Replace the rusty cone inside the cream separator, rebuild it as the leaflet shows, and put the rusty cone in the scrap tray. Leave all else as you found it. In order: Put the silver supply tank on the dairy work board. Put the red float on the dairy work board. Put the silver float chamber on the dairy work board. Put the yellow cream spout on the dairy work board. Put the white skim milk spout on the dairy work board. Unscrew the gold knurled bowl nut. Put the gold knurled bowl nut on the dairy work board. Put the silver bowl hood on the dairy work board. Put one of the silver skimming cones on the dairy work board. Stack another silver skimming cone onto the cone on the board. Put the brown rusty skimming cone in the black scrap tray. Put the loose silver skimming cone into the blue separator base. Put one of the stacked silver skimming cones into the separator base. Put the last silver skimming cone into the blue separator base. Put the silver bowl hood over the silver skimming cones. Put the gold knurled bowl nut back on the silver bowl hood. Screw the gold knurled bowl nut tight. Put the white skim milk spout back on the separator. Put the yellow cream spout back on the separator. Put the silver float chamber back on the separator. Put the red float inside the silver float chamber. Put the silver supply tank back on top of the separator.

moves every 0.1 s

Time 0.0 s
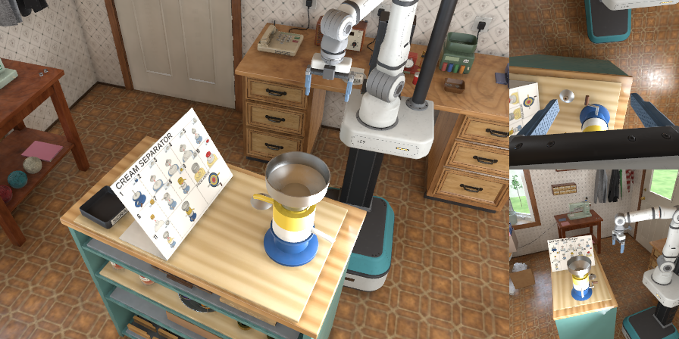C544 R555697534500600500596500473110e619627601

hold
B500500498
B500500493
B500500486
B500500476
B500500466
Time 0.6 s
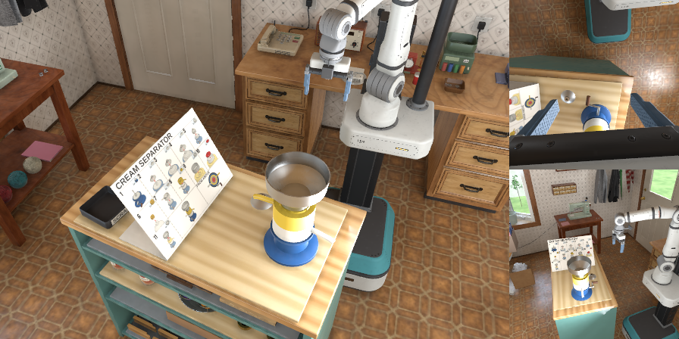C544 R554697535500600500596500471110e619627601

R499500501 B500500456
B500500446
B500500437
B500500428
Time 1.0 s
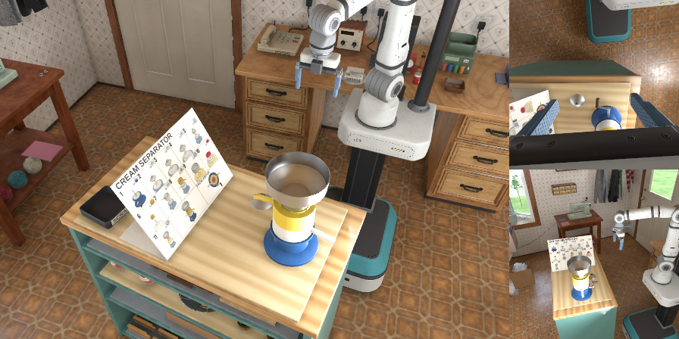C544 R546697542500600500593500462110e617627601

B500499420
B500499413
B500499406
R500500501 B500498399
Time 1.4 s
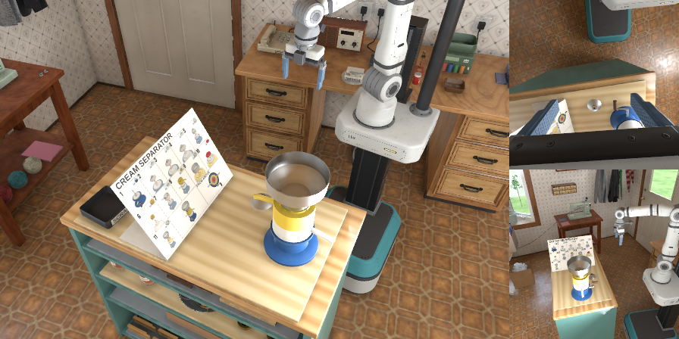C544 R536697556500600500585500448110e615627602

B500499393
R499500501500501500500 B500499386
B500497384
B501496382
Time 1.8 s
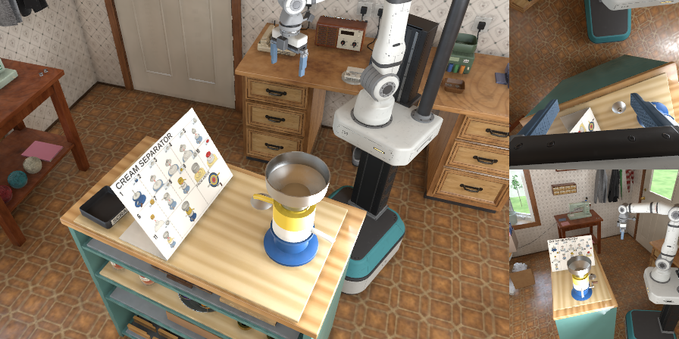C544 R525696577500600500571500429110e612627604

B499498380
B499498377
B501494377
B501494378
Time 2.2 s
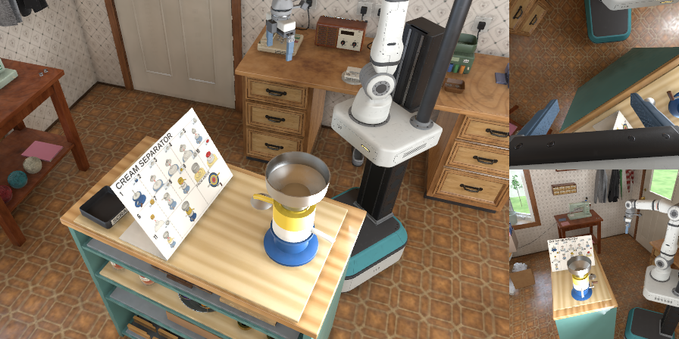C544 R518696604499600500550500413110e610627608

B498499383
B499495383
B502490392
B499495396
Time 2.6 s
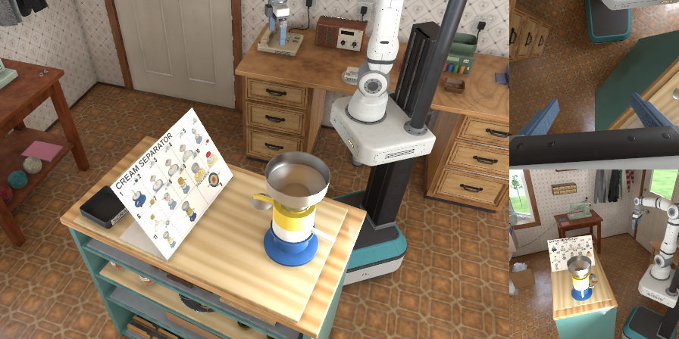C544 R517697633500600499526499403110e608627611

B498496393
B501491402
B500491408
B497495413
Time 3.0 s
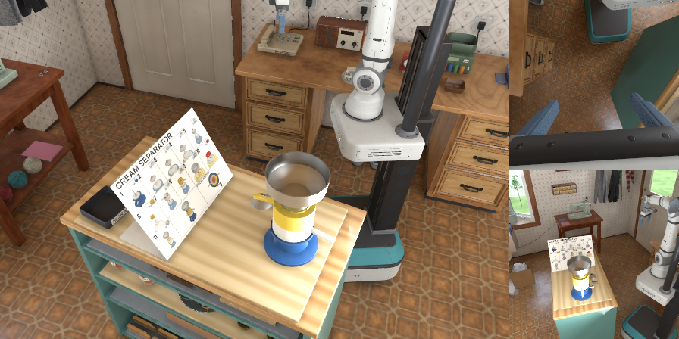C544 R523698658500600499502499400110e607627615

R507495491 B498492415
B498489424
B496491429
B496491430
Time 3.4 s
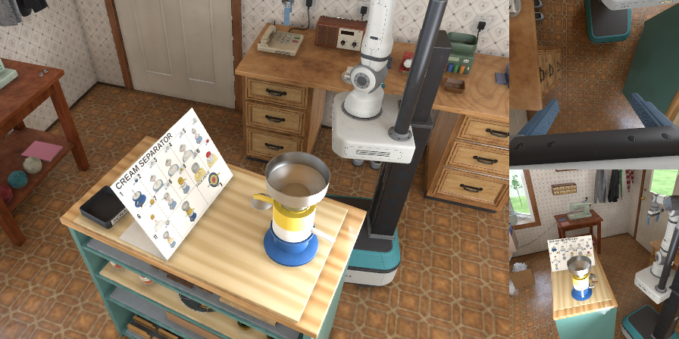C544 R533697673500600499484499401110e607627617

B498488438
B497488445
R498502502 B496490453
B497489459
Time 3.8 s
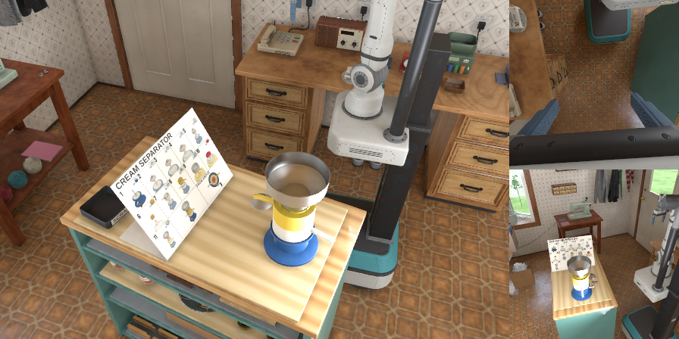C544 R541697682500600500473500404110e607627618

R500500499500499500500 B498487468
B498488476
B500488483
R500498497 B505488489
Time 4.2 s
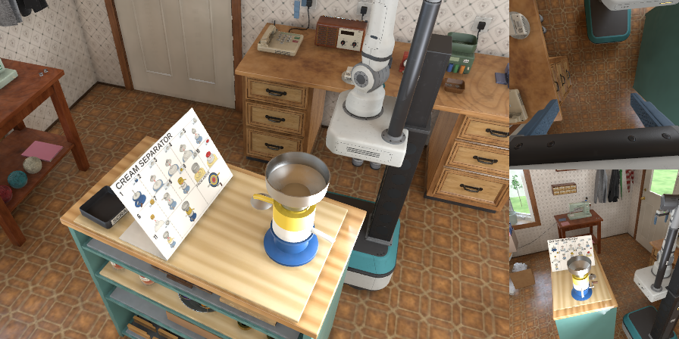C544 R544697686500600500469500405110e608627619

B513488494
B522488500
B531489509
B538491516
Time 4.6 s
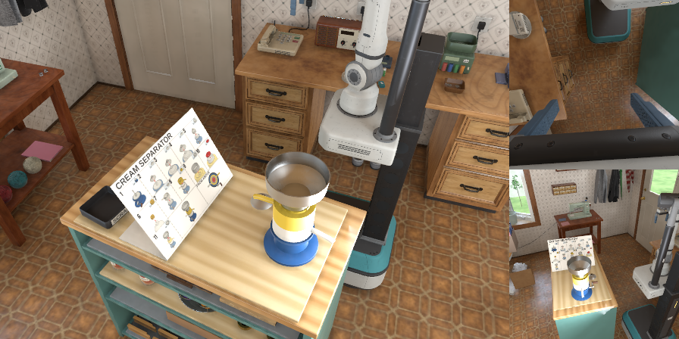C544 R540697692499600500465500406110e600627623

R499501501 B544492518
B549492518
B552493518
B553494518
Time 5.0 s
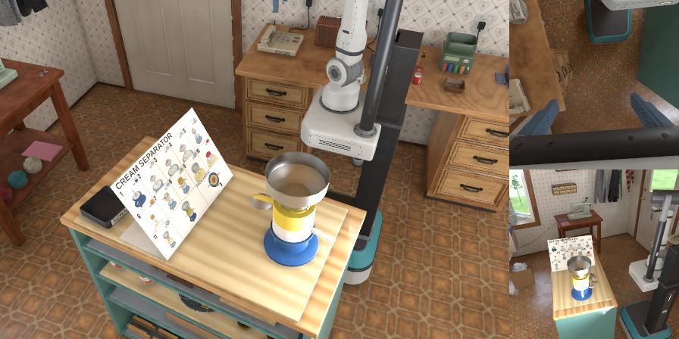C544 R524697698500600500465500406110e582627630

B553495518
B552495518
B548496518
B542496518
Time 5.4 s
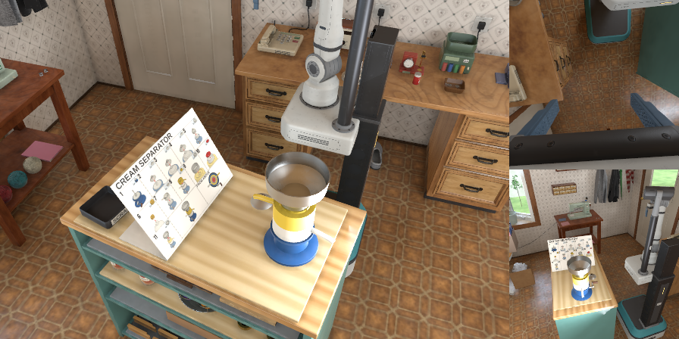C544 R502697707500600500465500406110e563627637

B535497518
B528497518
B520497518
B510497518
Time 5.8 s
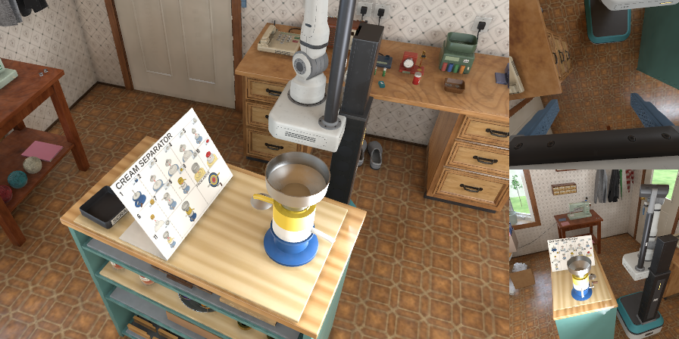C544 R491697711500600500465500406110e552627642

B504497519
B502498519
B503499523
R497501500 B505499531
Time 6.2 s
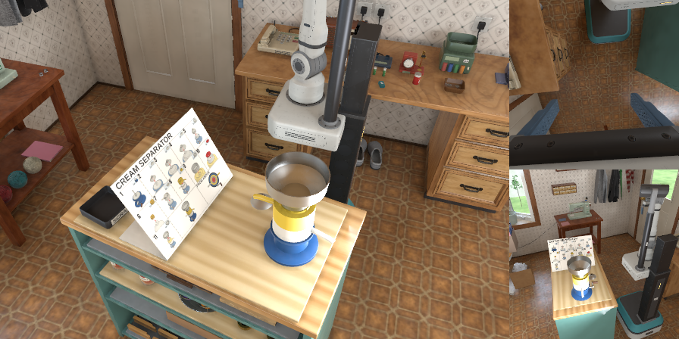C544 R487697709500600500468500405110e551627642

B508499540
B510499551
B511499562
B512499573
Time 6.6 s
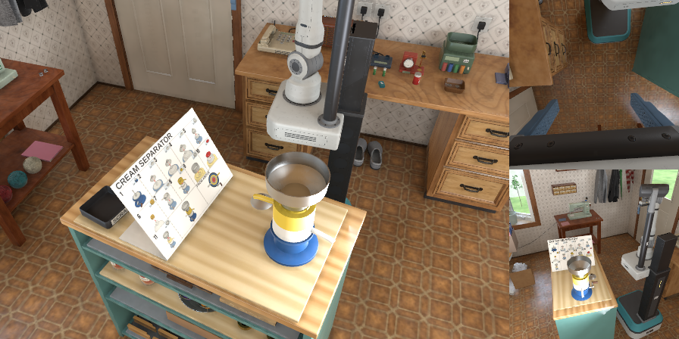C544 R478697704500600500475500403110e547627642

R500500499 B513500582
R499500499 B515501590
R499500499 B517501598
B518502605
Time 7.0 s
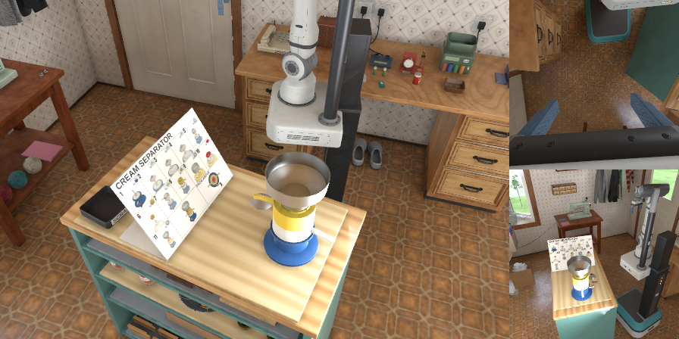C544 R463697691500600500491500400110e540627640

B519503614
R500500499500499500500 B521503621
B521504625
B522505629
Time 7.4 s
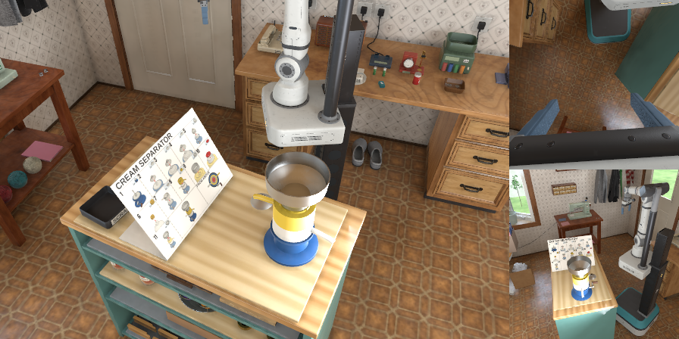C544 R446697669500600500513500401110e533627637

B523506630
B524508626
B522507623
B521508623
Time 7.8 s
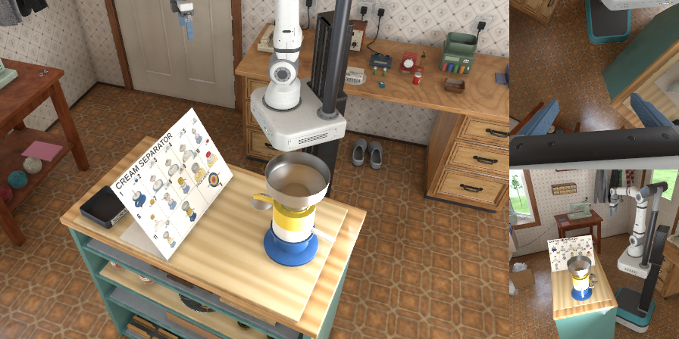C544 R432697637500600500541500409110e525627631

B524513610
B523512596
B518506584
B520510580
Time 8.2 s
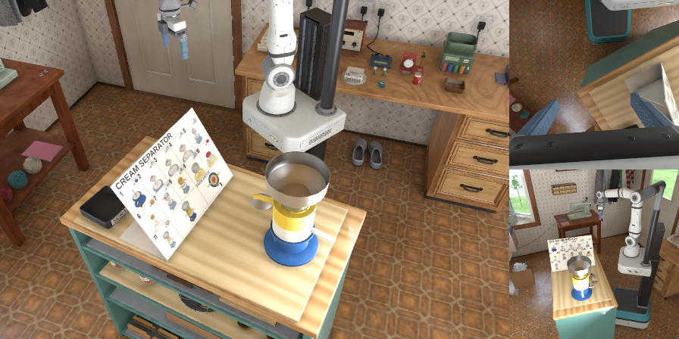C544 R429697602500600500566500425110e518627623

B521515570
R501501488 B517510565
B515510567
R498499508499501500500 B515515558
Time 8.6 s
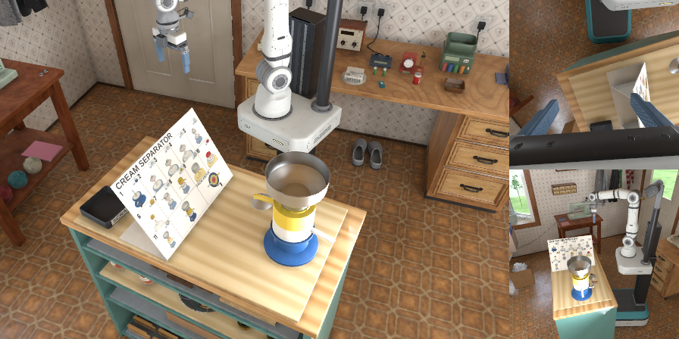C544 R431696577500600499580499440110e515627614

B512514556
B509512554
B508514548
B507517539
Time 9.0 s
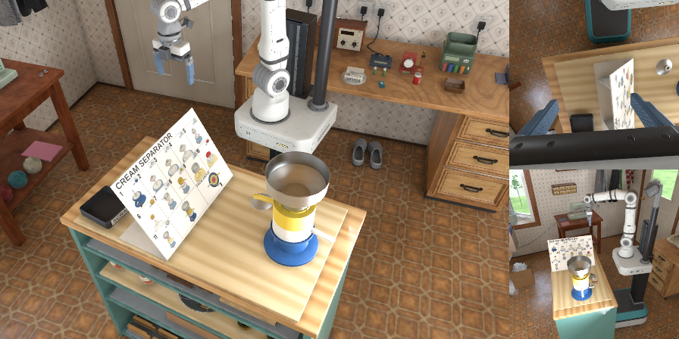C544 R435697559500600499587499451110e513627607

B504515533
R498499505 B503515530
B501517521
B499517515
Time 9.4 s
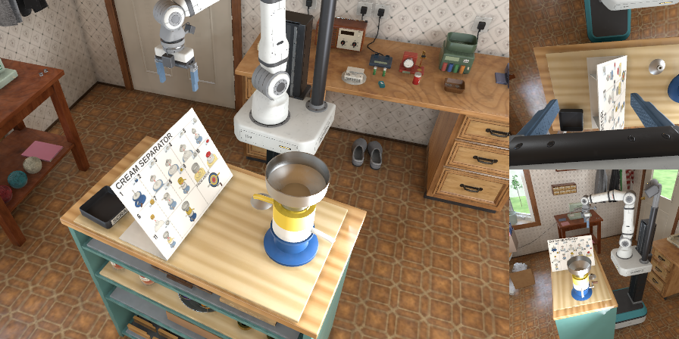C544 R439697549500600499591499458110e512627604

R499500501
hold
R501500500
hold
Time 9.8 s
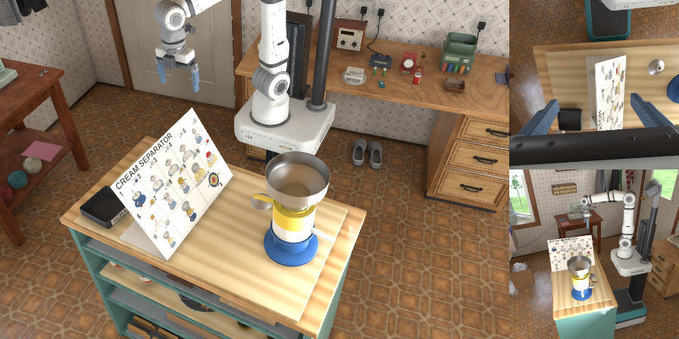C544 R440697547500600500591500459110e512627604

hold
hold
hold
hold
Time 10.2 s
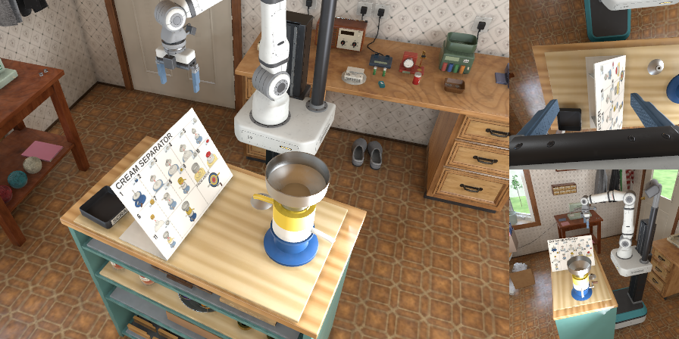C544 R440697547500600500591500459110e512627604

hold
hold
R508499490 B500500500
R518499479500499500500
R528499466500498500500
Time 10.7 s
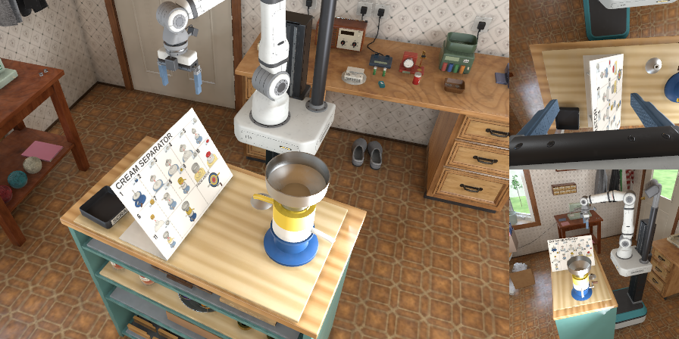C544 R443697543500600500592500460110e512627604

R534499460500497500500
R537499457
R537500455500498500500
R537500455499497499500
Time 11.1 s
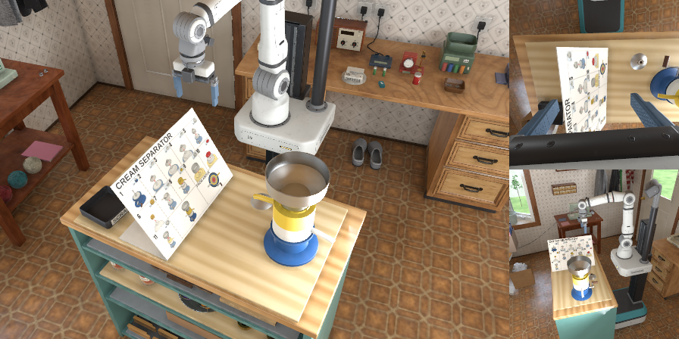C544 R457696526500600500593500463110e511627601

R538500455499497499460
R538501455499498499460
R538502455499498498460
R538503455499497498460
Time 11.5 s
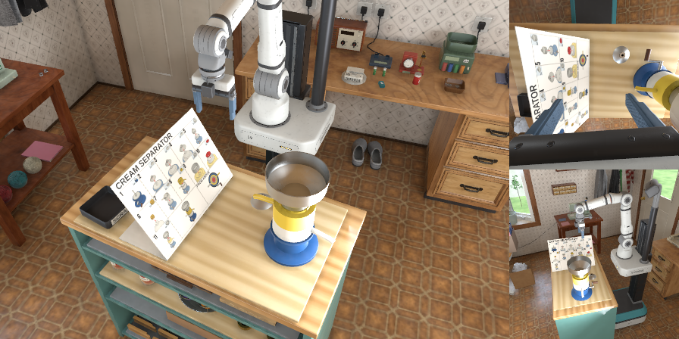C544 R473697509501600500594499466090e509628594

R538503455499497498460
R538503455499498498460
R538504455499498497460
R538505455499497497466
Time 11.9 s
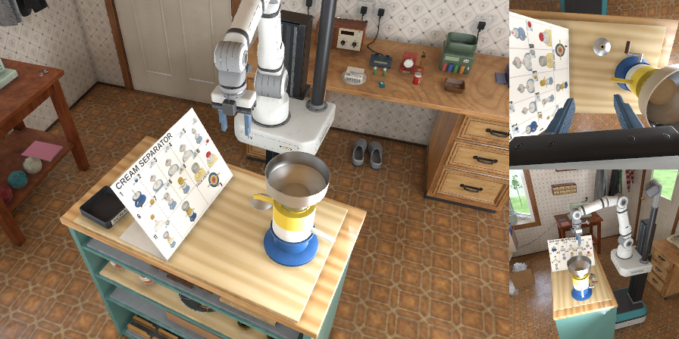C544 R489698491504600499595496470054e508630581

R537505455498497497500
R535505458498498497500
R532505463499498497500
R524504472
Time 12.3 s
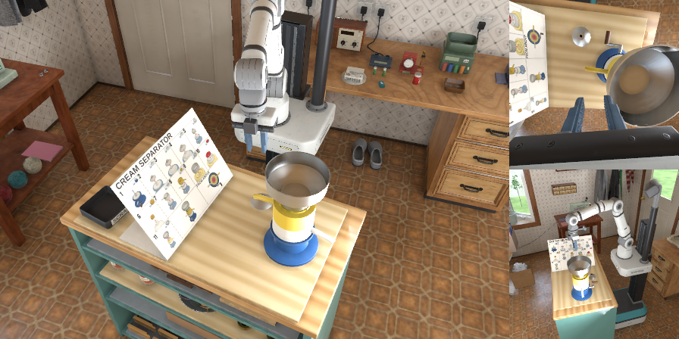C544 R502700476507600498596493473029e509635567

R516502481499499498500
R508500491
hold
hold
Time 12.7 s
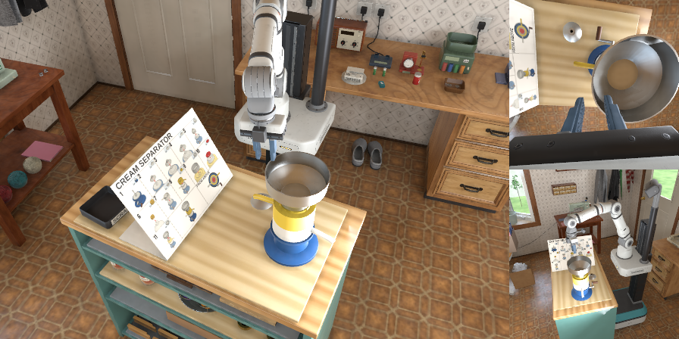C544 R508701469509600498596491474029e510637562

hold
R501512502
R503524503
R504533503
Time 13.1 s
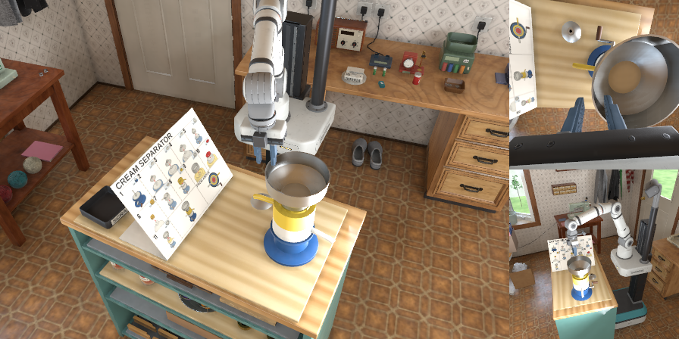C544 R508707469509600498596491474029e510637563

R503534502
R501528501
R500518501
R500509500
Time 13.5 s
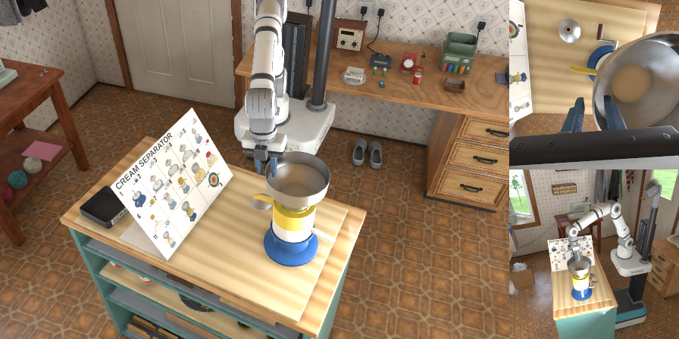C544 R509717470509600498596491474029e510637561

hold
hold
R500499500500500500471
hold
hold
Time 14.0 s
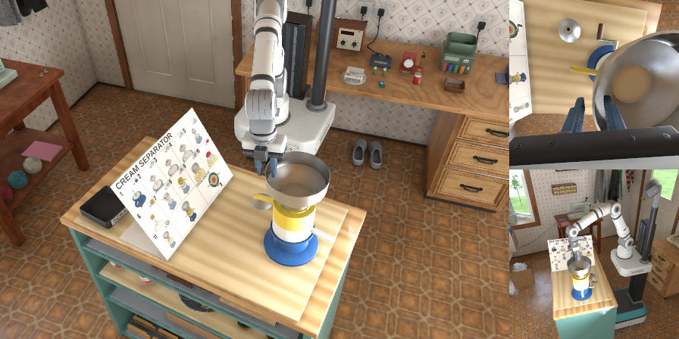C544 R509717470509600498596491474024e510637561

hold
hold
R500500501
hold
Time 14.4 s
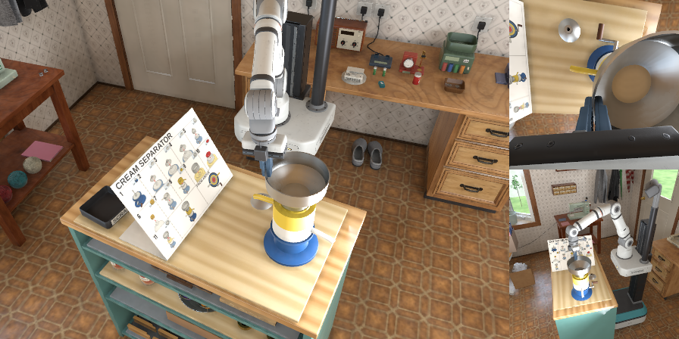C544 R509717470509600498596491474003e510637561

hold
R500487500
R500472499
R500454497499500500500
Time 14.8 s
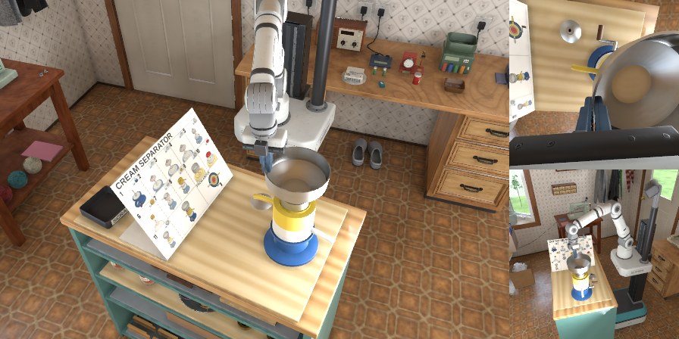C544 R509713470509600498596491474003e510637562

R499447492499501500500
R497456476499503500500
R494473458500505499500
R492491444500506499500
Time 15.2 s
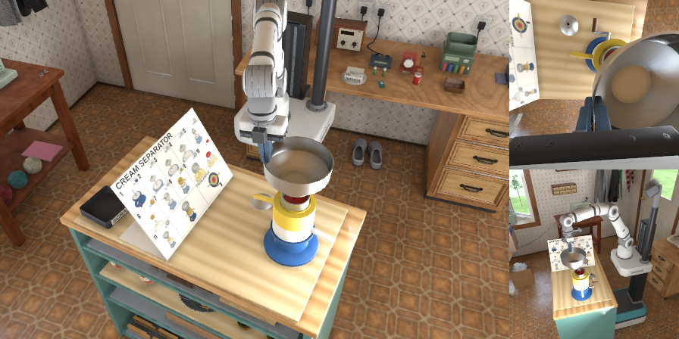C544 R507695458508600497595491470003e510641555

R492503441500506499500
R493517447499506500500
R494530455499505500500
R495543467499504500500
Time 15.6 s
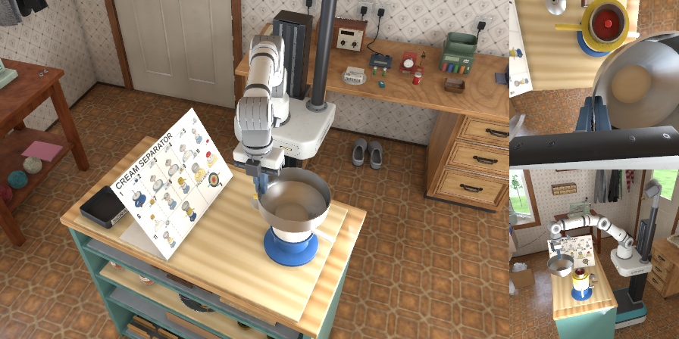C544 R505701439508600497592492463003e507659532

R496552477
R498556486499501499500
R499557489499501499500
R499557489
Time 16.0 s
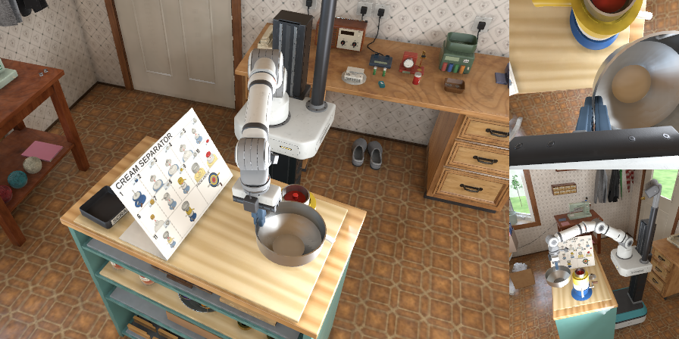C544 R504727431508600497591492460003e507666526

R498557489499501499500
R498557491499501499500
R498556492
R500557495500501500500
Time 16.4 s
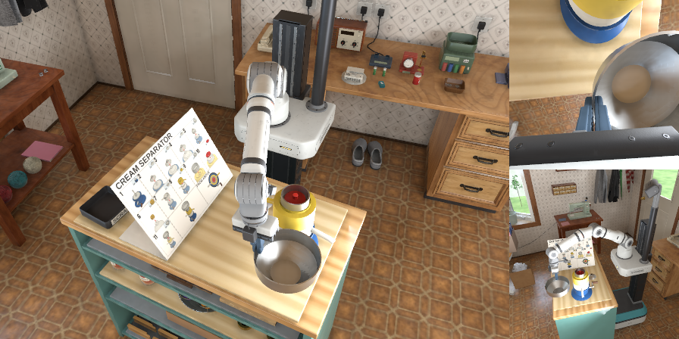C544 R503748427508600496591491459003e506674521

R500556497
R500550499
R500540500
R500528501
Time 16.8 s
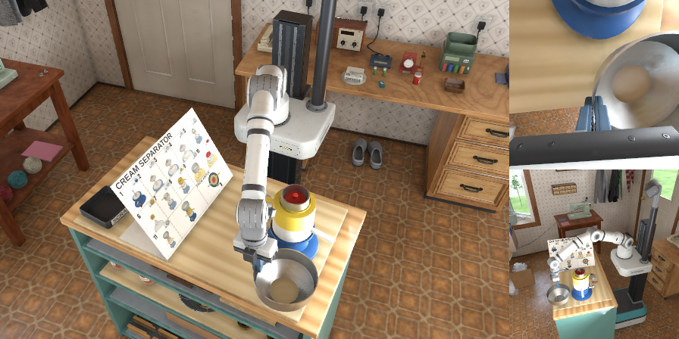C544 R503771426507600497590492458003e506681516

R501517501
R501506501
R500502501
hold
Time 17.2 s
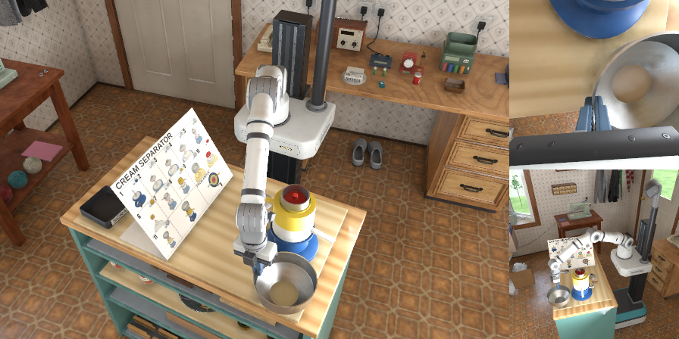C544 R503774426508600496590491458003e505683516

R500500500
R501501500500500500527
hold
hold
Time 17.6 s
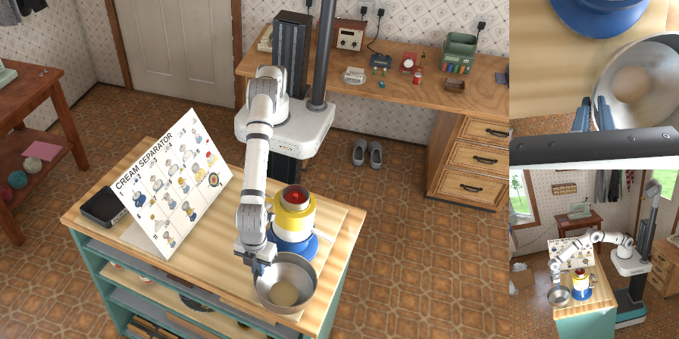C544 R503774426509600496590491458015e505683515

hold
hold
hold
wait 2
R499487500
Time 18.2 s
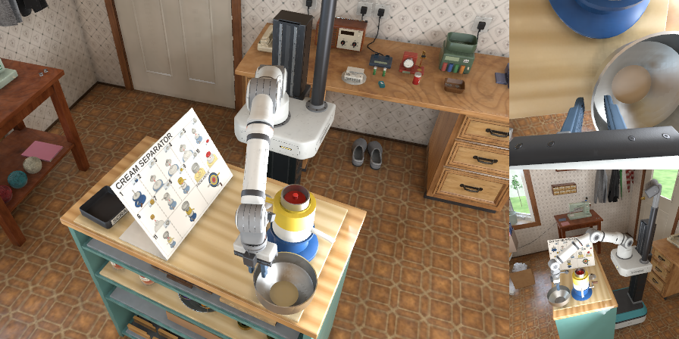C544 R503774426508600496590491458030e505683515

R500474501500499500503
R502458503
R505451507500497501500
R511449515500494501500
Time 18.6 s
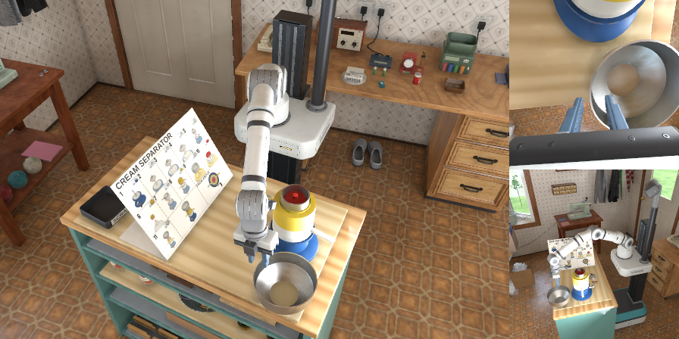C544 R504760427508600496591491460033e506676519

R516453523501491502500
R520456528501489502500
R521458530501488502500
R522459531501487502500
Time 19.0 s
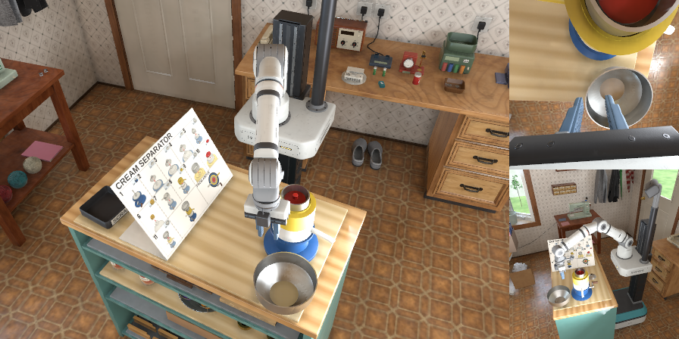C544 R511741438506600497596494473033e511661530

R523460533501487502500
R524465535501486502500
R526472537501485502500
R526482538501485503500
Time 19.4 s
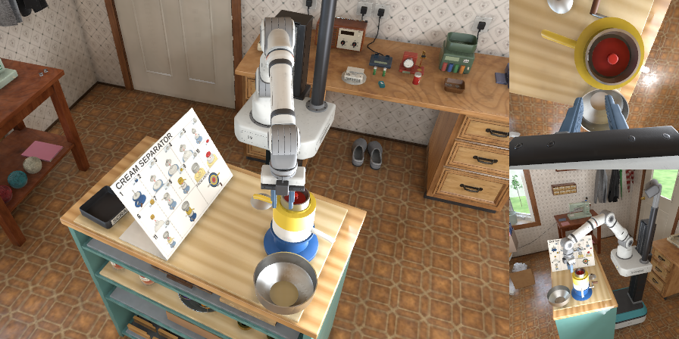C544 R521727452503600499600497493033e516649543

R525491535500486503500
R519497527500489502500
R512500518501492501500
R506500508
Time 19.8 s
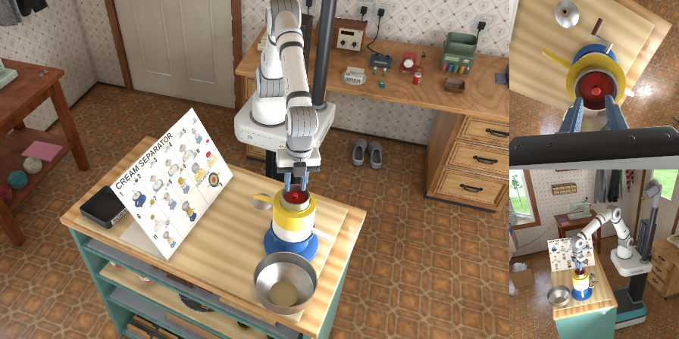C544 R529725464500600499600500509033e519642553

hold
hold
hold
R500511500
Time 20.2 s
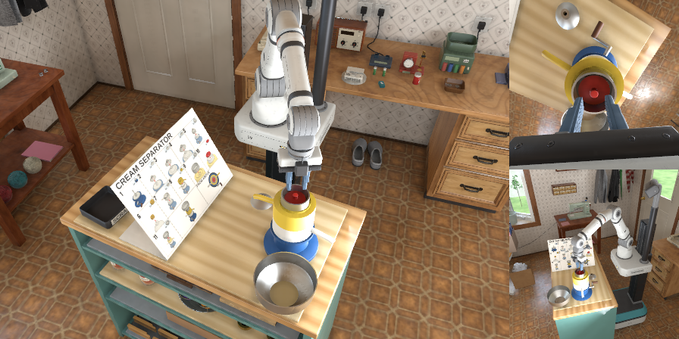C544 R529725464500600500599500510033e519642553

R499521500
R499524500
R500518500
R500510501
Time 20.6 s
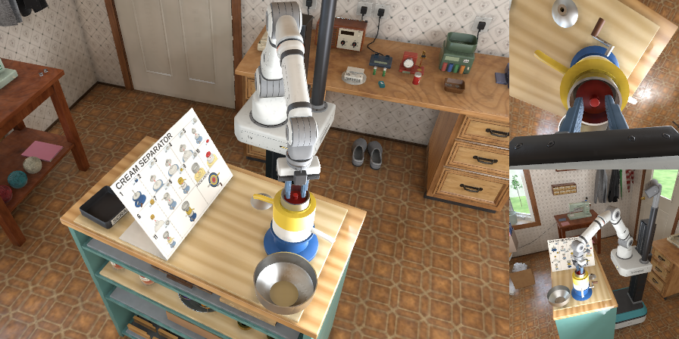C544 R529734464500600500599500510033e519643551

hold
hold
R500499500500500500467
hold
hold
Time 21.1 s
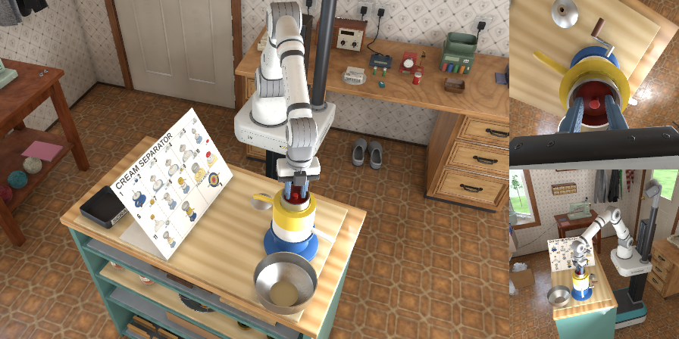C544 R529734464500600500599500510029e519643551

hold
R500500500
hold
hold
hold
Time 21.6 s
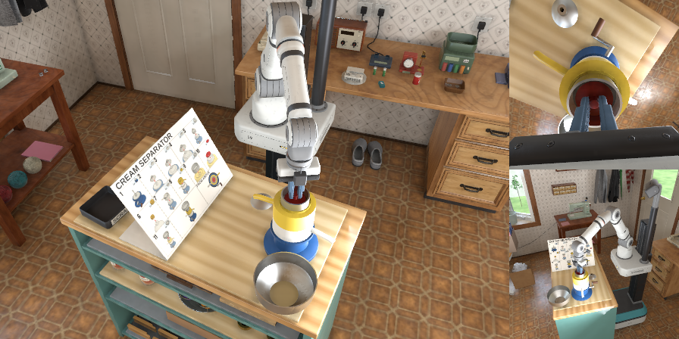C544 R529734464500600500599500510014e519643551

R500488500
R500474500
R500459501
R500453504500501500500
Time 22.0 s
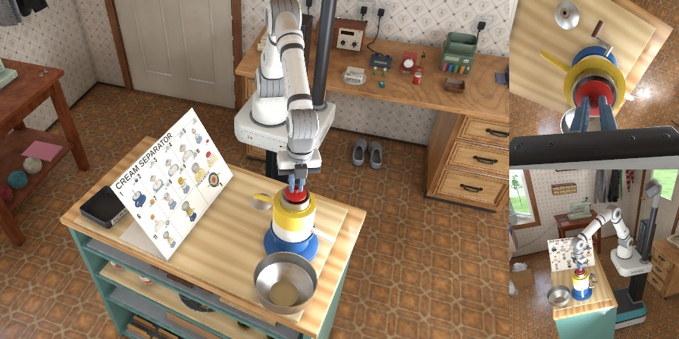C544 R529725464500600500599500510014e519642554

R500460517500503500500
R500475532500506500500
R499498545500509500500
R499517548500510500500
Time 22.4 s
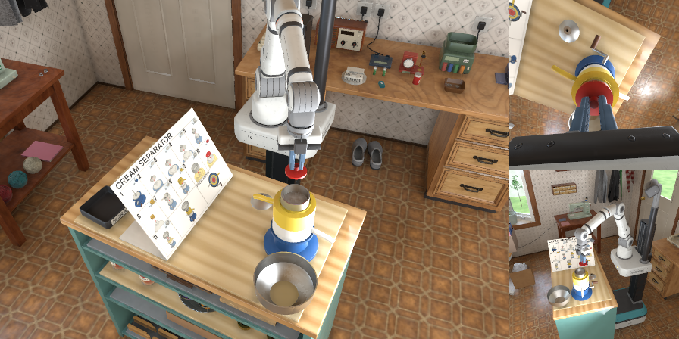C544 R529714476500600499600500502014e518635566

R499531545500509500500
R499537540500508500500
R499541537501507500500
R499543535501506500500
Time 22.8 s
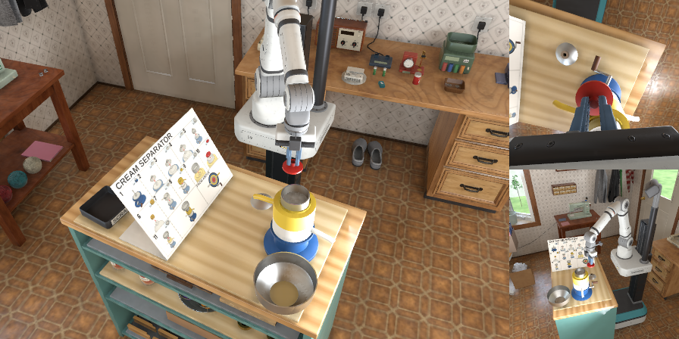C544 R528729493500600499600500490014e517632577

R500544533500506500500
R500544533500507500500
R499544533500507500500
R499545531500506499500
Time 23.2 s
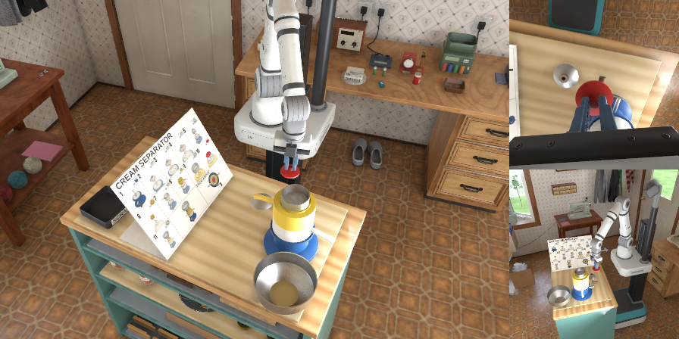C544 R528747506500600500598500481014e518631578

R500547527500505499500
R500550521500504500500
R500552512
R500552505
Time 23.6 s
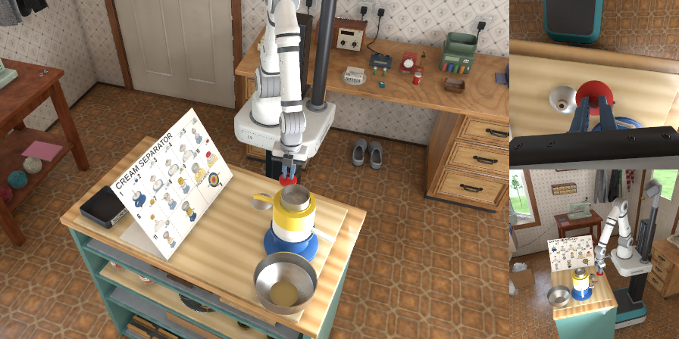C544 R528768515500600500597500476014e519634569

R500546501
R500537500
R500525500
R500516501
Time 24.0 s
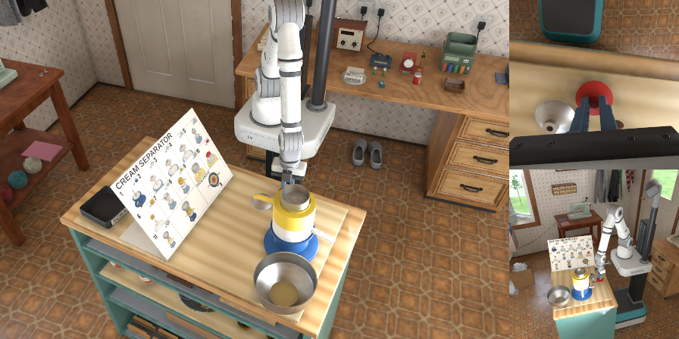C544 R528784515500600500597500476014e521641555

R500507501
R500502500
hold
hold
R500500500500500500519
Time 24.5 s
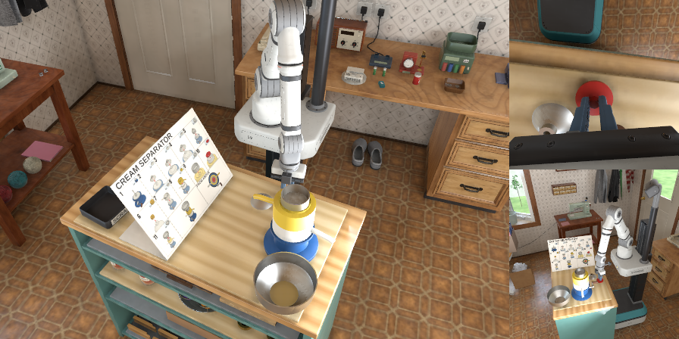C544 R528786515500600499597500476014e522642553

hold
hold
hold
hold
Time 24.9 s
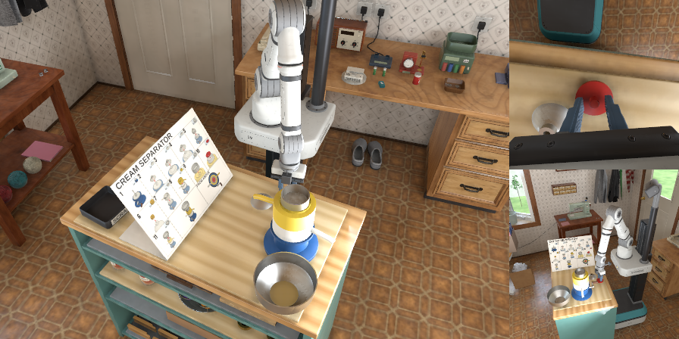C544 R528786515500600499597500476033e522642553

hold
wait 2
R500488499
R500475496500500500540
R500462489500498500540
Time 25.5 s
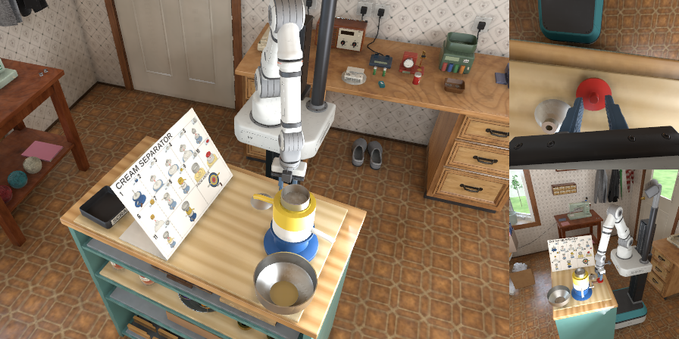C544 R528781514500600499597500476033e521640557

R500457481500496500540
R500454473500495500540
R501455470500494500540
R501455469501494500540
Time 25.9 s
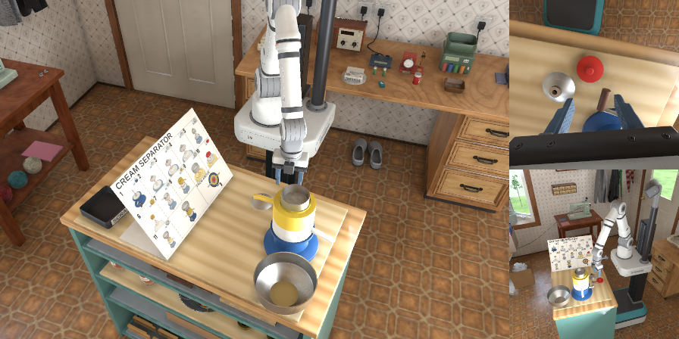C544 R528763505500600499598500482065e519635567

R501455469501494500536
R500455469500494500500
R500456469500494500500
R501456469500494500500
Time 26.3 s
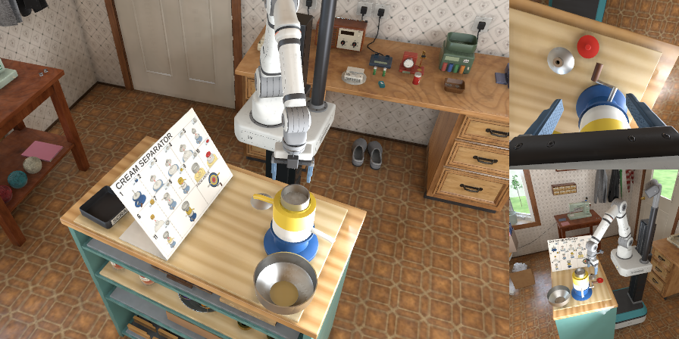C544 R528746494500600500599500490096e518634569

R501457468500494500500
R501460465500493500500
R501466461500493500500
R501478458500492500500
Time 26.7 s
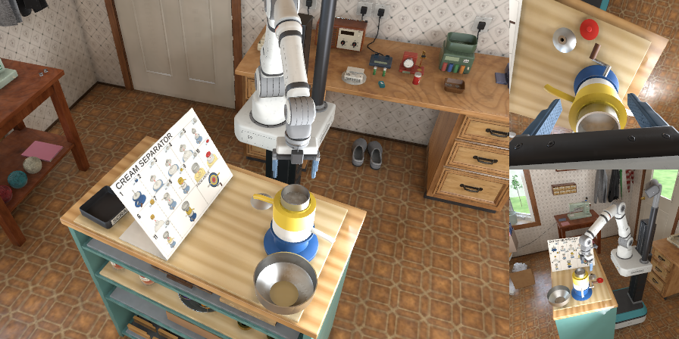C544 R529728478500600500600500501101e518636564

R501490459500492500500
R501498468499494500500
R501502479499496500500
R500501491
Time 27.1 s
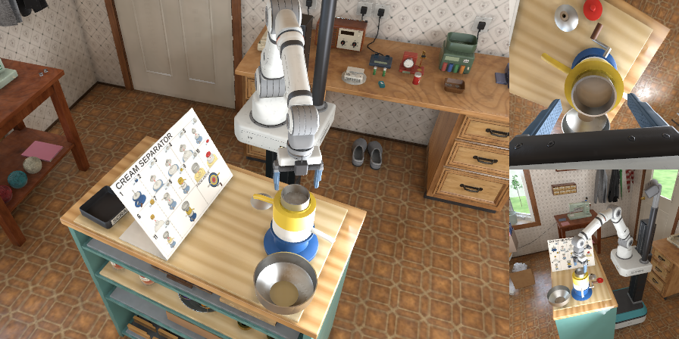C544 R529725465500600500600500509101e519642554

hold
R500500500
hold
R500502500
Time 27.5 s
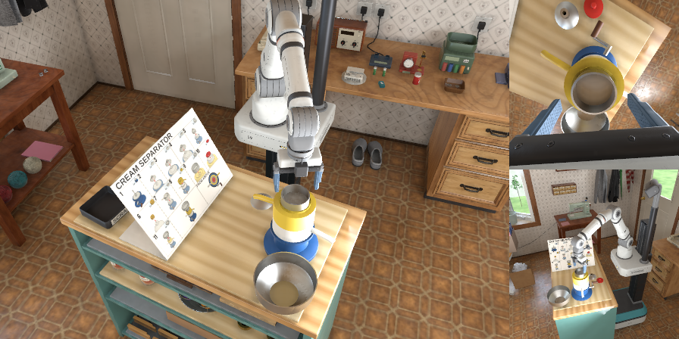C544 R529726464500600500600500510101e519642553

R500512501
R500522501
R500525501
R500520500
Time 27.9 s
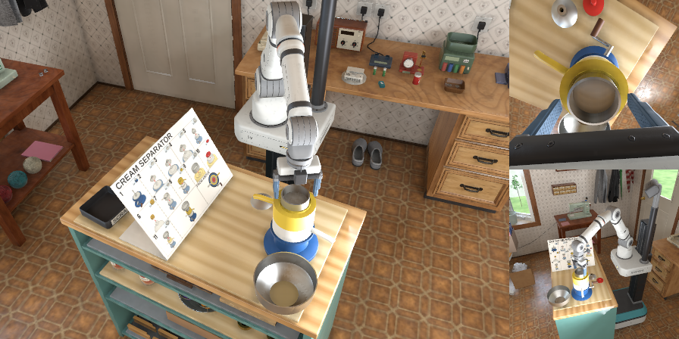C544 R529734464500600500600500510101e519643551

R500511501
R500504500
hold
R500500500500500500465
hold
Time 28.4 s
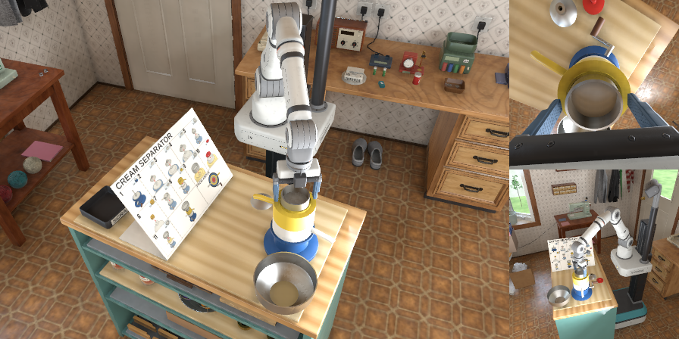C544 R529736464500600500600500510101e519644551

hold
hold
hold
hold
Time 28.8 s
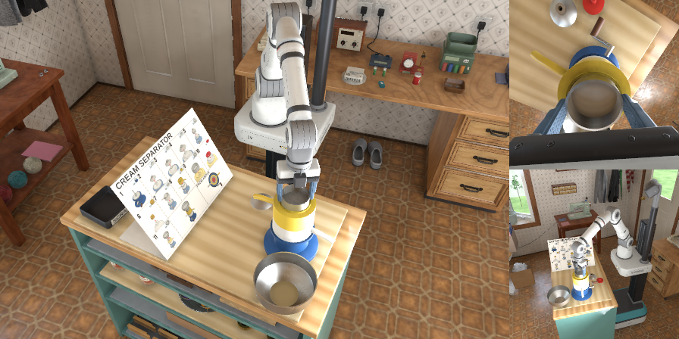C544 R529736464500600500600500510080e519644551

hold
hold
R500487500
R499472501
R497457505500499500500
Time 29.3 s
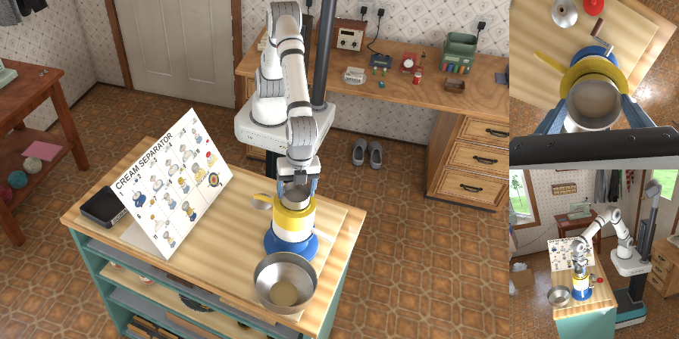C544 R529731464500600500600500510080e519643552

R494455512500498500500
R487474526500496500500
R479499540500494500500
R475517548501493500500
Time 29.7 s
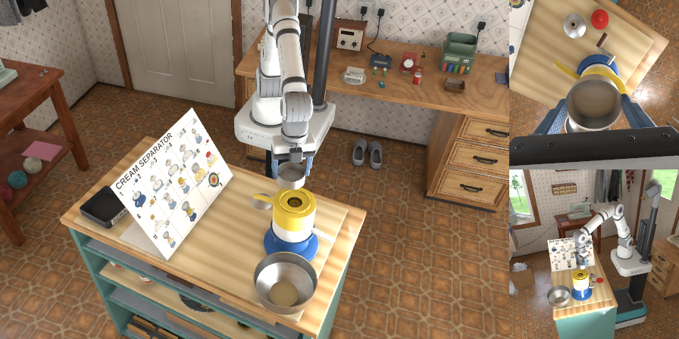C544 R524720474500600499599500515080e517636563

R476524548501493500500
R478529545501494500500
R479532542500494500500
R479535540500494501500
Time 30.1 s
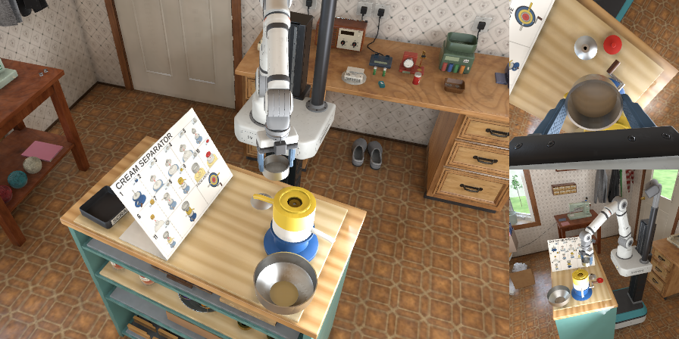C544 R515732492501600500597499524080e514632576

R480538539500494501500
R481539538500494500500
R481540537501495500500
R481540537501495500500
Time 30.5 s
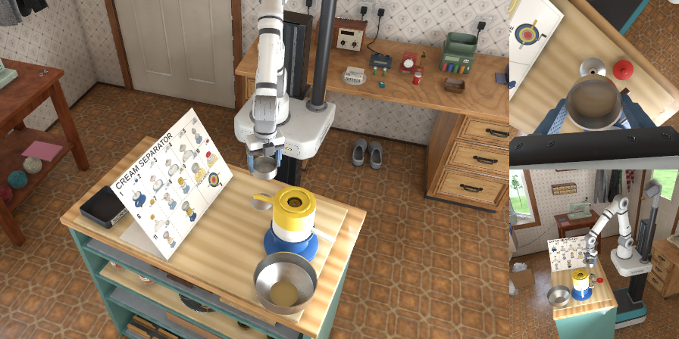C544 R506748508500600500595500532080e512631580

R482540536500495500500
R482540537500494500500
R481540537500494500500
R482541534500495501500
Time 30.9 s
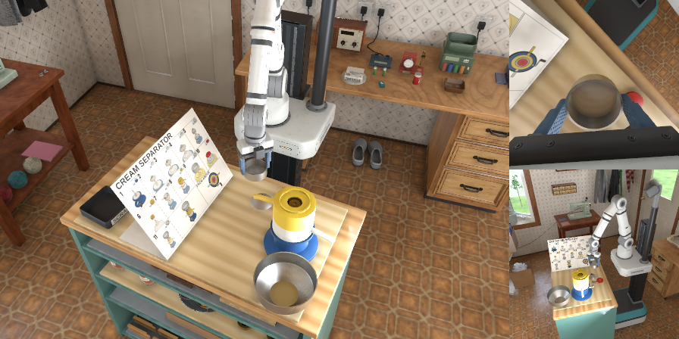C544 R499765523501600500592499540080e508631577

R484542530500496501500
R491541520
R496537509500499500500
R499527502
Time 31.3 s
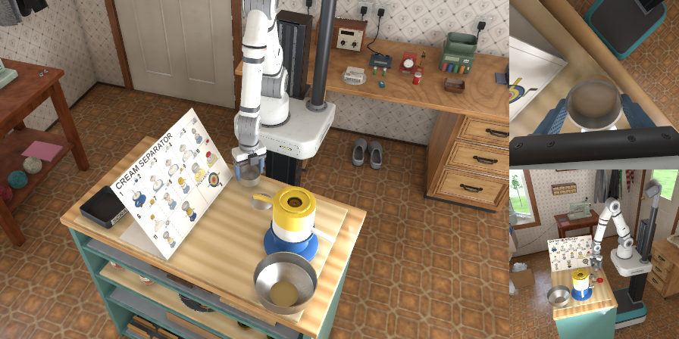C544 R494780531500600500590500543080e503637564

R500517501
R500508501
hold
hold
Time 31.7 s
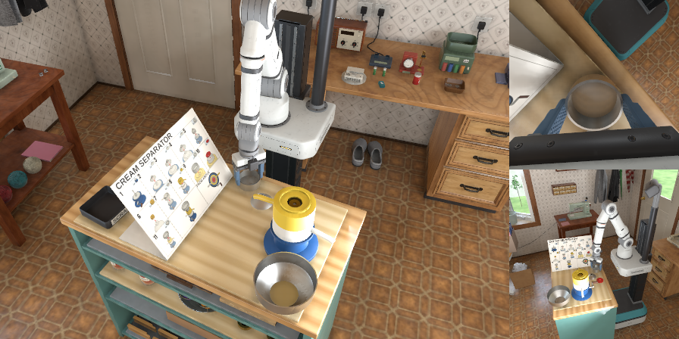C544 R494786532500600500590500543080e501639559

R500500499500500500521
hold
hold
hold
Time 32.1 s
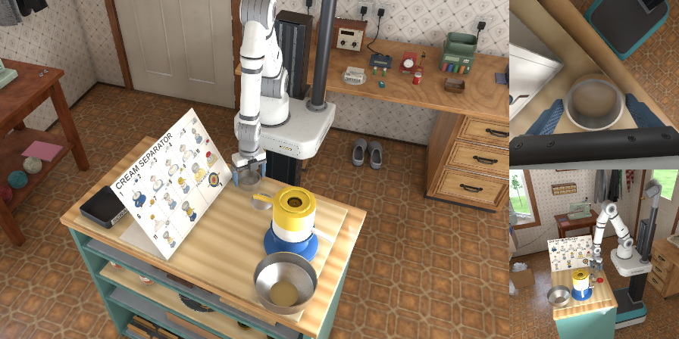C544 R494787531500600500590500543099e501639559

hold
hold
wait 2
R500487500
R501473499500500500509
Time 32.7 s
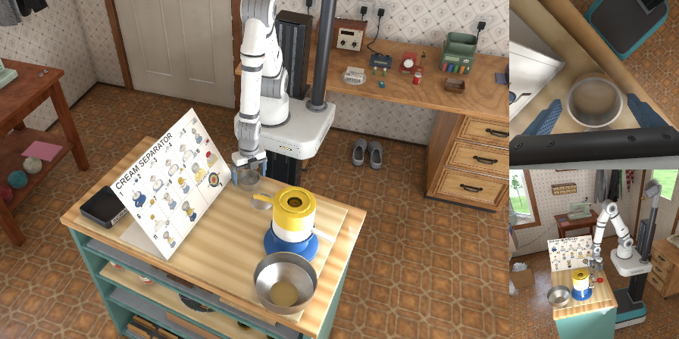C544 R494783531500600500590500543101e502638561

R504459493500501500500
R508454484500502500500
R514456472501504500500
R518462464501505500500
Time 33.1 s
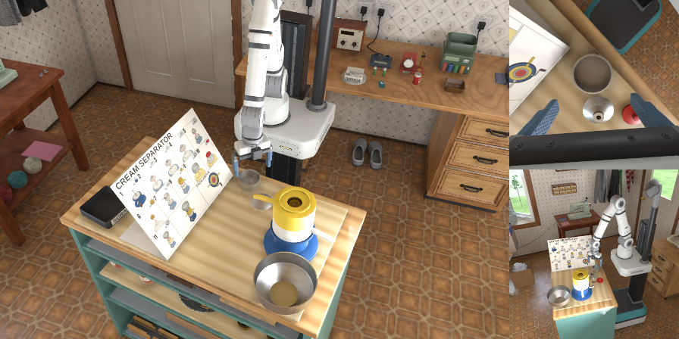C544 R498766523500600500592500540110e508632576

R521466459500506500500
R521467458500506500500
R521467459500506500500
R521467458500506499500
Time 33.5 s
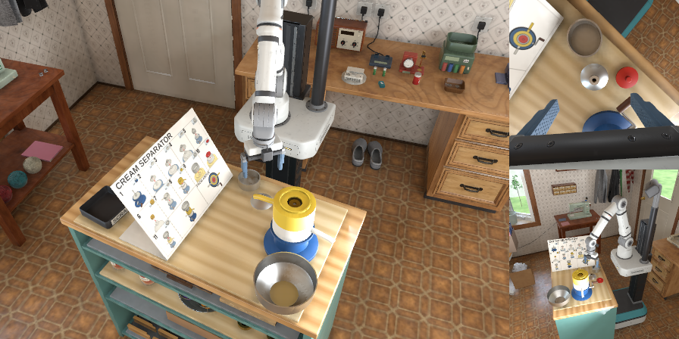C544 R507752507499600500595500532110e511632576

R522469457500507499500
R522471456500507500500
R523473455499507500500
R524474455499506500500
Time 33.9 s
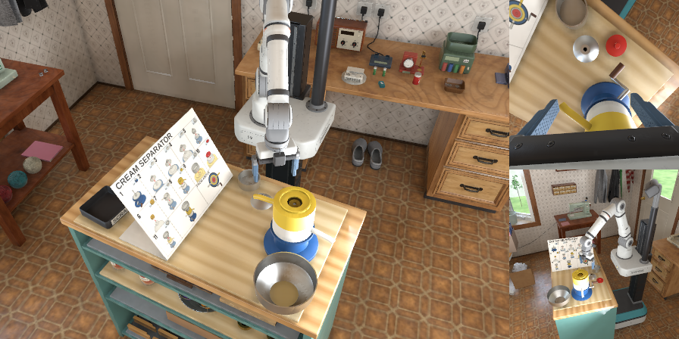C544 R516740489500600500598500522110e514634570

R524476454500507500500
R524479453500507500500
R523482455500506499500
R520485461499505499500
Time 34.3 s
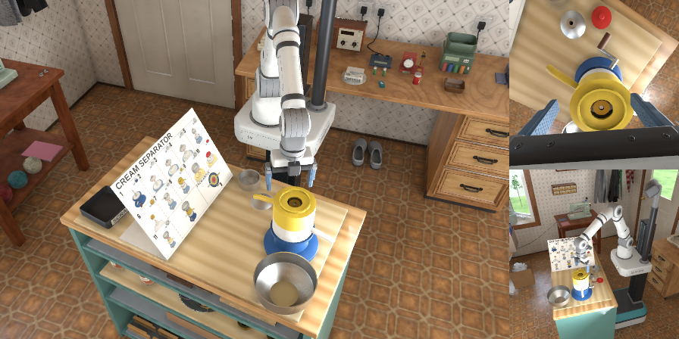C544 R526731470500600501599500513110e518639558

R514493473499504500500
R508501484499503500500
R503504493
R501502498
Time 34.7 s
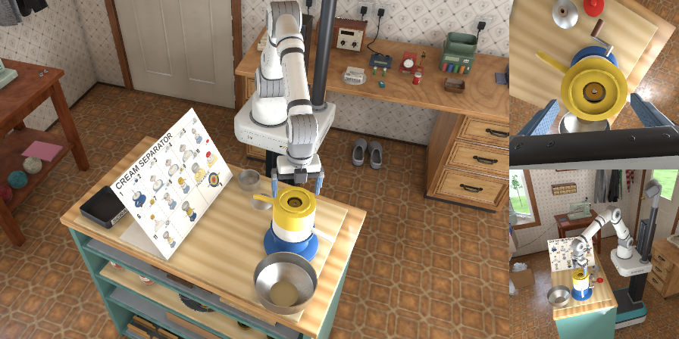C544 R529731464500600500600500510110e519643552

R500500500500500500500
hold
hold
R500509500
R500517501
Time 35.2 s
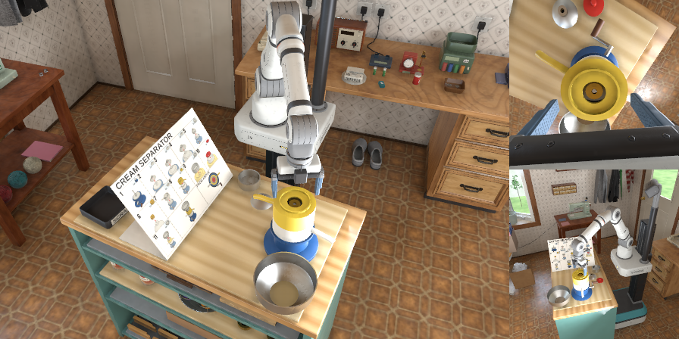C544 R529732464500600500600500510110e519643551

R500521501
R500517500
R500510500
hold
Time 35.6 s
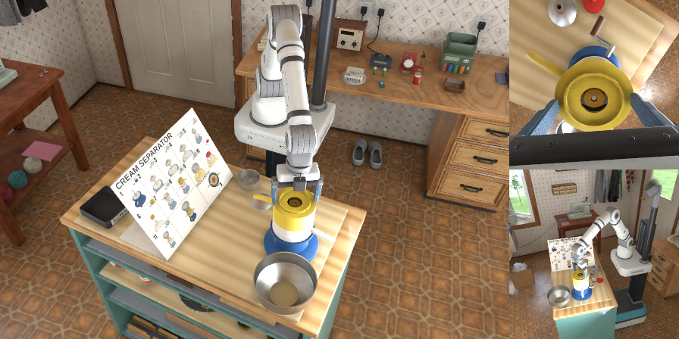C544 R529739464500600500600500510110e520645549

hold
R500499501500500500467
hold
hold
hold
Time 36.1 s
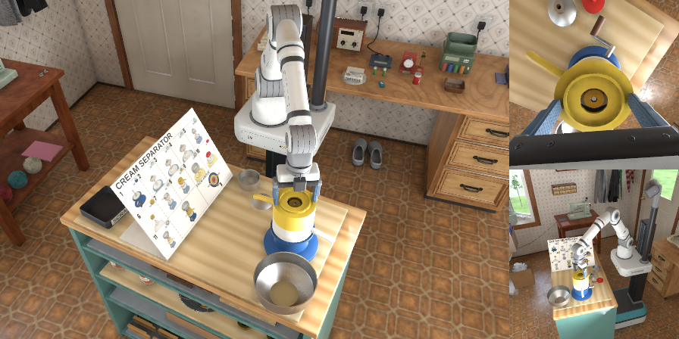C544 R529739464500600500600500510098e520644549

hold
hold
hold
hold
R500488500
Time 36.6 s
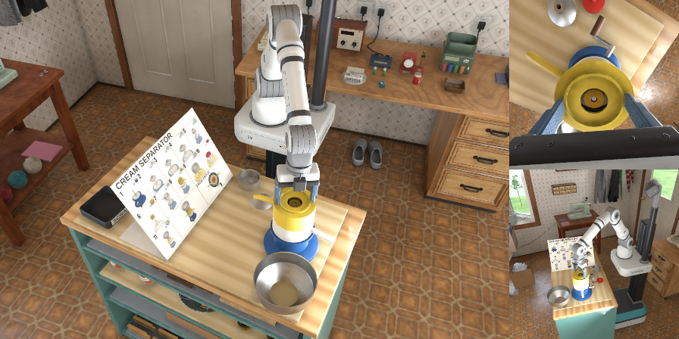C544 R529739464500600500600500510090e520644549

R500474500
R500458500
R499449500
R499444500
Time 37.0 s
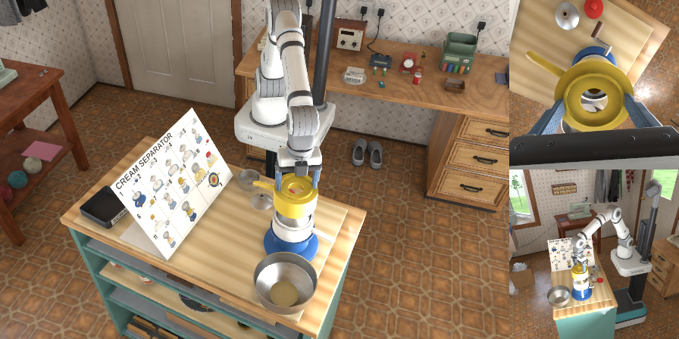C544 R529722464500600500600500510090e519642553

R496448502500498500500
R483467509500493500500
R468490516500488500500
R459511520500485500500
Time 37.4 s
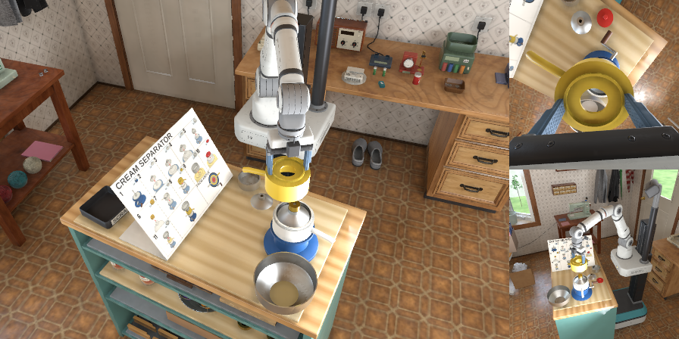C544 R520711468500600500598500522090e516638559

R457523521500484500500
R458527521500484500500
R458528521501484501500
R465534518501487501500
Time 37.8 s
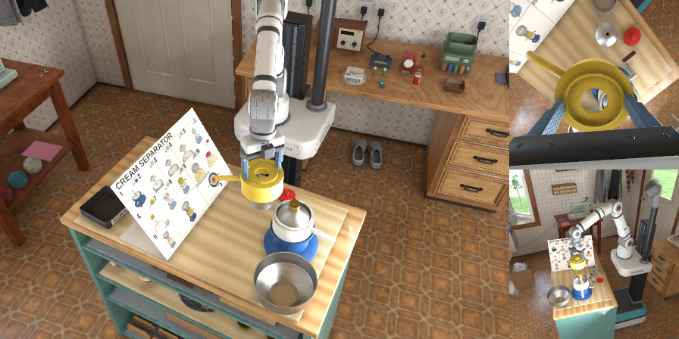C544 R505721476501600500591500541090e511636565

R475543513500490501500
R483550509500493500500
R487552507500495500500
R489553506500496500500
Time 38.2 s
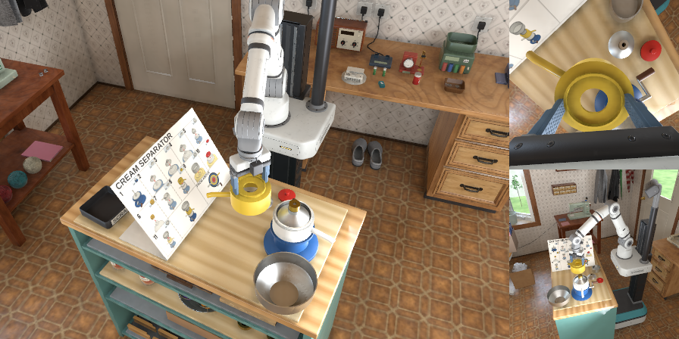C544 R496743480500600500586500551090e507638561

R490553506500496500500
R491552505500496500500
R491550505500497500500
R495544503
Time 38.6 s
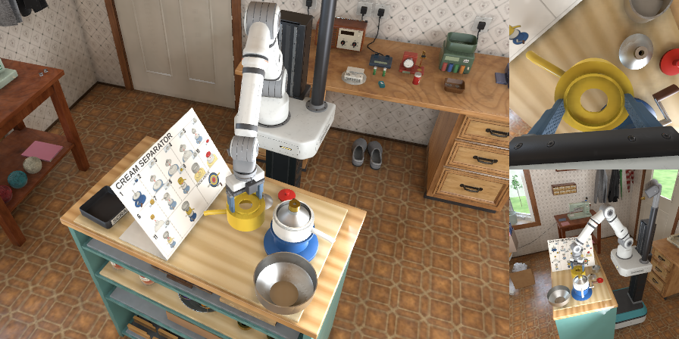C544 R492765482501600500583499556090e504643551

R498536502
R500525500
R500516501
R500507500
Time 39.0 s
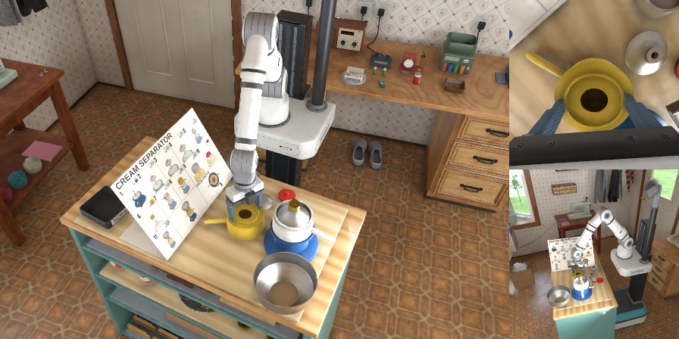C544 R492775482500600500583500556090e503648545

hold
hold
R500499500500499500520
hold
hold
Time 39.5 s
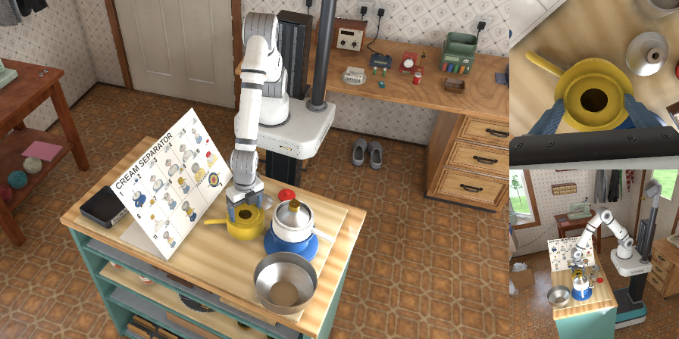C544 R492775482500600500583500556093e503648545

hold
R500499500
hold
hold
hold
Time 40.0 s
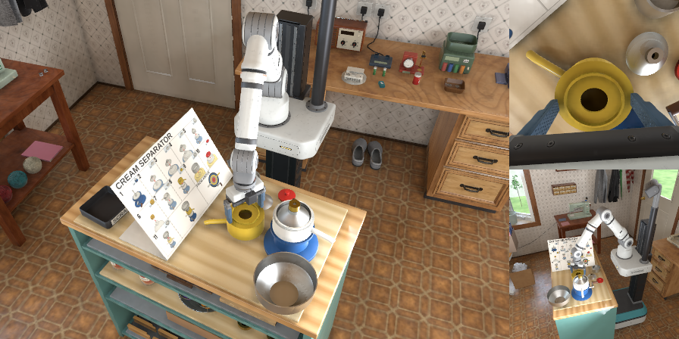C544 R492775482500600500583500556110e503648545

R502487499500500500460
R506474497500499500460
R516462492500496500460
R527459488500493500460
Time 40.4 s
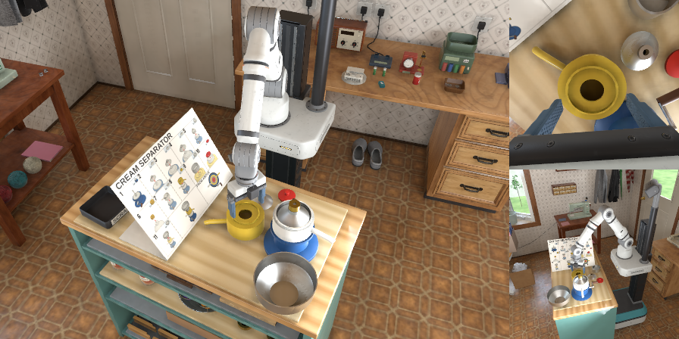C544 R495766481500600500581500558093e505645549

R533458483500491500460
R535458482500491500460
R536458482500491500500
R537460482500490500500
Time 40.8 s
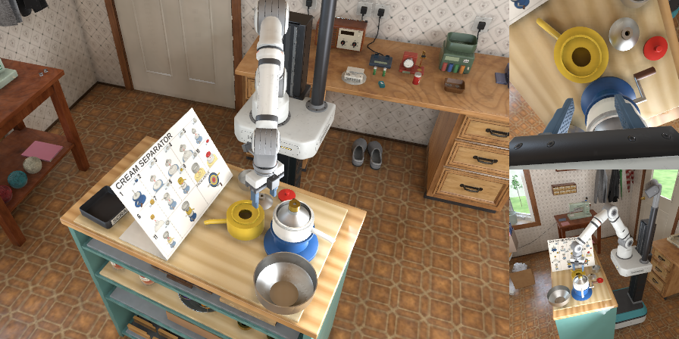C544 R509748474500600500573500568057e512642553

R539463480500490500500
R541469478500489500500
R546481477500488500500
R549495475500487499500
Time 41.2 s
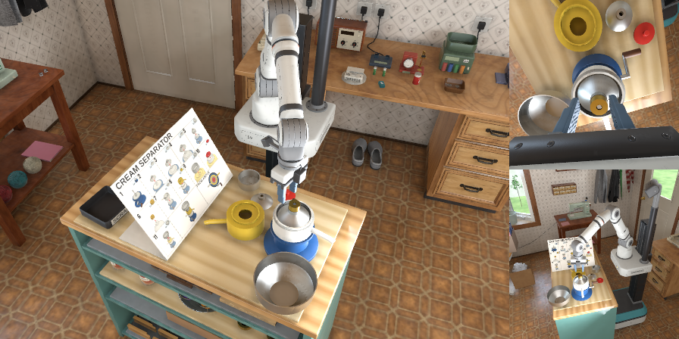C544 R526736465499600500562501579044e518643551

R549510475500487499500
R544522477500488500500
R534533483500491500500
R522538489500495500500
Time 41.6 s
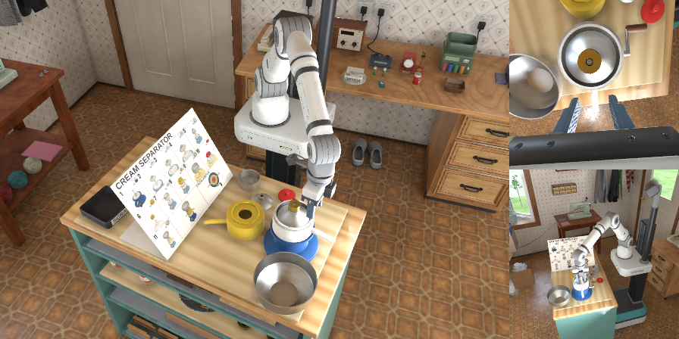C544 R544743457499600500548500588044e526651541

R510533495500498499500
R503523499
R500511501
R500503501499500500500
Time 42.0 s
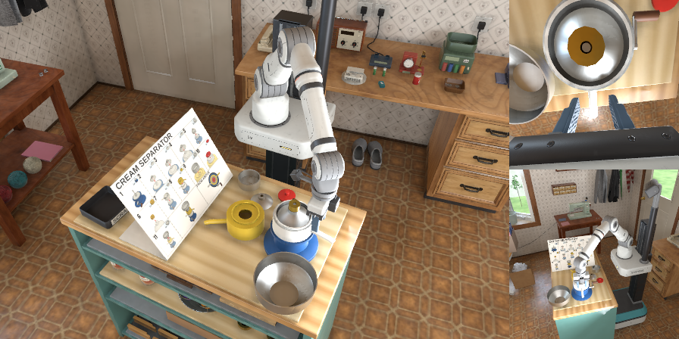C544 R547754455500600500546500589044e528655537

R500500500
hold
R499501500
R499508500
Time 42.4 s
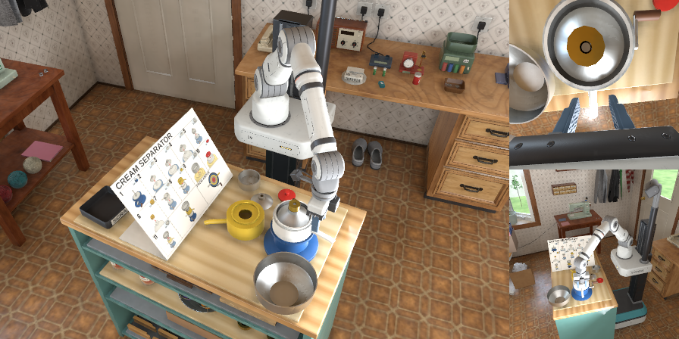C544 R547754455500600500546500589044e528655537

R499515499500502500500
R499521499
R499523499500502500500
R500519500
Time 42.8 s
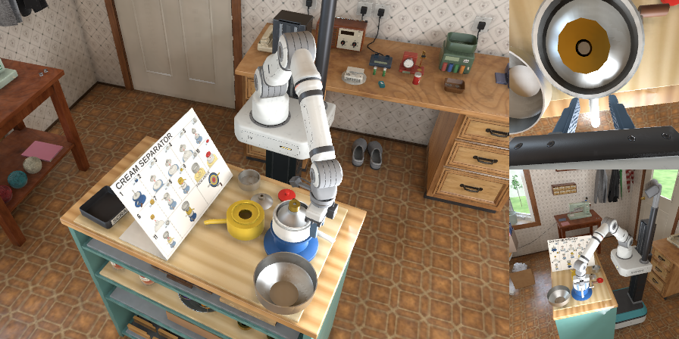C544 R546761455500600500548500588044e529658534

R500513500
R500506500
hold
hold
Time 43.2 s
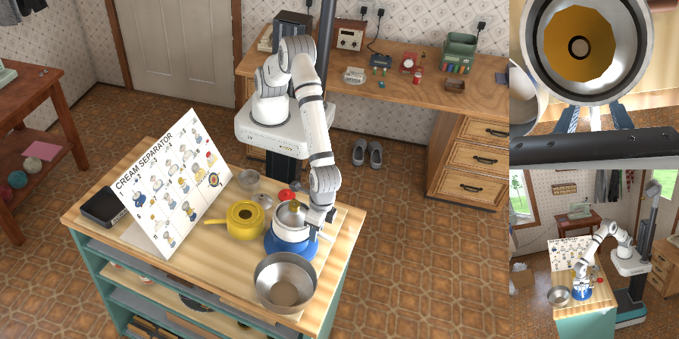C544 R546765455500600500549500587044e529659533

R500500500500500500460
R500500500500500500460
R500500500500500500460
R500499501500500500466
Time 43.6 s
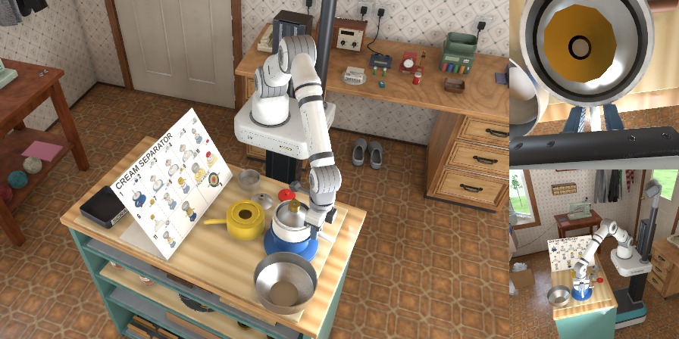C544 R546765455500600500549500587021e529659533

hold
hold
R500500500
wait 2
R500486500
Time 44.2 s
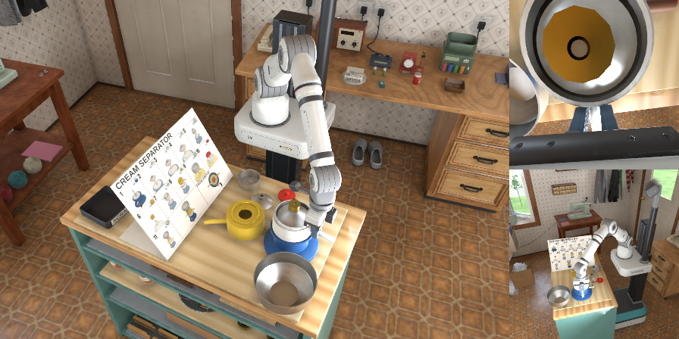C544 R546765455500600500549500587015e529659533

R500471500
R500454500
R500446500
R500440499
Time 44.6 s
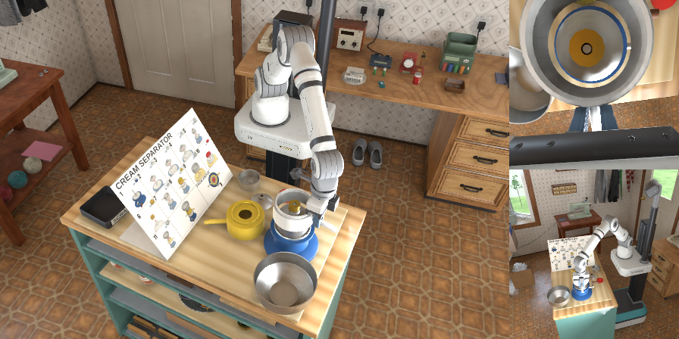C544 R546749455500600500549500587015e528654538

R500440500
R499441500
R495445499500501500500
R478466495500505500500
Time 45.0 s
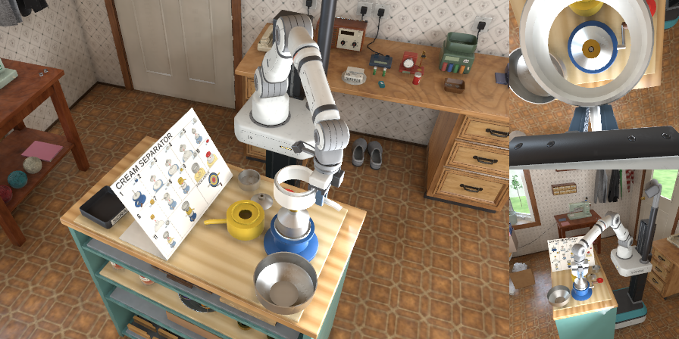C544 R546728455500600500549500587015e526649544

R460492493501509500500
R450514490501512500500
R449525490500512500500
R451531491500511501500
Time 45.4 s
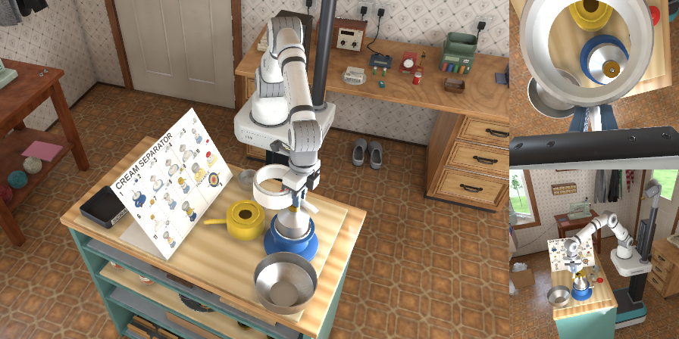C544 R530726451501600500560499580015e519650541

R451531491500511501500
R451532491500511501500
R451532491500512501500
R452533492500511501500
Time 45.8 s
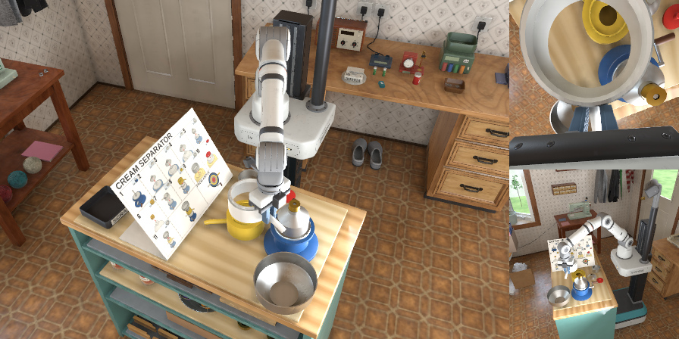C544 R508741447500600500573500568015e511655536

R452532491500511500500
R452533491500511500500
R453534491500511500500
R457538492500510501500
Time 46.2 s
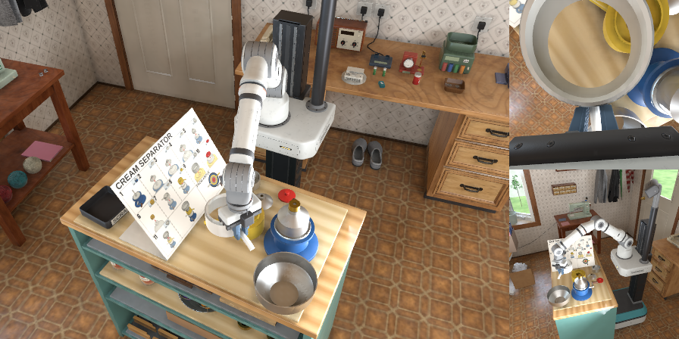C544 R491753443501600500582499558015e501664529

R462543493500509501500
R468548495500508501500
R474550496500506500500
R483546497500504500500
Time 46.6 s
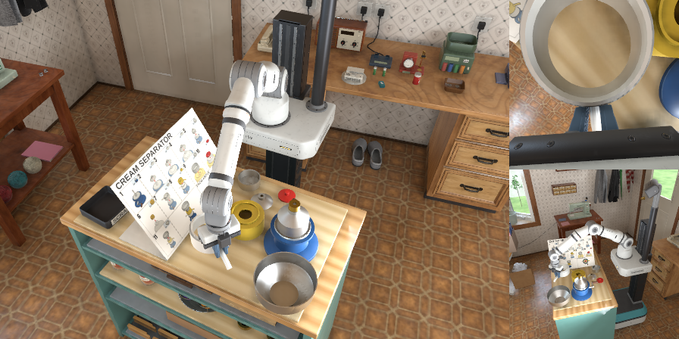C544 R474774440500600500589499546015e493675522

R492539499
R497528500
R499517501
R500508500
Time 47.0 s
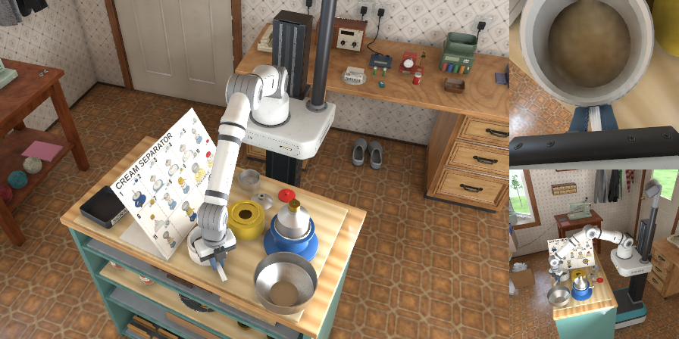C544 R472787440500600500589499545015e491682518

hold
hold
hold
R500500501500500500529
hold
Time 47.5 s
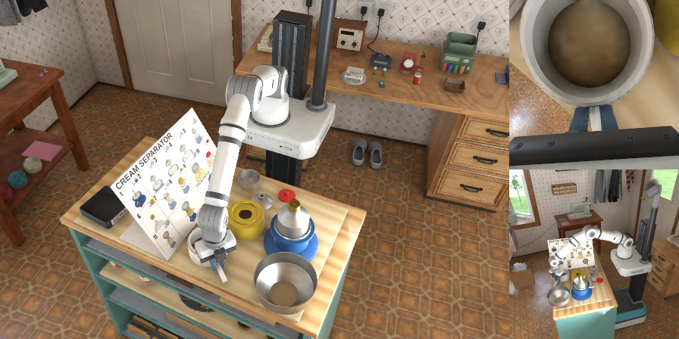C544 R472787440500600500589500545015e491683518

hold
hold
hold
hold
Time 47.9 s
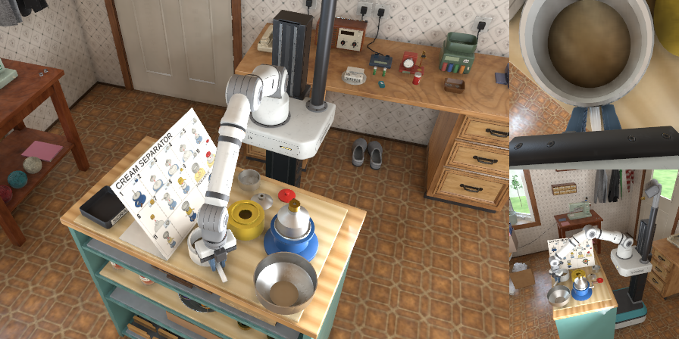C544 R472788440500600500589500545020e491683518

hold
R500499500
hold
hold
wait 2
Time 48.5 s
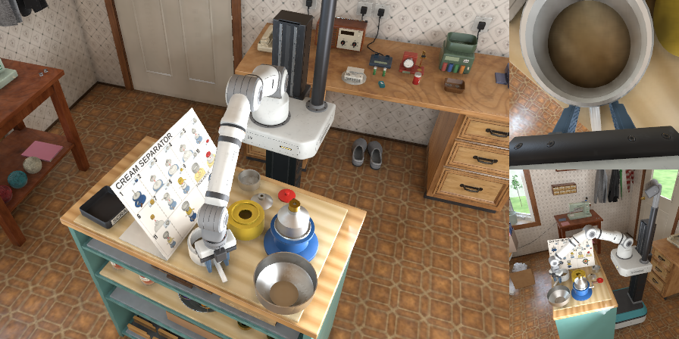C544 R472787440500600500589500545044e491683518

R500487500
R500472500
R501455500
R503448502500501500509
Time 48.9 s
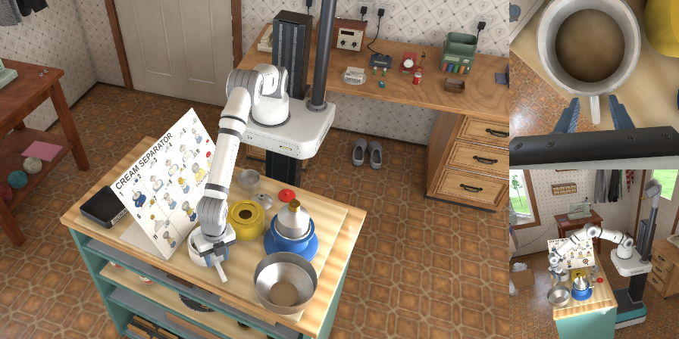C544 R472778440500600500589500545044e492678521

R512446505500504500500
R523451510500508500500
R536459515500511500500
R543466518500513500500
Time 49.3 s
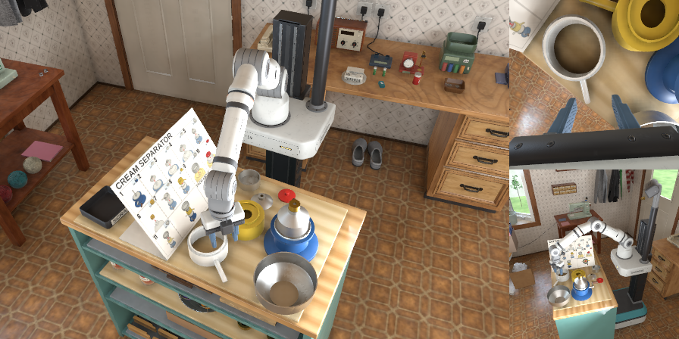C544 R481758443500600500593500536053e498665528

R546470519500514500500
R546471519500515500500
R547471520501515500500
R547471520501515500500
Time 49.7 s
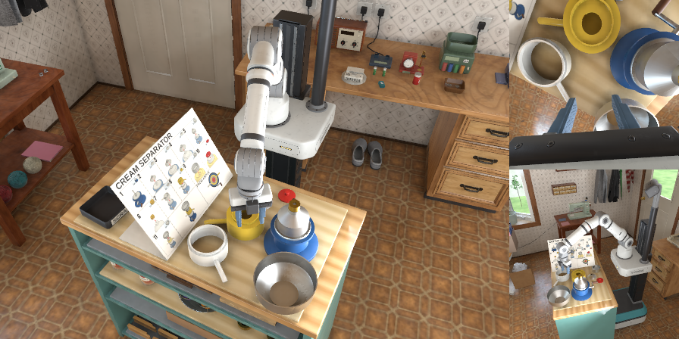C544 R499746451500600500599500516053e507653538

R548474520500515500500
R549478521500515499500
R548486520500514499500
R543493518500513500500
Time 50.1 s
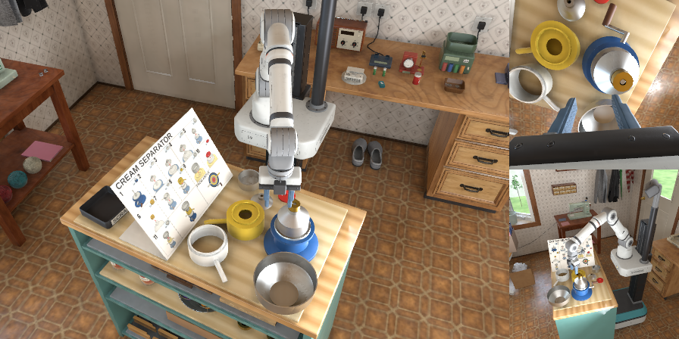C544 R519737460500600500600500495053e516646547

R533498514500511500500
R522500509501507499500
R510500505501503499500
R503500501
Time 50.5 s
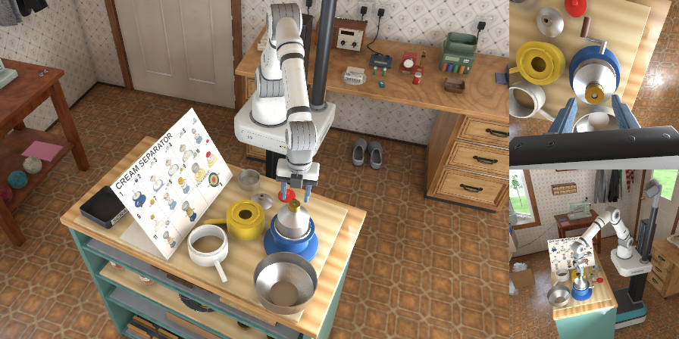C544 R529736464500600500599500484053e519644550

hold
R500500500
R500502500
R500511500
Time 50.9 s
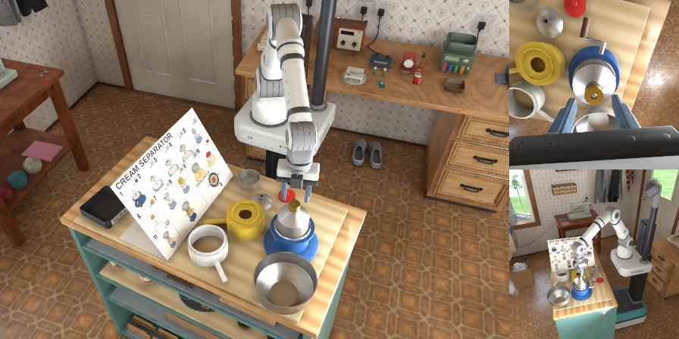C544 R529737464500600500599500484053e520644550

R500520500
R499523500
R499518500
R500510501
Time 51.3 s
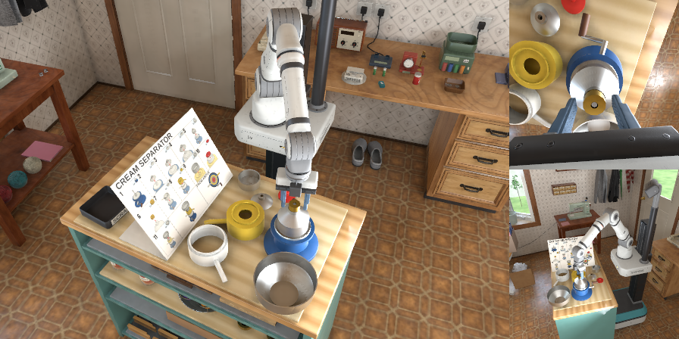C544 R529745464500600500599500484053e520646547

hold
hold
R500499500500500500460
R500500500500500500460
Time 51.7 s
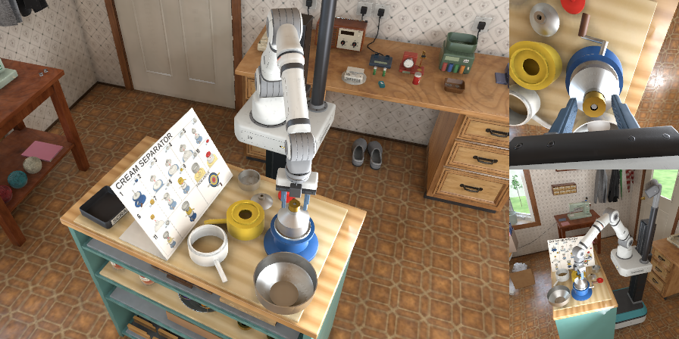C544 R529745464500600500599500484047e520646547

R500500500500500500460
R500500500500500500460
R500500500500500500466
hold
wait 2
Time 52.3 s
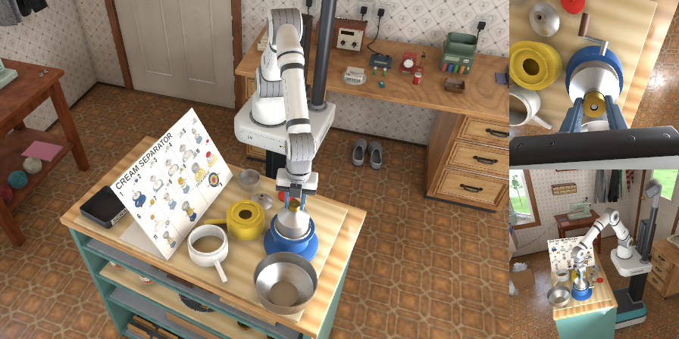C544 R529746464500600500599500484032e520646547

R500499500500479500500
R500499500500456500500
R500499500500444500500
R500499500500444500500
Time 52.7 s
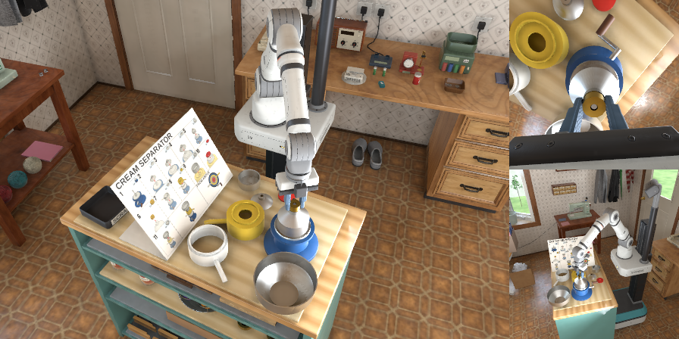C544 R529746464500600500595500532032e520646547

R500499500500444500500
R500499500500444500500
R500499500500444500500
R500499500500444500500
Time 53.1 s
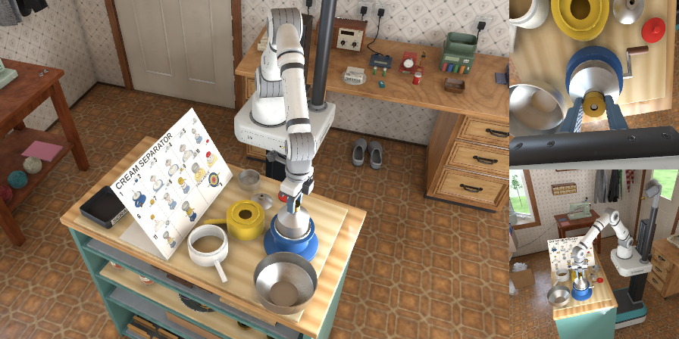C544 R529746464500600500544500590032e520646547

R500499500500443500500
R500499500501443500500
R500499500501444500500
R500499500501444500500
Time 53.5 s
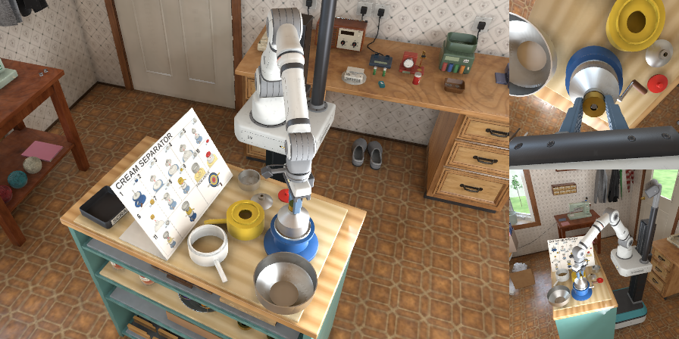C544 R529745464500600500467500594032e520646547

R500499500501444500500
R500499501501444500500
R500499501500443500500
R500499501500447500500
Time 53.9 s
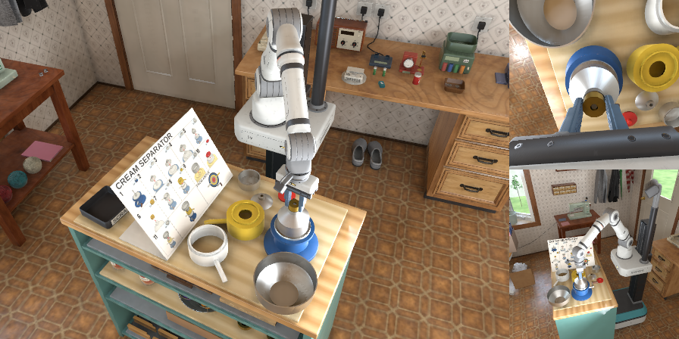C544 R529745464500600500410500543032e520646547

R500499501500466500500
R500500501500486500500
hold
hold
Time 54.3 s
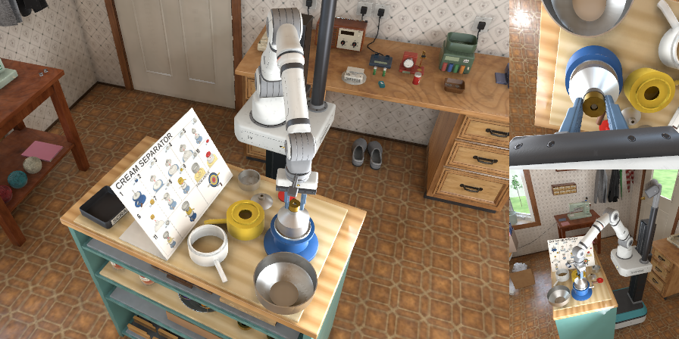C544 R529745464500600500401500513032e520646547

R500500501500500500510
hold
hold
R500499500
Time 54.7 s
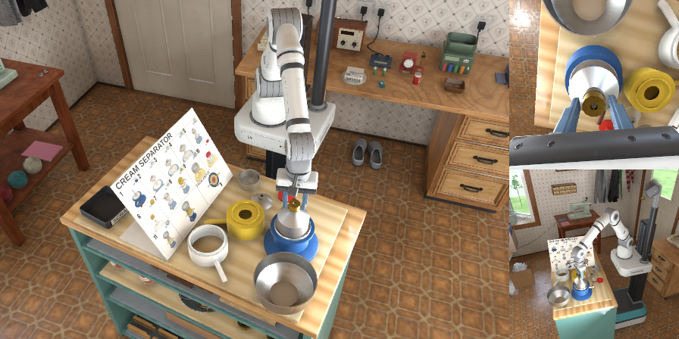C544 R529745464500600500401500513042e520646547

R500499500500504500500
R500499500500523500500
R500500500500544500500
R500500500500556500500
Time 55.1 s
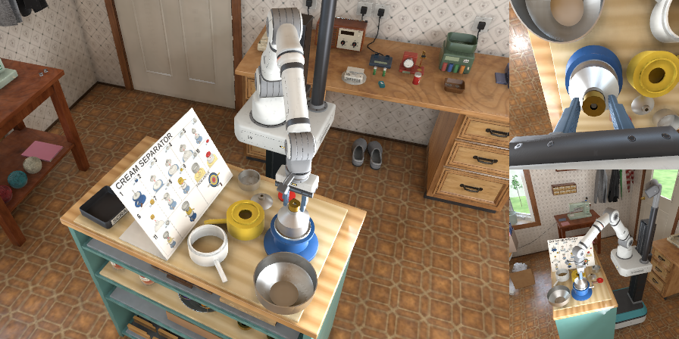C544 R529745464500600500414500551042e520646547

R500500500500559500500
R500500500500559500500
R500500500500559500500
R500500500500559500500
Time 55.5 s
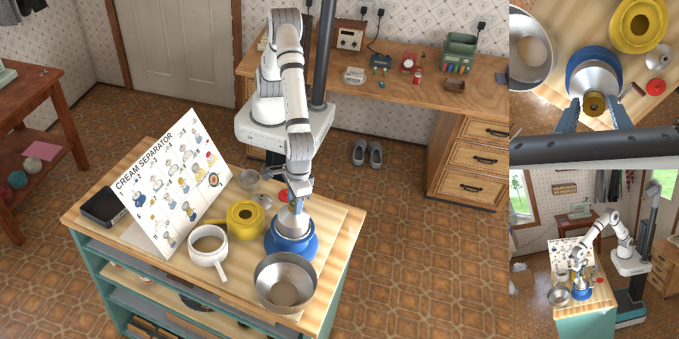C544 R529745464500600500480500598042e520646547

R500500500500559500500
R500499500500559501500
R500499500500558501500
R500500500500558500500
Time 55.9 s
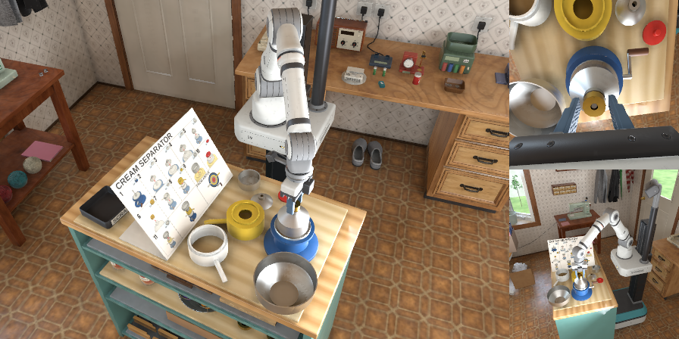C544 R529745464500600500558500581042e520646547

R500500500500559500500
R500500500500559500500
R500500500500559500500
R500500501499559500500
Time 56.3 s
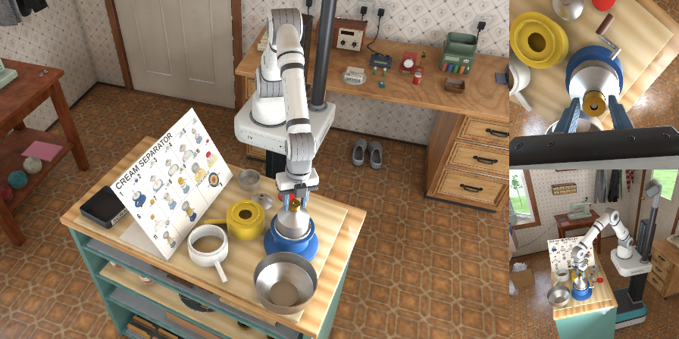C544 R529745464500600500599500512042e520646547

R500500501499559500500
R500499500500559500500
R500500500500559500500
R500500500500559500500
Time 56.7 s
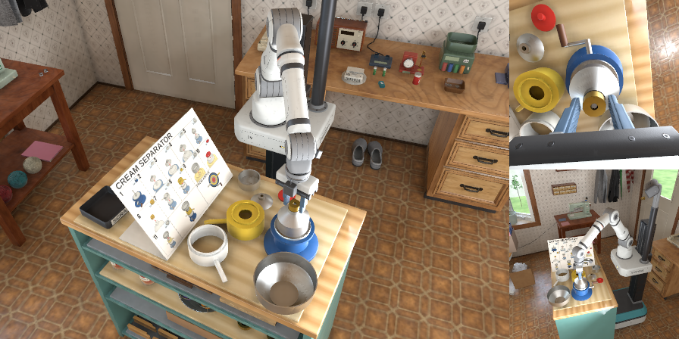C544 R529746464500600500576500435042e520646547

R500500501500558500500
R500499500500558500500
R500500500500559500500
R500500500499559500500
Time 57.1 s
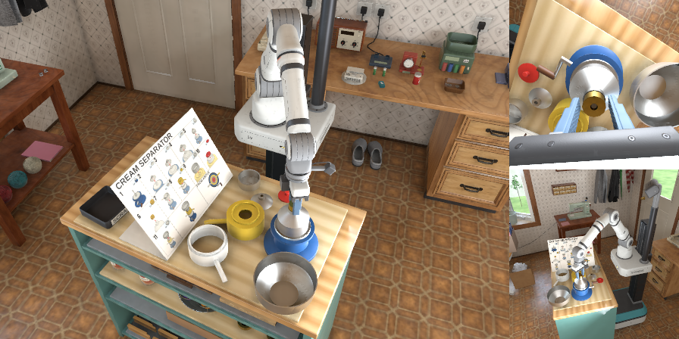C544 R529745464500600500503500400042e520646547

R500500500499559500500
R500499500500559500500
R500500500500559500500
R500500500500559500500
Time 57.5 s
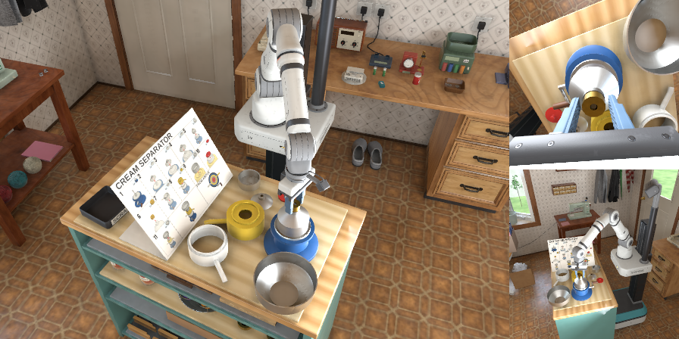C544 R529746464500600500429500430042e520646547

R501499500500555500500
R500499500500536500500
R500500500
hold
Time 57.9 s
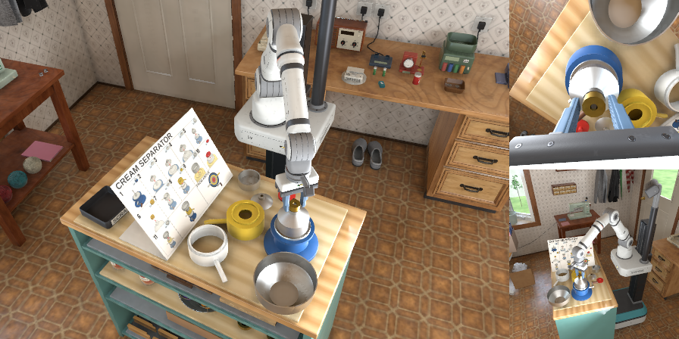C544 R529745464500600500406500465042e520646547

hold
R500500500500500500460
R500500500500500500460
R500500500500500500460
R500500501500500500463
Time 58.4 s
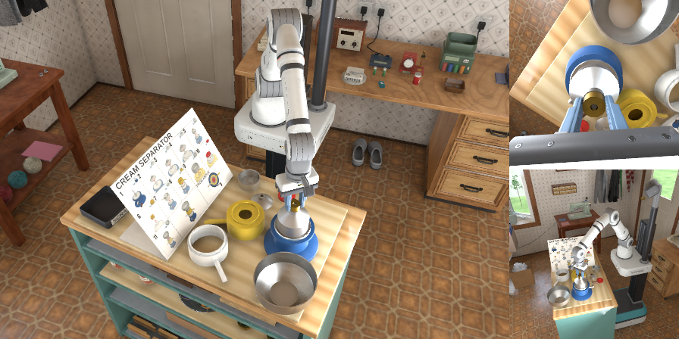C544 R529745464500600500406500465033e520646547

hold
hold
R500499500500487500500
R500499500500466500500
R500499500500449500500
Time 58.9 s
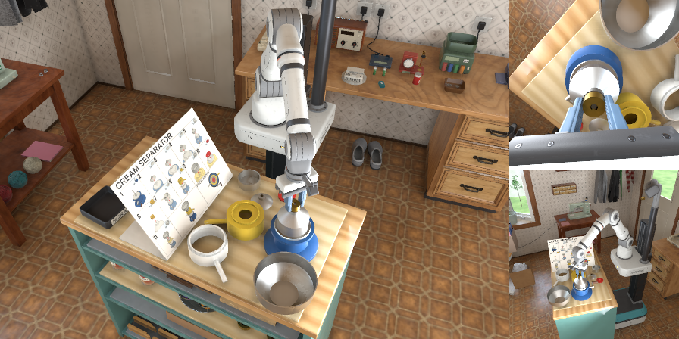C544 R529745464500600500415500447032e520646547

R500499500500442500500
R500499500500441500500
R500499500500441500500
R500499500500441500500
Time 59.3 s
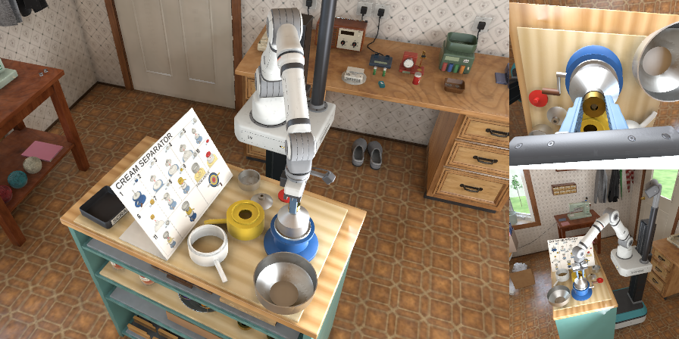C544 R529745464500600500481500402032e520646547

R500499500500441500500
R500499500500441500500
R500499500500441500500
R500499500500441500500
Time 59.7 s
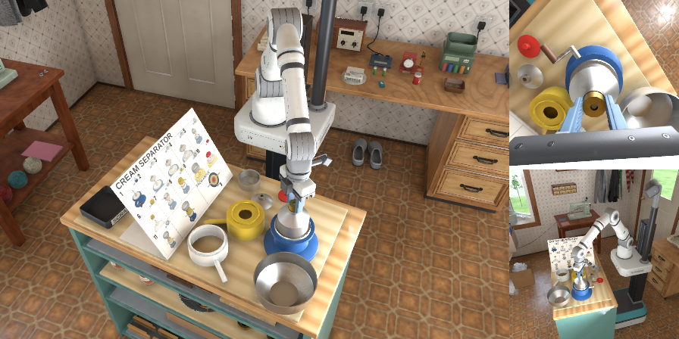C544 R529745464500600500559500420032e520646547

R500499500500441500500
R500499500501441500500
R500499500501441500500
R500499500500441500500
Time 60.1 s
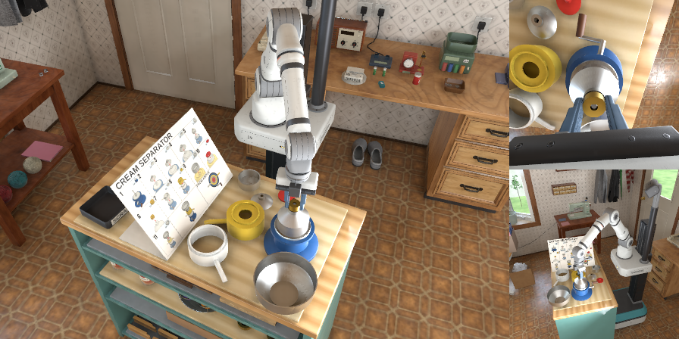C544 R529745464500600500599500489032e520646547

R500499500500441500500
R500499500500441500500
R500499500500441500500
R500499500500441500500
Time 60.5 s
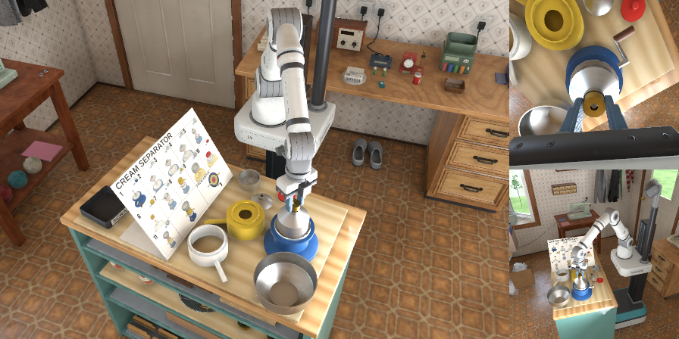C544 R529745464500600500575500566032e520646547

R500499500500441500500
R500499500500441500500
R500499500500441500500
R500499500500441500500
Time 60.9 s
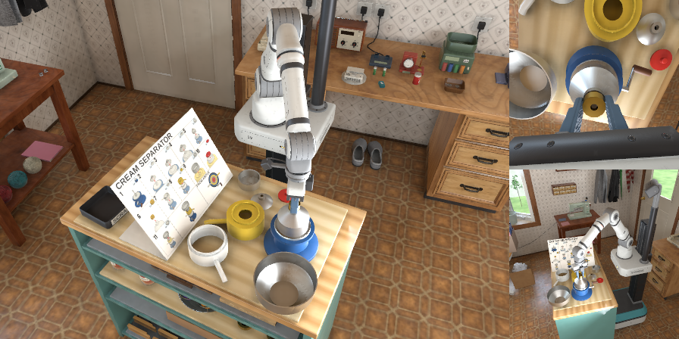C544 R529745464500600500502500600032e520646547

R500499500500441500500
R500499500500442500500
R500499500500442500500
R500499500500441500500
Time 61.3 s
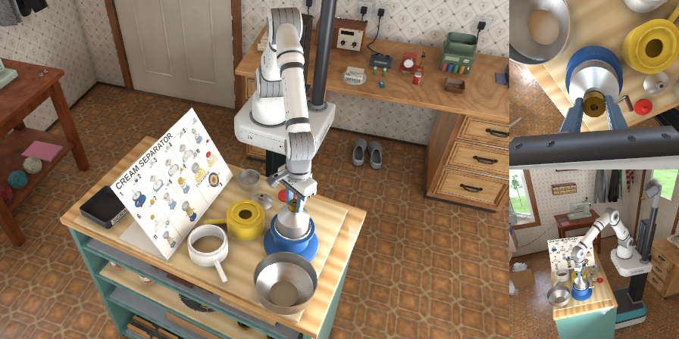C544 R529745464500600500428500570032e520646547

R500499500500441500500
R500499500500453500500
R500499500500475500500
hold
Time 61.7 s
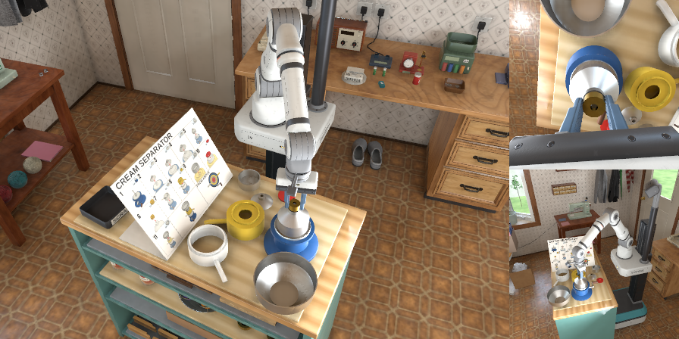C544 R529745464500600500401500514032e520646547

hold
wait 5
R500499500500500500511
hold
hold
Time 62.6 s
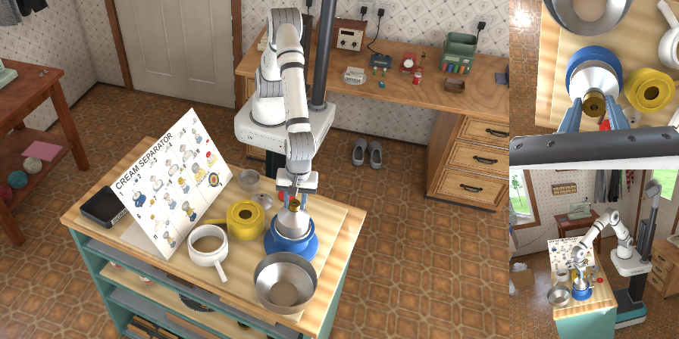C544 R529745464500600500401500513040e520646547

R500499501
R500500501500513500500
R500500501500534500500
R500500500500551500500
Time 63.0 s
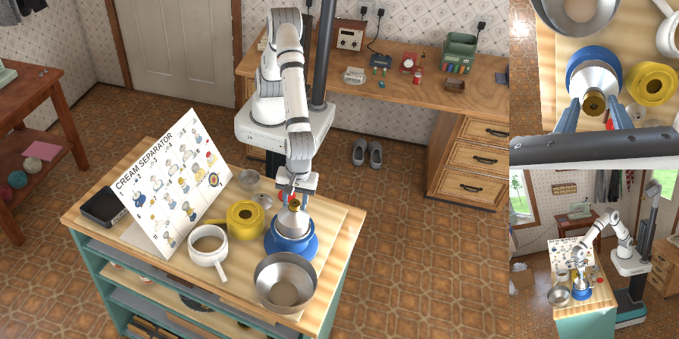C544 R529745464500600500406500533043e520646547

R500500500500558500500
R500500500500559500500
R500500500500559500500
R500499500500559500500
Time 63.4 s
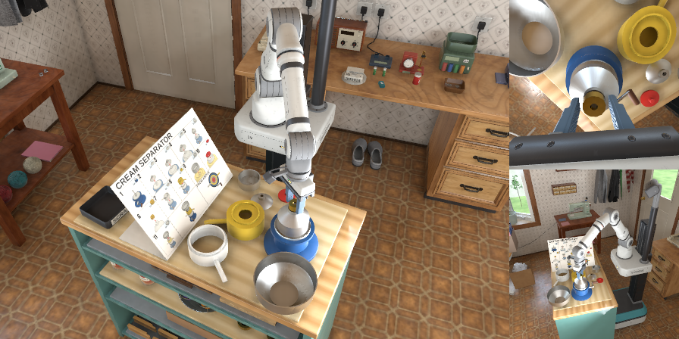C544 R529745464500600500460500592043e520646547

R500500500500559500500
R500500500500559500500
R500500500500559500500
R500499500500559500500
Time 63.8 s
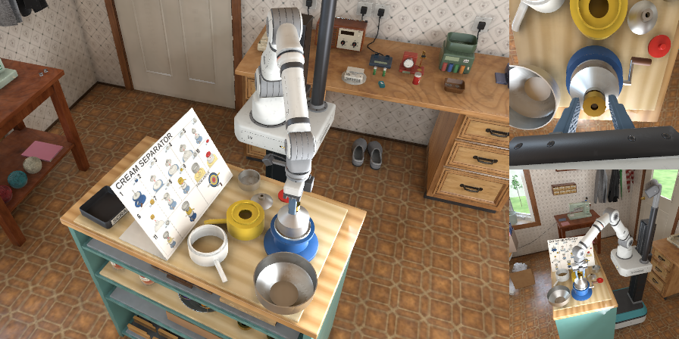C544 R529745464500600500541500591043e520646547

R500499501500558500500
R500500501500558500500
R500500500500559500500
R500500500500559500500
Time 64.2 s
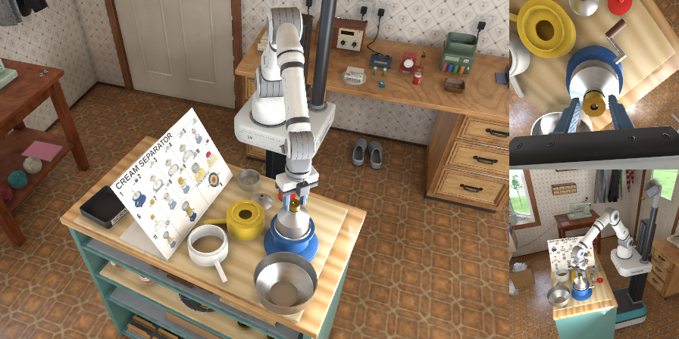C544 R529745464500600500591500542043e520646547

R500500500500559500500
R500500500500559500500
R500500500500559500500
R500500500500559500500
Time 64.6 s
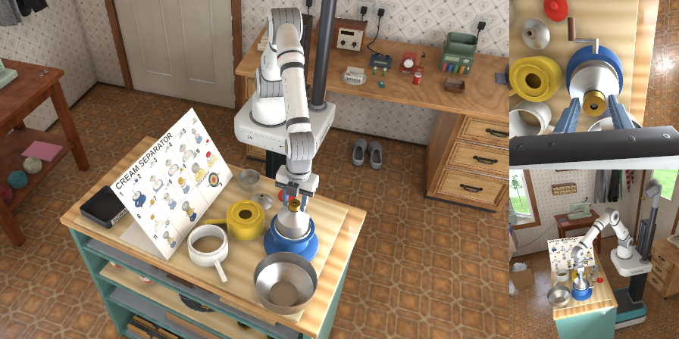C544 R529745464500600500588500452043e520646547

R500499500500559500500
R500499500499559500500
R500500500499558500500
R500500501500558500500
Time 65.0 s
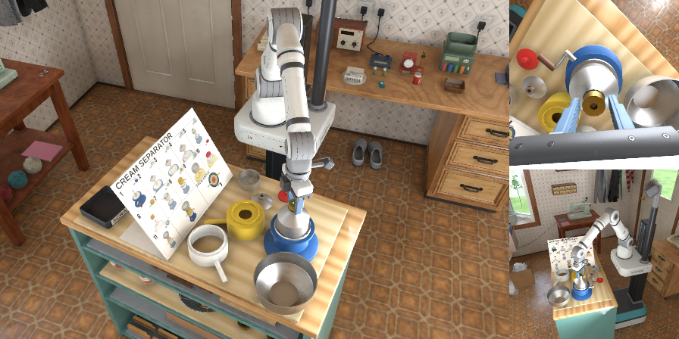C544 R529745464500600500524500403043e520646547

R500500501500559500500
R500500500500559500500
R501500500500559500500
R500499500500559500500
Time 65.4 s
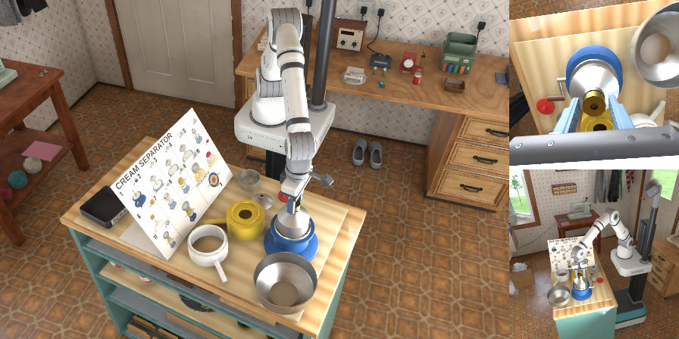C544 R529745464500600500445500417043e520646547

R500499500500559500500
R500499500499546500500
R500500500500524501500
R500500500500507501500
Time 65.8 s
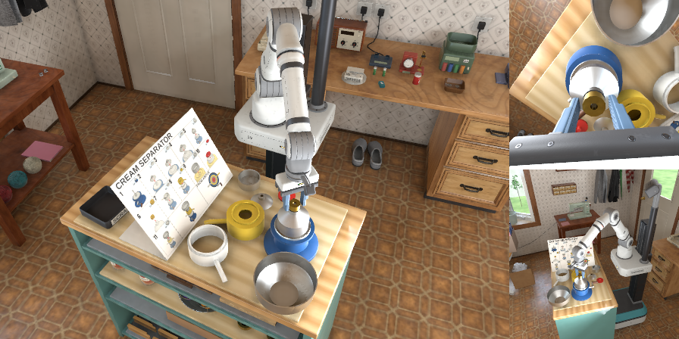C544 R529745464500600500406500465043e520646547

R500500500500501500500
hold
hold
R500500500500500500460
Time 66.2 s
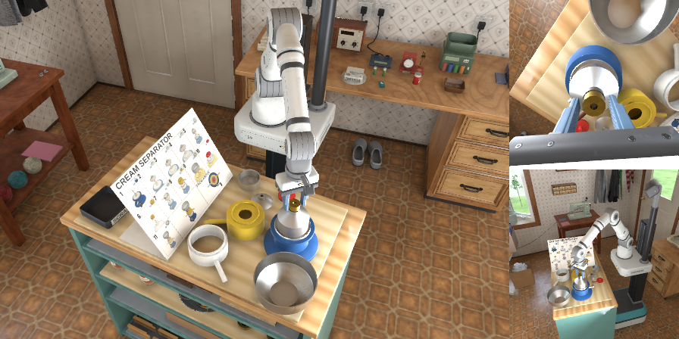C544 R529745464500600500406500466043e520646547

R500500500500500500460
R500500501500500500460
R500500501500500500464
R500500500
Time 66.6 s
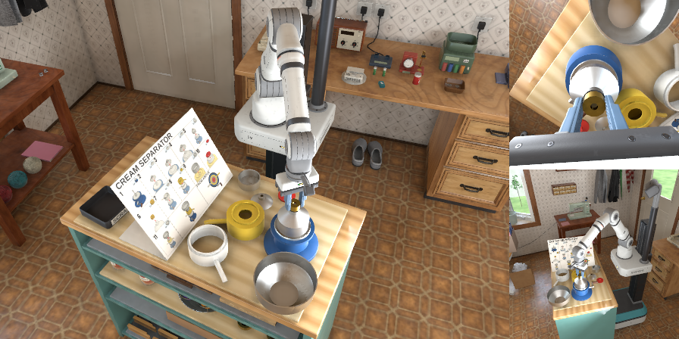C544 R529745464500600500406500466032e520646547

hold
R500500500500487500500
R500500500500465500500
R500500500500448500500
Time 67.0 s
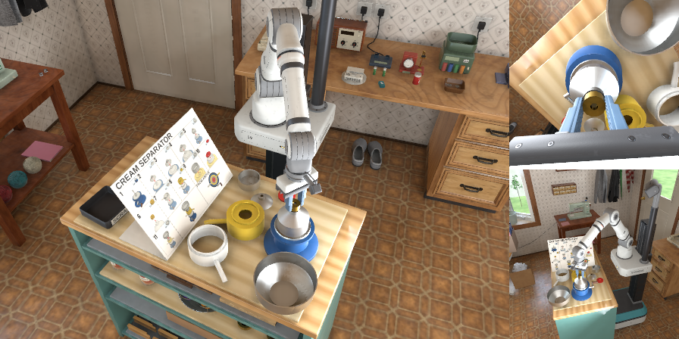C544 R529745464500600500421500439032e520646547

R500500500500442500500
R500500500500442500500
R500500500500441500500
R500500500500441500500
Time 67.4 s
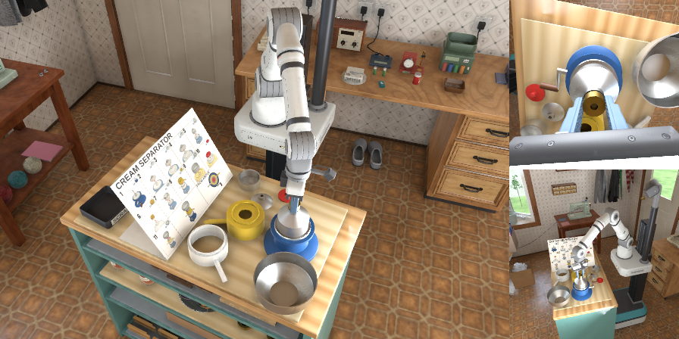C544 R529745464500600500491500400032e520646547

R500500500501441500500
R500500500501441500500
R500500500500441500500
R500500500500441500500
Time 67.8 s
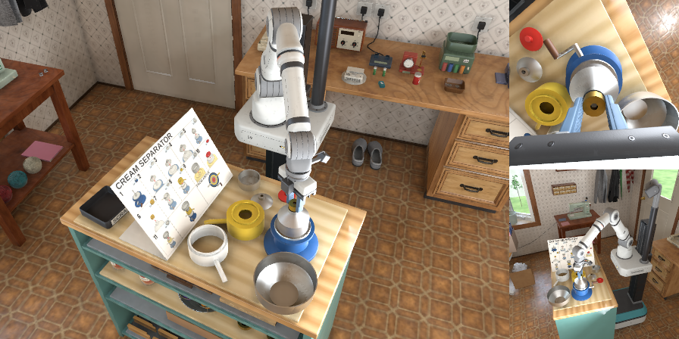C544 R529745464500600500567500426032e520646548

R500500500501441500500
R500500500501441500500
R500500500500441500500
R500500500500441500500
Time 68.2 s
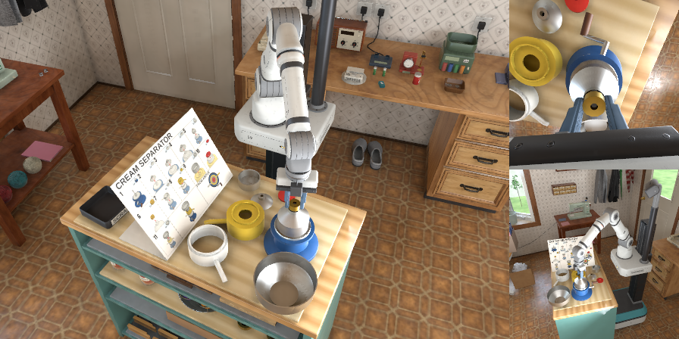C544 R529745464501600500600499500032e520646548

R500500500500441501500
R500500500500441501500
R500500500500441500500
R500500500500441500500
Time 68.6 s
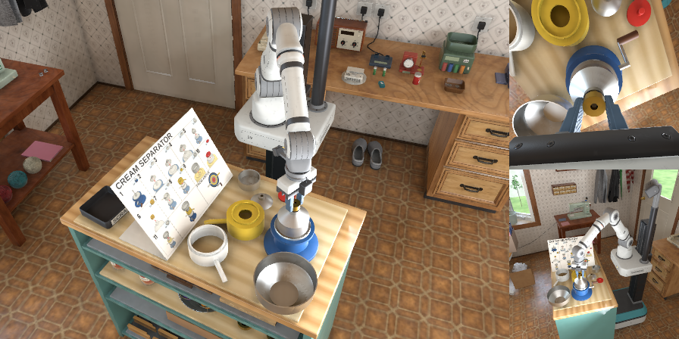C544 R529744464501600500575500566032e520646548

R500500500500441501500
R500500500500441501500
R500500500500442500500
R500500500500441500500
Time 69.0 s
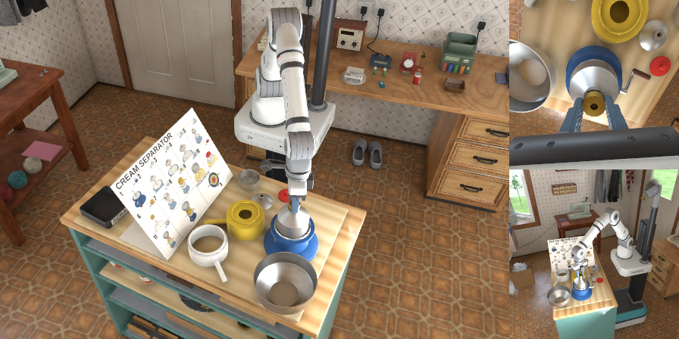C544 R529744464501600500502500600032e520646547

R500500500500441500500
R500500500500441500500
R500500500500441500500
R500500500500441500500
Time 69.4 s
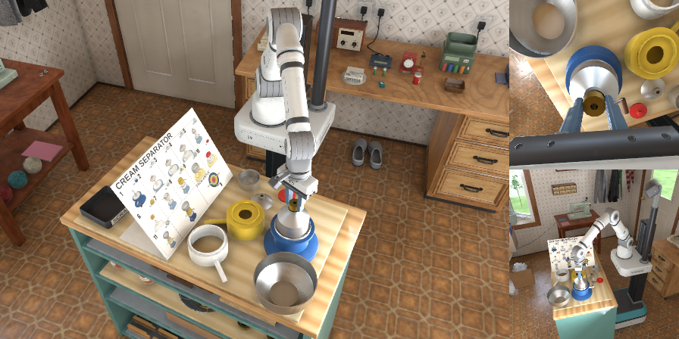C544 R529744464500600500421500561032e520646547

R500500500500441500500
R500500500500454500500
R500500500500476500500
hold
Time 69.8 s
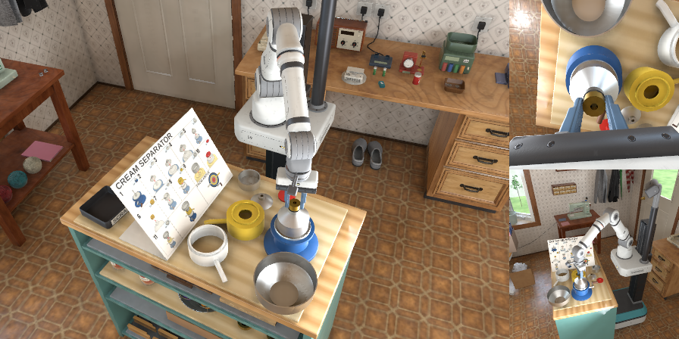C544 R529744464500600500401500514032e520646547

R500500500500499500500
hold
hold
R500500500500500500511
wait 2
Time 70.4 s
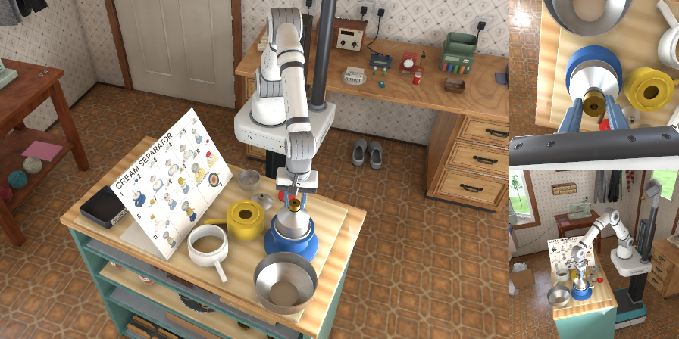C544 R529744464500600500401500513039e520646547

hold
R500500501500512500500
R500500501500534500500
R500500500500552500500
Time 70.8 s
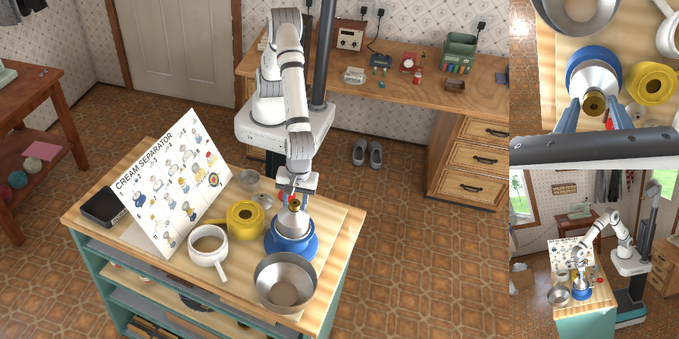C544 R529745464500600500406500533043e520646547

R500499500500558500500
R500500500500559501500
R500500500500559501500
R500500500500559500500
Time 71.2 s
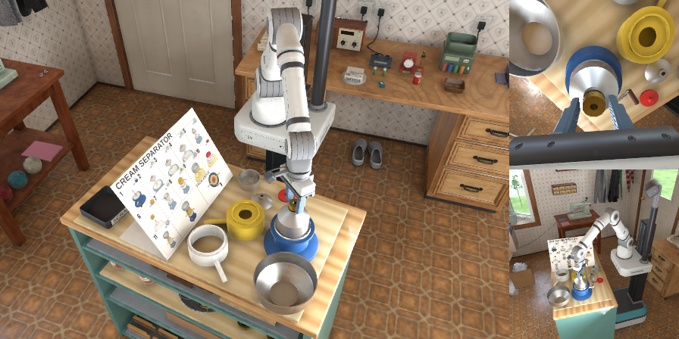C544 R529745464500600500460500592043e520646547

R500499500500559500500
R500499500500559500500
R501500500500558500500
R500500500499558500500
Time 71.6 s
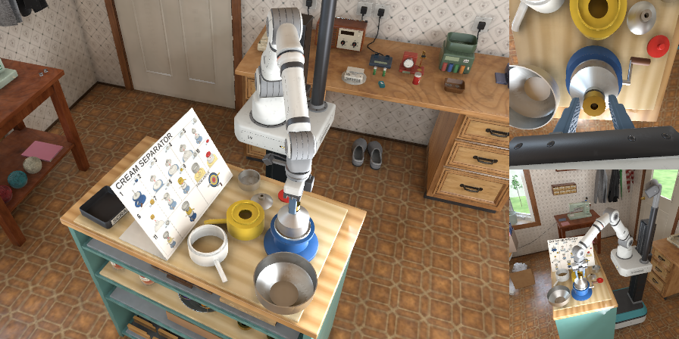C544 R529744464500600500531500595043e520646547

R500500501500559500500
R500500501500559500500
R500500500500559500500
R500500500500559500500
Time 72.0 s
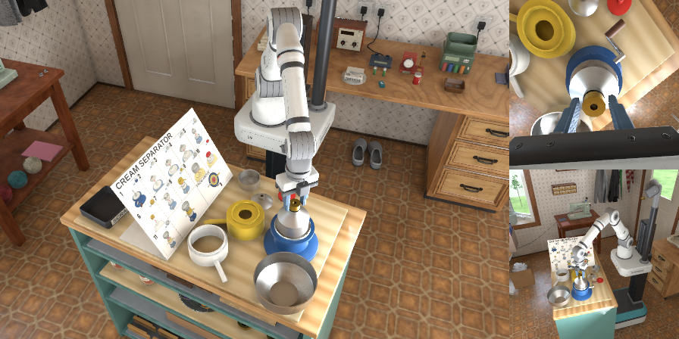C544 R529745464500600500595500532043e520646548

R500499500500559500500
R500500500500559500500
R500500500500559500500
R500500500500559500500
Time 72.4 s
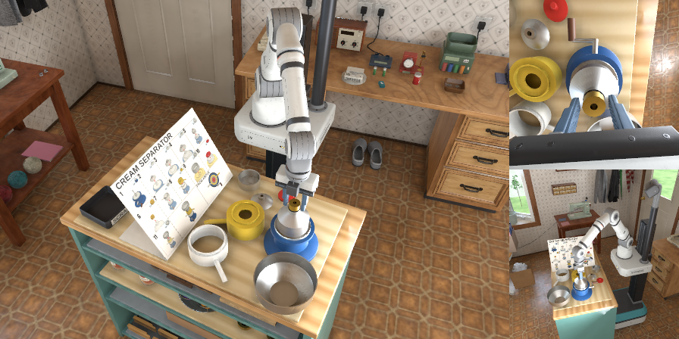C544 R529744464500600500592500461043e520646547

R500500500500558500500
R500500500500558500500
R500500500500559500500
R500499501500559500500
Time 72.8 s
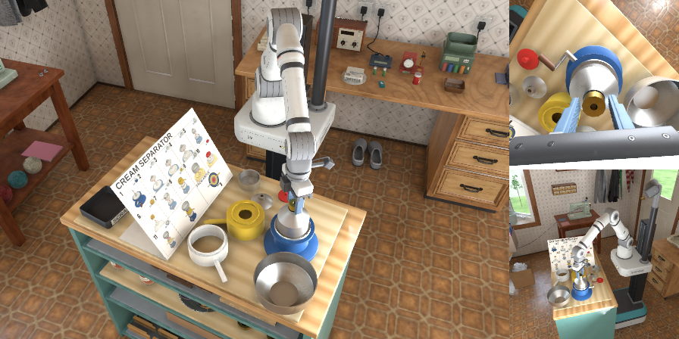C544 R529745464500600500524500403043e520646547

R500499501500559501500
R500500500500559501500
R500500500499559500500
R500500500499559500500
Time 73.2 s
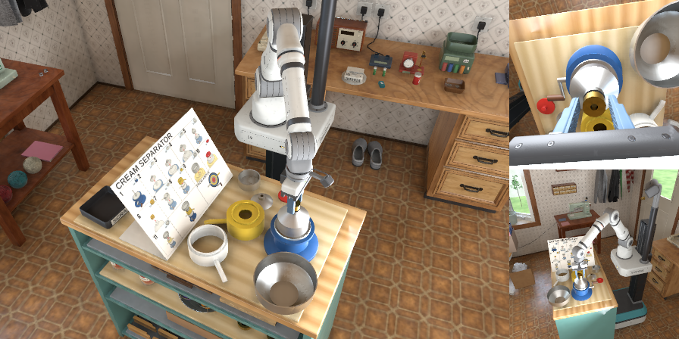C544 R529745464500600500445500417043e520646547

R500499500500559500500
R500500500500546500500
R500500500500524500500
hold
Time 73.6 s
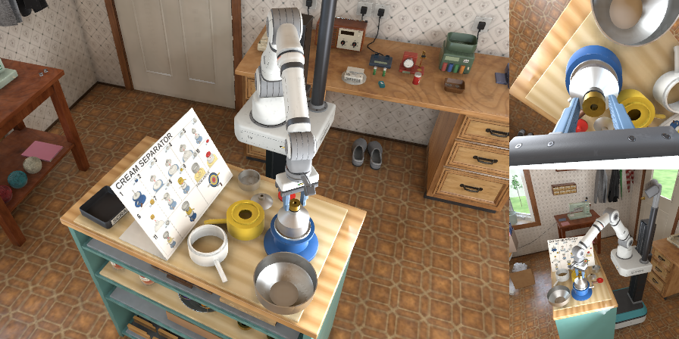C544 R529745464500600500406500465043e520646547

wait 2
R500500500500500500500
R500500500500500500460
R500500500500500500460
R500500500500500500460
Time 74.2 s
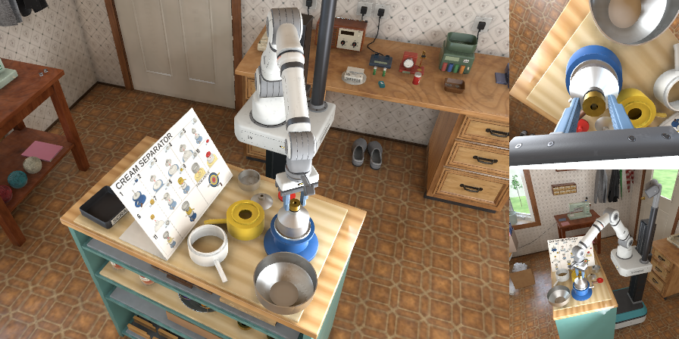C544 R529744464500600500406500465037e520646547

R500500500500500500460
R500500500500500500467
hold
R500500500500496500500
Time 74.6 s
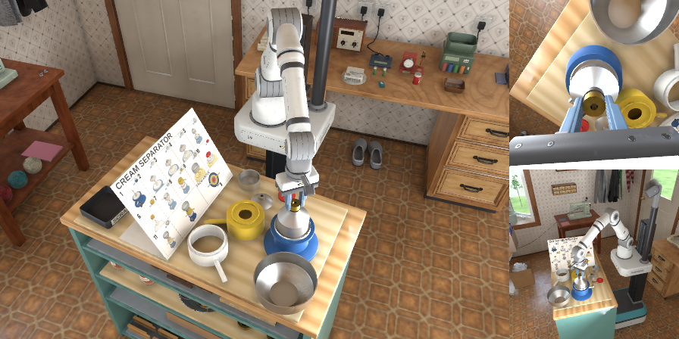C544 R529744464500600500406500465032e520646547

R500500500500477500500
R500500500500456500500
R500500500500444500500
R500500500500442500500
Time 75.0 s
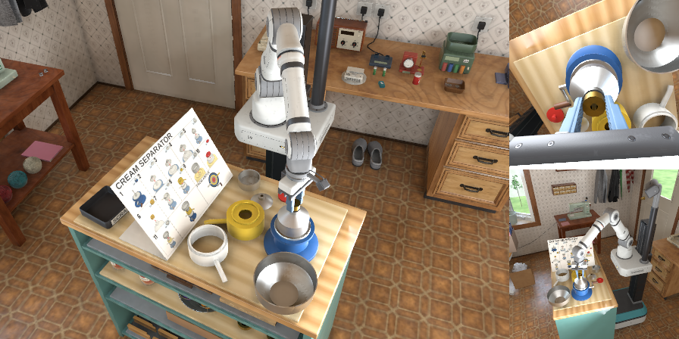C544 R529744464500600500443500418032e520646547

R500500500500441500500
R500499500500441500500
R500499500500441500500
R500500500500441500500
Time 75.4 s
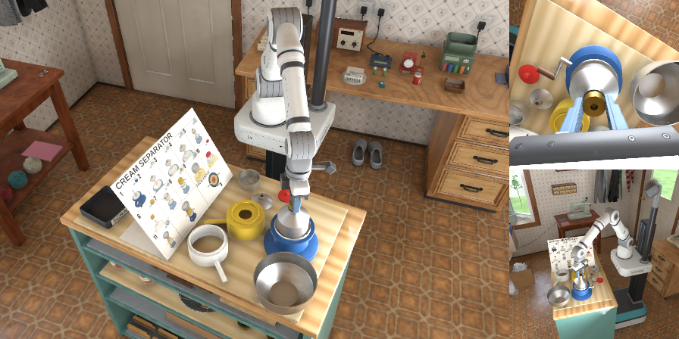C544 R529744464500600500522500402032e520646548

R500500500500441500500
R500499500501441500500
R500499500501441500500
R500499500500441500500
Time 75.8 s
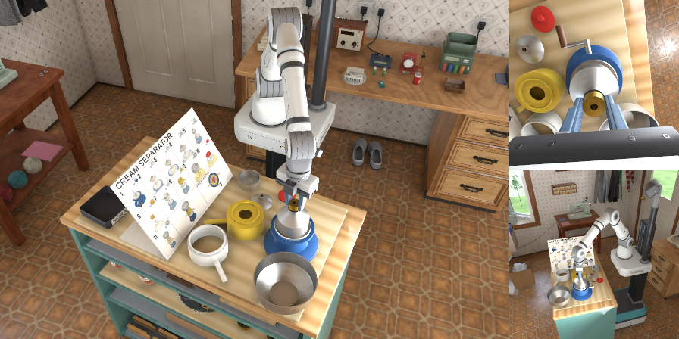C544 R529744464500600500587500450032e520646548

R500500500500441500500
R500500500501441500500
R500500500501441500500
R500500500500441500500
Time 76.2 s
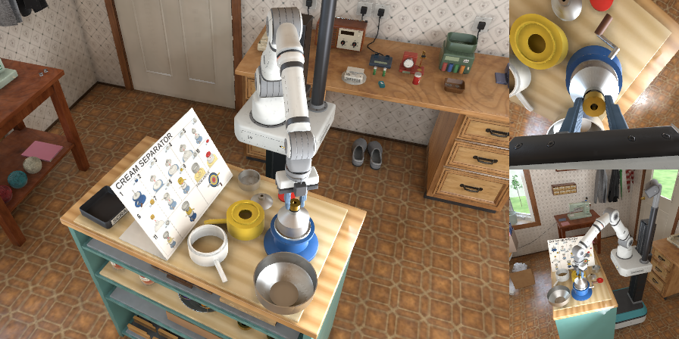C544 R529744464500600500595500530032e520646548

R500500500500441500500
R500500500500441501500
R500500500500441500500
R500500500500441500500
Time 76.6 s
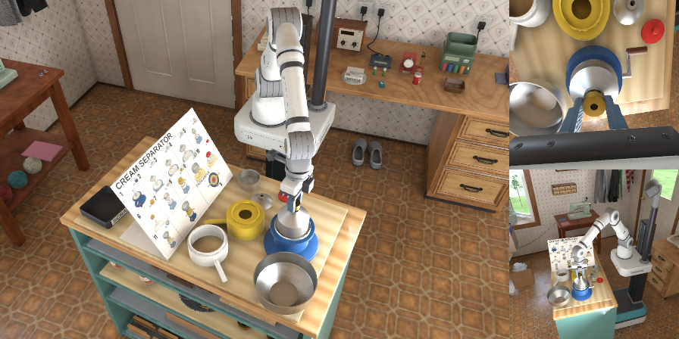C544 R529744464501600500551500586032e520646548

R500500500500441500500
R500500500500441500500
R500500500500442500500
R500500500500441500500
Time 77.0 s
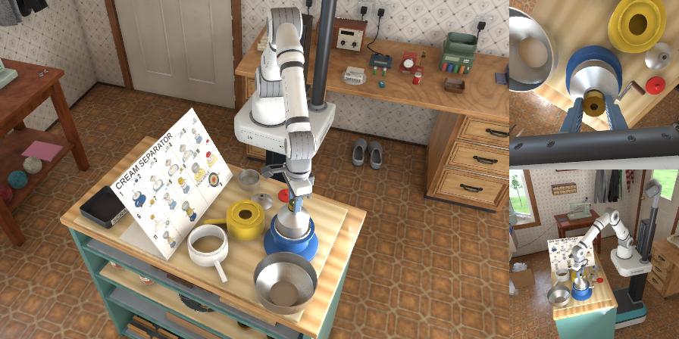C544 R529744464500600500462500593032e520646548

R500500500500441500500
R500500500500441500500
R500500500500441500500
R500500500500445500500
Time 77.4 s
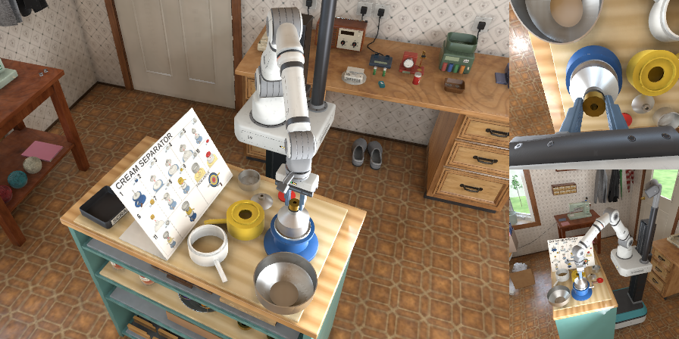C544 R529744464500600500406500535032e520646547

R500500500500464500500
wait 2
R500500500500500500500
hold
R500500500500500500511
hold
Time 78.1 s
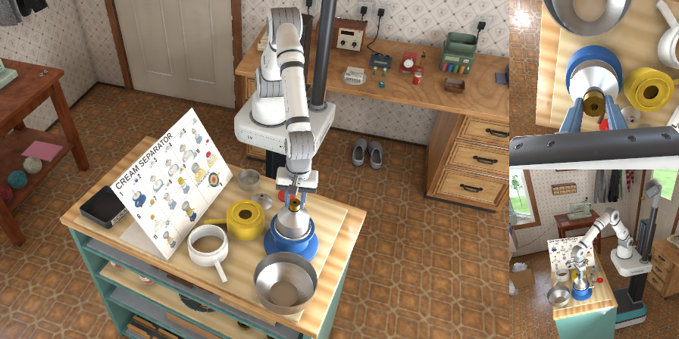C544 R529744464500600500401500514032e520646548

hold
hold
R500499501500504500500
R500499501500523500500
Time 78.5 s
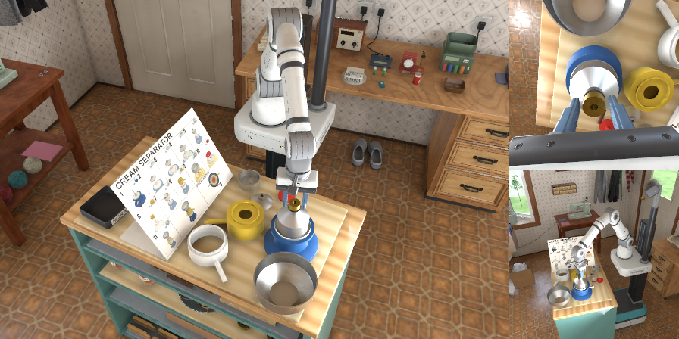C544 R529744464500600500401500515043e520646548

R500500500500544500500
R500500500500556500500
R500500500500558500500
R500500500500559501500
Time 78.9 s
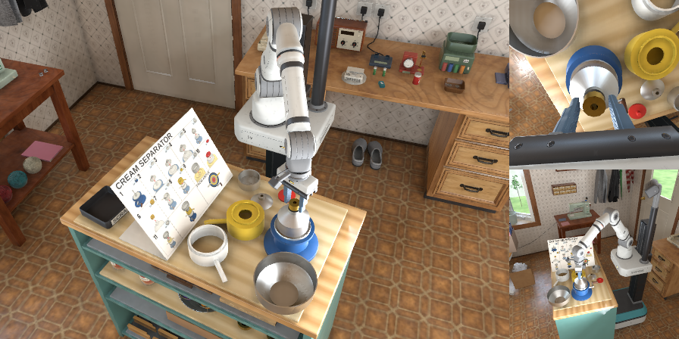C544 R529744464500600500427500568043e520646548

R500500500500559501500
R500500500500559500500
R500499500500559500500
R500499501500559500500
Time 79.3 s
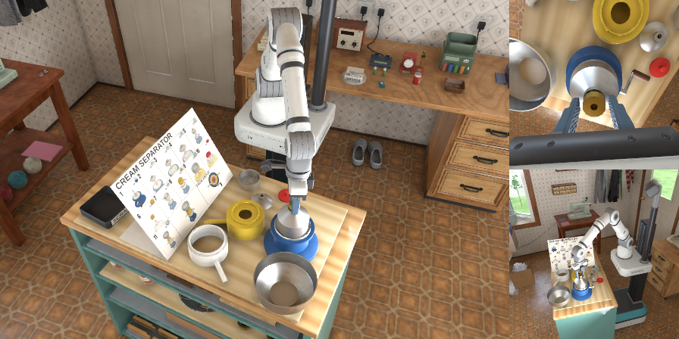C544 R529744464500600500500500600043e520646547

R501500500500558500500
R500500500499558500500
R500500500500559500500
R500500501500559500500
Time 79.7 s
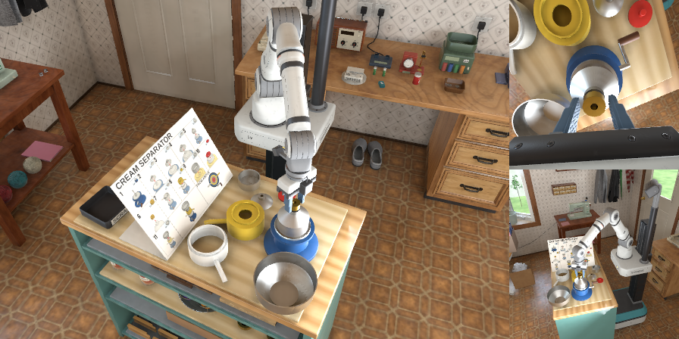C544 R529744464500600500580500560043e520646548

R500500500500559500500
R500500500500559500500
R500499500500559500500
R500500500500559500500
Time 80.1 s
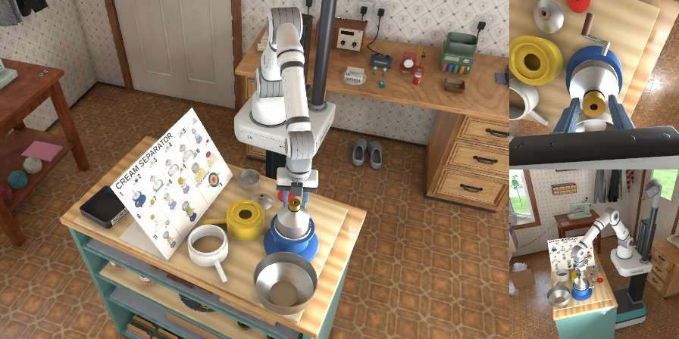C544 R529744464500600500598500481043e520646548

R500500500500559500500
R500500500500559500500
R500500500500558500500
R500500500500558500500
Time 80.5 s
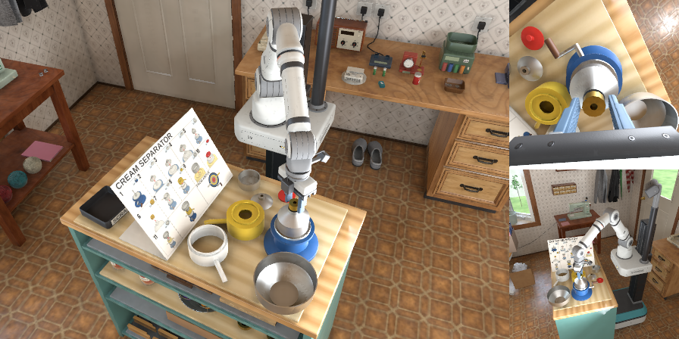C544 R529744464500600500552500415043e520646547

R500500501500559500500
R500499501500559501500
R500499500499559501500
R500500500499559500500
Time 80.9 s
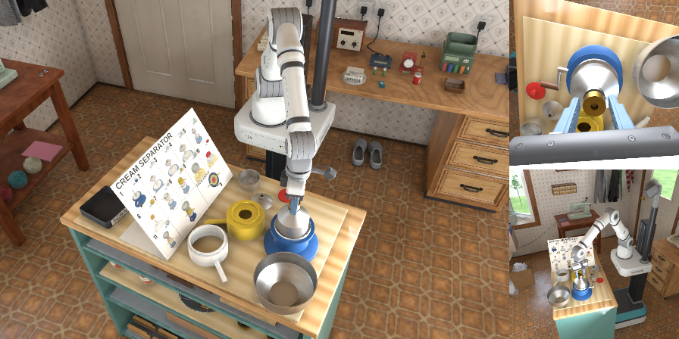C544 R529744464500600500473500404043e520646548

R500500500500559500500
R500500500500559500500
R500500500500555500500
R500500501500536500500
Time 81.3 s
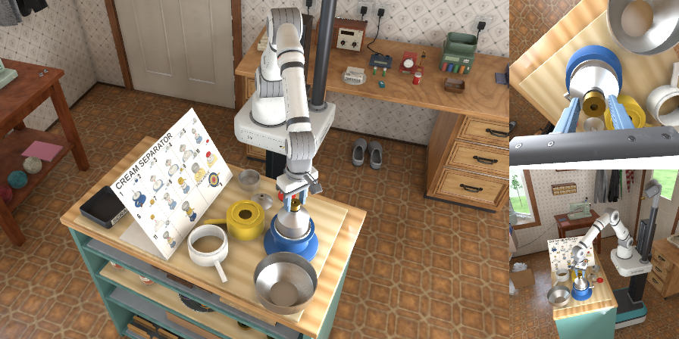C544 R529744464500600500411500454043e520646547

hold
hold
hold
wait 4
R500500500500500500460
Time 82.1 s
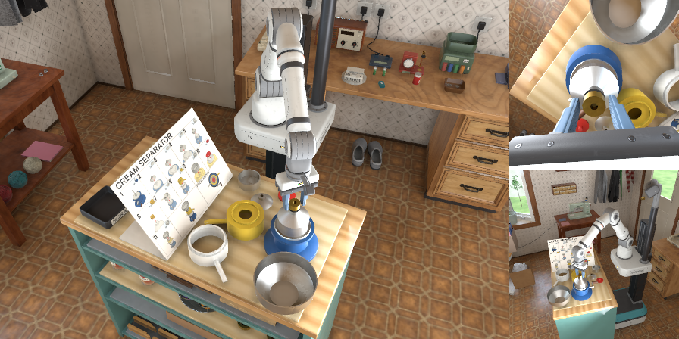C544 R529744464500600501406500465043e520646547

R500500500500500500460
R500500500500500500460
R500500500499500500464
hold
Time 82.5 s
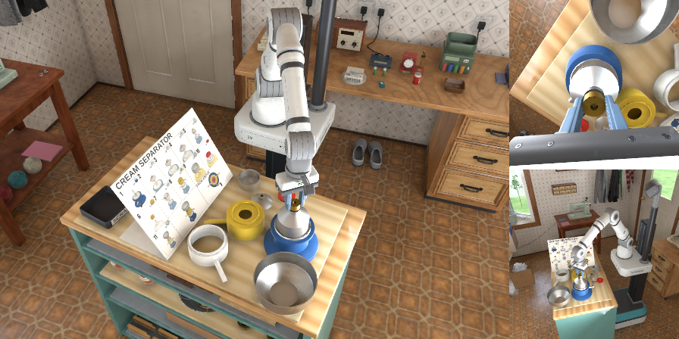C544 R529744464500600500406500465032e520646548

hold
R500500501500488500500
R500500500500466500500
R500500500500449500500
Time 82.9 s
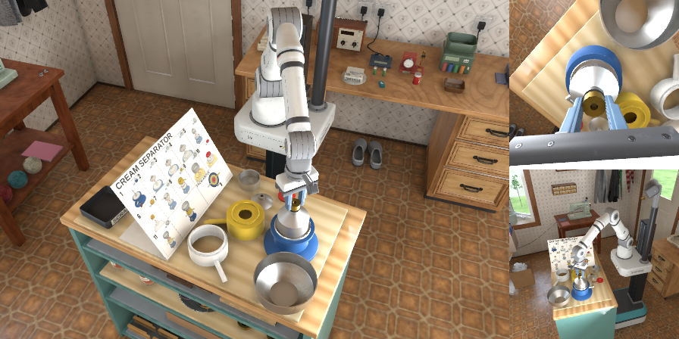C544 R529744464500600500415500447032e520646548

R500500501500442500500
R500500501500441500500
R500500501501441500500
R500500501501441500500
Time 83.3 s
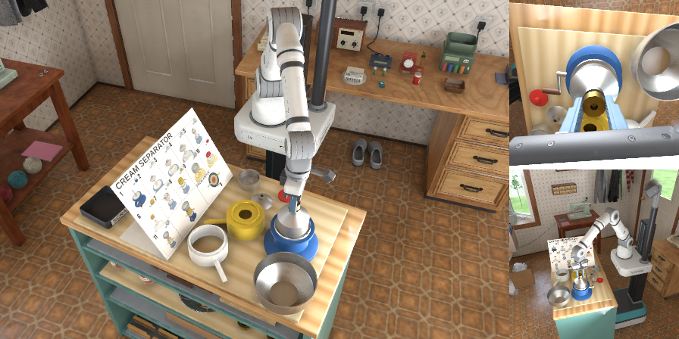C544 R529744464500600500481500402032e520646548

R500500501500441500500
R500500501500441500500
R500500501501441500500
R500500501500441500500
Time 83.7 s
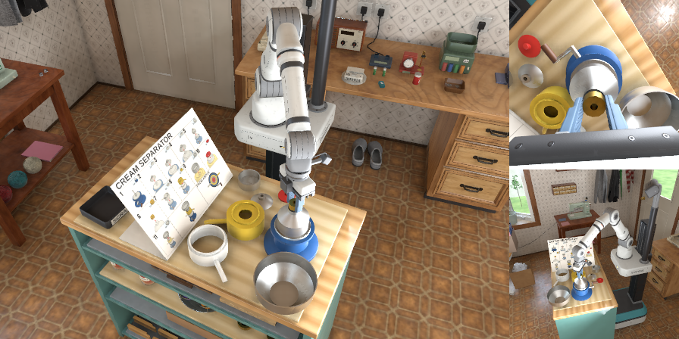C544 R529744464500600500560500420032e520646548

R500500501500441500500
R500500501501441501500
R500500501500441500500
R500500501500441500500
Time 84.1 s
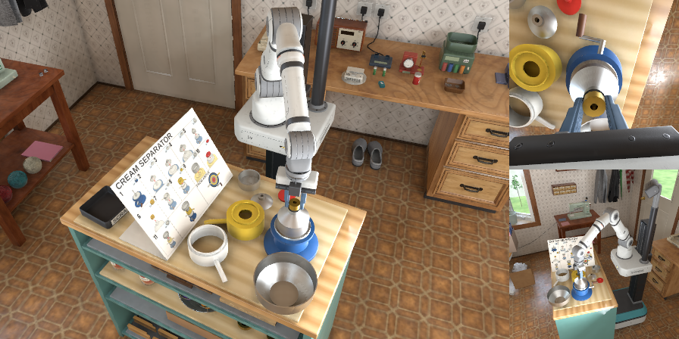C544 R529744464500600500599499490032e520645548

R500500501501441501500
R500500501501441501500
R500500501500441500500
R500500501500441500500
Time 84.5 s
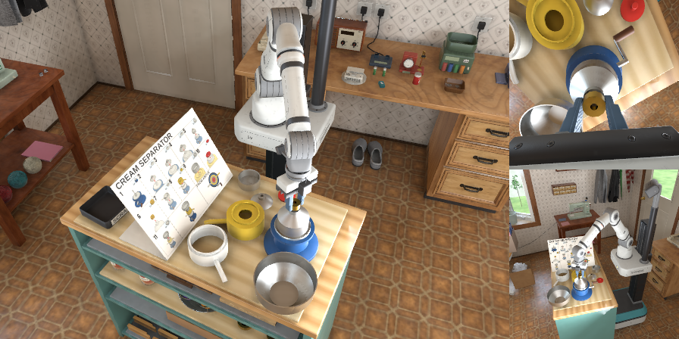C544 R529744464501600500575500566032e520645548

R500500501500441501500
R500500501500441500500
R500500501500441500500
R500500501500441501500
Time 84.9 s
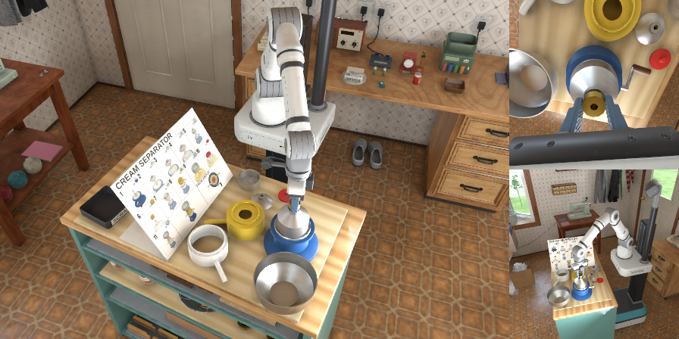C544 R529744464501600500502500600032e520645548

R500500501500441501500
R500500501500441500500
R500500500500441500500
R500499500501454500500
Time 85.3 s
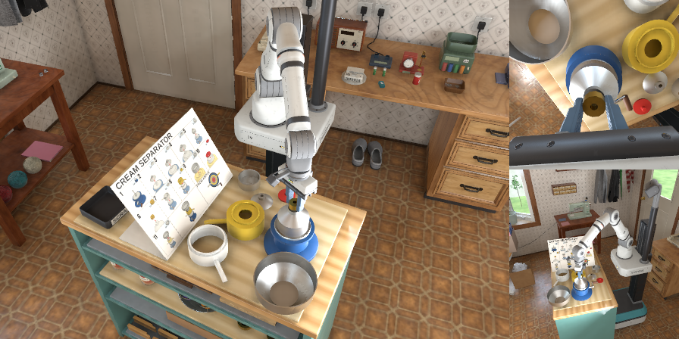C544 R529744464500600500428500569032e520645548

R500498500500475500500
R500497500
hold
hold
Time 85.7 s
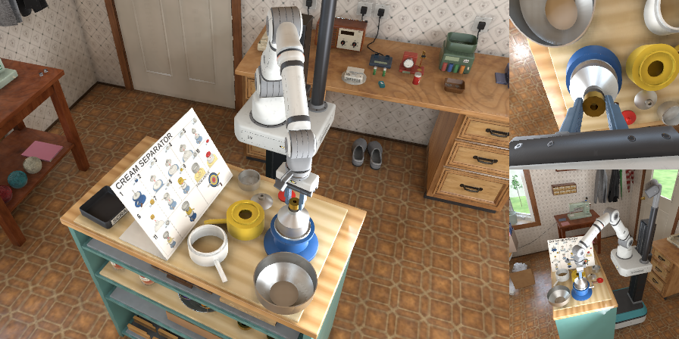C544 R529743464500600500414500551032e520645548

hold
R500488500
R500475501
R501460503500502500500
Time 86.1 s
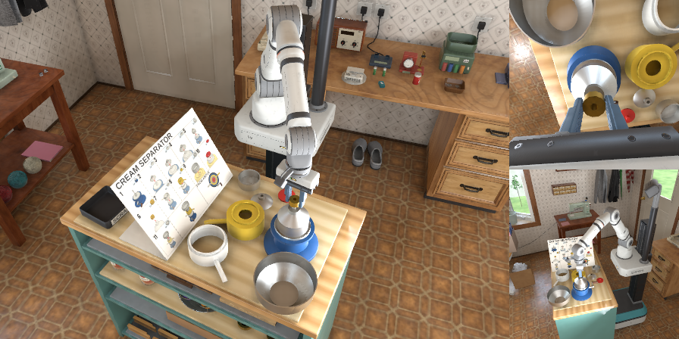C544 R529739464500600500414500552032e519644550

R503457507500505500500
R507478515500510500500
R512506524500515500500
R514527529501518500500
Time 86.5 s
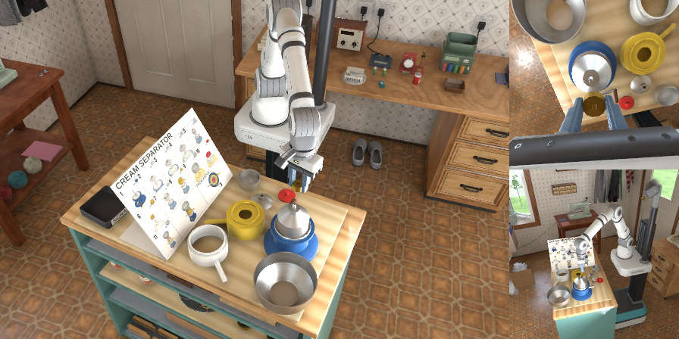C544 R532730470500600500422501562032e520640557

R514534530501519500500
R514538529500519500500
R514539529500519500500
R514538530500519500500
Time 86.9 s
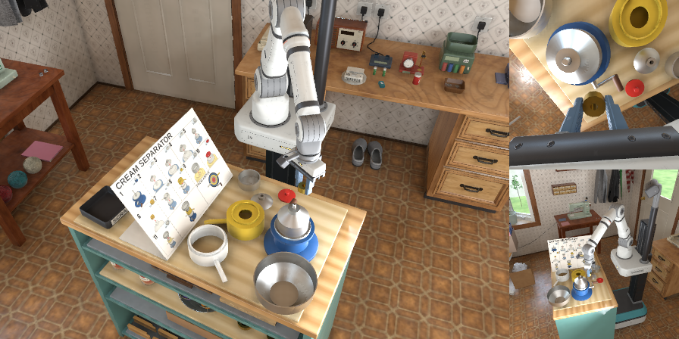C544 R538745482500600500441500581032e522638560

R513538530500519500500
R513538530500519500500
R514539529500518500500
R514539529500518500500
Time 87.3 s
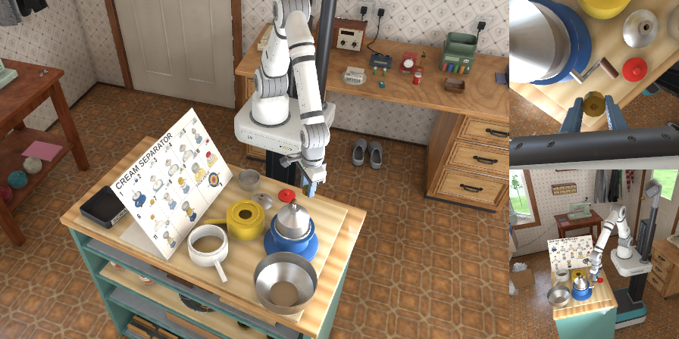C544 R543761494500600500465500594032e526639559

R514539529500519500500
R513539528500518500500
R512540526500516500500
R508538517500511499500
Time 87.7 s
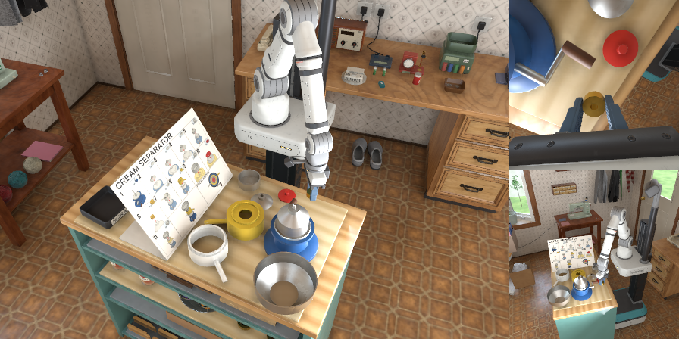C544 R548778505500600500490500599032e531643555

R504534508
R500525502500502500500
R500516501
R500507500500500500500
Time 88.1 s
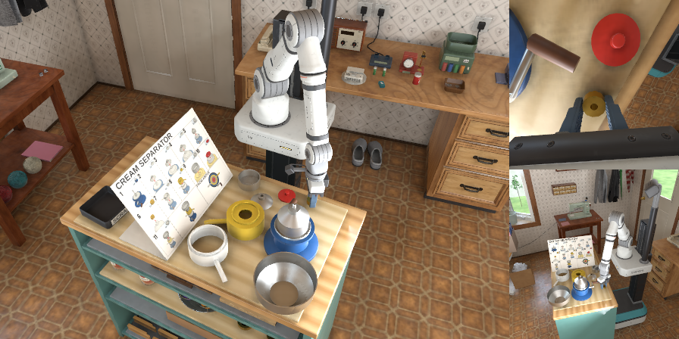C544 R549789507500600500495500600032e534648548

hold
hold
hold
R500499500500500500521
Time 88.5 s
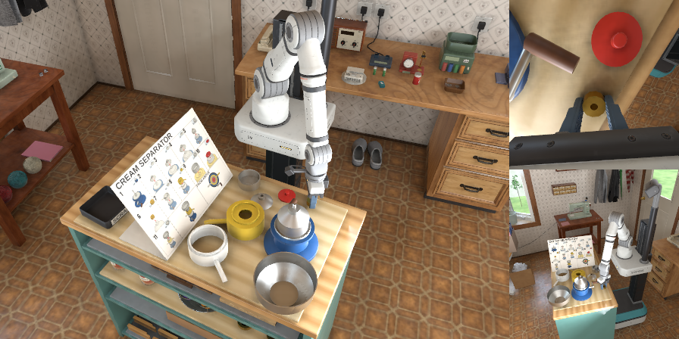C544 R549790507500600500494500600032e534648547

hold
hold
hold
hold
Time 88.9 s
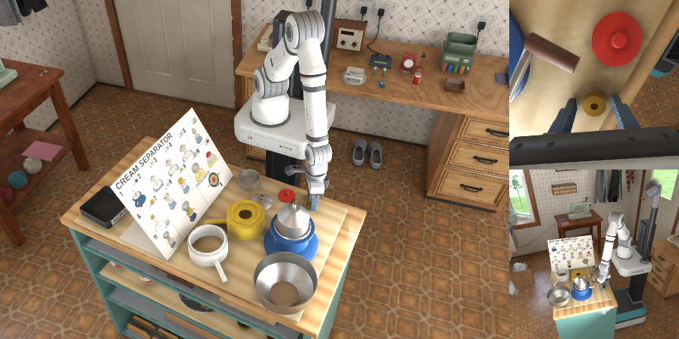C544 R549790507500600500494500600053e534648547

hold
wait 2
R500488500
R499475499500501500504
R497460493500504500500
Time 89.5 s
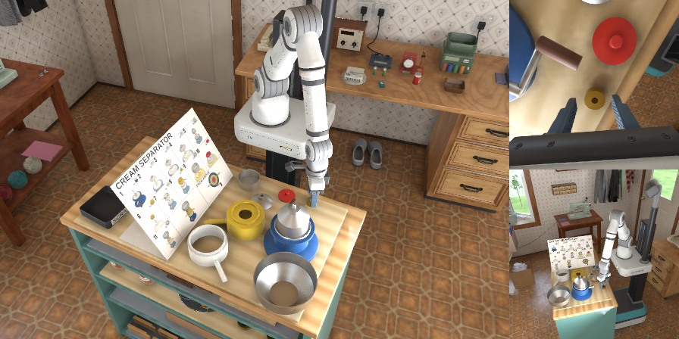C544 R549783507500600500495500600053e533646551

R494453487500507500500
R490452478500511500500
R487454474500515500500
R486456470500517500500
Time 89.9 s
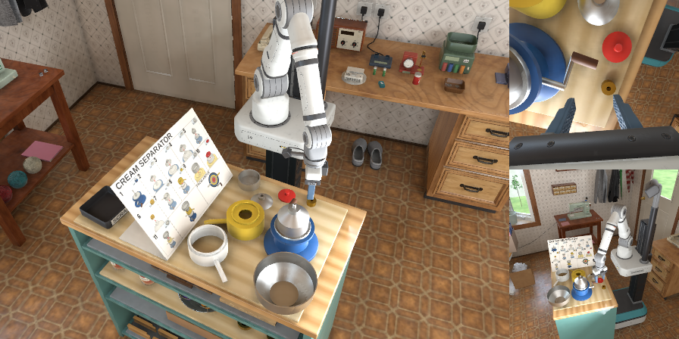C544 R545766500500600500509500600057e527639560

R486456469500517500500
R486456469500517501500
R486457469500517501500
R486459469500517500500
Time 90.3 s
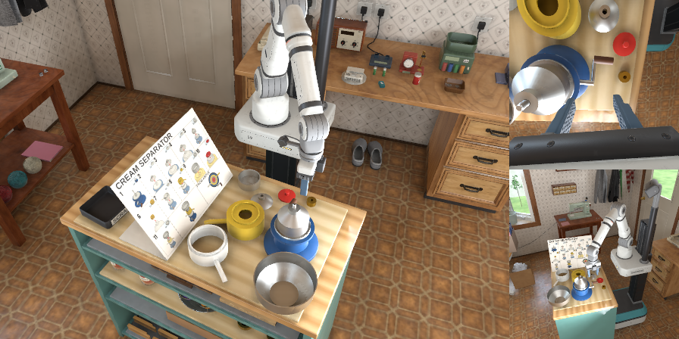C544 R539746485500600500536500593057e523637562

R485464468500518500500
R484476467500518500500
R484489466500518500500
R485499468500517500500
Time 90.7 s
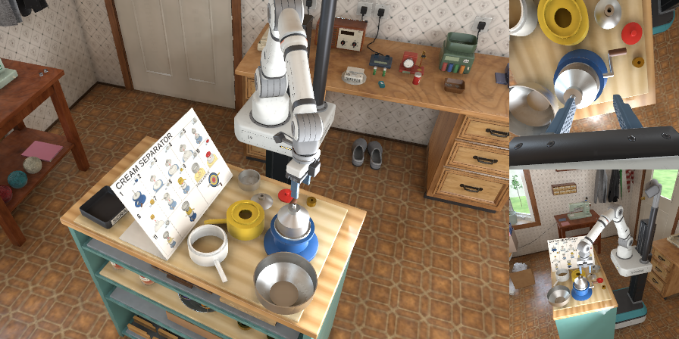C544 R533737472500600500558499581057e521640557

R487504472500516500500
R491507480500511500500
R494507488499507500500
R497505495
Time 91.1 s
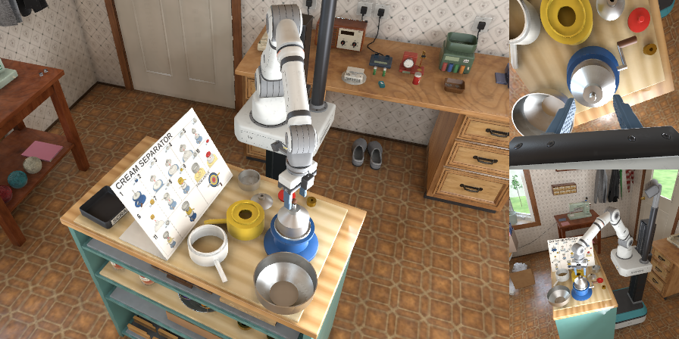C544 R529740464501600500570500572057e520644550

hold
hold
hold
R501510500
R500520500
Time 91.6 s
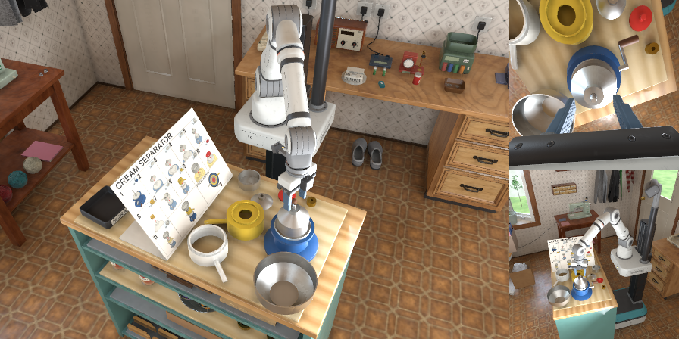C544 R529742465500600500570500572057e520645549

R500524500
R500519500
R500510501
hold
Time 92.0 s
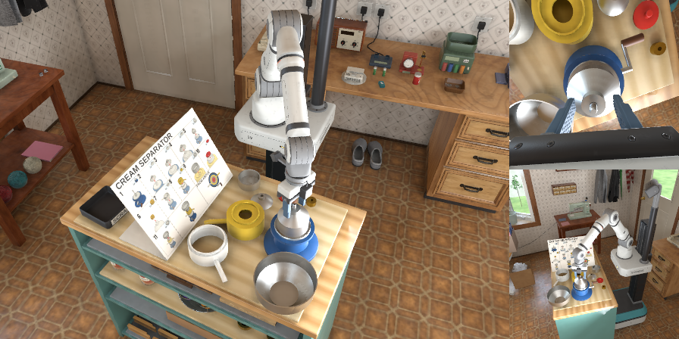C544 R529749464500600500570500572057e520647546

hold
R500500500500500500460
R500500500500500500460
R500500500500500500460
R500499500500500500460
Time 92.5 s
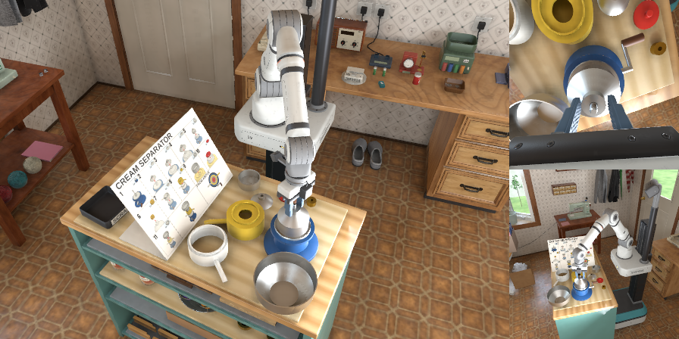C544 R529749464500600500570500572036e520647546

R500499500500500500460
hold
hold
hold
R500487500
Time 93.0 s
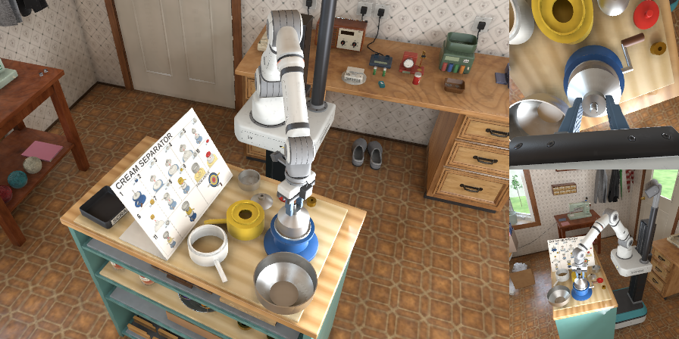C544 R529749464500600500570500572034e520647546

R500473500
R500457500
R500449501
R500443500
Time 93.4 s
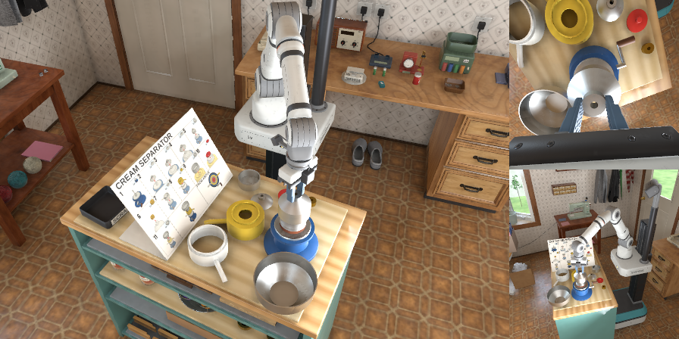C544 R529734464501600500570500572033e519643551

R500443500
R497444498500501500500
R491451495500503501500
R476476489500507500500
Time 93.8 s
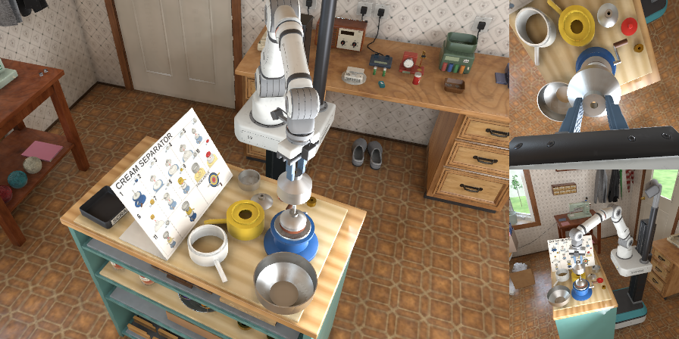C544 R527710463500600499571500570033e518641555

R463504483501511500500
R459528481501512500500
R464539482500510500500
R472545487499508500500
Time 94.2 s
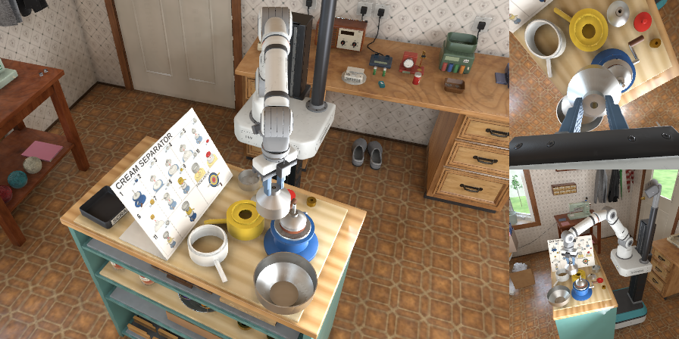C544 R512721456501600500581499558033e513645548

R475548489499507500500
R477550489500507501500
R477550489500507501500
R477549489500507500500
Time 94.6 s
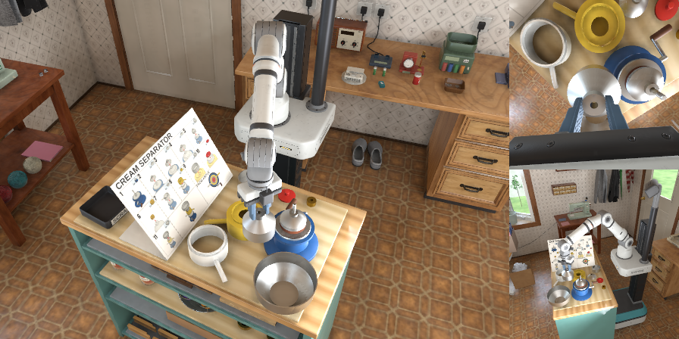C544 R502742451500600500587500550033e509652540

R477549490500506500500
R481551492500505500500
R487551494500504500500
R493545497
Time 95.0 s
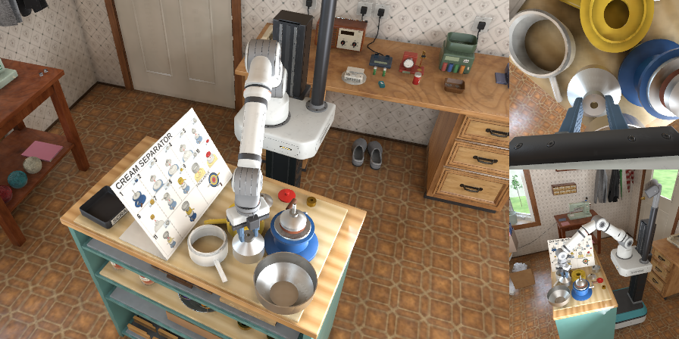C544 R495763448500600501590499544033e505661531

R497537500
R500526501
R501516501
R501507500
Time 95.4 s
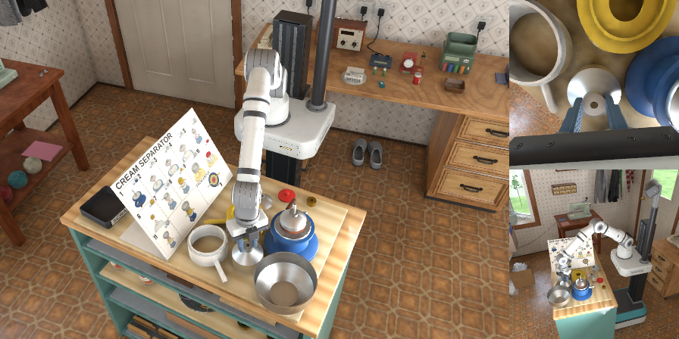C544 R495773447500600500590500544033e504666526

hold
R500500500
hold
R500500500500500500524
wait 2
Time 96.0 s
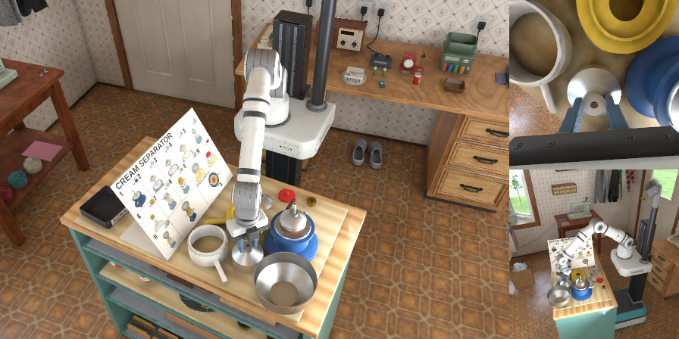C544 R495773448500600500590500544038e504666526

hold
hold
hold
hold
hold
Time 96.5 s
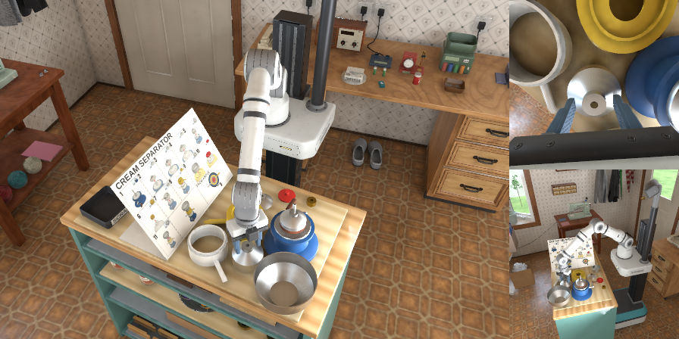C544 R495773448500600500590500544057e504666526

R501488501500501500500
R503474502500501500489
R511461505499503500500
R519455509500505500500
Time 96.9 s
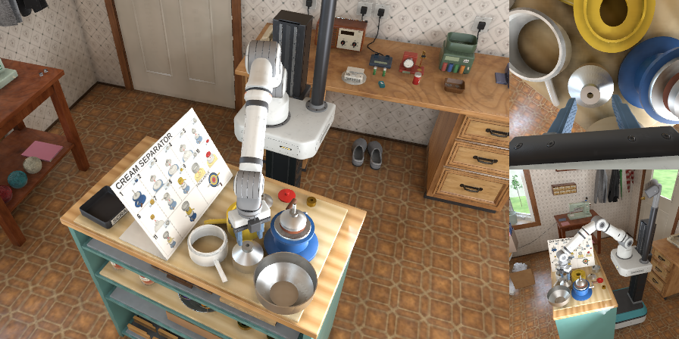C544 R498762449500600500591500541049e505662530

R526454513500508500500
R530455515500509500500
R532457515500509500500
R533457516501509500500
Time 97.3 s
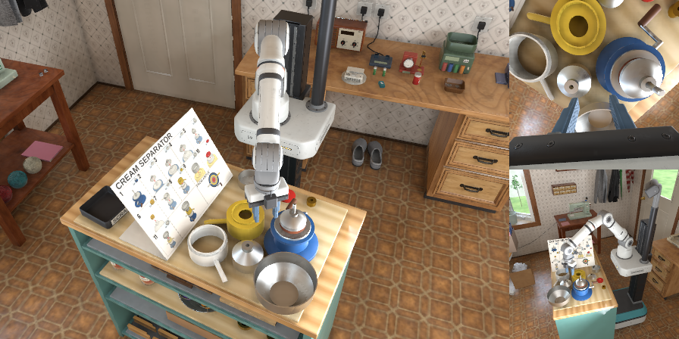C544 R510744455500600500596500529046e511651540

R535460517501510500500
R537465518500511500500
R539479518500511500500
R537497518500511500500
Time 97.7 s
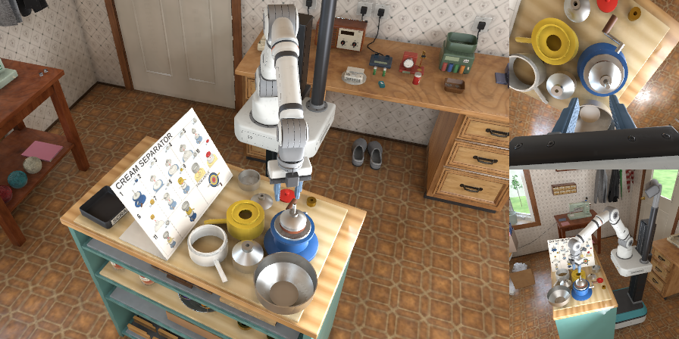C544 R525732462500600500599500515046e517644549

R525519511
R510534505501503499500
R501534500
R499524500
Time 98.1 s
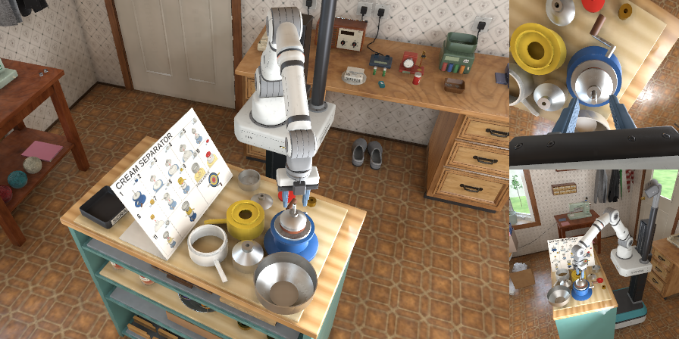C544 R529744464500600501600500510046e520645548

R500511501
hold
hold
hold
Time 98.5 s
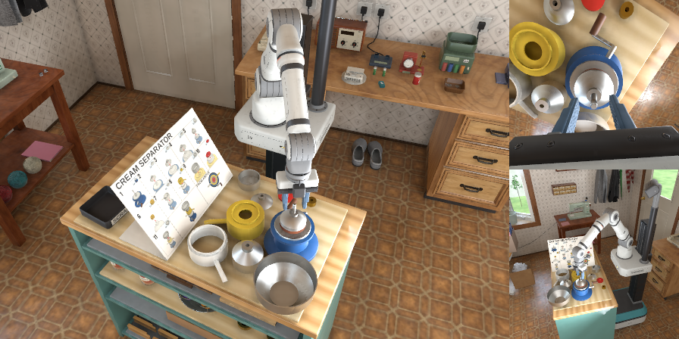C544 R529746464500600501600500510046e520646547

R500508500
R500517500
R500520500
R500516500
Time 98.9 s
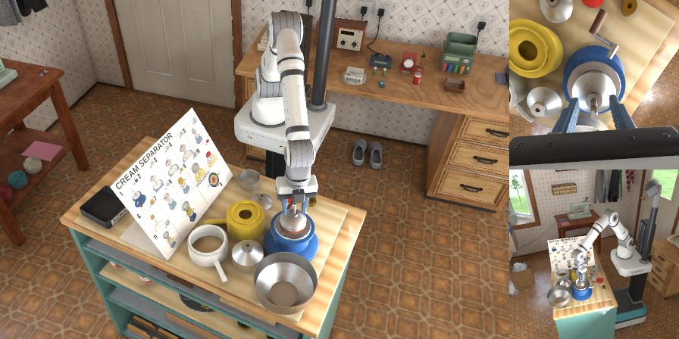C544 R529752464500600501600500510046e520648545

R500509501
hold
hold
R500499500499500500460
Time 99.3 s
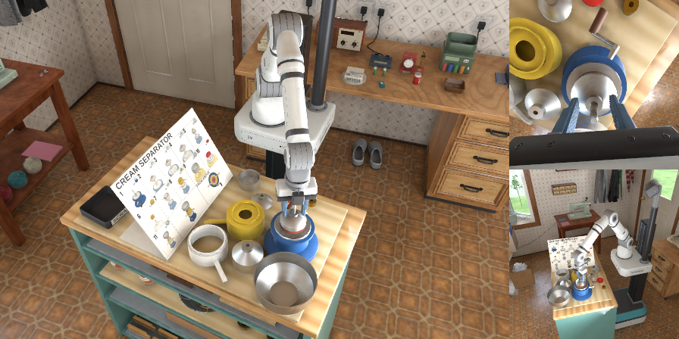C544 R529753464500600500600500510046e520648544

R500499500499500500460
R500499500500500500460
hold
hold
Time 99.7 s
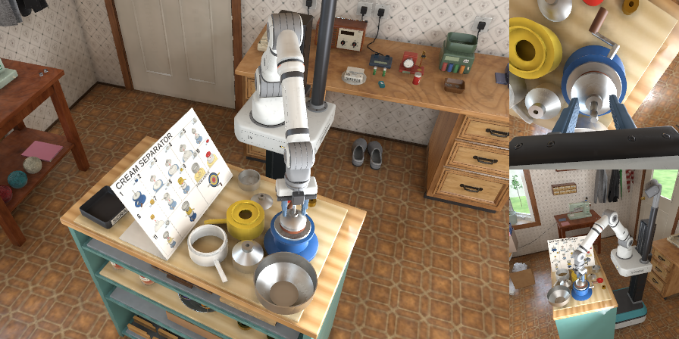C544 R529753464500600500600500510043e520648544

hold
R500500501500500500461
hold
hold
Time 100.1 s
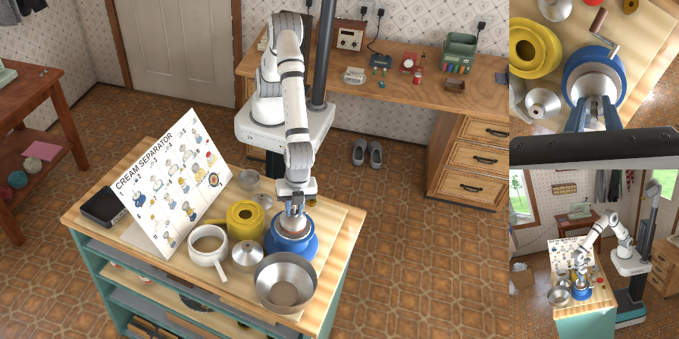C544 R529753464500600500600500510024e520648544

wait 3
R500488500
R500473500
R500457500
R500448500
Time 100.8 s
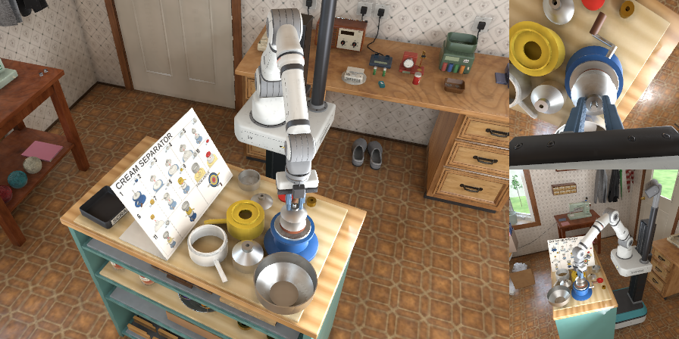C544 R529744464500600500600500510024e520645548

R501443500
R504447503500501500500
R517469514500505500500
R529496524500509500500
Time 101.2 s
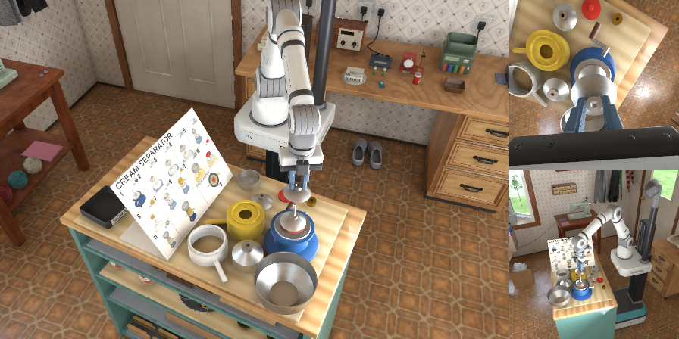C544 R532724466501600500600499507024e520641555

R534520528500511501500
R532534527500510500500
R528543524500509500500
R526547522500508499500
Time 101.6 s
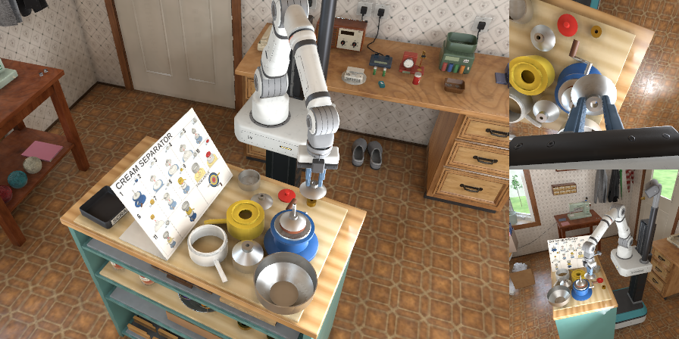C544 R545736477500600500600500493024e525639560

R525547521500508499500
R524547520500508500500
R524547520500508500500
R523548520500507500500
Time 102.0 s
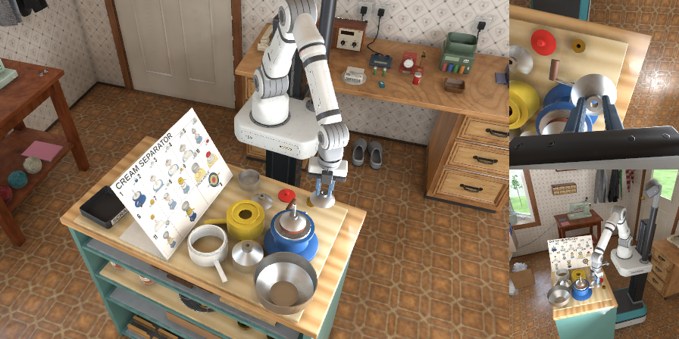C544 R555756486500600500598500481024e530642556

R519550516500506499500
R513551511500504499500
R506547506
R502539502
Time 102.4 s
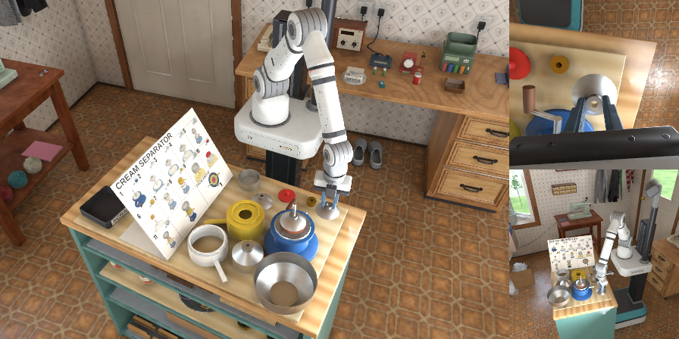C544 R560776491500600500597500476024e537648548

R500527501500500500500
R500517500
R500507500
hold
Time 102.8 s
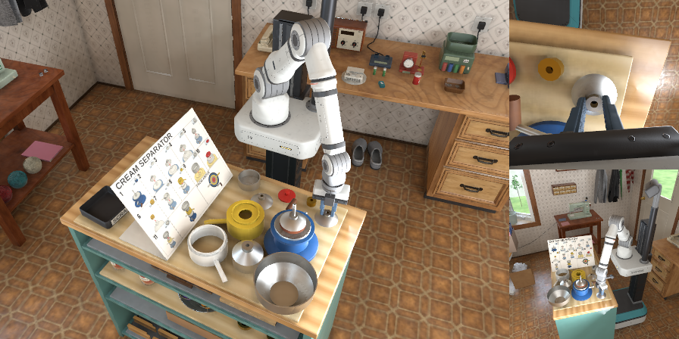C544 R560784491500600500597500475024e539652543

hold
R500500500500500500522
hold
hold
hold
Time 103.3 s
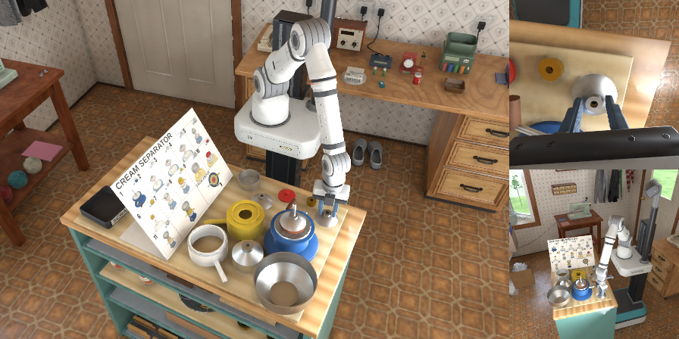C544 R561784491500600500597500475038e539652543

hold
hold
hold
hold
R499486499
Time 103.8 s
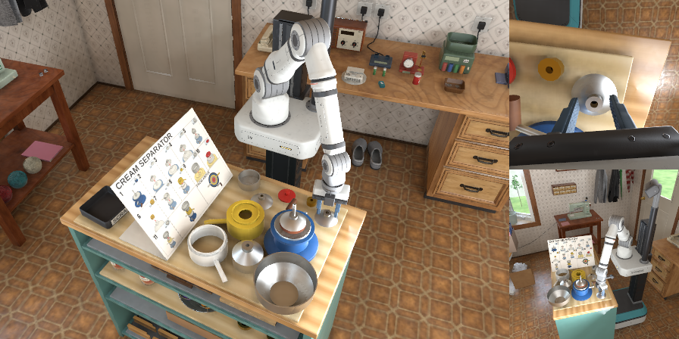C544 R560784491500600500597500475046e539652543

R497472497500499500500
R490458492500497500500
R483453487500495500500
R477451480500493500500
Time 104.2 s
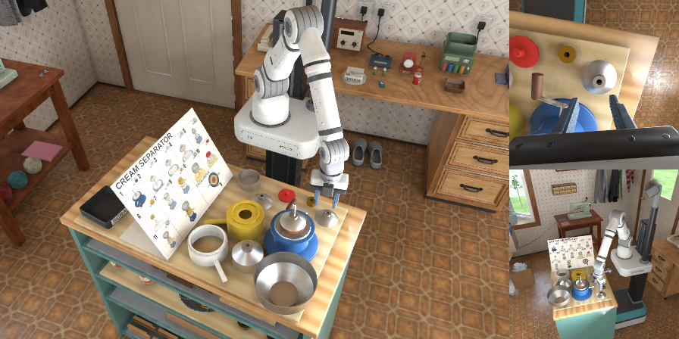C544 R556767487500600500598500480046e534646550

R474452478500492500500
R472453477500491500500
R472454477500491501500
R472454476500491501500
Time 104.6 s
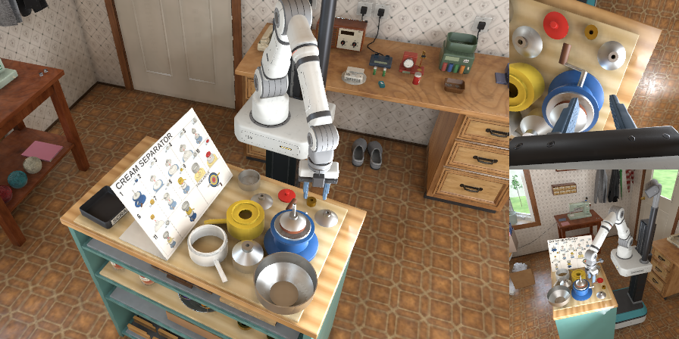C544 R544748477500600500600500493046e526642555

R473454476500491501500
R472454476500491500500
R472459477500491500500
R475484480500492500500
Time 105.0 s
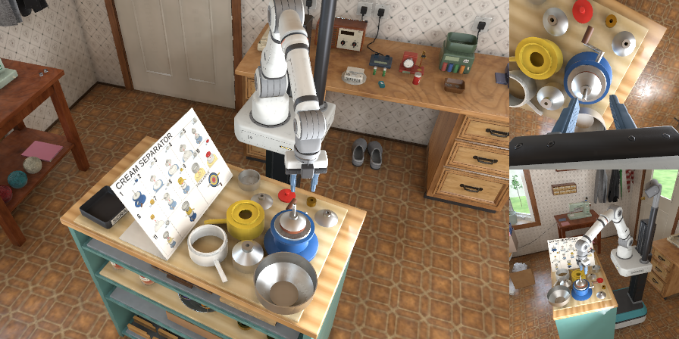C544 R533730468500600499600500506046e521641555

R481512484501494500500
R489535490
R496543496500499501500
R500537500
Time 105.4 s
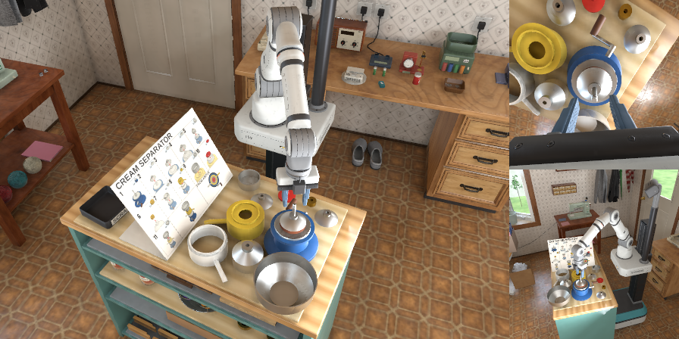C544 R529744464500600501600500510046e520645548

R501525501
R500512501
R500504501
hold
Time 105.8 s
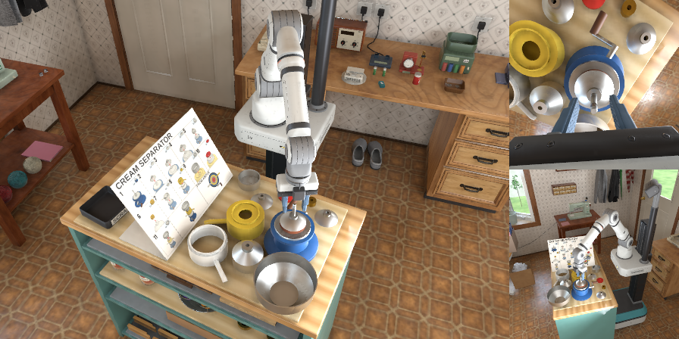C544 R529748464500600500600500510046e520647546

hold
R500509500
R500517500
R500520500
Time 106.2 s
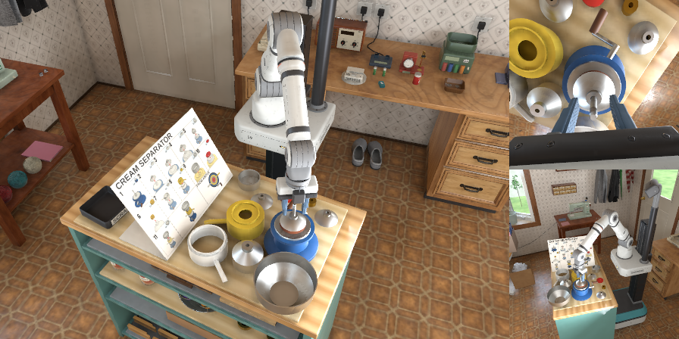C544 R529753464500600500600500510046e520648545

R500516500
R500508501
R500503501
hold
R500500500500500500460
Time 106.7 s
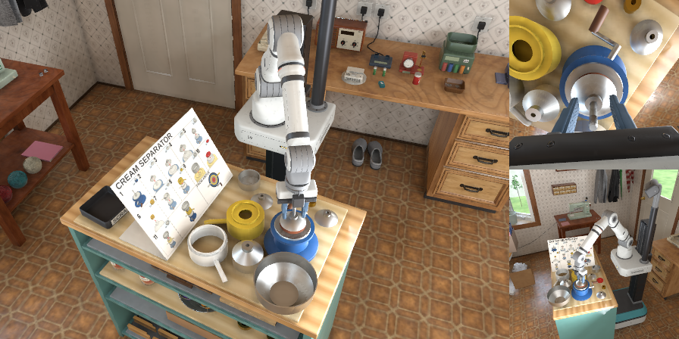C544 R529756464500600500600500510046e520649543

R500499500500500500460
R500499500500500500460
R500500500500500500466
hold
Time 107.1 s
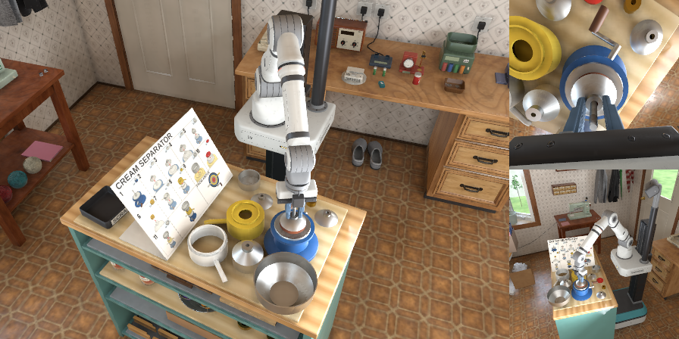C544 R529756464500600500600500510025e520649543

hold
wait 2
R500488500
R500474500
R500457500
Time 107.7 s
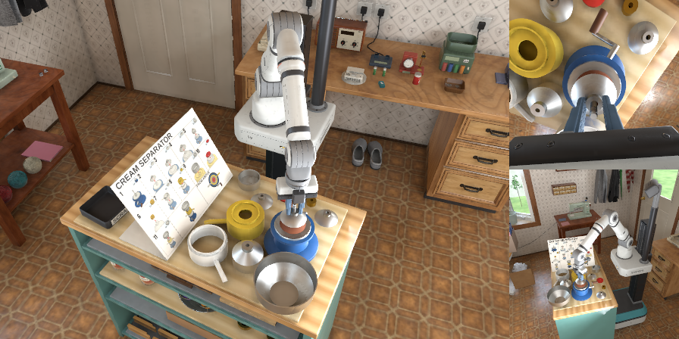C544 R529751464500600500600500510024e520648545

R500448500
R500443500
R502446502500501500500
R513462511500504500500
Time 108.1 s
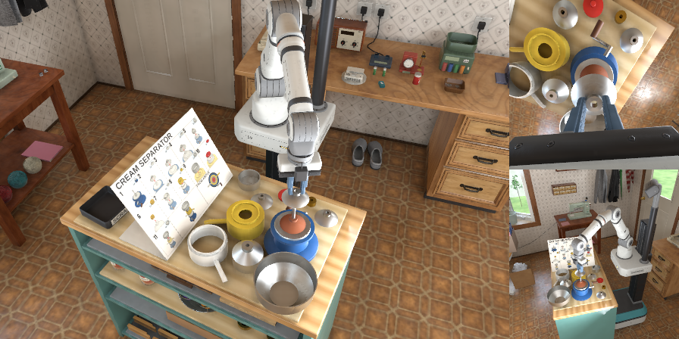C544 R530727465500600500600500509024e519642552

R525482520500508500500
R532508527500510500500
R533527528500510500500
R530540526500509499500
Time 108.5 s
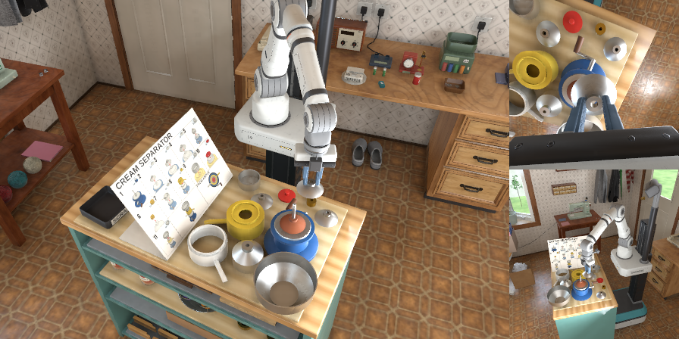C544 R542732476499600500600501495024e523639559

R528543523500509499500
R527544522500509499500
R526545523500508500500
R526546522500508500500
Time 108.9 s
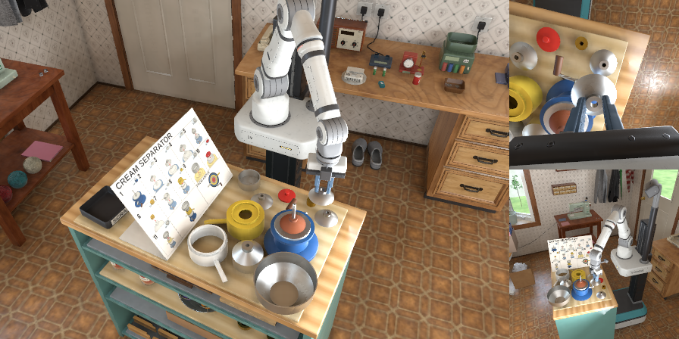C544 R552748484500600500599500485024e528640558

R525546521500508500500
R519548516500506500500
R513550511500504499500
R506546506
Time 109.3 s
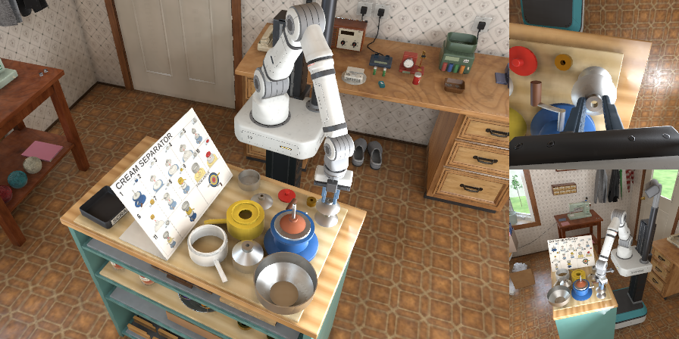C544 R560771491500600500597500475024e535645552

R502538502
R500526501500500500500
R500517500
R500508500
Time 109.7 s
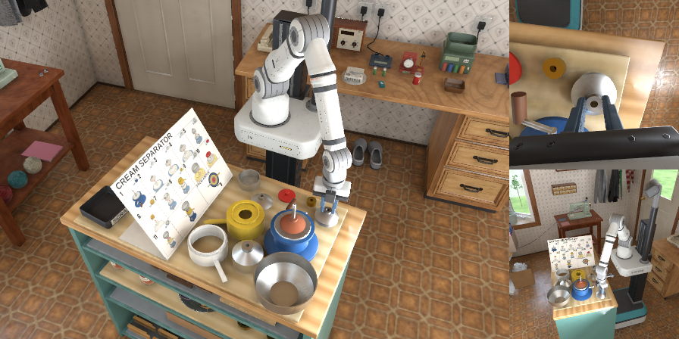C544 R561781491500600500597500475024e538650546

hold
hold
R500500500500500500522
hold
hold
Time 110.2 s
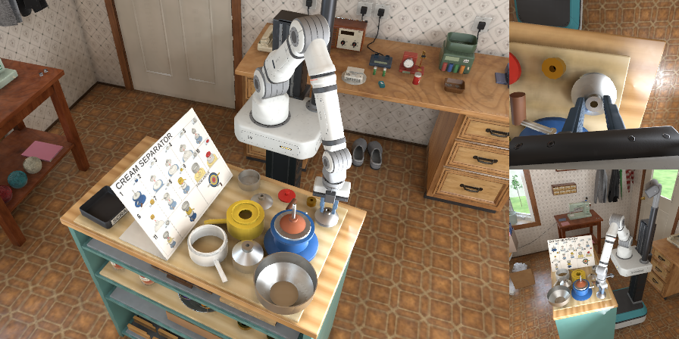C544 R561781491500600500597500475028e538651545

hold
R500499500
hold
hold
hold
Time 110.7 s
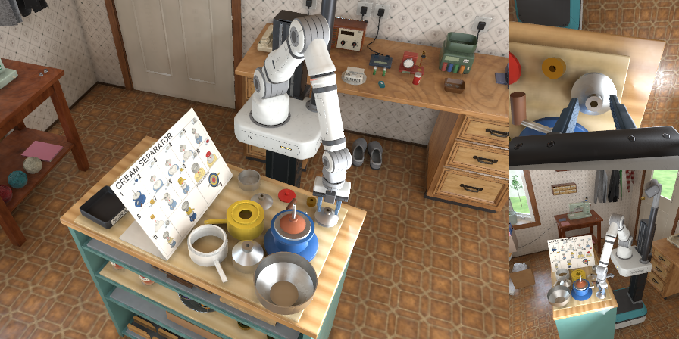C544 R561781491500600500597500475046e538651545

R498487499
R495473496500499500500
R487460490500496500500
R479456483500493500500
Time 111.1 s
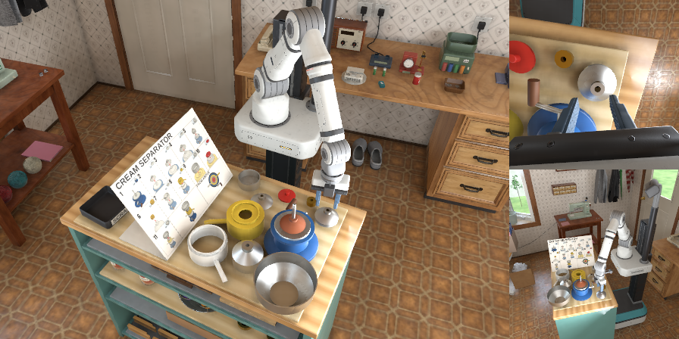C544 R557769488500600500598500479046e535647550

R475454478500492500500
R473454477500492500500
R473454477500491501500
R472454477500491501500
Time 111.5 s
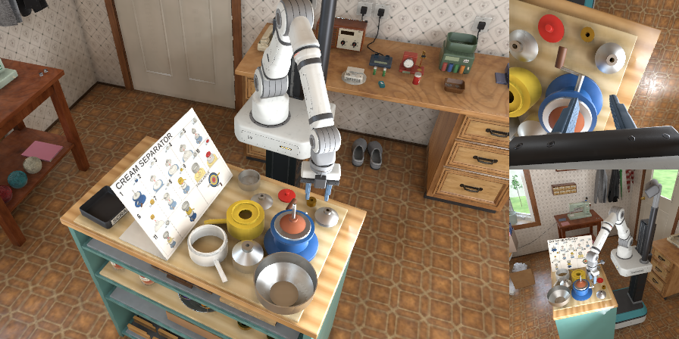C544 R546750479500600500600500491046e527642554

R472455477501491500500
R472455477501491500500
R471456475500491500500
R471463475500491501500
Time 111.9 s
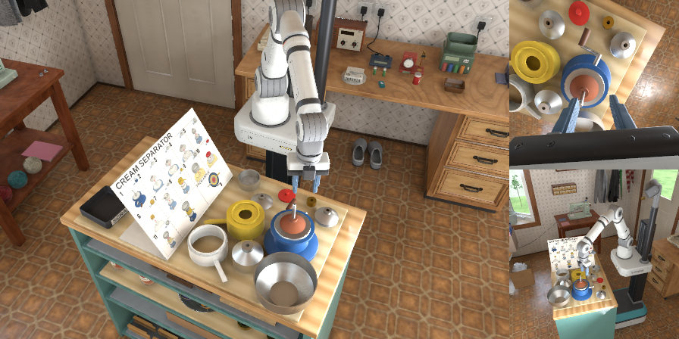C544 R535732469501600500600499504046e522641555

R477494481500493501500
R486527488500495500500
R494547495
R498547498
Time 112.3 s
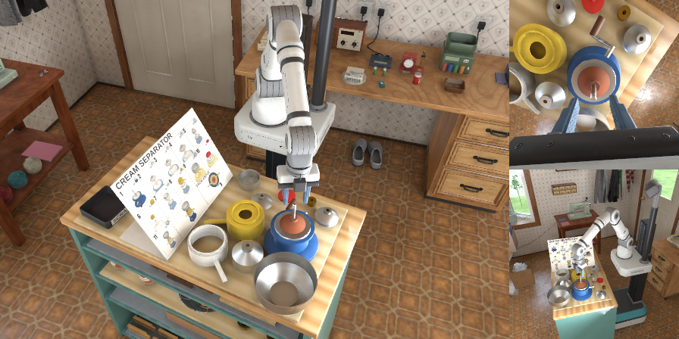C544 R529742464500600501599500510046e520645549

R500537501
R500525501
R500512500
R500504500
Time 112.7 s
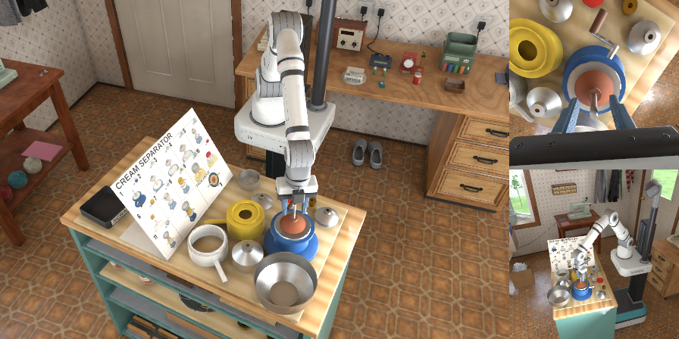C544 R529751464500600500600500510046e520648545

hold
hold
R500509500
R500518500
R500521500
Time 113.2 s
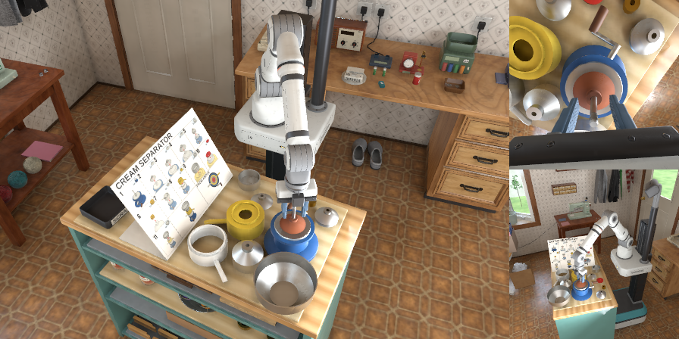C544 R529756464500600500600500510046e520649543

R500515501
R500508501
hold
hold
R500500500500500500460
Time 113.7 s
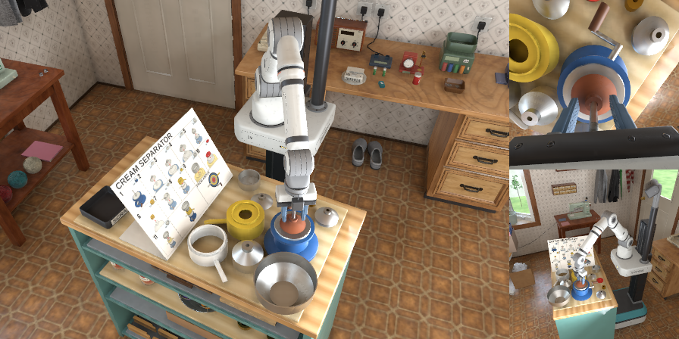C544 R529759464500600500600500510046e520650542

R500500500500500500460
R500500500500500500460
R500499500500500500462
hold
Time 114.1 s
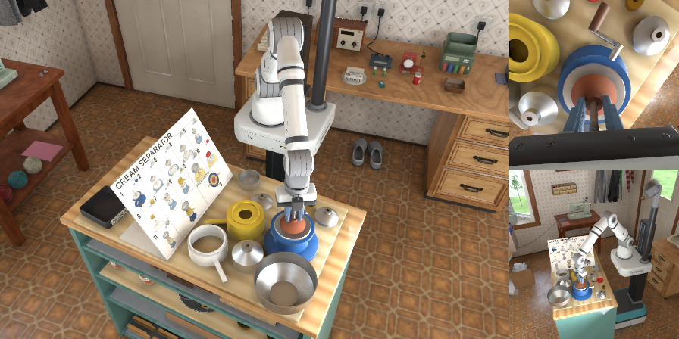C544 R529759464500600500600500510025e520650542

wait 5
R501499500
hold
hold
R501485500
R501470500
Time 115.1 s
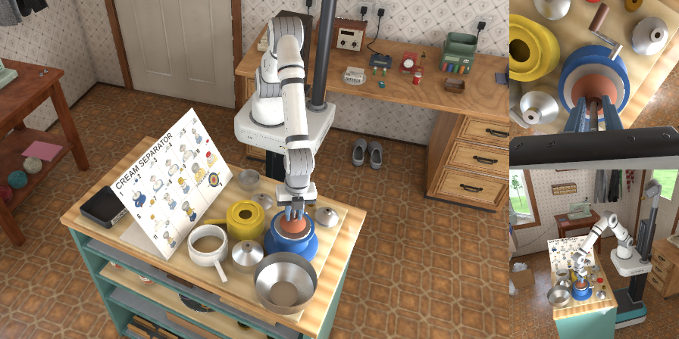C544 R529756464500600501600500510024e520650542

R501452500
R500441500
R500435500
R498436501
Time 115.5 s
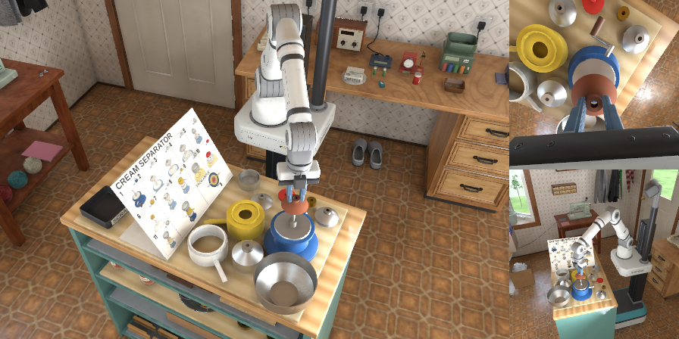C544 R529733464500600500600500510024e519644550

R486444504
R472459506
R456475510
R447488513
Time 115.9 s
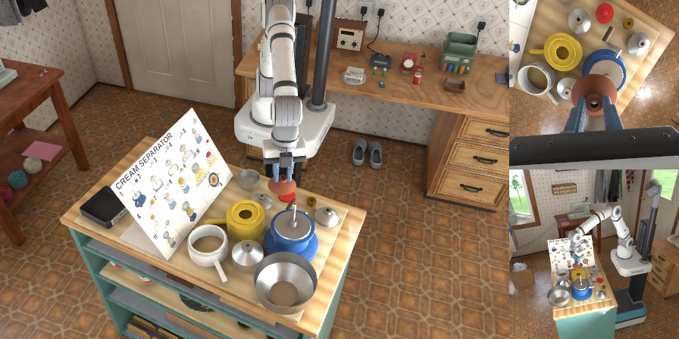C544 R516719467501600500599499510024e515640557

R442494514
R441496514
R442496513
R442496514
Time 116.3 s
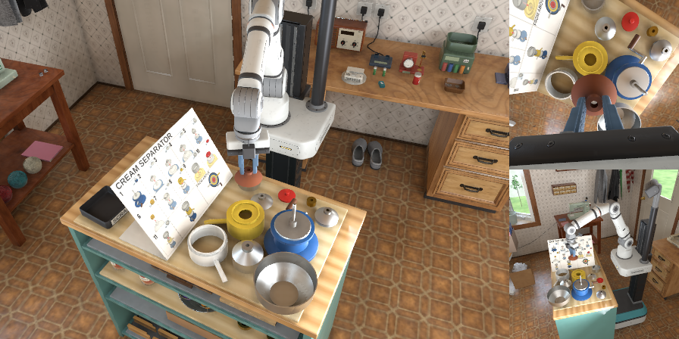C544 R496717472501600500599499510024e507637562

R442496514
R442496514
R442496513
R442496513
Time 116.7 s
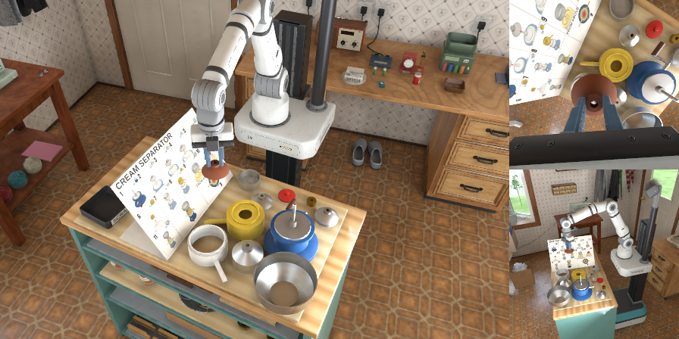C544 R469715478501600500599499510024e500637564

R442496513
R442496514
R442495514
R443494514
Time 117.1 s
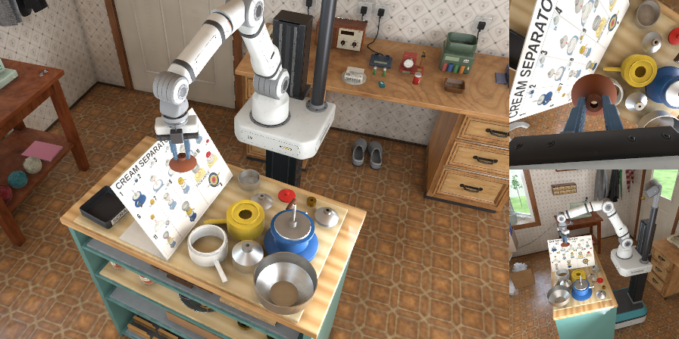C544 R445713483501600500599499510024e491639563

R443493513
R443491513
R443490514
R443488514
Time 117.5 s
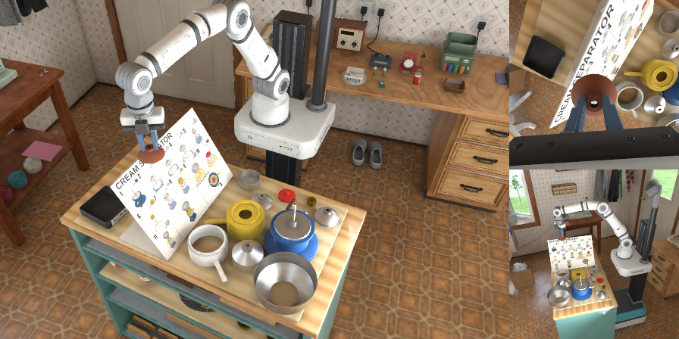C544 R422710489501600500599499510024e480644562

R443488513
R443492513
R445505513
R450519512
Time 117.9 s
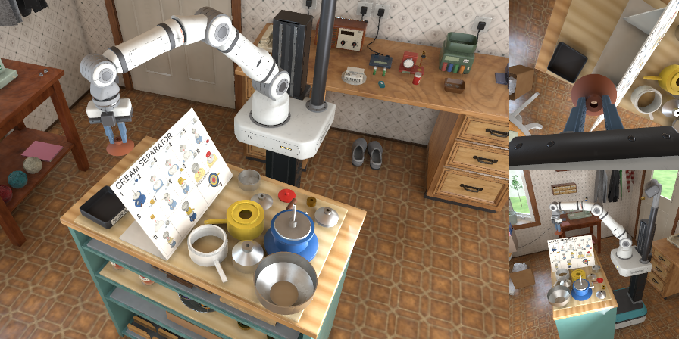C544 R399709494501600500599499510024e467652559

R460535509
R470547507
R478554505
R482556505
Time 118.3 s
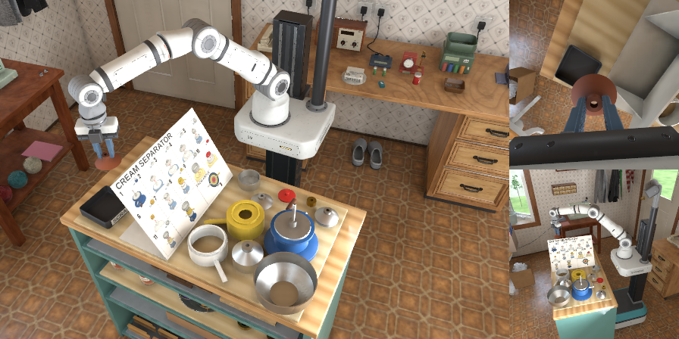C544 R387728496500600500599500510024e457660557

R483556505
R483556504
R482556505
R483556504
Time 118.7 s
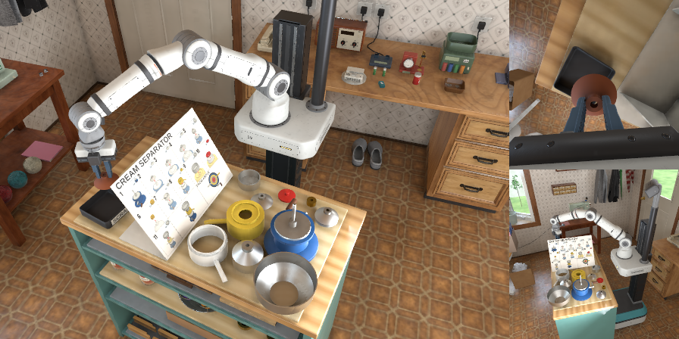C544 R379751498500600500600500510024e450668555

R486553504
R490548503
R494537502
R497525501
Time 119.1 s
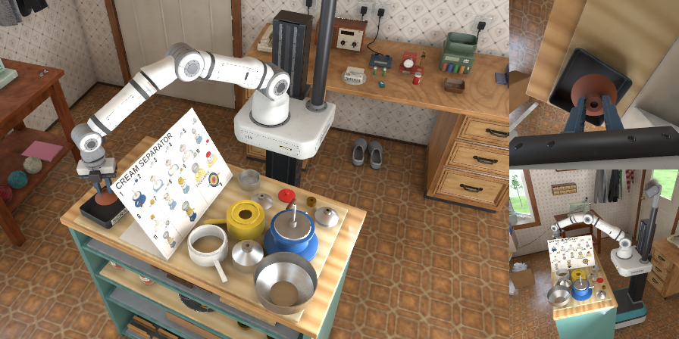C544 R375769499500600500600500510024e444678552

R500512500
hold
hold
hold
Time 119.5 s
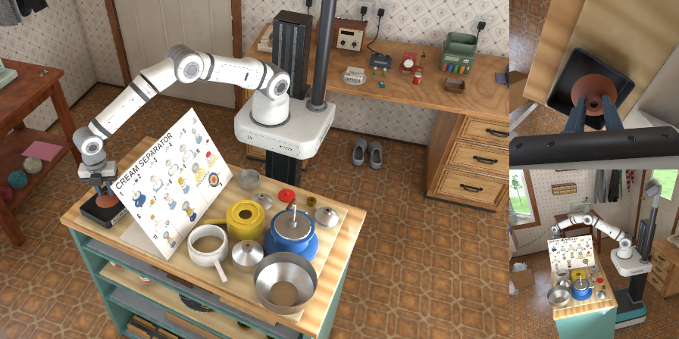C544 R376772499500600500600500510024e444679552

R498508499
R496517498
R495524497
R496524497
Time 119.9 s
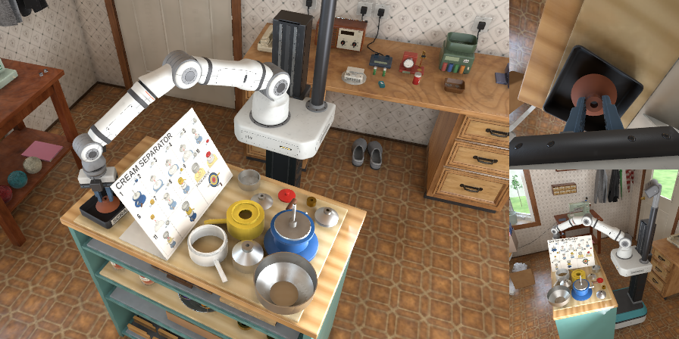C544 R374779498500600500600500510024e442683551

R498519498
R499513500
hold
hold
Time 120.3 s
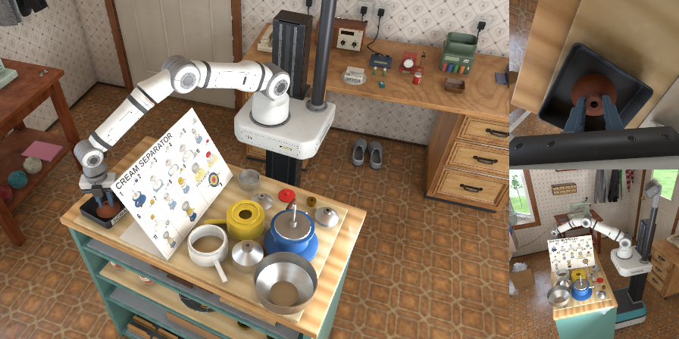C544 R373783498500600500600500510024e441687550

R501500500
hold
R500500500500500500522
hold
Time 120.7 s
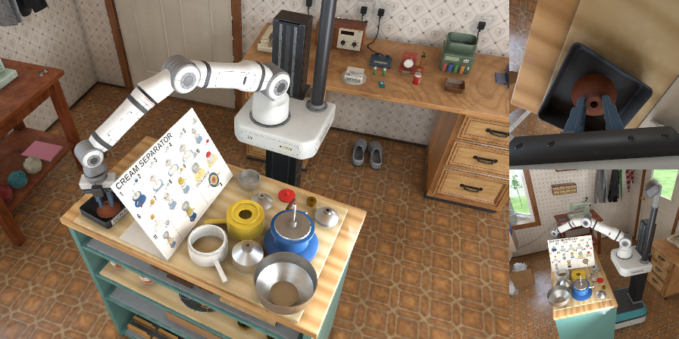C544 R374783498500600500600500510024e441687550

hold
R500499500
hold
hold
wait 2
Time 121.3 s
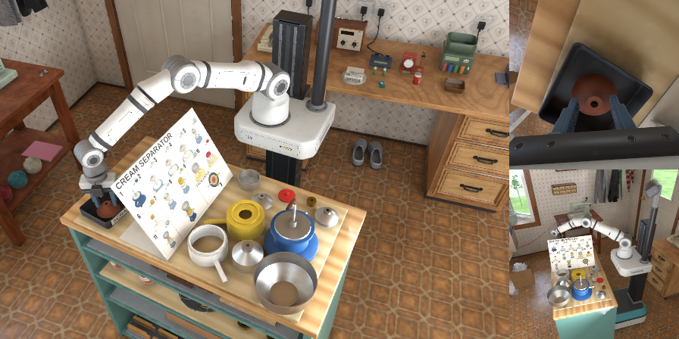C544 R374783498500600500600500510046e441687550

R500487500
R500473500
R501456500
R503448501
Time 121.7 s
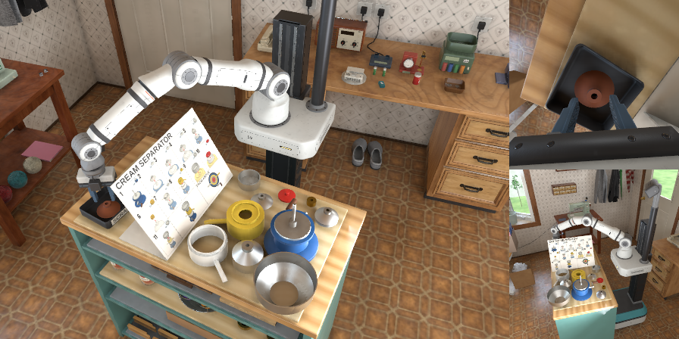C544 R374774498500600500600500510046e442682551

R508444501
R514445501
R520446502
R523447502
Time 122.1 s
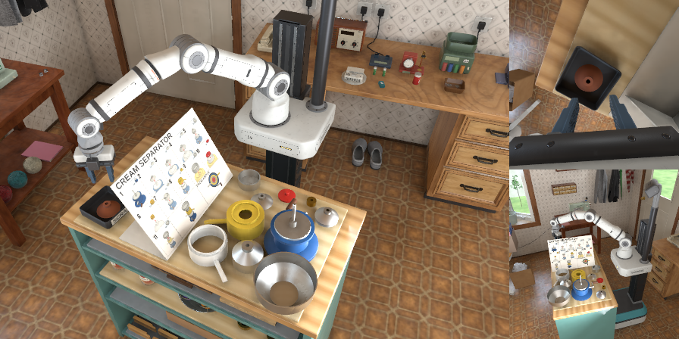C544 R379751498500600500600500510046e449670555

R525448502
R525448502
R525448502
R525449503
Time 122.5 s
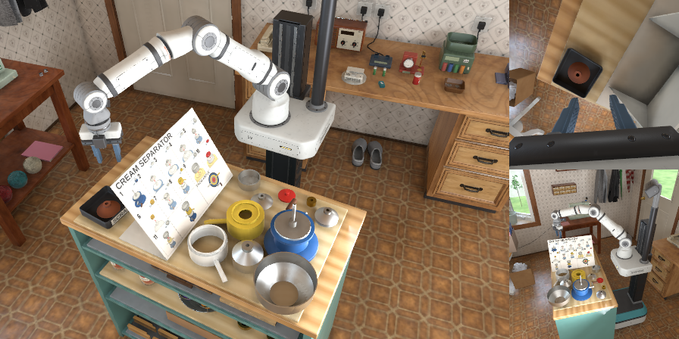C544 R389730499500600500600500510046e459657559

R530452503
R535456503
R543466503
R550478504
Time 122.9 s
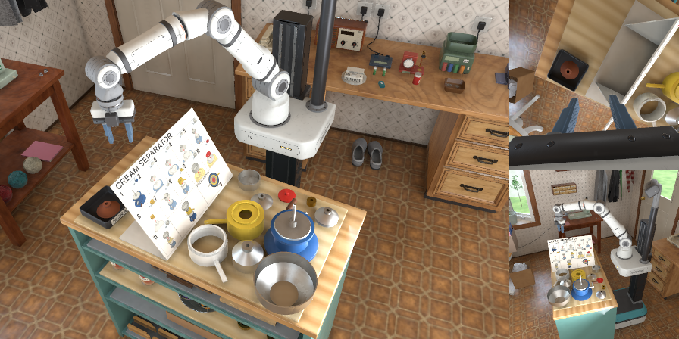C544 R400714500500600500600500510046e470647564

R555493505
R556503505
R555511505
R555515504
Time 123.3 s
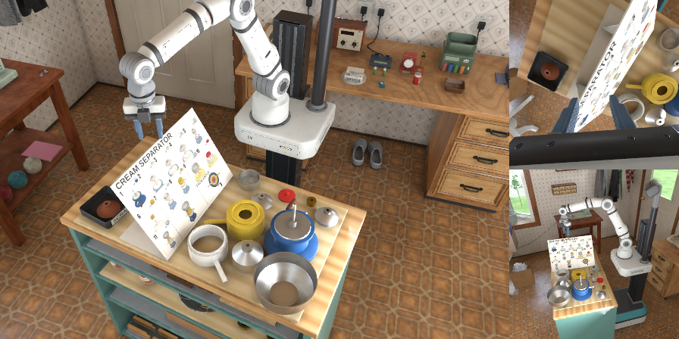C544 R423712502500600500599500510046e485637572

R554520504
R551524504
R548530505
R546533504
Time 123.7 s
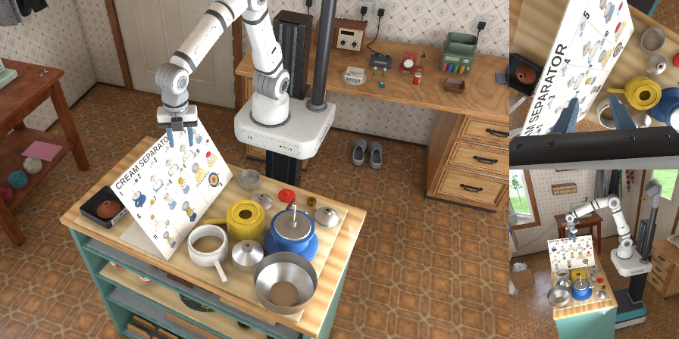C544 R447722504500600500600500510046e495633577

R544536504
R543537504
R542538504
R542538503
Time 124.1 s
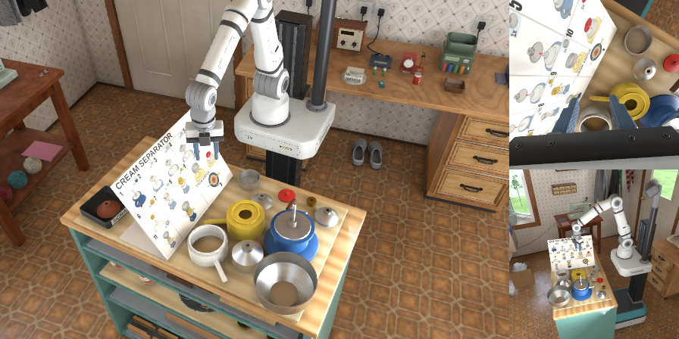C544 R464737506500600500600500510046e500632578

R542538503
R542538504
R542538504
R542538504
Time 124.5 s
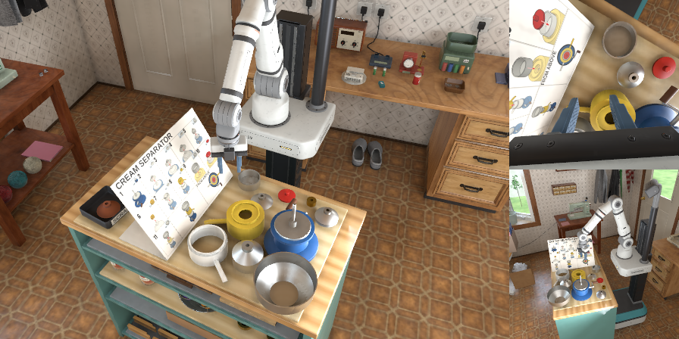C544 R481753507500600500600500510046e503633573

R542538503
R542538503
R540536504
R535532504
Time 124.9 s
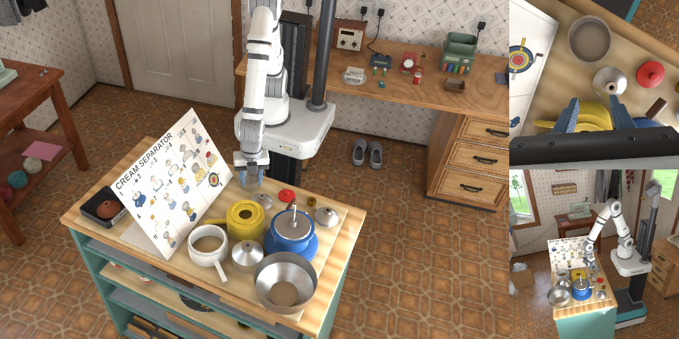C544 R498769509500600500600500510046e507636564

R526523503
R517515501
R509507500
R503503501
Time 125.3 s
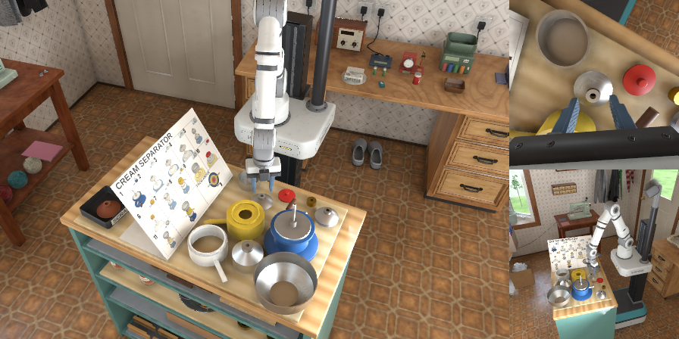C544 R506776510500600500600500510046e510639559

hold
hold
hold
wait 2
R500500499
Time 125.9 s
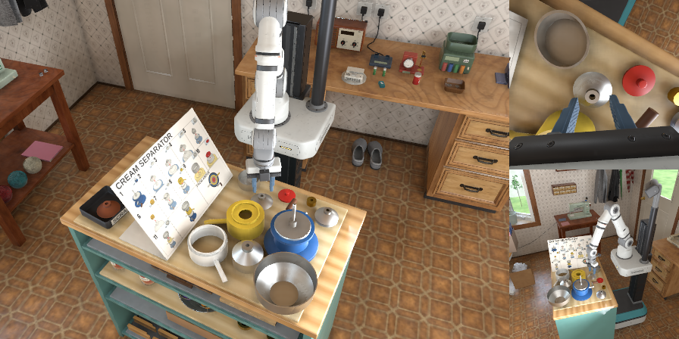C544 R506776510500600500600500510046e510639559

hold
hold
hold
R498509499
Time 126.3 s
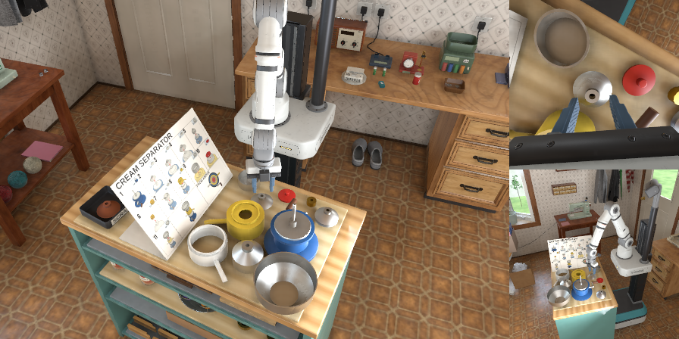C544 R506777510500600500600500510046e510639558

R497518498
R498521498
R500516499
R500508501
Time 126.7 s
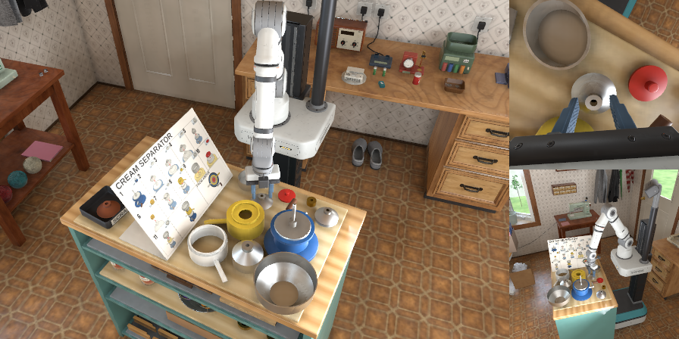C544 R506784509500600500600500510046e509643552

R500503501
hold
R500500500500500500460
R500499500500500500460
R500499500500500500460
hold
R500500500
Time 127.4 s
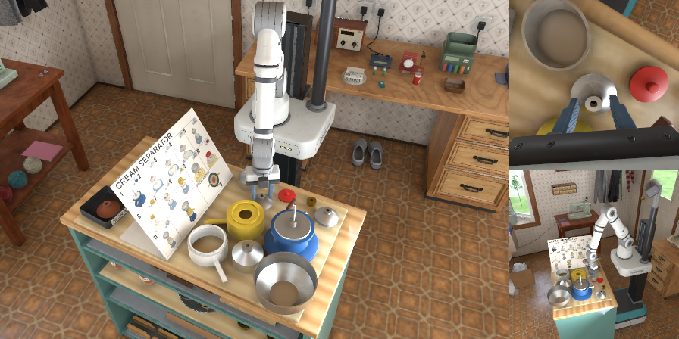C544 R506784509500600500600500510046e509643551

hold
hold
R500500500500500500462
hold
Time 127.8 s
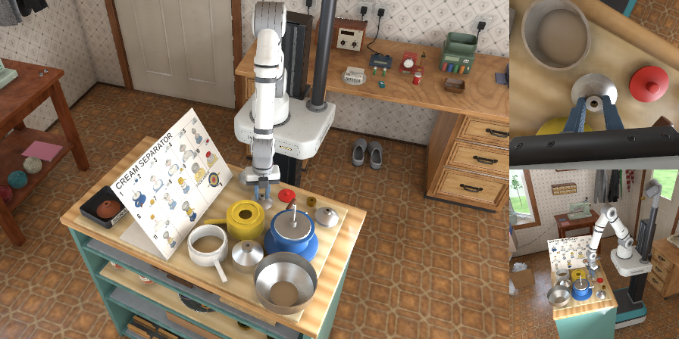C544 R506784509500600500600500510025e509643551

hold
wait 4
R500486500
R500471500
R501455499
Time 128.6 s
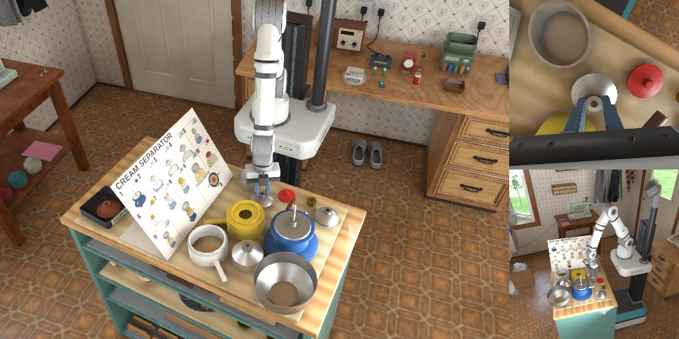C544 R506779509500600500600500510024e509640556

R503447496
R507446485
R512449475501500500500
R517455466
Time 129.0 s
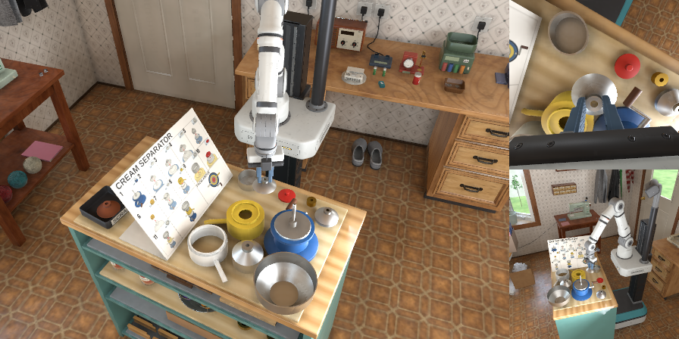C544 R509758504500600500600500510024e512634569

R519459461502500500500
R520462460
R521462459501500500500
R521461460501500500500
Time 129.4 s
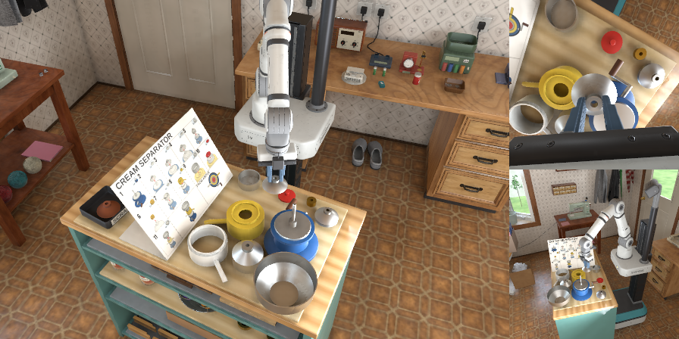C544 R516743490500600502600500510024e515635566

R520461461
R519460461501500500500
R519463462501500500500
R518480465
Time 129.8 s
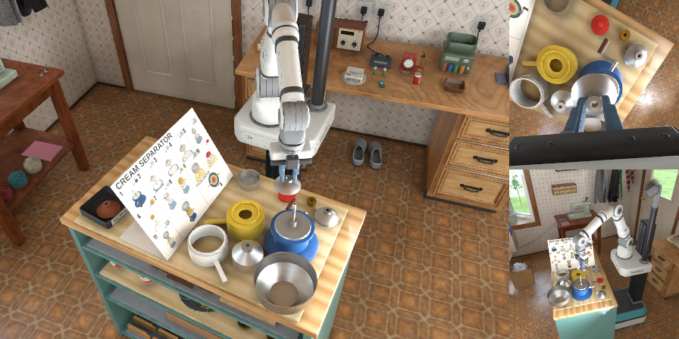C544 R525725472500600504600500510024e517639558

R515503470501500500500
R509528482
R503541493
R500538501
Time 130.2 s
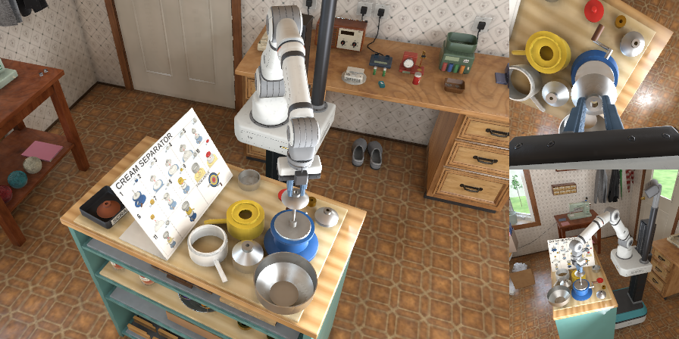C544 R529733464499600506600500510024e520645548

R500525501
R500513500
hold
hold
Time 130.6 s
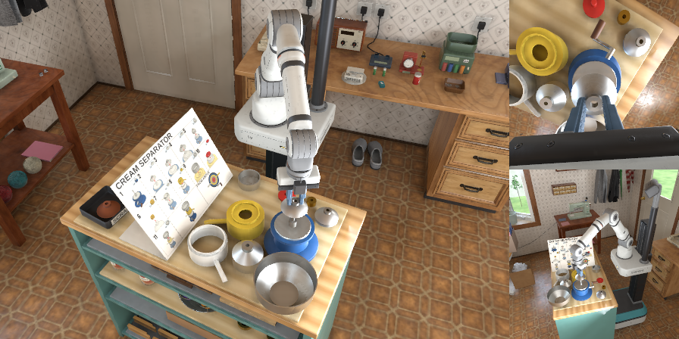C544 R529740464499600506600500510024e520646546

hold
hold
hold
R500502501
R500504500
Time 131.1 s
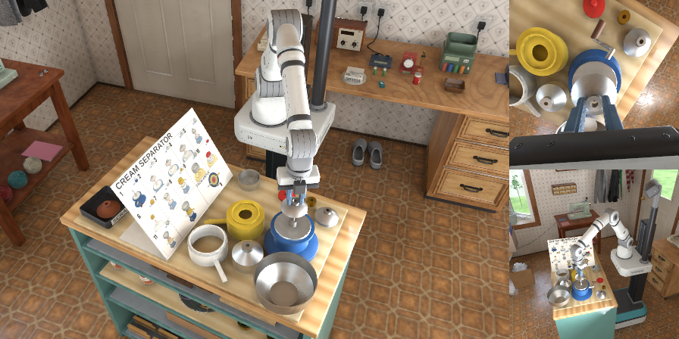C544 R529740464499600505600500510024e520646546

R500506500
R500506500
R500506500
R500506499
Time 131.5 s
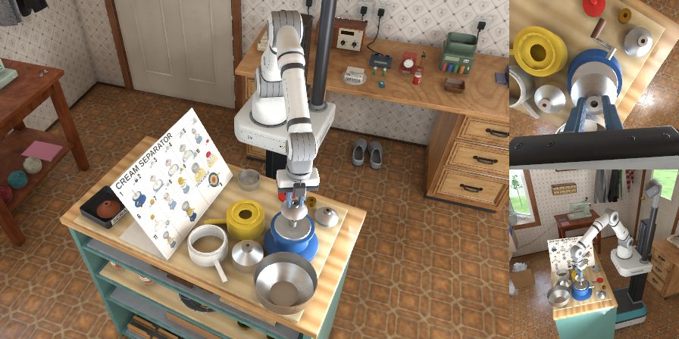C544 R529743464499600506600500510024e520647546

R500506499
R500506499
R500507499
R500506499
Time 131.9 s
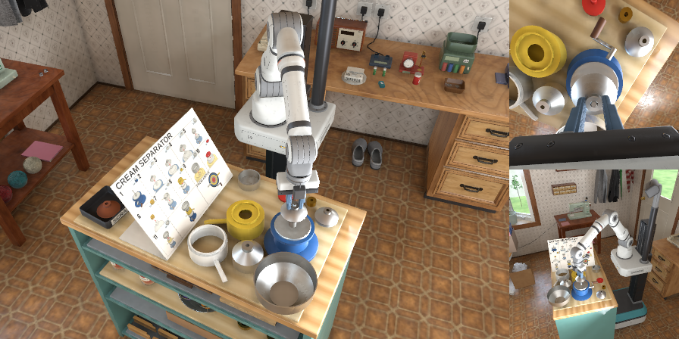C544 R529745464500600506600500510024e520648545

R500504499
hold
hold
hold
R500509500497500500500
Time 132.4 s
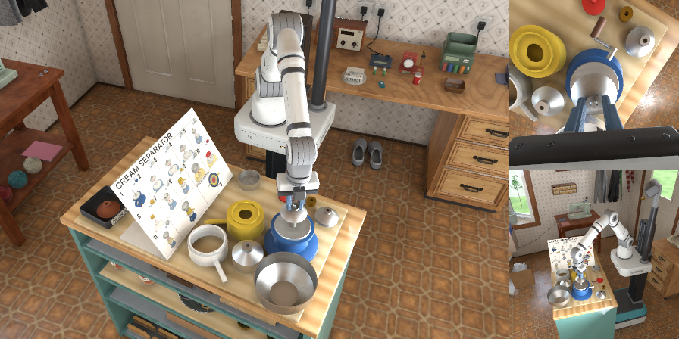C544 R529746464499600506600500510024e520648544

R500519500494500500500
R500527501
R500527501
R500522500
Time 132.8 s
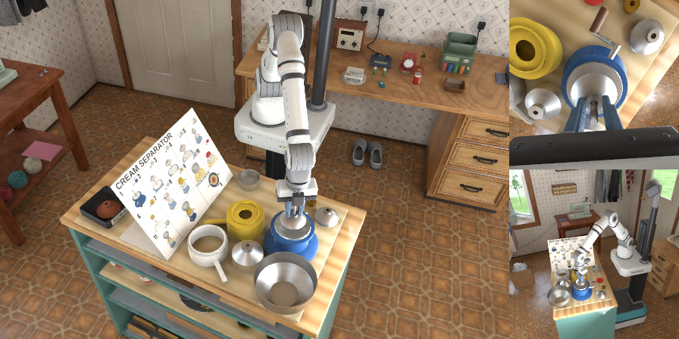C544 R529755464500600500600500510024e520649543

R500515500
R500507501
hold
hold
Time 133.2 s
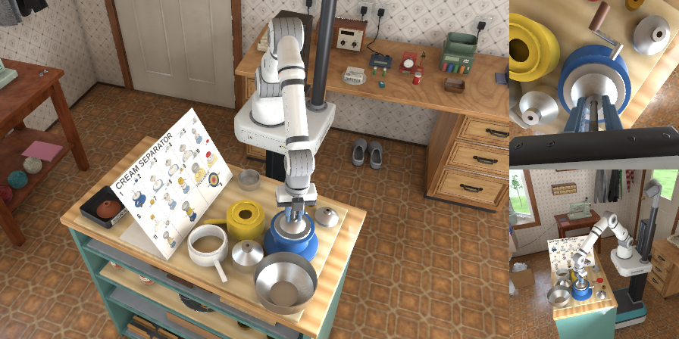C544 R529759464499600500600500510024e520650541

R500500500500500500522
hold
hold
hold
hold
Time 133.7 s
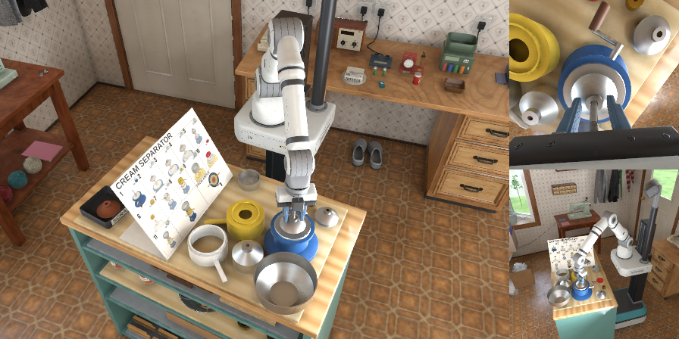C544 R529759464499600500600500510042e520650541

hold
hold
hold
R500487500
R500473500
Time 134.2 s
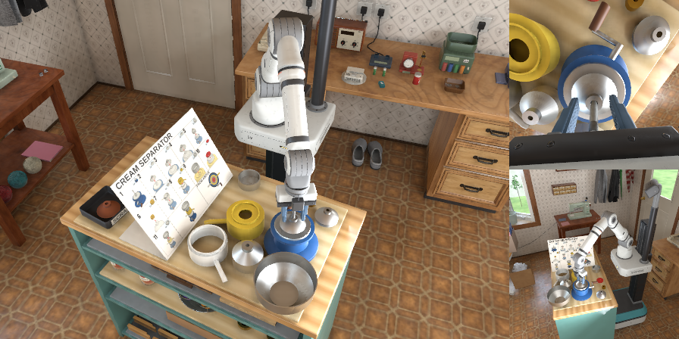C544 R529758464499600500600500510046e520650542

R500458500
R500450501
R503446502
R507452506500502500500
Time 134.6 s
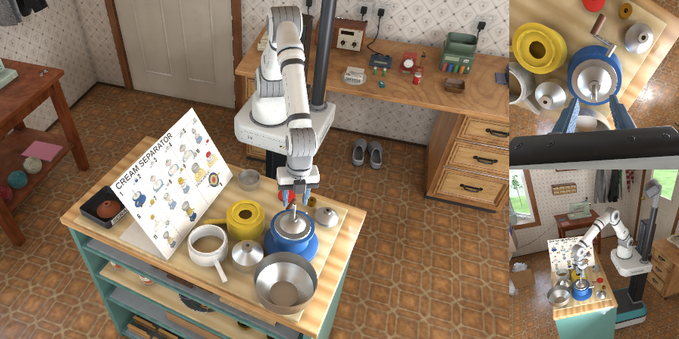C544 R529739464500600500600500510046e520644549

R518480516500506500500
R529511524500509500500
R532533527501510500500
R530540525500510500500
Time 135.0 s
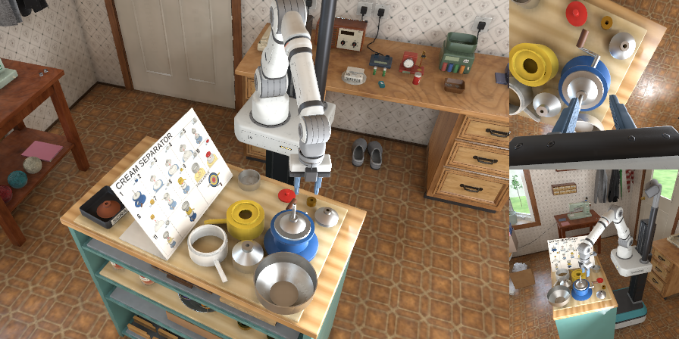C544 R539739473499600500600501499046e523641555

R527543523500509499500
R527544523500508499500
R527544523500508500500
R527544523500508500500
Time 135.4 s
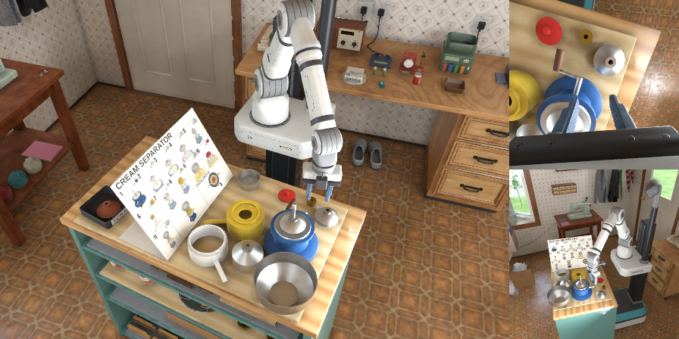C544 R550757482500600500599500487046e529643553

R525540522500508500500
R522535519500507499500
R517526514500505499500
R511518509500503500500
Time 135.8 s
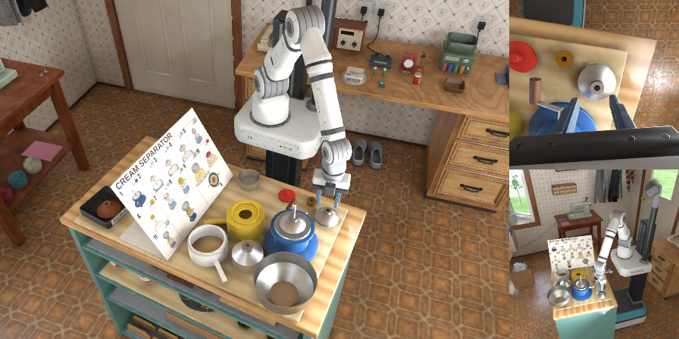C544 R559771490500600500597500477046e535647550

R505509505500502500500
hold
hold
R500499500
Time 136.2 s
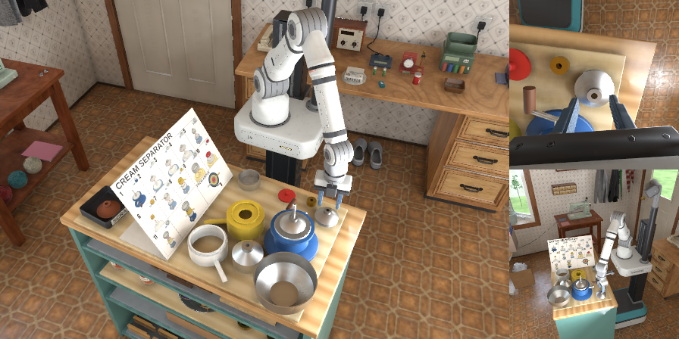C544 R560774491500600500597500475046e536647549

R500501500
R500508500
R500516500
R501519499
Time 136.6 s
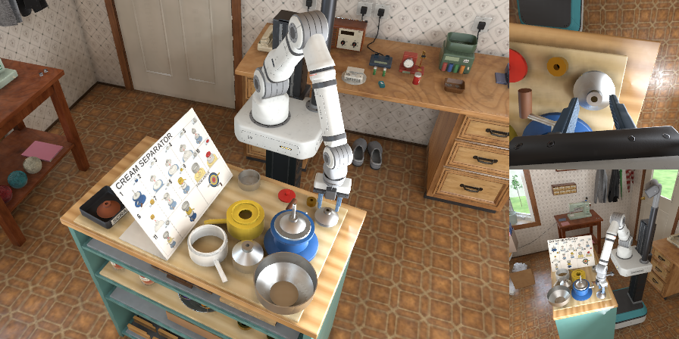C544 R561778491500600500597500475046e537649548

R501515500
R500508500
hold
hold
R500500500500500500460
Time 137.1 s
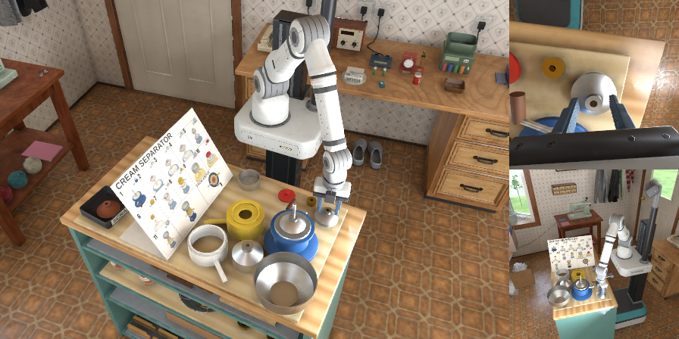C544 R561781491500600500597500475046e538651545

R500500501500500500460
R500500501500500500460
R500500500500500500460
R500500500500500500466
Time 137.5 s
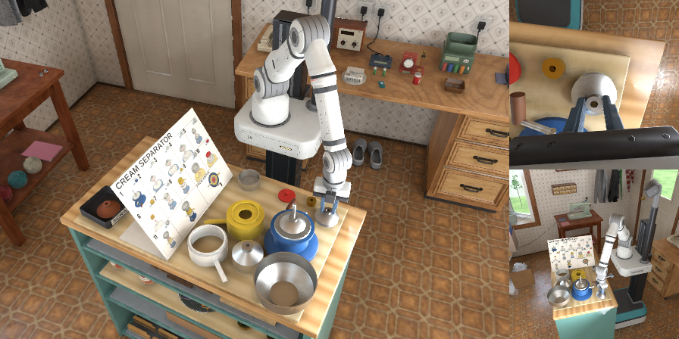C544 R561781491500600500597500475025e538651545

hold
hold
hold
R500488500
R499475499
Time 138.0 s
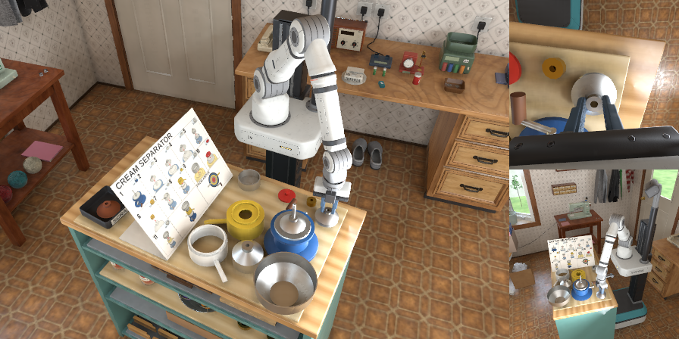C544 R561780491500600500597500475024e538650546

R497461497500499500500
R493454495500498500500
R488451489500496500500
R482452485501494500500
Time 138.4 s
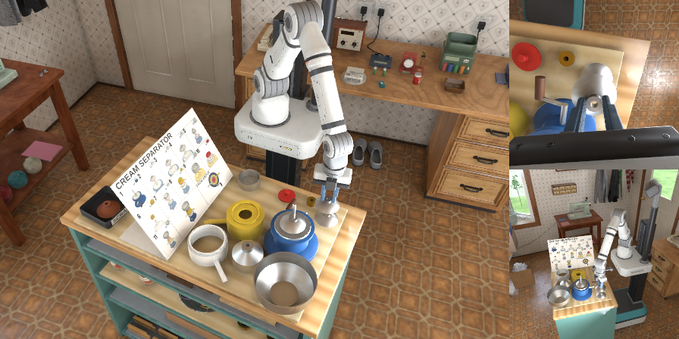C544 R558762488500600500598500478024e533643554

R478455482502493500500
R476456480501493500500
R475457479501493500500
R475457479501492500500
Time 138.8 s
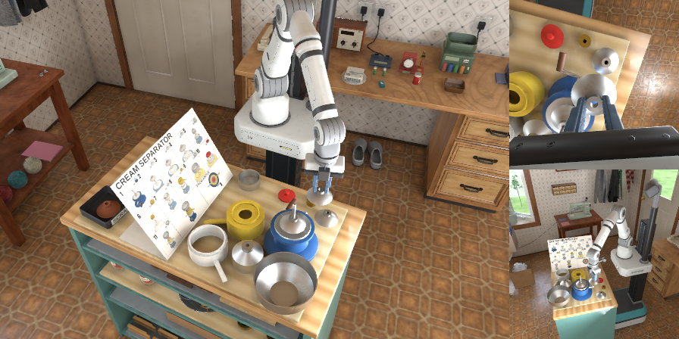C544 R549744481500600502599500488024e527640558

R475458478501492500500
R474459478501492500500
R472461477501491500500
R470467476501491500500
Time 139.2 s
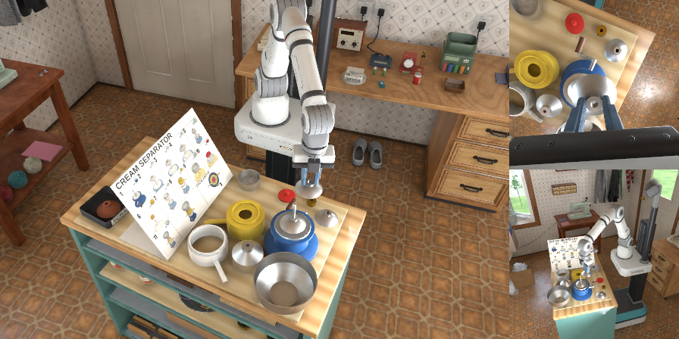C544 R538727472501600503600499500024e522640557

R473490478501492500500
R478516482501493500500
R488534490
R496538496
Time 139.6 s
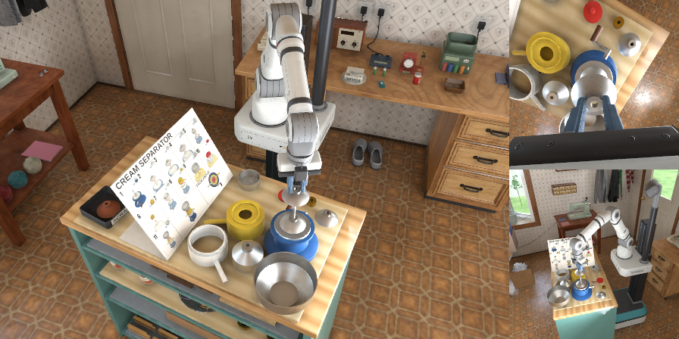C544 R529730464501600505600499510024e519644550

R500532501
R501521501
R500511500
R500503500
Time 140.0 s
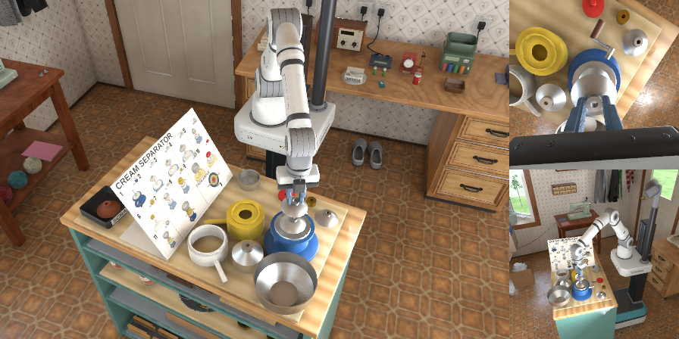C544 R529740464500600505600499510024e520646547

hold
hold
hold
R500500500
R500502500
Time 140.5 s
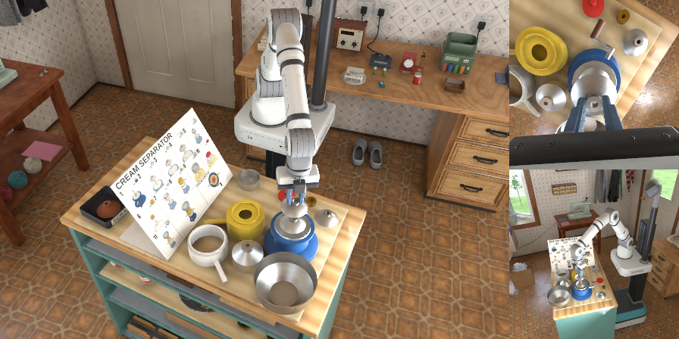C544 R529740464500600505600499510024e520646547

R500505500
R500506500
R500506500
R500506500
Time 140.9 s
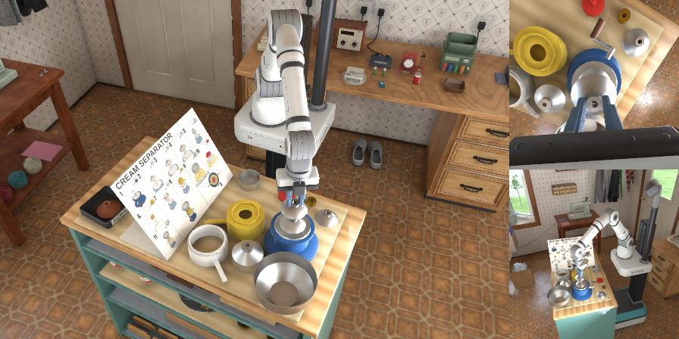C544 R529742464500600505600499510024e520647546

R500506499
R500505499
R500506499
R500507499
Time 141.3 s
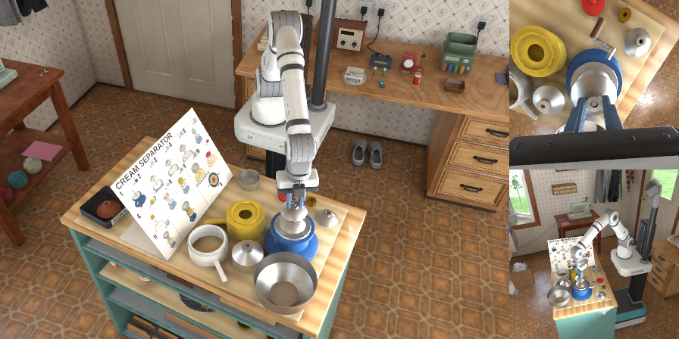C544 R529744464500600505600499510024e520647545

R500506499
R500503499
hold
hold
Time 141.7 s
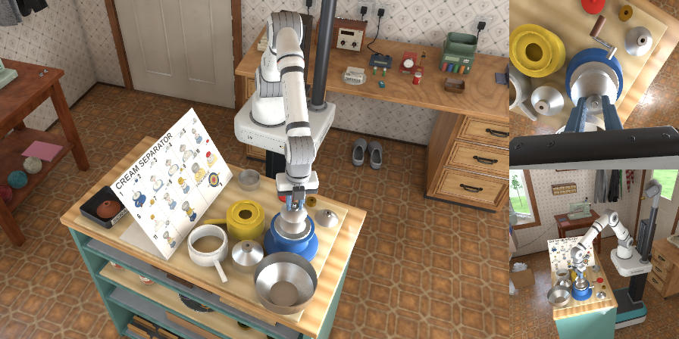C544 R529746464500600505600499510023e520648545

hold
R500507501498500500500
R500515501496500500500
R500520501496500500500
R500521501
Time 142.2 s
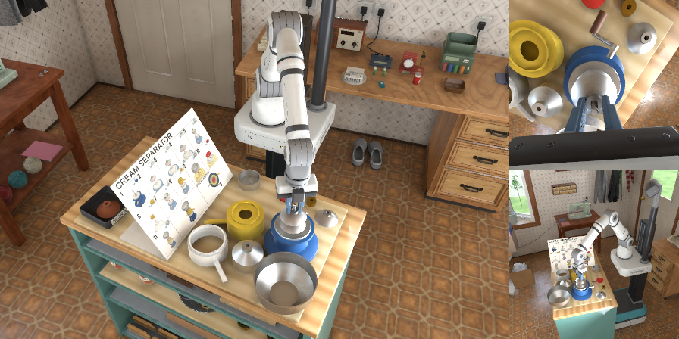C544 R529751464500600501600500510023e520648545

R500517501
R500512500
R500505500
hold
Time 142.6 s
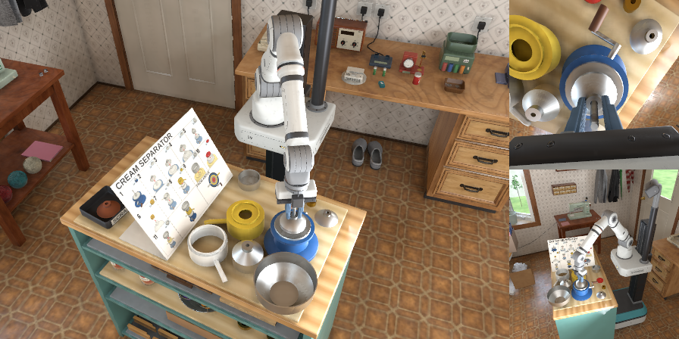C544 R529756464501600500600499510023e520649543

hold
R500501501500500500523
hold
hold
R500500500
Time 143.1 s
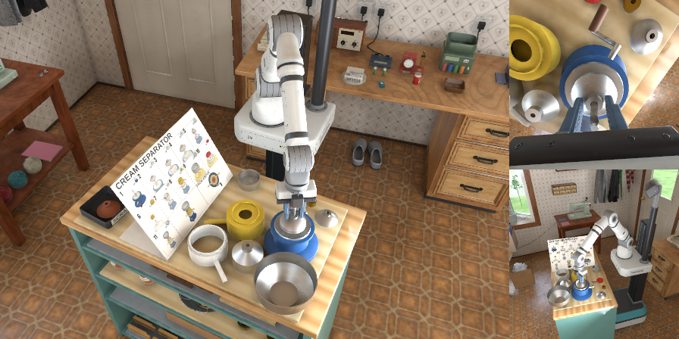C544 R529756464501600500600499510037e520649543

hold
hold
hold
hold
R500487500
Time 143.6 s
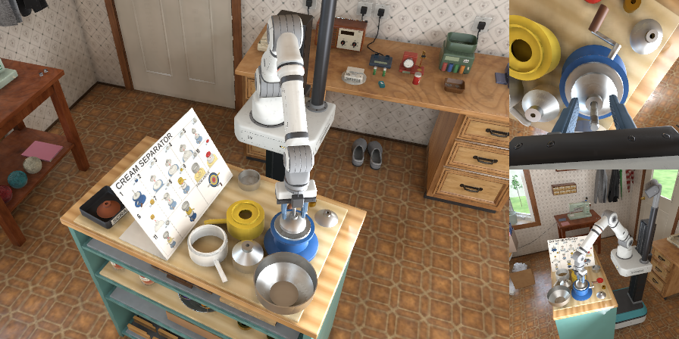C544 R529756464501600500600499510046e520649543

R500474500
R500458500
R501451502
R507453505500502500500
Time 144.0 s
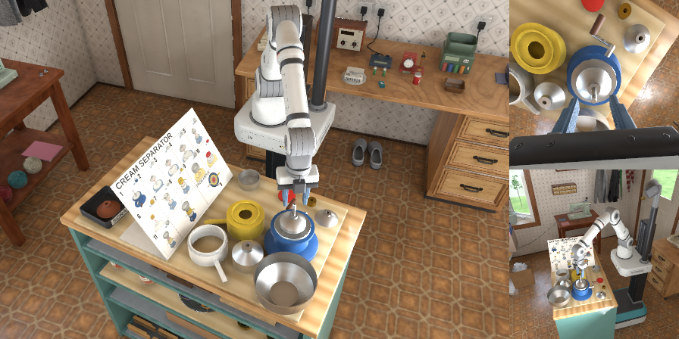C544 R529739465501600500600499509046e519645549

R514465512501504500500
R523493519501507500500
R528520524500509500500
R529538524500509500500
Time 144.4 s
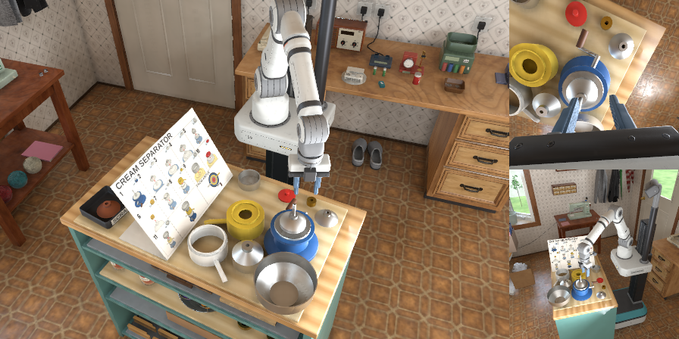C544 R539739473500600500600500499046e522641555

R527543523500509500500
R526545522500508500500
R526545521500508500500
R526544521500508500500
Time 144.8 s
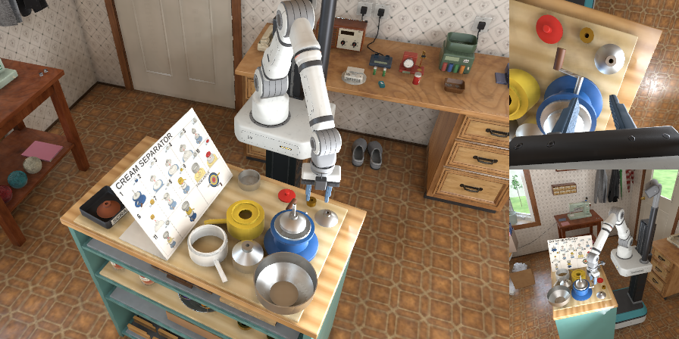C544 R550757481500600500599500487046e528643553

R525544521500508500500
R523541520500507500500
R521536518500506500500
R516527513500505499500
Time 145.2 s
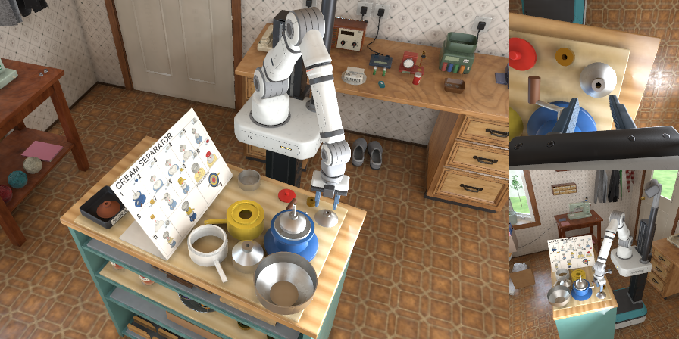C544 R559773489499600500597501478046e535647549

R510518509500504499500
R505509504
hold
hold
hold
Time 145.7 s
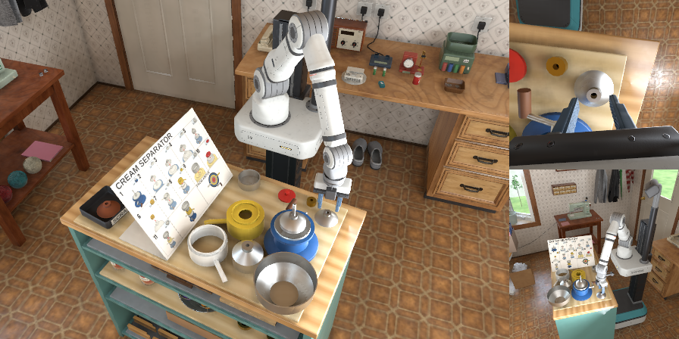C544 R561777491500600500597500475046e537649548

R500508500
R500517500
R500520500
R500515500
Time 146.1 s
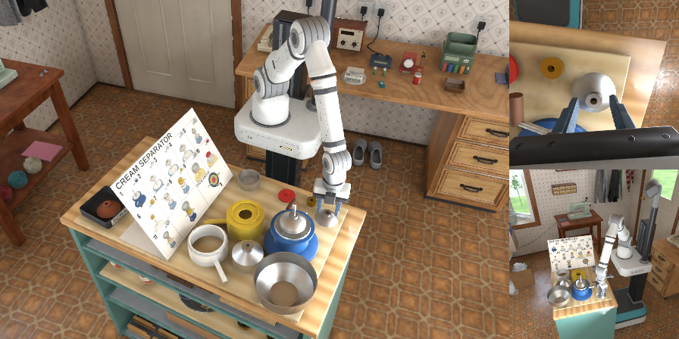C544 R561783490500600500597500475046e538651545

R500508501
hold
hold
R500500500500500500460
R500500500500500500460
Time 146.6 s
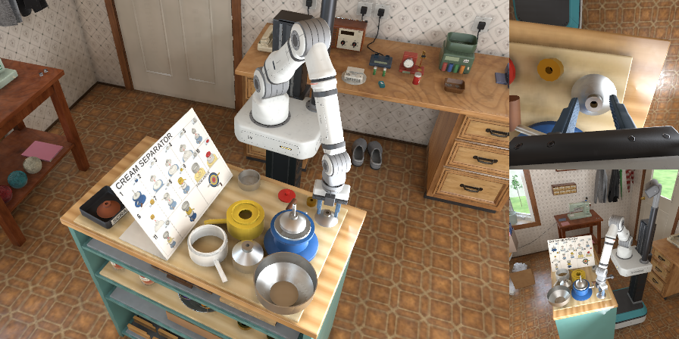C544 R561784491500600500597500475046e539652543

R500500500500500500460
R500499500500500500463
hold
hold
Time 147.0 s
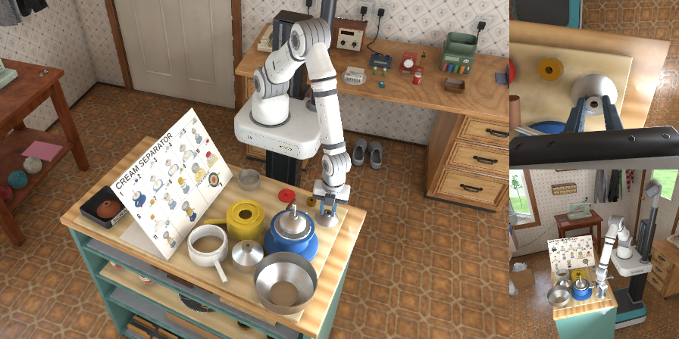C544 R561784491500600500597500475024e539652543

R500500500
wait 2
R500488500
R500474500
R498459499500499500500
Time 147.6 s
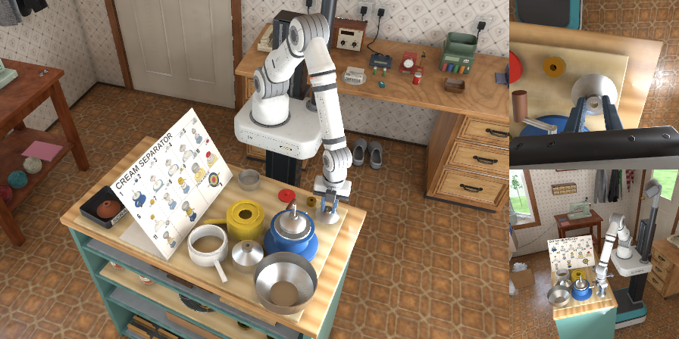C544 R561778491500600500597500475024e537650546

R495451497
R490448491501497500500
R484450486501495500500
R479453482501493501500
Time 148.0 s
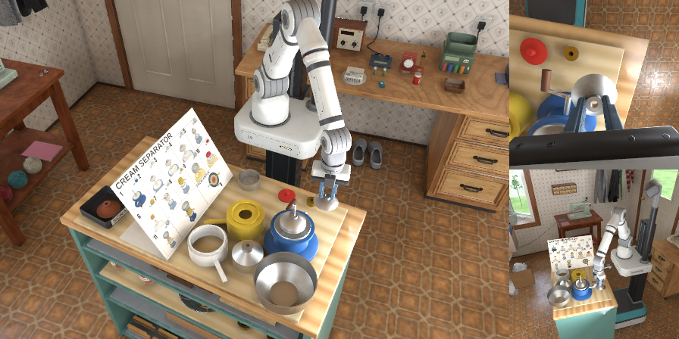C544 R556757487501600501598500481024e532643555

R476455480501492501500
R475456479501492500500
R474456478501492500500
R473457478501492500500
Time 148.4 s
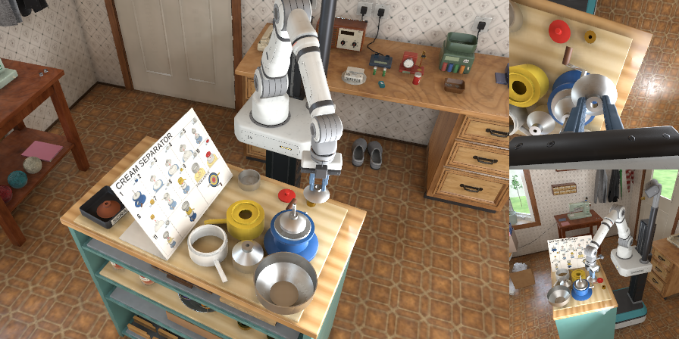C544 R547741479500600502600500491024e526640558

R473458478502492500500
R472460477502491500500
R471465475501491501500
R472487477501491501500
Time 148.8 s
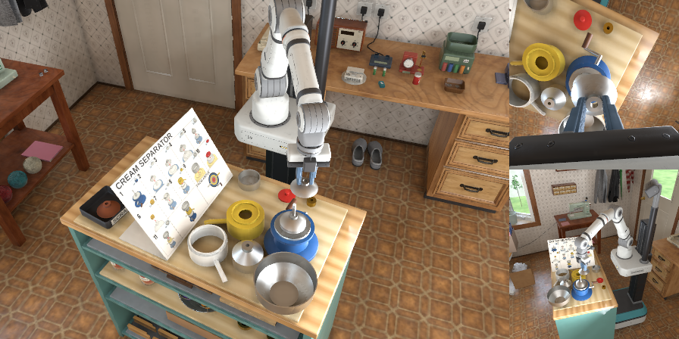C544 R534723468500600504600500505024e521641555

R476511481501493501500
R486531488501496500500
R495538495500498500500
R500533500
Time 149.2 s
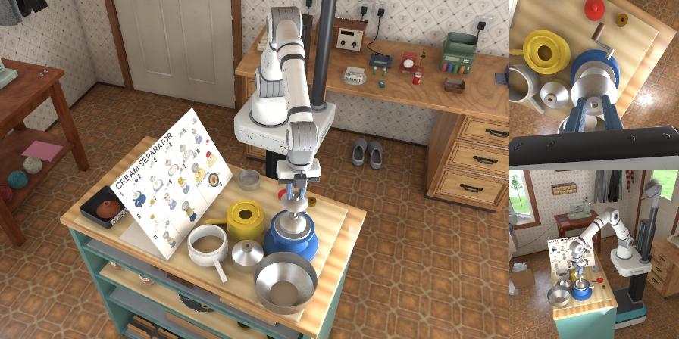C544 R529736464499600505599500510024e520645548

R501522501
R500511501
hold
hold
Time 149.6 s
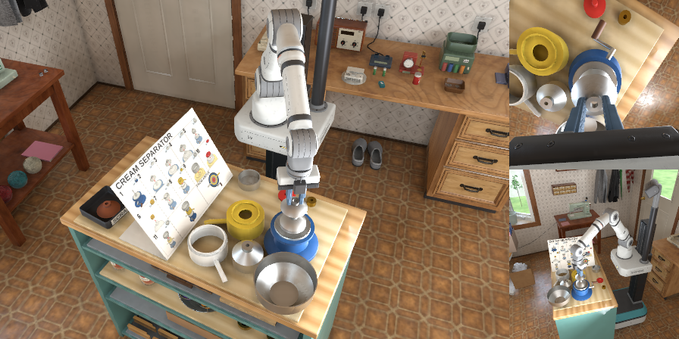C544 R529740464499600505599500510024e520646547

hold
R500500500
R500502500
R500504500
R500506500
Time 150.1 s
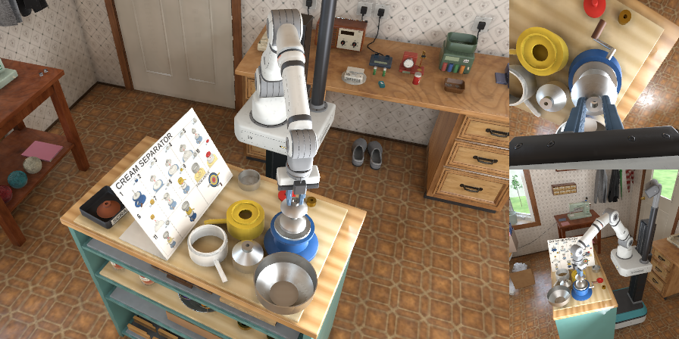C544 R529741464499600505599500510024e520646546

R500506500
R500506500
R500506499
R500506499
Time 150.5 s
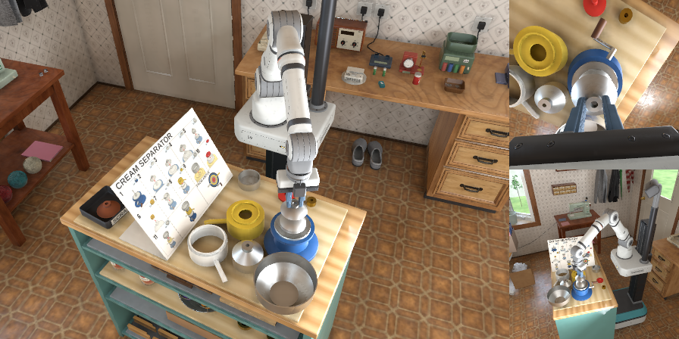C544 R529743464499600505599500510024e520647545

R500506499
R500506499
R500506499
R500504499
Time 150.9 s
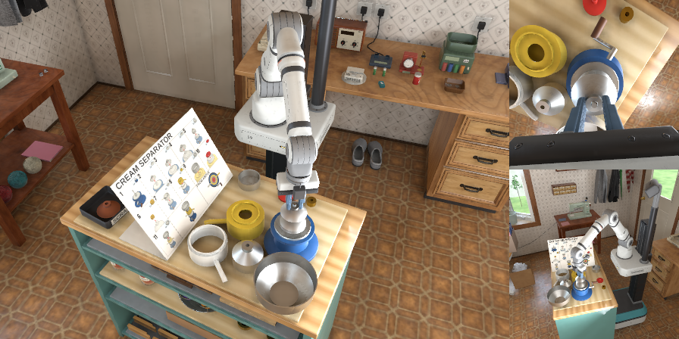C544 R529745464499600505599500510024e520648545

hold
hold
R500509500497500500500
R500517500494500500500
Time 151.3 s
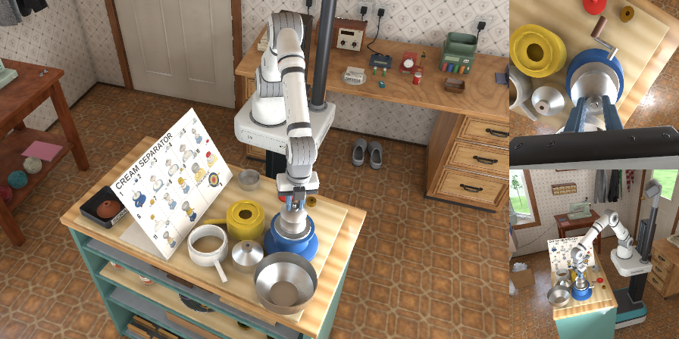C544 R529747464499600504599500510024e520648545

R500519501
R500514501
R500508500
hold
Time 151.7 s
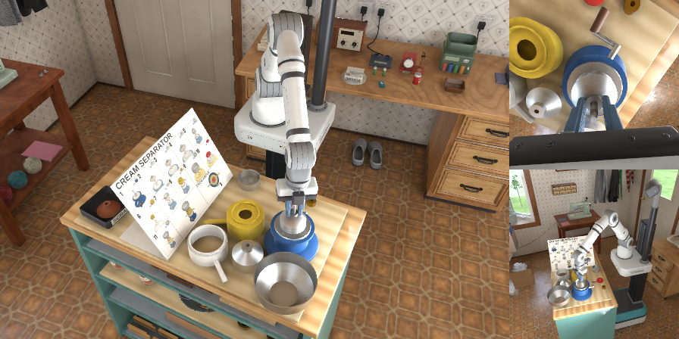C544 R529753464499600500599501510024e520648544

hold
R500501500500500500522
hold
hold
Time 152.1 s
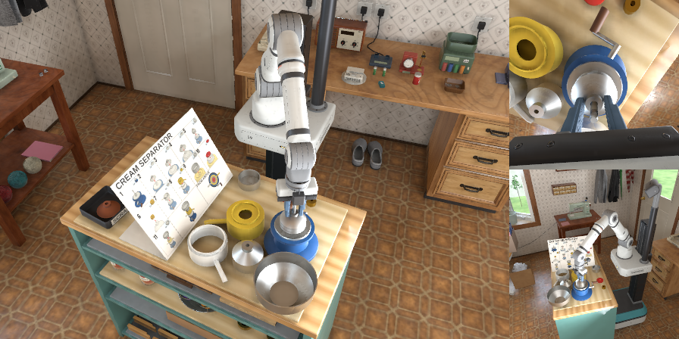C544 R529753464499600500599501510034e520648544

R500499501
hold
hold
hold
hold
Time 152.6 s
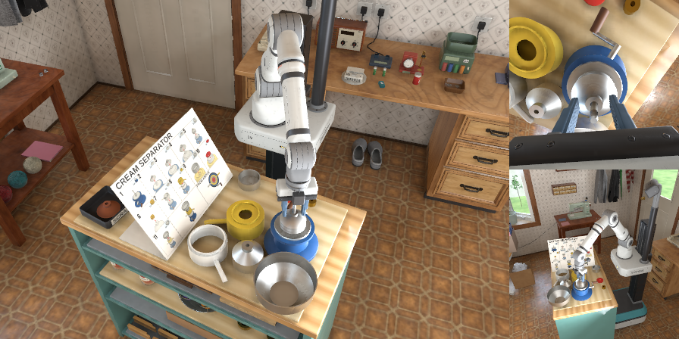C544 R529753464499600500599501510046e520648544

R500488500
R500475500
R500461500
R498455499500500500511
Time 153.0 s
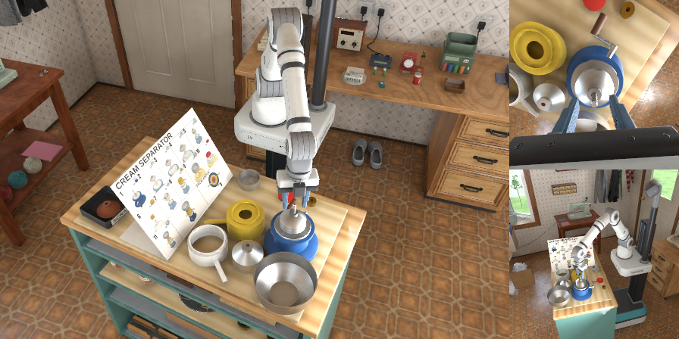C544 R529745464499600500599501510046e520646547

R487459494500497500500
R475473488500493499500
R465498483500490499500
R461519481501489500500
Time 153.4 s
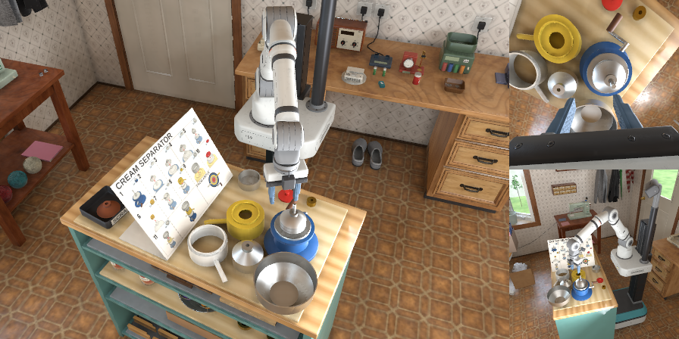C544 R519735459500600500598500520057e516645548

R463533482500489500500
R466538484500490500500
R468540486500491500500
R470541486500491500500
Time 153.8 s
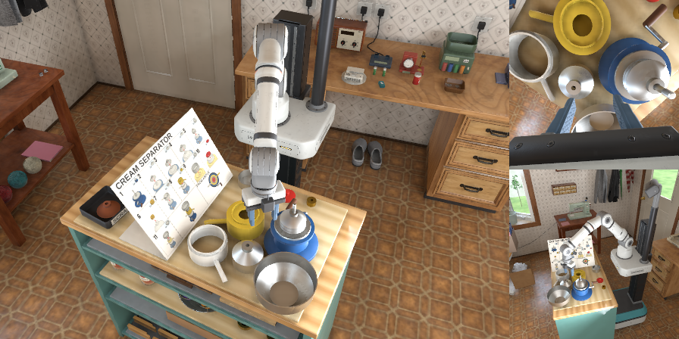C544 R505750452500600501594499534057e510653538

R473539487499492500500
R476533489499493501500
R482524492500495501500
R488516495500496500500
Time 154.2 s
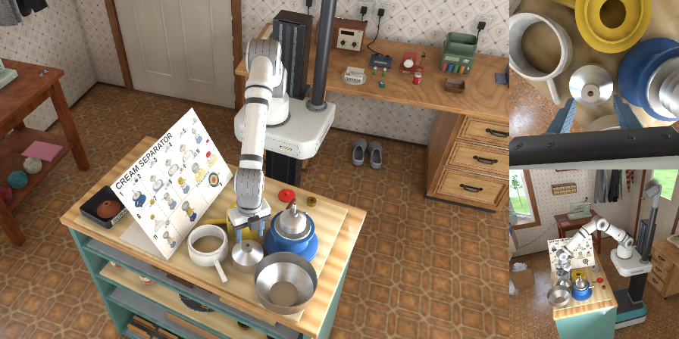C544 R496763448500600501591500542057e505661530

R494508497
hold
hold
hold
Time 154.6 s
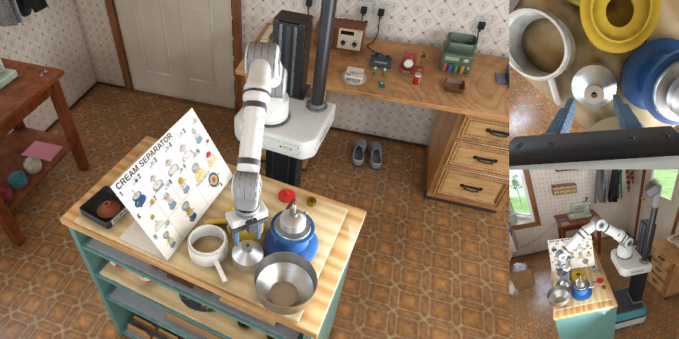C544 R495764448500600500590500544057e504662529

R501510500
R501520501
R501523501
R500517500
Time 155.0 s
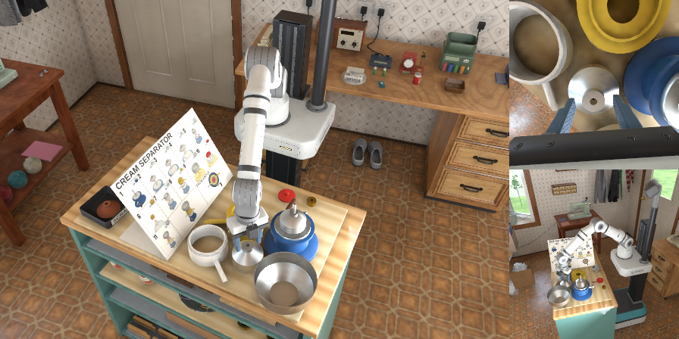C544 R495771448500600500590500544057e504665527

R500510500
hold
hold
R500499500500500500460
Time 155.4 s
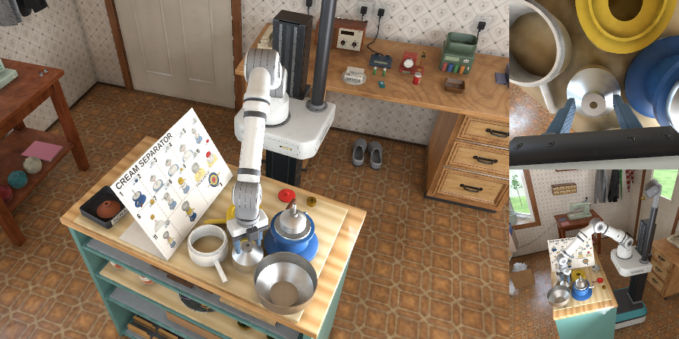C544 R495773448500600500590500544057e504666526

R500499500500500500460
R500499500500500500460
R500499501500500500460
R500499501500500500461
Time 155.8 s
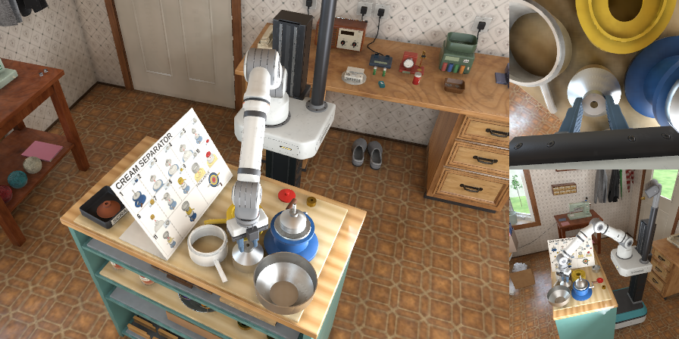C544 R495773448500600500590500544033e504666526

hold
R500500500
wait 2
R500487500
R500472500
R502455501
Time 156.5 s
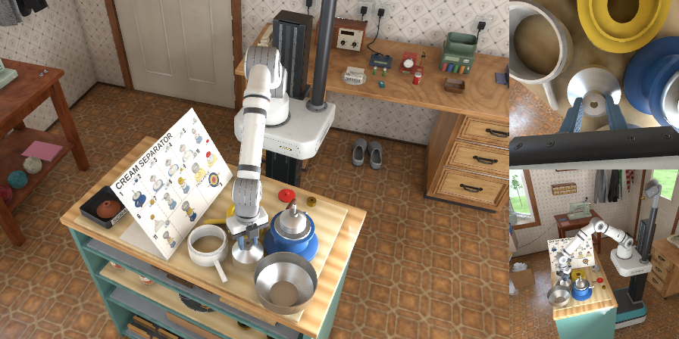C544 R495768448500600500590500544033e504664528

R506447503500499500500
R513443505500496501500
R519445509500494501500
R524447511501493500500
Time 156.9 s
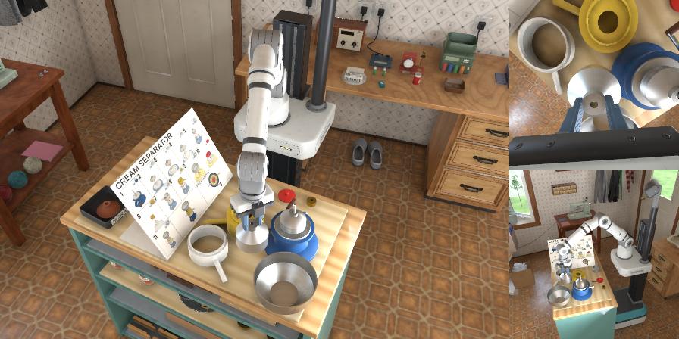C544 R498749449500600500588500547033e507655536

R525449513501493500500
R527450512501492500500
R528450513501492501500
R530451514501491501500
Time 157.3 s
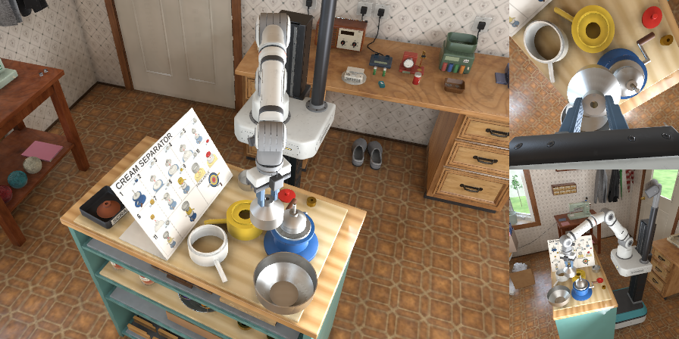C544 R510726455499600501582500557033e512647545

R531453515501491501500
R534455516501490500500
R535463516501490500500
R529493513501492500500
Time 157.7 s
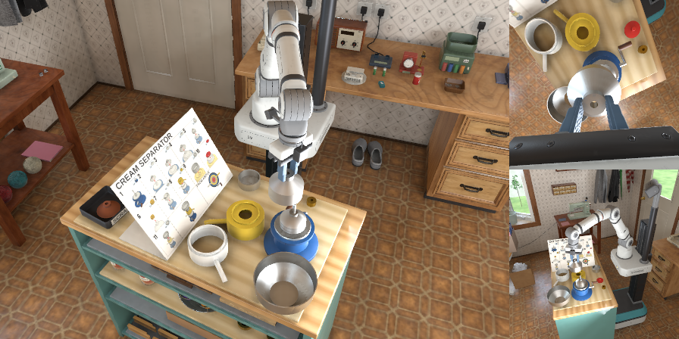C544 R524708461498600502574500568033e518642553

R520526509501494501500
R510549505
R504555502
R500553501
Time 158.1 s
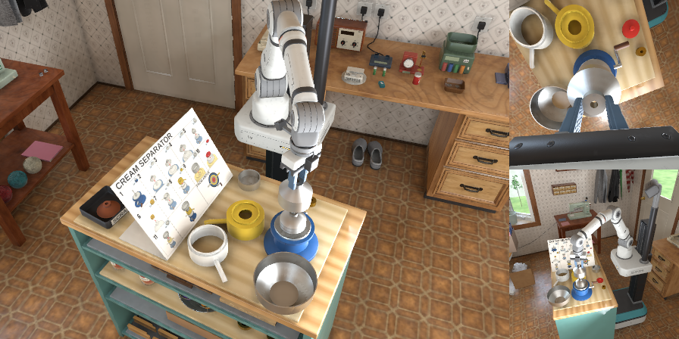C544 R529720464496600503570500572033e520643552

R499548500
R500536500
R500524501
R500510501
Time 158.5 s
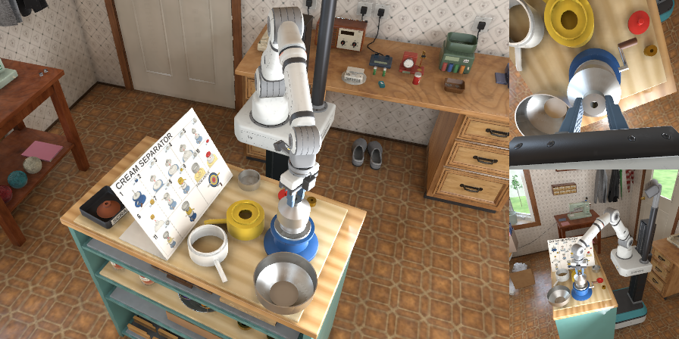C544 R529739464497600503570500571033e521646548

hold
R500499500
hold
R500500500
R500502500
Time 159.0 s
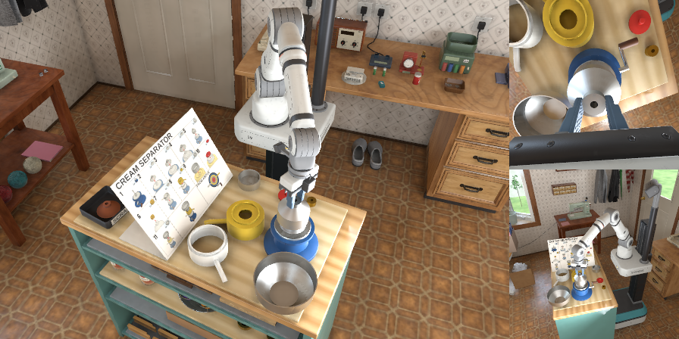C544 R529740464497600503570500571033e521646547

R500504500
R500505500
R500505500
R501505500
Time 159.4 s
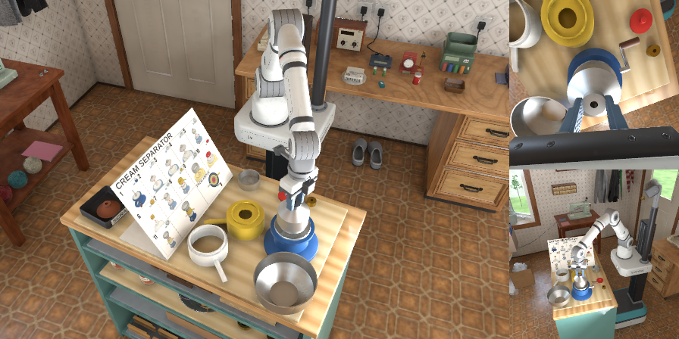C544 R529743464497600503570500571033e521646547

R501505500
R501505500
R501505499
R501506499
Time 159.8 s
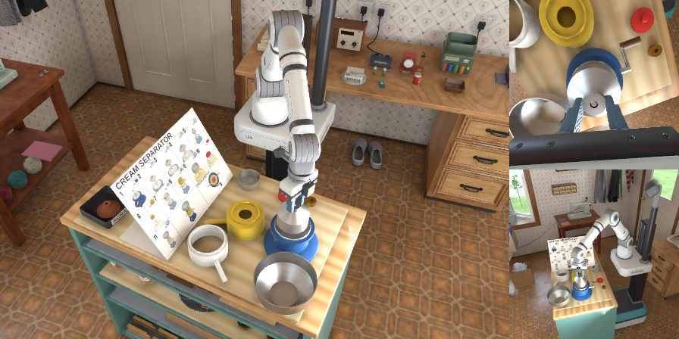C544 R529745464496600503570500571033e521647546

R501506499
R501506500499500498500
R500505500498500498500
R500504500498500498500
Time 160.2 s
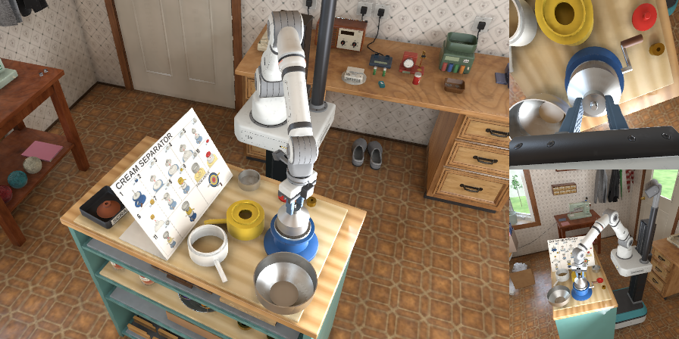C544 R529748464498600501570500571033e520647545

R500504500
R500503501499500499500
hold
hold
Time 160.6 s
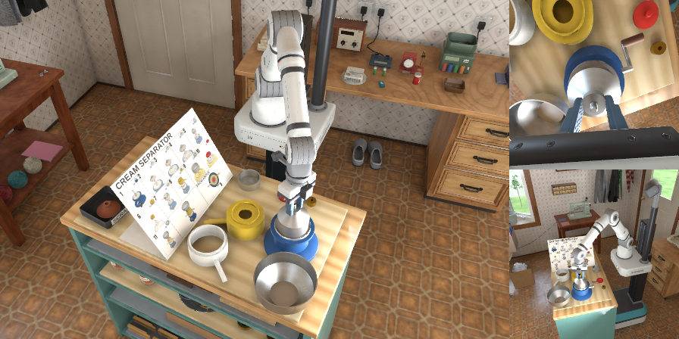C544 R529749464500600500570500571033e520647546

R500499500
R500500500500500500524
hold
hold
hold
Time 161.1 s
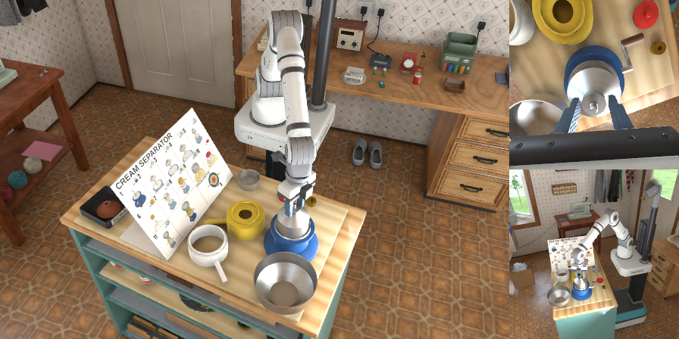C544 R529749464500600500570500571047e520647546

hold
hold
hold
hold
R500487500
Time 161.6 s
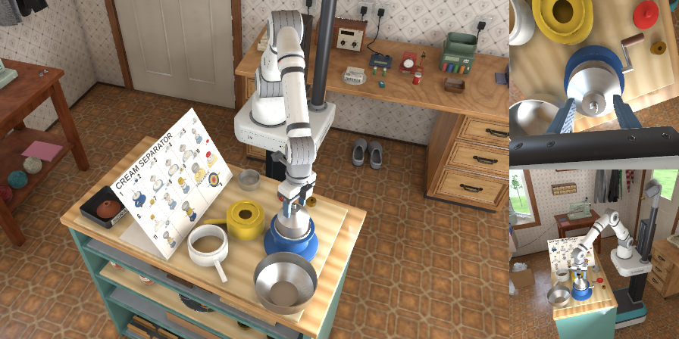C544 R529749464500600500570500571057e520647546

R501473501500499500496
R503462508500495500500
R507463516500491500500
R512477525500487500500
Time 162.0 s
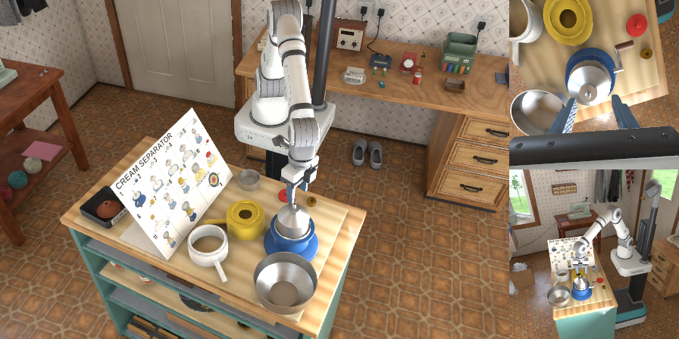C544 R531734468500600500564500577053e520642552

R515496532500483500500
R516515535501481500500
R516526535501480500500
R515536534500481500500
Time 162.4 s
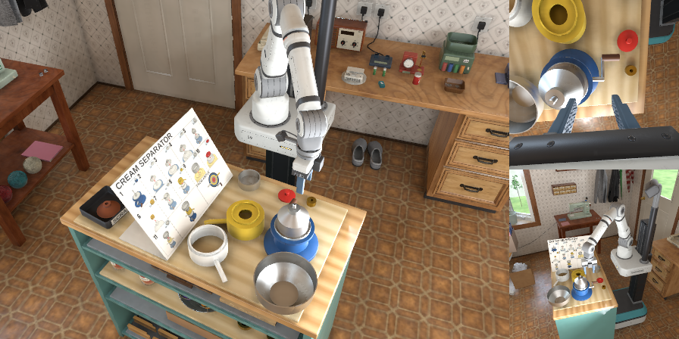C544 R538741482499600500541500591053e522638561

R515542532500482500500
R514546531500483500500
R514546531501484499500
R514546531501483499500
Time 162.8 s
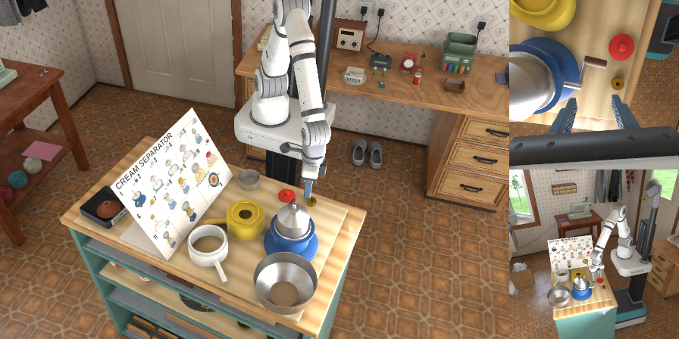C544 R543760495500600500518500598053e525638561

R514545531500483500500
R514542529500484500500
R512538525500487500500
R507529517500491499500
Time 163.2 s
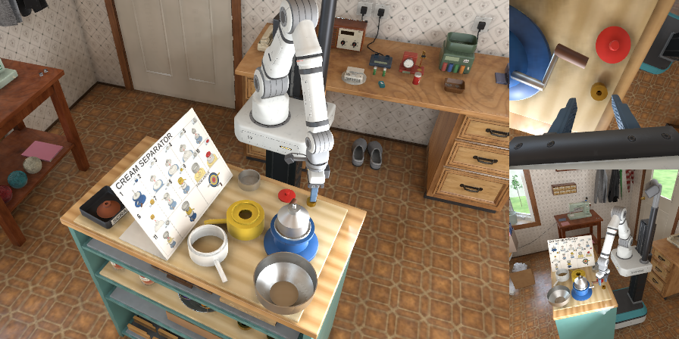C544 R548777506499600500497500600053e530641557

R504521509500495499500
R501510503
hold
R500500500
hold
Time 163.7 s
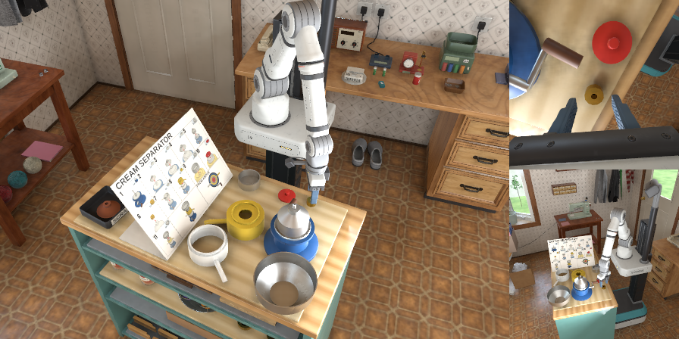C544 R549781507500600500494500600053e532643554

hold
hold
R500510501
R500520500
R501523500
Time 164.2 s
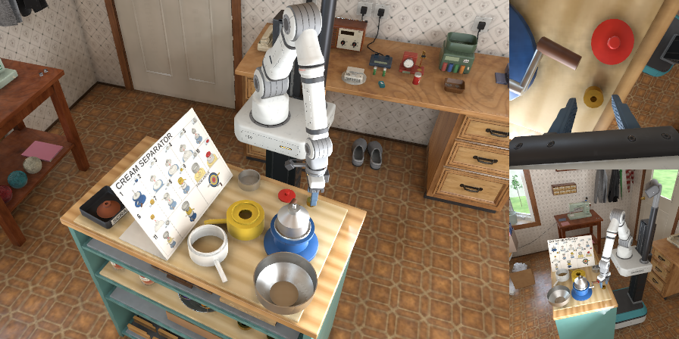C544 R549785508500600500494500600053e533646551

R501517499
R500509501
hold
hold
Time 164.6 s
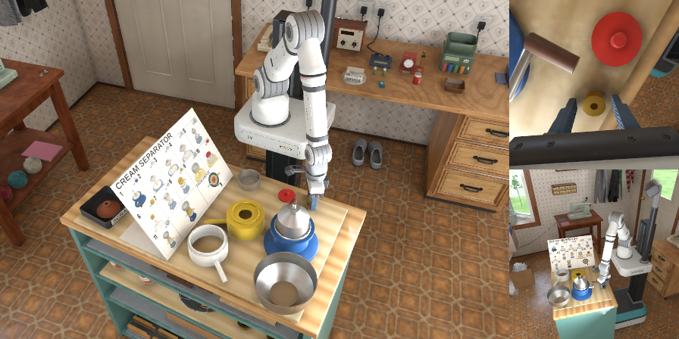C544 R549790507500600500494500600053e534648547

R500500500500500500460
R500500500500500500460
R500500500500500500460
R500499500500500500460
R500499500500500500460
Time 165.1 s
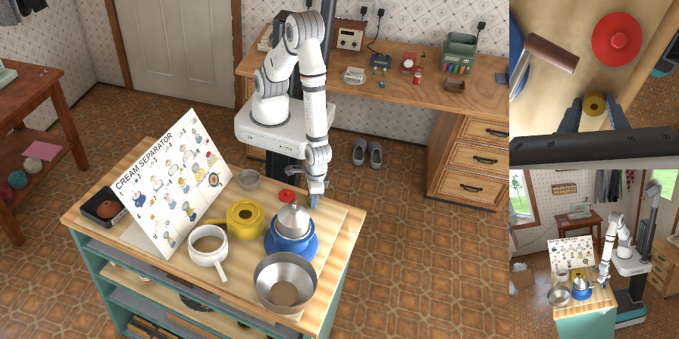C544 R549790507500600500494500600033e534648547

R500500500
hold
hold
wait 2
R500487500
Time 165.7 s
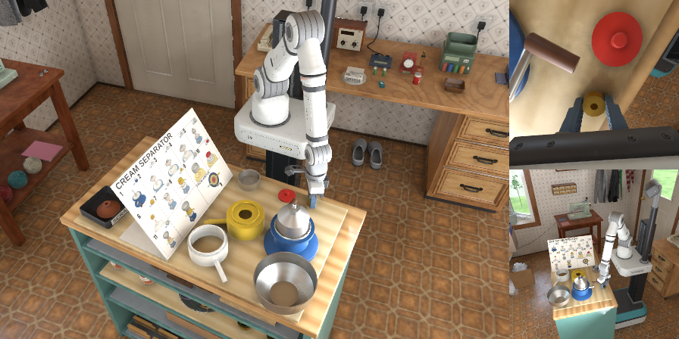C544 R549789507500600500494500600032e534648547

R500472500
R498456498500498500500
R496449494500496500500
R493449484500490500500
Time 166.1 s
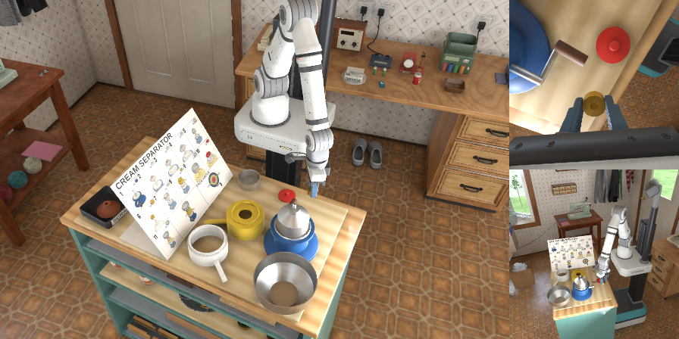C544 R548772506500600500490500600032e530641558

R489455476500485501500
R487464470500481501500
R486470469500480500500
R485473469500480500500
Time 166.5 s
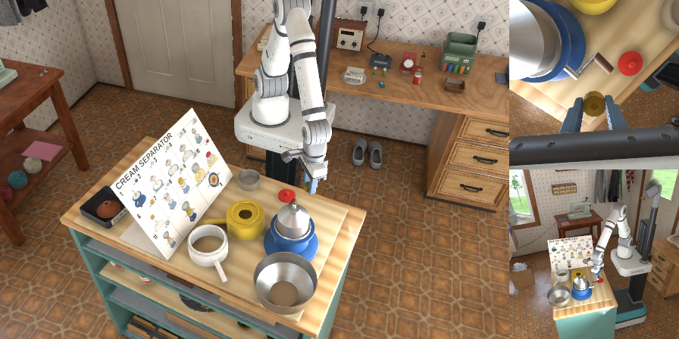C544 R543757494500600500464500593032e525638562

R485473469500480500500
R486473469500480500500
R486472469500480500500
R486472469500480500500
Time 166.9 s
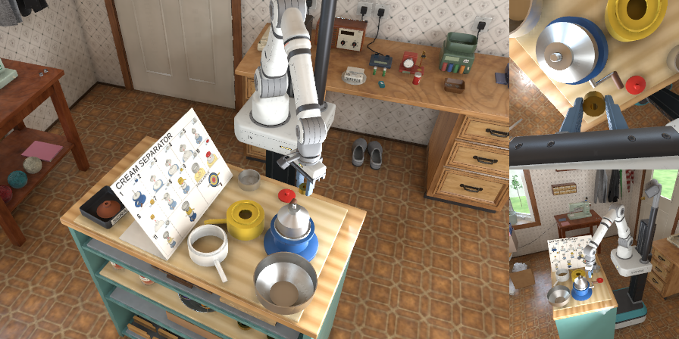C544 R537745481500600500439500580032e522639560

R485472469500480500500
R486473469500480500500
R486474470499481500500
R488484474499483500500
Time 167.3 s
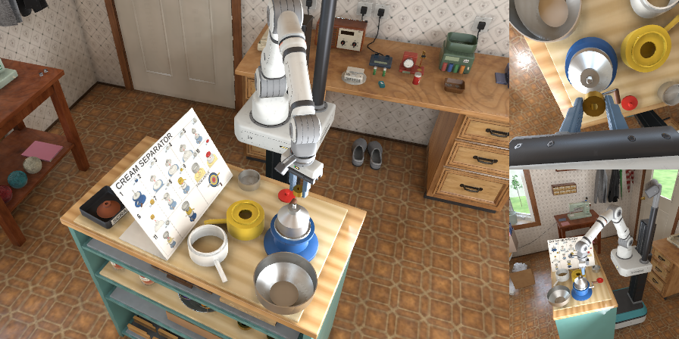C544 R531735469500600500420500560032e520641555

R490497479500486500500
R494509487500492500500
R498515495
R500511500
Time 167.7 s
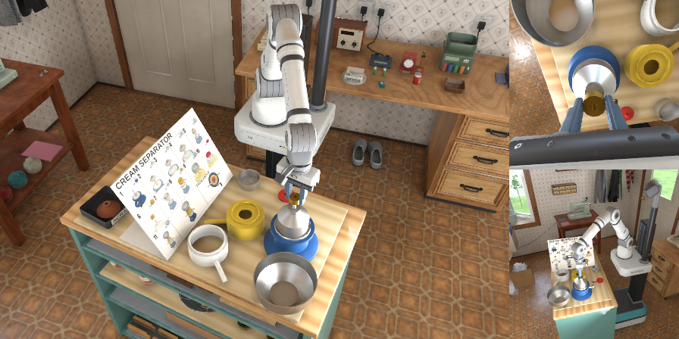C544 R529738464500600500414500552032e519644550

hold
hold
R500499501
hold
hold
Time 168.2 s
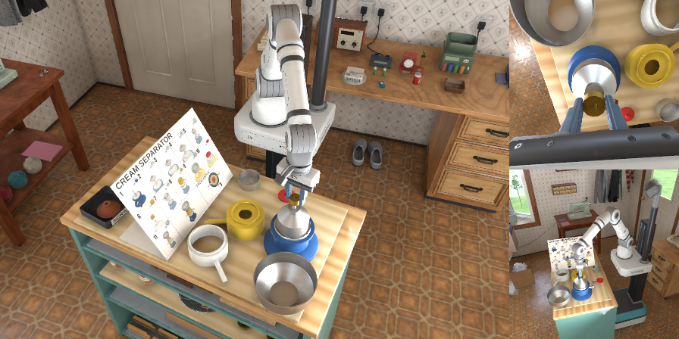C544 R529739464500600500415500552032e520644550

hold
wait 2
R501501501
R500503501
R500505501
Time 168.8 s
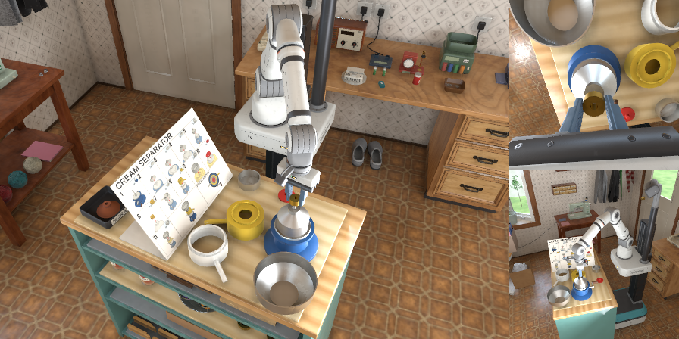C544 R529740465500600500415500552032e520644550

R500505500
R500505500
R500505500
R500505500
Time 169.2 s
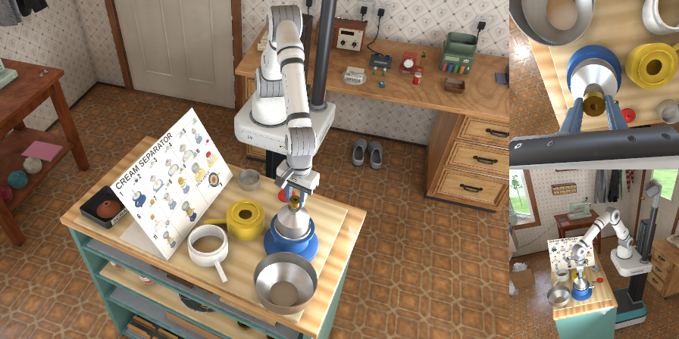C544 R529741465500600500415500552032e520645549

R500506500
R500508500
R500500499500500500500
R500500500
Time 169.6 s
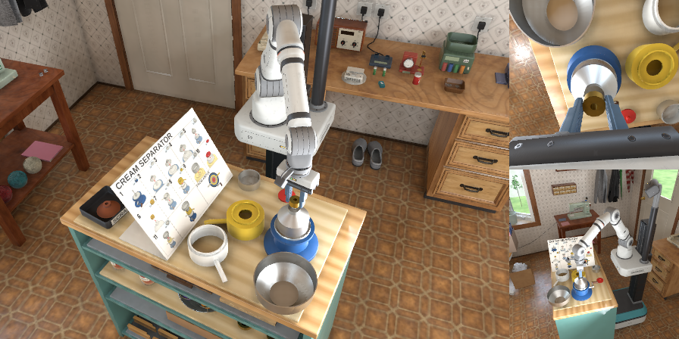C544 R529741464500600499415501552032e520645549

hold
hold
hold
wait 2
R500500501501500500500
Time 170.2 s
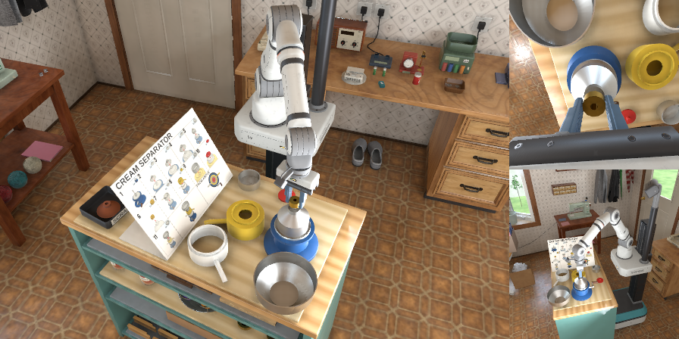C544 R529742464500600499415501552032e520645549

R500501501
R500503501
R501503501
R501503501
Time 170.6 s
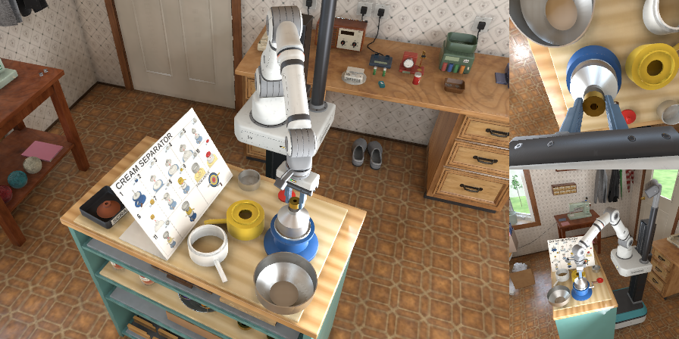C544 R529743464500600500415500552032e520645548

R501502501
R500502501
hold
R500501501
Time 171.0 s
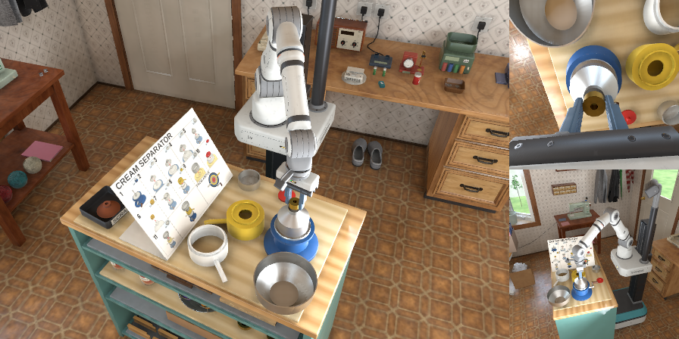C544 R529743464500600500415500552032e520645548

R501501501
R501502501
hold
R501501501
R501501501
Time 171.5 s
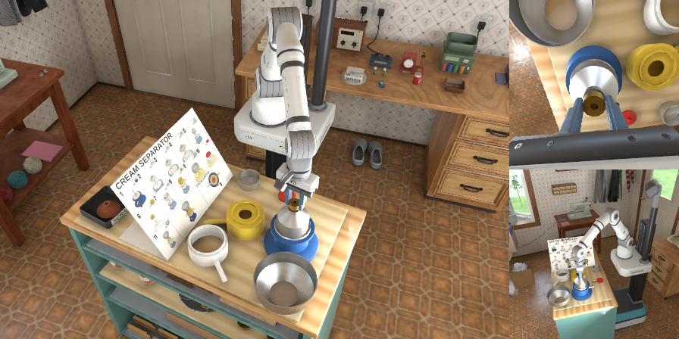C544 R529744464500600500415500552032e520645548

R501502501
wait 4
R500503501
R500502500
hold
hold
R500503501
R500502500
R500502499
R500502500
R499503501
hold
R499502501
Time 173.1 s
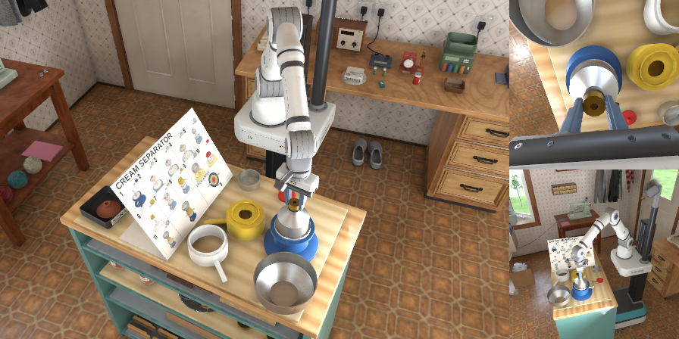C544 R529744464500600500415500552032e520645548

R500502501
R500502502
R501502502
R501502501
R502503501
hold
R502502500
R502502499
hold
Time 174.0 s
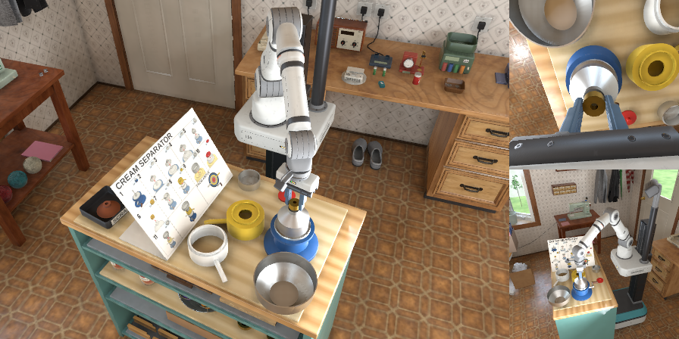C544 R529744464500600500415500552032e520646548

R501502498
R500503498
hold
R500502498
R498502498
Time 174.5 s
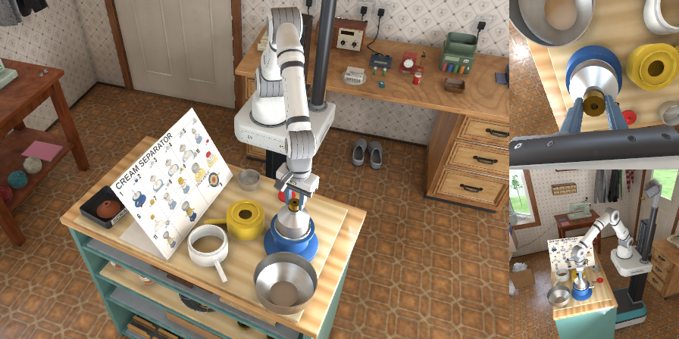C544 R529744464500600500415500552032e520646547

R498502499
hold
R497502500
hold
R497503501
R497502502
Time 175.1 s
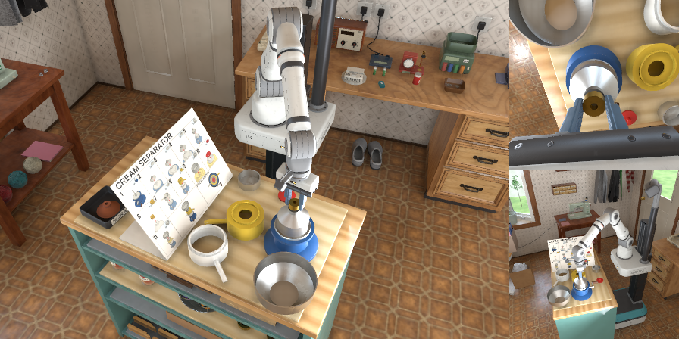C544 R529744464500600500415500552032e520645548

R498502503
hold
R499503502
hold
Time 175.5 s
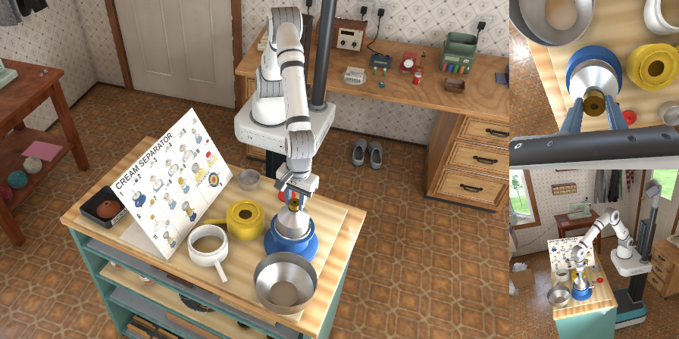C544 R529744464500600500415500552032e520645548

R500502500
R501502499
hold
R501503498
hold
R501502499
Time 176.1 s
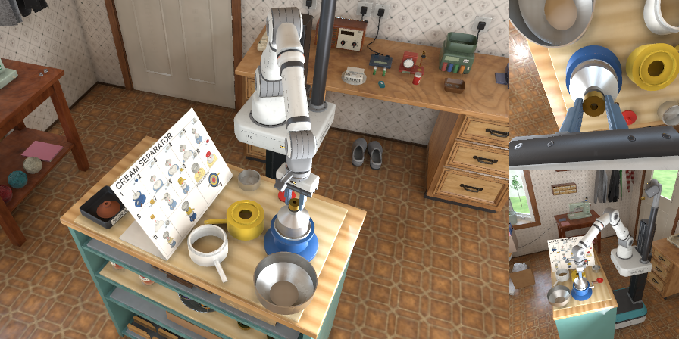C544 R529744464500600500415500552032e520646547

R501502498
R502502498
R503502497
hold
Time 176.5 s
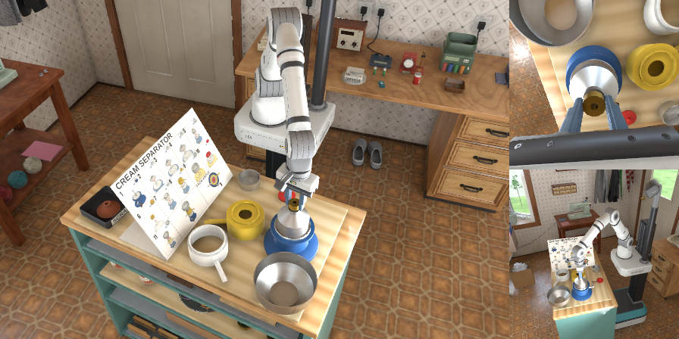C544 R529744464500600500415500552032e520646547

R501500499
hold
hold
hold
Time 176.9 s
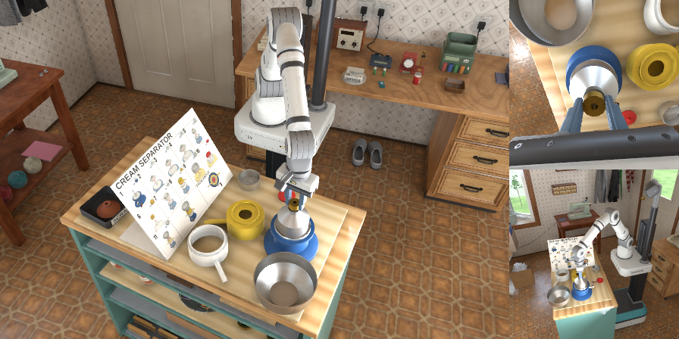C544 R529744464500600500415500552032e520646548

hold
R501500499500504500500
R501500499500523500500
R501500499500544500500
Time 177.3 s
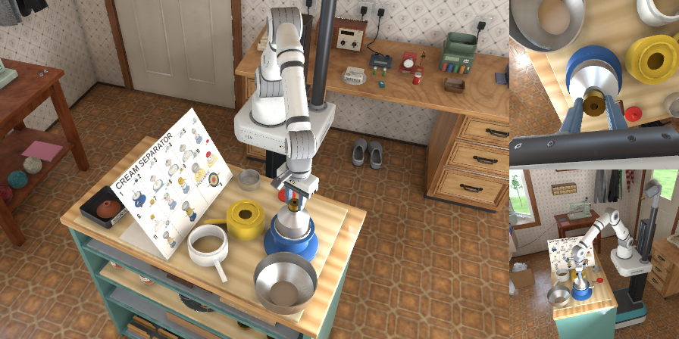C544 R529744464500600500427500568032e520646548

R501500499500556500500
R501500499500559500500
R501500499500560500500
R501500499500560500500
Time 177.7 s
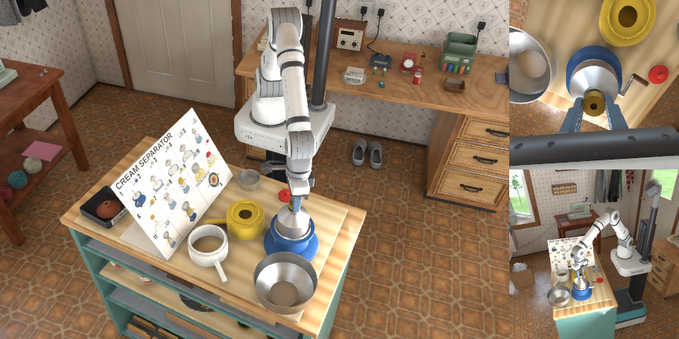C544 R529744464500600500500500600032e520646548

R501500499500559500500
R501500499500559500500
R501500499500560500500
R501500500500560500500
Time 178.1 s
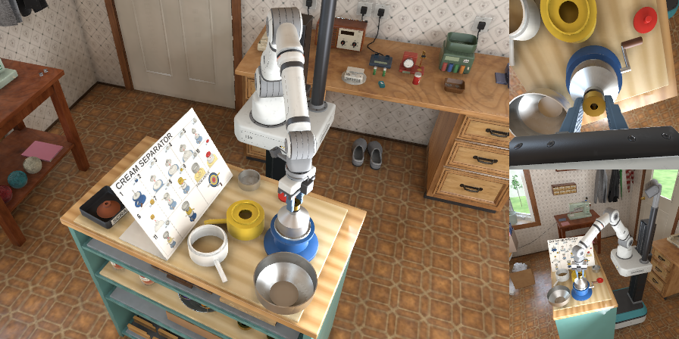C544 R529744464500600500573500568032e520646547

R501500500500560500500
R501500500500559500500
R501500500500559500500
R501500500500560500500
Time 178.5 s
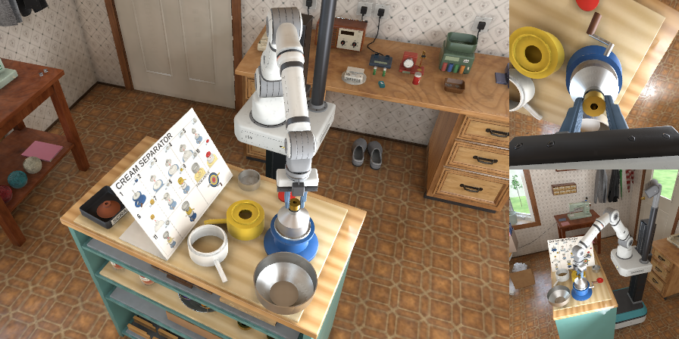C544 R529744464500600500600500492032e520646548

R501501500500560501500
R501501500500560501500
R501501500500559500500
R501501500500559500500
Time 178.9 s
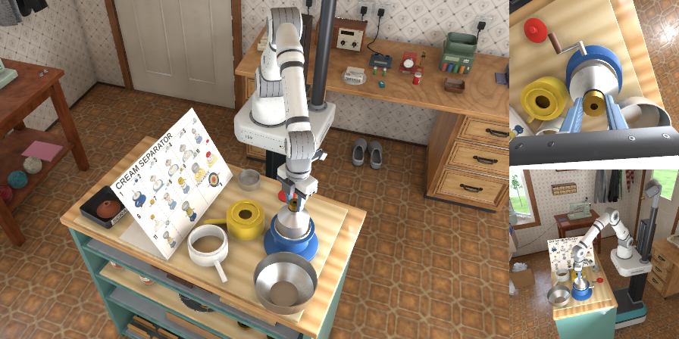C544 R529744464500600500562500421032e520646548

R501501500500560501500
R501501500500560500500
R501501500500560500500
R501501499500559500500
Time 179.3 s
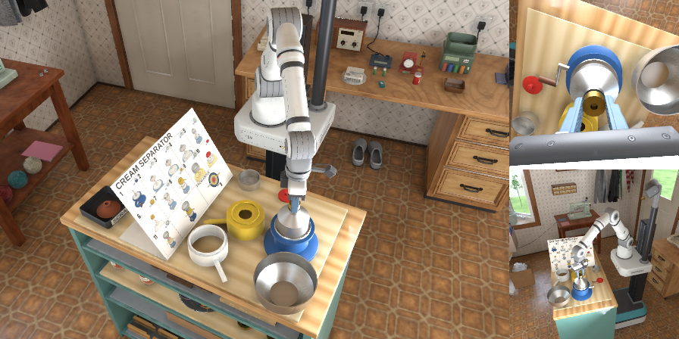C544 R529744464500600500483500401032e520646548

R501501499500559500500
R501501499500559500500
R501501499500560500500
R501501499500556500500
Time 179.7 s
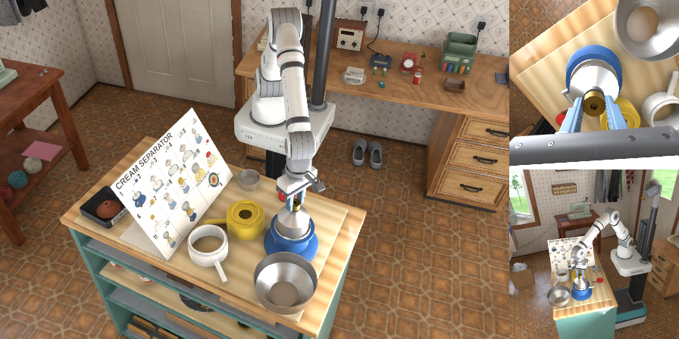C544 R529744464500600500416500445032e520646547

R501501499500536500500
R501501499500515500500
hold
hold
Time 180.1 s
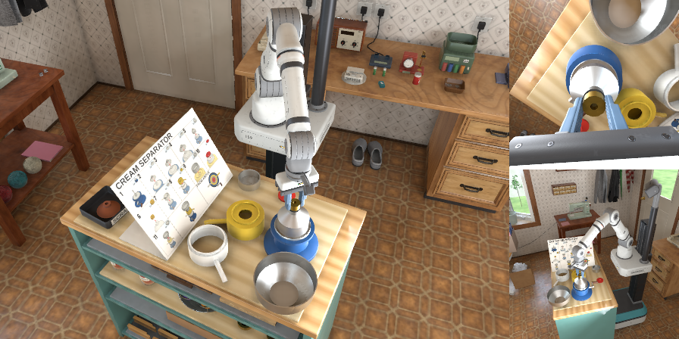C544 R529744464500600500406501465032e520646547

R500500500
hold
hold
hold
R500500500500500500511
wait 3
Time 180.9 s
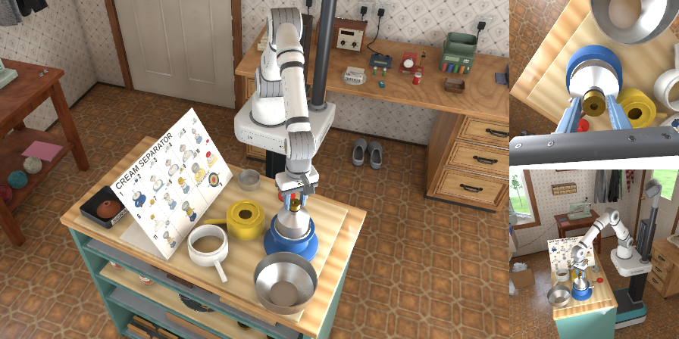C544 R529744464500600500406501465043e520646547

R500500500500498500500
R500500500500482501500
R501500499500460501500
R501500499500445500500
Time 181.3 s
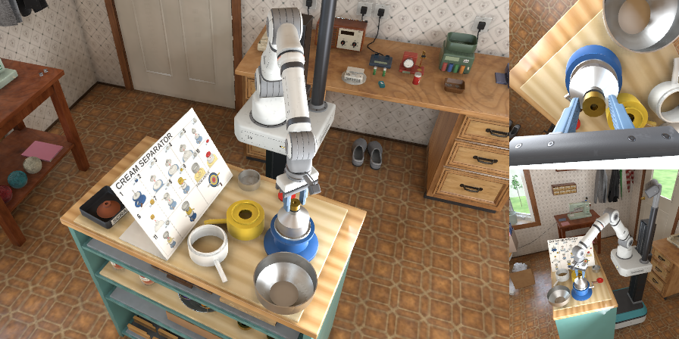C544 R529744464500600500418500442043e520646547

R501500500500441500500
R500500500500441500500
R500500500500441500500
R500500500500441500500
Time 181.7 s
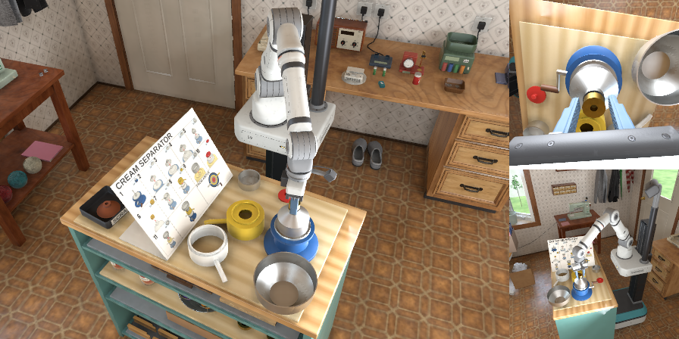C544 R530744464499600500487500401043e520646547

R500500500501442500500
R500499500501442500500
R500500500501441500500
R500500500500441500500
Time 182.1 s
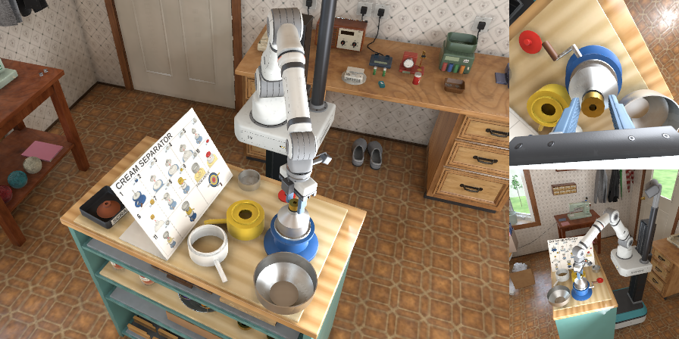C544 R529744464500600500556500417043e520646547

R500500501500441500500
R500499500500441500500
R500500500501441500500
R500500500501441500500
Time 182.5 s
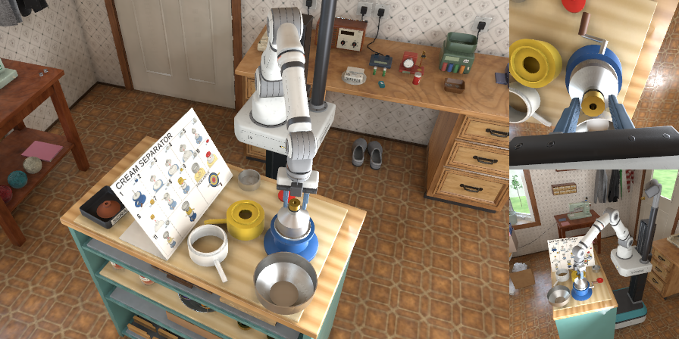C544 R529744464500600500600500496043e520646547

R500500500500441500500
R500499500500441500500
R500500501500442500500
R500500500501442500500
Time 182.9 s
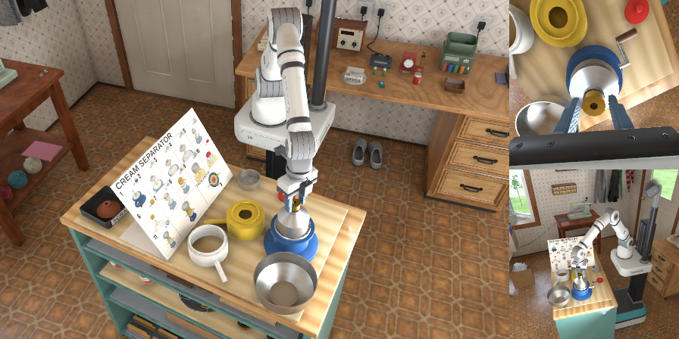C544 R529744464500600500571500571043e520646547

R500500500501441500500
R500500500500441500500
R500500501500441500500
R500499501500441500500
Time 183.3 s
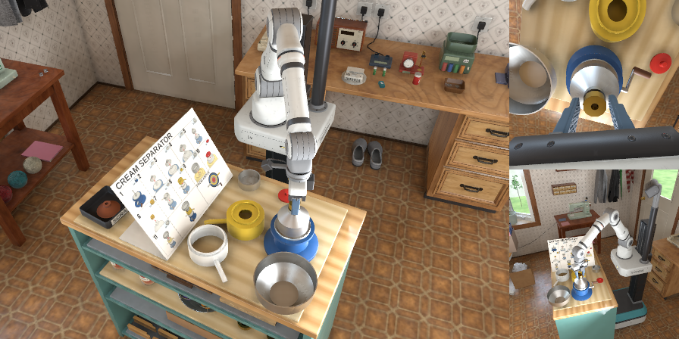C544 R529745464500600500496500600043e520646547

R500499500500441500500
R500500500500441500500
R500500500500441500500
R500500500501441500500
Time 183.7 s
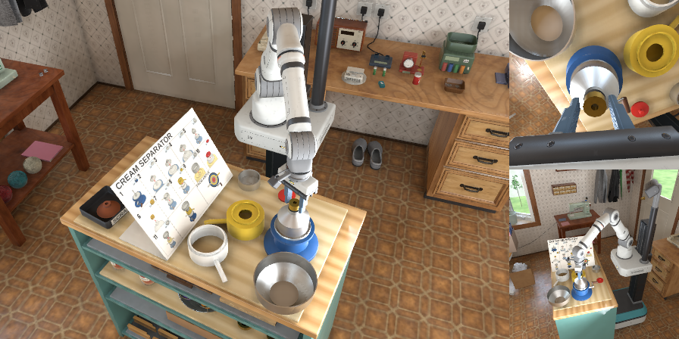C544 R529744464500600500423500564043e520646547

R500500500501443500500
R500500500500460500500
R500499500500482500500
hold
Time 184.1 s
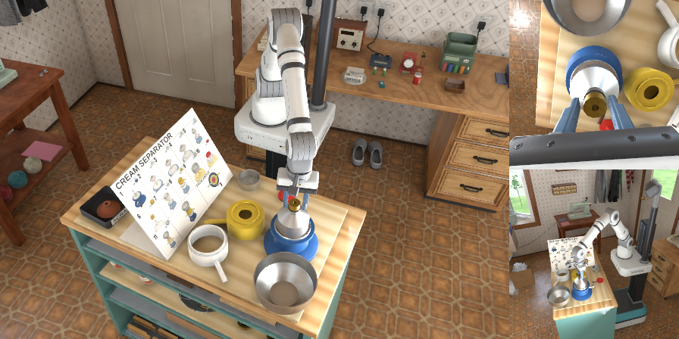C544 R529744464500600500401500513043e520646547

R500500500
hold
hold
R500500500500500500460
R500500500500500500460
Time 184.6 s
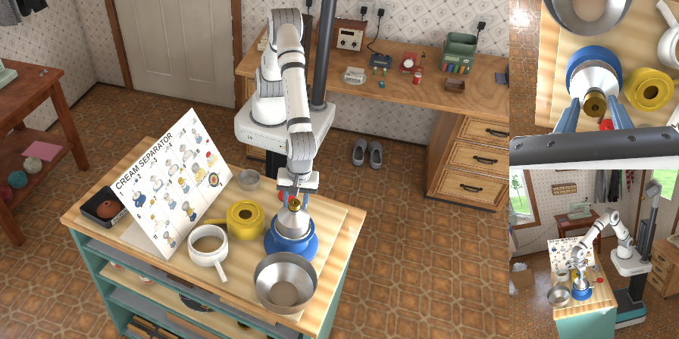C544 R529744464500600500401499513043e520646547

R500500500500500500460
R500499501500500500460
R501499500500500499466
hold
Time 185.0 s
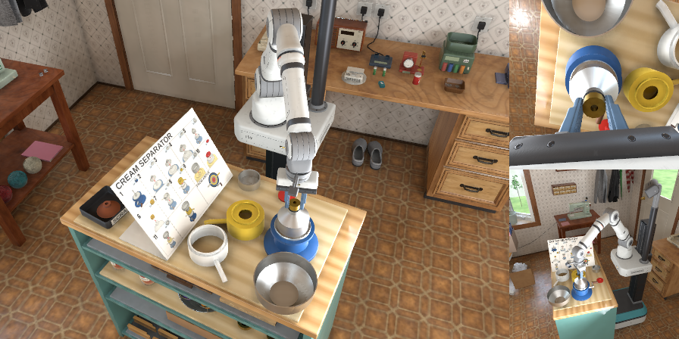C544 R529745464500600501401500513032e520646547

R501499500499509500500
R501499500499530500500
R501499500500549500500
R501499500500557500500
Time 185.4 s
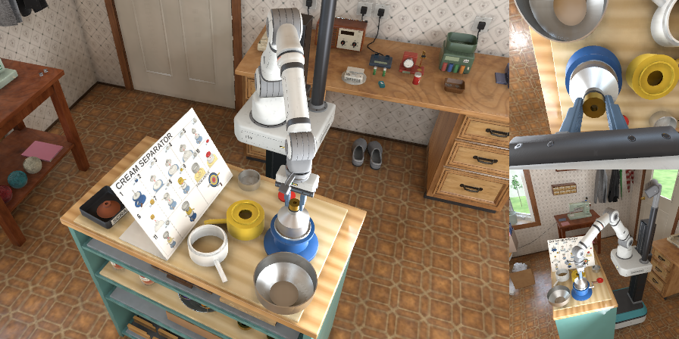C544 R529745464500600501412499547032e520646547

R501499500499559500500
R502499500499560500500
R502499500499560500500
R502499500499560500500
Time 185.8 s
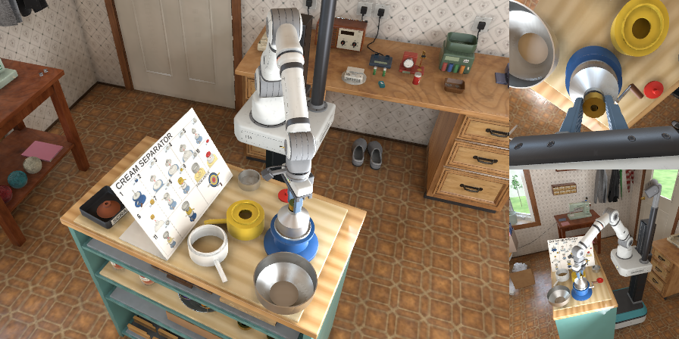C544 R529745464500600501475500597032e520646547

R502499500499559500500
R502499499499559500500
R502499499499560500500
R502499499499560501500
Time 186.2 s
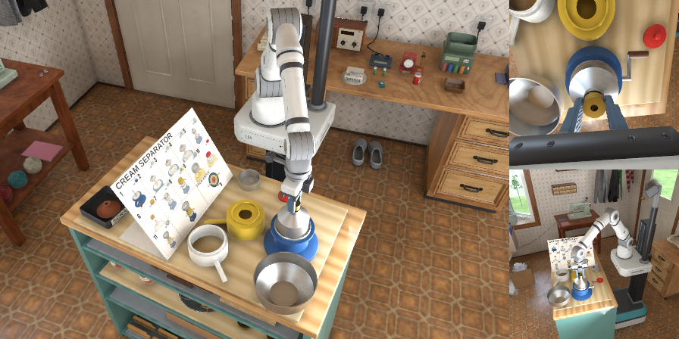C544 R529745464501600500554499584032e520646547

R502499499499560501500
R502499499499559500500
R501499498499560500500
R501499498499560501500
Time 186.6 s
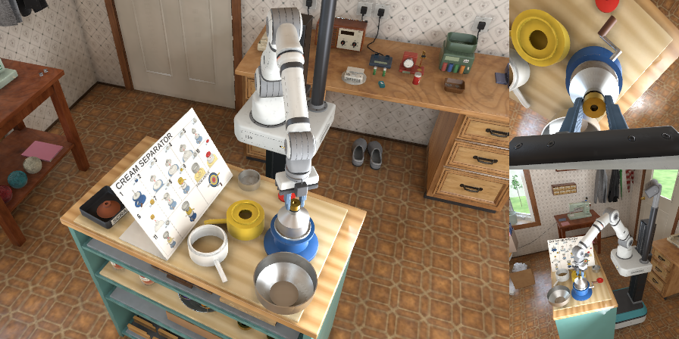C544 R529745464500600500596499527032e520646547

R501499498499560501500
R501499498499559501500
R501499498499559501500
R500499498499560501500
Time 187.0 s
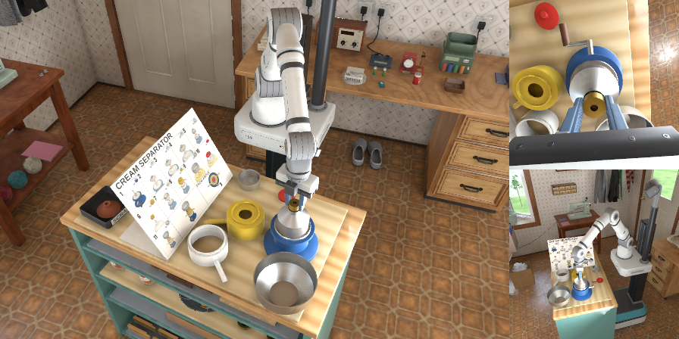C544 R529745464501600500579500439032e520646547

R500499498500560501500
R500499499500560501500
R500499499500559501500
R500499499500559501500
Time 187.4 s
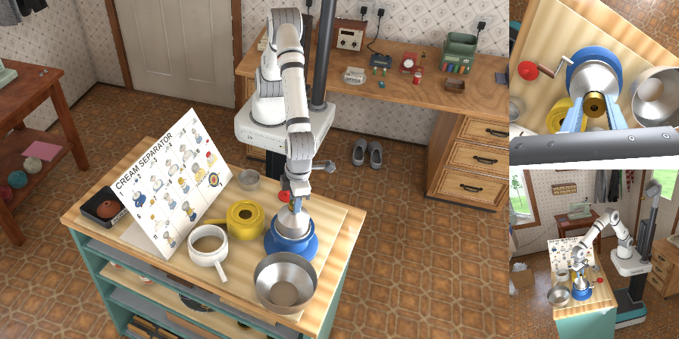C544 R529745464501600500508500400032e520646547

R500499499500559501500
R500499500500559501500
R500499500500559501500
R500499500500559501500
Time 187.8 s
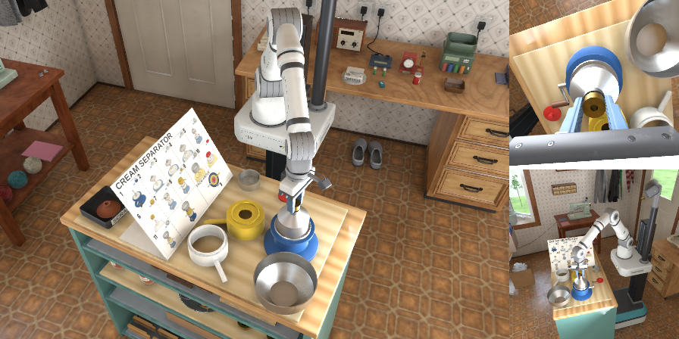C544 R529745464500600500432500427032e520646547

R500499500500551501500
R500499500500529500500
R500499500500510500500
hold
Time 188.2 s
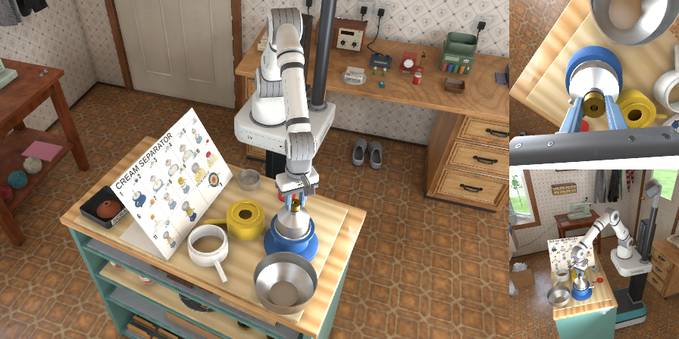C544 R529745464500600500406500465032e520646547

hold
R500499500500500501511
hold
hold
hold
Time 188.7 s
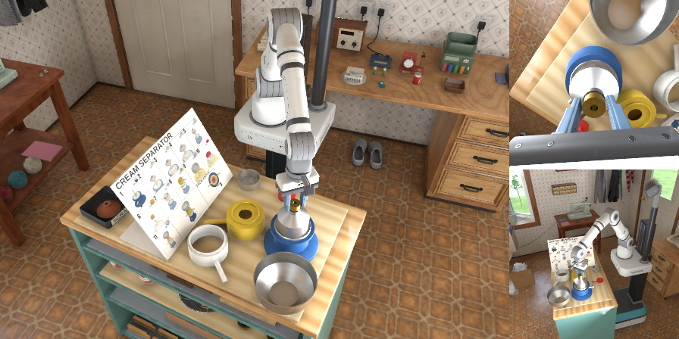C544 R529745464500600500406500465043e520646547

hold
hold
R500500501500491500500
R500500501501470500500
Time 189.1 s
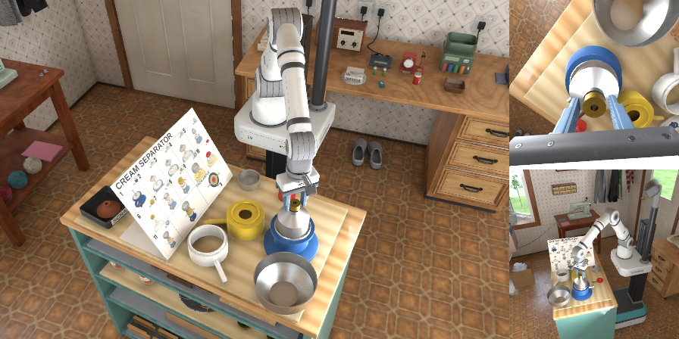C544 R529745464500600500410500457043e520646547

R500500500501452500500
R500500500500443500500
R500499500500441499500
R500499501500441500500
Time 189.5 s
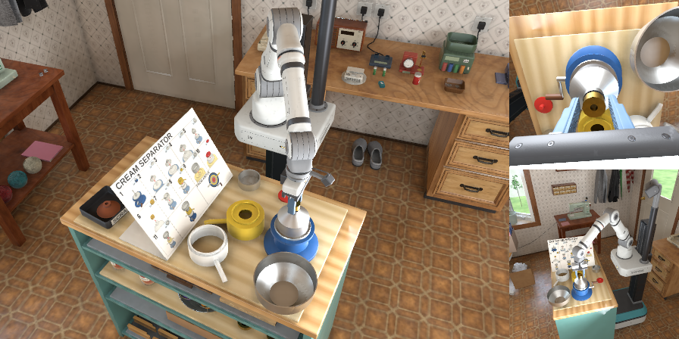C544 R529745464500600500458500409043e520646547

R500500500500441500500
R500500500500441500500
R500500500501441500500
R500500501501441500500
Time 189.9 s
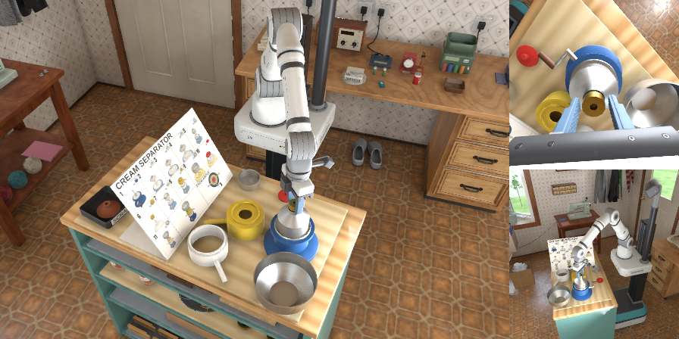C544 R529745464500600500548500412043e520646547

R500500500500441500500
R500499500500442500500
R500499501500442500500
R500500500501441500500
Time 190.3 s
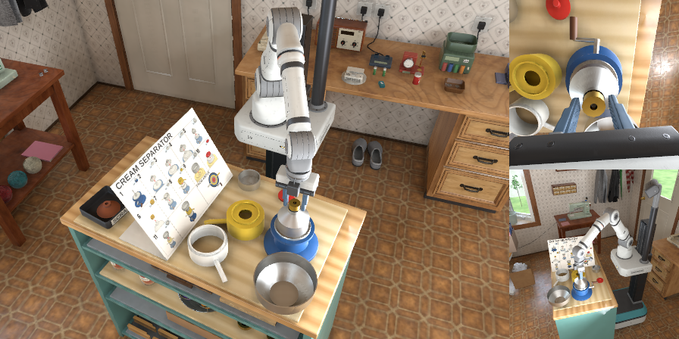C544 R529745464500600500594500465043e520646548

R500500500500441500500
R500500500500441500500
R500500501500441500500
R500500501500441500500
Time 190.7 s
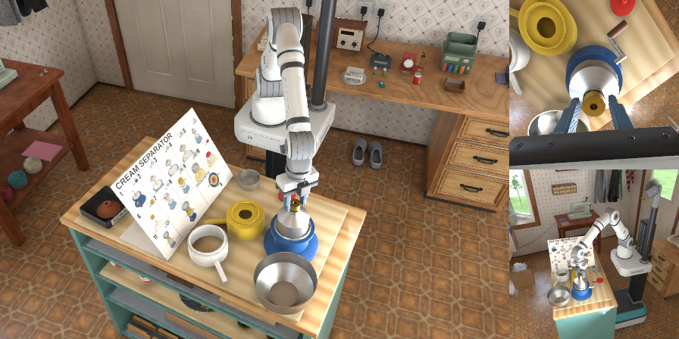C544 R529745464500600500584500555043e520646547

R500500500500441500500
R500499500500441500500
R500500500500442500500
R500500500500442500500
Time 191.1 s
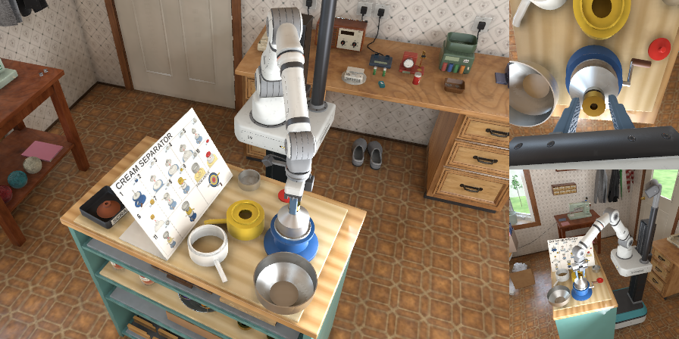C544 R529745464501600500527500596043e520646547

R499500500500441500500
R500499501500441500500
R500500501500441500500
R500500500500441500500
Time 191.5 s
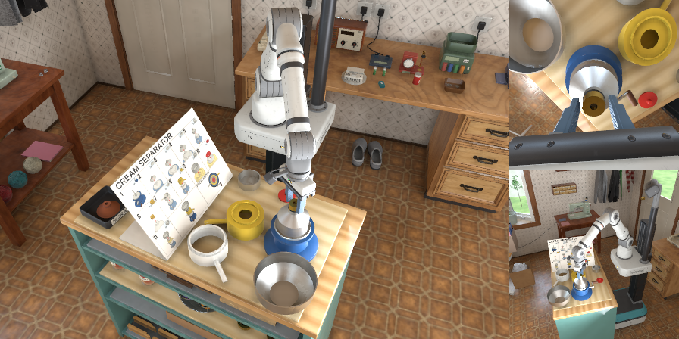C544 R529745464501600500438500579043e520646547

R500500500500441500500
R500500500500441500500
R500499501500450500500
R500499500500471500500
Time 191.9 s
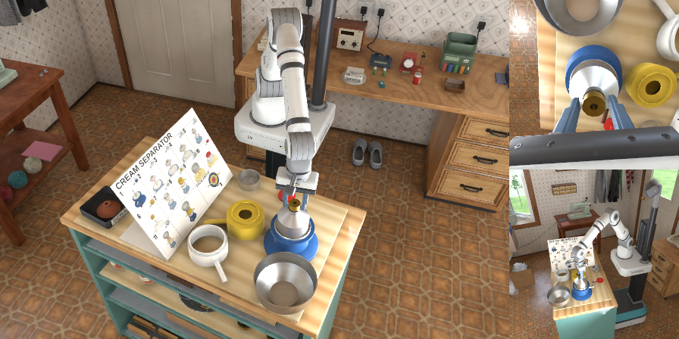C544 R529745464500600500401500516043e520646547

R500500500
hold
hold
R500499500500500500460
R500499500500500500460
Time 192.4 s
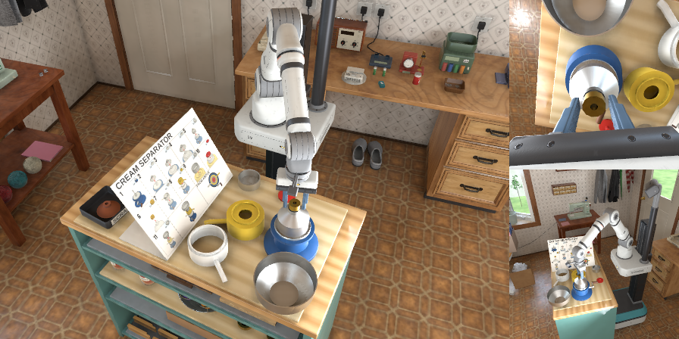C544 R529745464500600500401500513043e520646547

R500500500500500500460
R500500500500500500463
hold
hold
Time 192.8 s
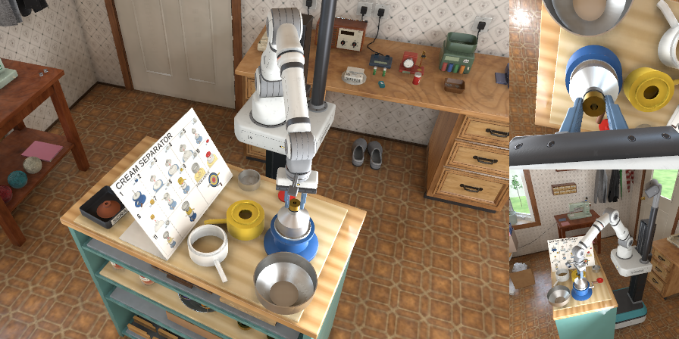C544 R529745464500600500401500513032e520646547

R500500500500509500500
R500500500500530500500
R500500500500549500500
R500500500500557500500
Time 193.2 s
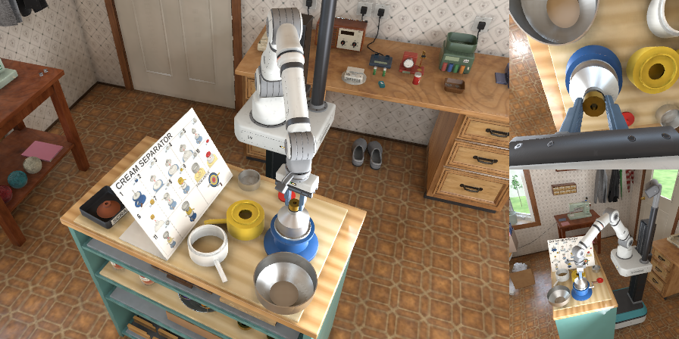C544 R529745464500600500418500557032e520646547

R500500500500559501500
R500500500500559501500
R500500500500559500500
R500500500500559501500
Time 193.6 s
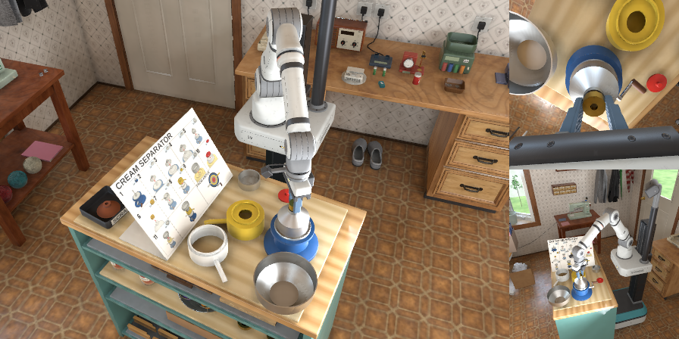C544 R529745464501600500476500597032e520646547

R500500501500559501500
R500500501500559500500
R500500501500559500500
R500500501500559500500
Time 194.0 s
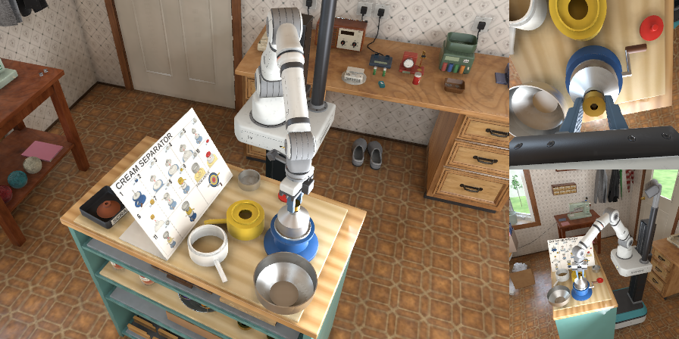C544 R529745464500600500563500577032e520646547

R500500501500559500500
R500500501500559500500
R500500501500559500500
R500500501500559501500
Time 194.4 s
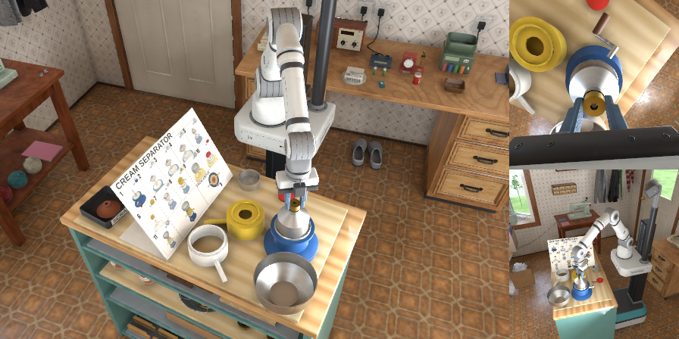C544 R529745464501600500600499505032e520646547

R500500501500559501500
R500500501500559500500
R500500501500558501500
R500500501500558501500
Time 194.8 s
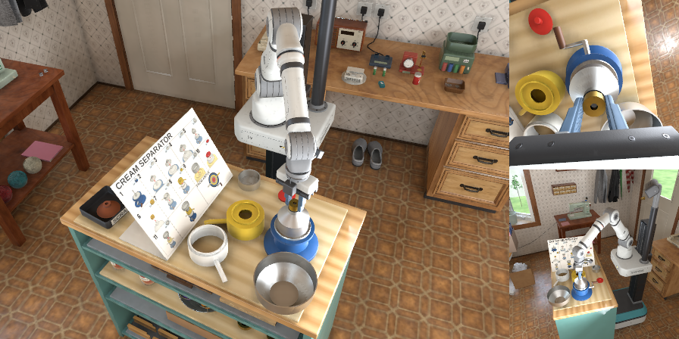C544 R529745464500600500572500431032e520646548

R500500501500559500500
R500500501500559500500
R500500501500559500500
R500500501500559500500
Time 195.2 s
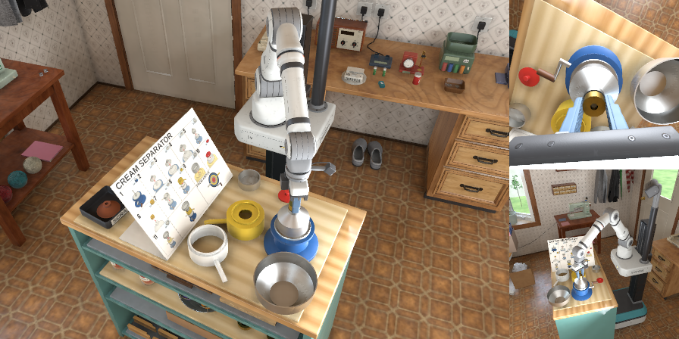C544 R529745464500600500497500400032e520646548

R500500501500559500500
R500500501500559500500
R500500501500559500500
R500500501500559500500
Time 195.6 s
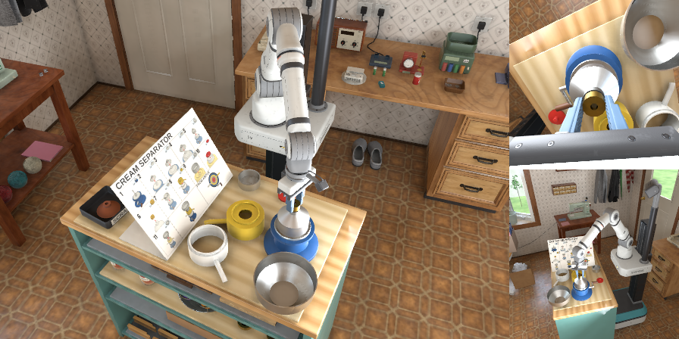C544 R529745464500600500425500434032e520646547

R500500500500550500500
R500500500500529500500
hold
R500500500500502500500
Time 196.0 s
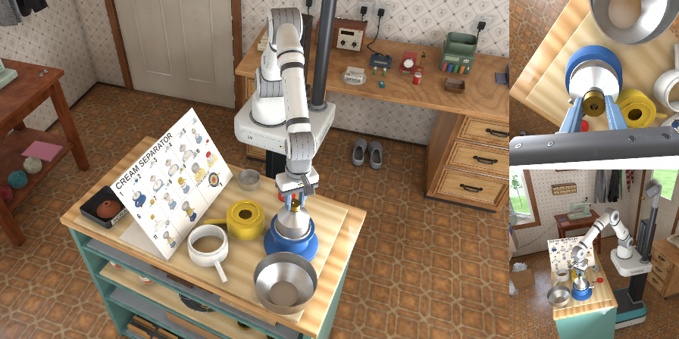C544 R529745464500600500406500465032e520646547

hold
hold
R500500500500500500511
hold
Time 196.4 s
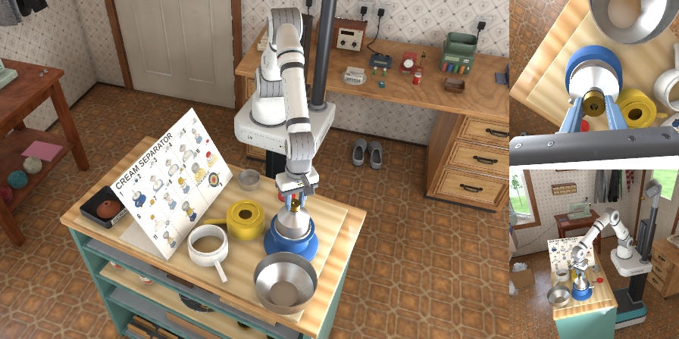C544 R529745464500600500406500466032e520646547

hold
hold
R500500501500491500500
R500500501500470500500
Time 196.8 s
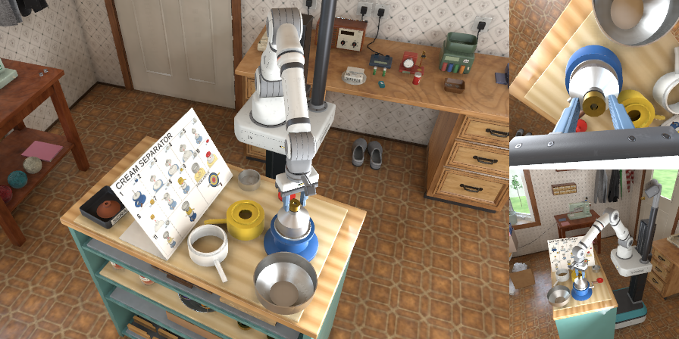C544 R529745464500600500409500458043e520646547

R500499500500451500500
R500499500500443500500
R500500500500441500500
R500500500500441500500
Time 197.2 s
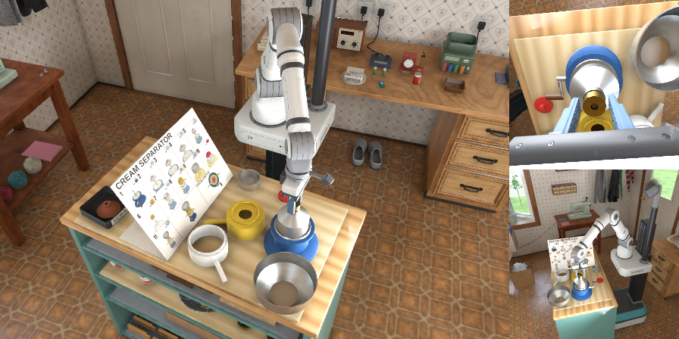C544 R529745464500600500467500406043e520646547

R500500500500441500500
R500500500501441500500
R500500500501441500500
R500500500500441500500
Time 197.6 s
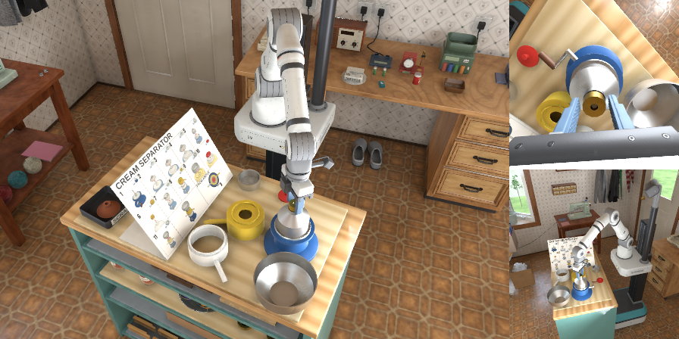C544 R529745464500600500547500412043e520646547

R500499500500441500500
R500499501500442500500
R500500500500442500500
R500500500500441500500
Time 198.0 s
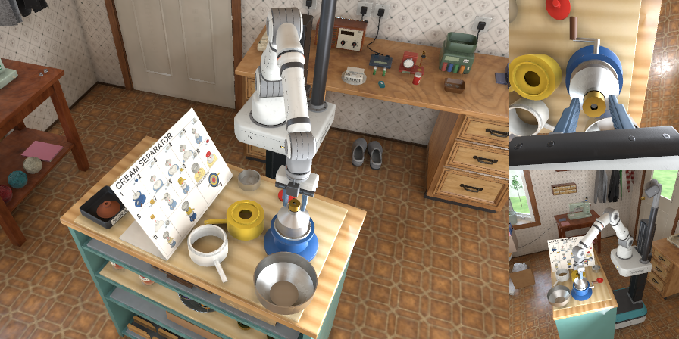C544 R529745464500600500597500475043e520646547

R500500500500441500500
R500500501500441500500
R500500500501441500500
R500499500501441500500
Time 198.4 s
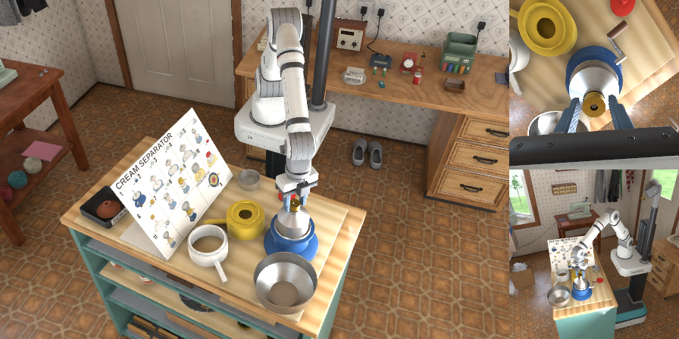C544 R529745464500600500584500555043e520646547

R500500500500441500500
R500500500500441500500
R500499501500441500500
R500500500500441500500
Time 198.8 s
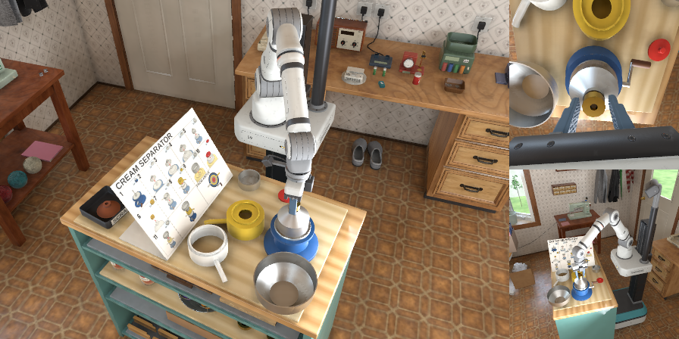C544 R529745464500600500516500599043e520646547

R500500500500442500500
R500500500500442500500
R500500500500441500500
R500500500500441500500
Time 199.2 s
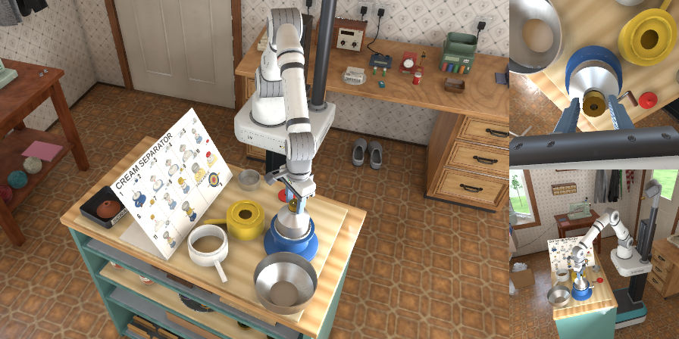C544 R529745464500600500439500579043e520646547

R500499501500441500500
R500499500500441500500
R500500500500450500500
R500500500500471500500
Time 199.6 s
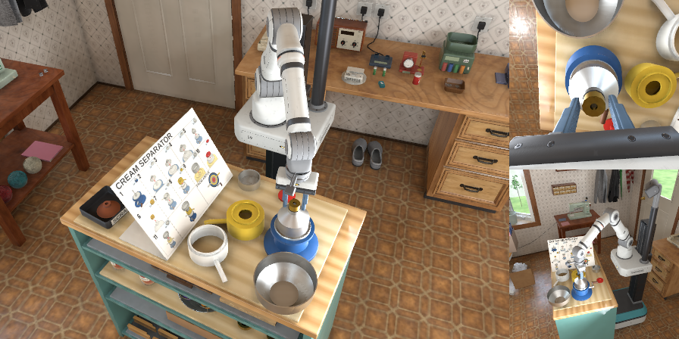C544 R529745464500600500401500517043e520646547

hold
hold
hold
R500500500500500500460
R500500500500500500460
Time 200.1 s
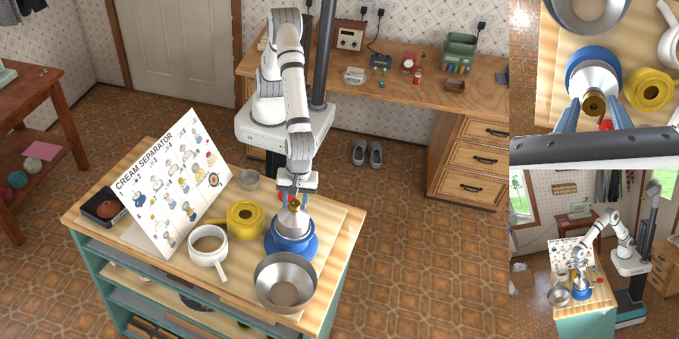C544 R529745464500600500401500513043e520646547

R500500500500500500460
R500500500500500500461
hold
hold
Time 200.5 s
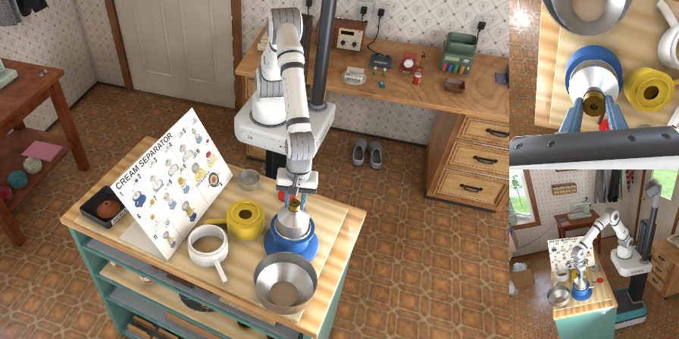C544 R529745464500600500401500513032e520646547

R500500500500509500500
R500500500500530500500
R500500500500549500500
R500500500500557500500
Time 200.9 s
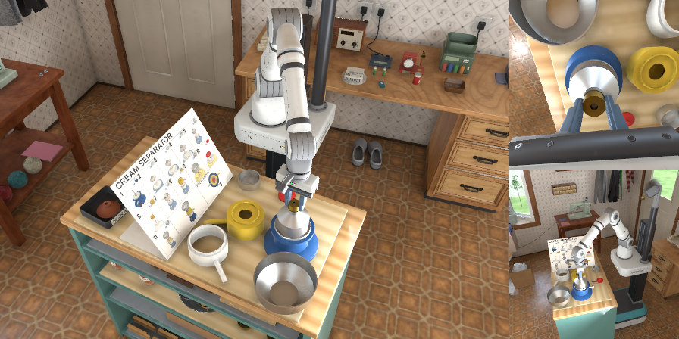C544 R529745464500600500412500548032e520646547

R500500500500558500500
R500500500500559500500
R500500500500559500500
R500500501500559500500
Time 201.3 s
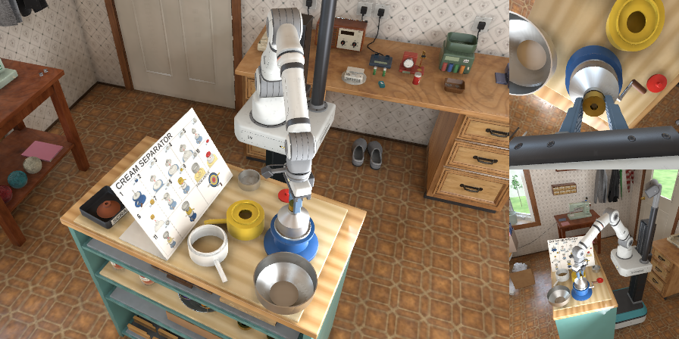C544 R529745464500600500486500599032e520646547

R500500501500559500500
R500500501500559500500
R500500501500559500500
R500500501500559500500
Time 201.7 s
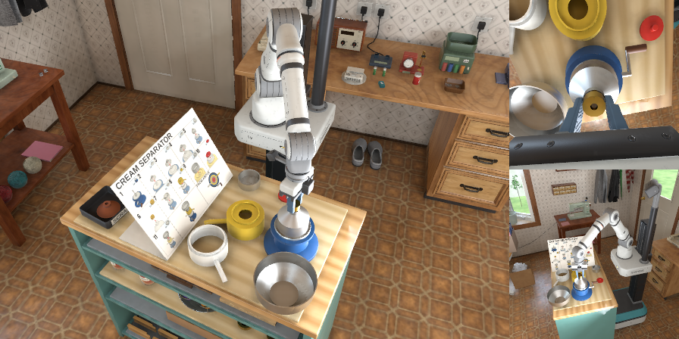C544 R529745464501600500563499577032e520646547

R500500501500559501500
R500500501500559501500
R500500501500559501500
R500500501499559500500
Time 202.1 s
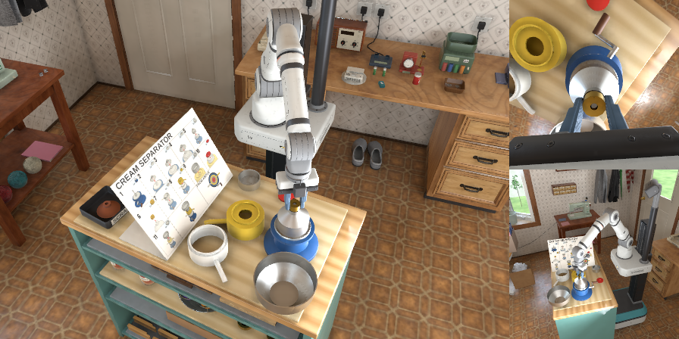C544 R529745464500600500600500506032e520646547

R500500501499559501500
R500500501500559501500
R500500501500559500500
R500500501500559500500
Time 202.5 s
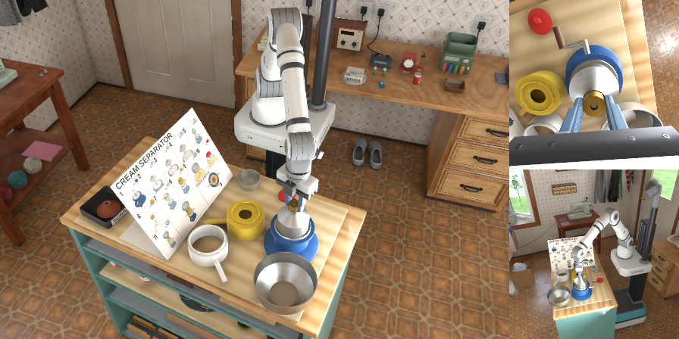C544 R529745464500600500572500430032e520646547

R500500501500559500500
R500500501500559500500
R500500501500558500500
R500500501500558500500
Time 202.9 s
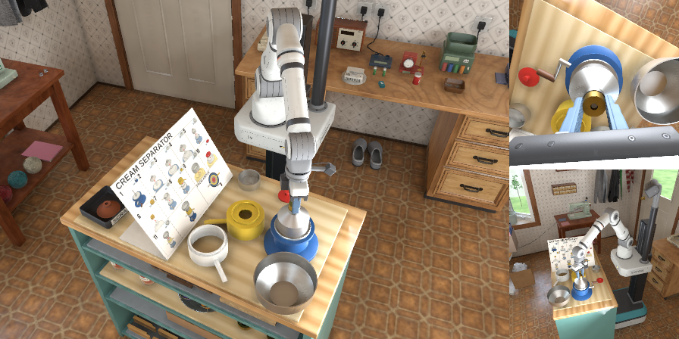C544 R529745464500600500498500400032e520646547

R500500501500559500500
R500500501500559500500
R500500501500559500500
R500500501500559500500
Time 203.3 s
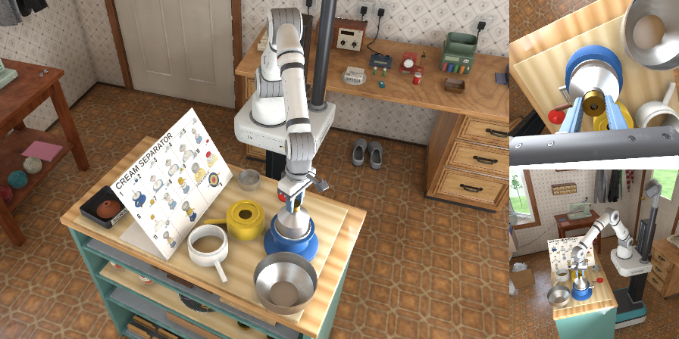C544 R529745464500600500425500434032e520646547

R500500500500551500500
R500500500500529500500
R500500500500510500500
hold
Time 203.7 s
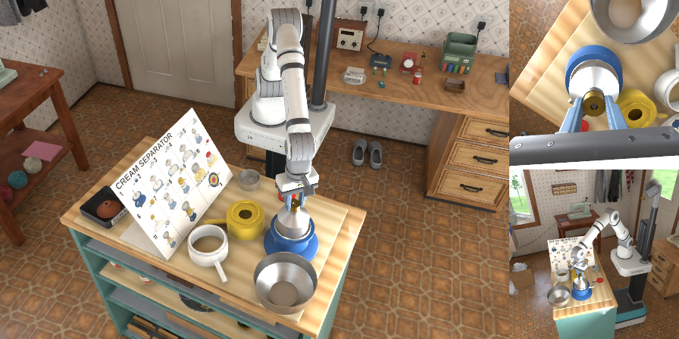C544 R529745464500600500406500465032e520646547

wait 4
R500501500
hold
hold
R500501500500500500511
hold
hold
hold
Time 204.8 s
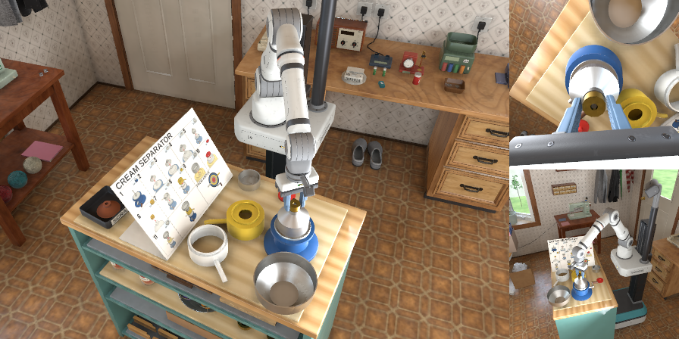C544 R529745464500600500406500465037e520646547

hold
R500499500
R500499500500492500500
R500499500500472500500
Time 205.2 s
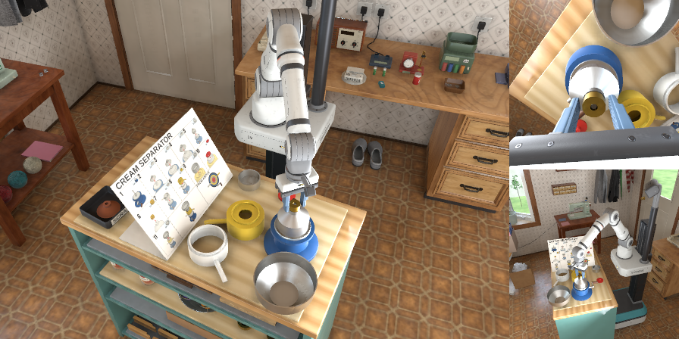C544 R529746464500600500409500458043e520646547

R500500500500454500500
R500500500500445500500
R500500500500444500500
R500500500500444500500
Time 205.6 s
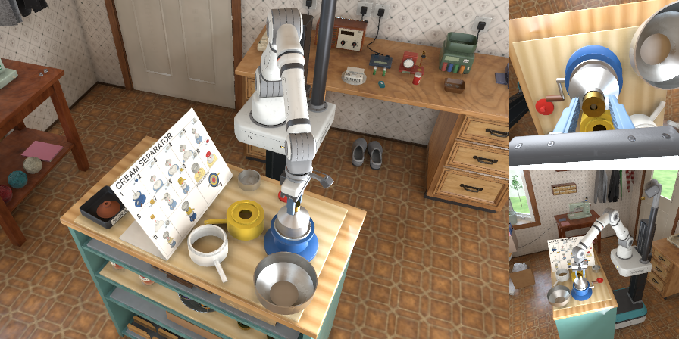C544 R529746464500600500463500407043e520646547

R500500500500444500500
R500500500500444500500
R500500501500444500500
R500499501500444500500
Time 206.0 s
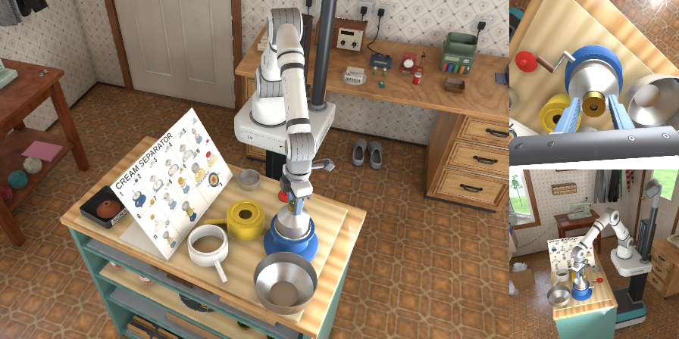C544 R529746464500600499540500408043e520646547

R500499500501444500500
R500500500501445500500
R500501500500445500500
R500500500500444500500
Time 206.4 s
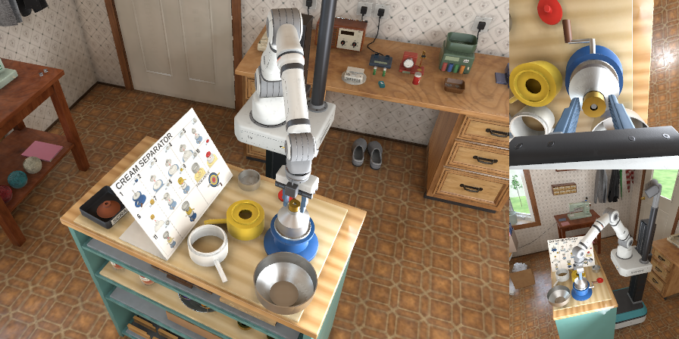C544 R529746464500600500593500463043e520646547

R500499500500444500500
R500500500500444500500
R500500500500444500500
R500499501500444500500
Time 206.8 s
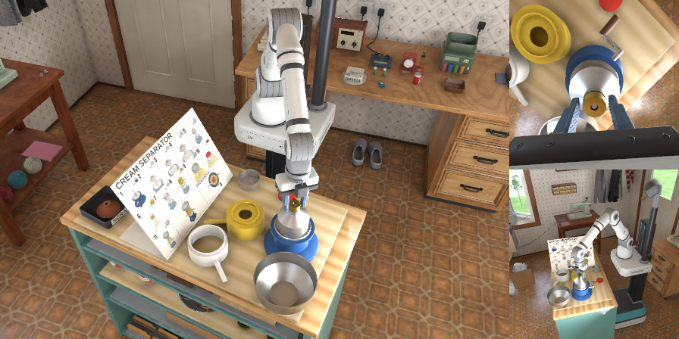C544 R529746464500600500592500540043e520646547

R500499500500444500500
R500500500500444500500
R500500500500444500500
R500500500500444500500
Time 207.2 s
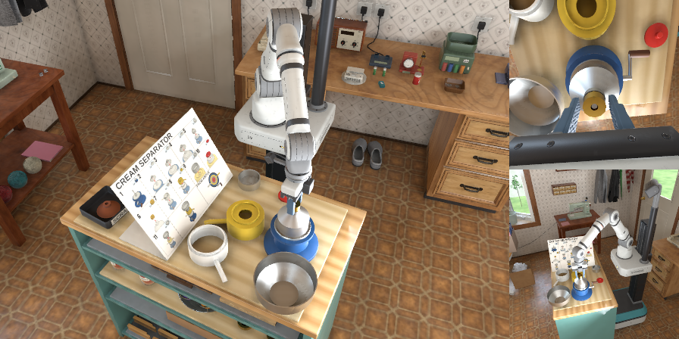C544 R529745464501600500536500593043e520646547

R500500500500444500500
R500500500500445501500
R500500501500445501500
R500499501500444500500
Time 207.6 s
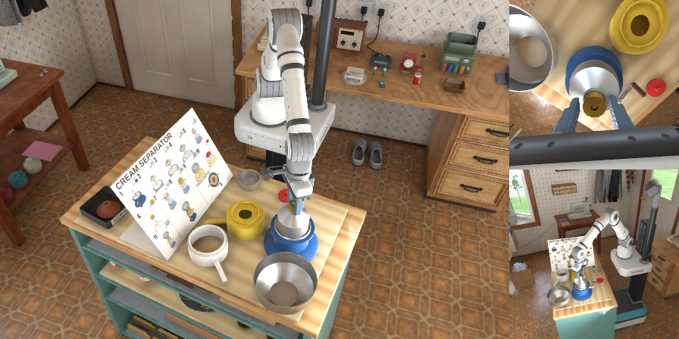C544 R529746464500600500460500592043e520646547

R500499500500452500500
R500500500500472500500
hold
hold
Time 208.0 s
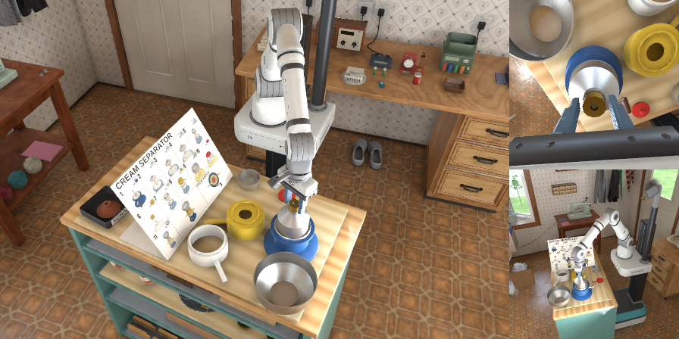C544 R529746464500600500431500573043e520646547

hold
R500499500500500500460
R500499500500500500460
R500500500500500500460
R500500500500500500460
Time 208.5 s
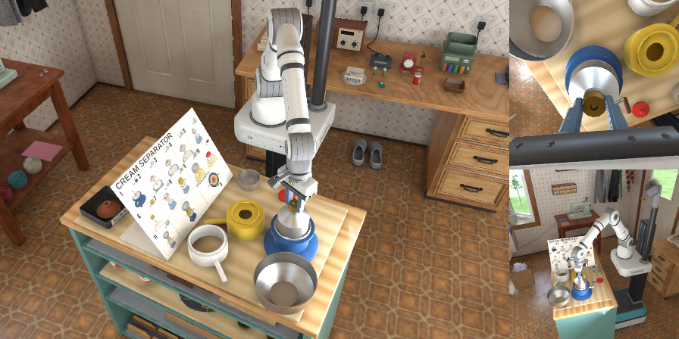C544 R529745464500600500431500573033e520646547

hold
hold
R500500500500508500500
R500500500500526500500
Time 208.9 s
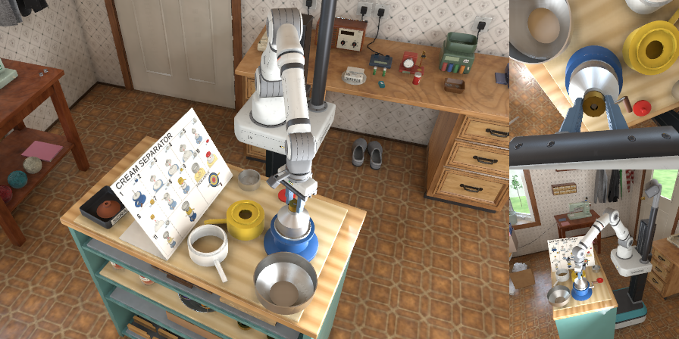C544 R529745464500600500437500578032e520646547

R500500500500542500500
R500500500500549500500
R500500500500550500500
R500500500500550500500
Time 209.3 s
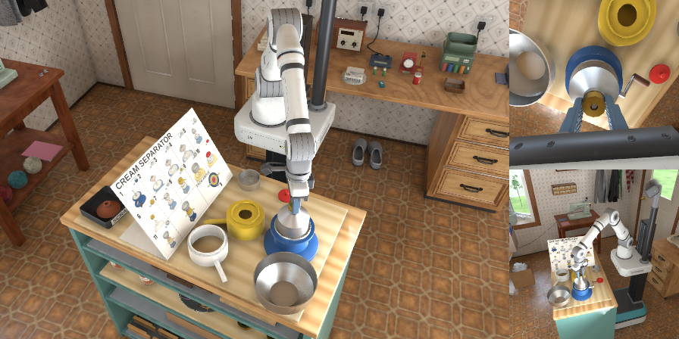C544 R529745464500600500500500600032e520646547

R500500500500550500500
R500500500500550500500
R500500500500550500500
R500500500500550500500
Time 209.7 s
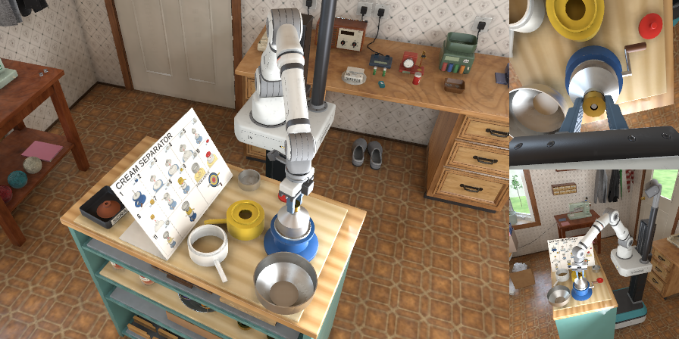C544 R529745464500600500565500576032e520646547

R500500500499550500500
R500500500499550500500
R500500500500546500500
R500500500500536500500
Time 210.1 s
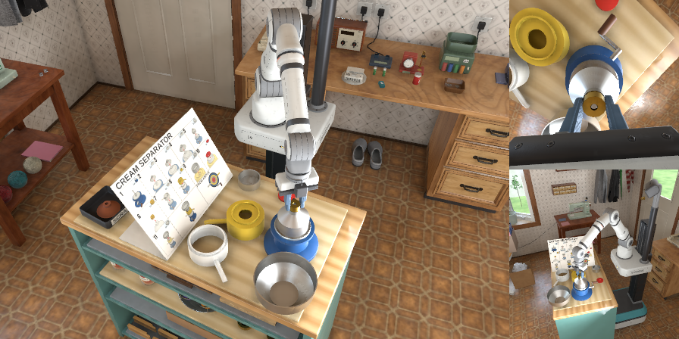C544 R529746464500600500598500520032e520646547

R500500500500527500500
R500500500500523500500
R500500500500523500500
R500500500500522500500
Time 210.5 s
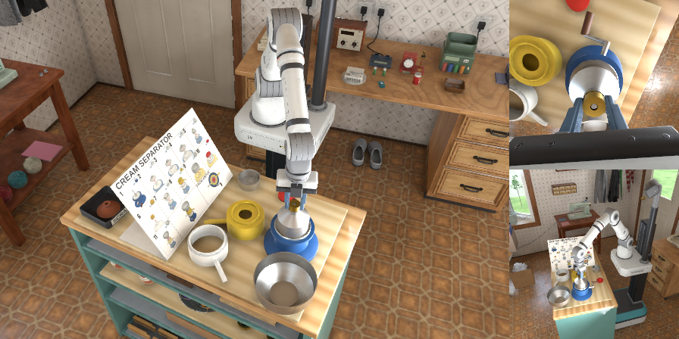C544 R529746464500600500599500487032e520646547

R500500500500522500500
R500500500500523500500
R500500500500500500500
hold
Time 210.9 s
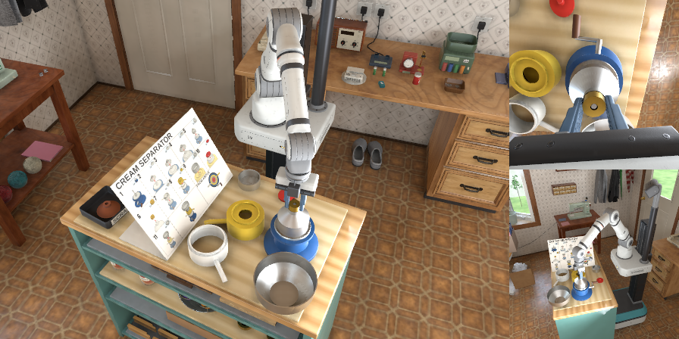C544 R529746464500600500597500475032e520646547

hold
hold
hold
R500500500500499500521
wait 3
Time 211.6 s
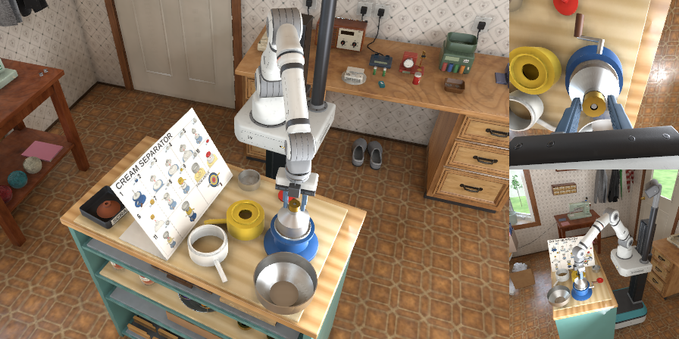C544 R529746464500600500597500476044e520646547

hold
hold
hold
hold
R500486500
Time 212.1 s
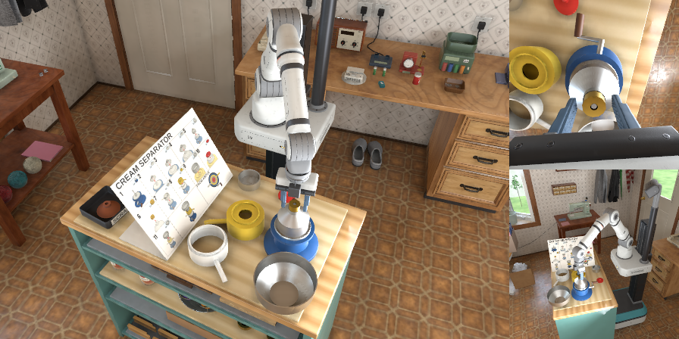C544 R529745464500600500597500476053e520646547

R499472500500499500491
R491462496500496500500
R480465492500493500500
R466488486500489500500
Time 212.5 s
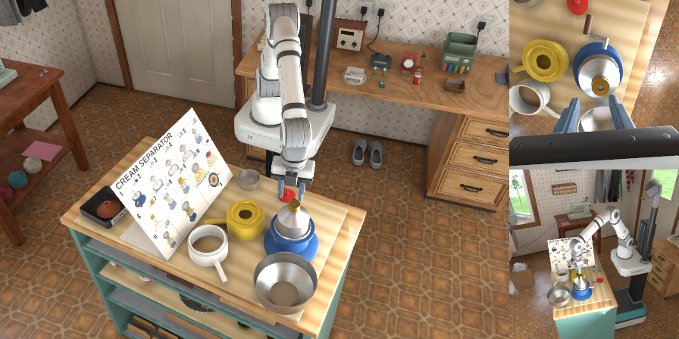C544 R526733463500600500598500481044e518644550

R457514482500485500500
R452530480501483500500
R452532479500483500500
R453532481500483500500
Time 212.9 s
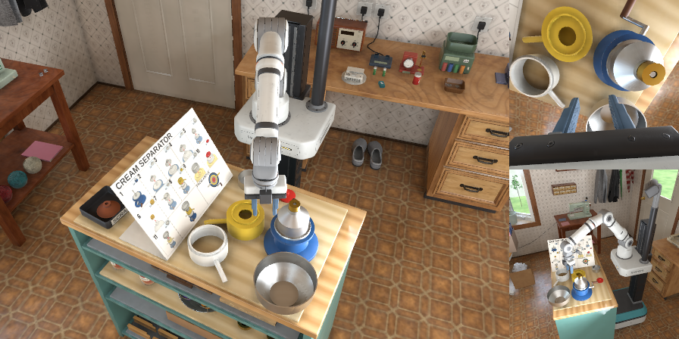C544 R505743454501600500600499506044e510650542

R454532481500484501500
R453532481500484501500
R453533481499483501500
R454533481499483500500
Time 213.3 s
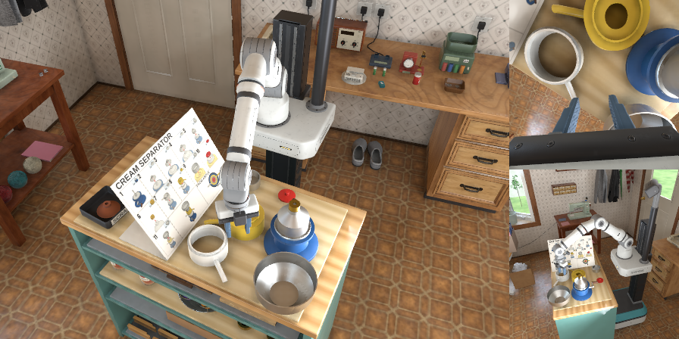C544 R486756446500600500595500530044e501660532

R456534482500484500500
R465537485500488500500
R475540489500491501500
R487533495499495501500
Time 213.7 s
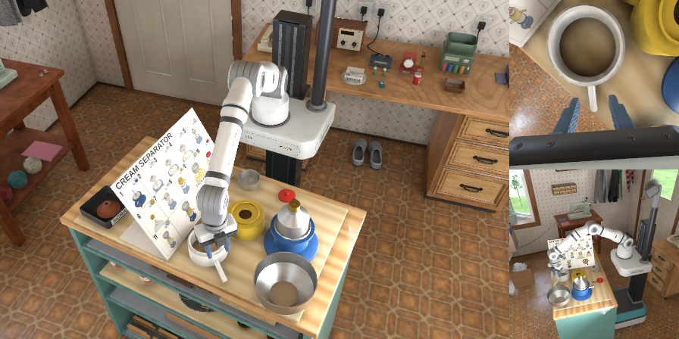C544 R473770440500600501590499544044e493674523

R495524498
R499512500
hold
hold
hold
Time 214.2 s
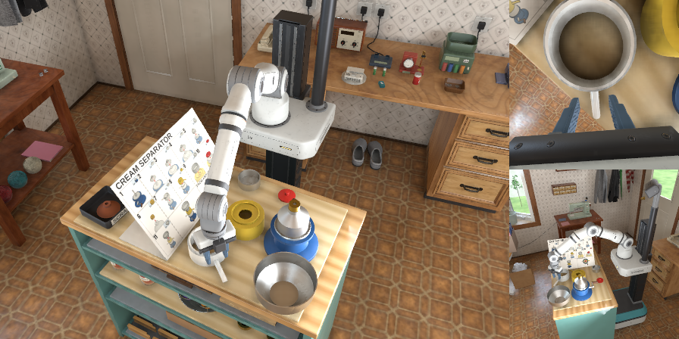C544 R472776440500600500589500545044e492677521

hold
hold
R501507501
R501515501
R501522501
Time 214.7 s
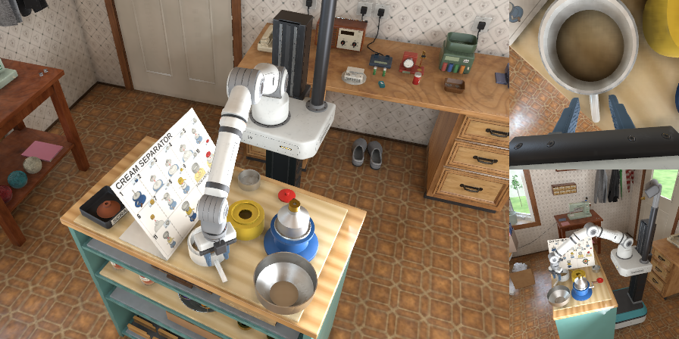C544 R472780440500600500589500545044e492678520

R500523500
R500519500
R500513500
R500506500
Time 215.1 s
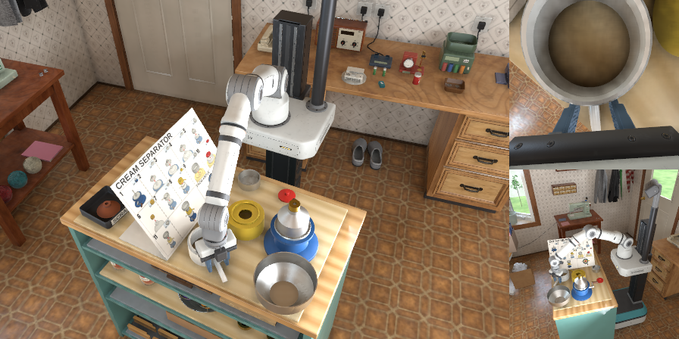C544 R472787440500600500589500545044e492682518

hold
hold
R500500501500500500460
R500500501500500500460
R500499500500500500460
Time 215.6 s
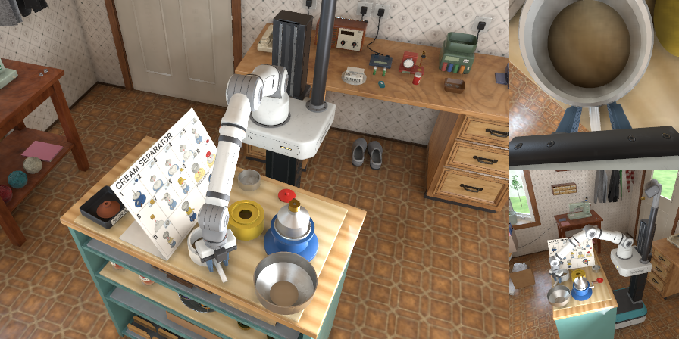C544 R472788440500600500589500545033e492682518

R500499500500500500466
hold
hold
hold
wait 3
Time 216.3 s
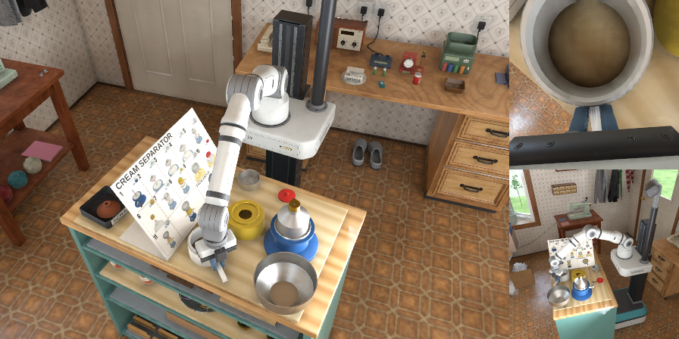C544 R472787440500600500589500545015e492682518

R501488500
R501474500
R503458501500499500500
R508451503501498500500
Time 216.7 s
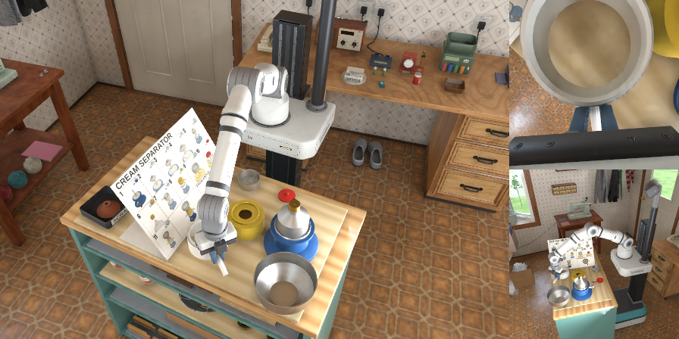C544 R473776440500600500589500546015e492678521

R520450503500496500500
R531455505500493500500
R540461508500491500500
R543465509501491500500
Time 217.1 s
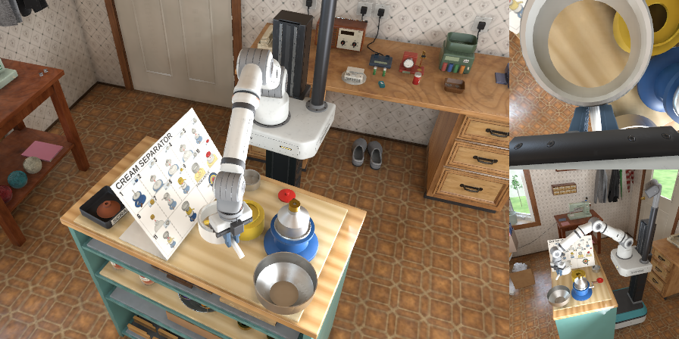C544 R486758443500600499584500555015e499666527

R544467509501490500500
R544467508501490500500
R544466508500490500500
R544466509500490500500
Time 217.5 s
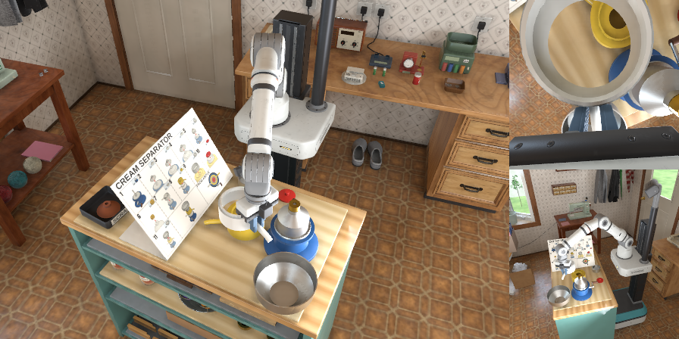C544 R504745446500600500575500566015e508658533

R545467509500490500500
R545467508501490500500
R545468508501490500500
R545468509500490500500
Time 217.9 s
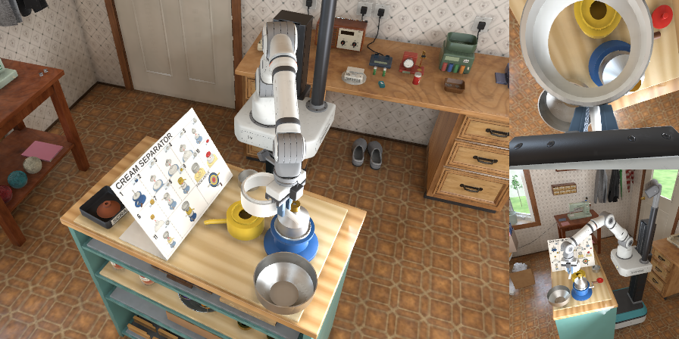C544 R523732450500600500565500576015e516652539

R545468509500490499500
R545471509500490499500
R545482508501489500500
R543497508501490500500
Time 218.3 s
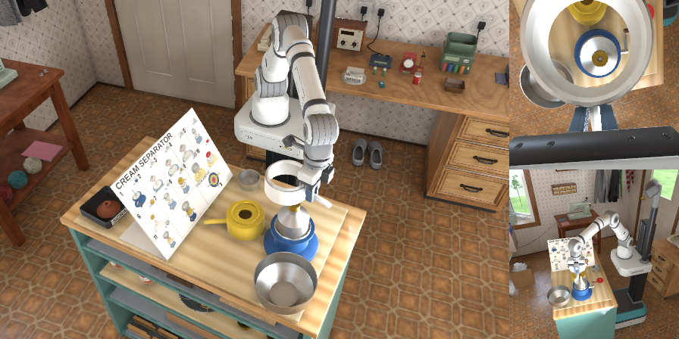C544 R541722453500600500553500585015e524649543

R528522506500494500500
R511543503
R501551501
R500545500
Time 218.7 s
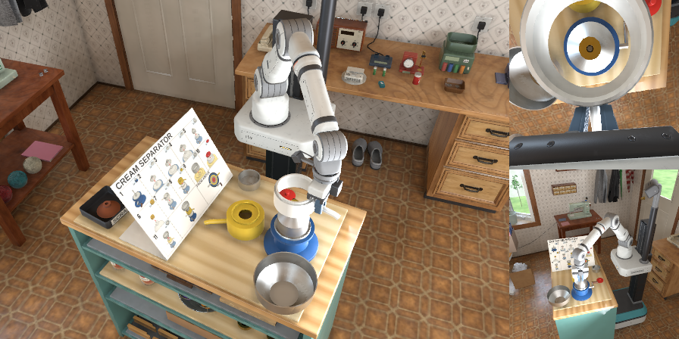C544 R546739454500600500550500586015e527651541

R500533500
R500522501
R499510500
R500503501
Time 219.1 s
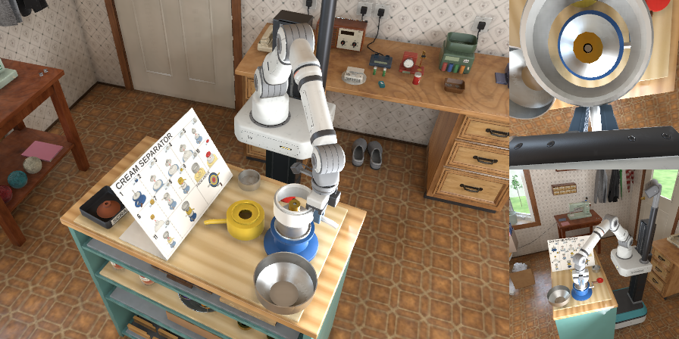C544 R546747454500600500550500586015e528654539

hold
hold
R500509500
R500519500
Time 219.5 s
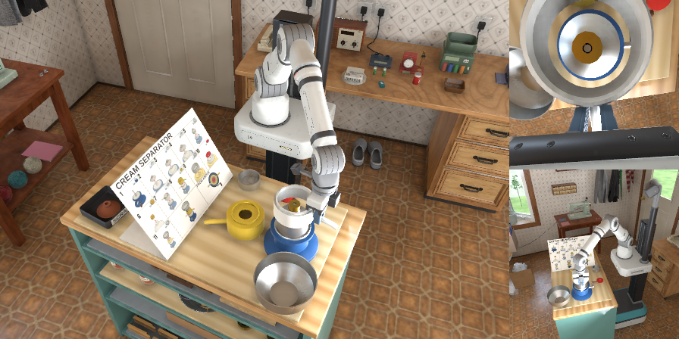C544 R546749455500600500550500586015e528654539

R500528500
R500528500
R500525501
R500520501
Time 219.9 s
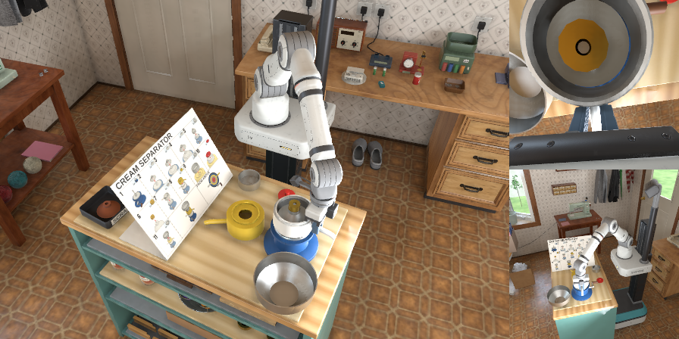C544 R546760454500600500550500586015e528657535

R500514500
R500509500
R500506500
R499505501
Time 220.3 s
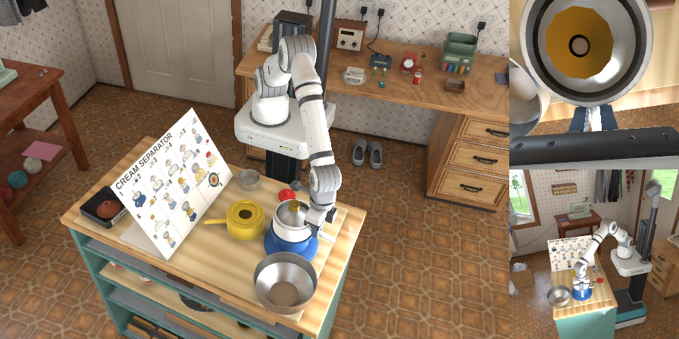C544 R546764454500600500550500586015e529659533

hold
R500501500
R500500500
hold
R500500500500499500529
hold
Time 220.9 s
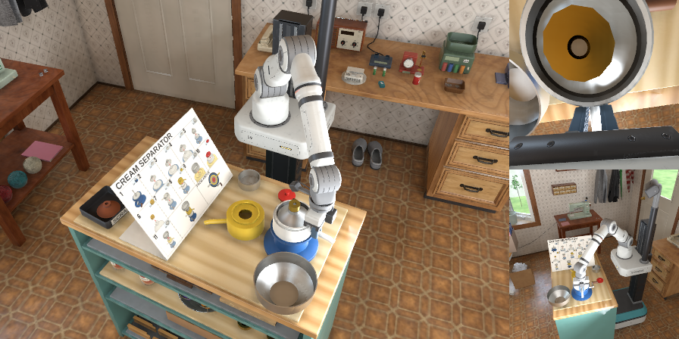C544 R546765454500600500550500587015e529659533

hold
hold
hold
hold
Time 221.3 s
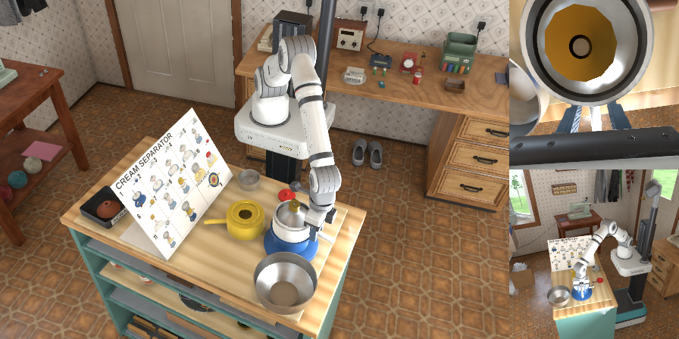C544 R546765454500600500550500587043e529660533

hold
hold
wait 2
R500488500
R500475500
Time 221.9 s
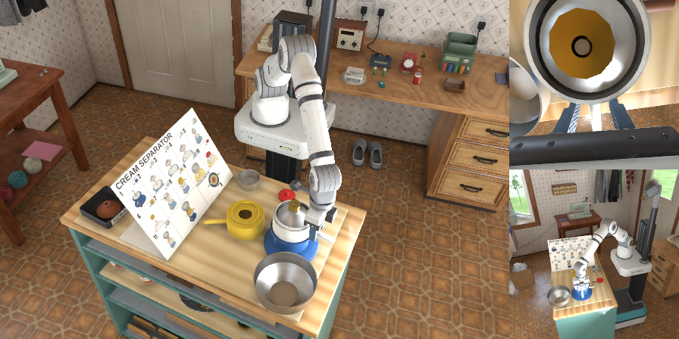C544 R546762454500600500550500587044e529659533

R500460500
R499452501500501500540
R491450505500503500540
R481455510500505500540
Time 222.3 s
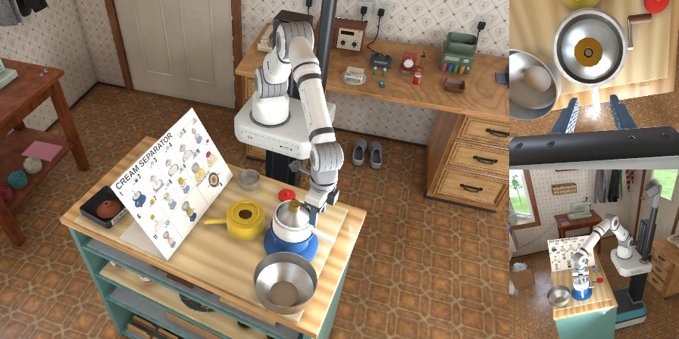C544 R544743456500600500552500586052e527653540

R468467517501507500540
R458479522501510500540
R453492525501511500540
R453500525500511500535
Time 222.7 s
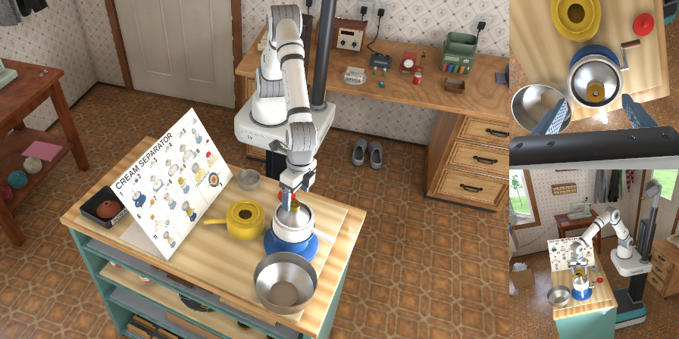C544 R527736464501600500563499578088e520644549

R456513523500511500500
R459524522500510501500
R462533520500509501500
R465536519500508500500
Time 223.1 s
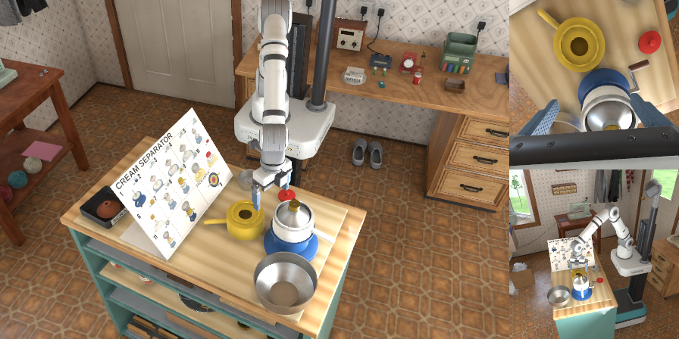C544 R510746473500600500573500568109e513641554

R466538518500508500500
R466538518501508500500
R469535517501508501500
R473530515500507501500
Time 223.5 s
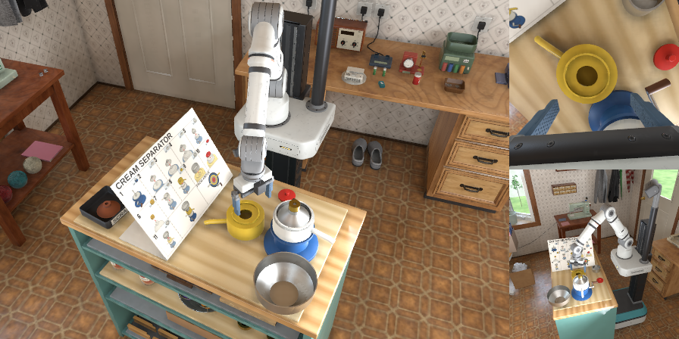C544 R497761480500600501580500560109e507643551

R480522511500505500500
R486515508500503500500
R493507503
hold
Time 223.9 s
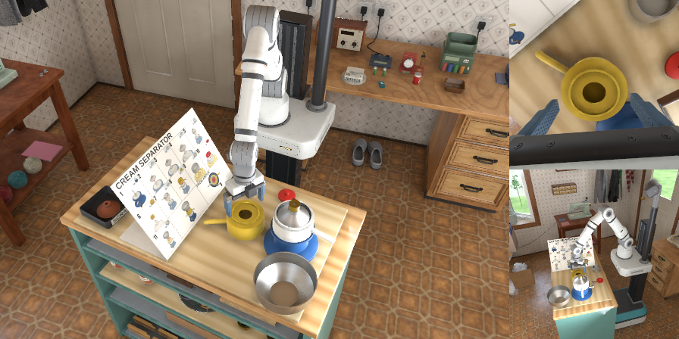C544 R492767482500600500583500556109e504645549

hold
hold
hold
R500509501
R500518501
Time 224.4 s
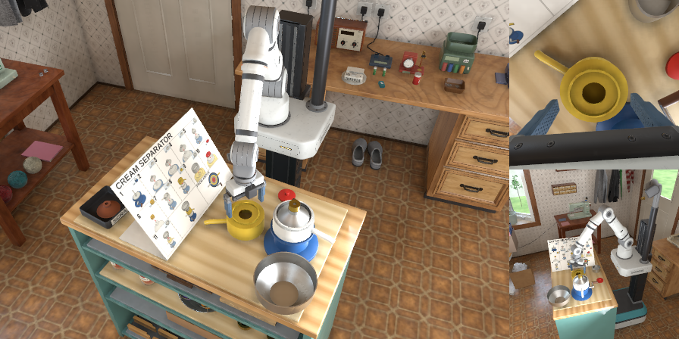C544 R492769482500600500583500556109e504645549

R500521501
R500516500
R500509500
hold
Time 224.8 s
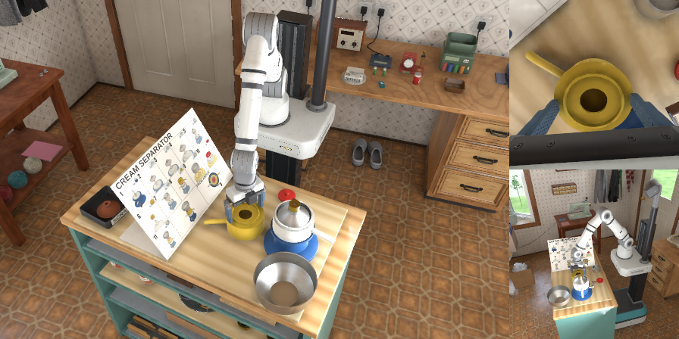C544 R492775482500600500583500556109e503648545

R500500500
R500499500500501500467
hold
R500500500500500500500
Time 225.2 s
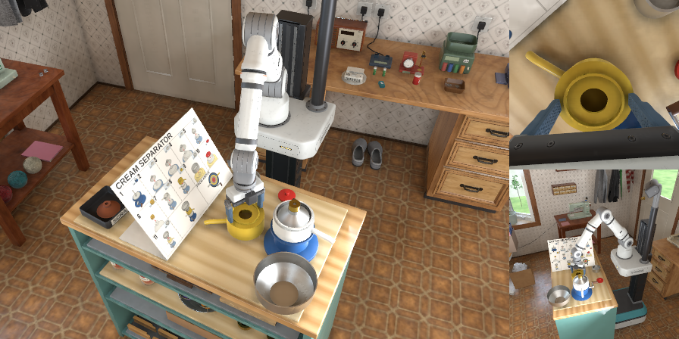C544 R492775482500600500583500556099e503648545

hold
hold
hold
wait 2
R501487500
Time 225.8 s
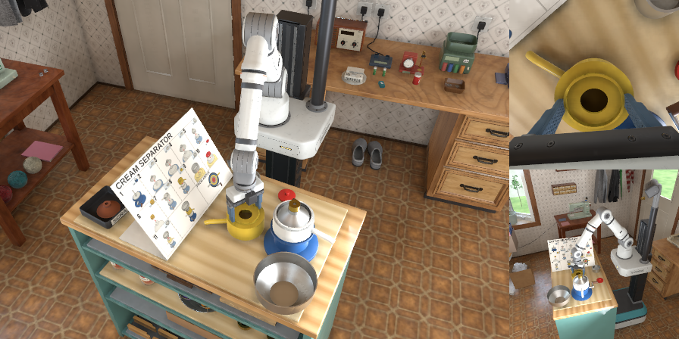C544 R492775482500600500583500556090e503648545

R501474500
R501458500
R502449500500501500500
R505444497500502500500
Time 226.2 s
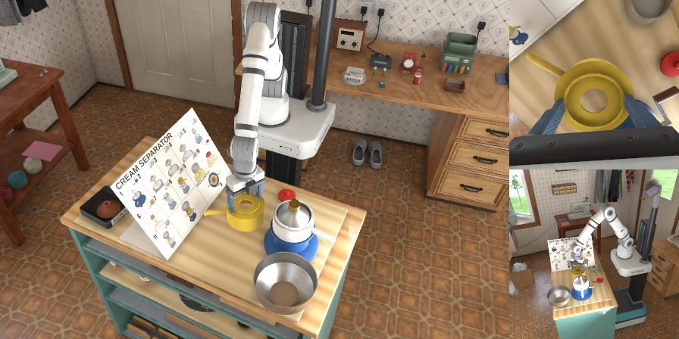C544 R493760482500600500583500556090e505642553

R509444495500504500500
R513446493500505500500
R515447492500506500500
R519449490500507500500
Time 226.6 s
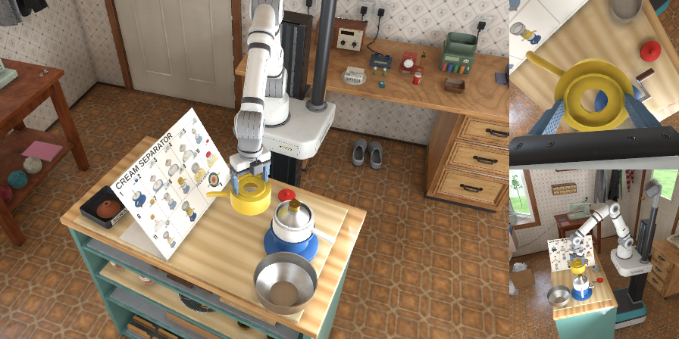C544 R497738480500600500586500550090e508637562

R524452488500509500500
R530457485500512500500
R536463482500514500500
R540467480500515500500
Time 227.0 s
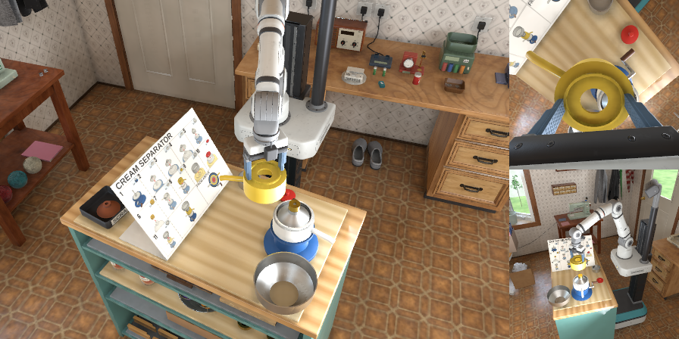C544 R509720474500600500593500536090e512636563

R542471479500516500500
R542480479499516500500
R539494480499515500500
R526519486500510500500
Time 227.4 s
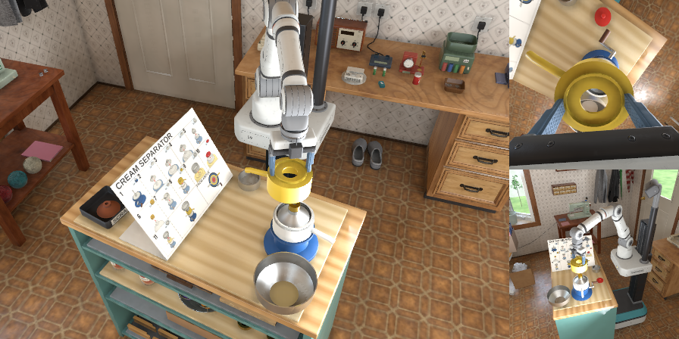C544 R526712466500600500599500514090e518639557

R512541494500505499500
R502550500
R500545501
R500534501
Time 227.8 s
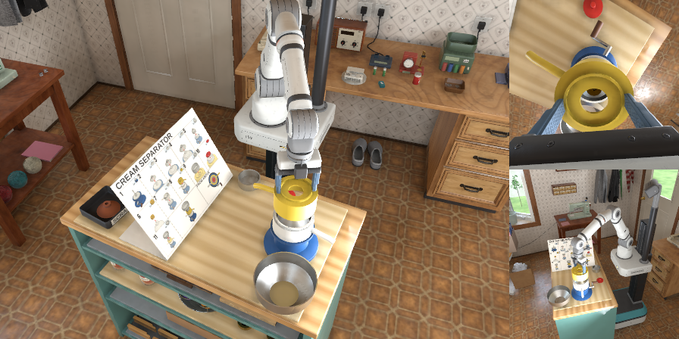C544 R529729464501600500600499510090e519643552

R500523500
R499510501
hold
hold
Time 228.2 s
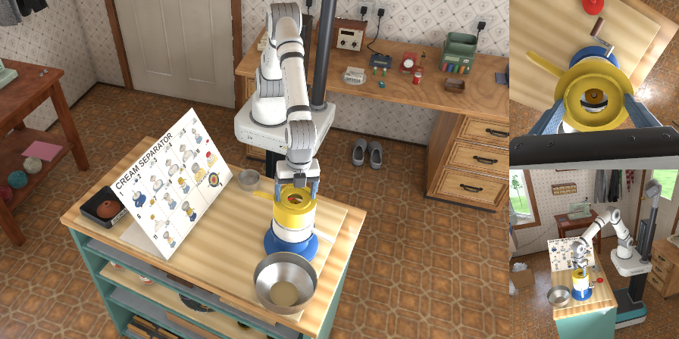C544 R529736464501600500600499510090e519644551

R500499500
hold
R500501500
R500503500
R500505500
R500505501
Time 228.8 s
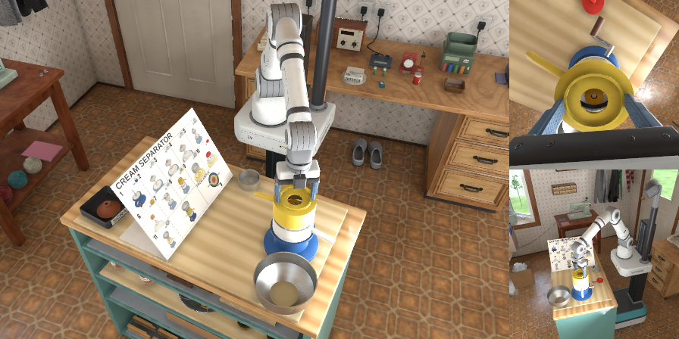C544 R529737464500600500600500510090e519644550

R500504501
R500503501
R500504500
R500504500
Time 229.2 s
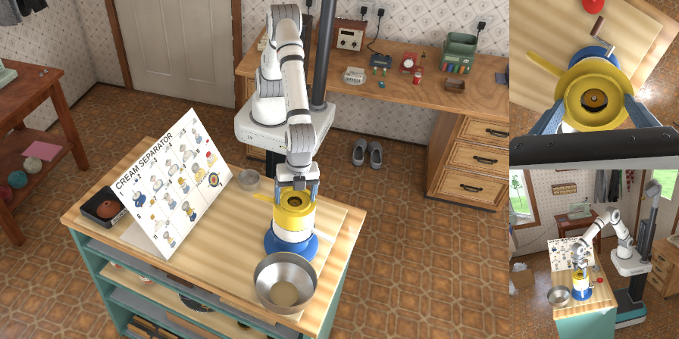C544 R529739464500600500600500510090e519644550

hold
hold
R500500500500500500520
R500499500
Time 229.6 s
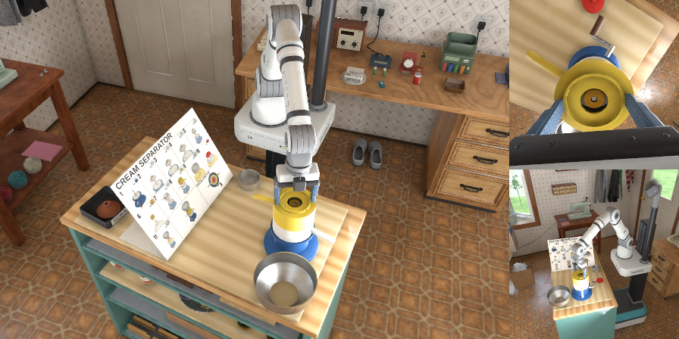C544 R529739464500600500600500510093e519644549

hold
hold
hold
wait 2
R499489502
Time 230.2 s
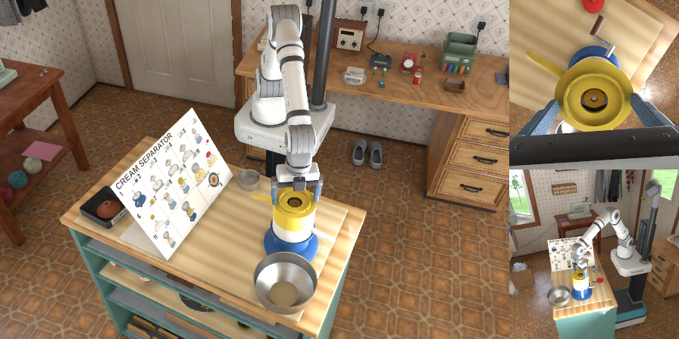C544 R529739464500600500600500510110e519644549

R497479507500499500491
R490479521500497500500
R482489536500494500500
R477502543500493500500
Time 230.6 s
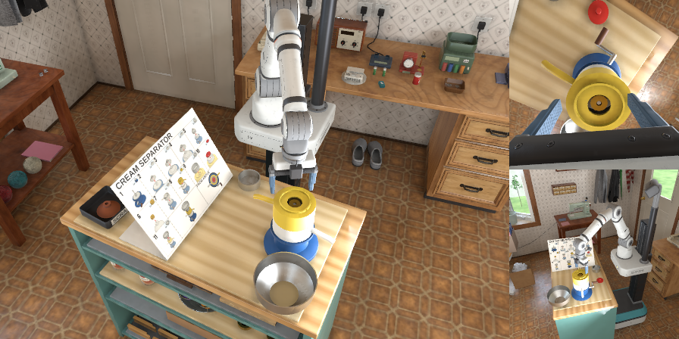C544 R527733470500600500599500513101e517639558

R477513545500493500500
R478524543501494501500
R479529541501494501500
R480531540500494500500
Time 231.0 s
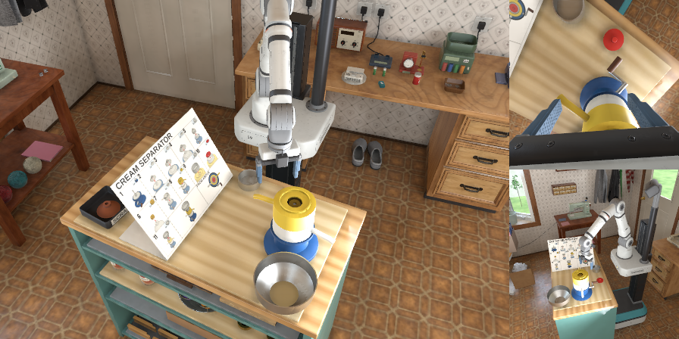C544 R516741489500600500597500523101e514634569

R480531539500494500500
R480532539500495500500
R480532539500495500500
R480532539501494500500
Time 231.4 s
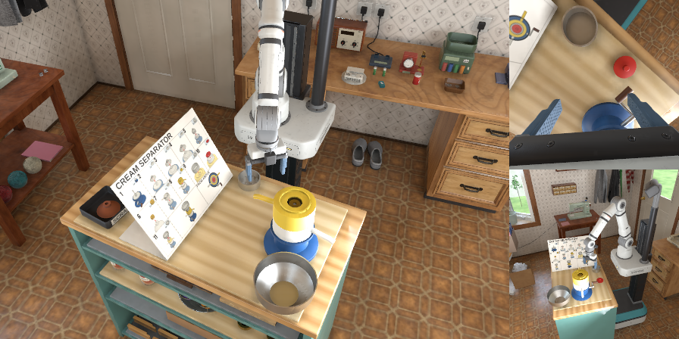C544 R508754505500600500595500531101e512632574

R480531539501494500500
R481532539500494501500
R481531538500494501500
R482529536500495500500
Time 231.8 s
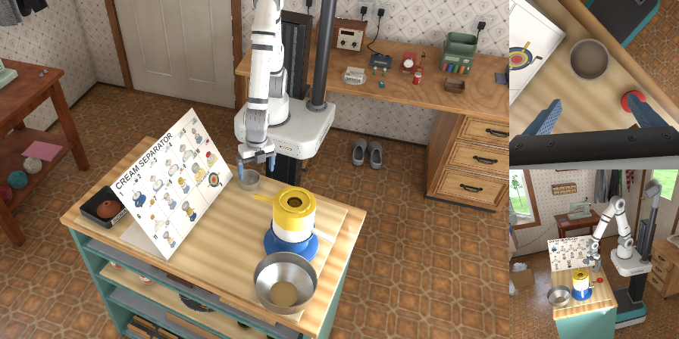C544 R501766519500600500593500538101e508632574

R484526531500496500500
R488520523500497500500
R493512515
R497506507500499500500
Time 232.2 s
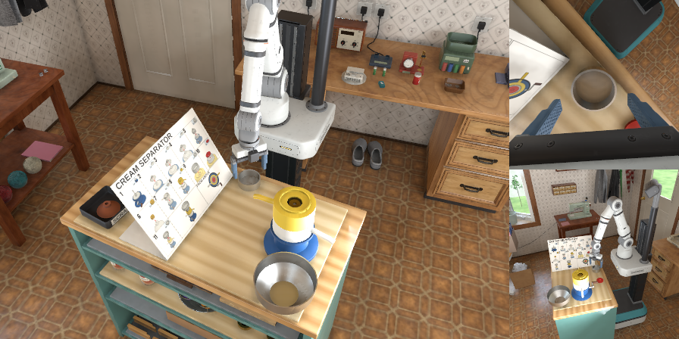C544 R494776531500600500590500543101e505634571

R499502503
hold
hold
R500511500
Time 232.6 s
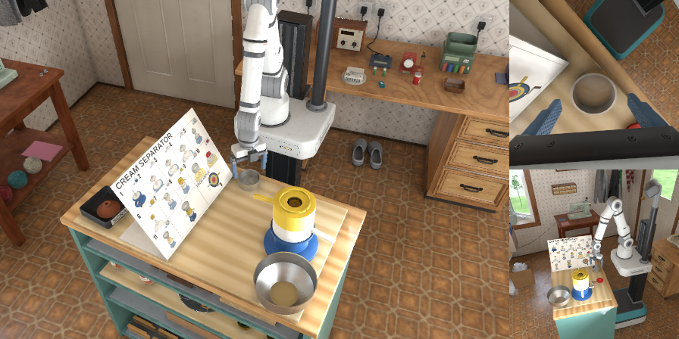C544 R494776532500600499590500543101e504634571

R500522500
R500526500
R500520500
R500511501
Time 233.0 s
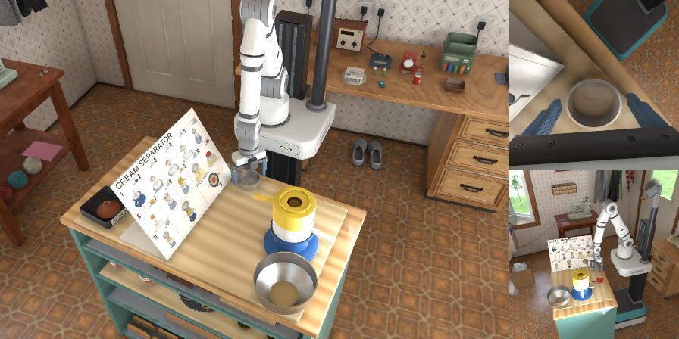C544 R494786532500600500590500543101e501638561

R500504500
hold
R500500500500500500465
hold
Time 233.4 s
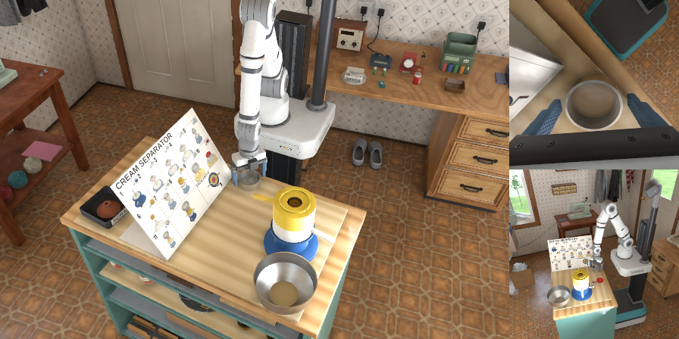C544 R494786532500600500590500543099e501639559

hold
hold
hold
hold
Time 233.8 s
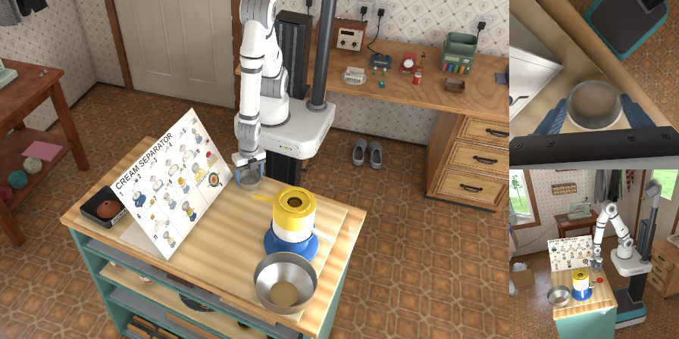C544 R494786532500600500590500543080e501639559

hold
hold
R500487500
R501473499
R502459497
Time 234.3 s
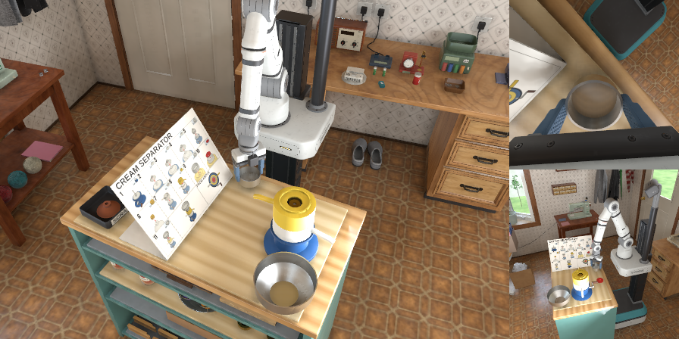C544 R494781532500600500590500543080e503636565

R504451493500501501500
R508450483501502501500
R513454474501504500500
R517460466500505499500
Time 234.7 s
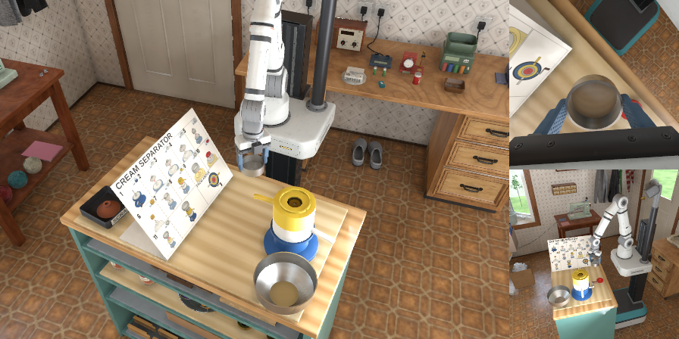C544 R497762526499600500591500541080e509630581

R519463462500506500500
R519464462500506500500
R520465461500506500500
R519465461499505499500
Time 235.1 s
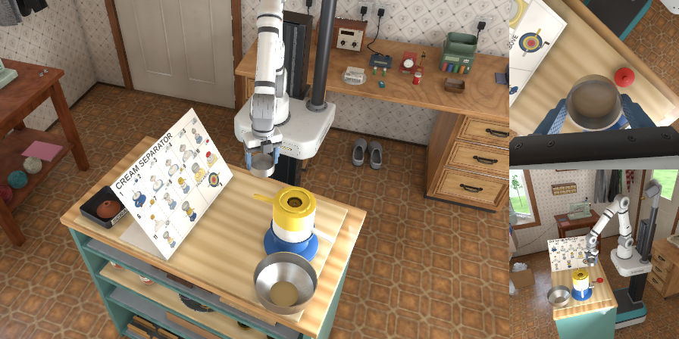C544 R506745508499600501595500532080e512630582

R519465461499505500500
R520466460500506500500
R521469459500506500500
R522474456500507499500
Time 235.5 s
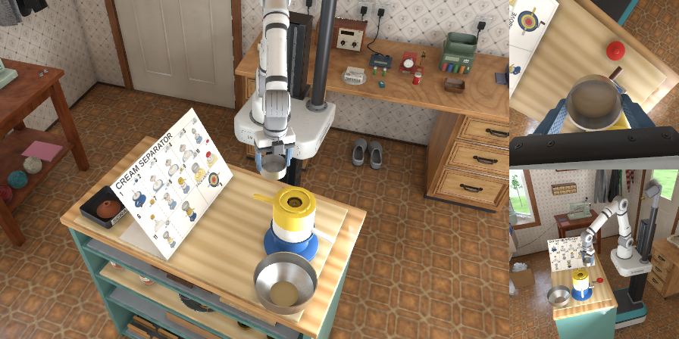C544 R515732492500600500597500524080e514632576

R524480454499507500500
R525487452500507500500
R525493451500507500500
R523498455499507499500
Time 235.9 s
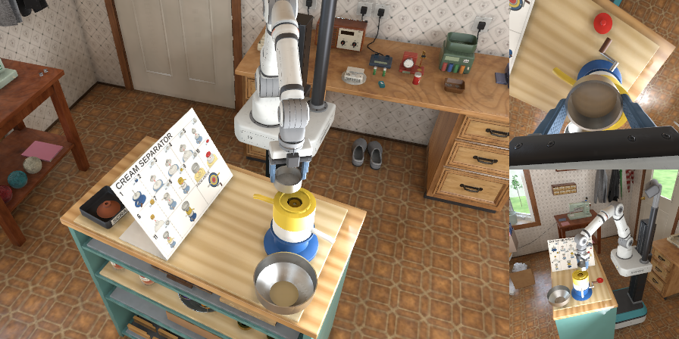C544 R525727472500600501599500514080e517637562

R519503462499506500500
R512509478
R504514491
R500510500
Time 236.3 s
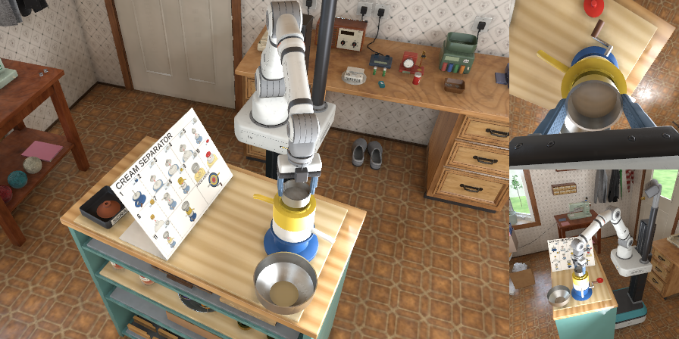C544 R529731464499600500599500510080e519643552

hold
hold
R500500500
hold
R500502500
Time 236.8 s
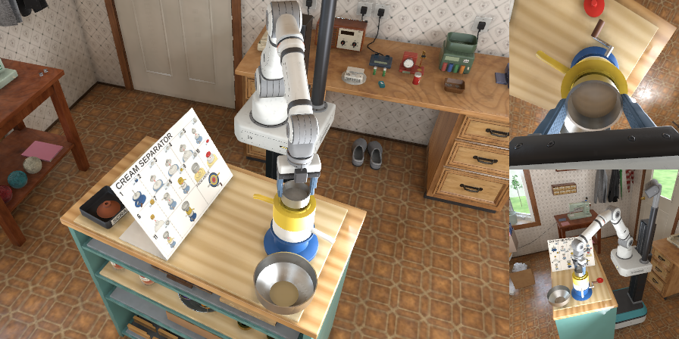C544 R529731464500600500599500510080e519643552

R500504500
R500506500
R500505501
R500505501
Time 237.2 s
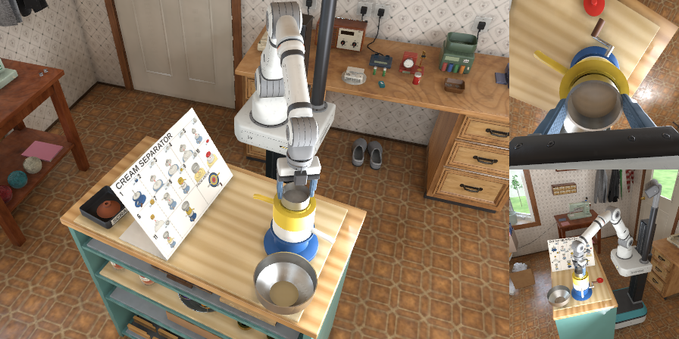C544 R529734464500600500599500510080e519643551

R500505501
R500505500
R500505500
hold
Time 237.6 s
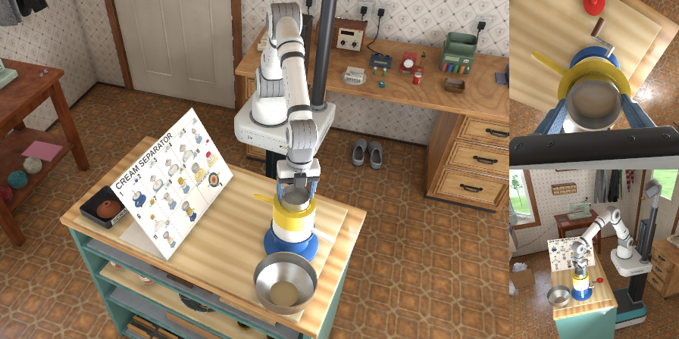C544 R529736464500600500599500510080e520644551

hold
R500501500500500500521
hold
hold
hold
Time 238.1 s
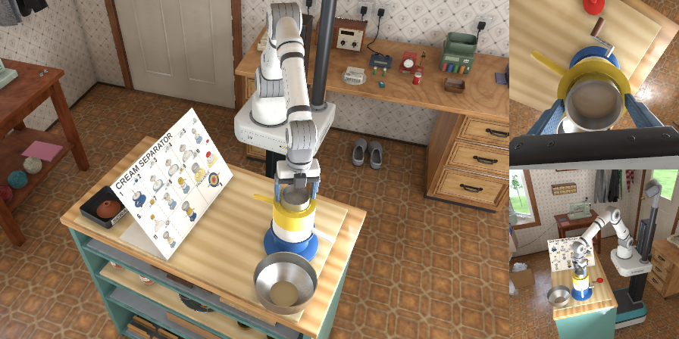C544 R529736464500600500599500510097e519644551

hold
hold
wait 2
R500487500
R500473502500500500460
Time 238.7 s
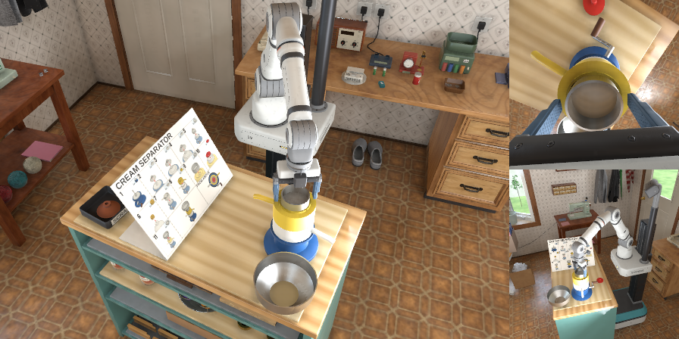C544 R529735464500600500599500510101e519643551

R500463510500502500460
R499465522500504500460
R499487535500507500460
R499513545500509500460
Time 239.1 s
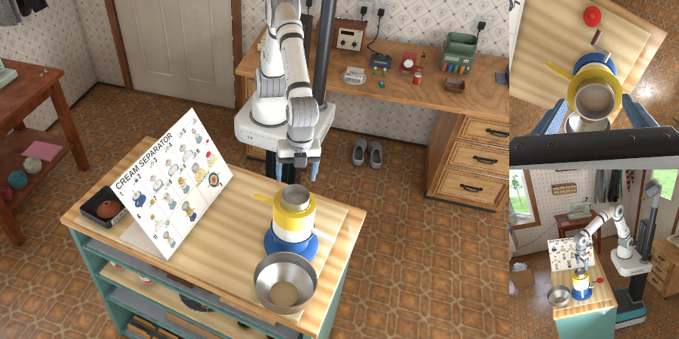C544 R529723472500600500600500505080e519638561

R500533544500509500460
R500541539500508500462
R499546535501507500500
R499547533501506500500
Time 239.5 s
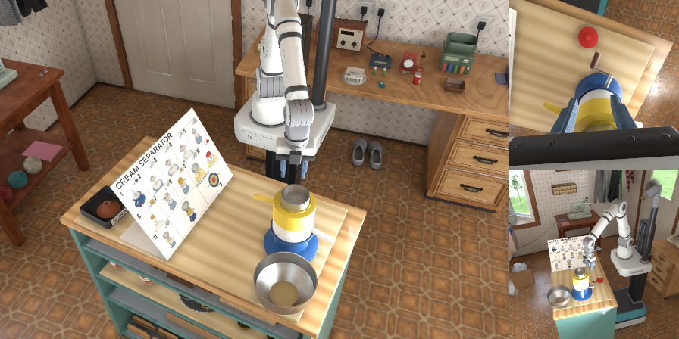C544 R529736487500600500600500494049e518634569

R499547533500506500500
R499547533500506500500
R499547533500507500500
R500547532500507500500
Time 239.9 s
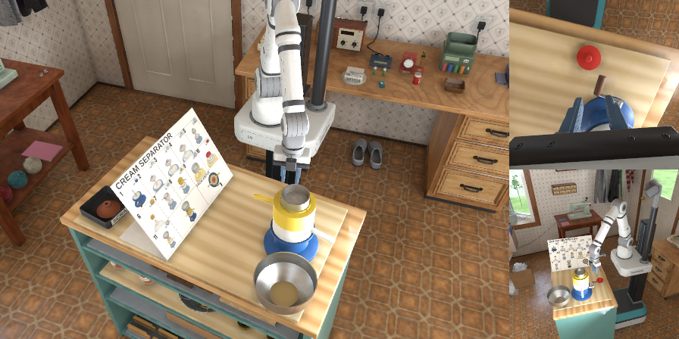C544 R528758502500600500599500484033e519635568

R500544531500506500500
R500539528500505500500
R499529521500504499500
R500520514
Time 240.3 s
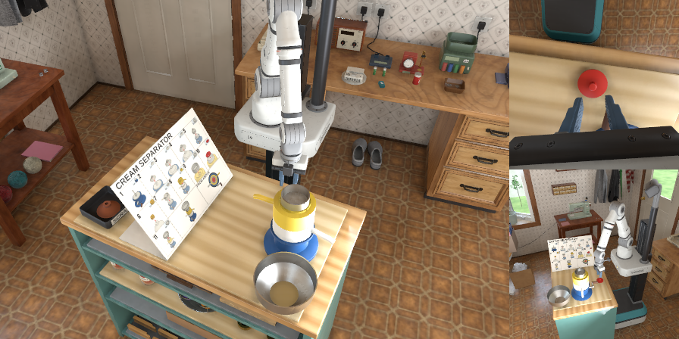C544 R528774513500600500597500477033e520637562

R500510506500501500500
R500503502
hold
hold
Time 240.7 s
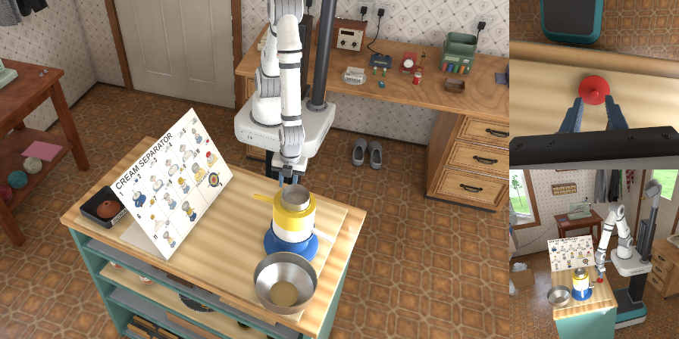C544 R528777515500600500597500476033e520638561

R500500500
R500502500
R500510500
R500519500
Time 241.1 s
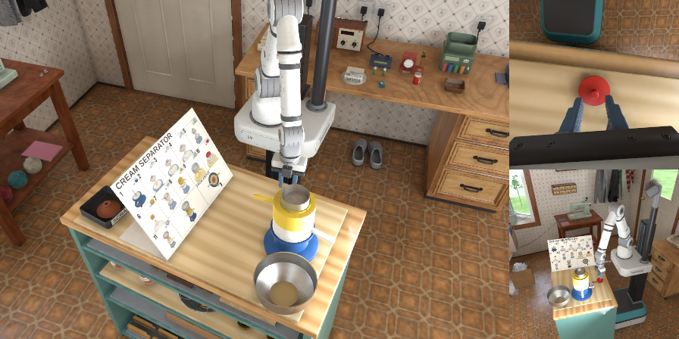C544 R528778515500600500597500476033e521638560

R501522500
R501518500
R500510501
hold
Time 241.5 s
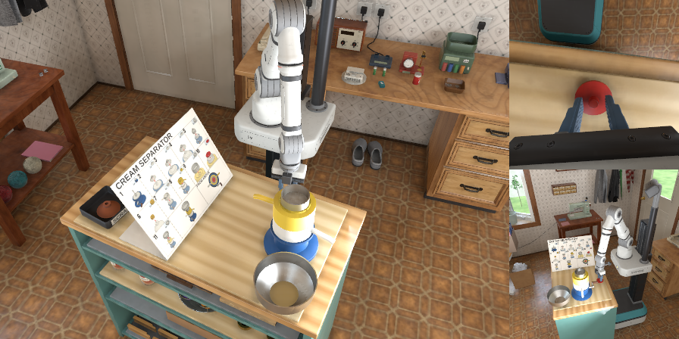C544 R528786515500600500597500476033e522642553

hold
R500499500500500500467
hold
hold
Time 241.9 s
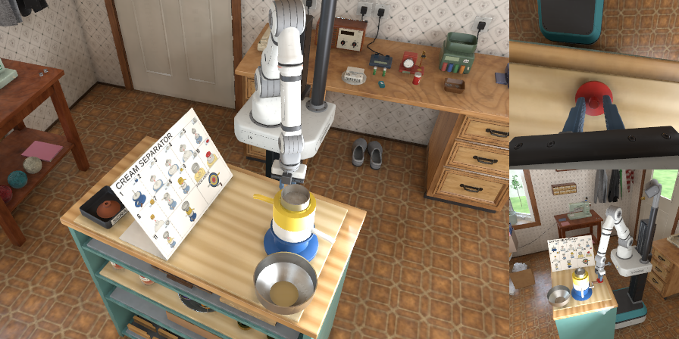C544 R528786515500600500597500476022e522642553

R500500500
hold
hold
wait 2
R500487500
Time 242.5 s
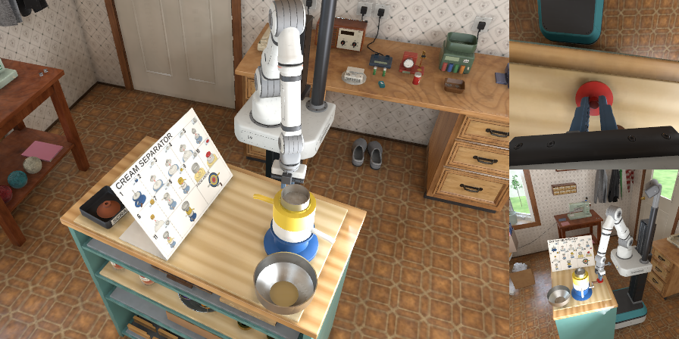C544 R528786515500600500597500476014e522642553

R500472500
R500456500
R500447499
R500443493500499500500
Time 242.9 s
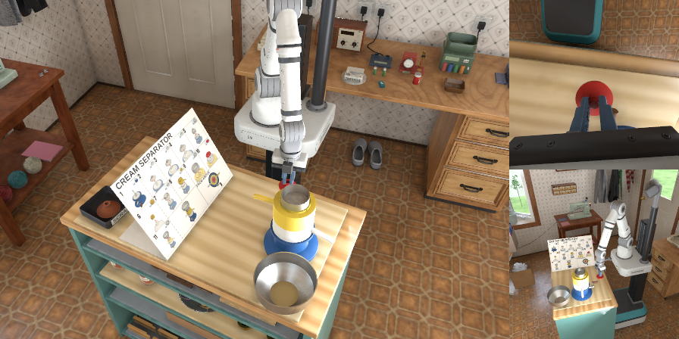C544 R528770515500600500597500476013e520635567

R500444486500497500500
R500448477501496500500
R500451469501494500500
R501452465500493500500
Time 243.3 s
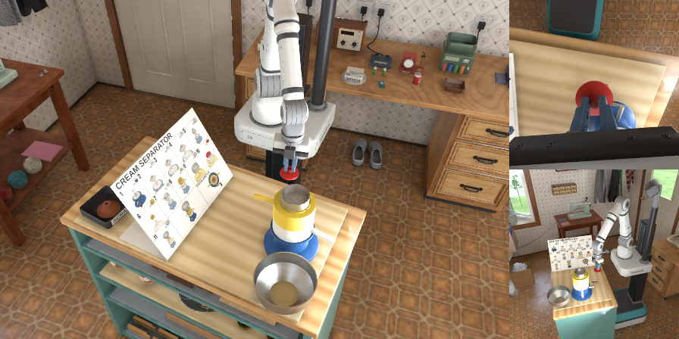C544 R528750508500600500598500480013e518631578

R501453464500493500500
R501453465500493500500
R500454464500493500500
R500455462500493500500
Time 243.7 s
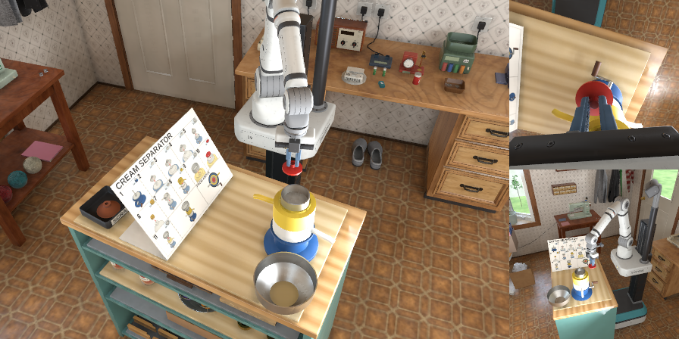C544 R529728492500600500600500491013e517632576

R500457461500493500500
R501460458500492500500
R501465456500491500500
R501481456499491500500
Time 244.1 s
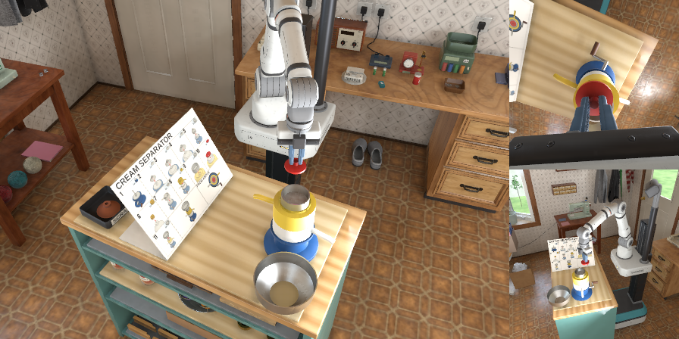C544 R529712476500600501600500503013e518635566

R501501460499492500500
R501528474
R500546489
R500550500
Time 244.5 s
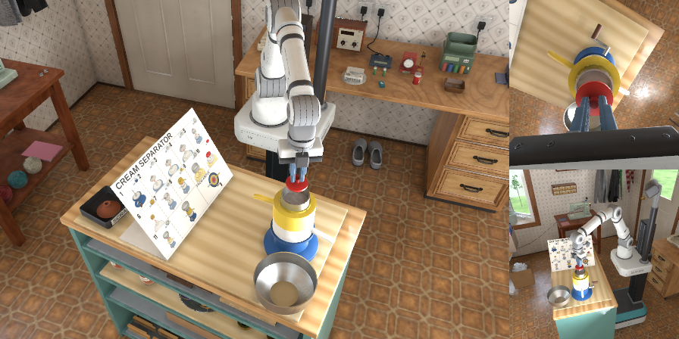C544 R529720464500600500600500510013e519641554

R500542502
R500530501
R500519500
R500508500
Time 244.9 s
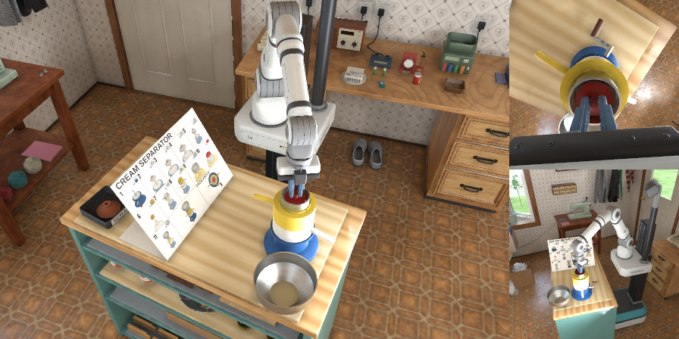C544 R529732464500600500600500510013e519643551

hold
hold
R500500500500500500519
hold
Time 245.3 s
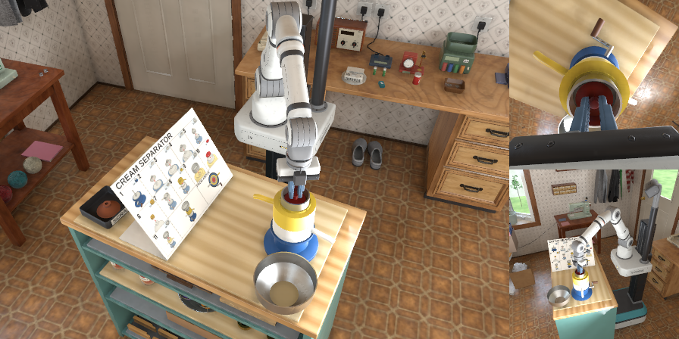C544 R529734465500600500600500510016e519643551

hold
hold
hold
hold
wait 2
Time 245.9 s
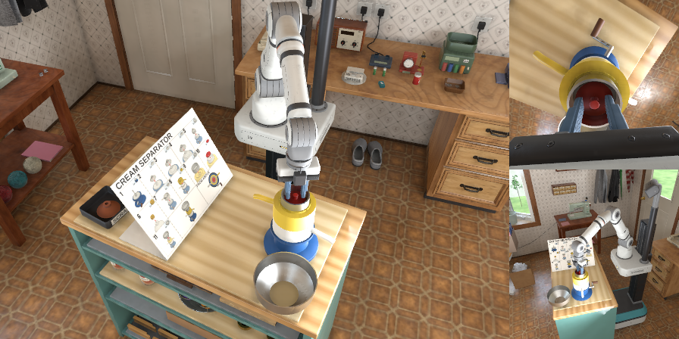C544 R529734465500600500600500510032e519643551

R500488500
R498477497500501500497
R490472486500505499500
R481478474500510498500
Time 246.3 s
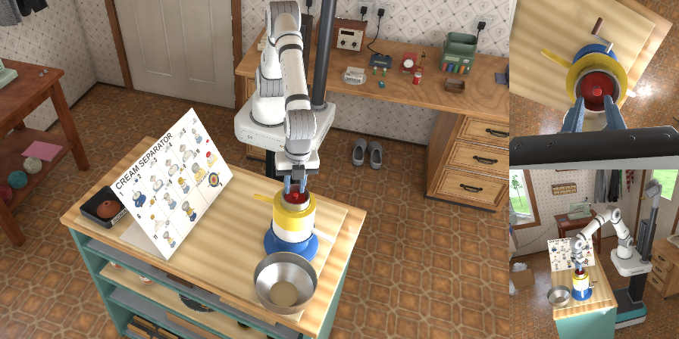C544 R527725461501600500600499505029e519643551

R475495464500514498500
R473512462500516498500
R475527465500515498500
R477536469499513498500
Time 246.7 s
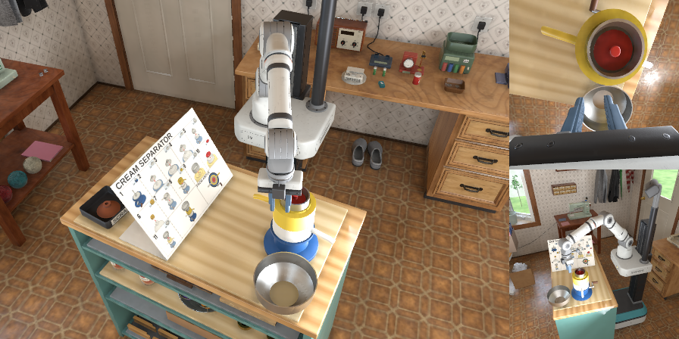C544 R516731446504600500599496484029e514652539

R480541472499511498500
R481542473499511498500
R482543473499510498500
R481543474499510498500
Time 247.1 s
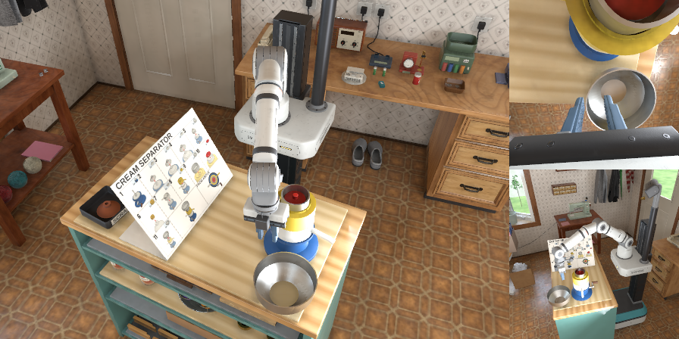C544 R509749435507600498595493470029e510664527

R483539476499510498500
R485534479499509499500
R489525485499506499500
R493516490499504500500
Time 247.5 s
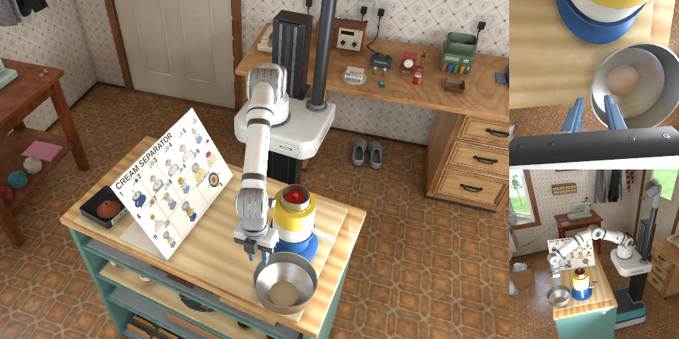C544 R503761428508600497591491460029e506677519

R496507495
R499502498500501500500
R500500500
hold
R500501501
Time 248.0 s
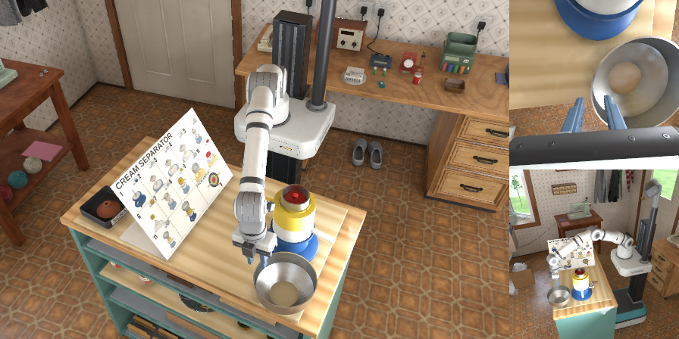C544 R502763426508600497590491458029e505679517

R501507501
R501514501
R501521500
R500522500
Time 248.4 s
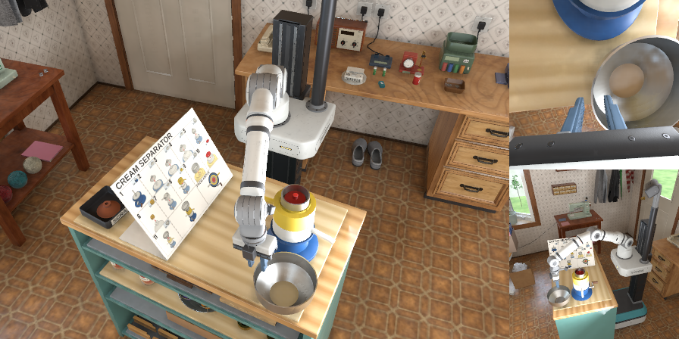C544 R503768426508600497590491458029e505681517

R500519500
R500513500
hold
R500502501
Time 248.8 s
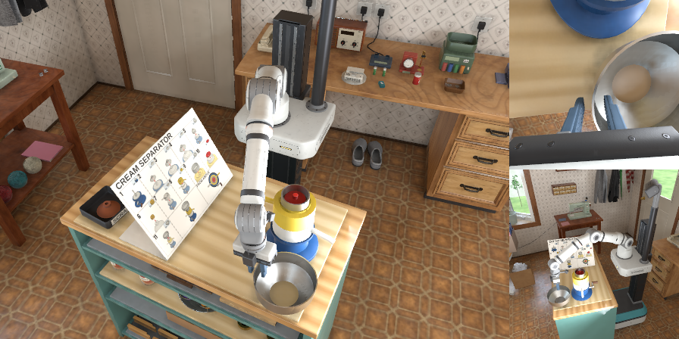C544 R503774426508600497590491458029e505683515

hold
R500500501500500500470
hold
hold
hold
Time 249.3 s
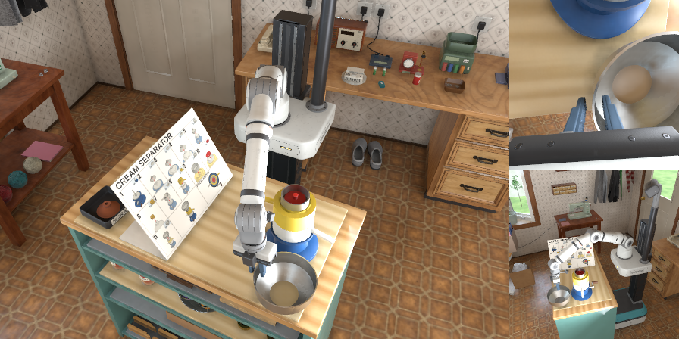C544 R503774426508600497590491458020e505683515

hold
hold
hold
hold
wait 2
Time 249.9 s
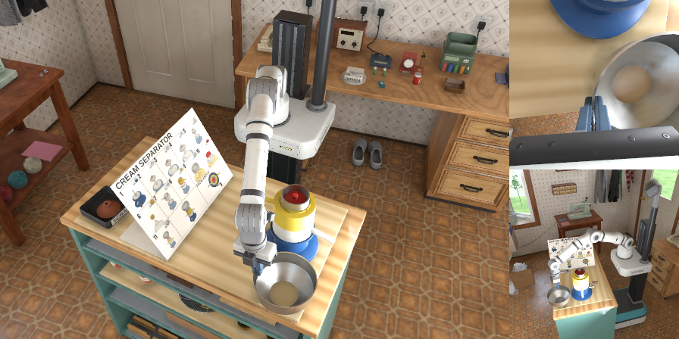C544 R503774426509600496590491458003e505683515

R500486500
R500471500
R501453499
R500443500
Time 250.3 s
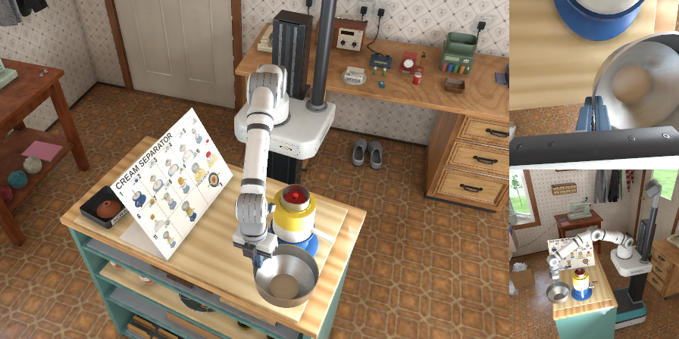C544 R503761426508600497591492458003e506680517

R500439502
R500439504
R501440508499499499500
R502440511
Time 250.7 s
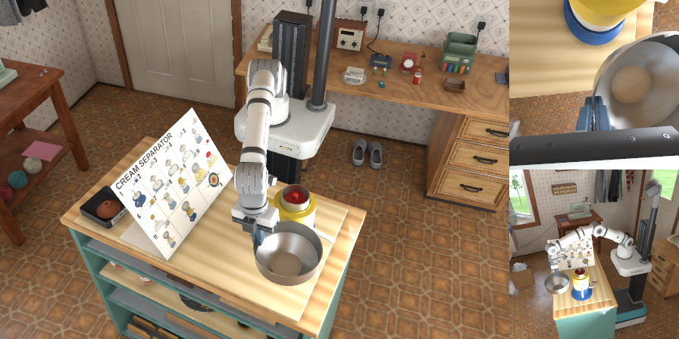C544 R503737429508600496591491459003e506671522

R502441514500499500500
R503441515500498500500
R503443517
R504445522500498499500
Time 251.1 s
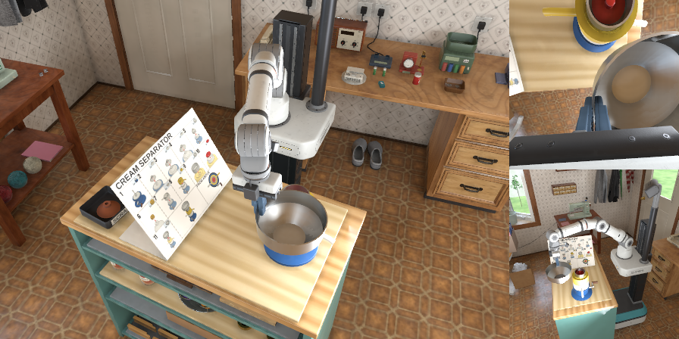C544 R504713435508600497592492461003e507663529

R505456534500497499500
R507468545500495499500
R508486554499494499500
R508500556499494499500
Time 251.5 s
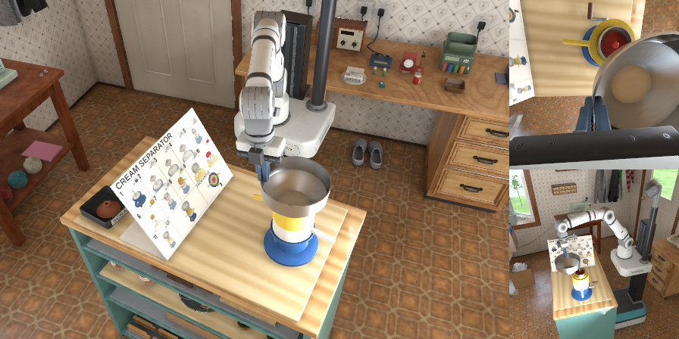C544 R507703454508600497594491468003e509647545

R508511553500494500500
R507514546501495500500
R505517530501496499500
R502516514
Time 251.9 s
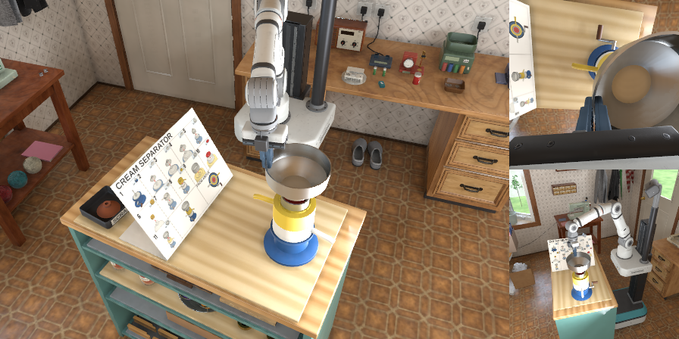C544 R509710470508600498596491474003e510637562

R500511503
hold
R501499501
hold
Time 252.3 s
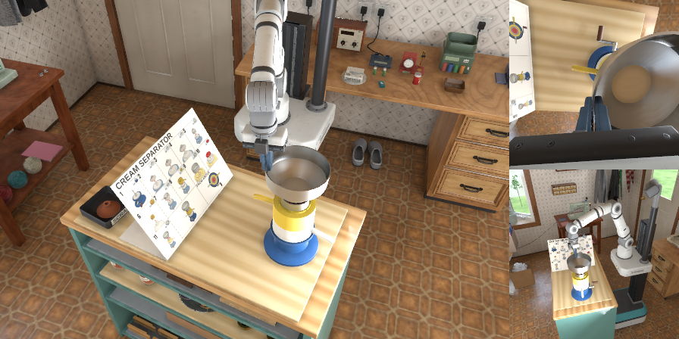C544 R509712470508600498596491474003e510637562

hold
R500501500
R500503500
R500505500
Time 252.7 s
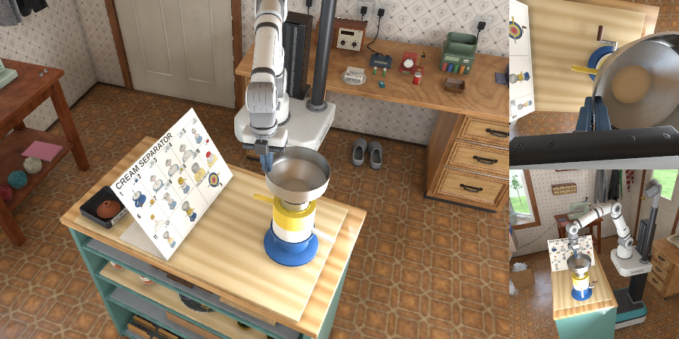C544 R509713470508600498596491474003e510637562

R501505500
R501505500
R500504500
R500504500
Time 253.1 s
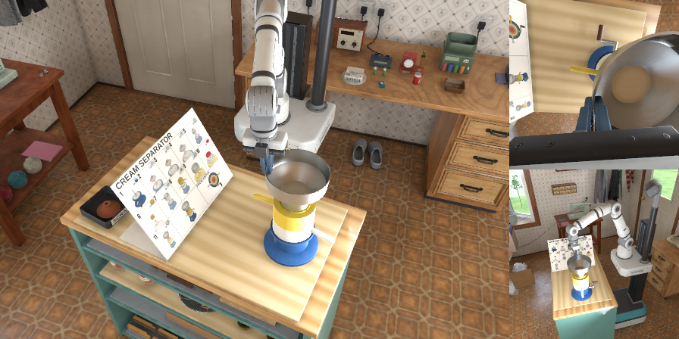C544 R509715470508600498596491474003e510637562

R500504500
R501504501
R500504501
R500503501
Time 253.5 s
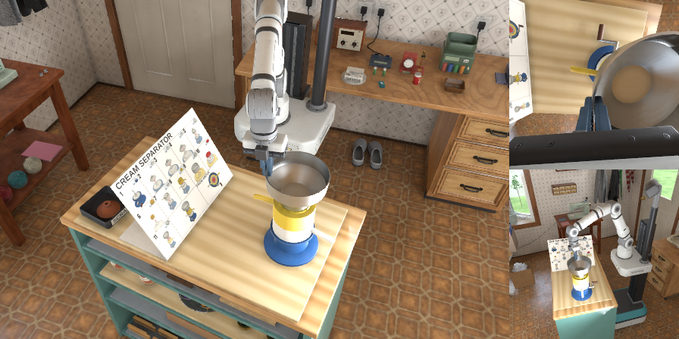C544 R509717470508600498596491474003e510637561

hold
hold
R500501500500500500527
hold
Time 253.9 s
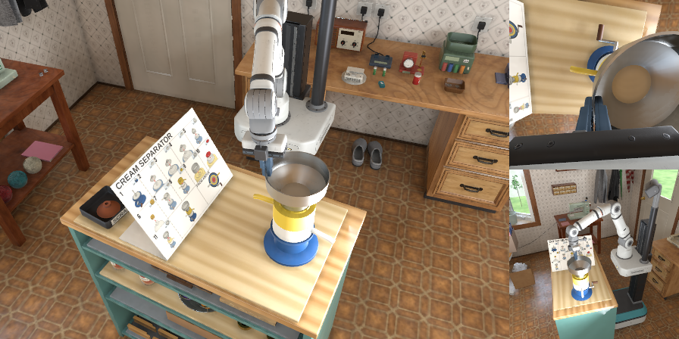C544 R509717470509600498596490474007e510637561

hold
hold
hold
hold
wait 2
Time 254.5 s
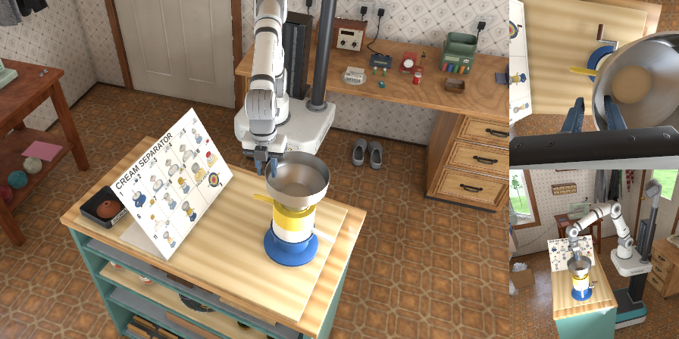C544 R509718470509600498596491474030e510637561

R500486500
R500472501500500500540
R501460509500500500540
R501458519500500500540
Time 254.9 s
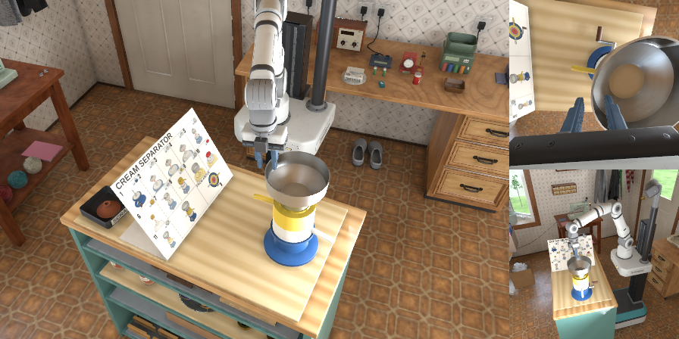C544 R509711470509600498596491474030e510636564

R502467536500500500540
R502481549500500500540
R503491554500500500540
R502494549500500500540
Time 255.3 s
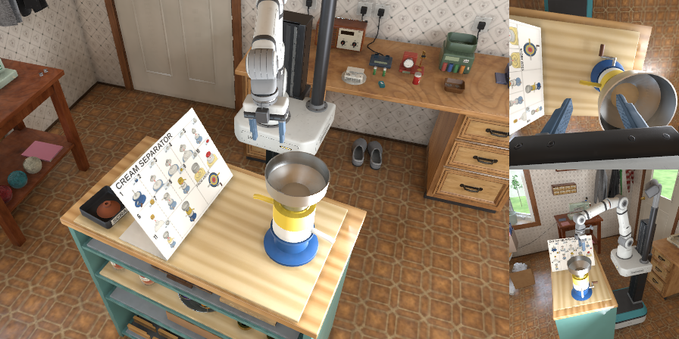C544 R510699489509600497596490474071e512630582

R502496537501500500539
R501497524
R500498512
R500500504500500500500
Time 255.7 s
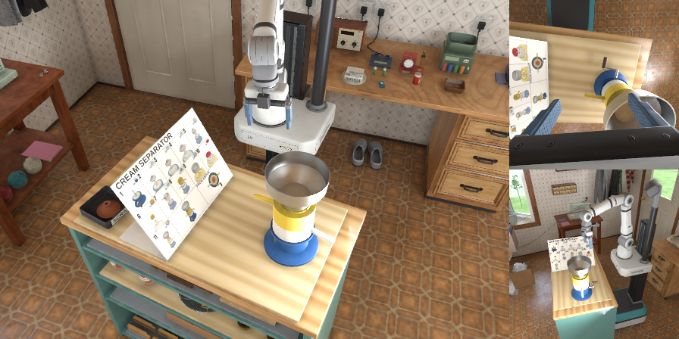C544 R510697500509600498596491474107e513628593

hold
hold
hold
hold
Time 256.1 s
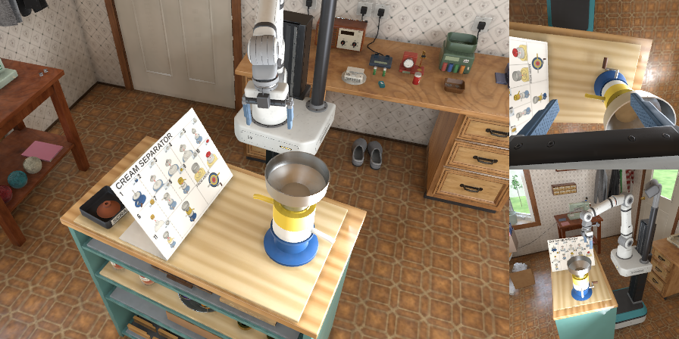C544 R510698500509600498596490474110e513628593

hold
hold
hold
hold
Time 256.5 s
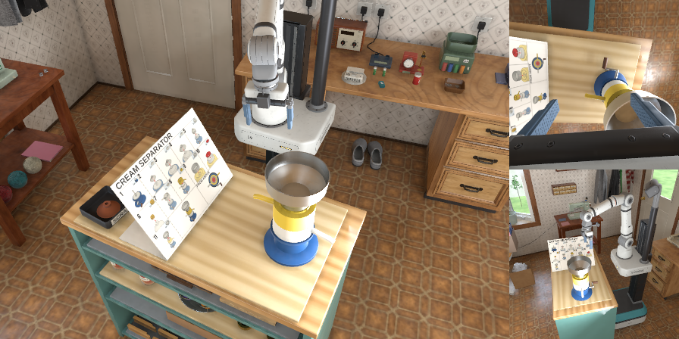C544 R510698500509600498596491474110e513628593

done
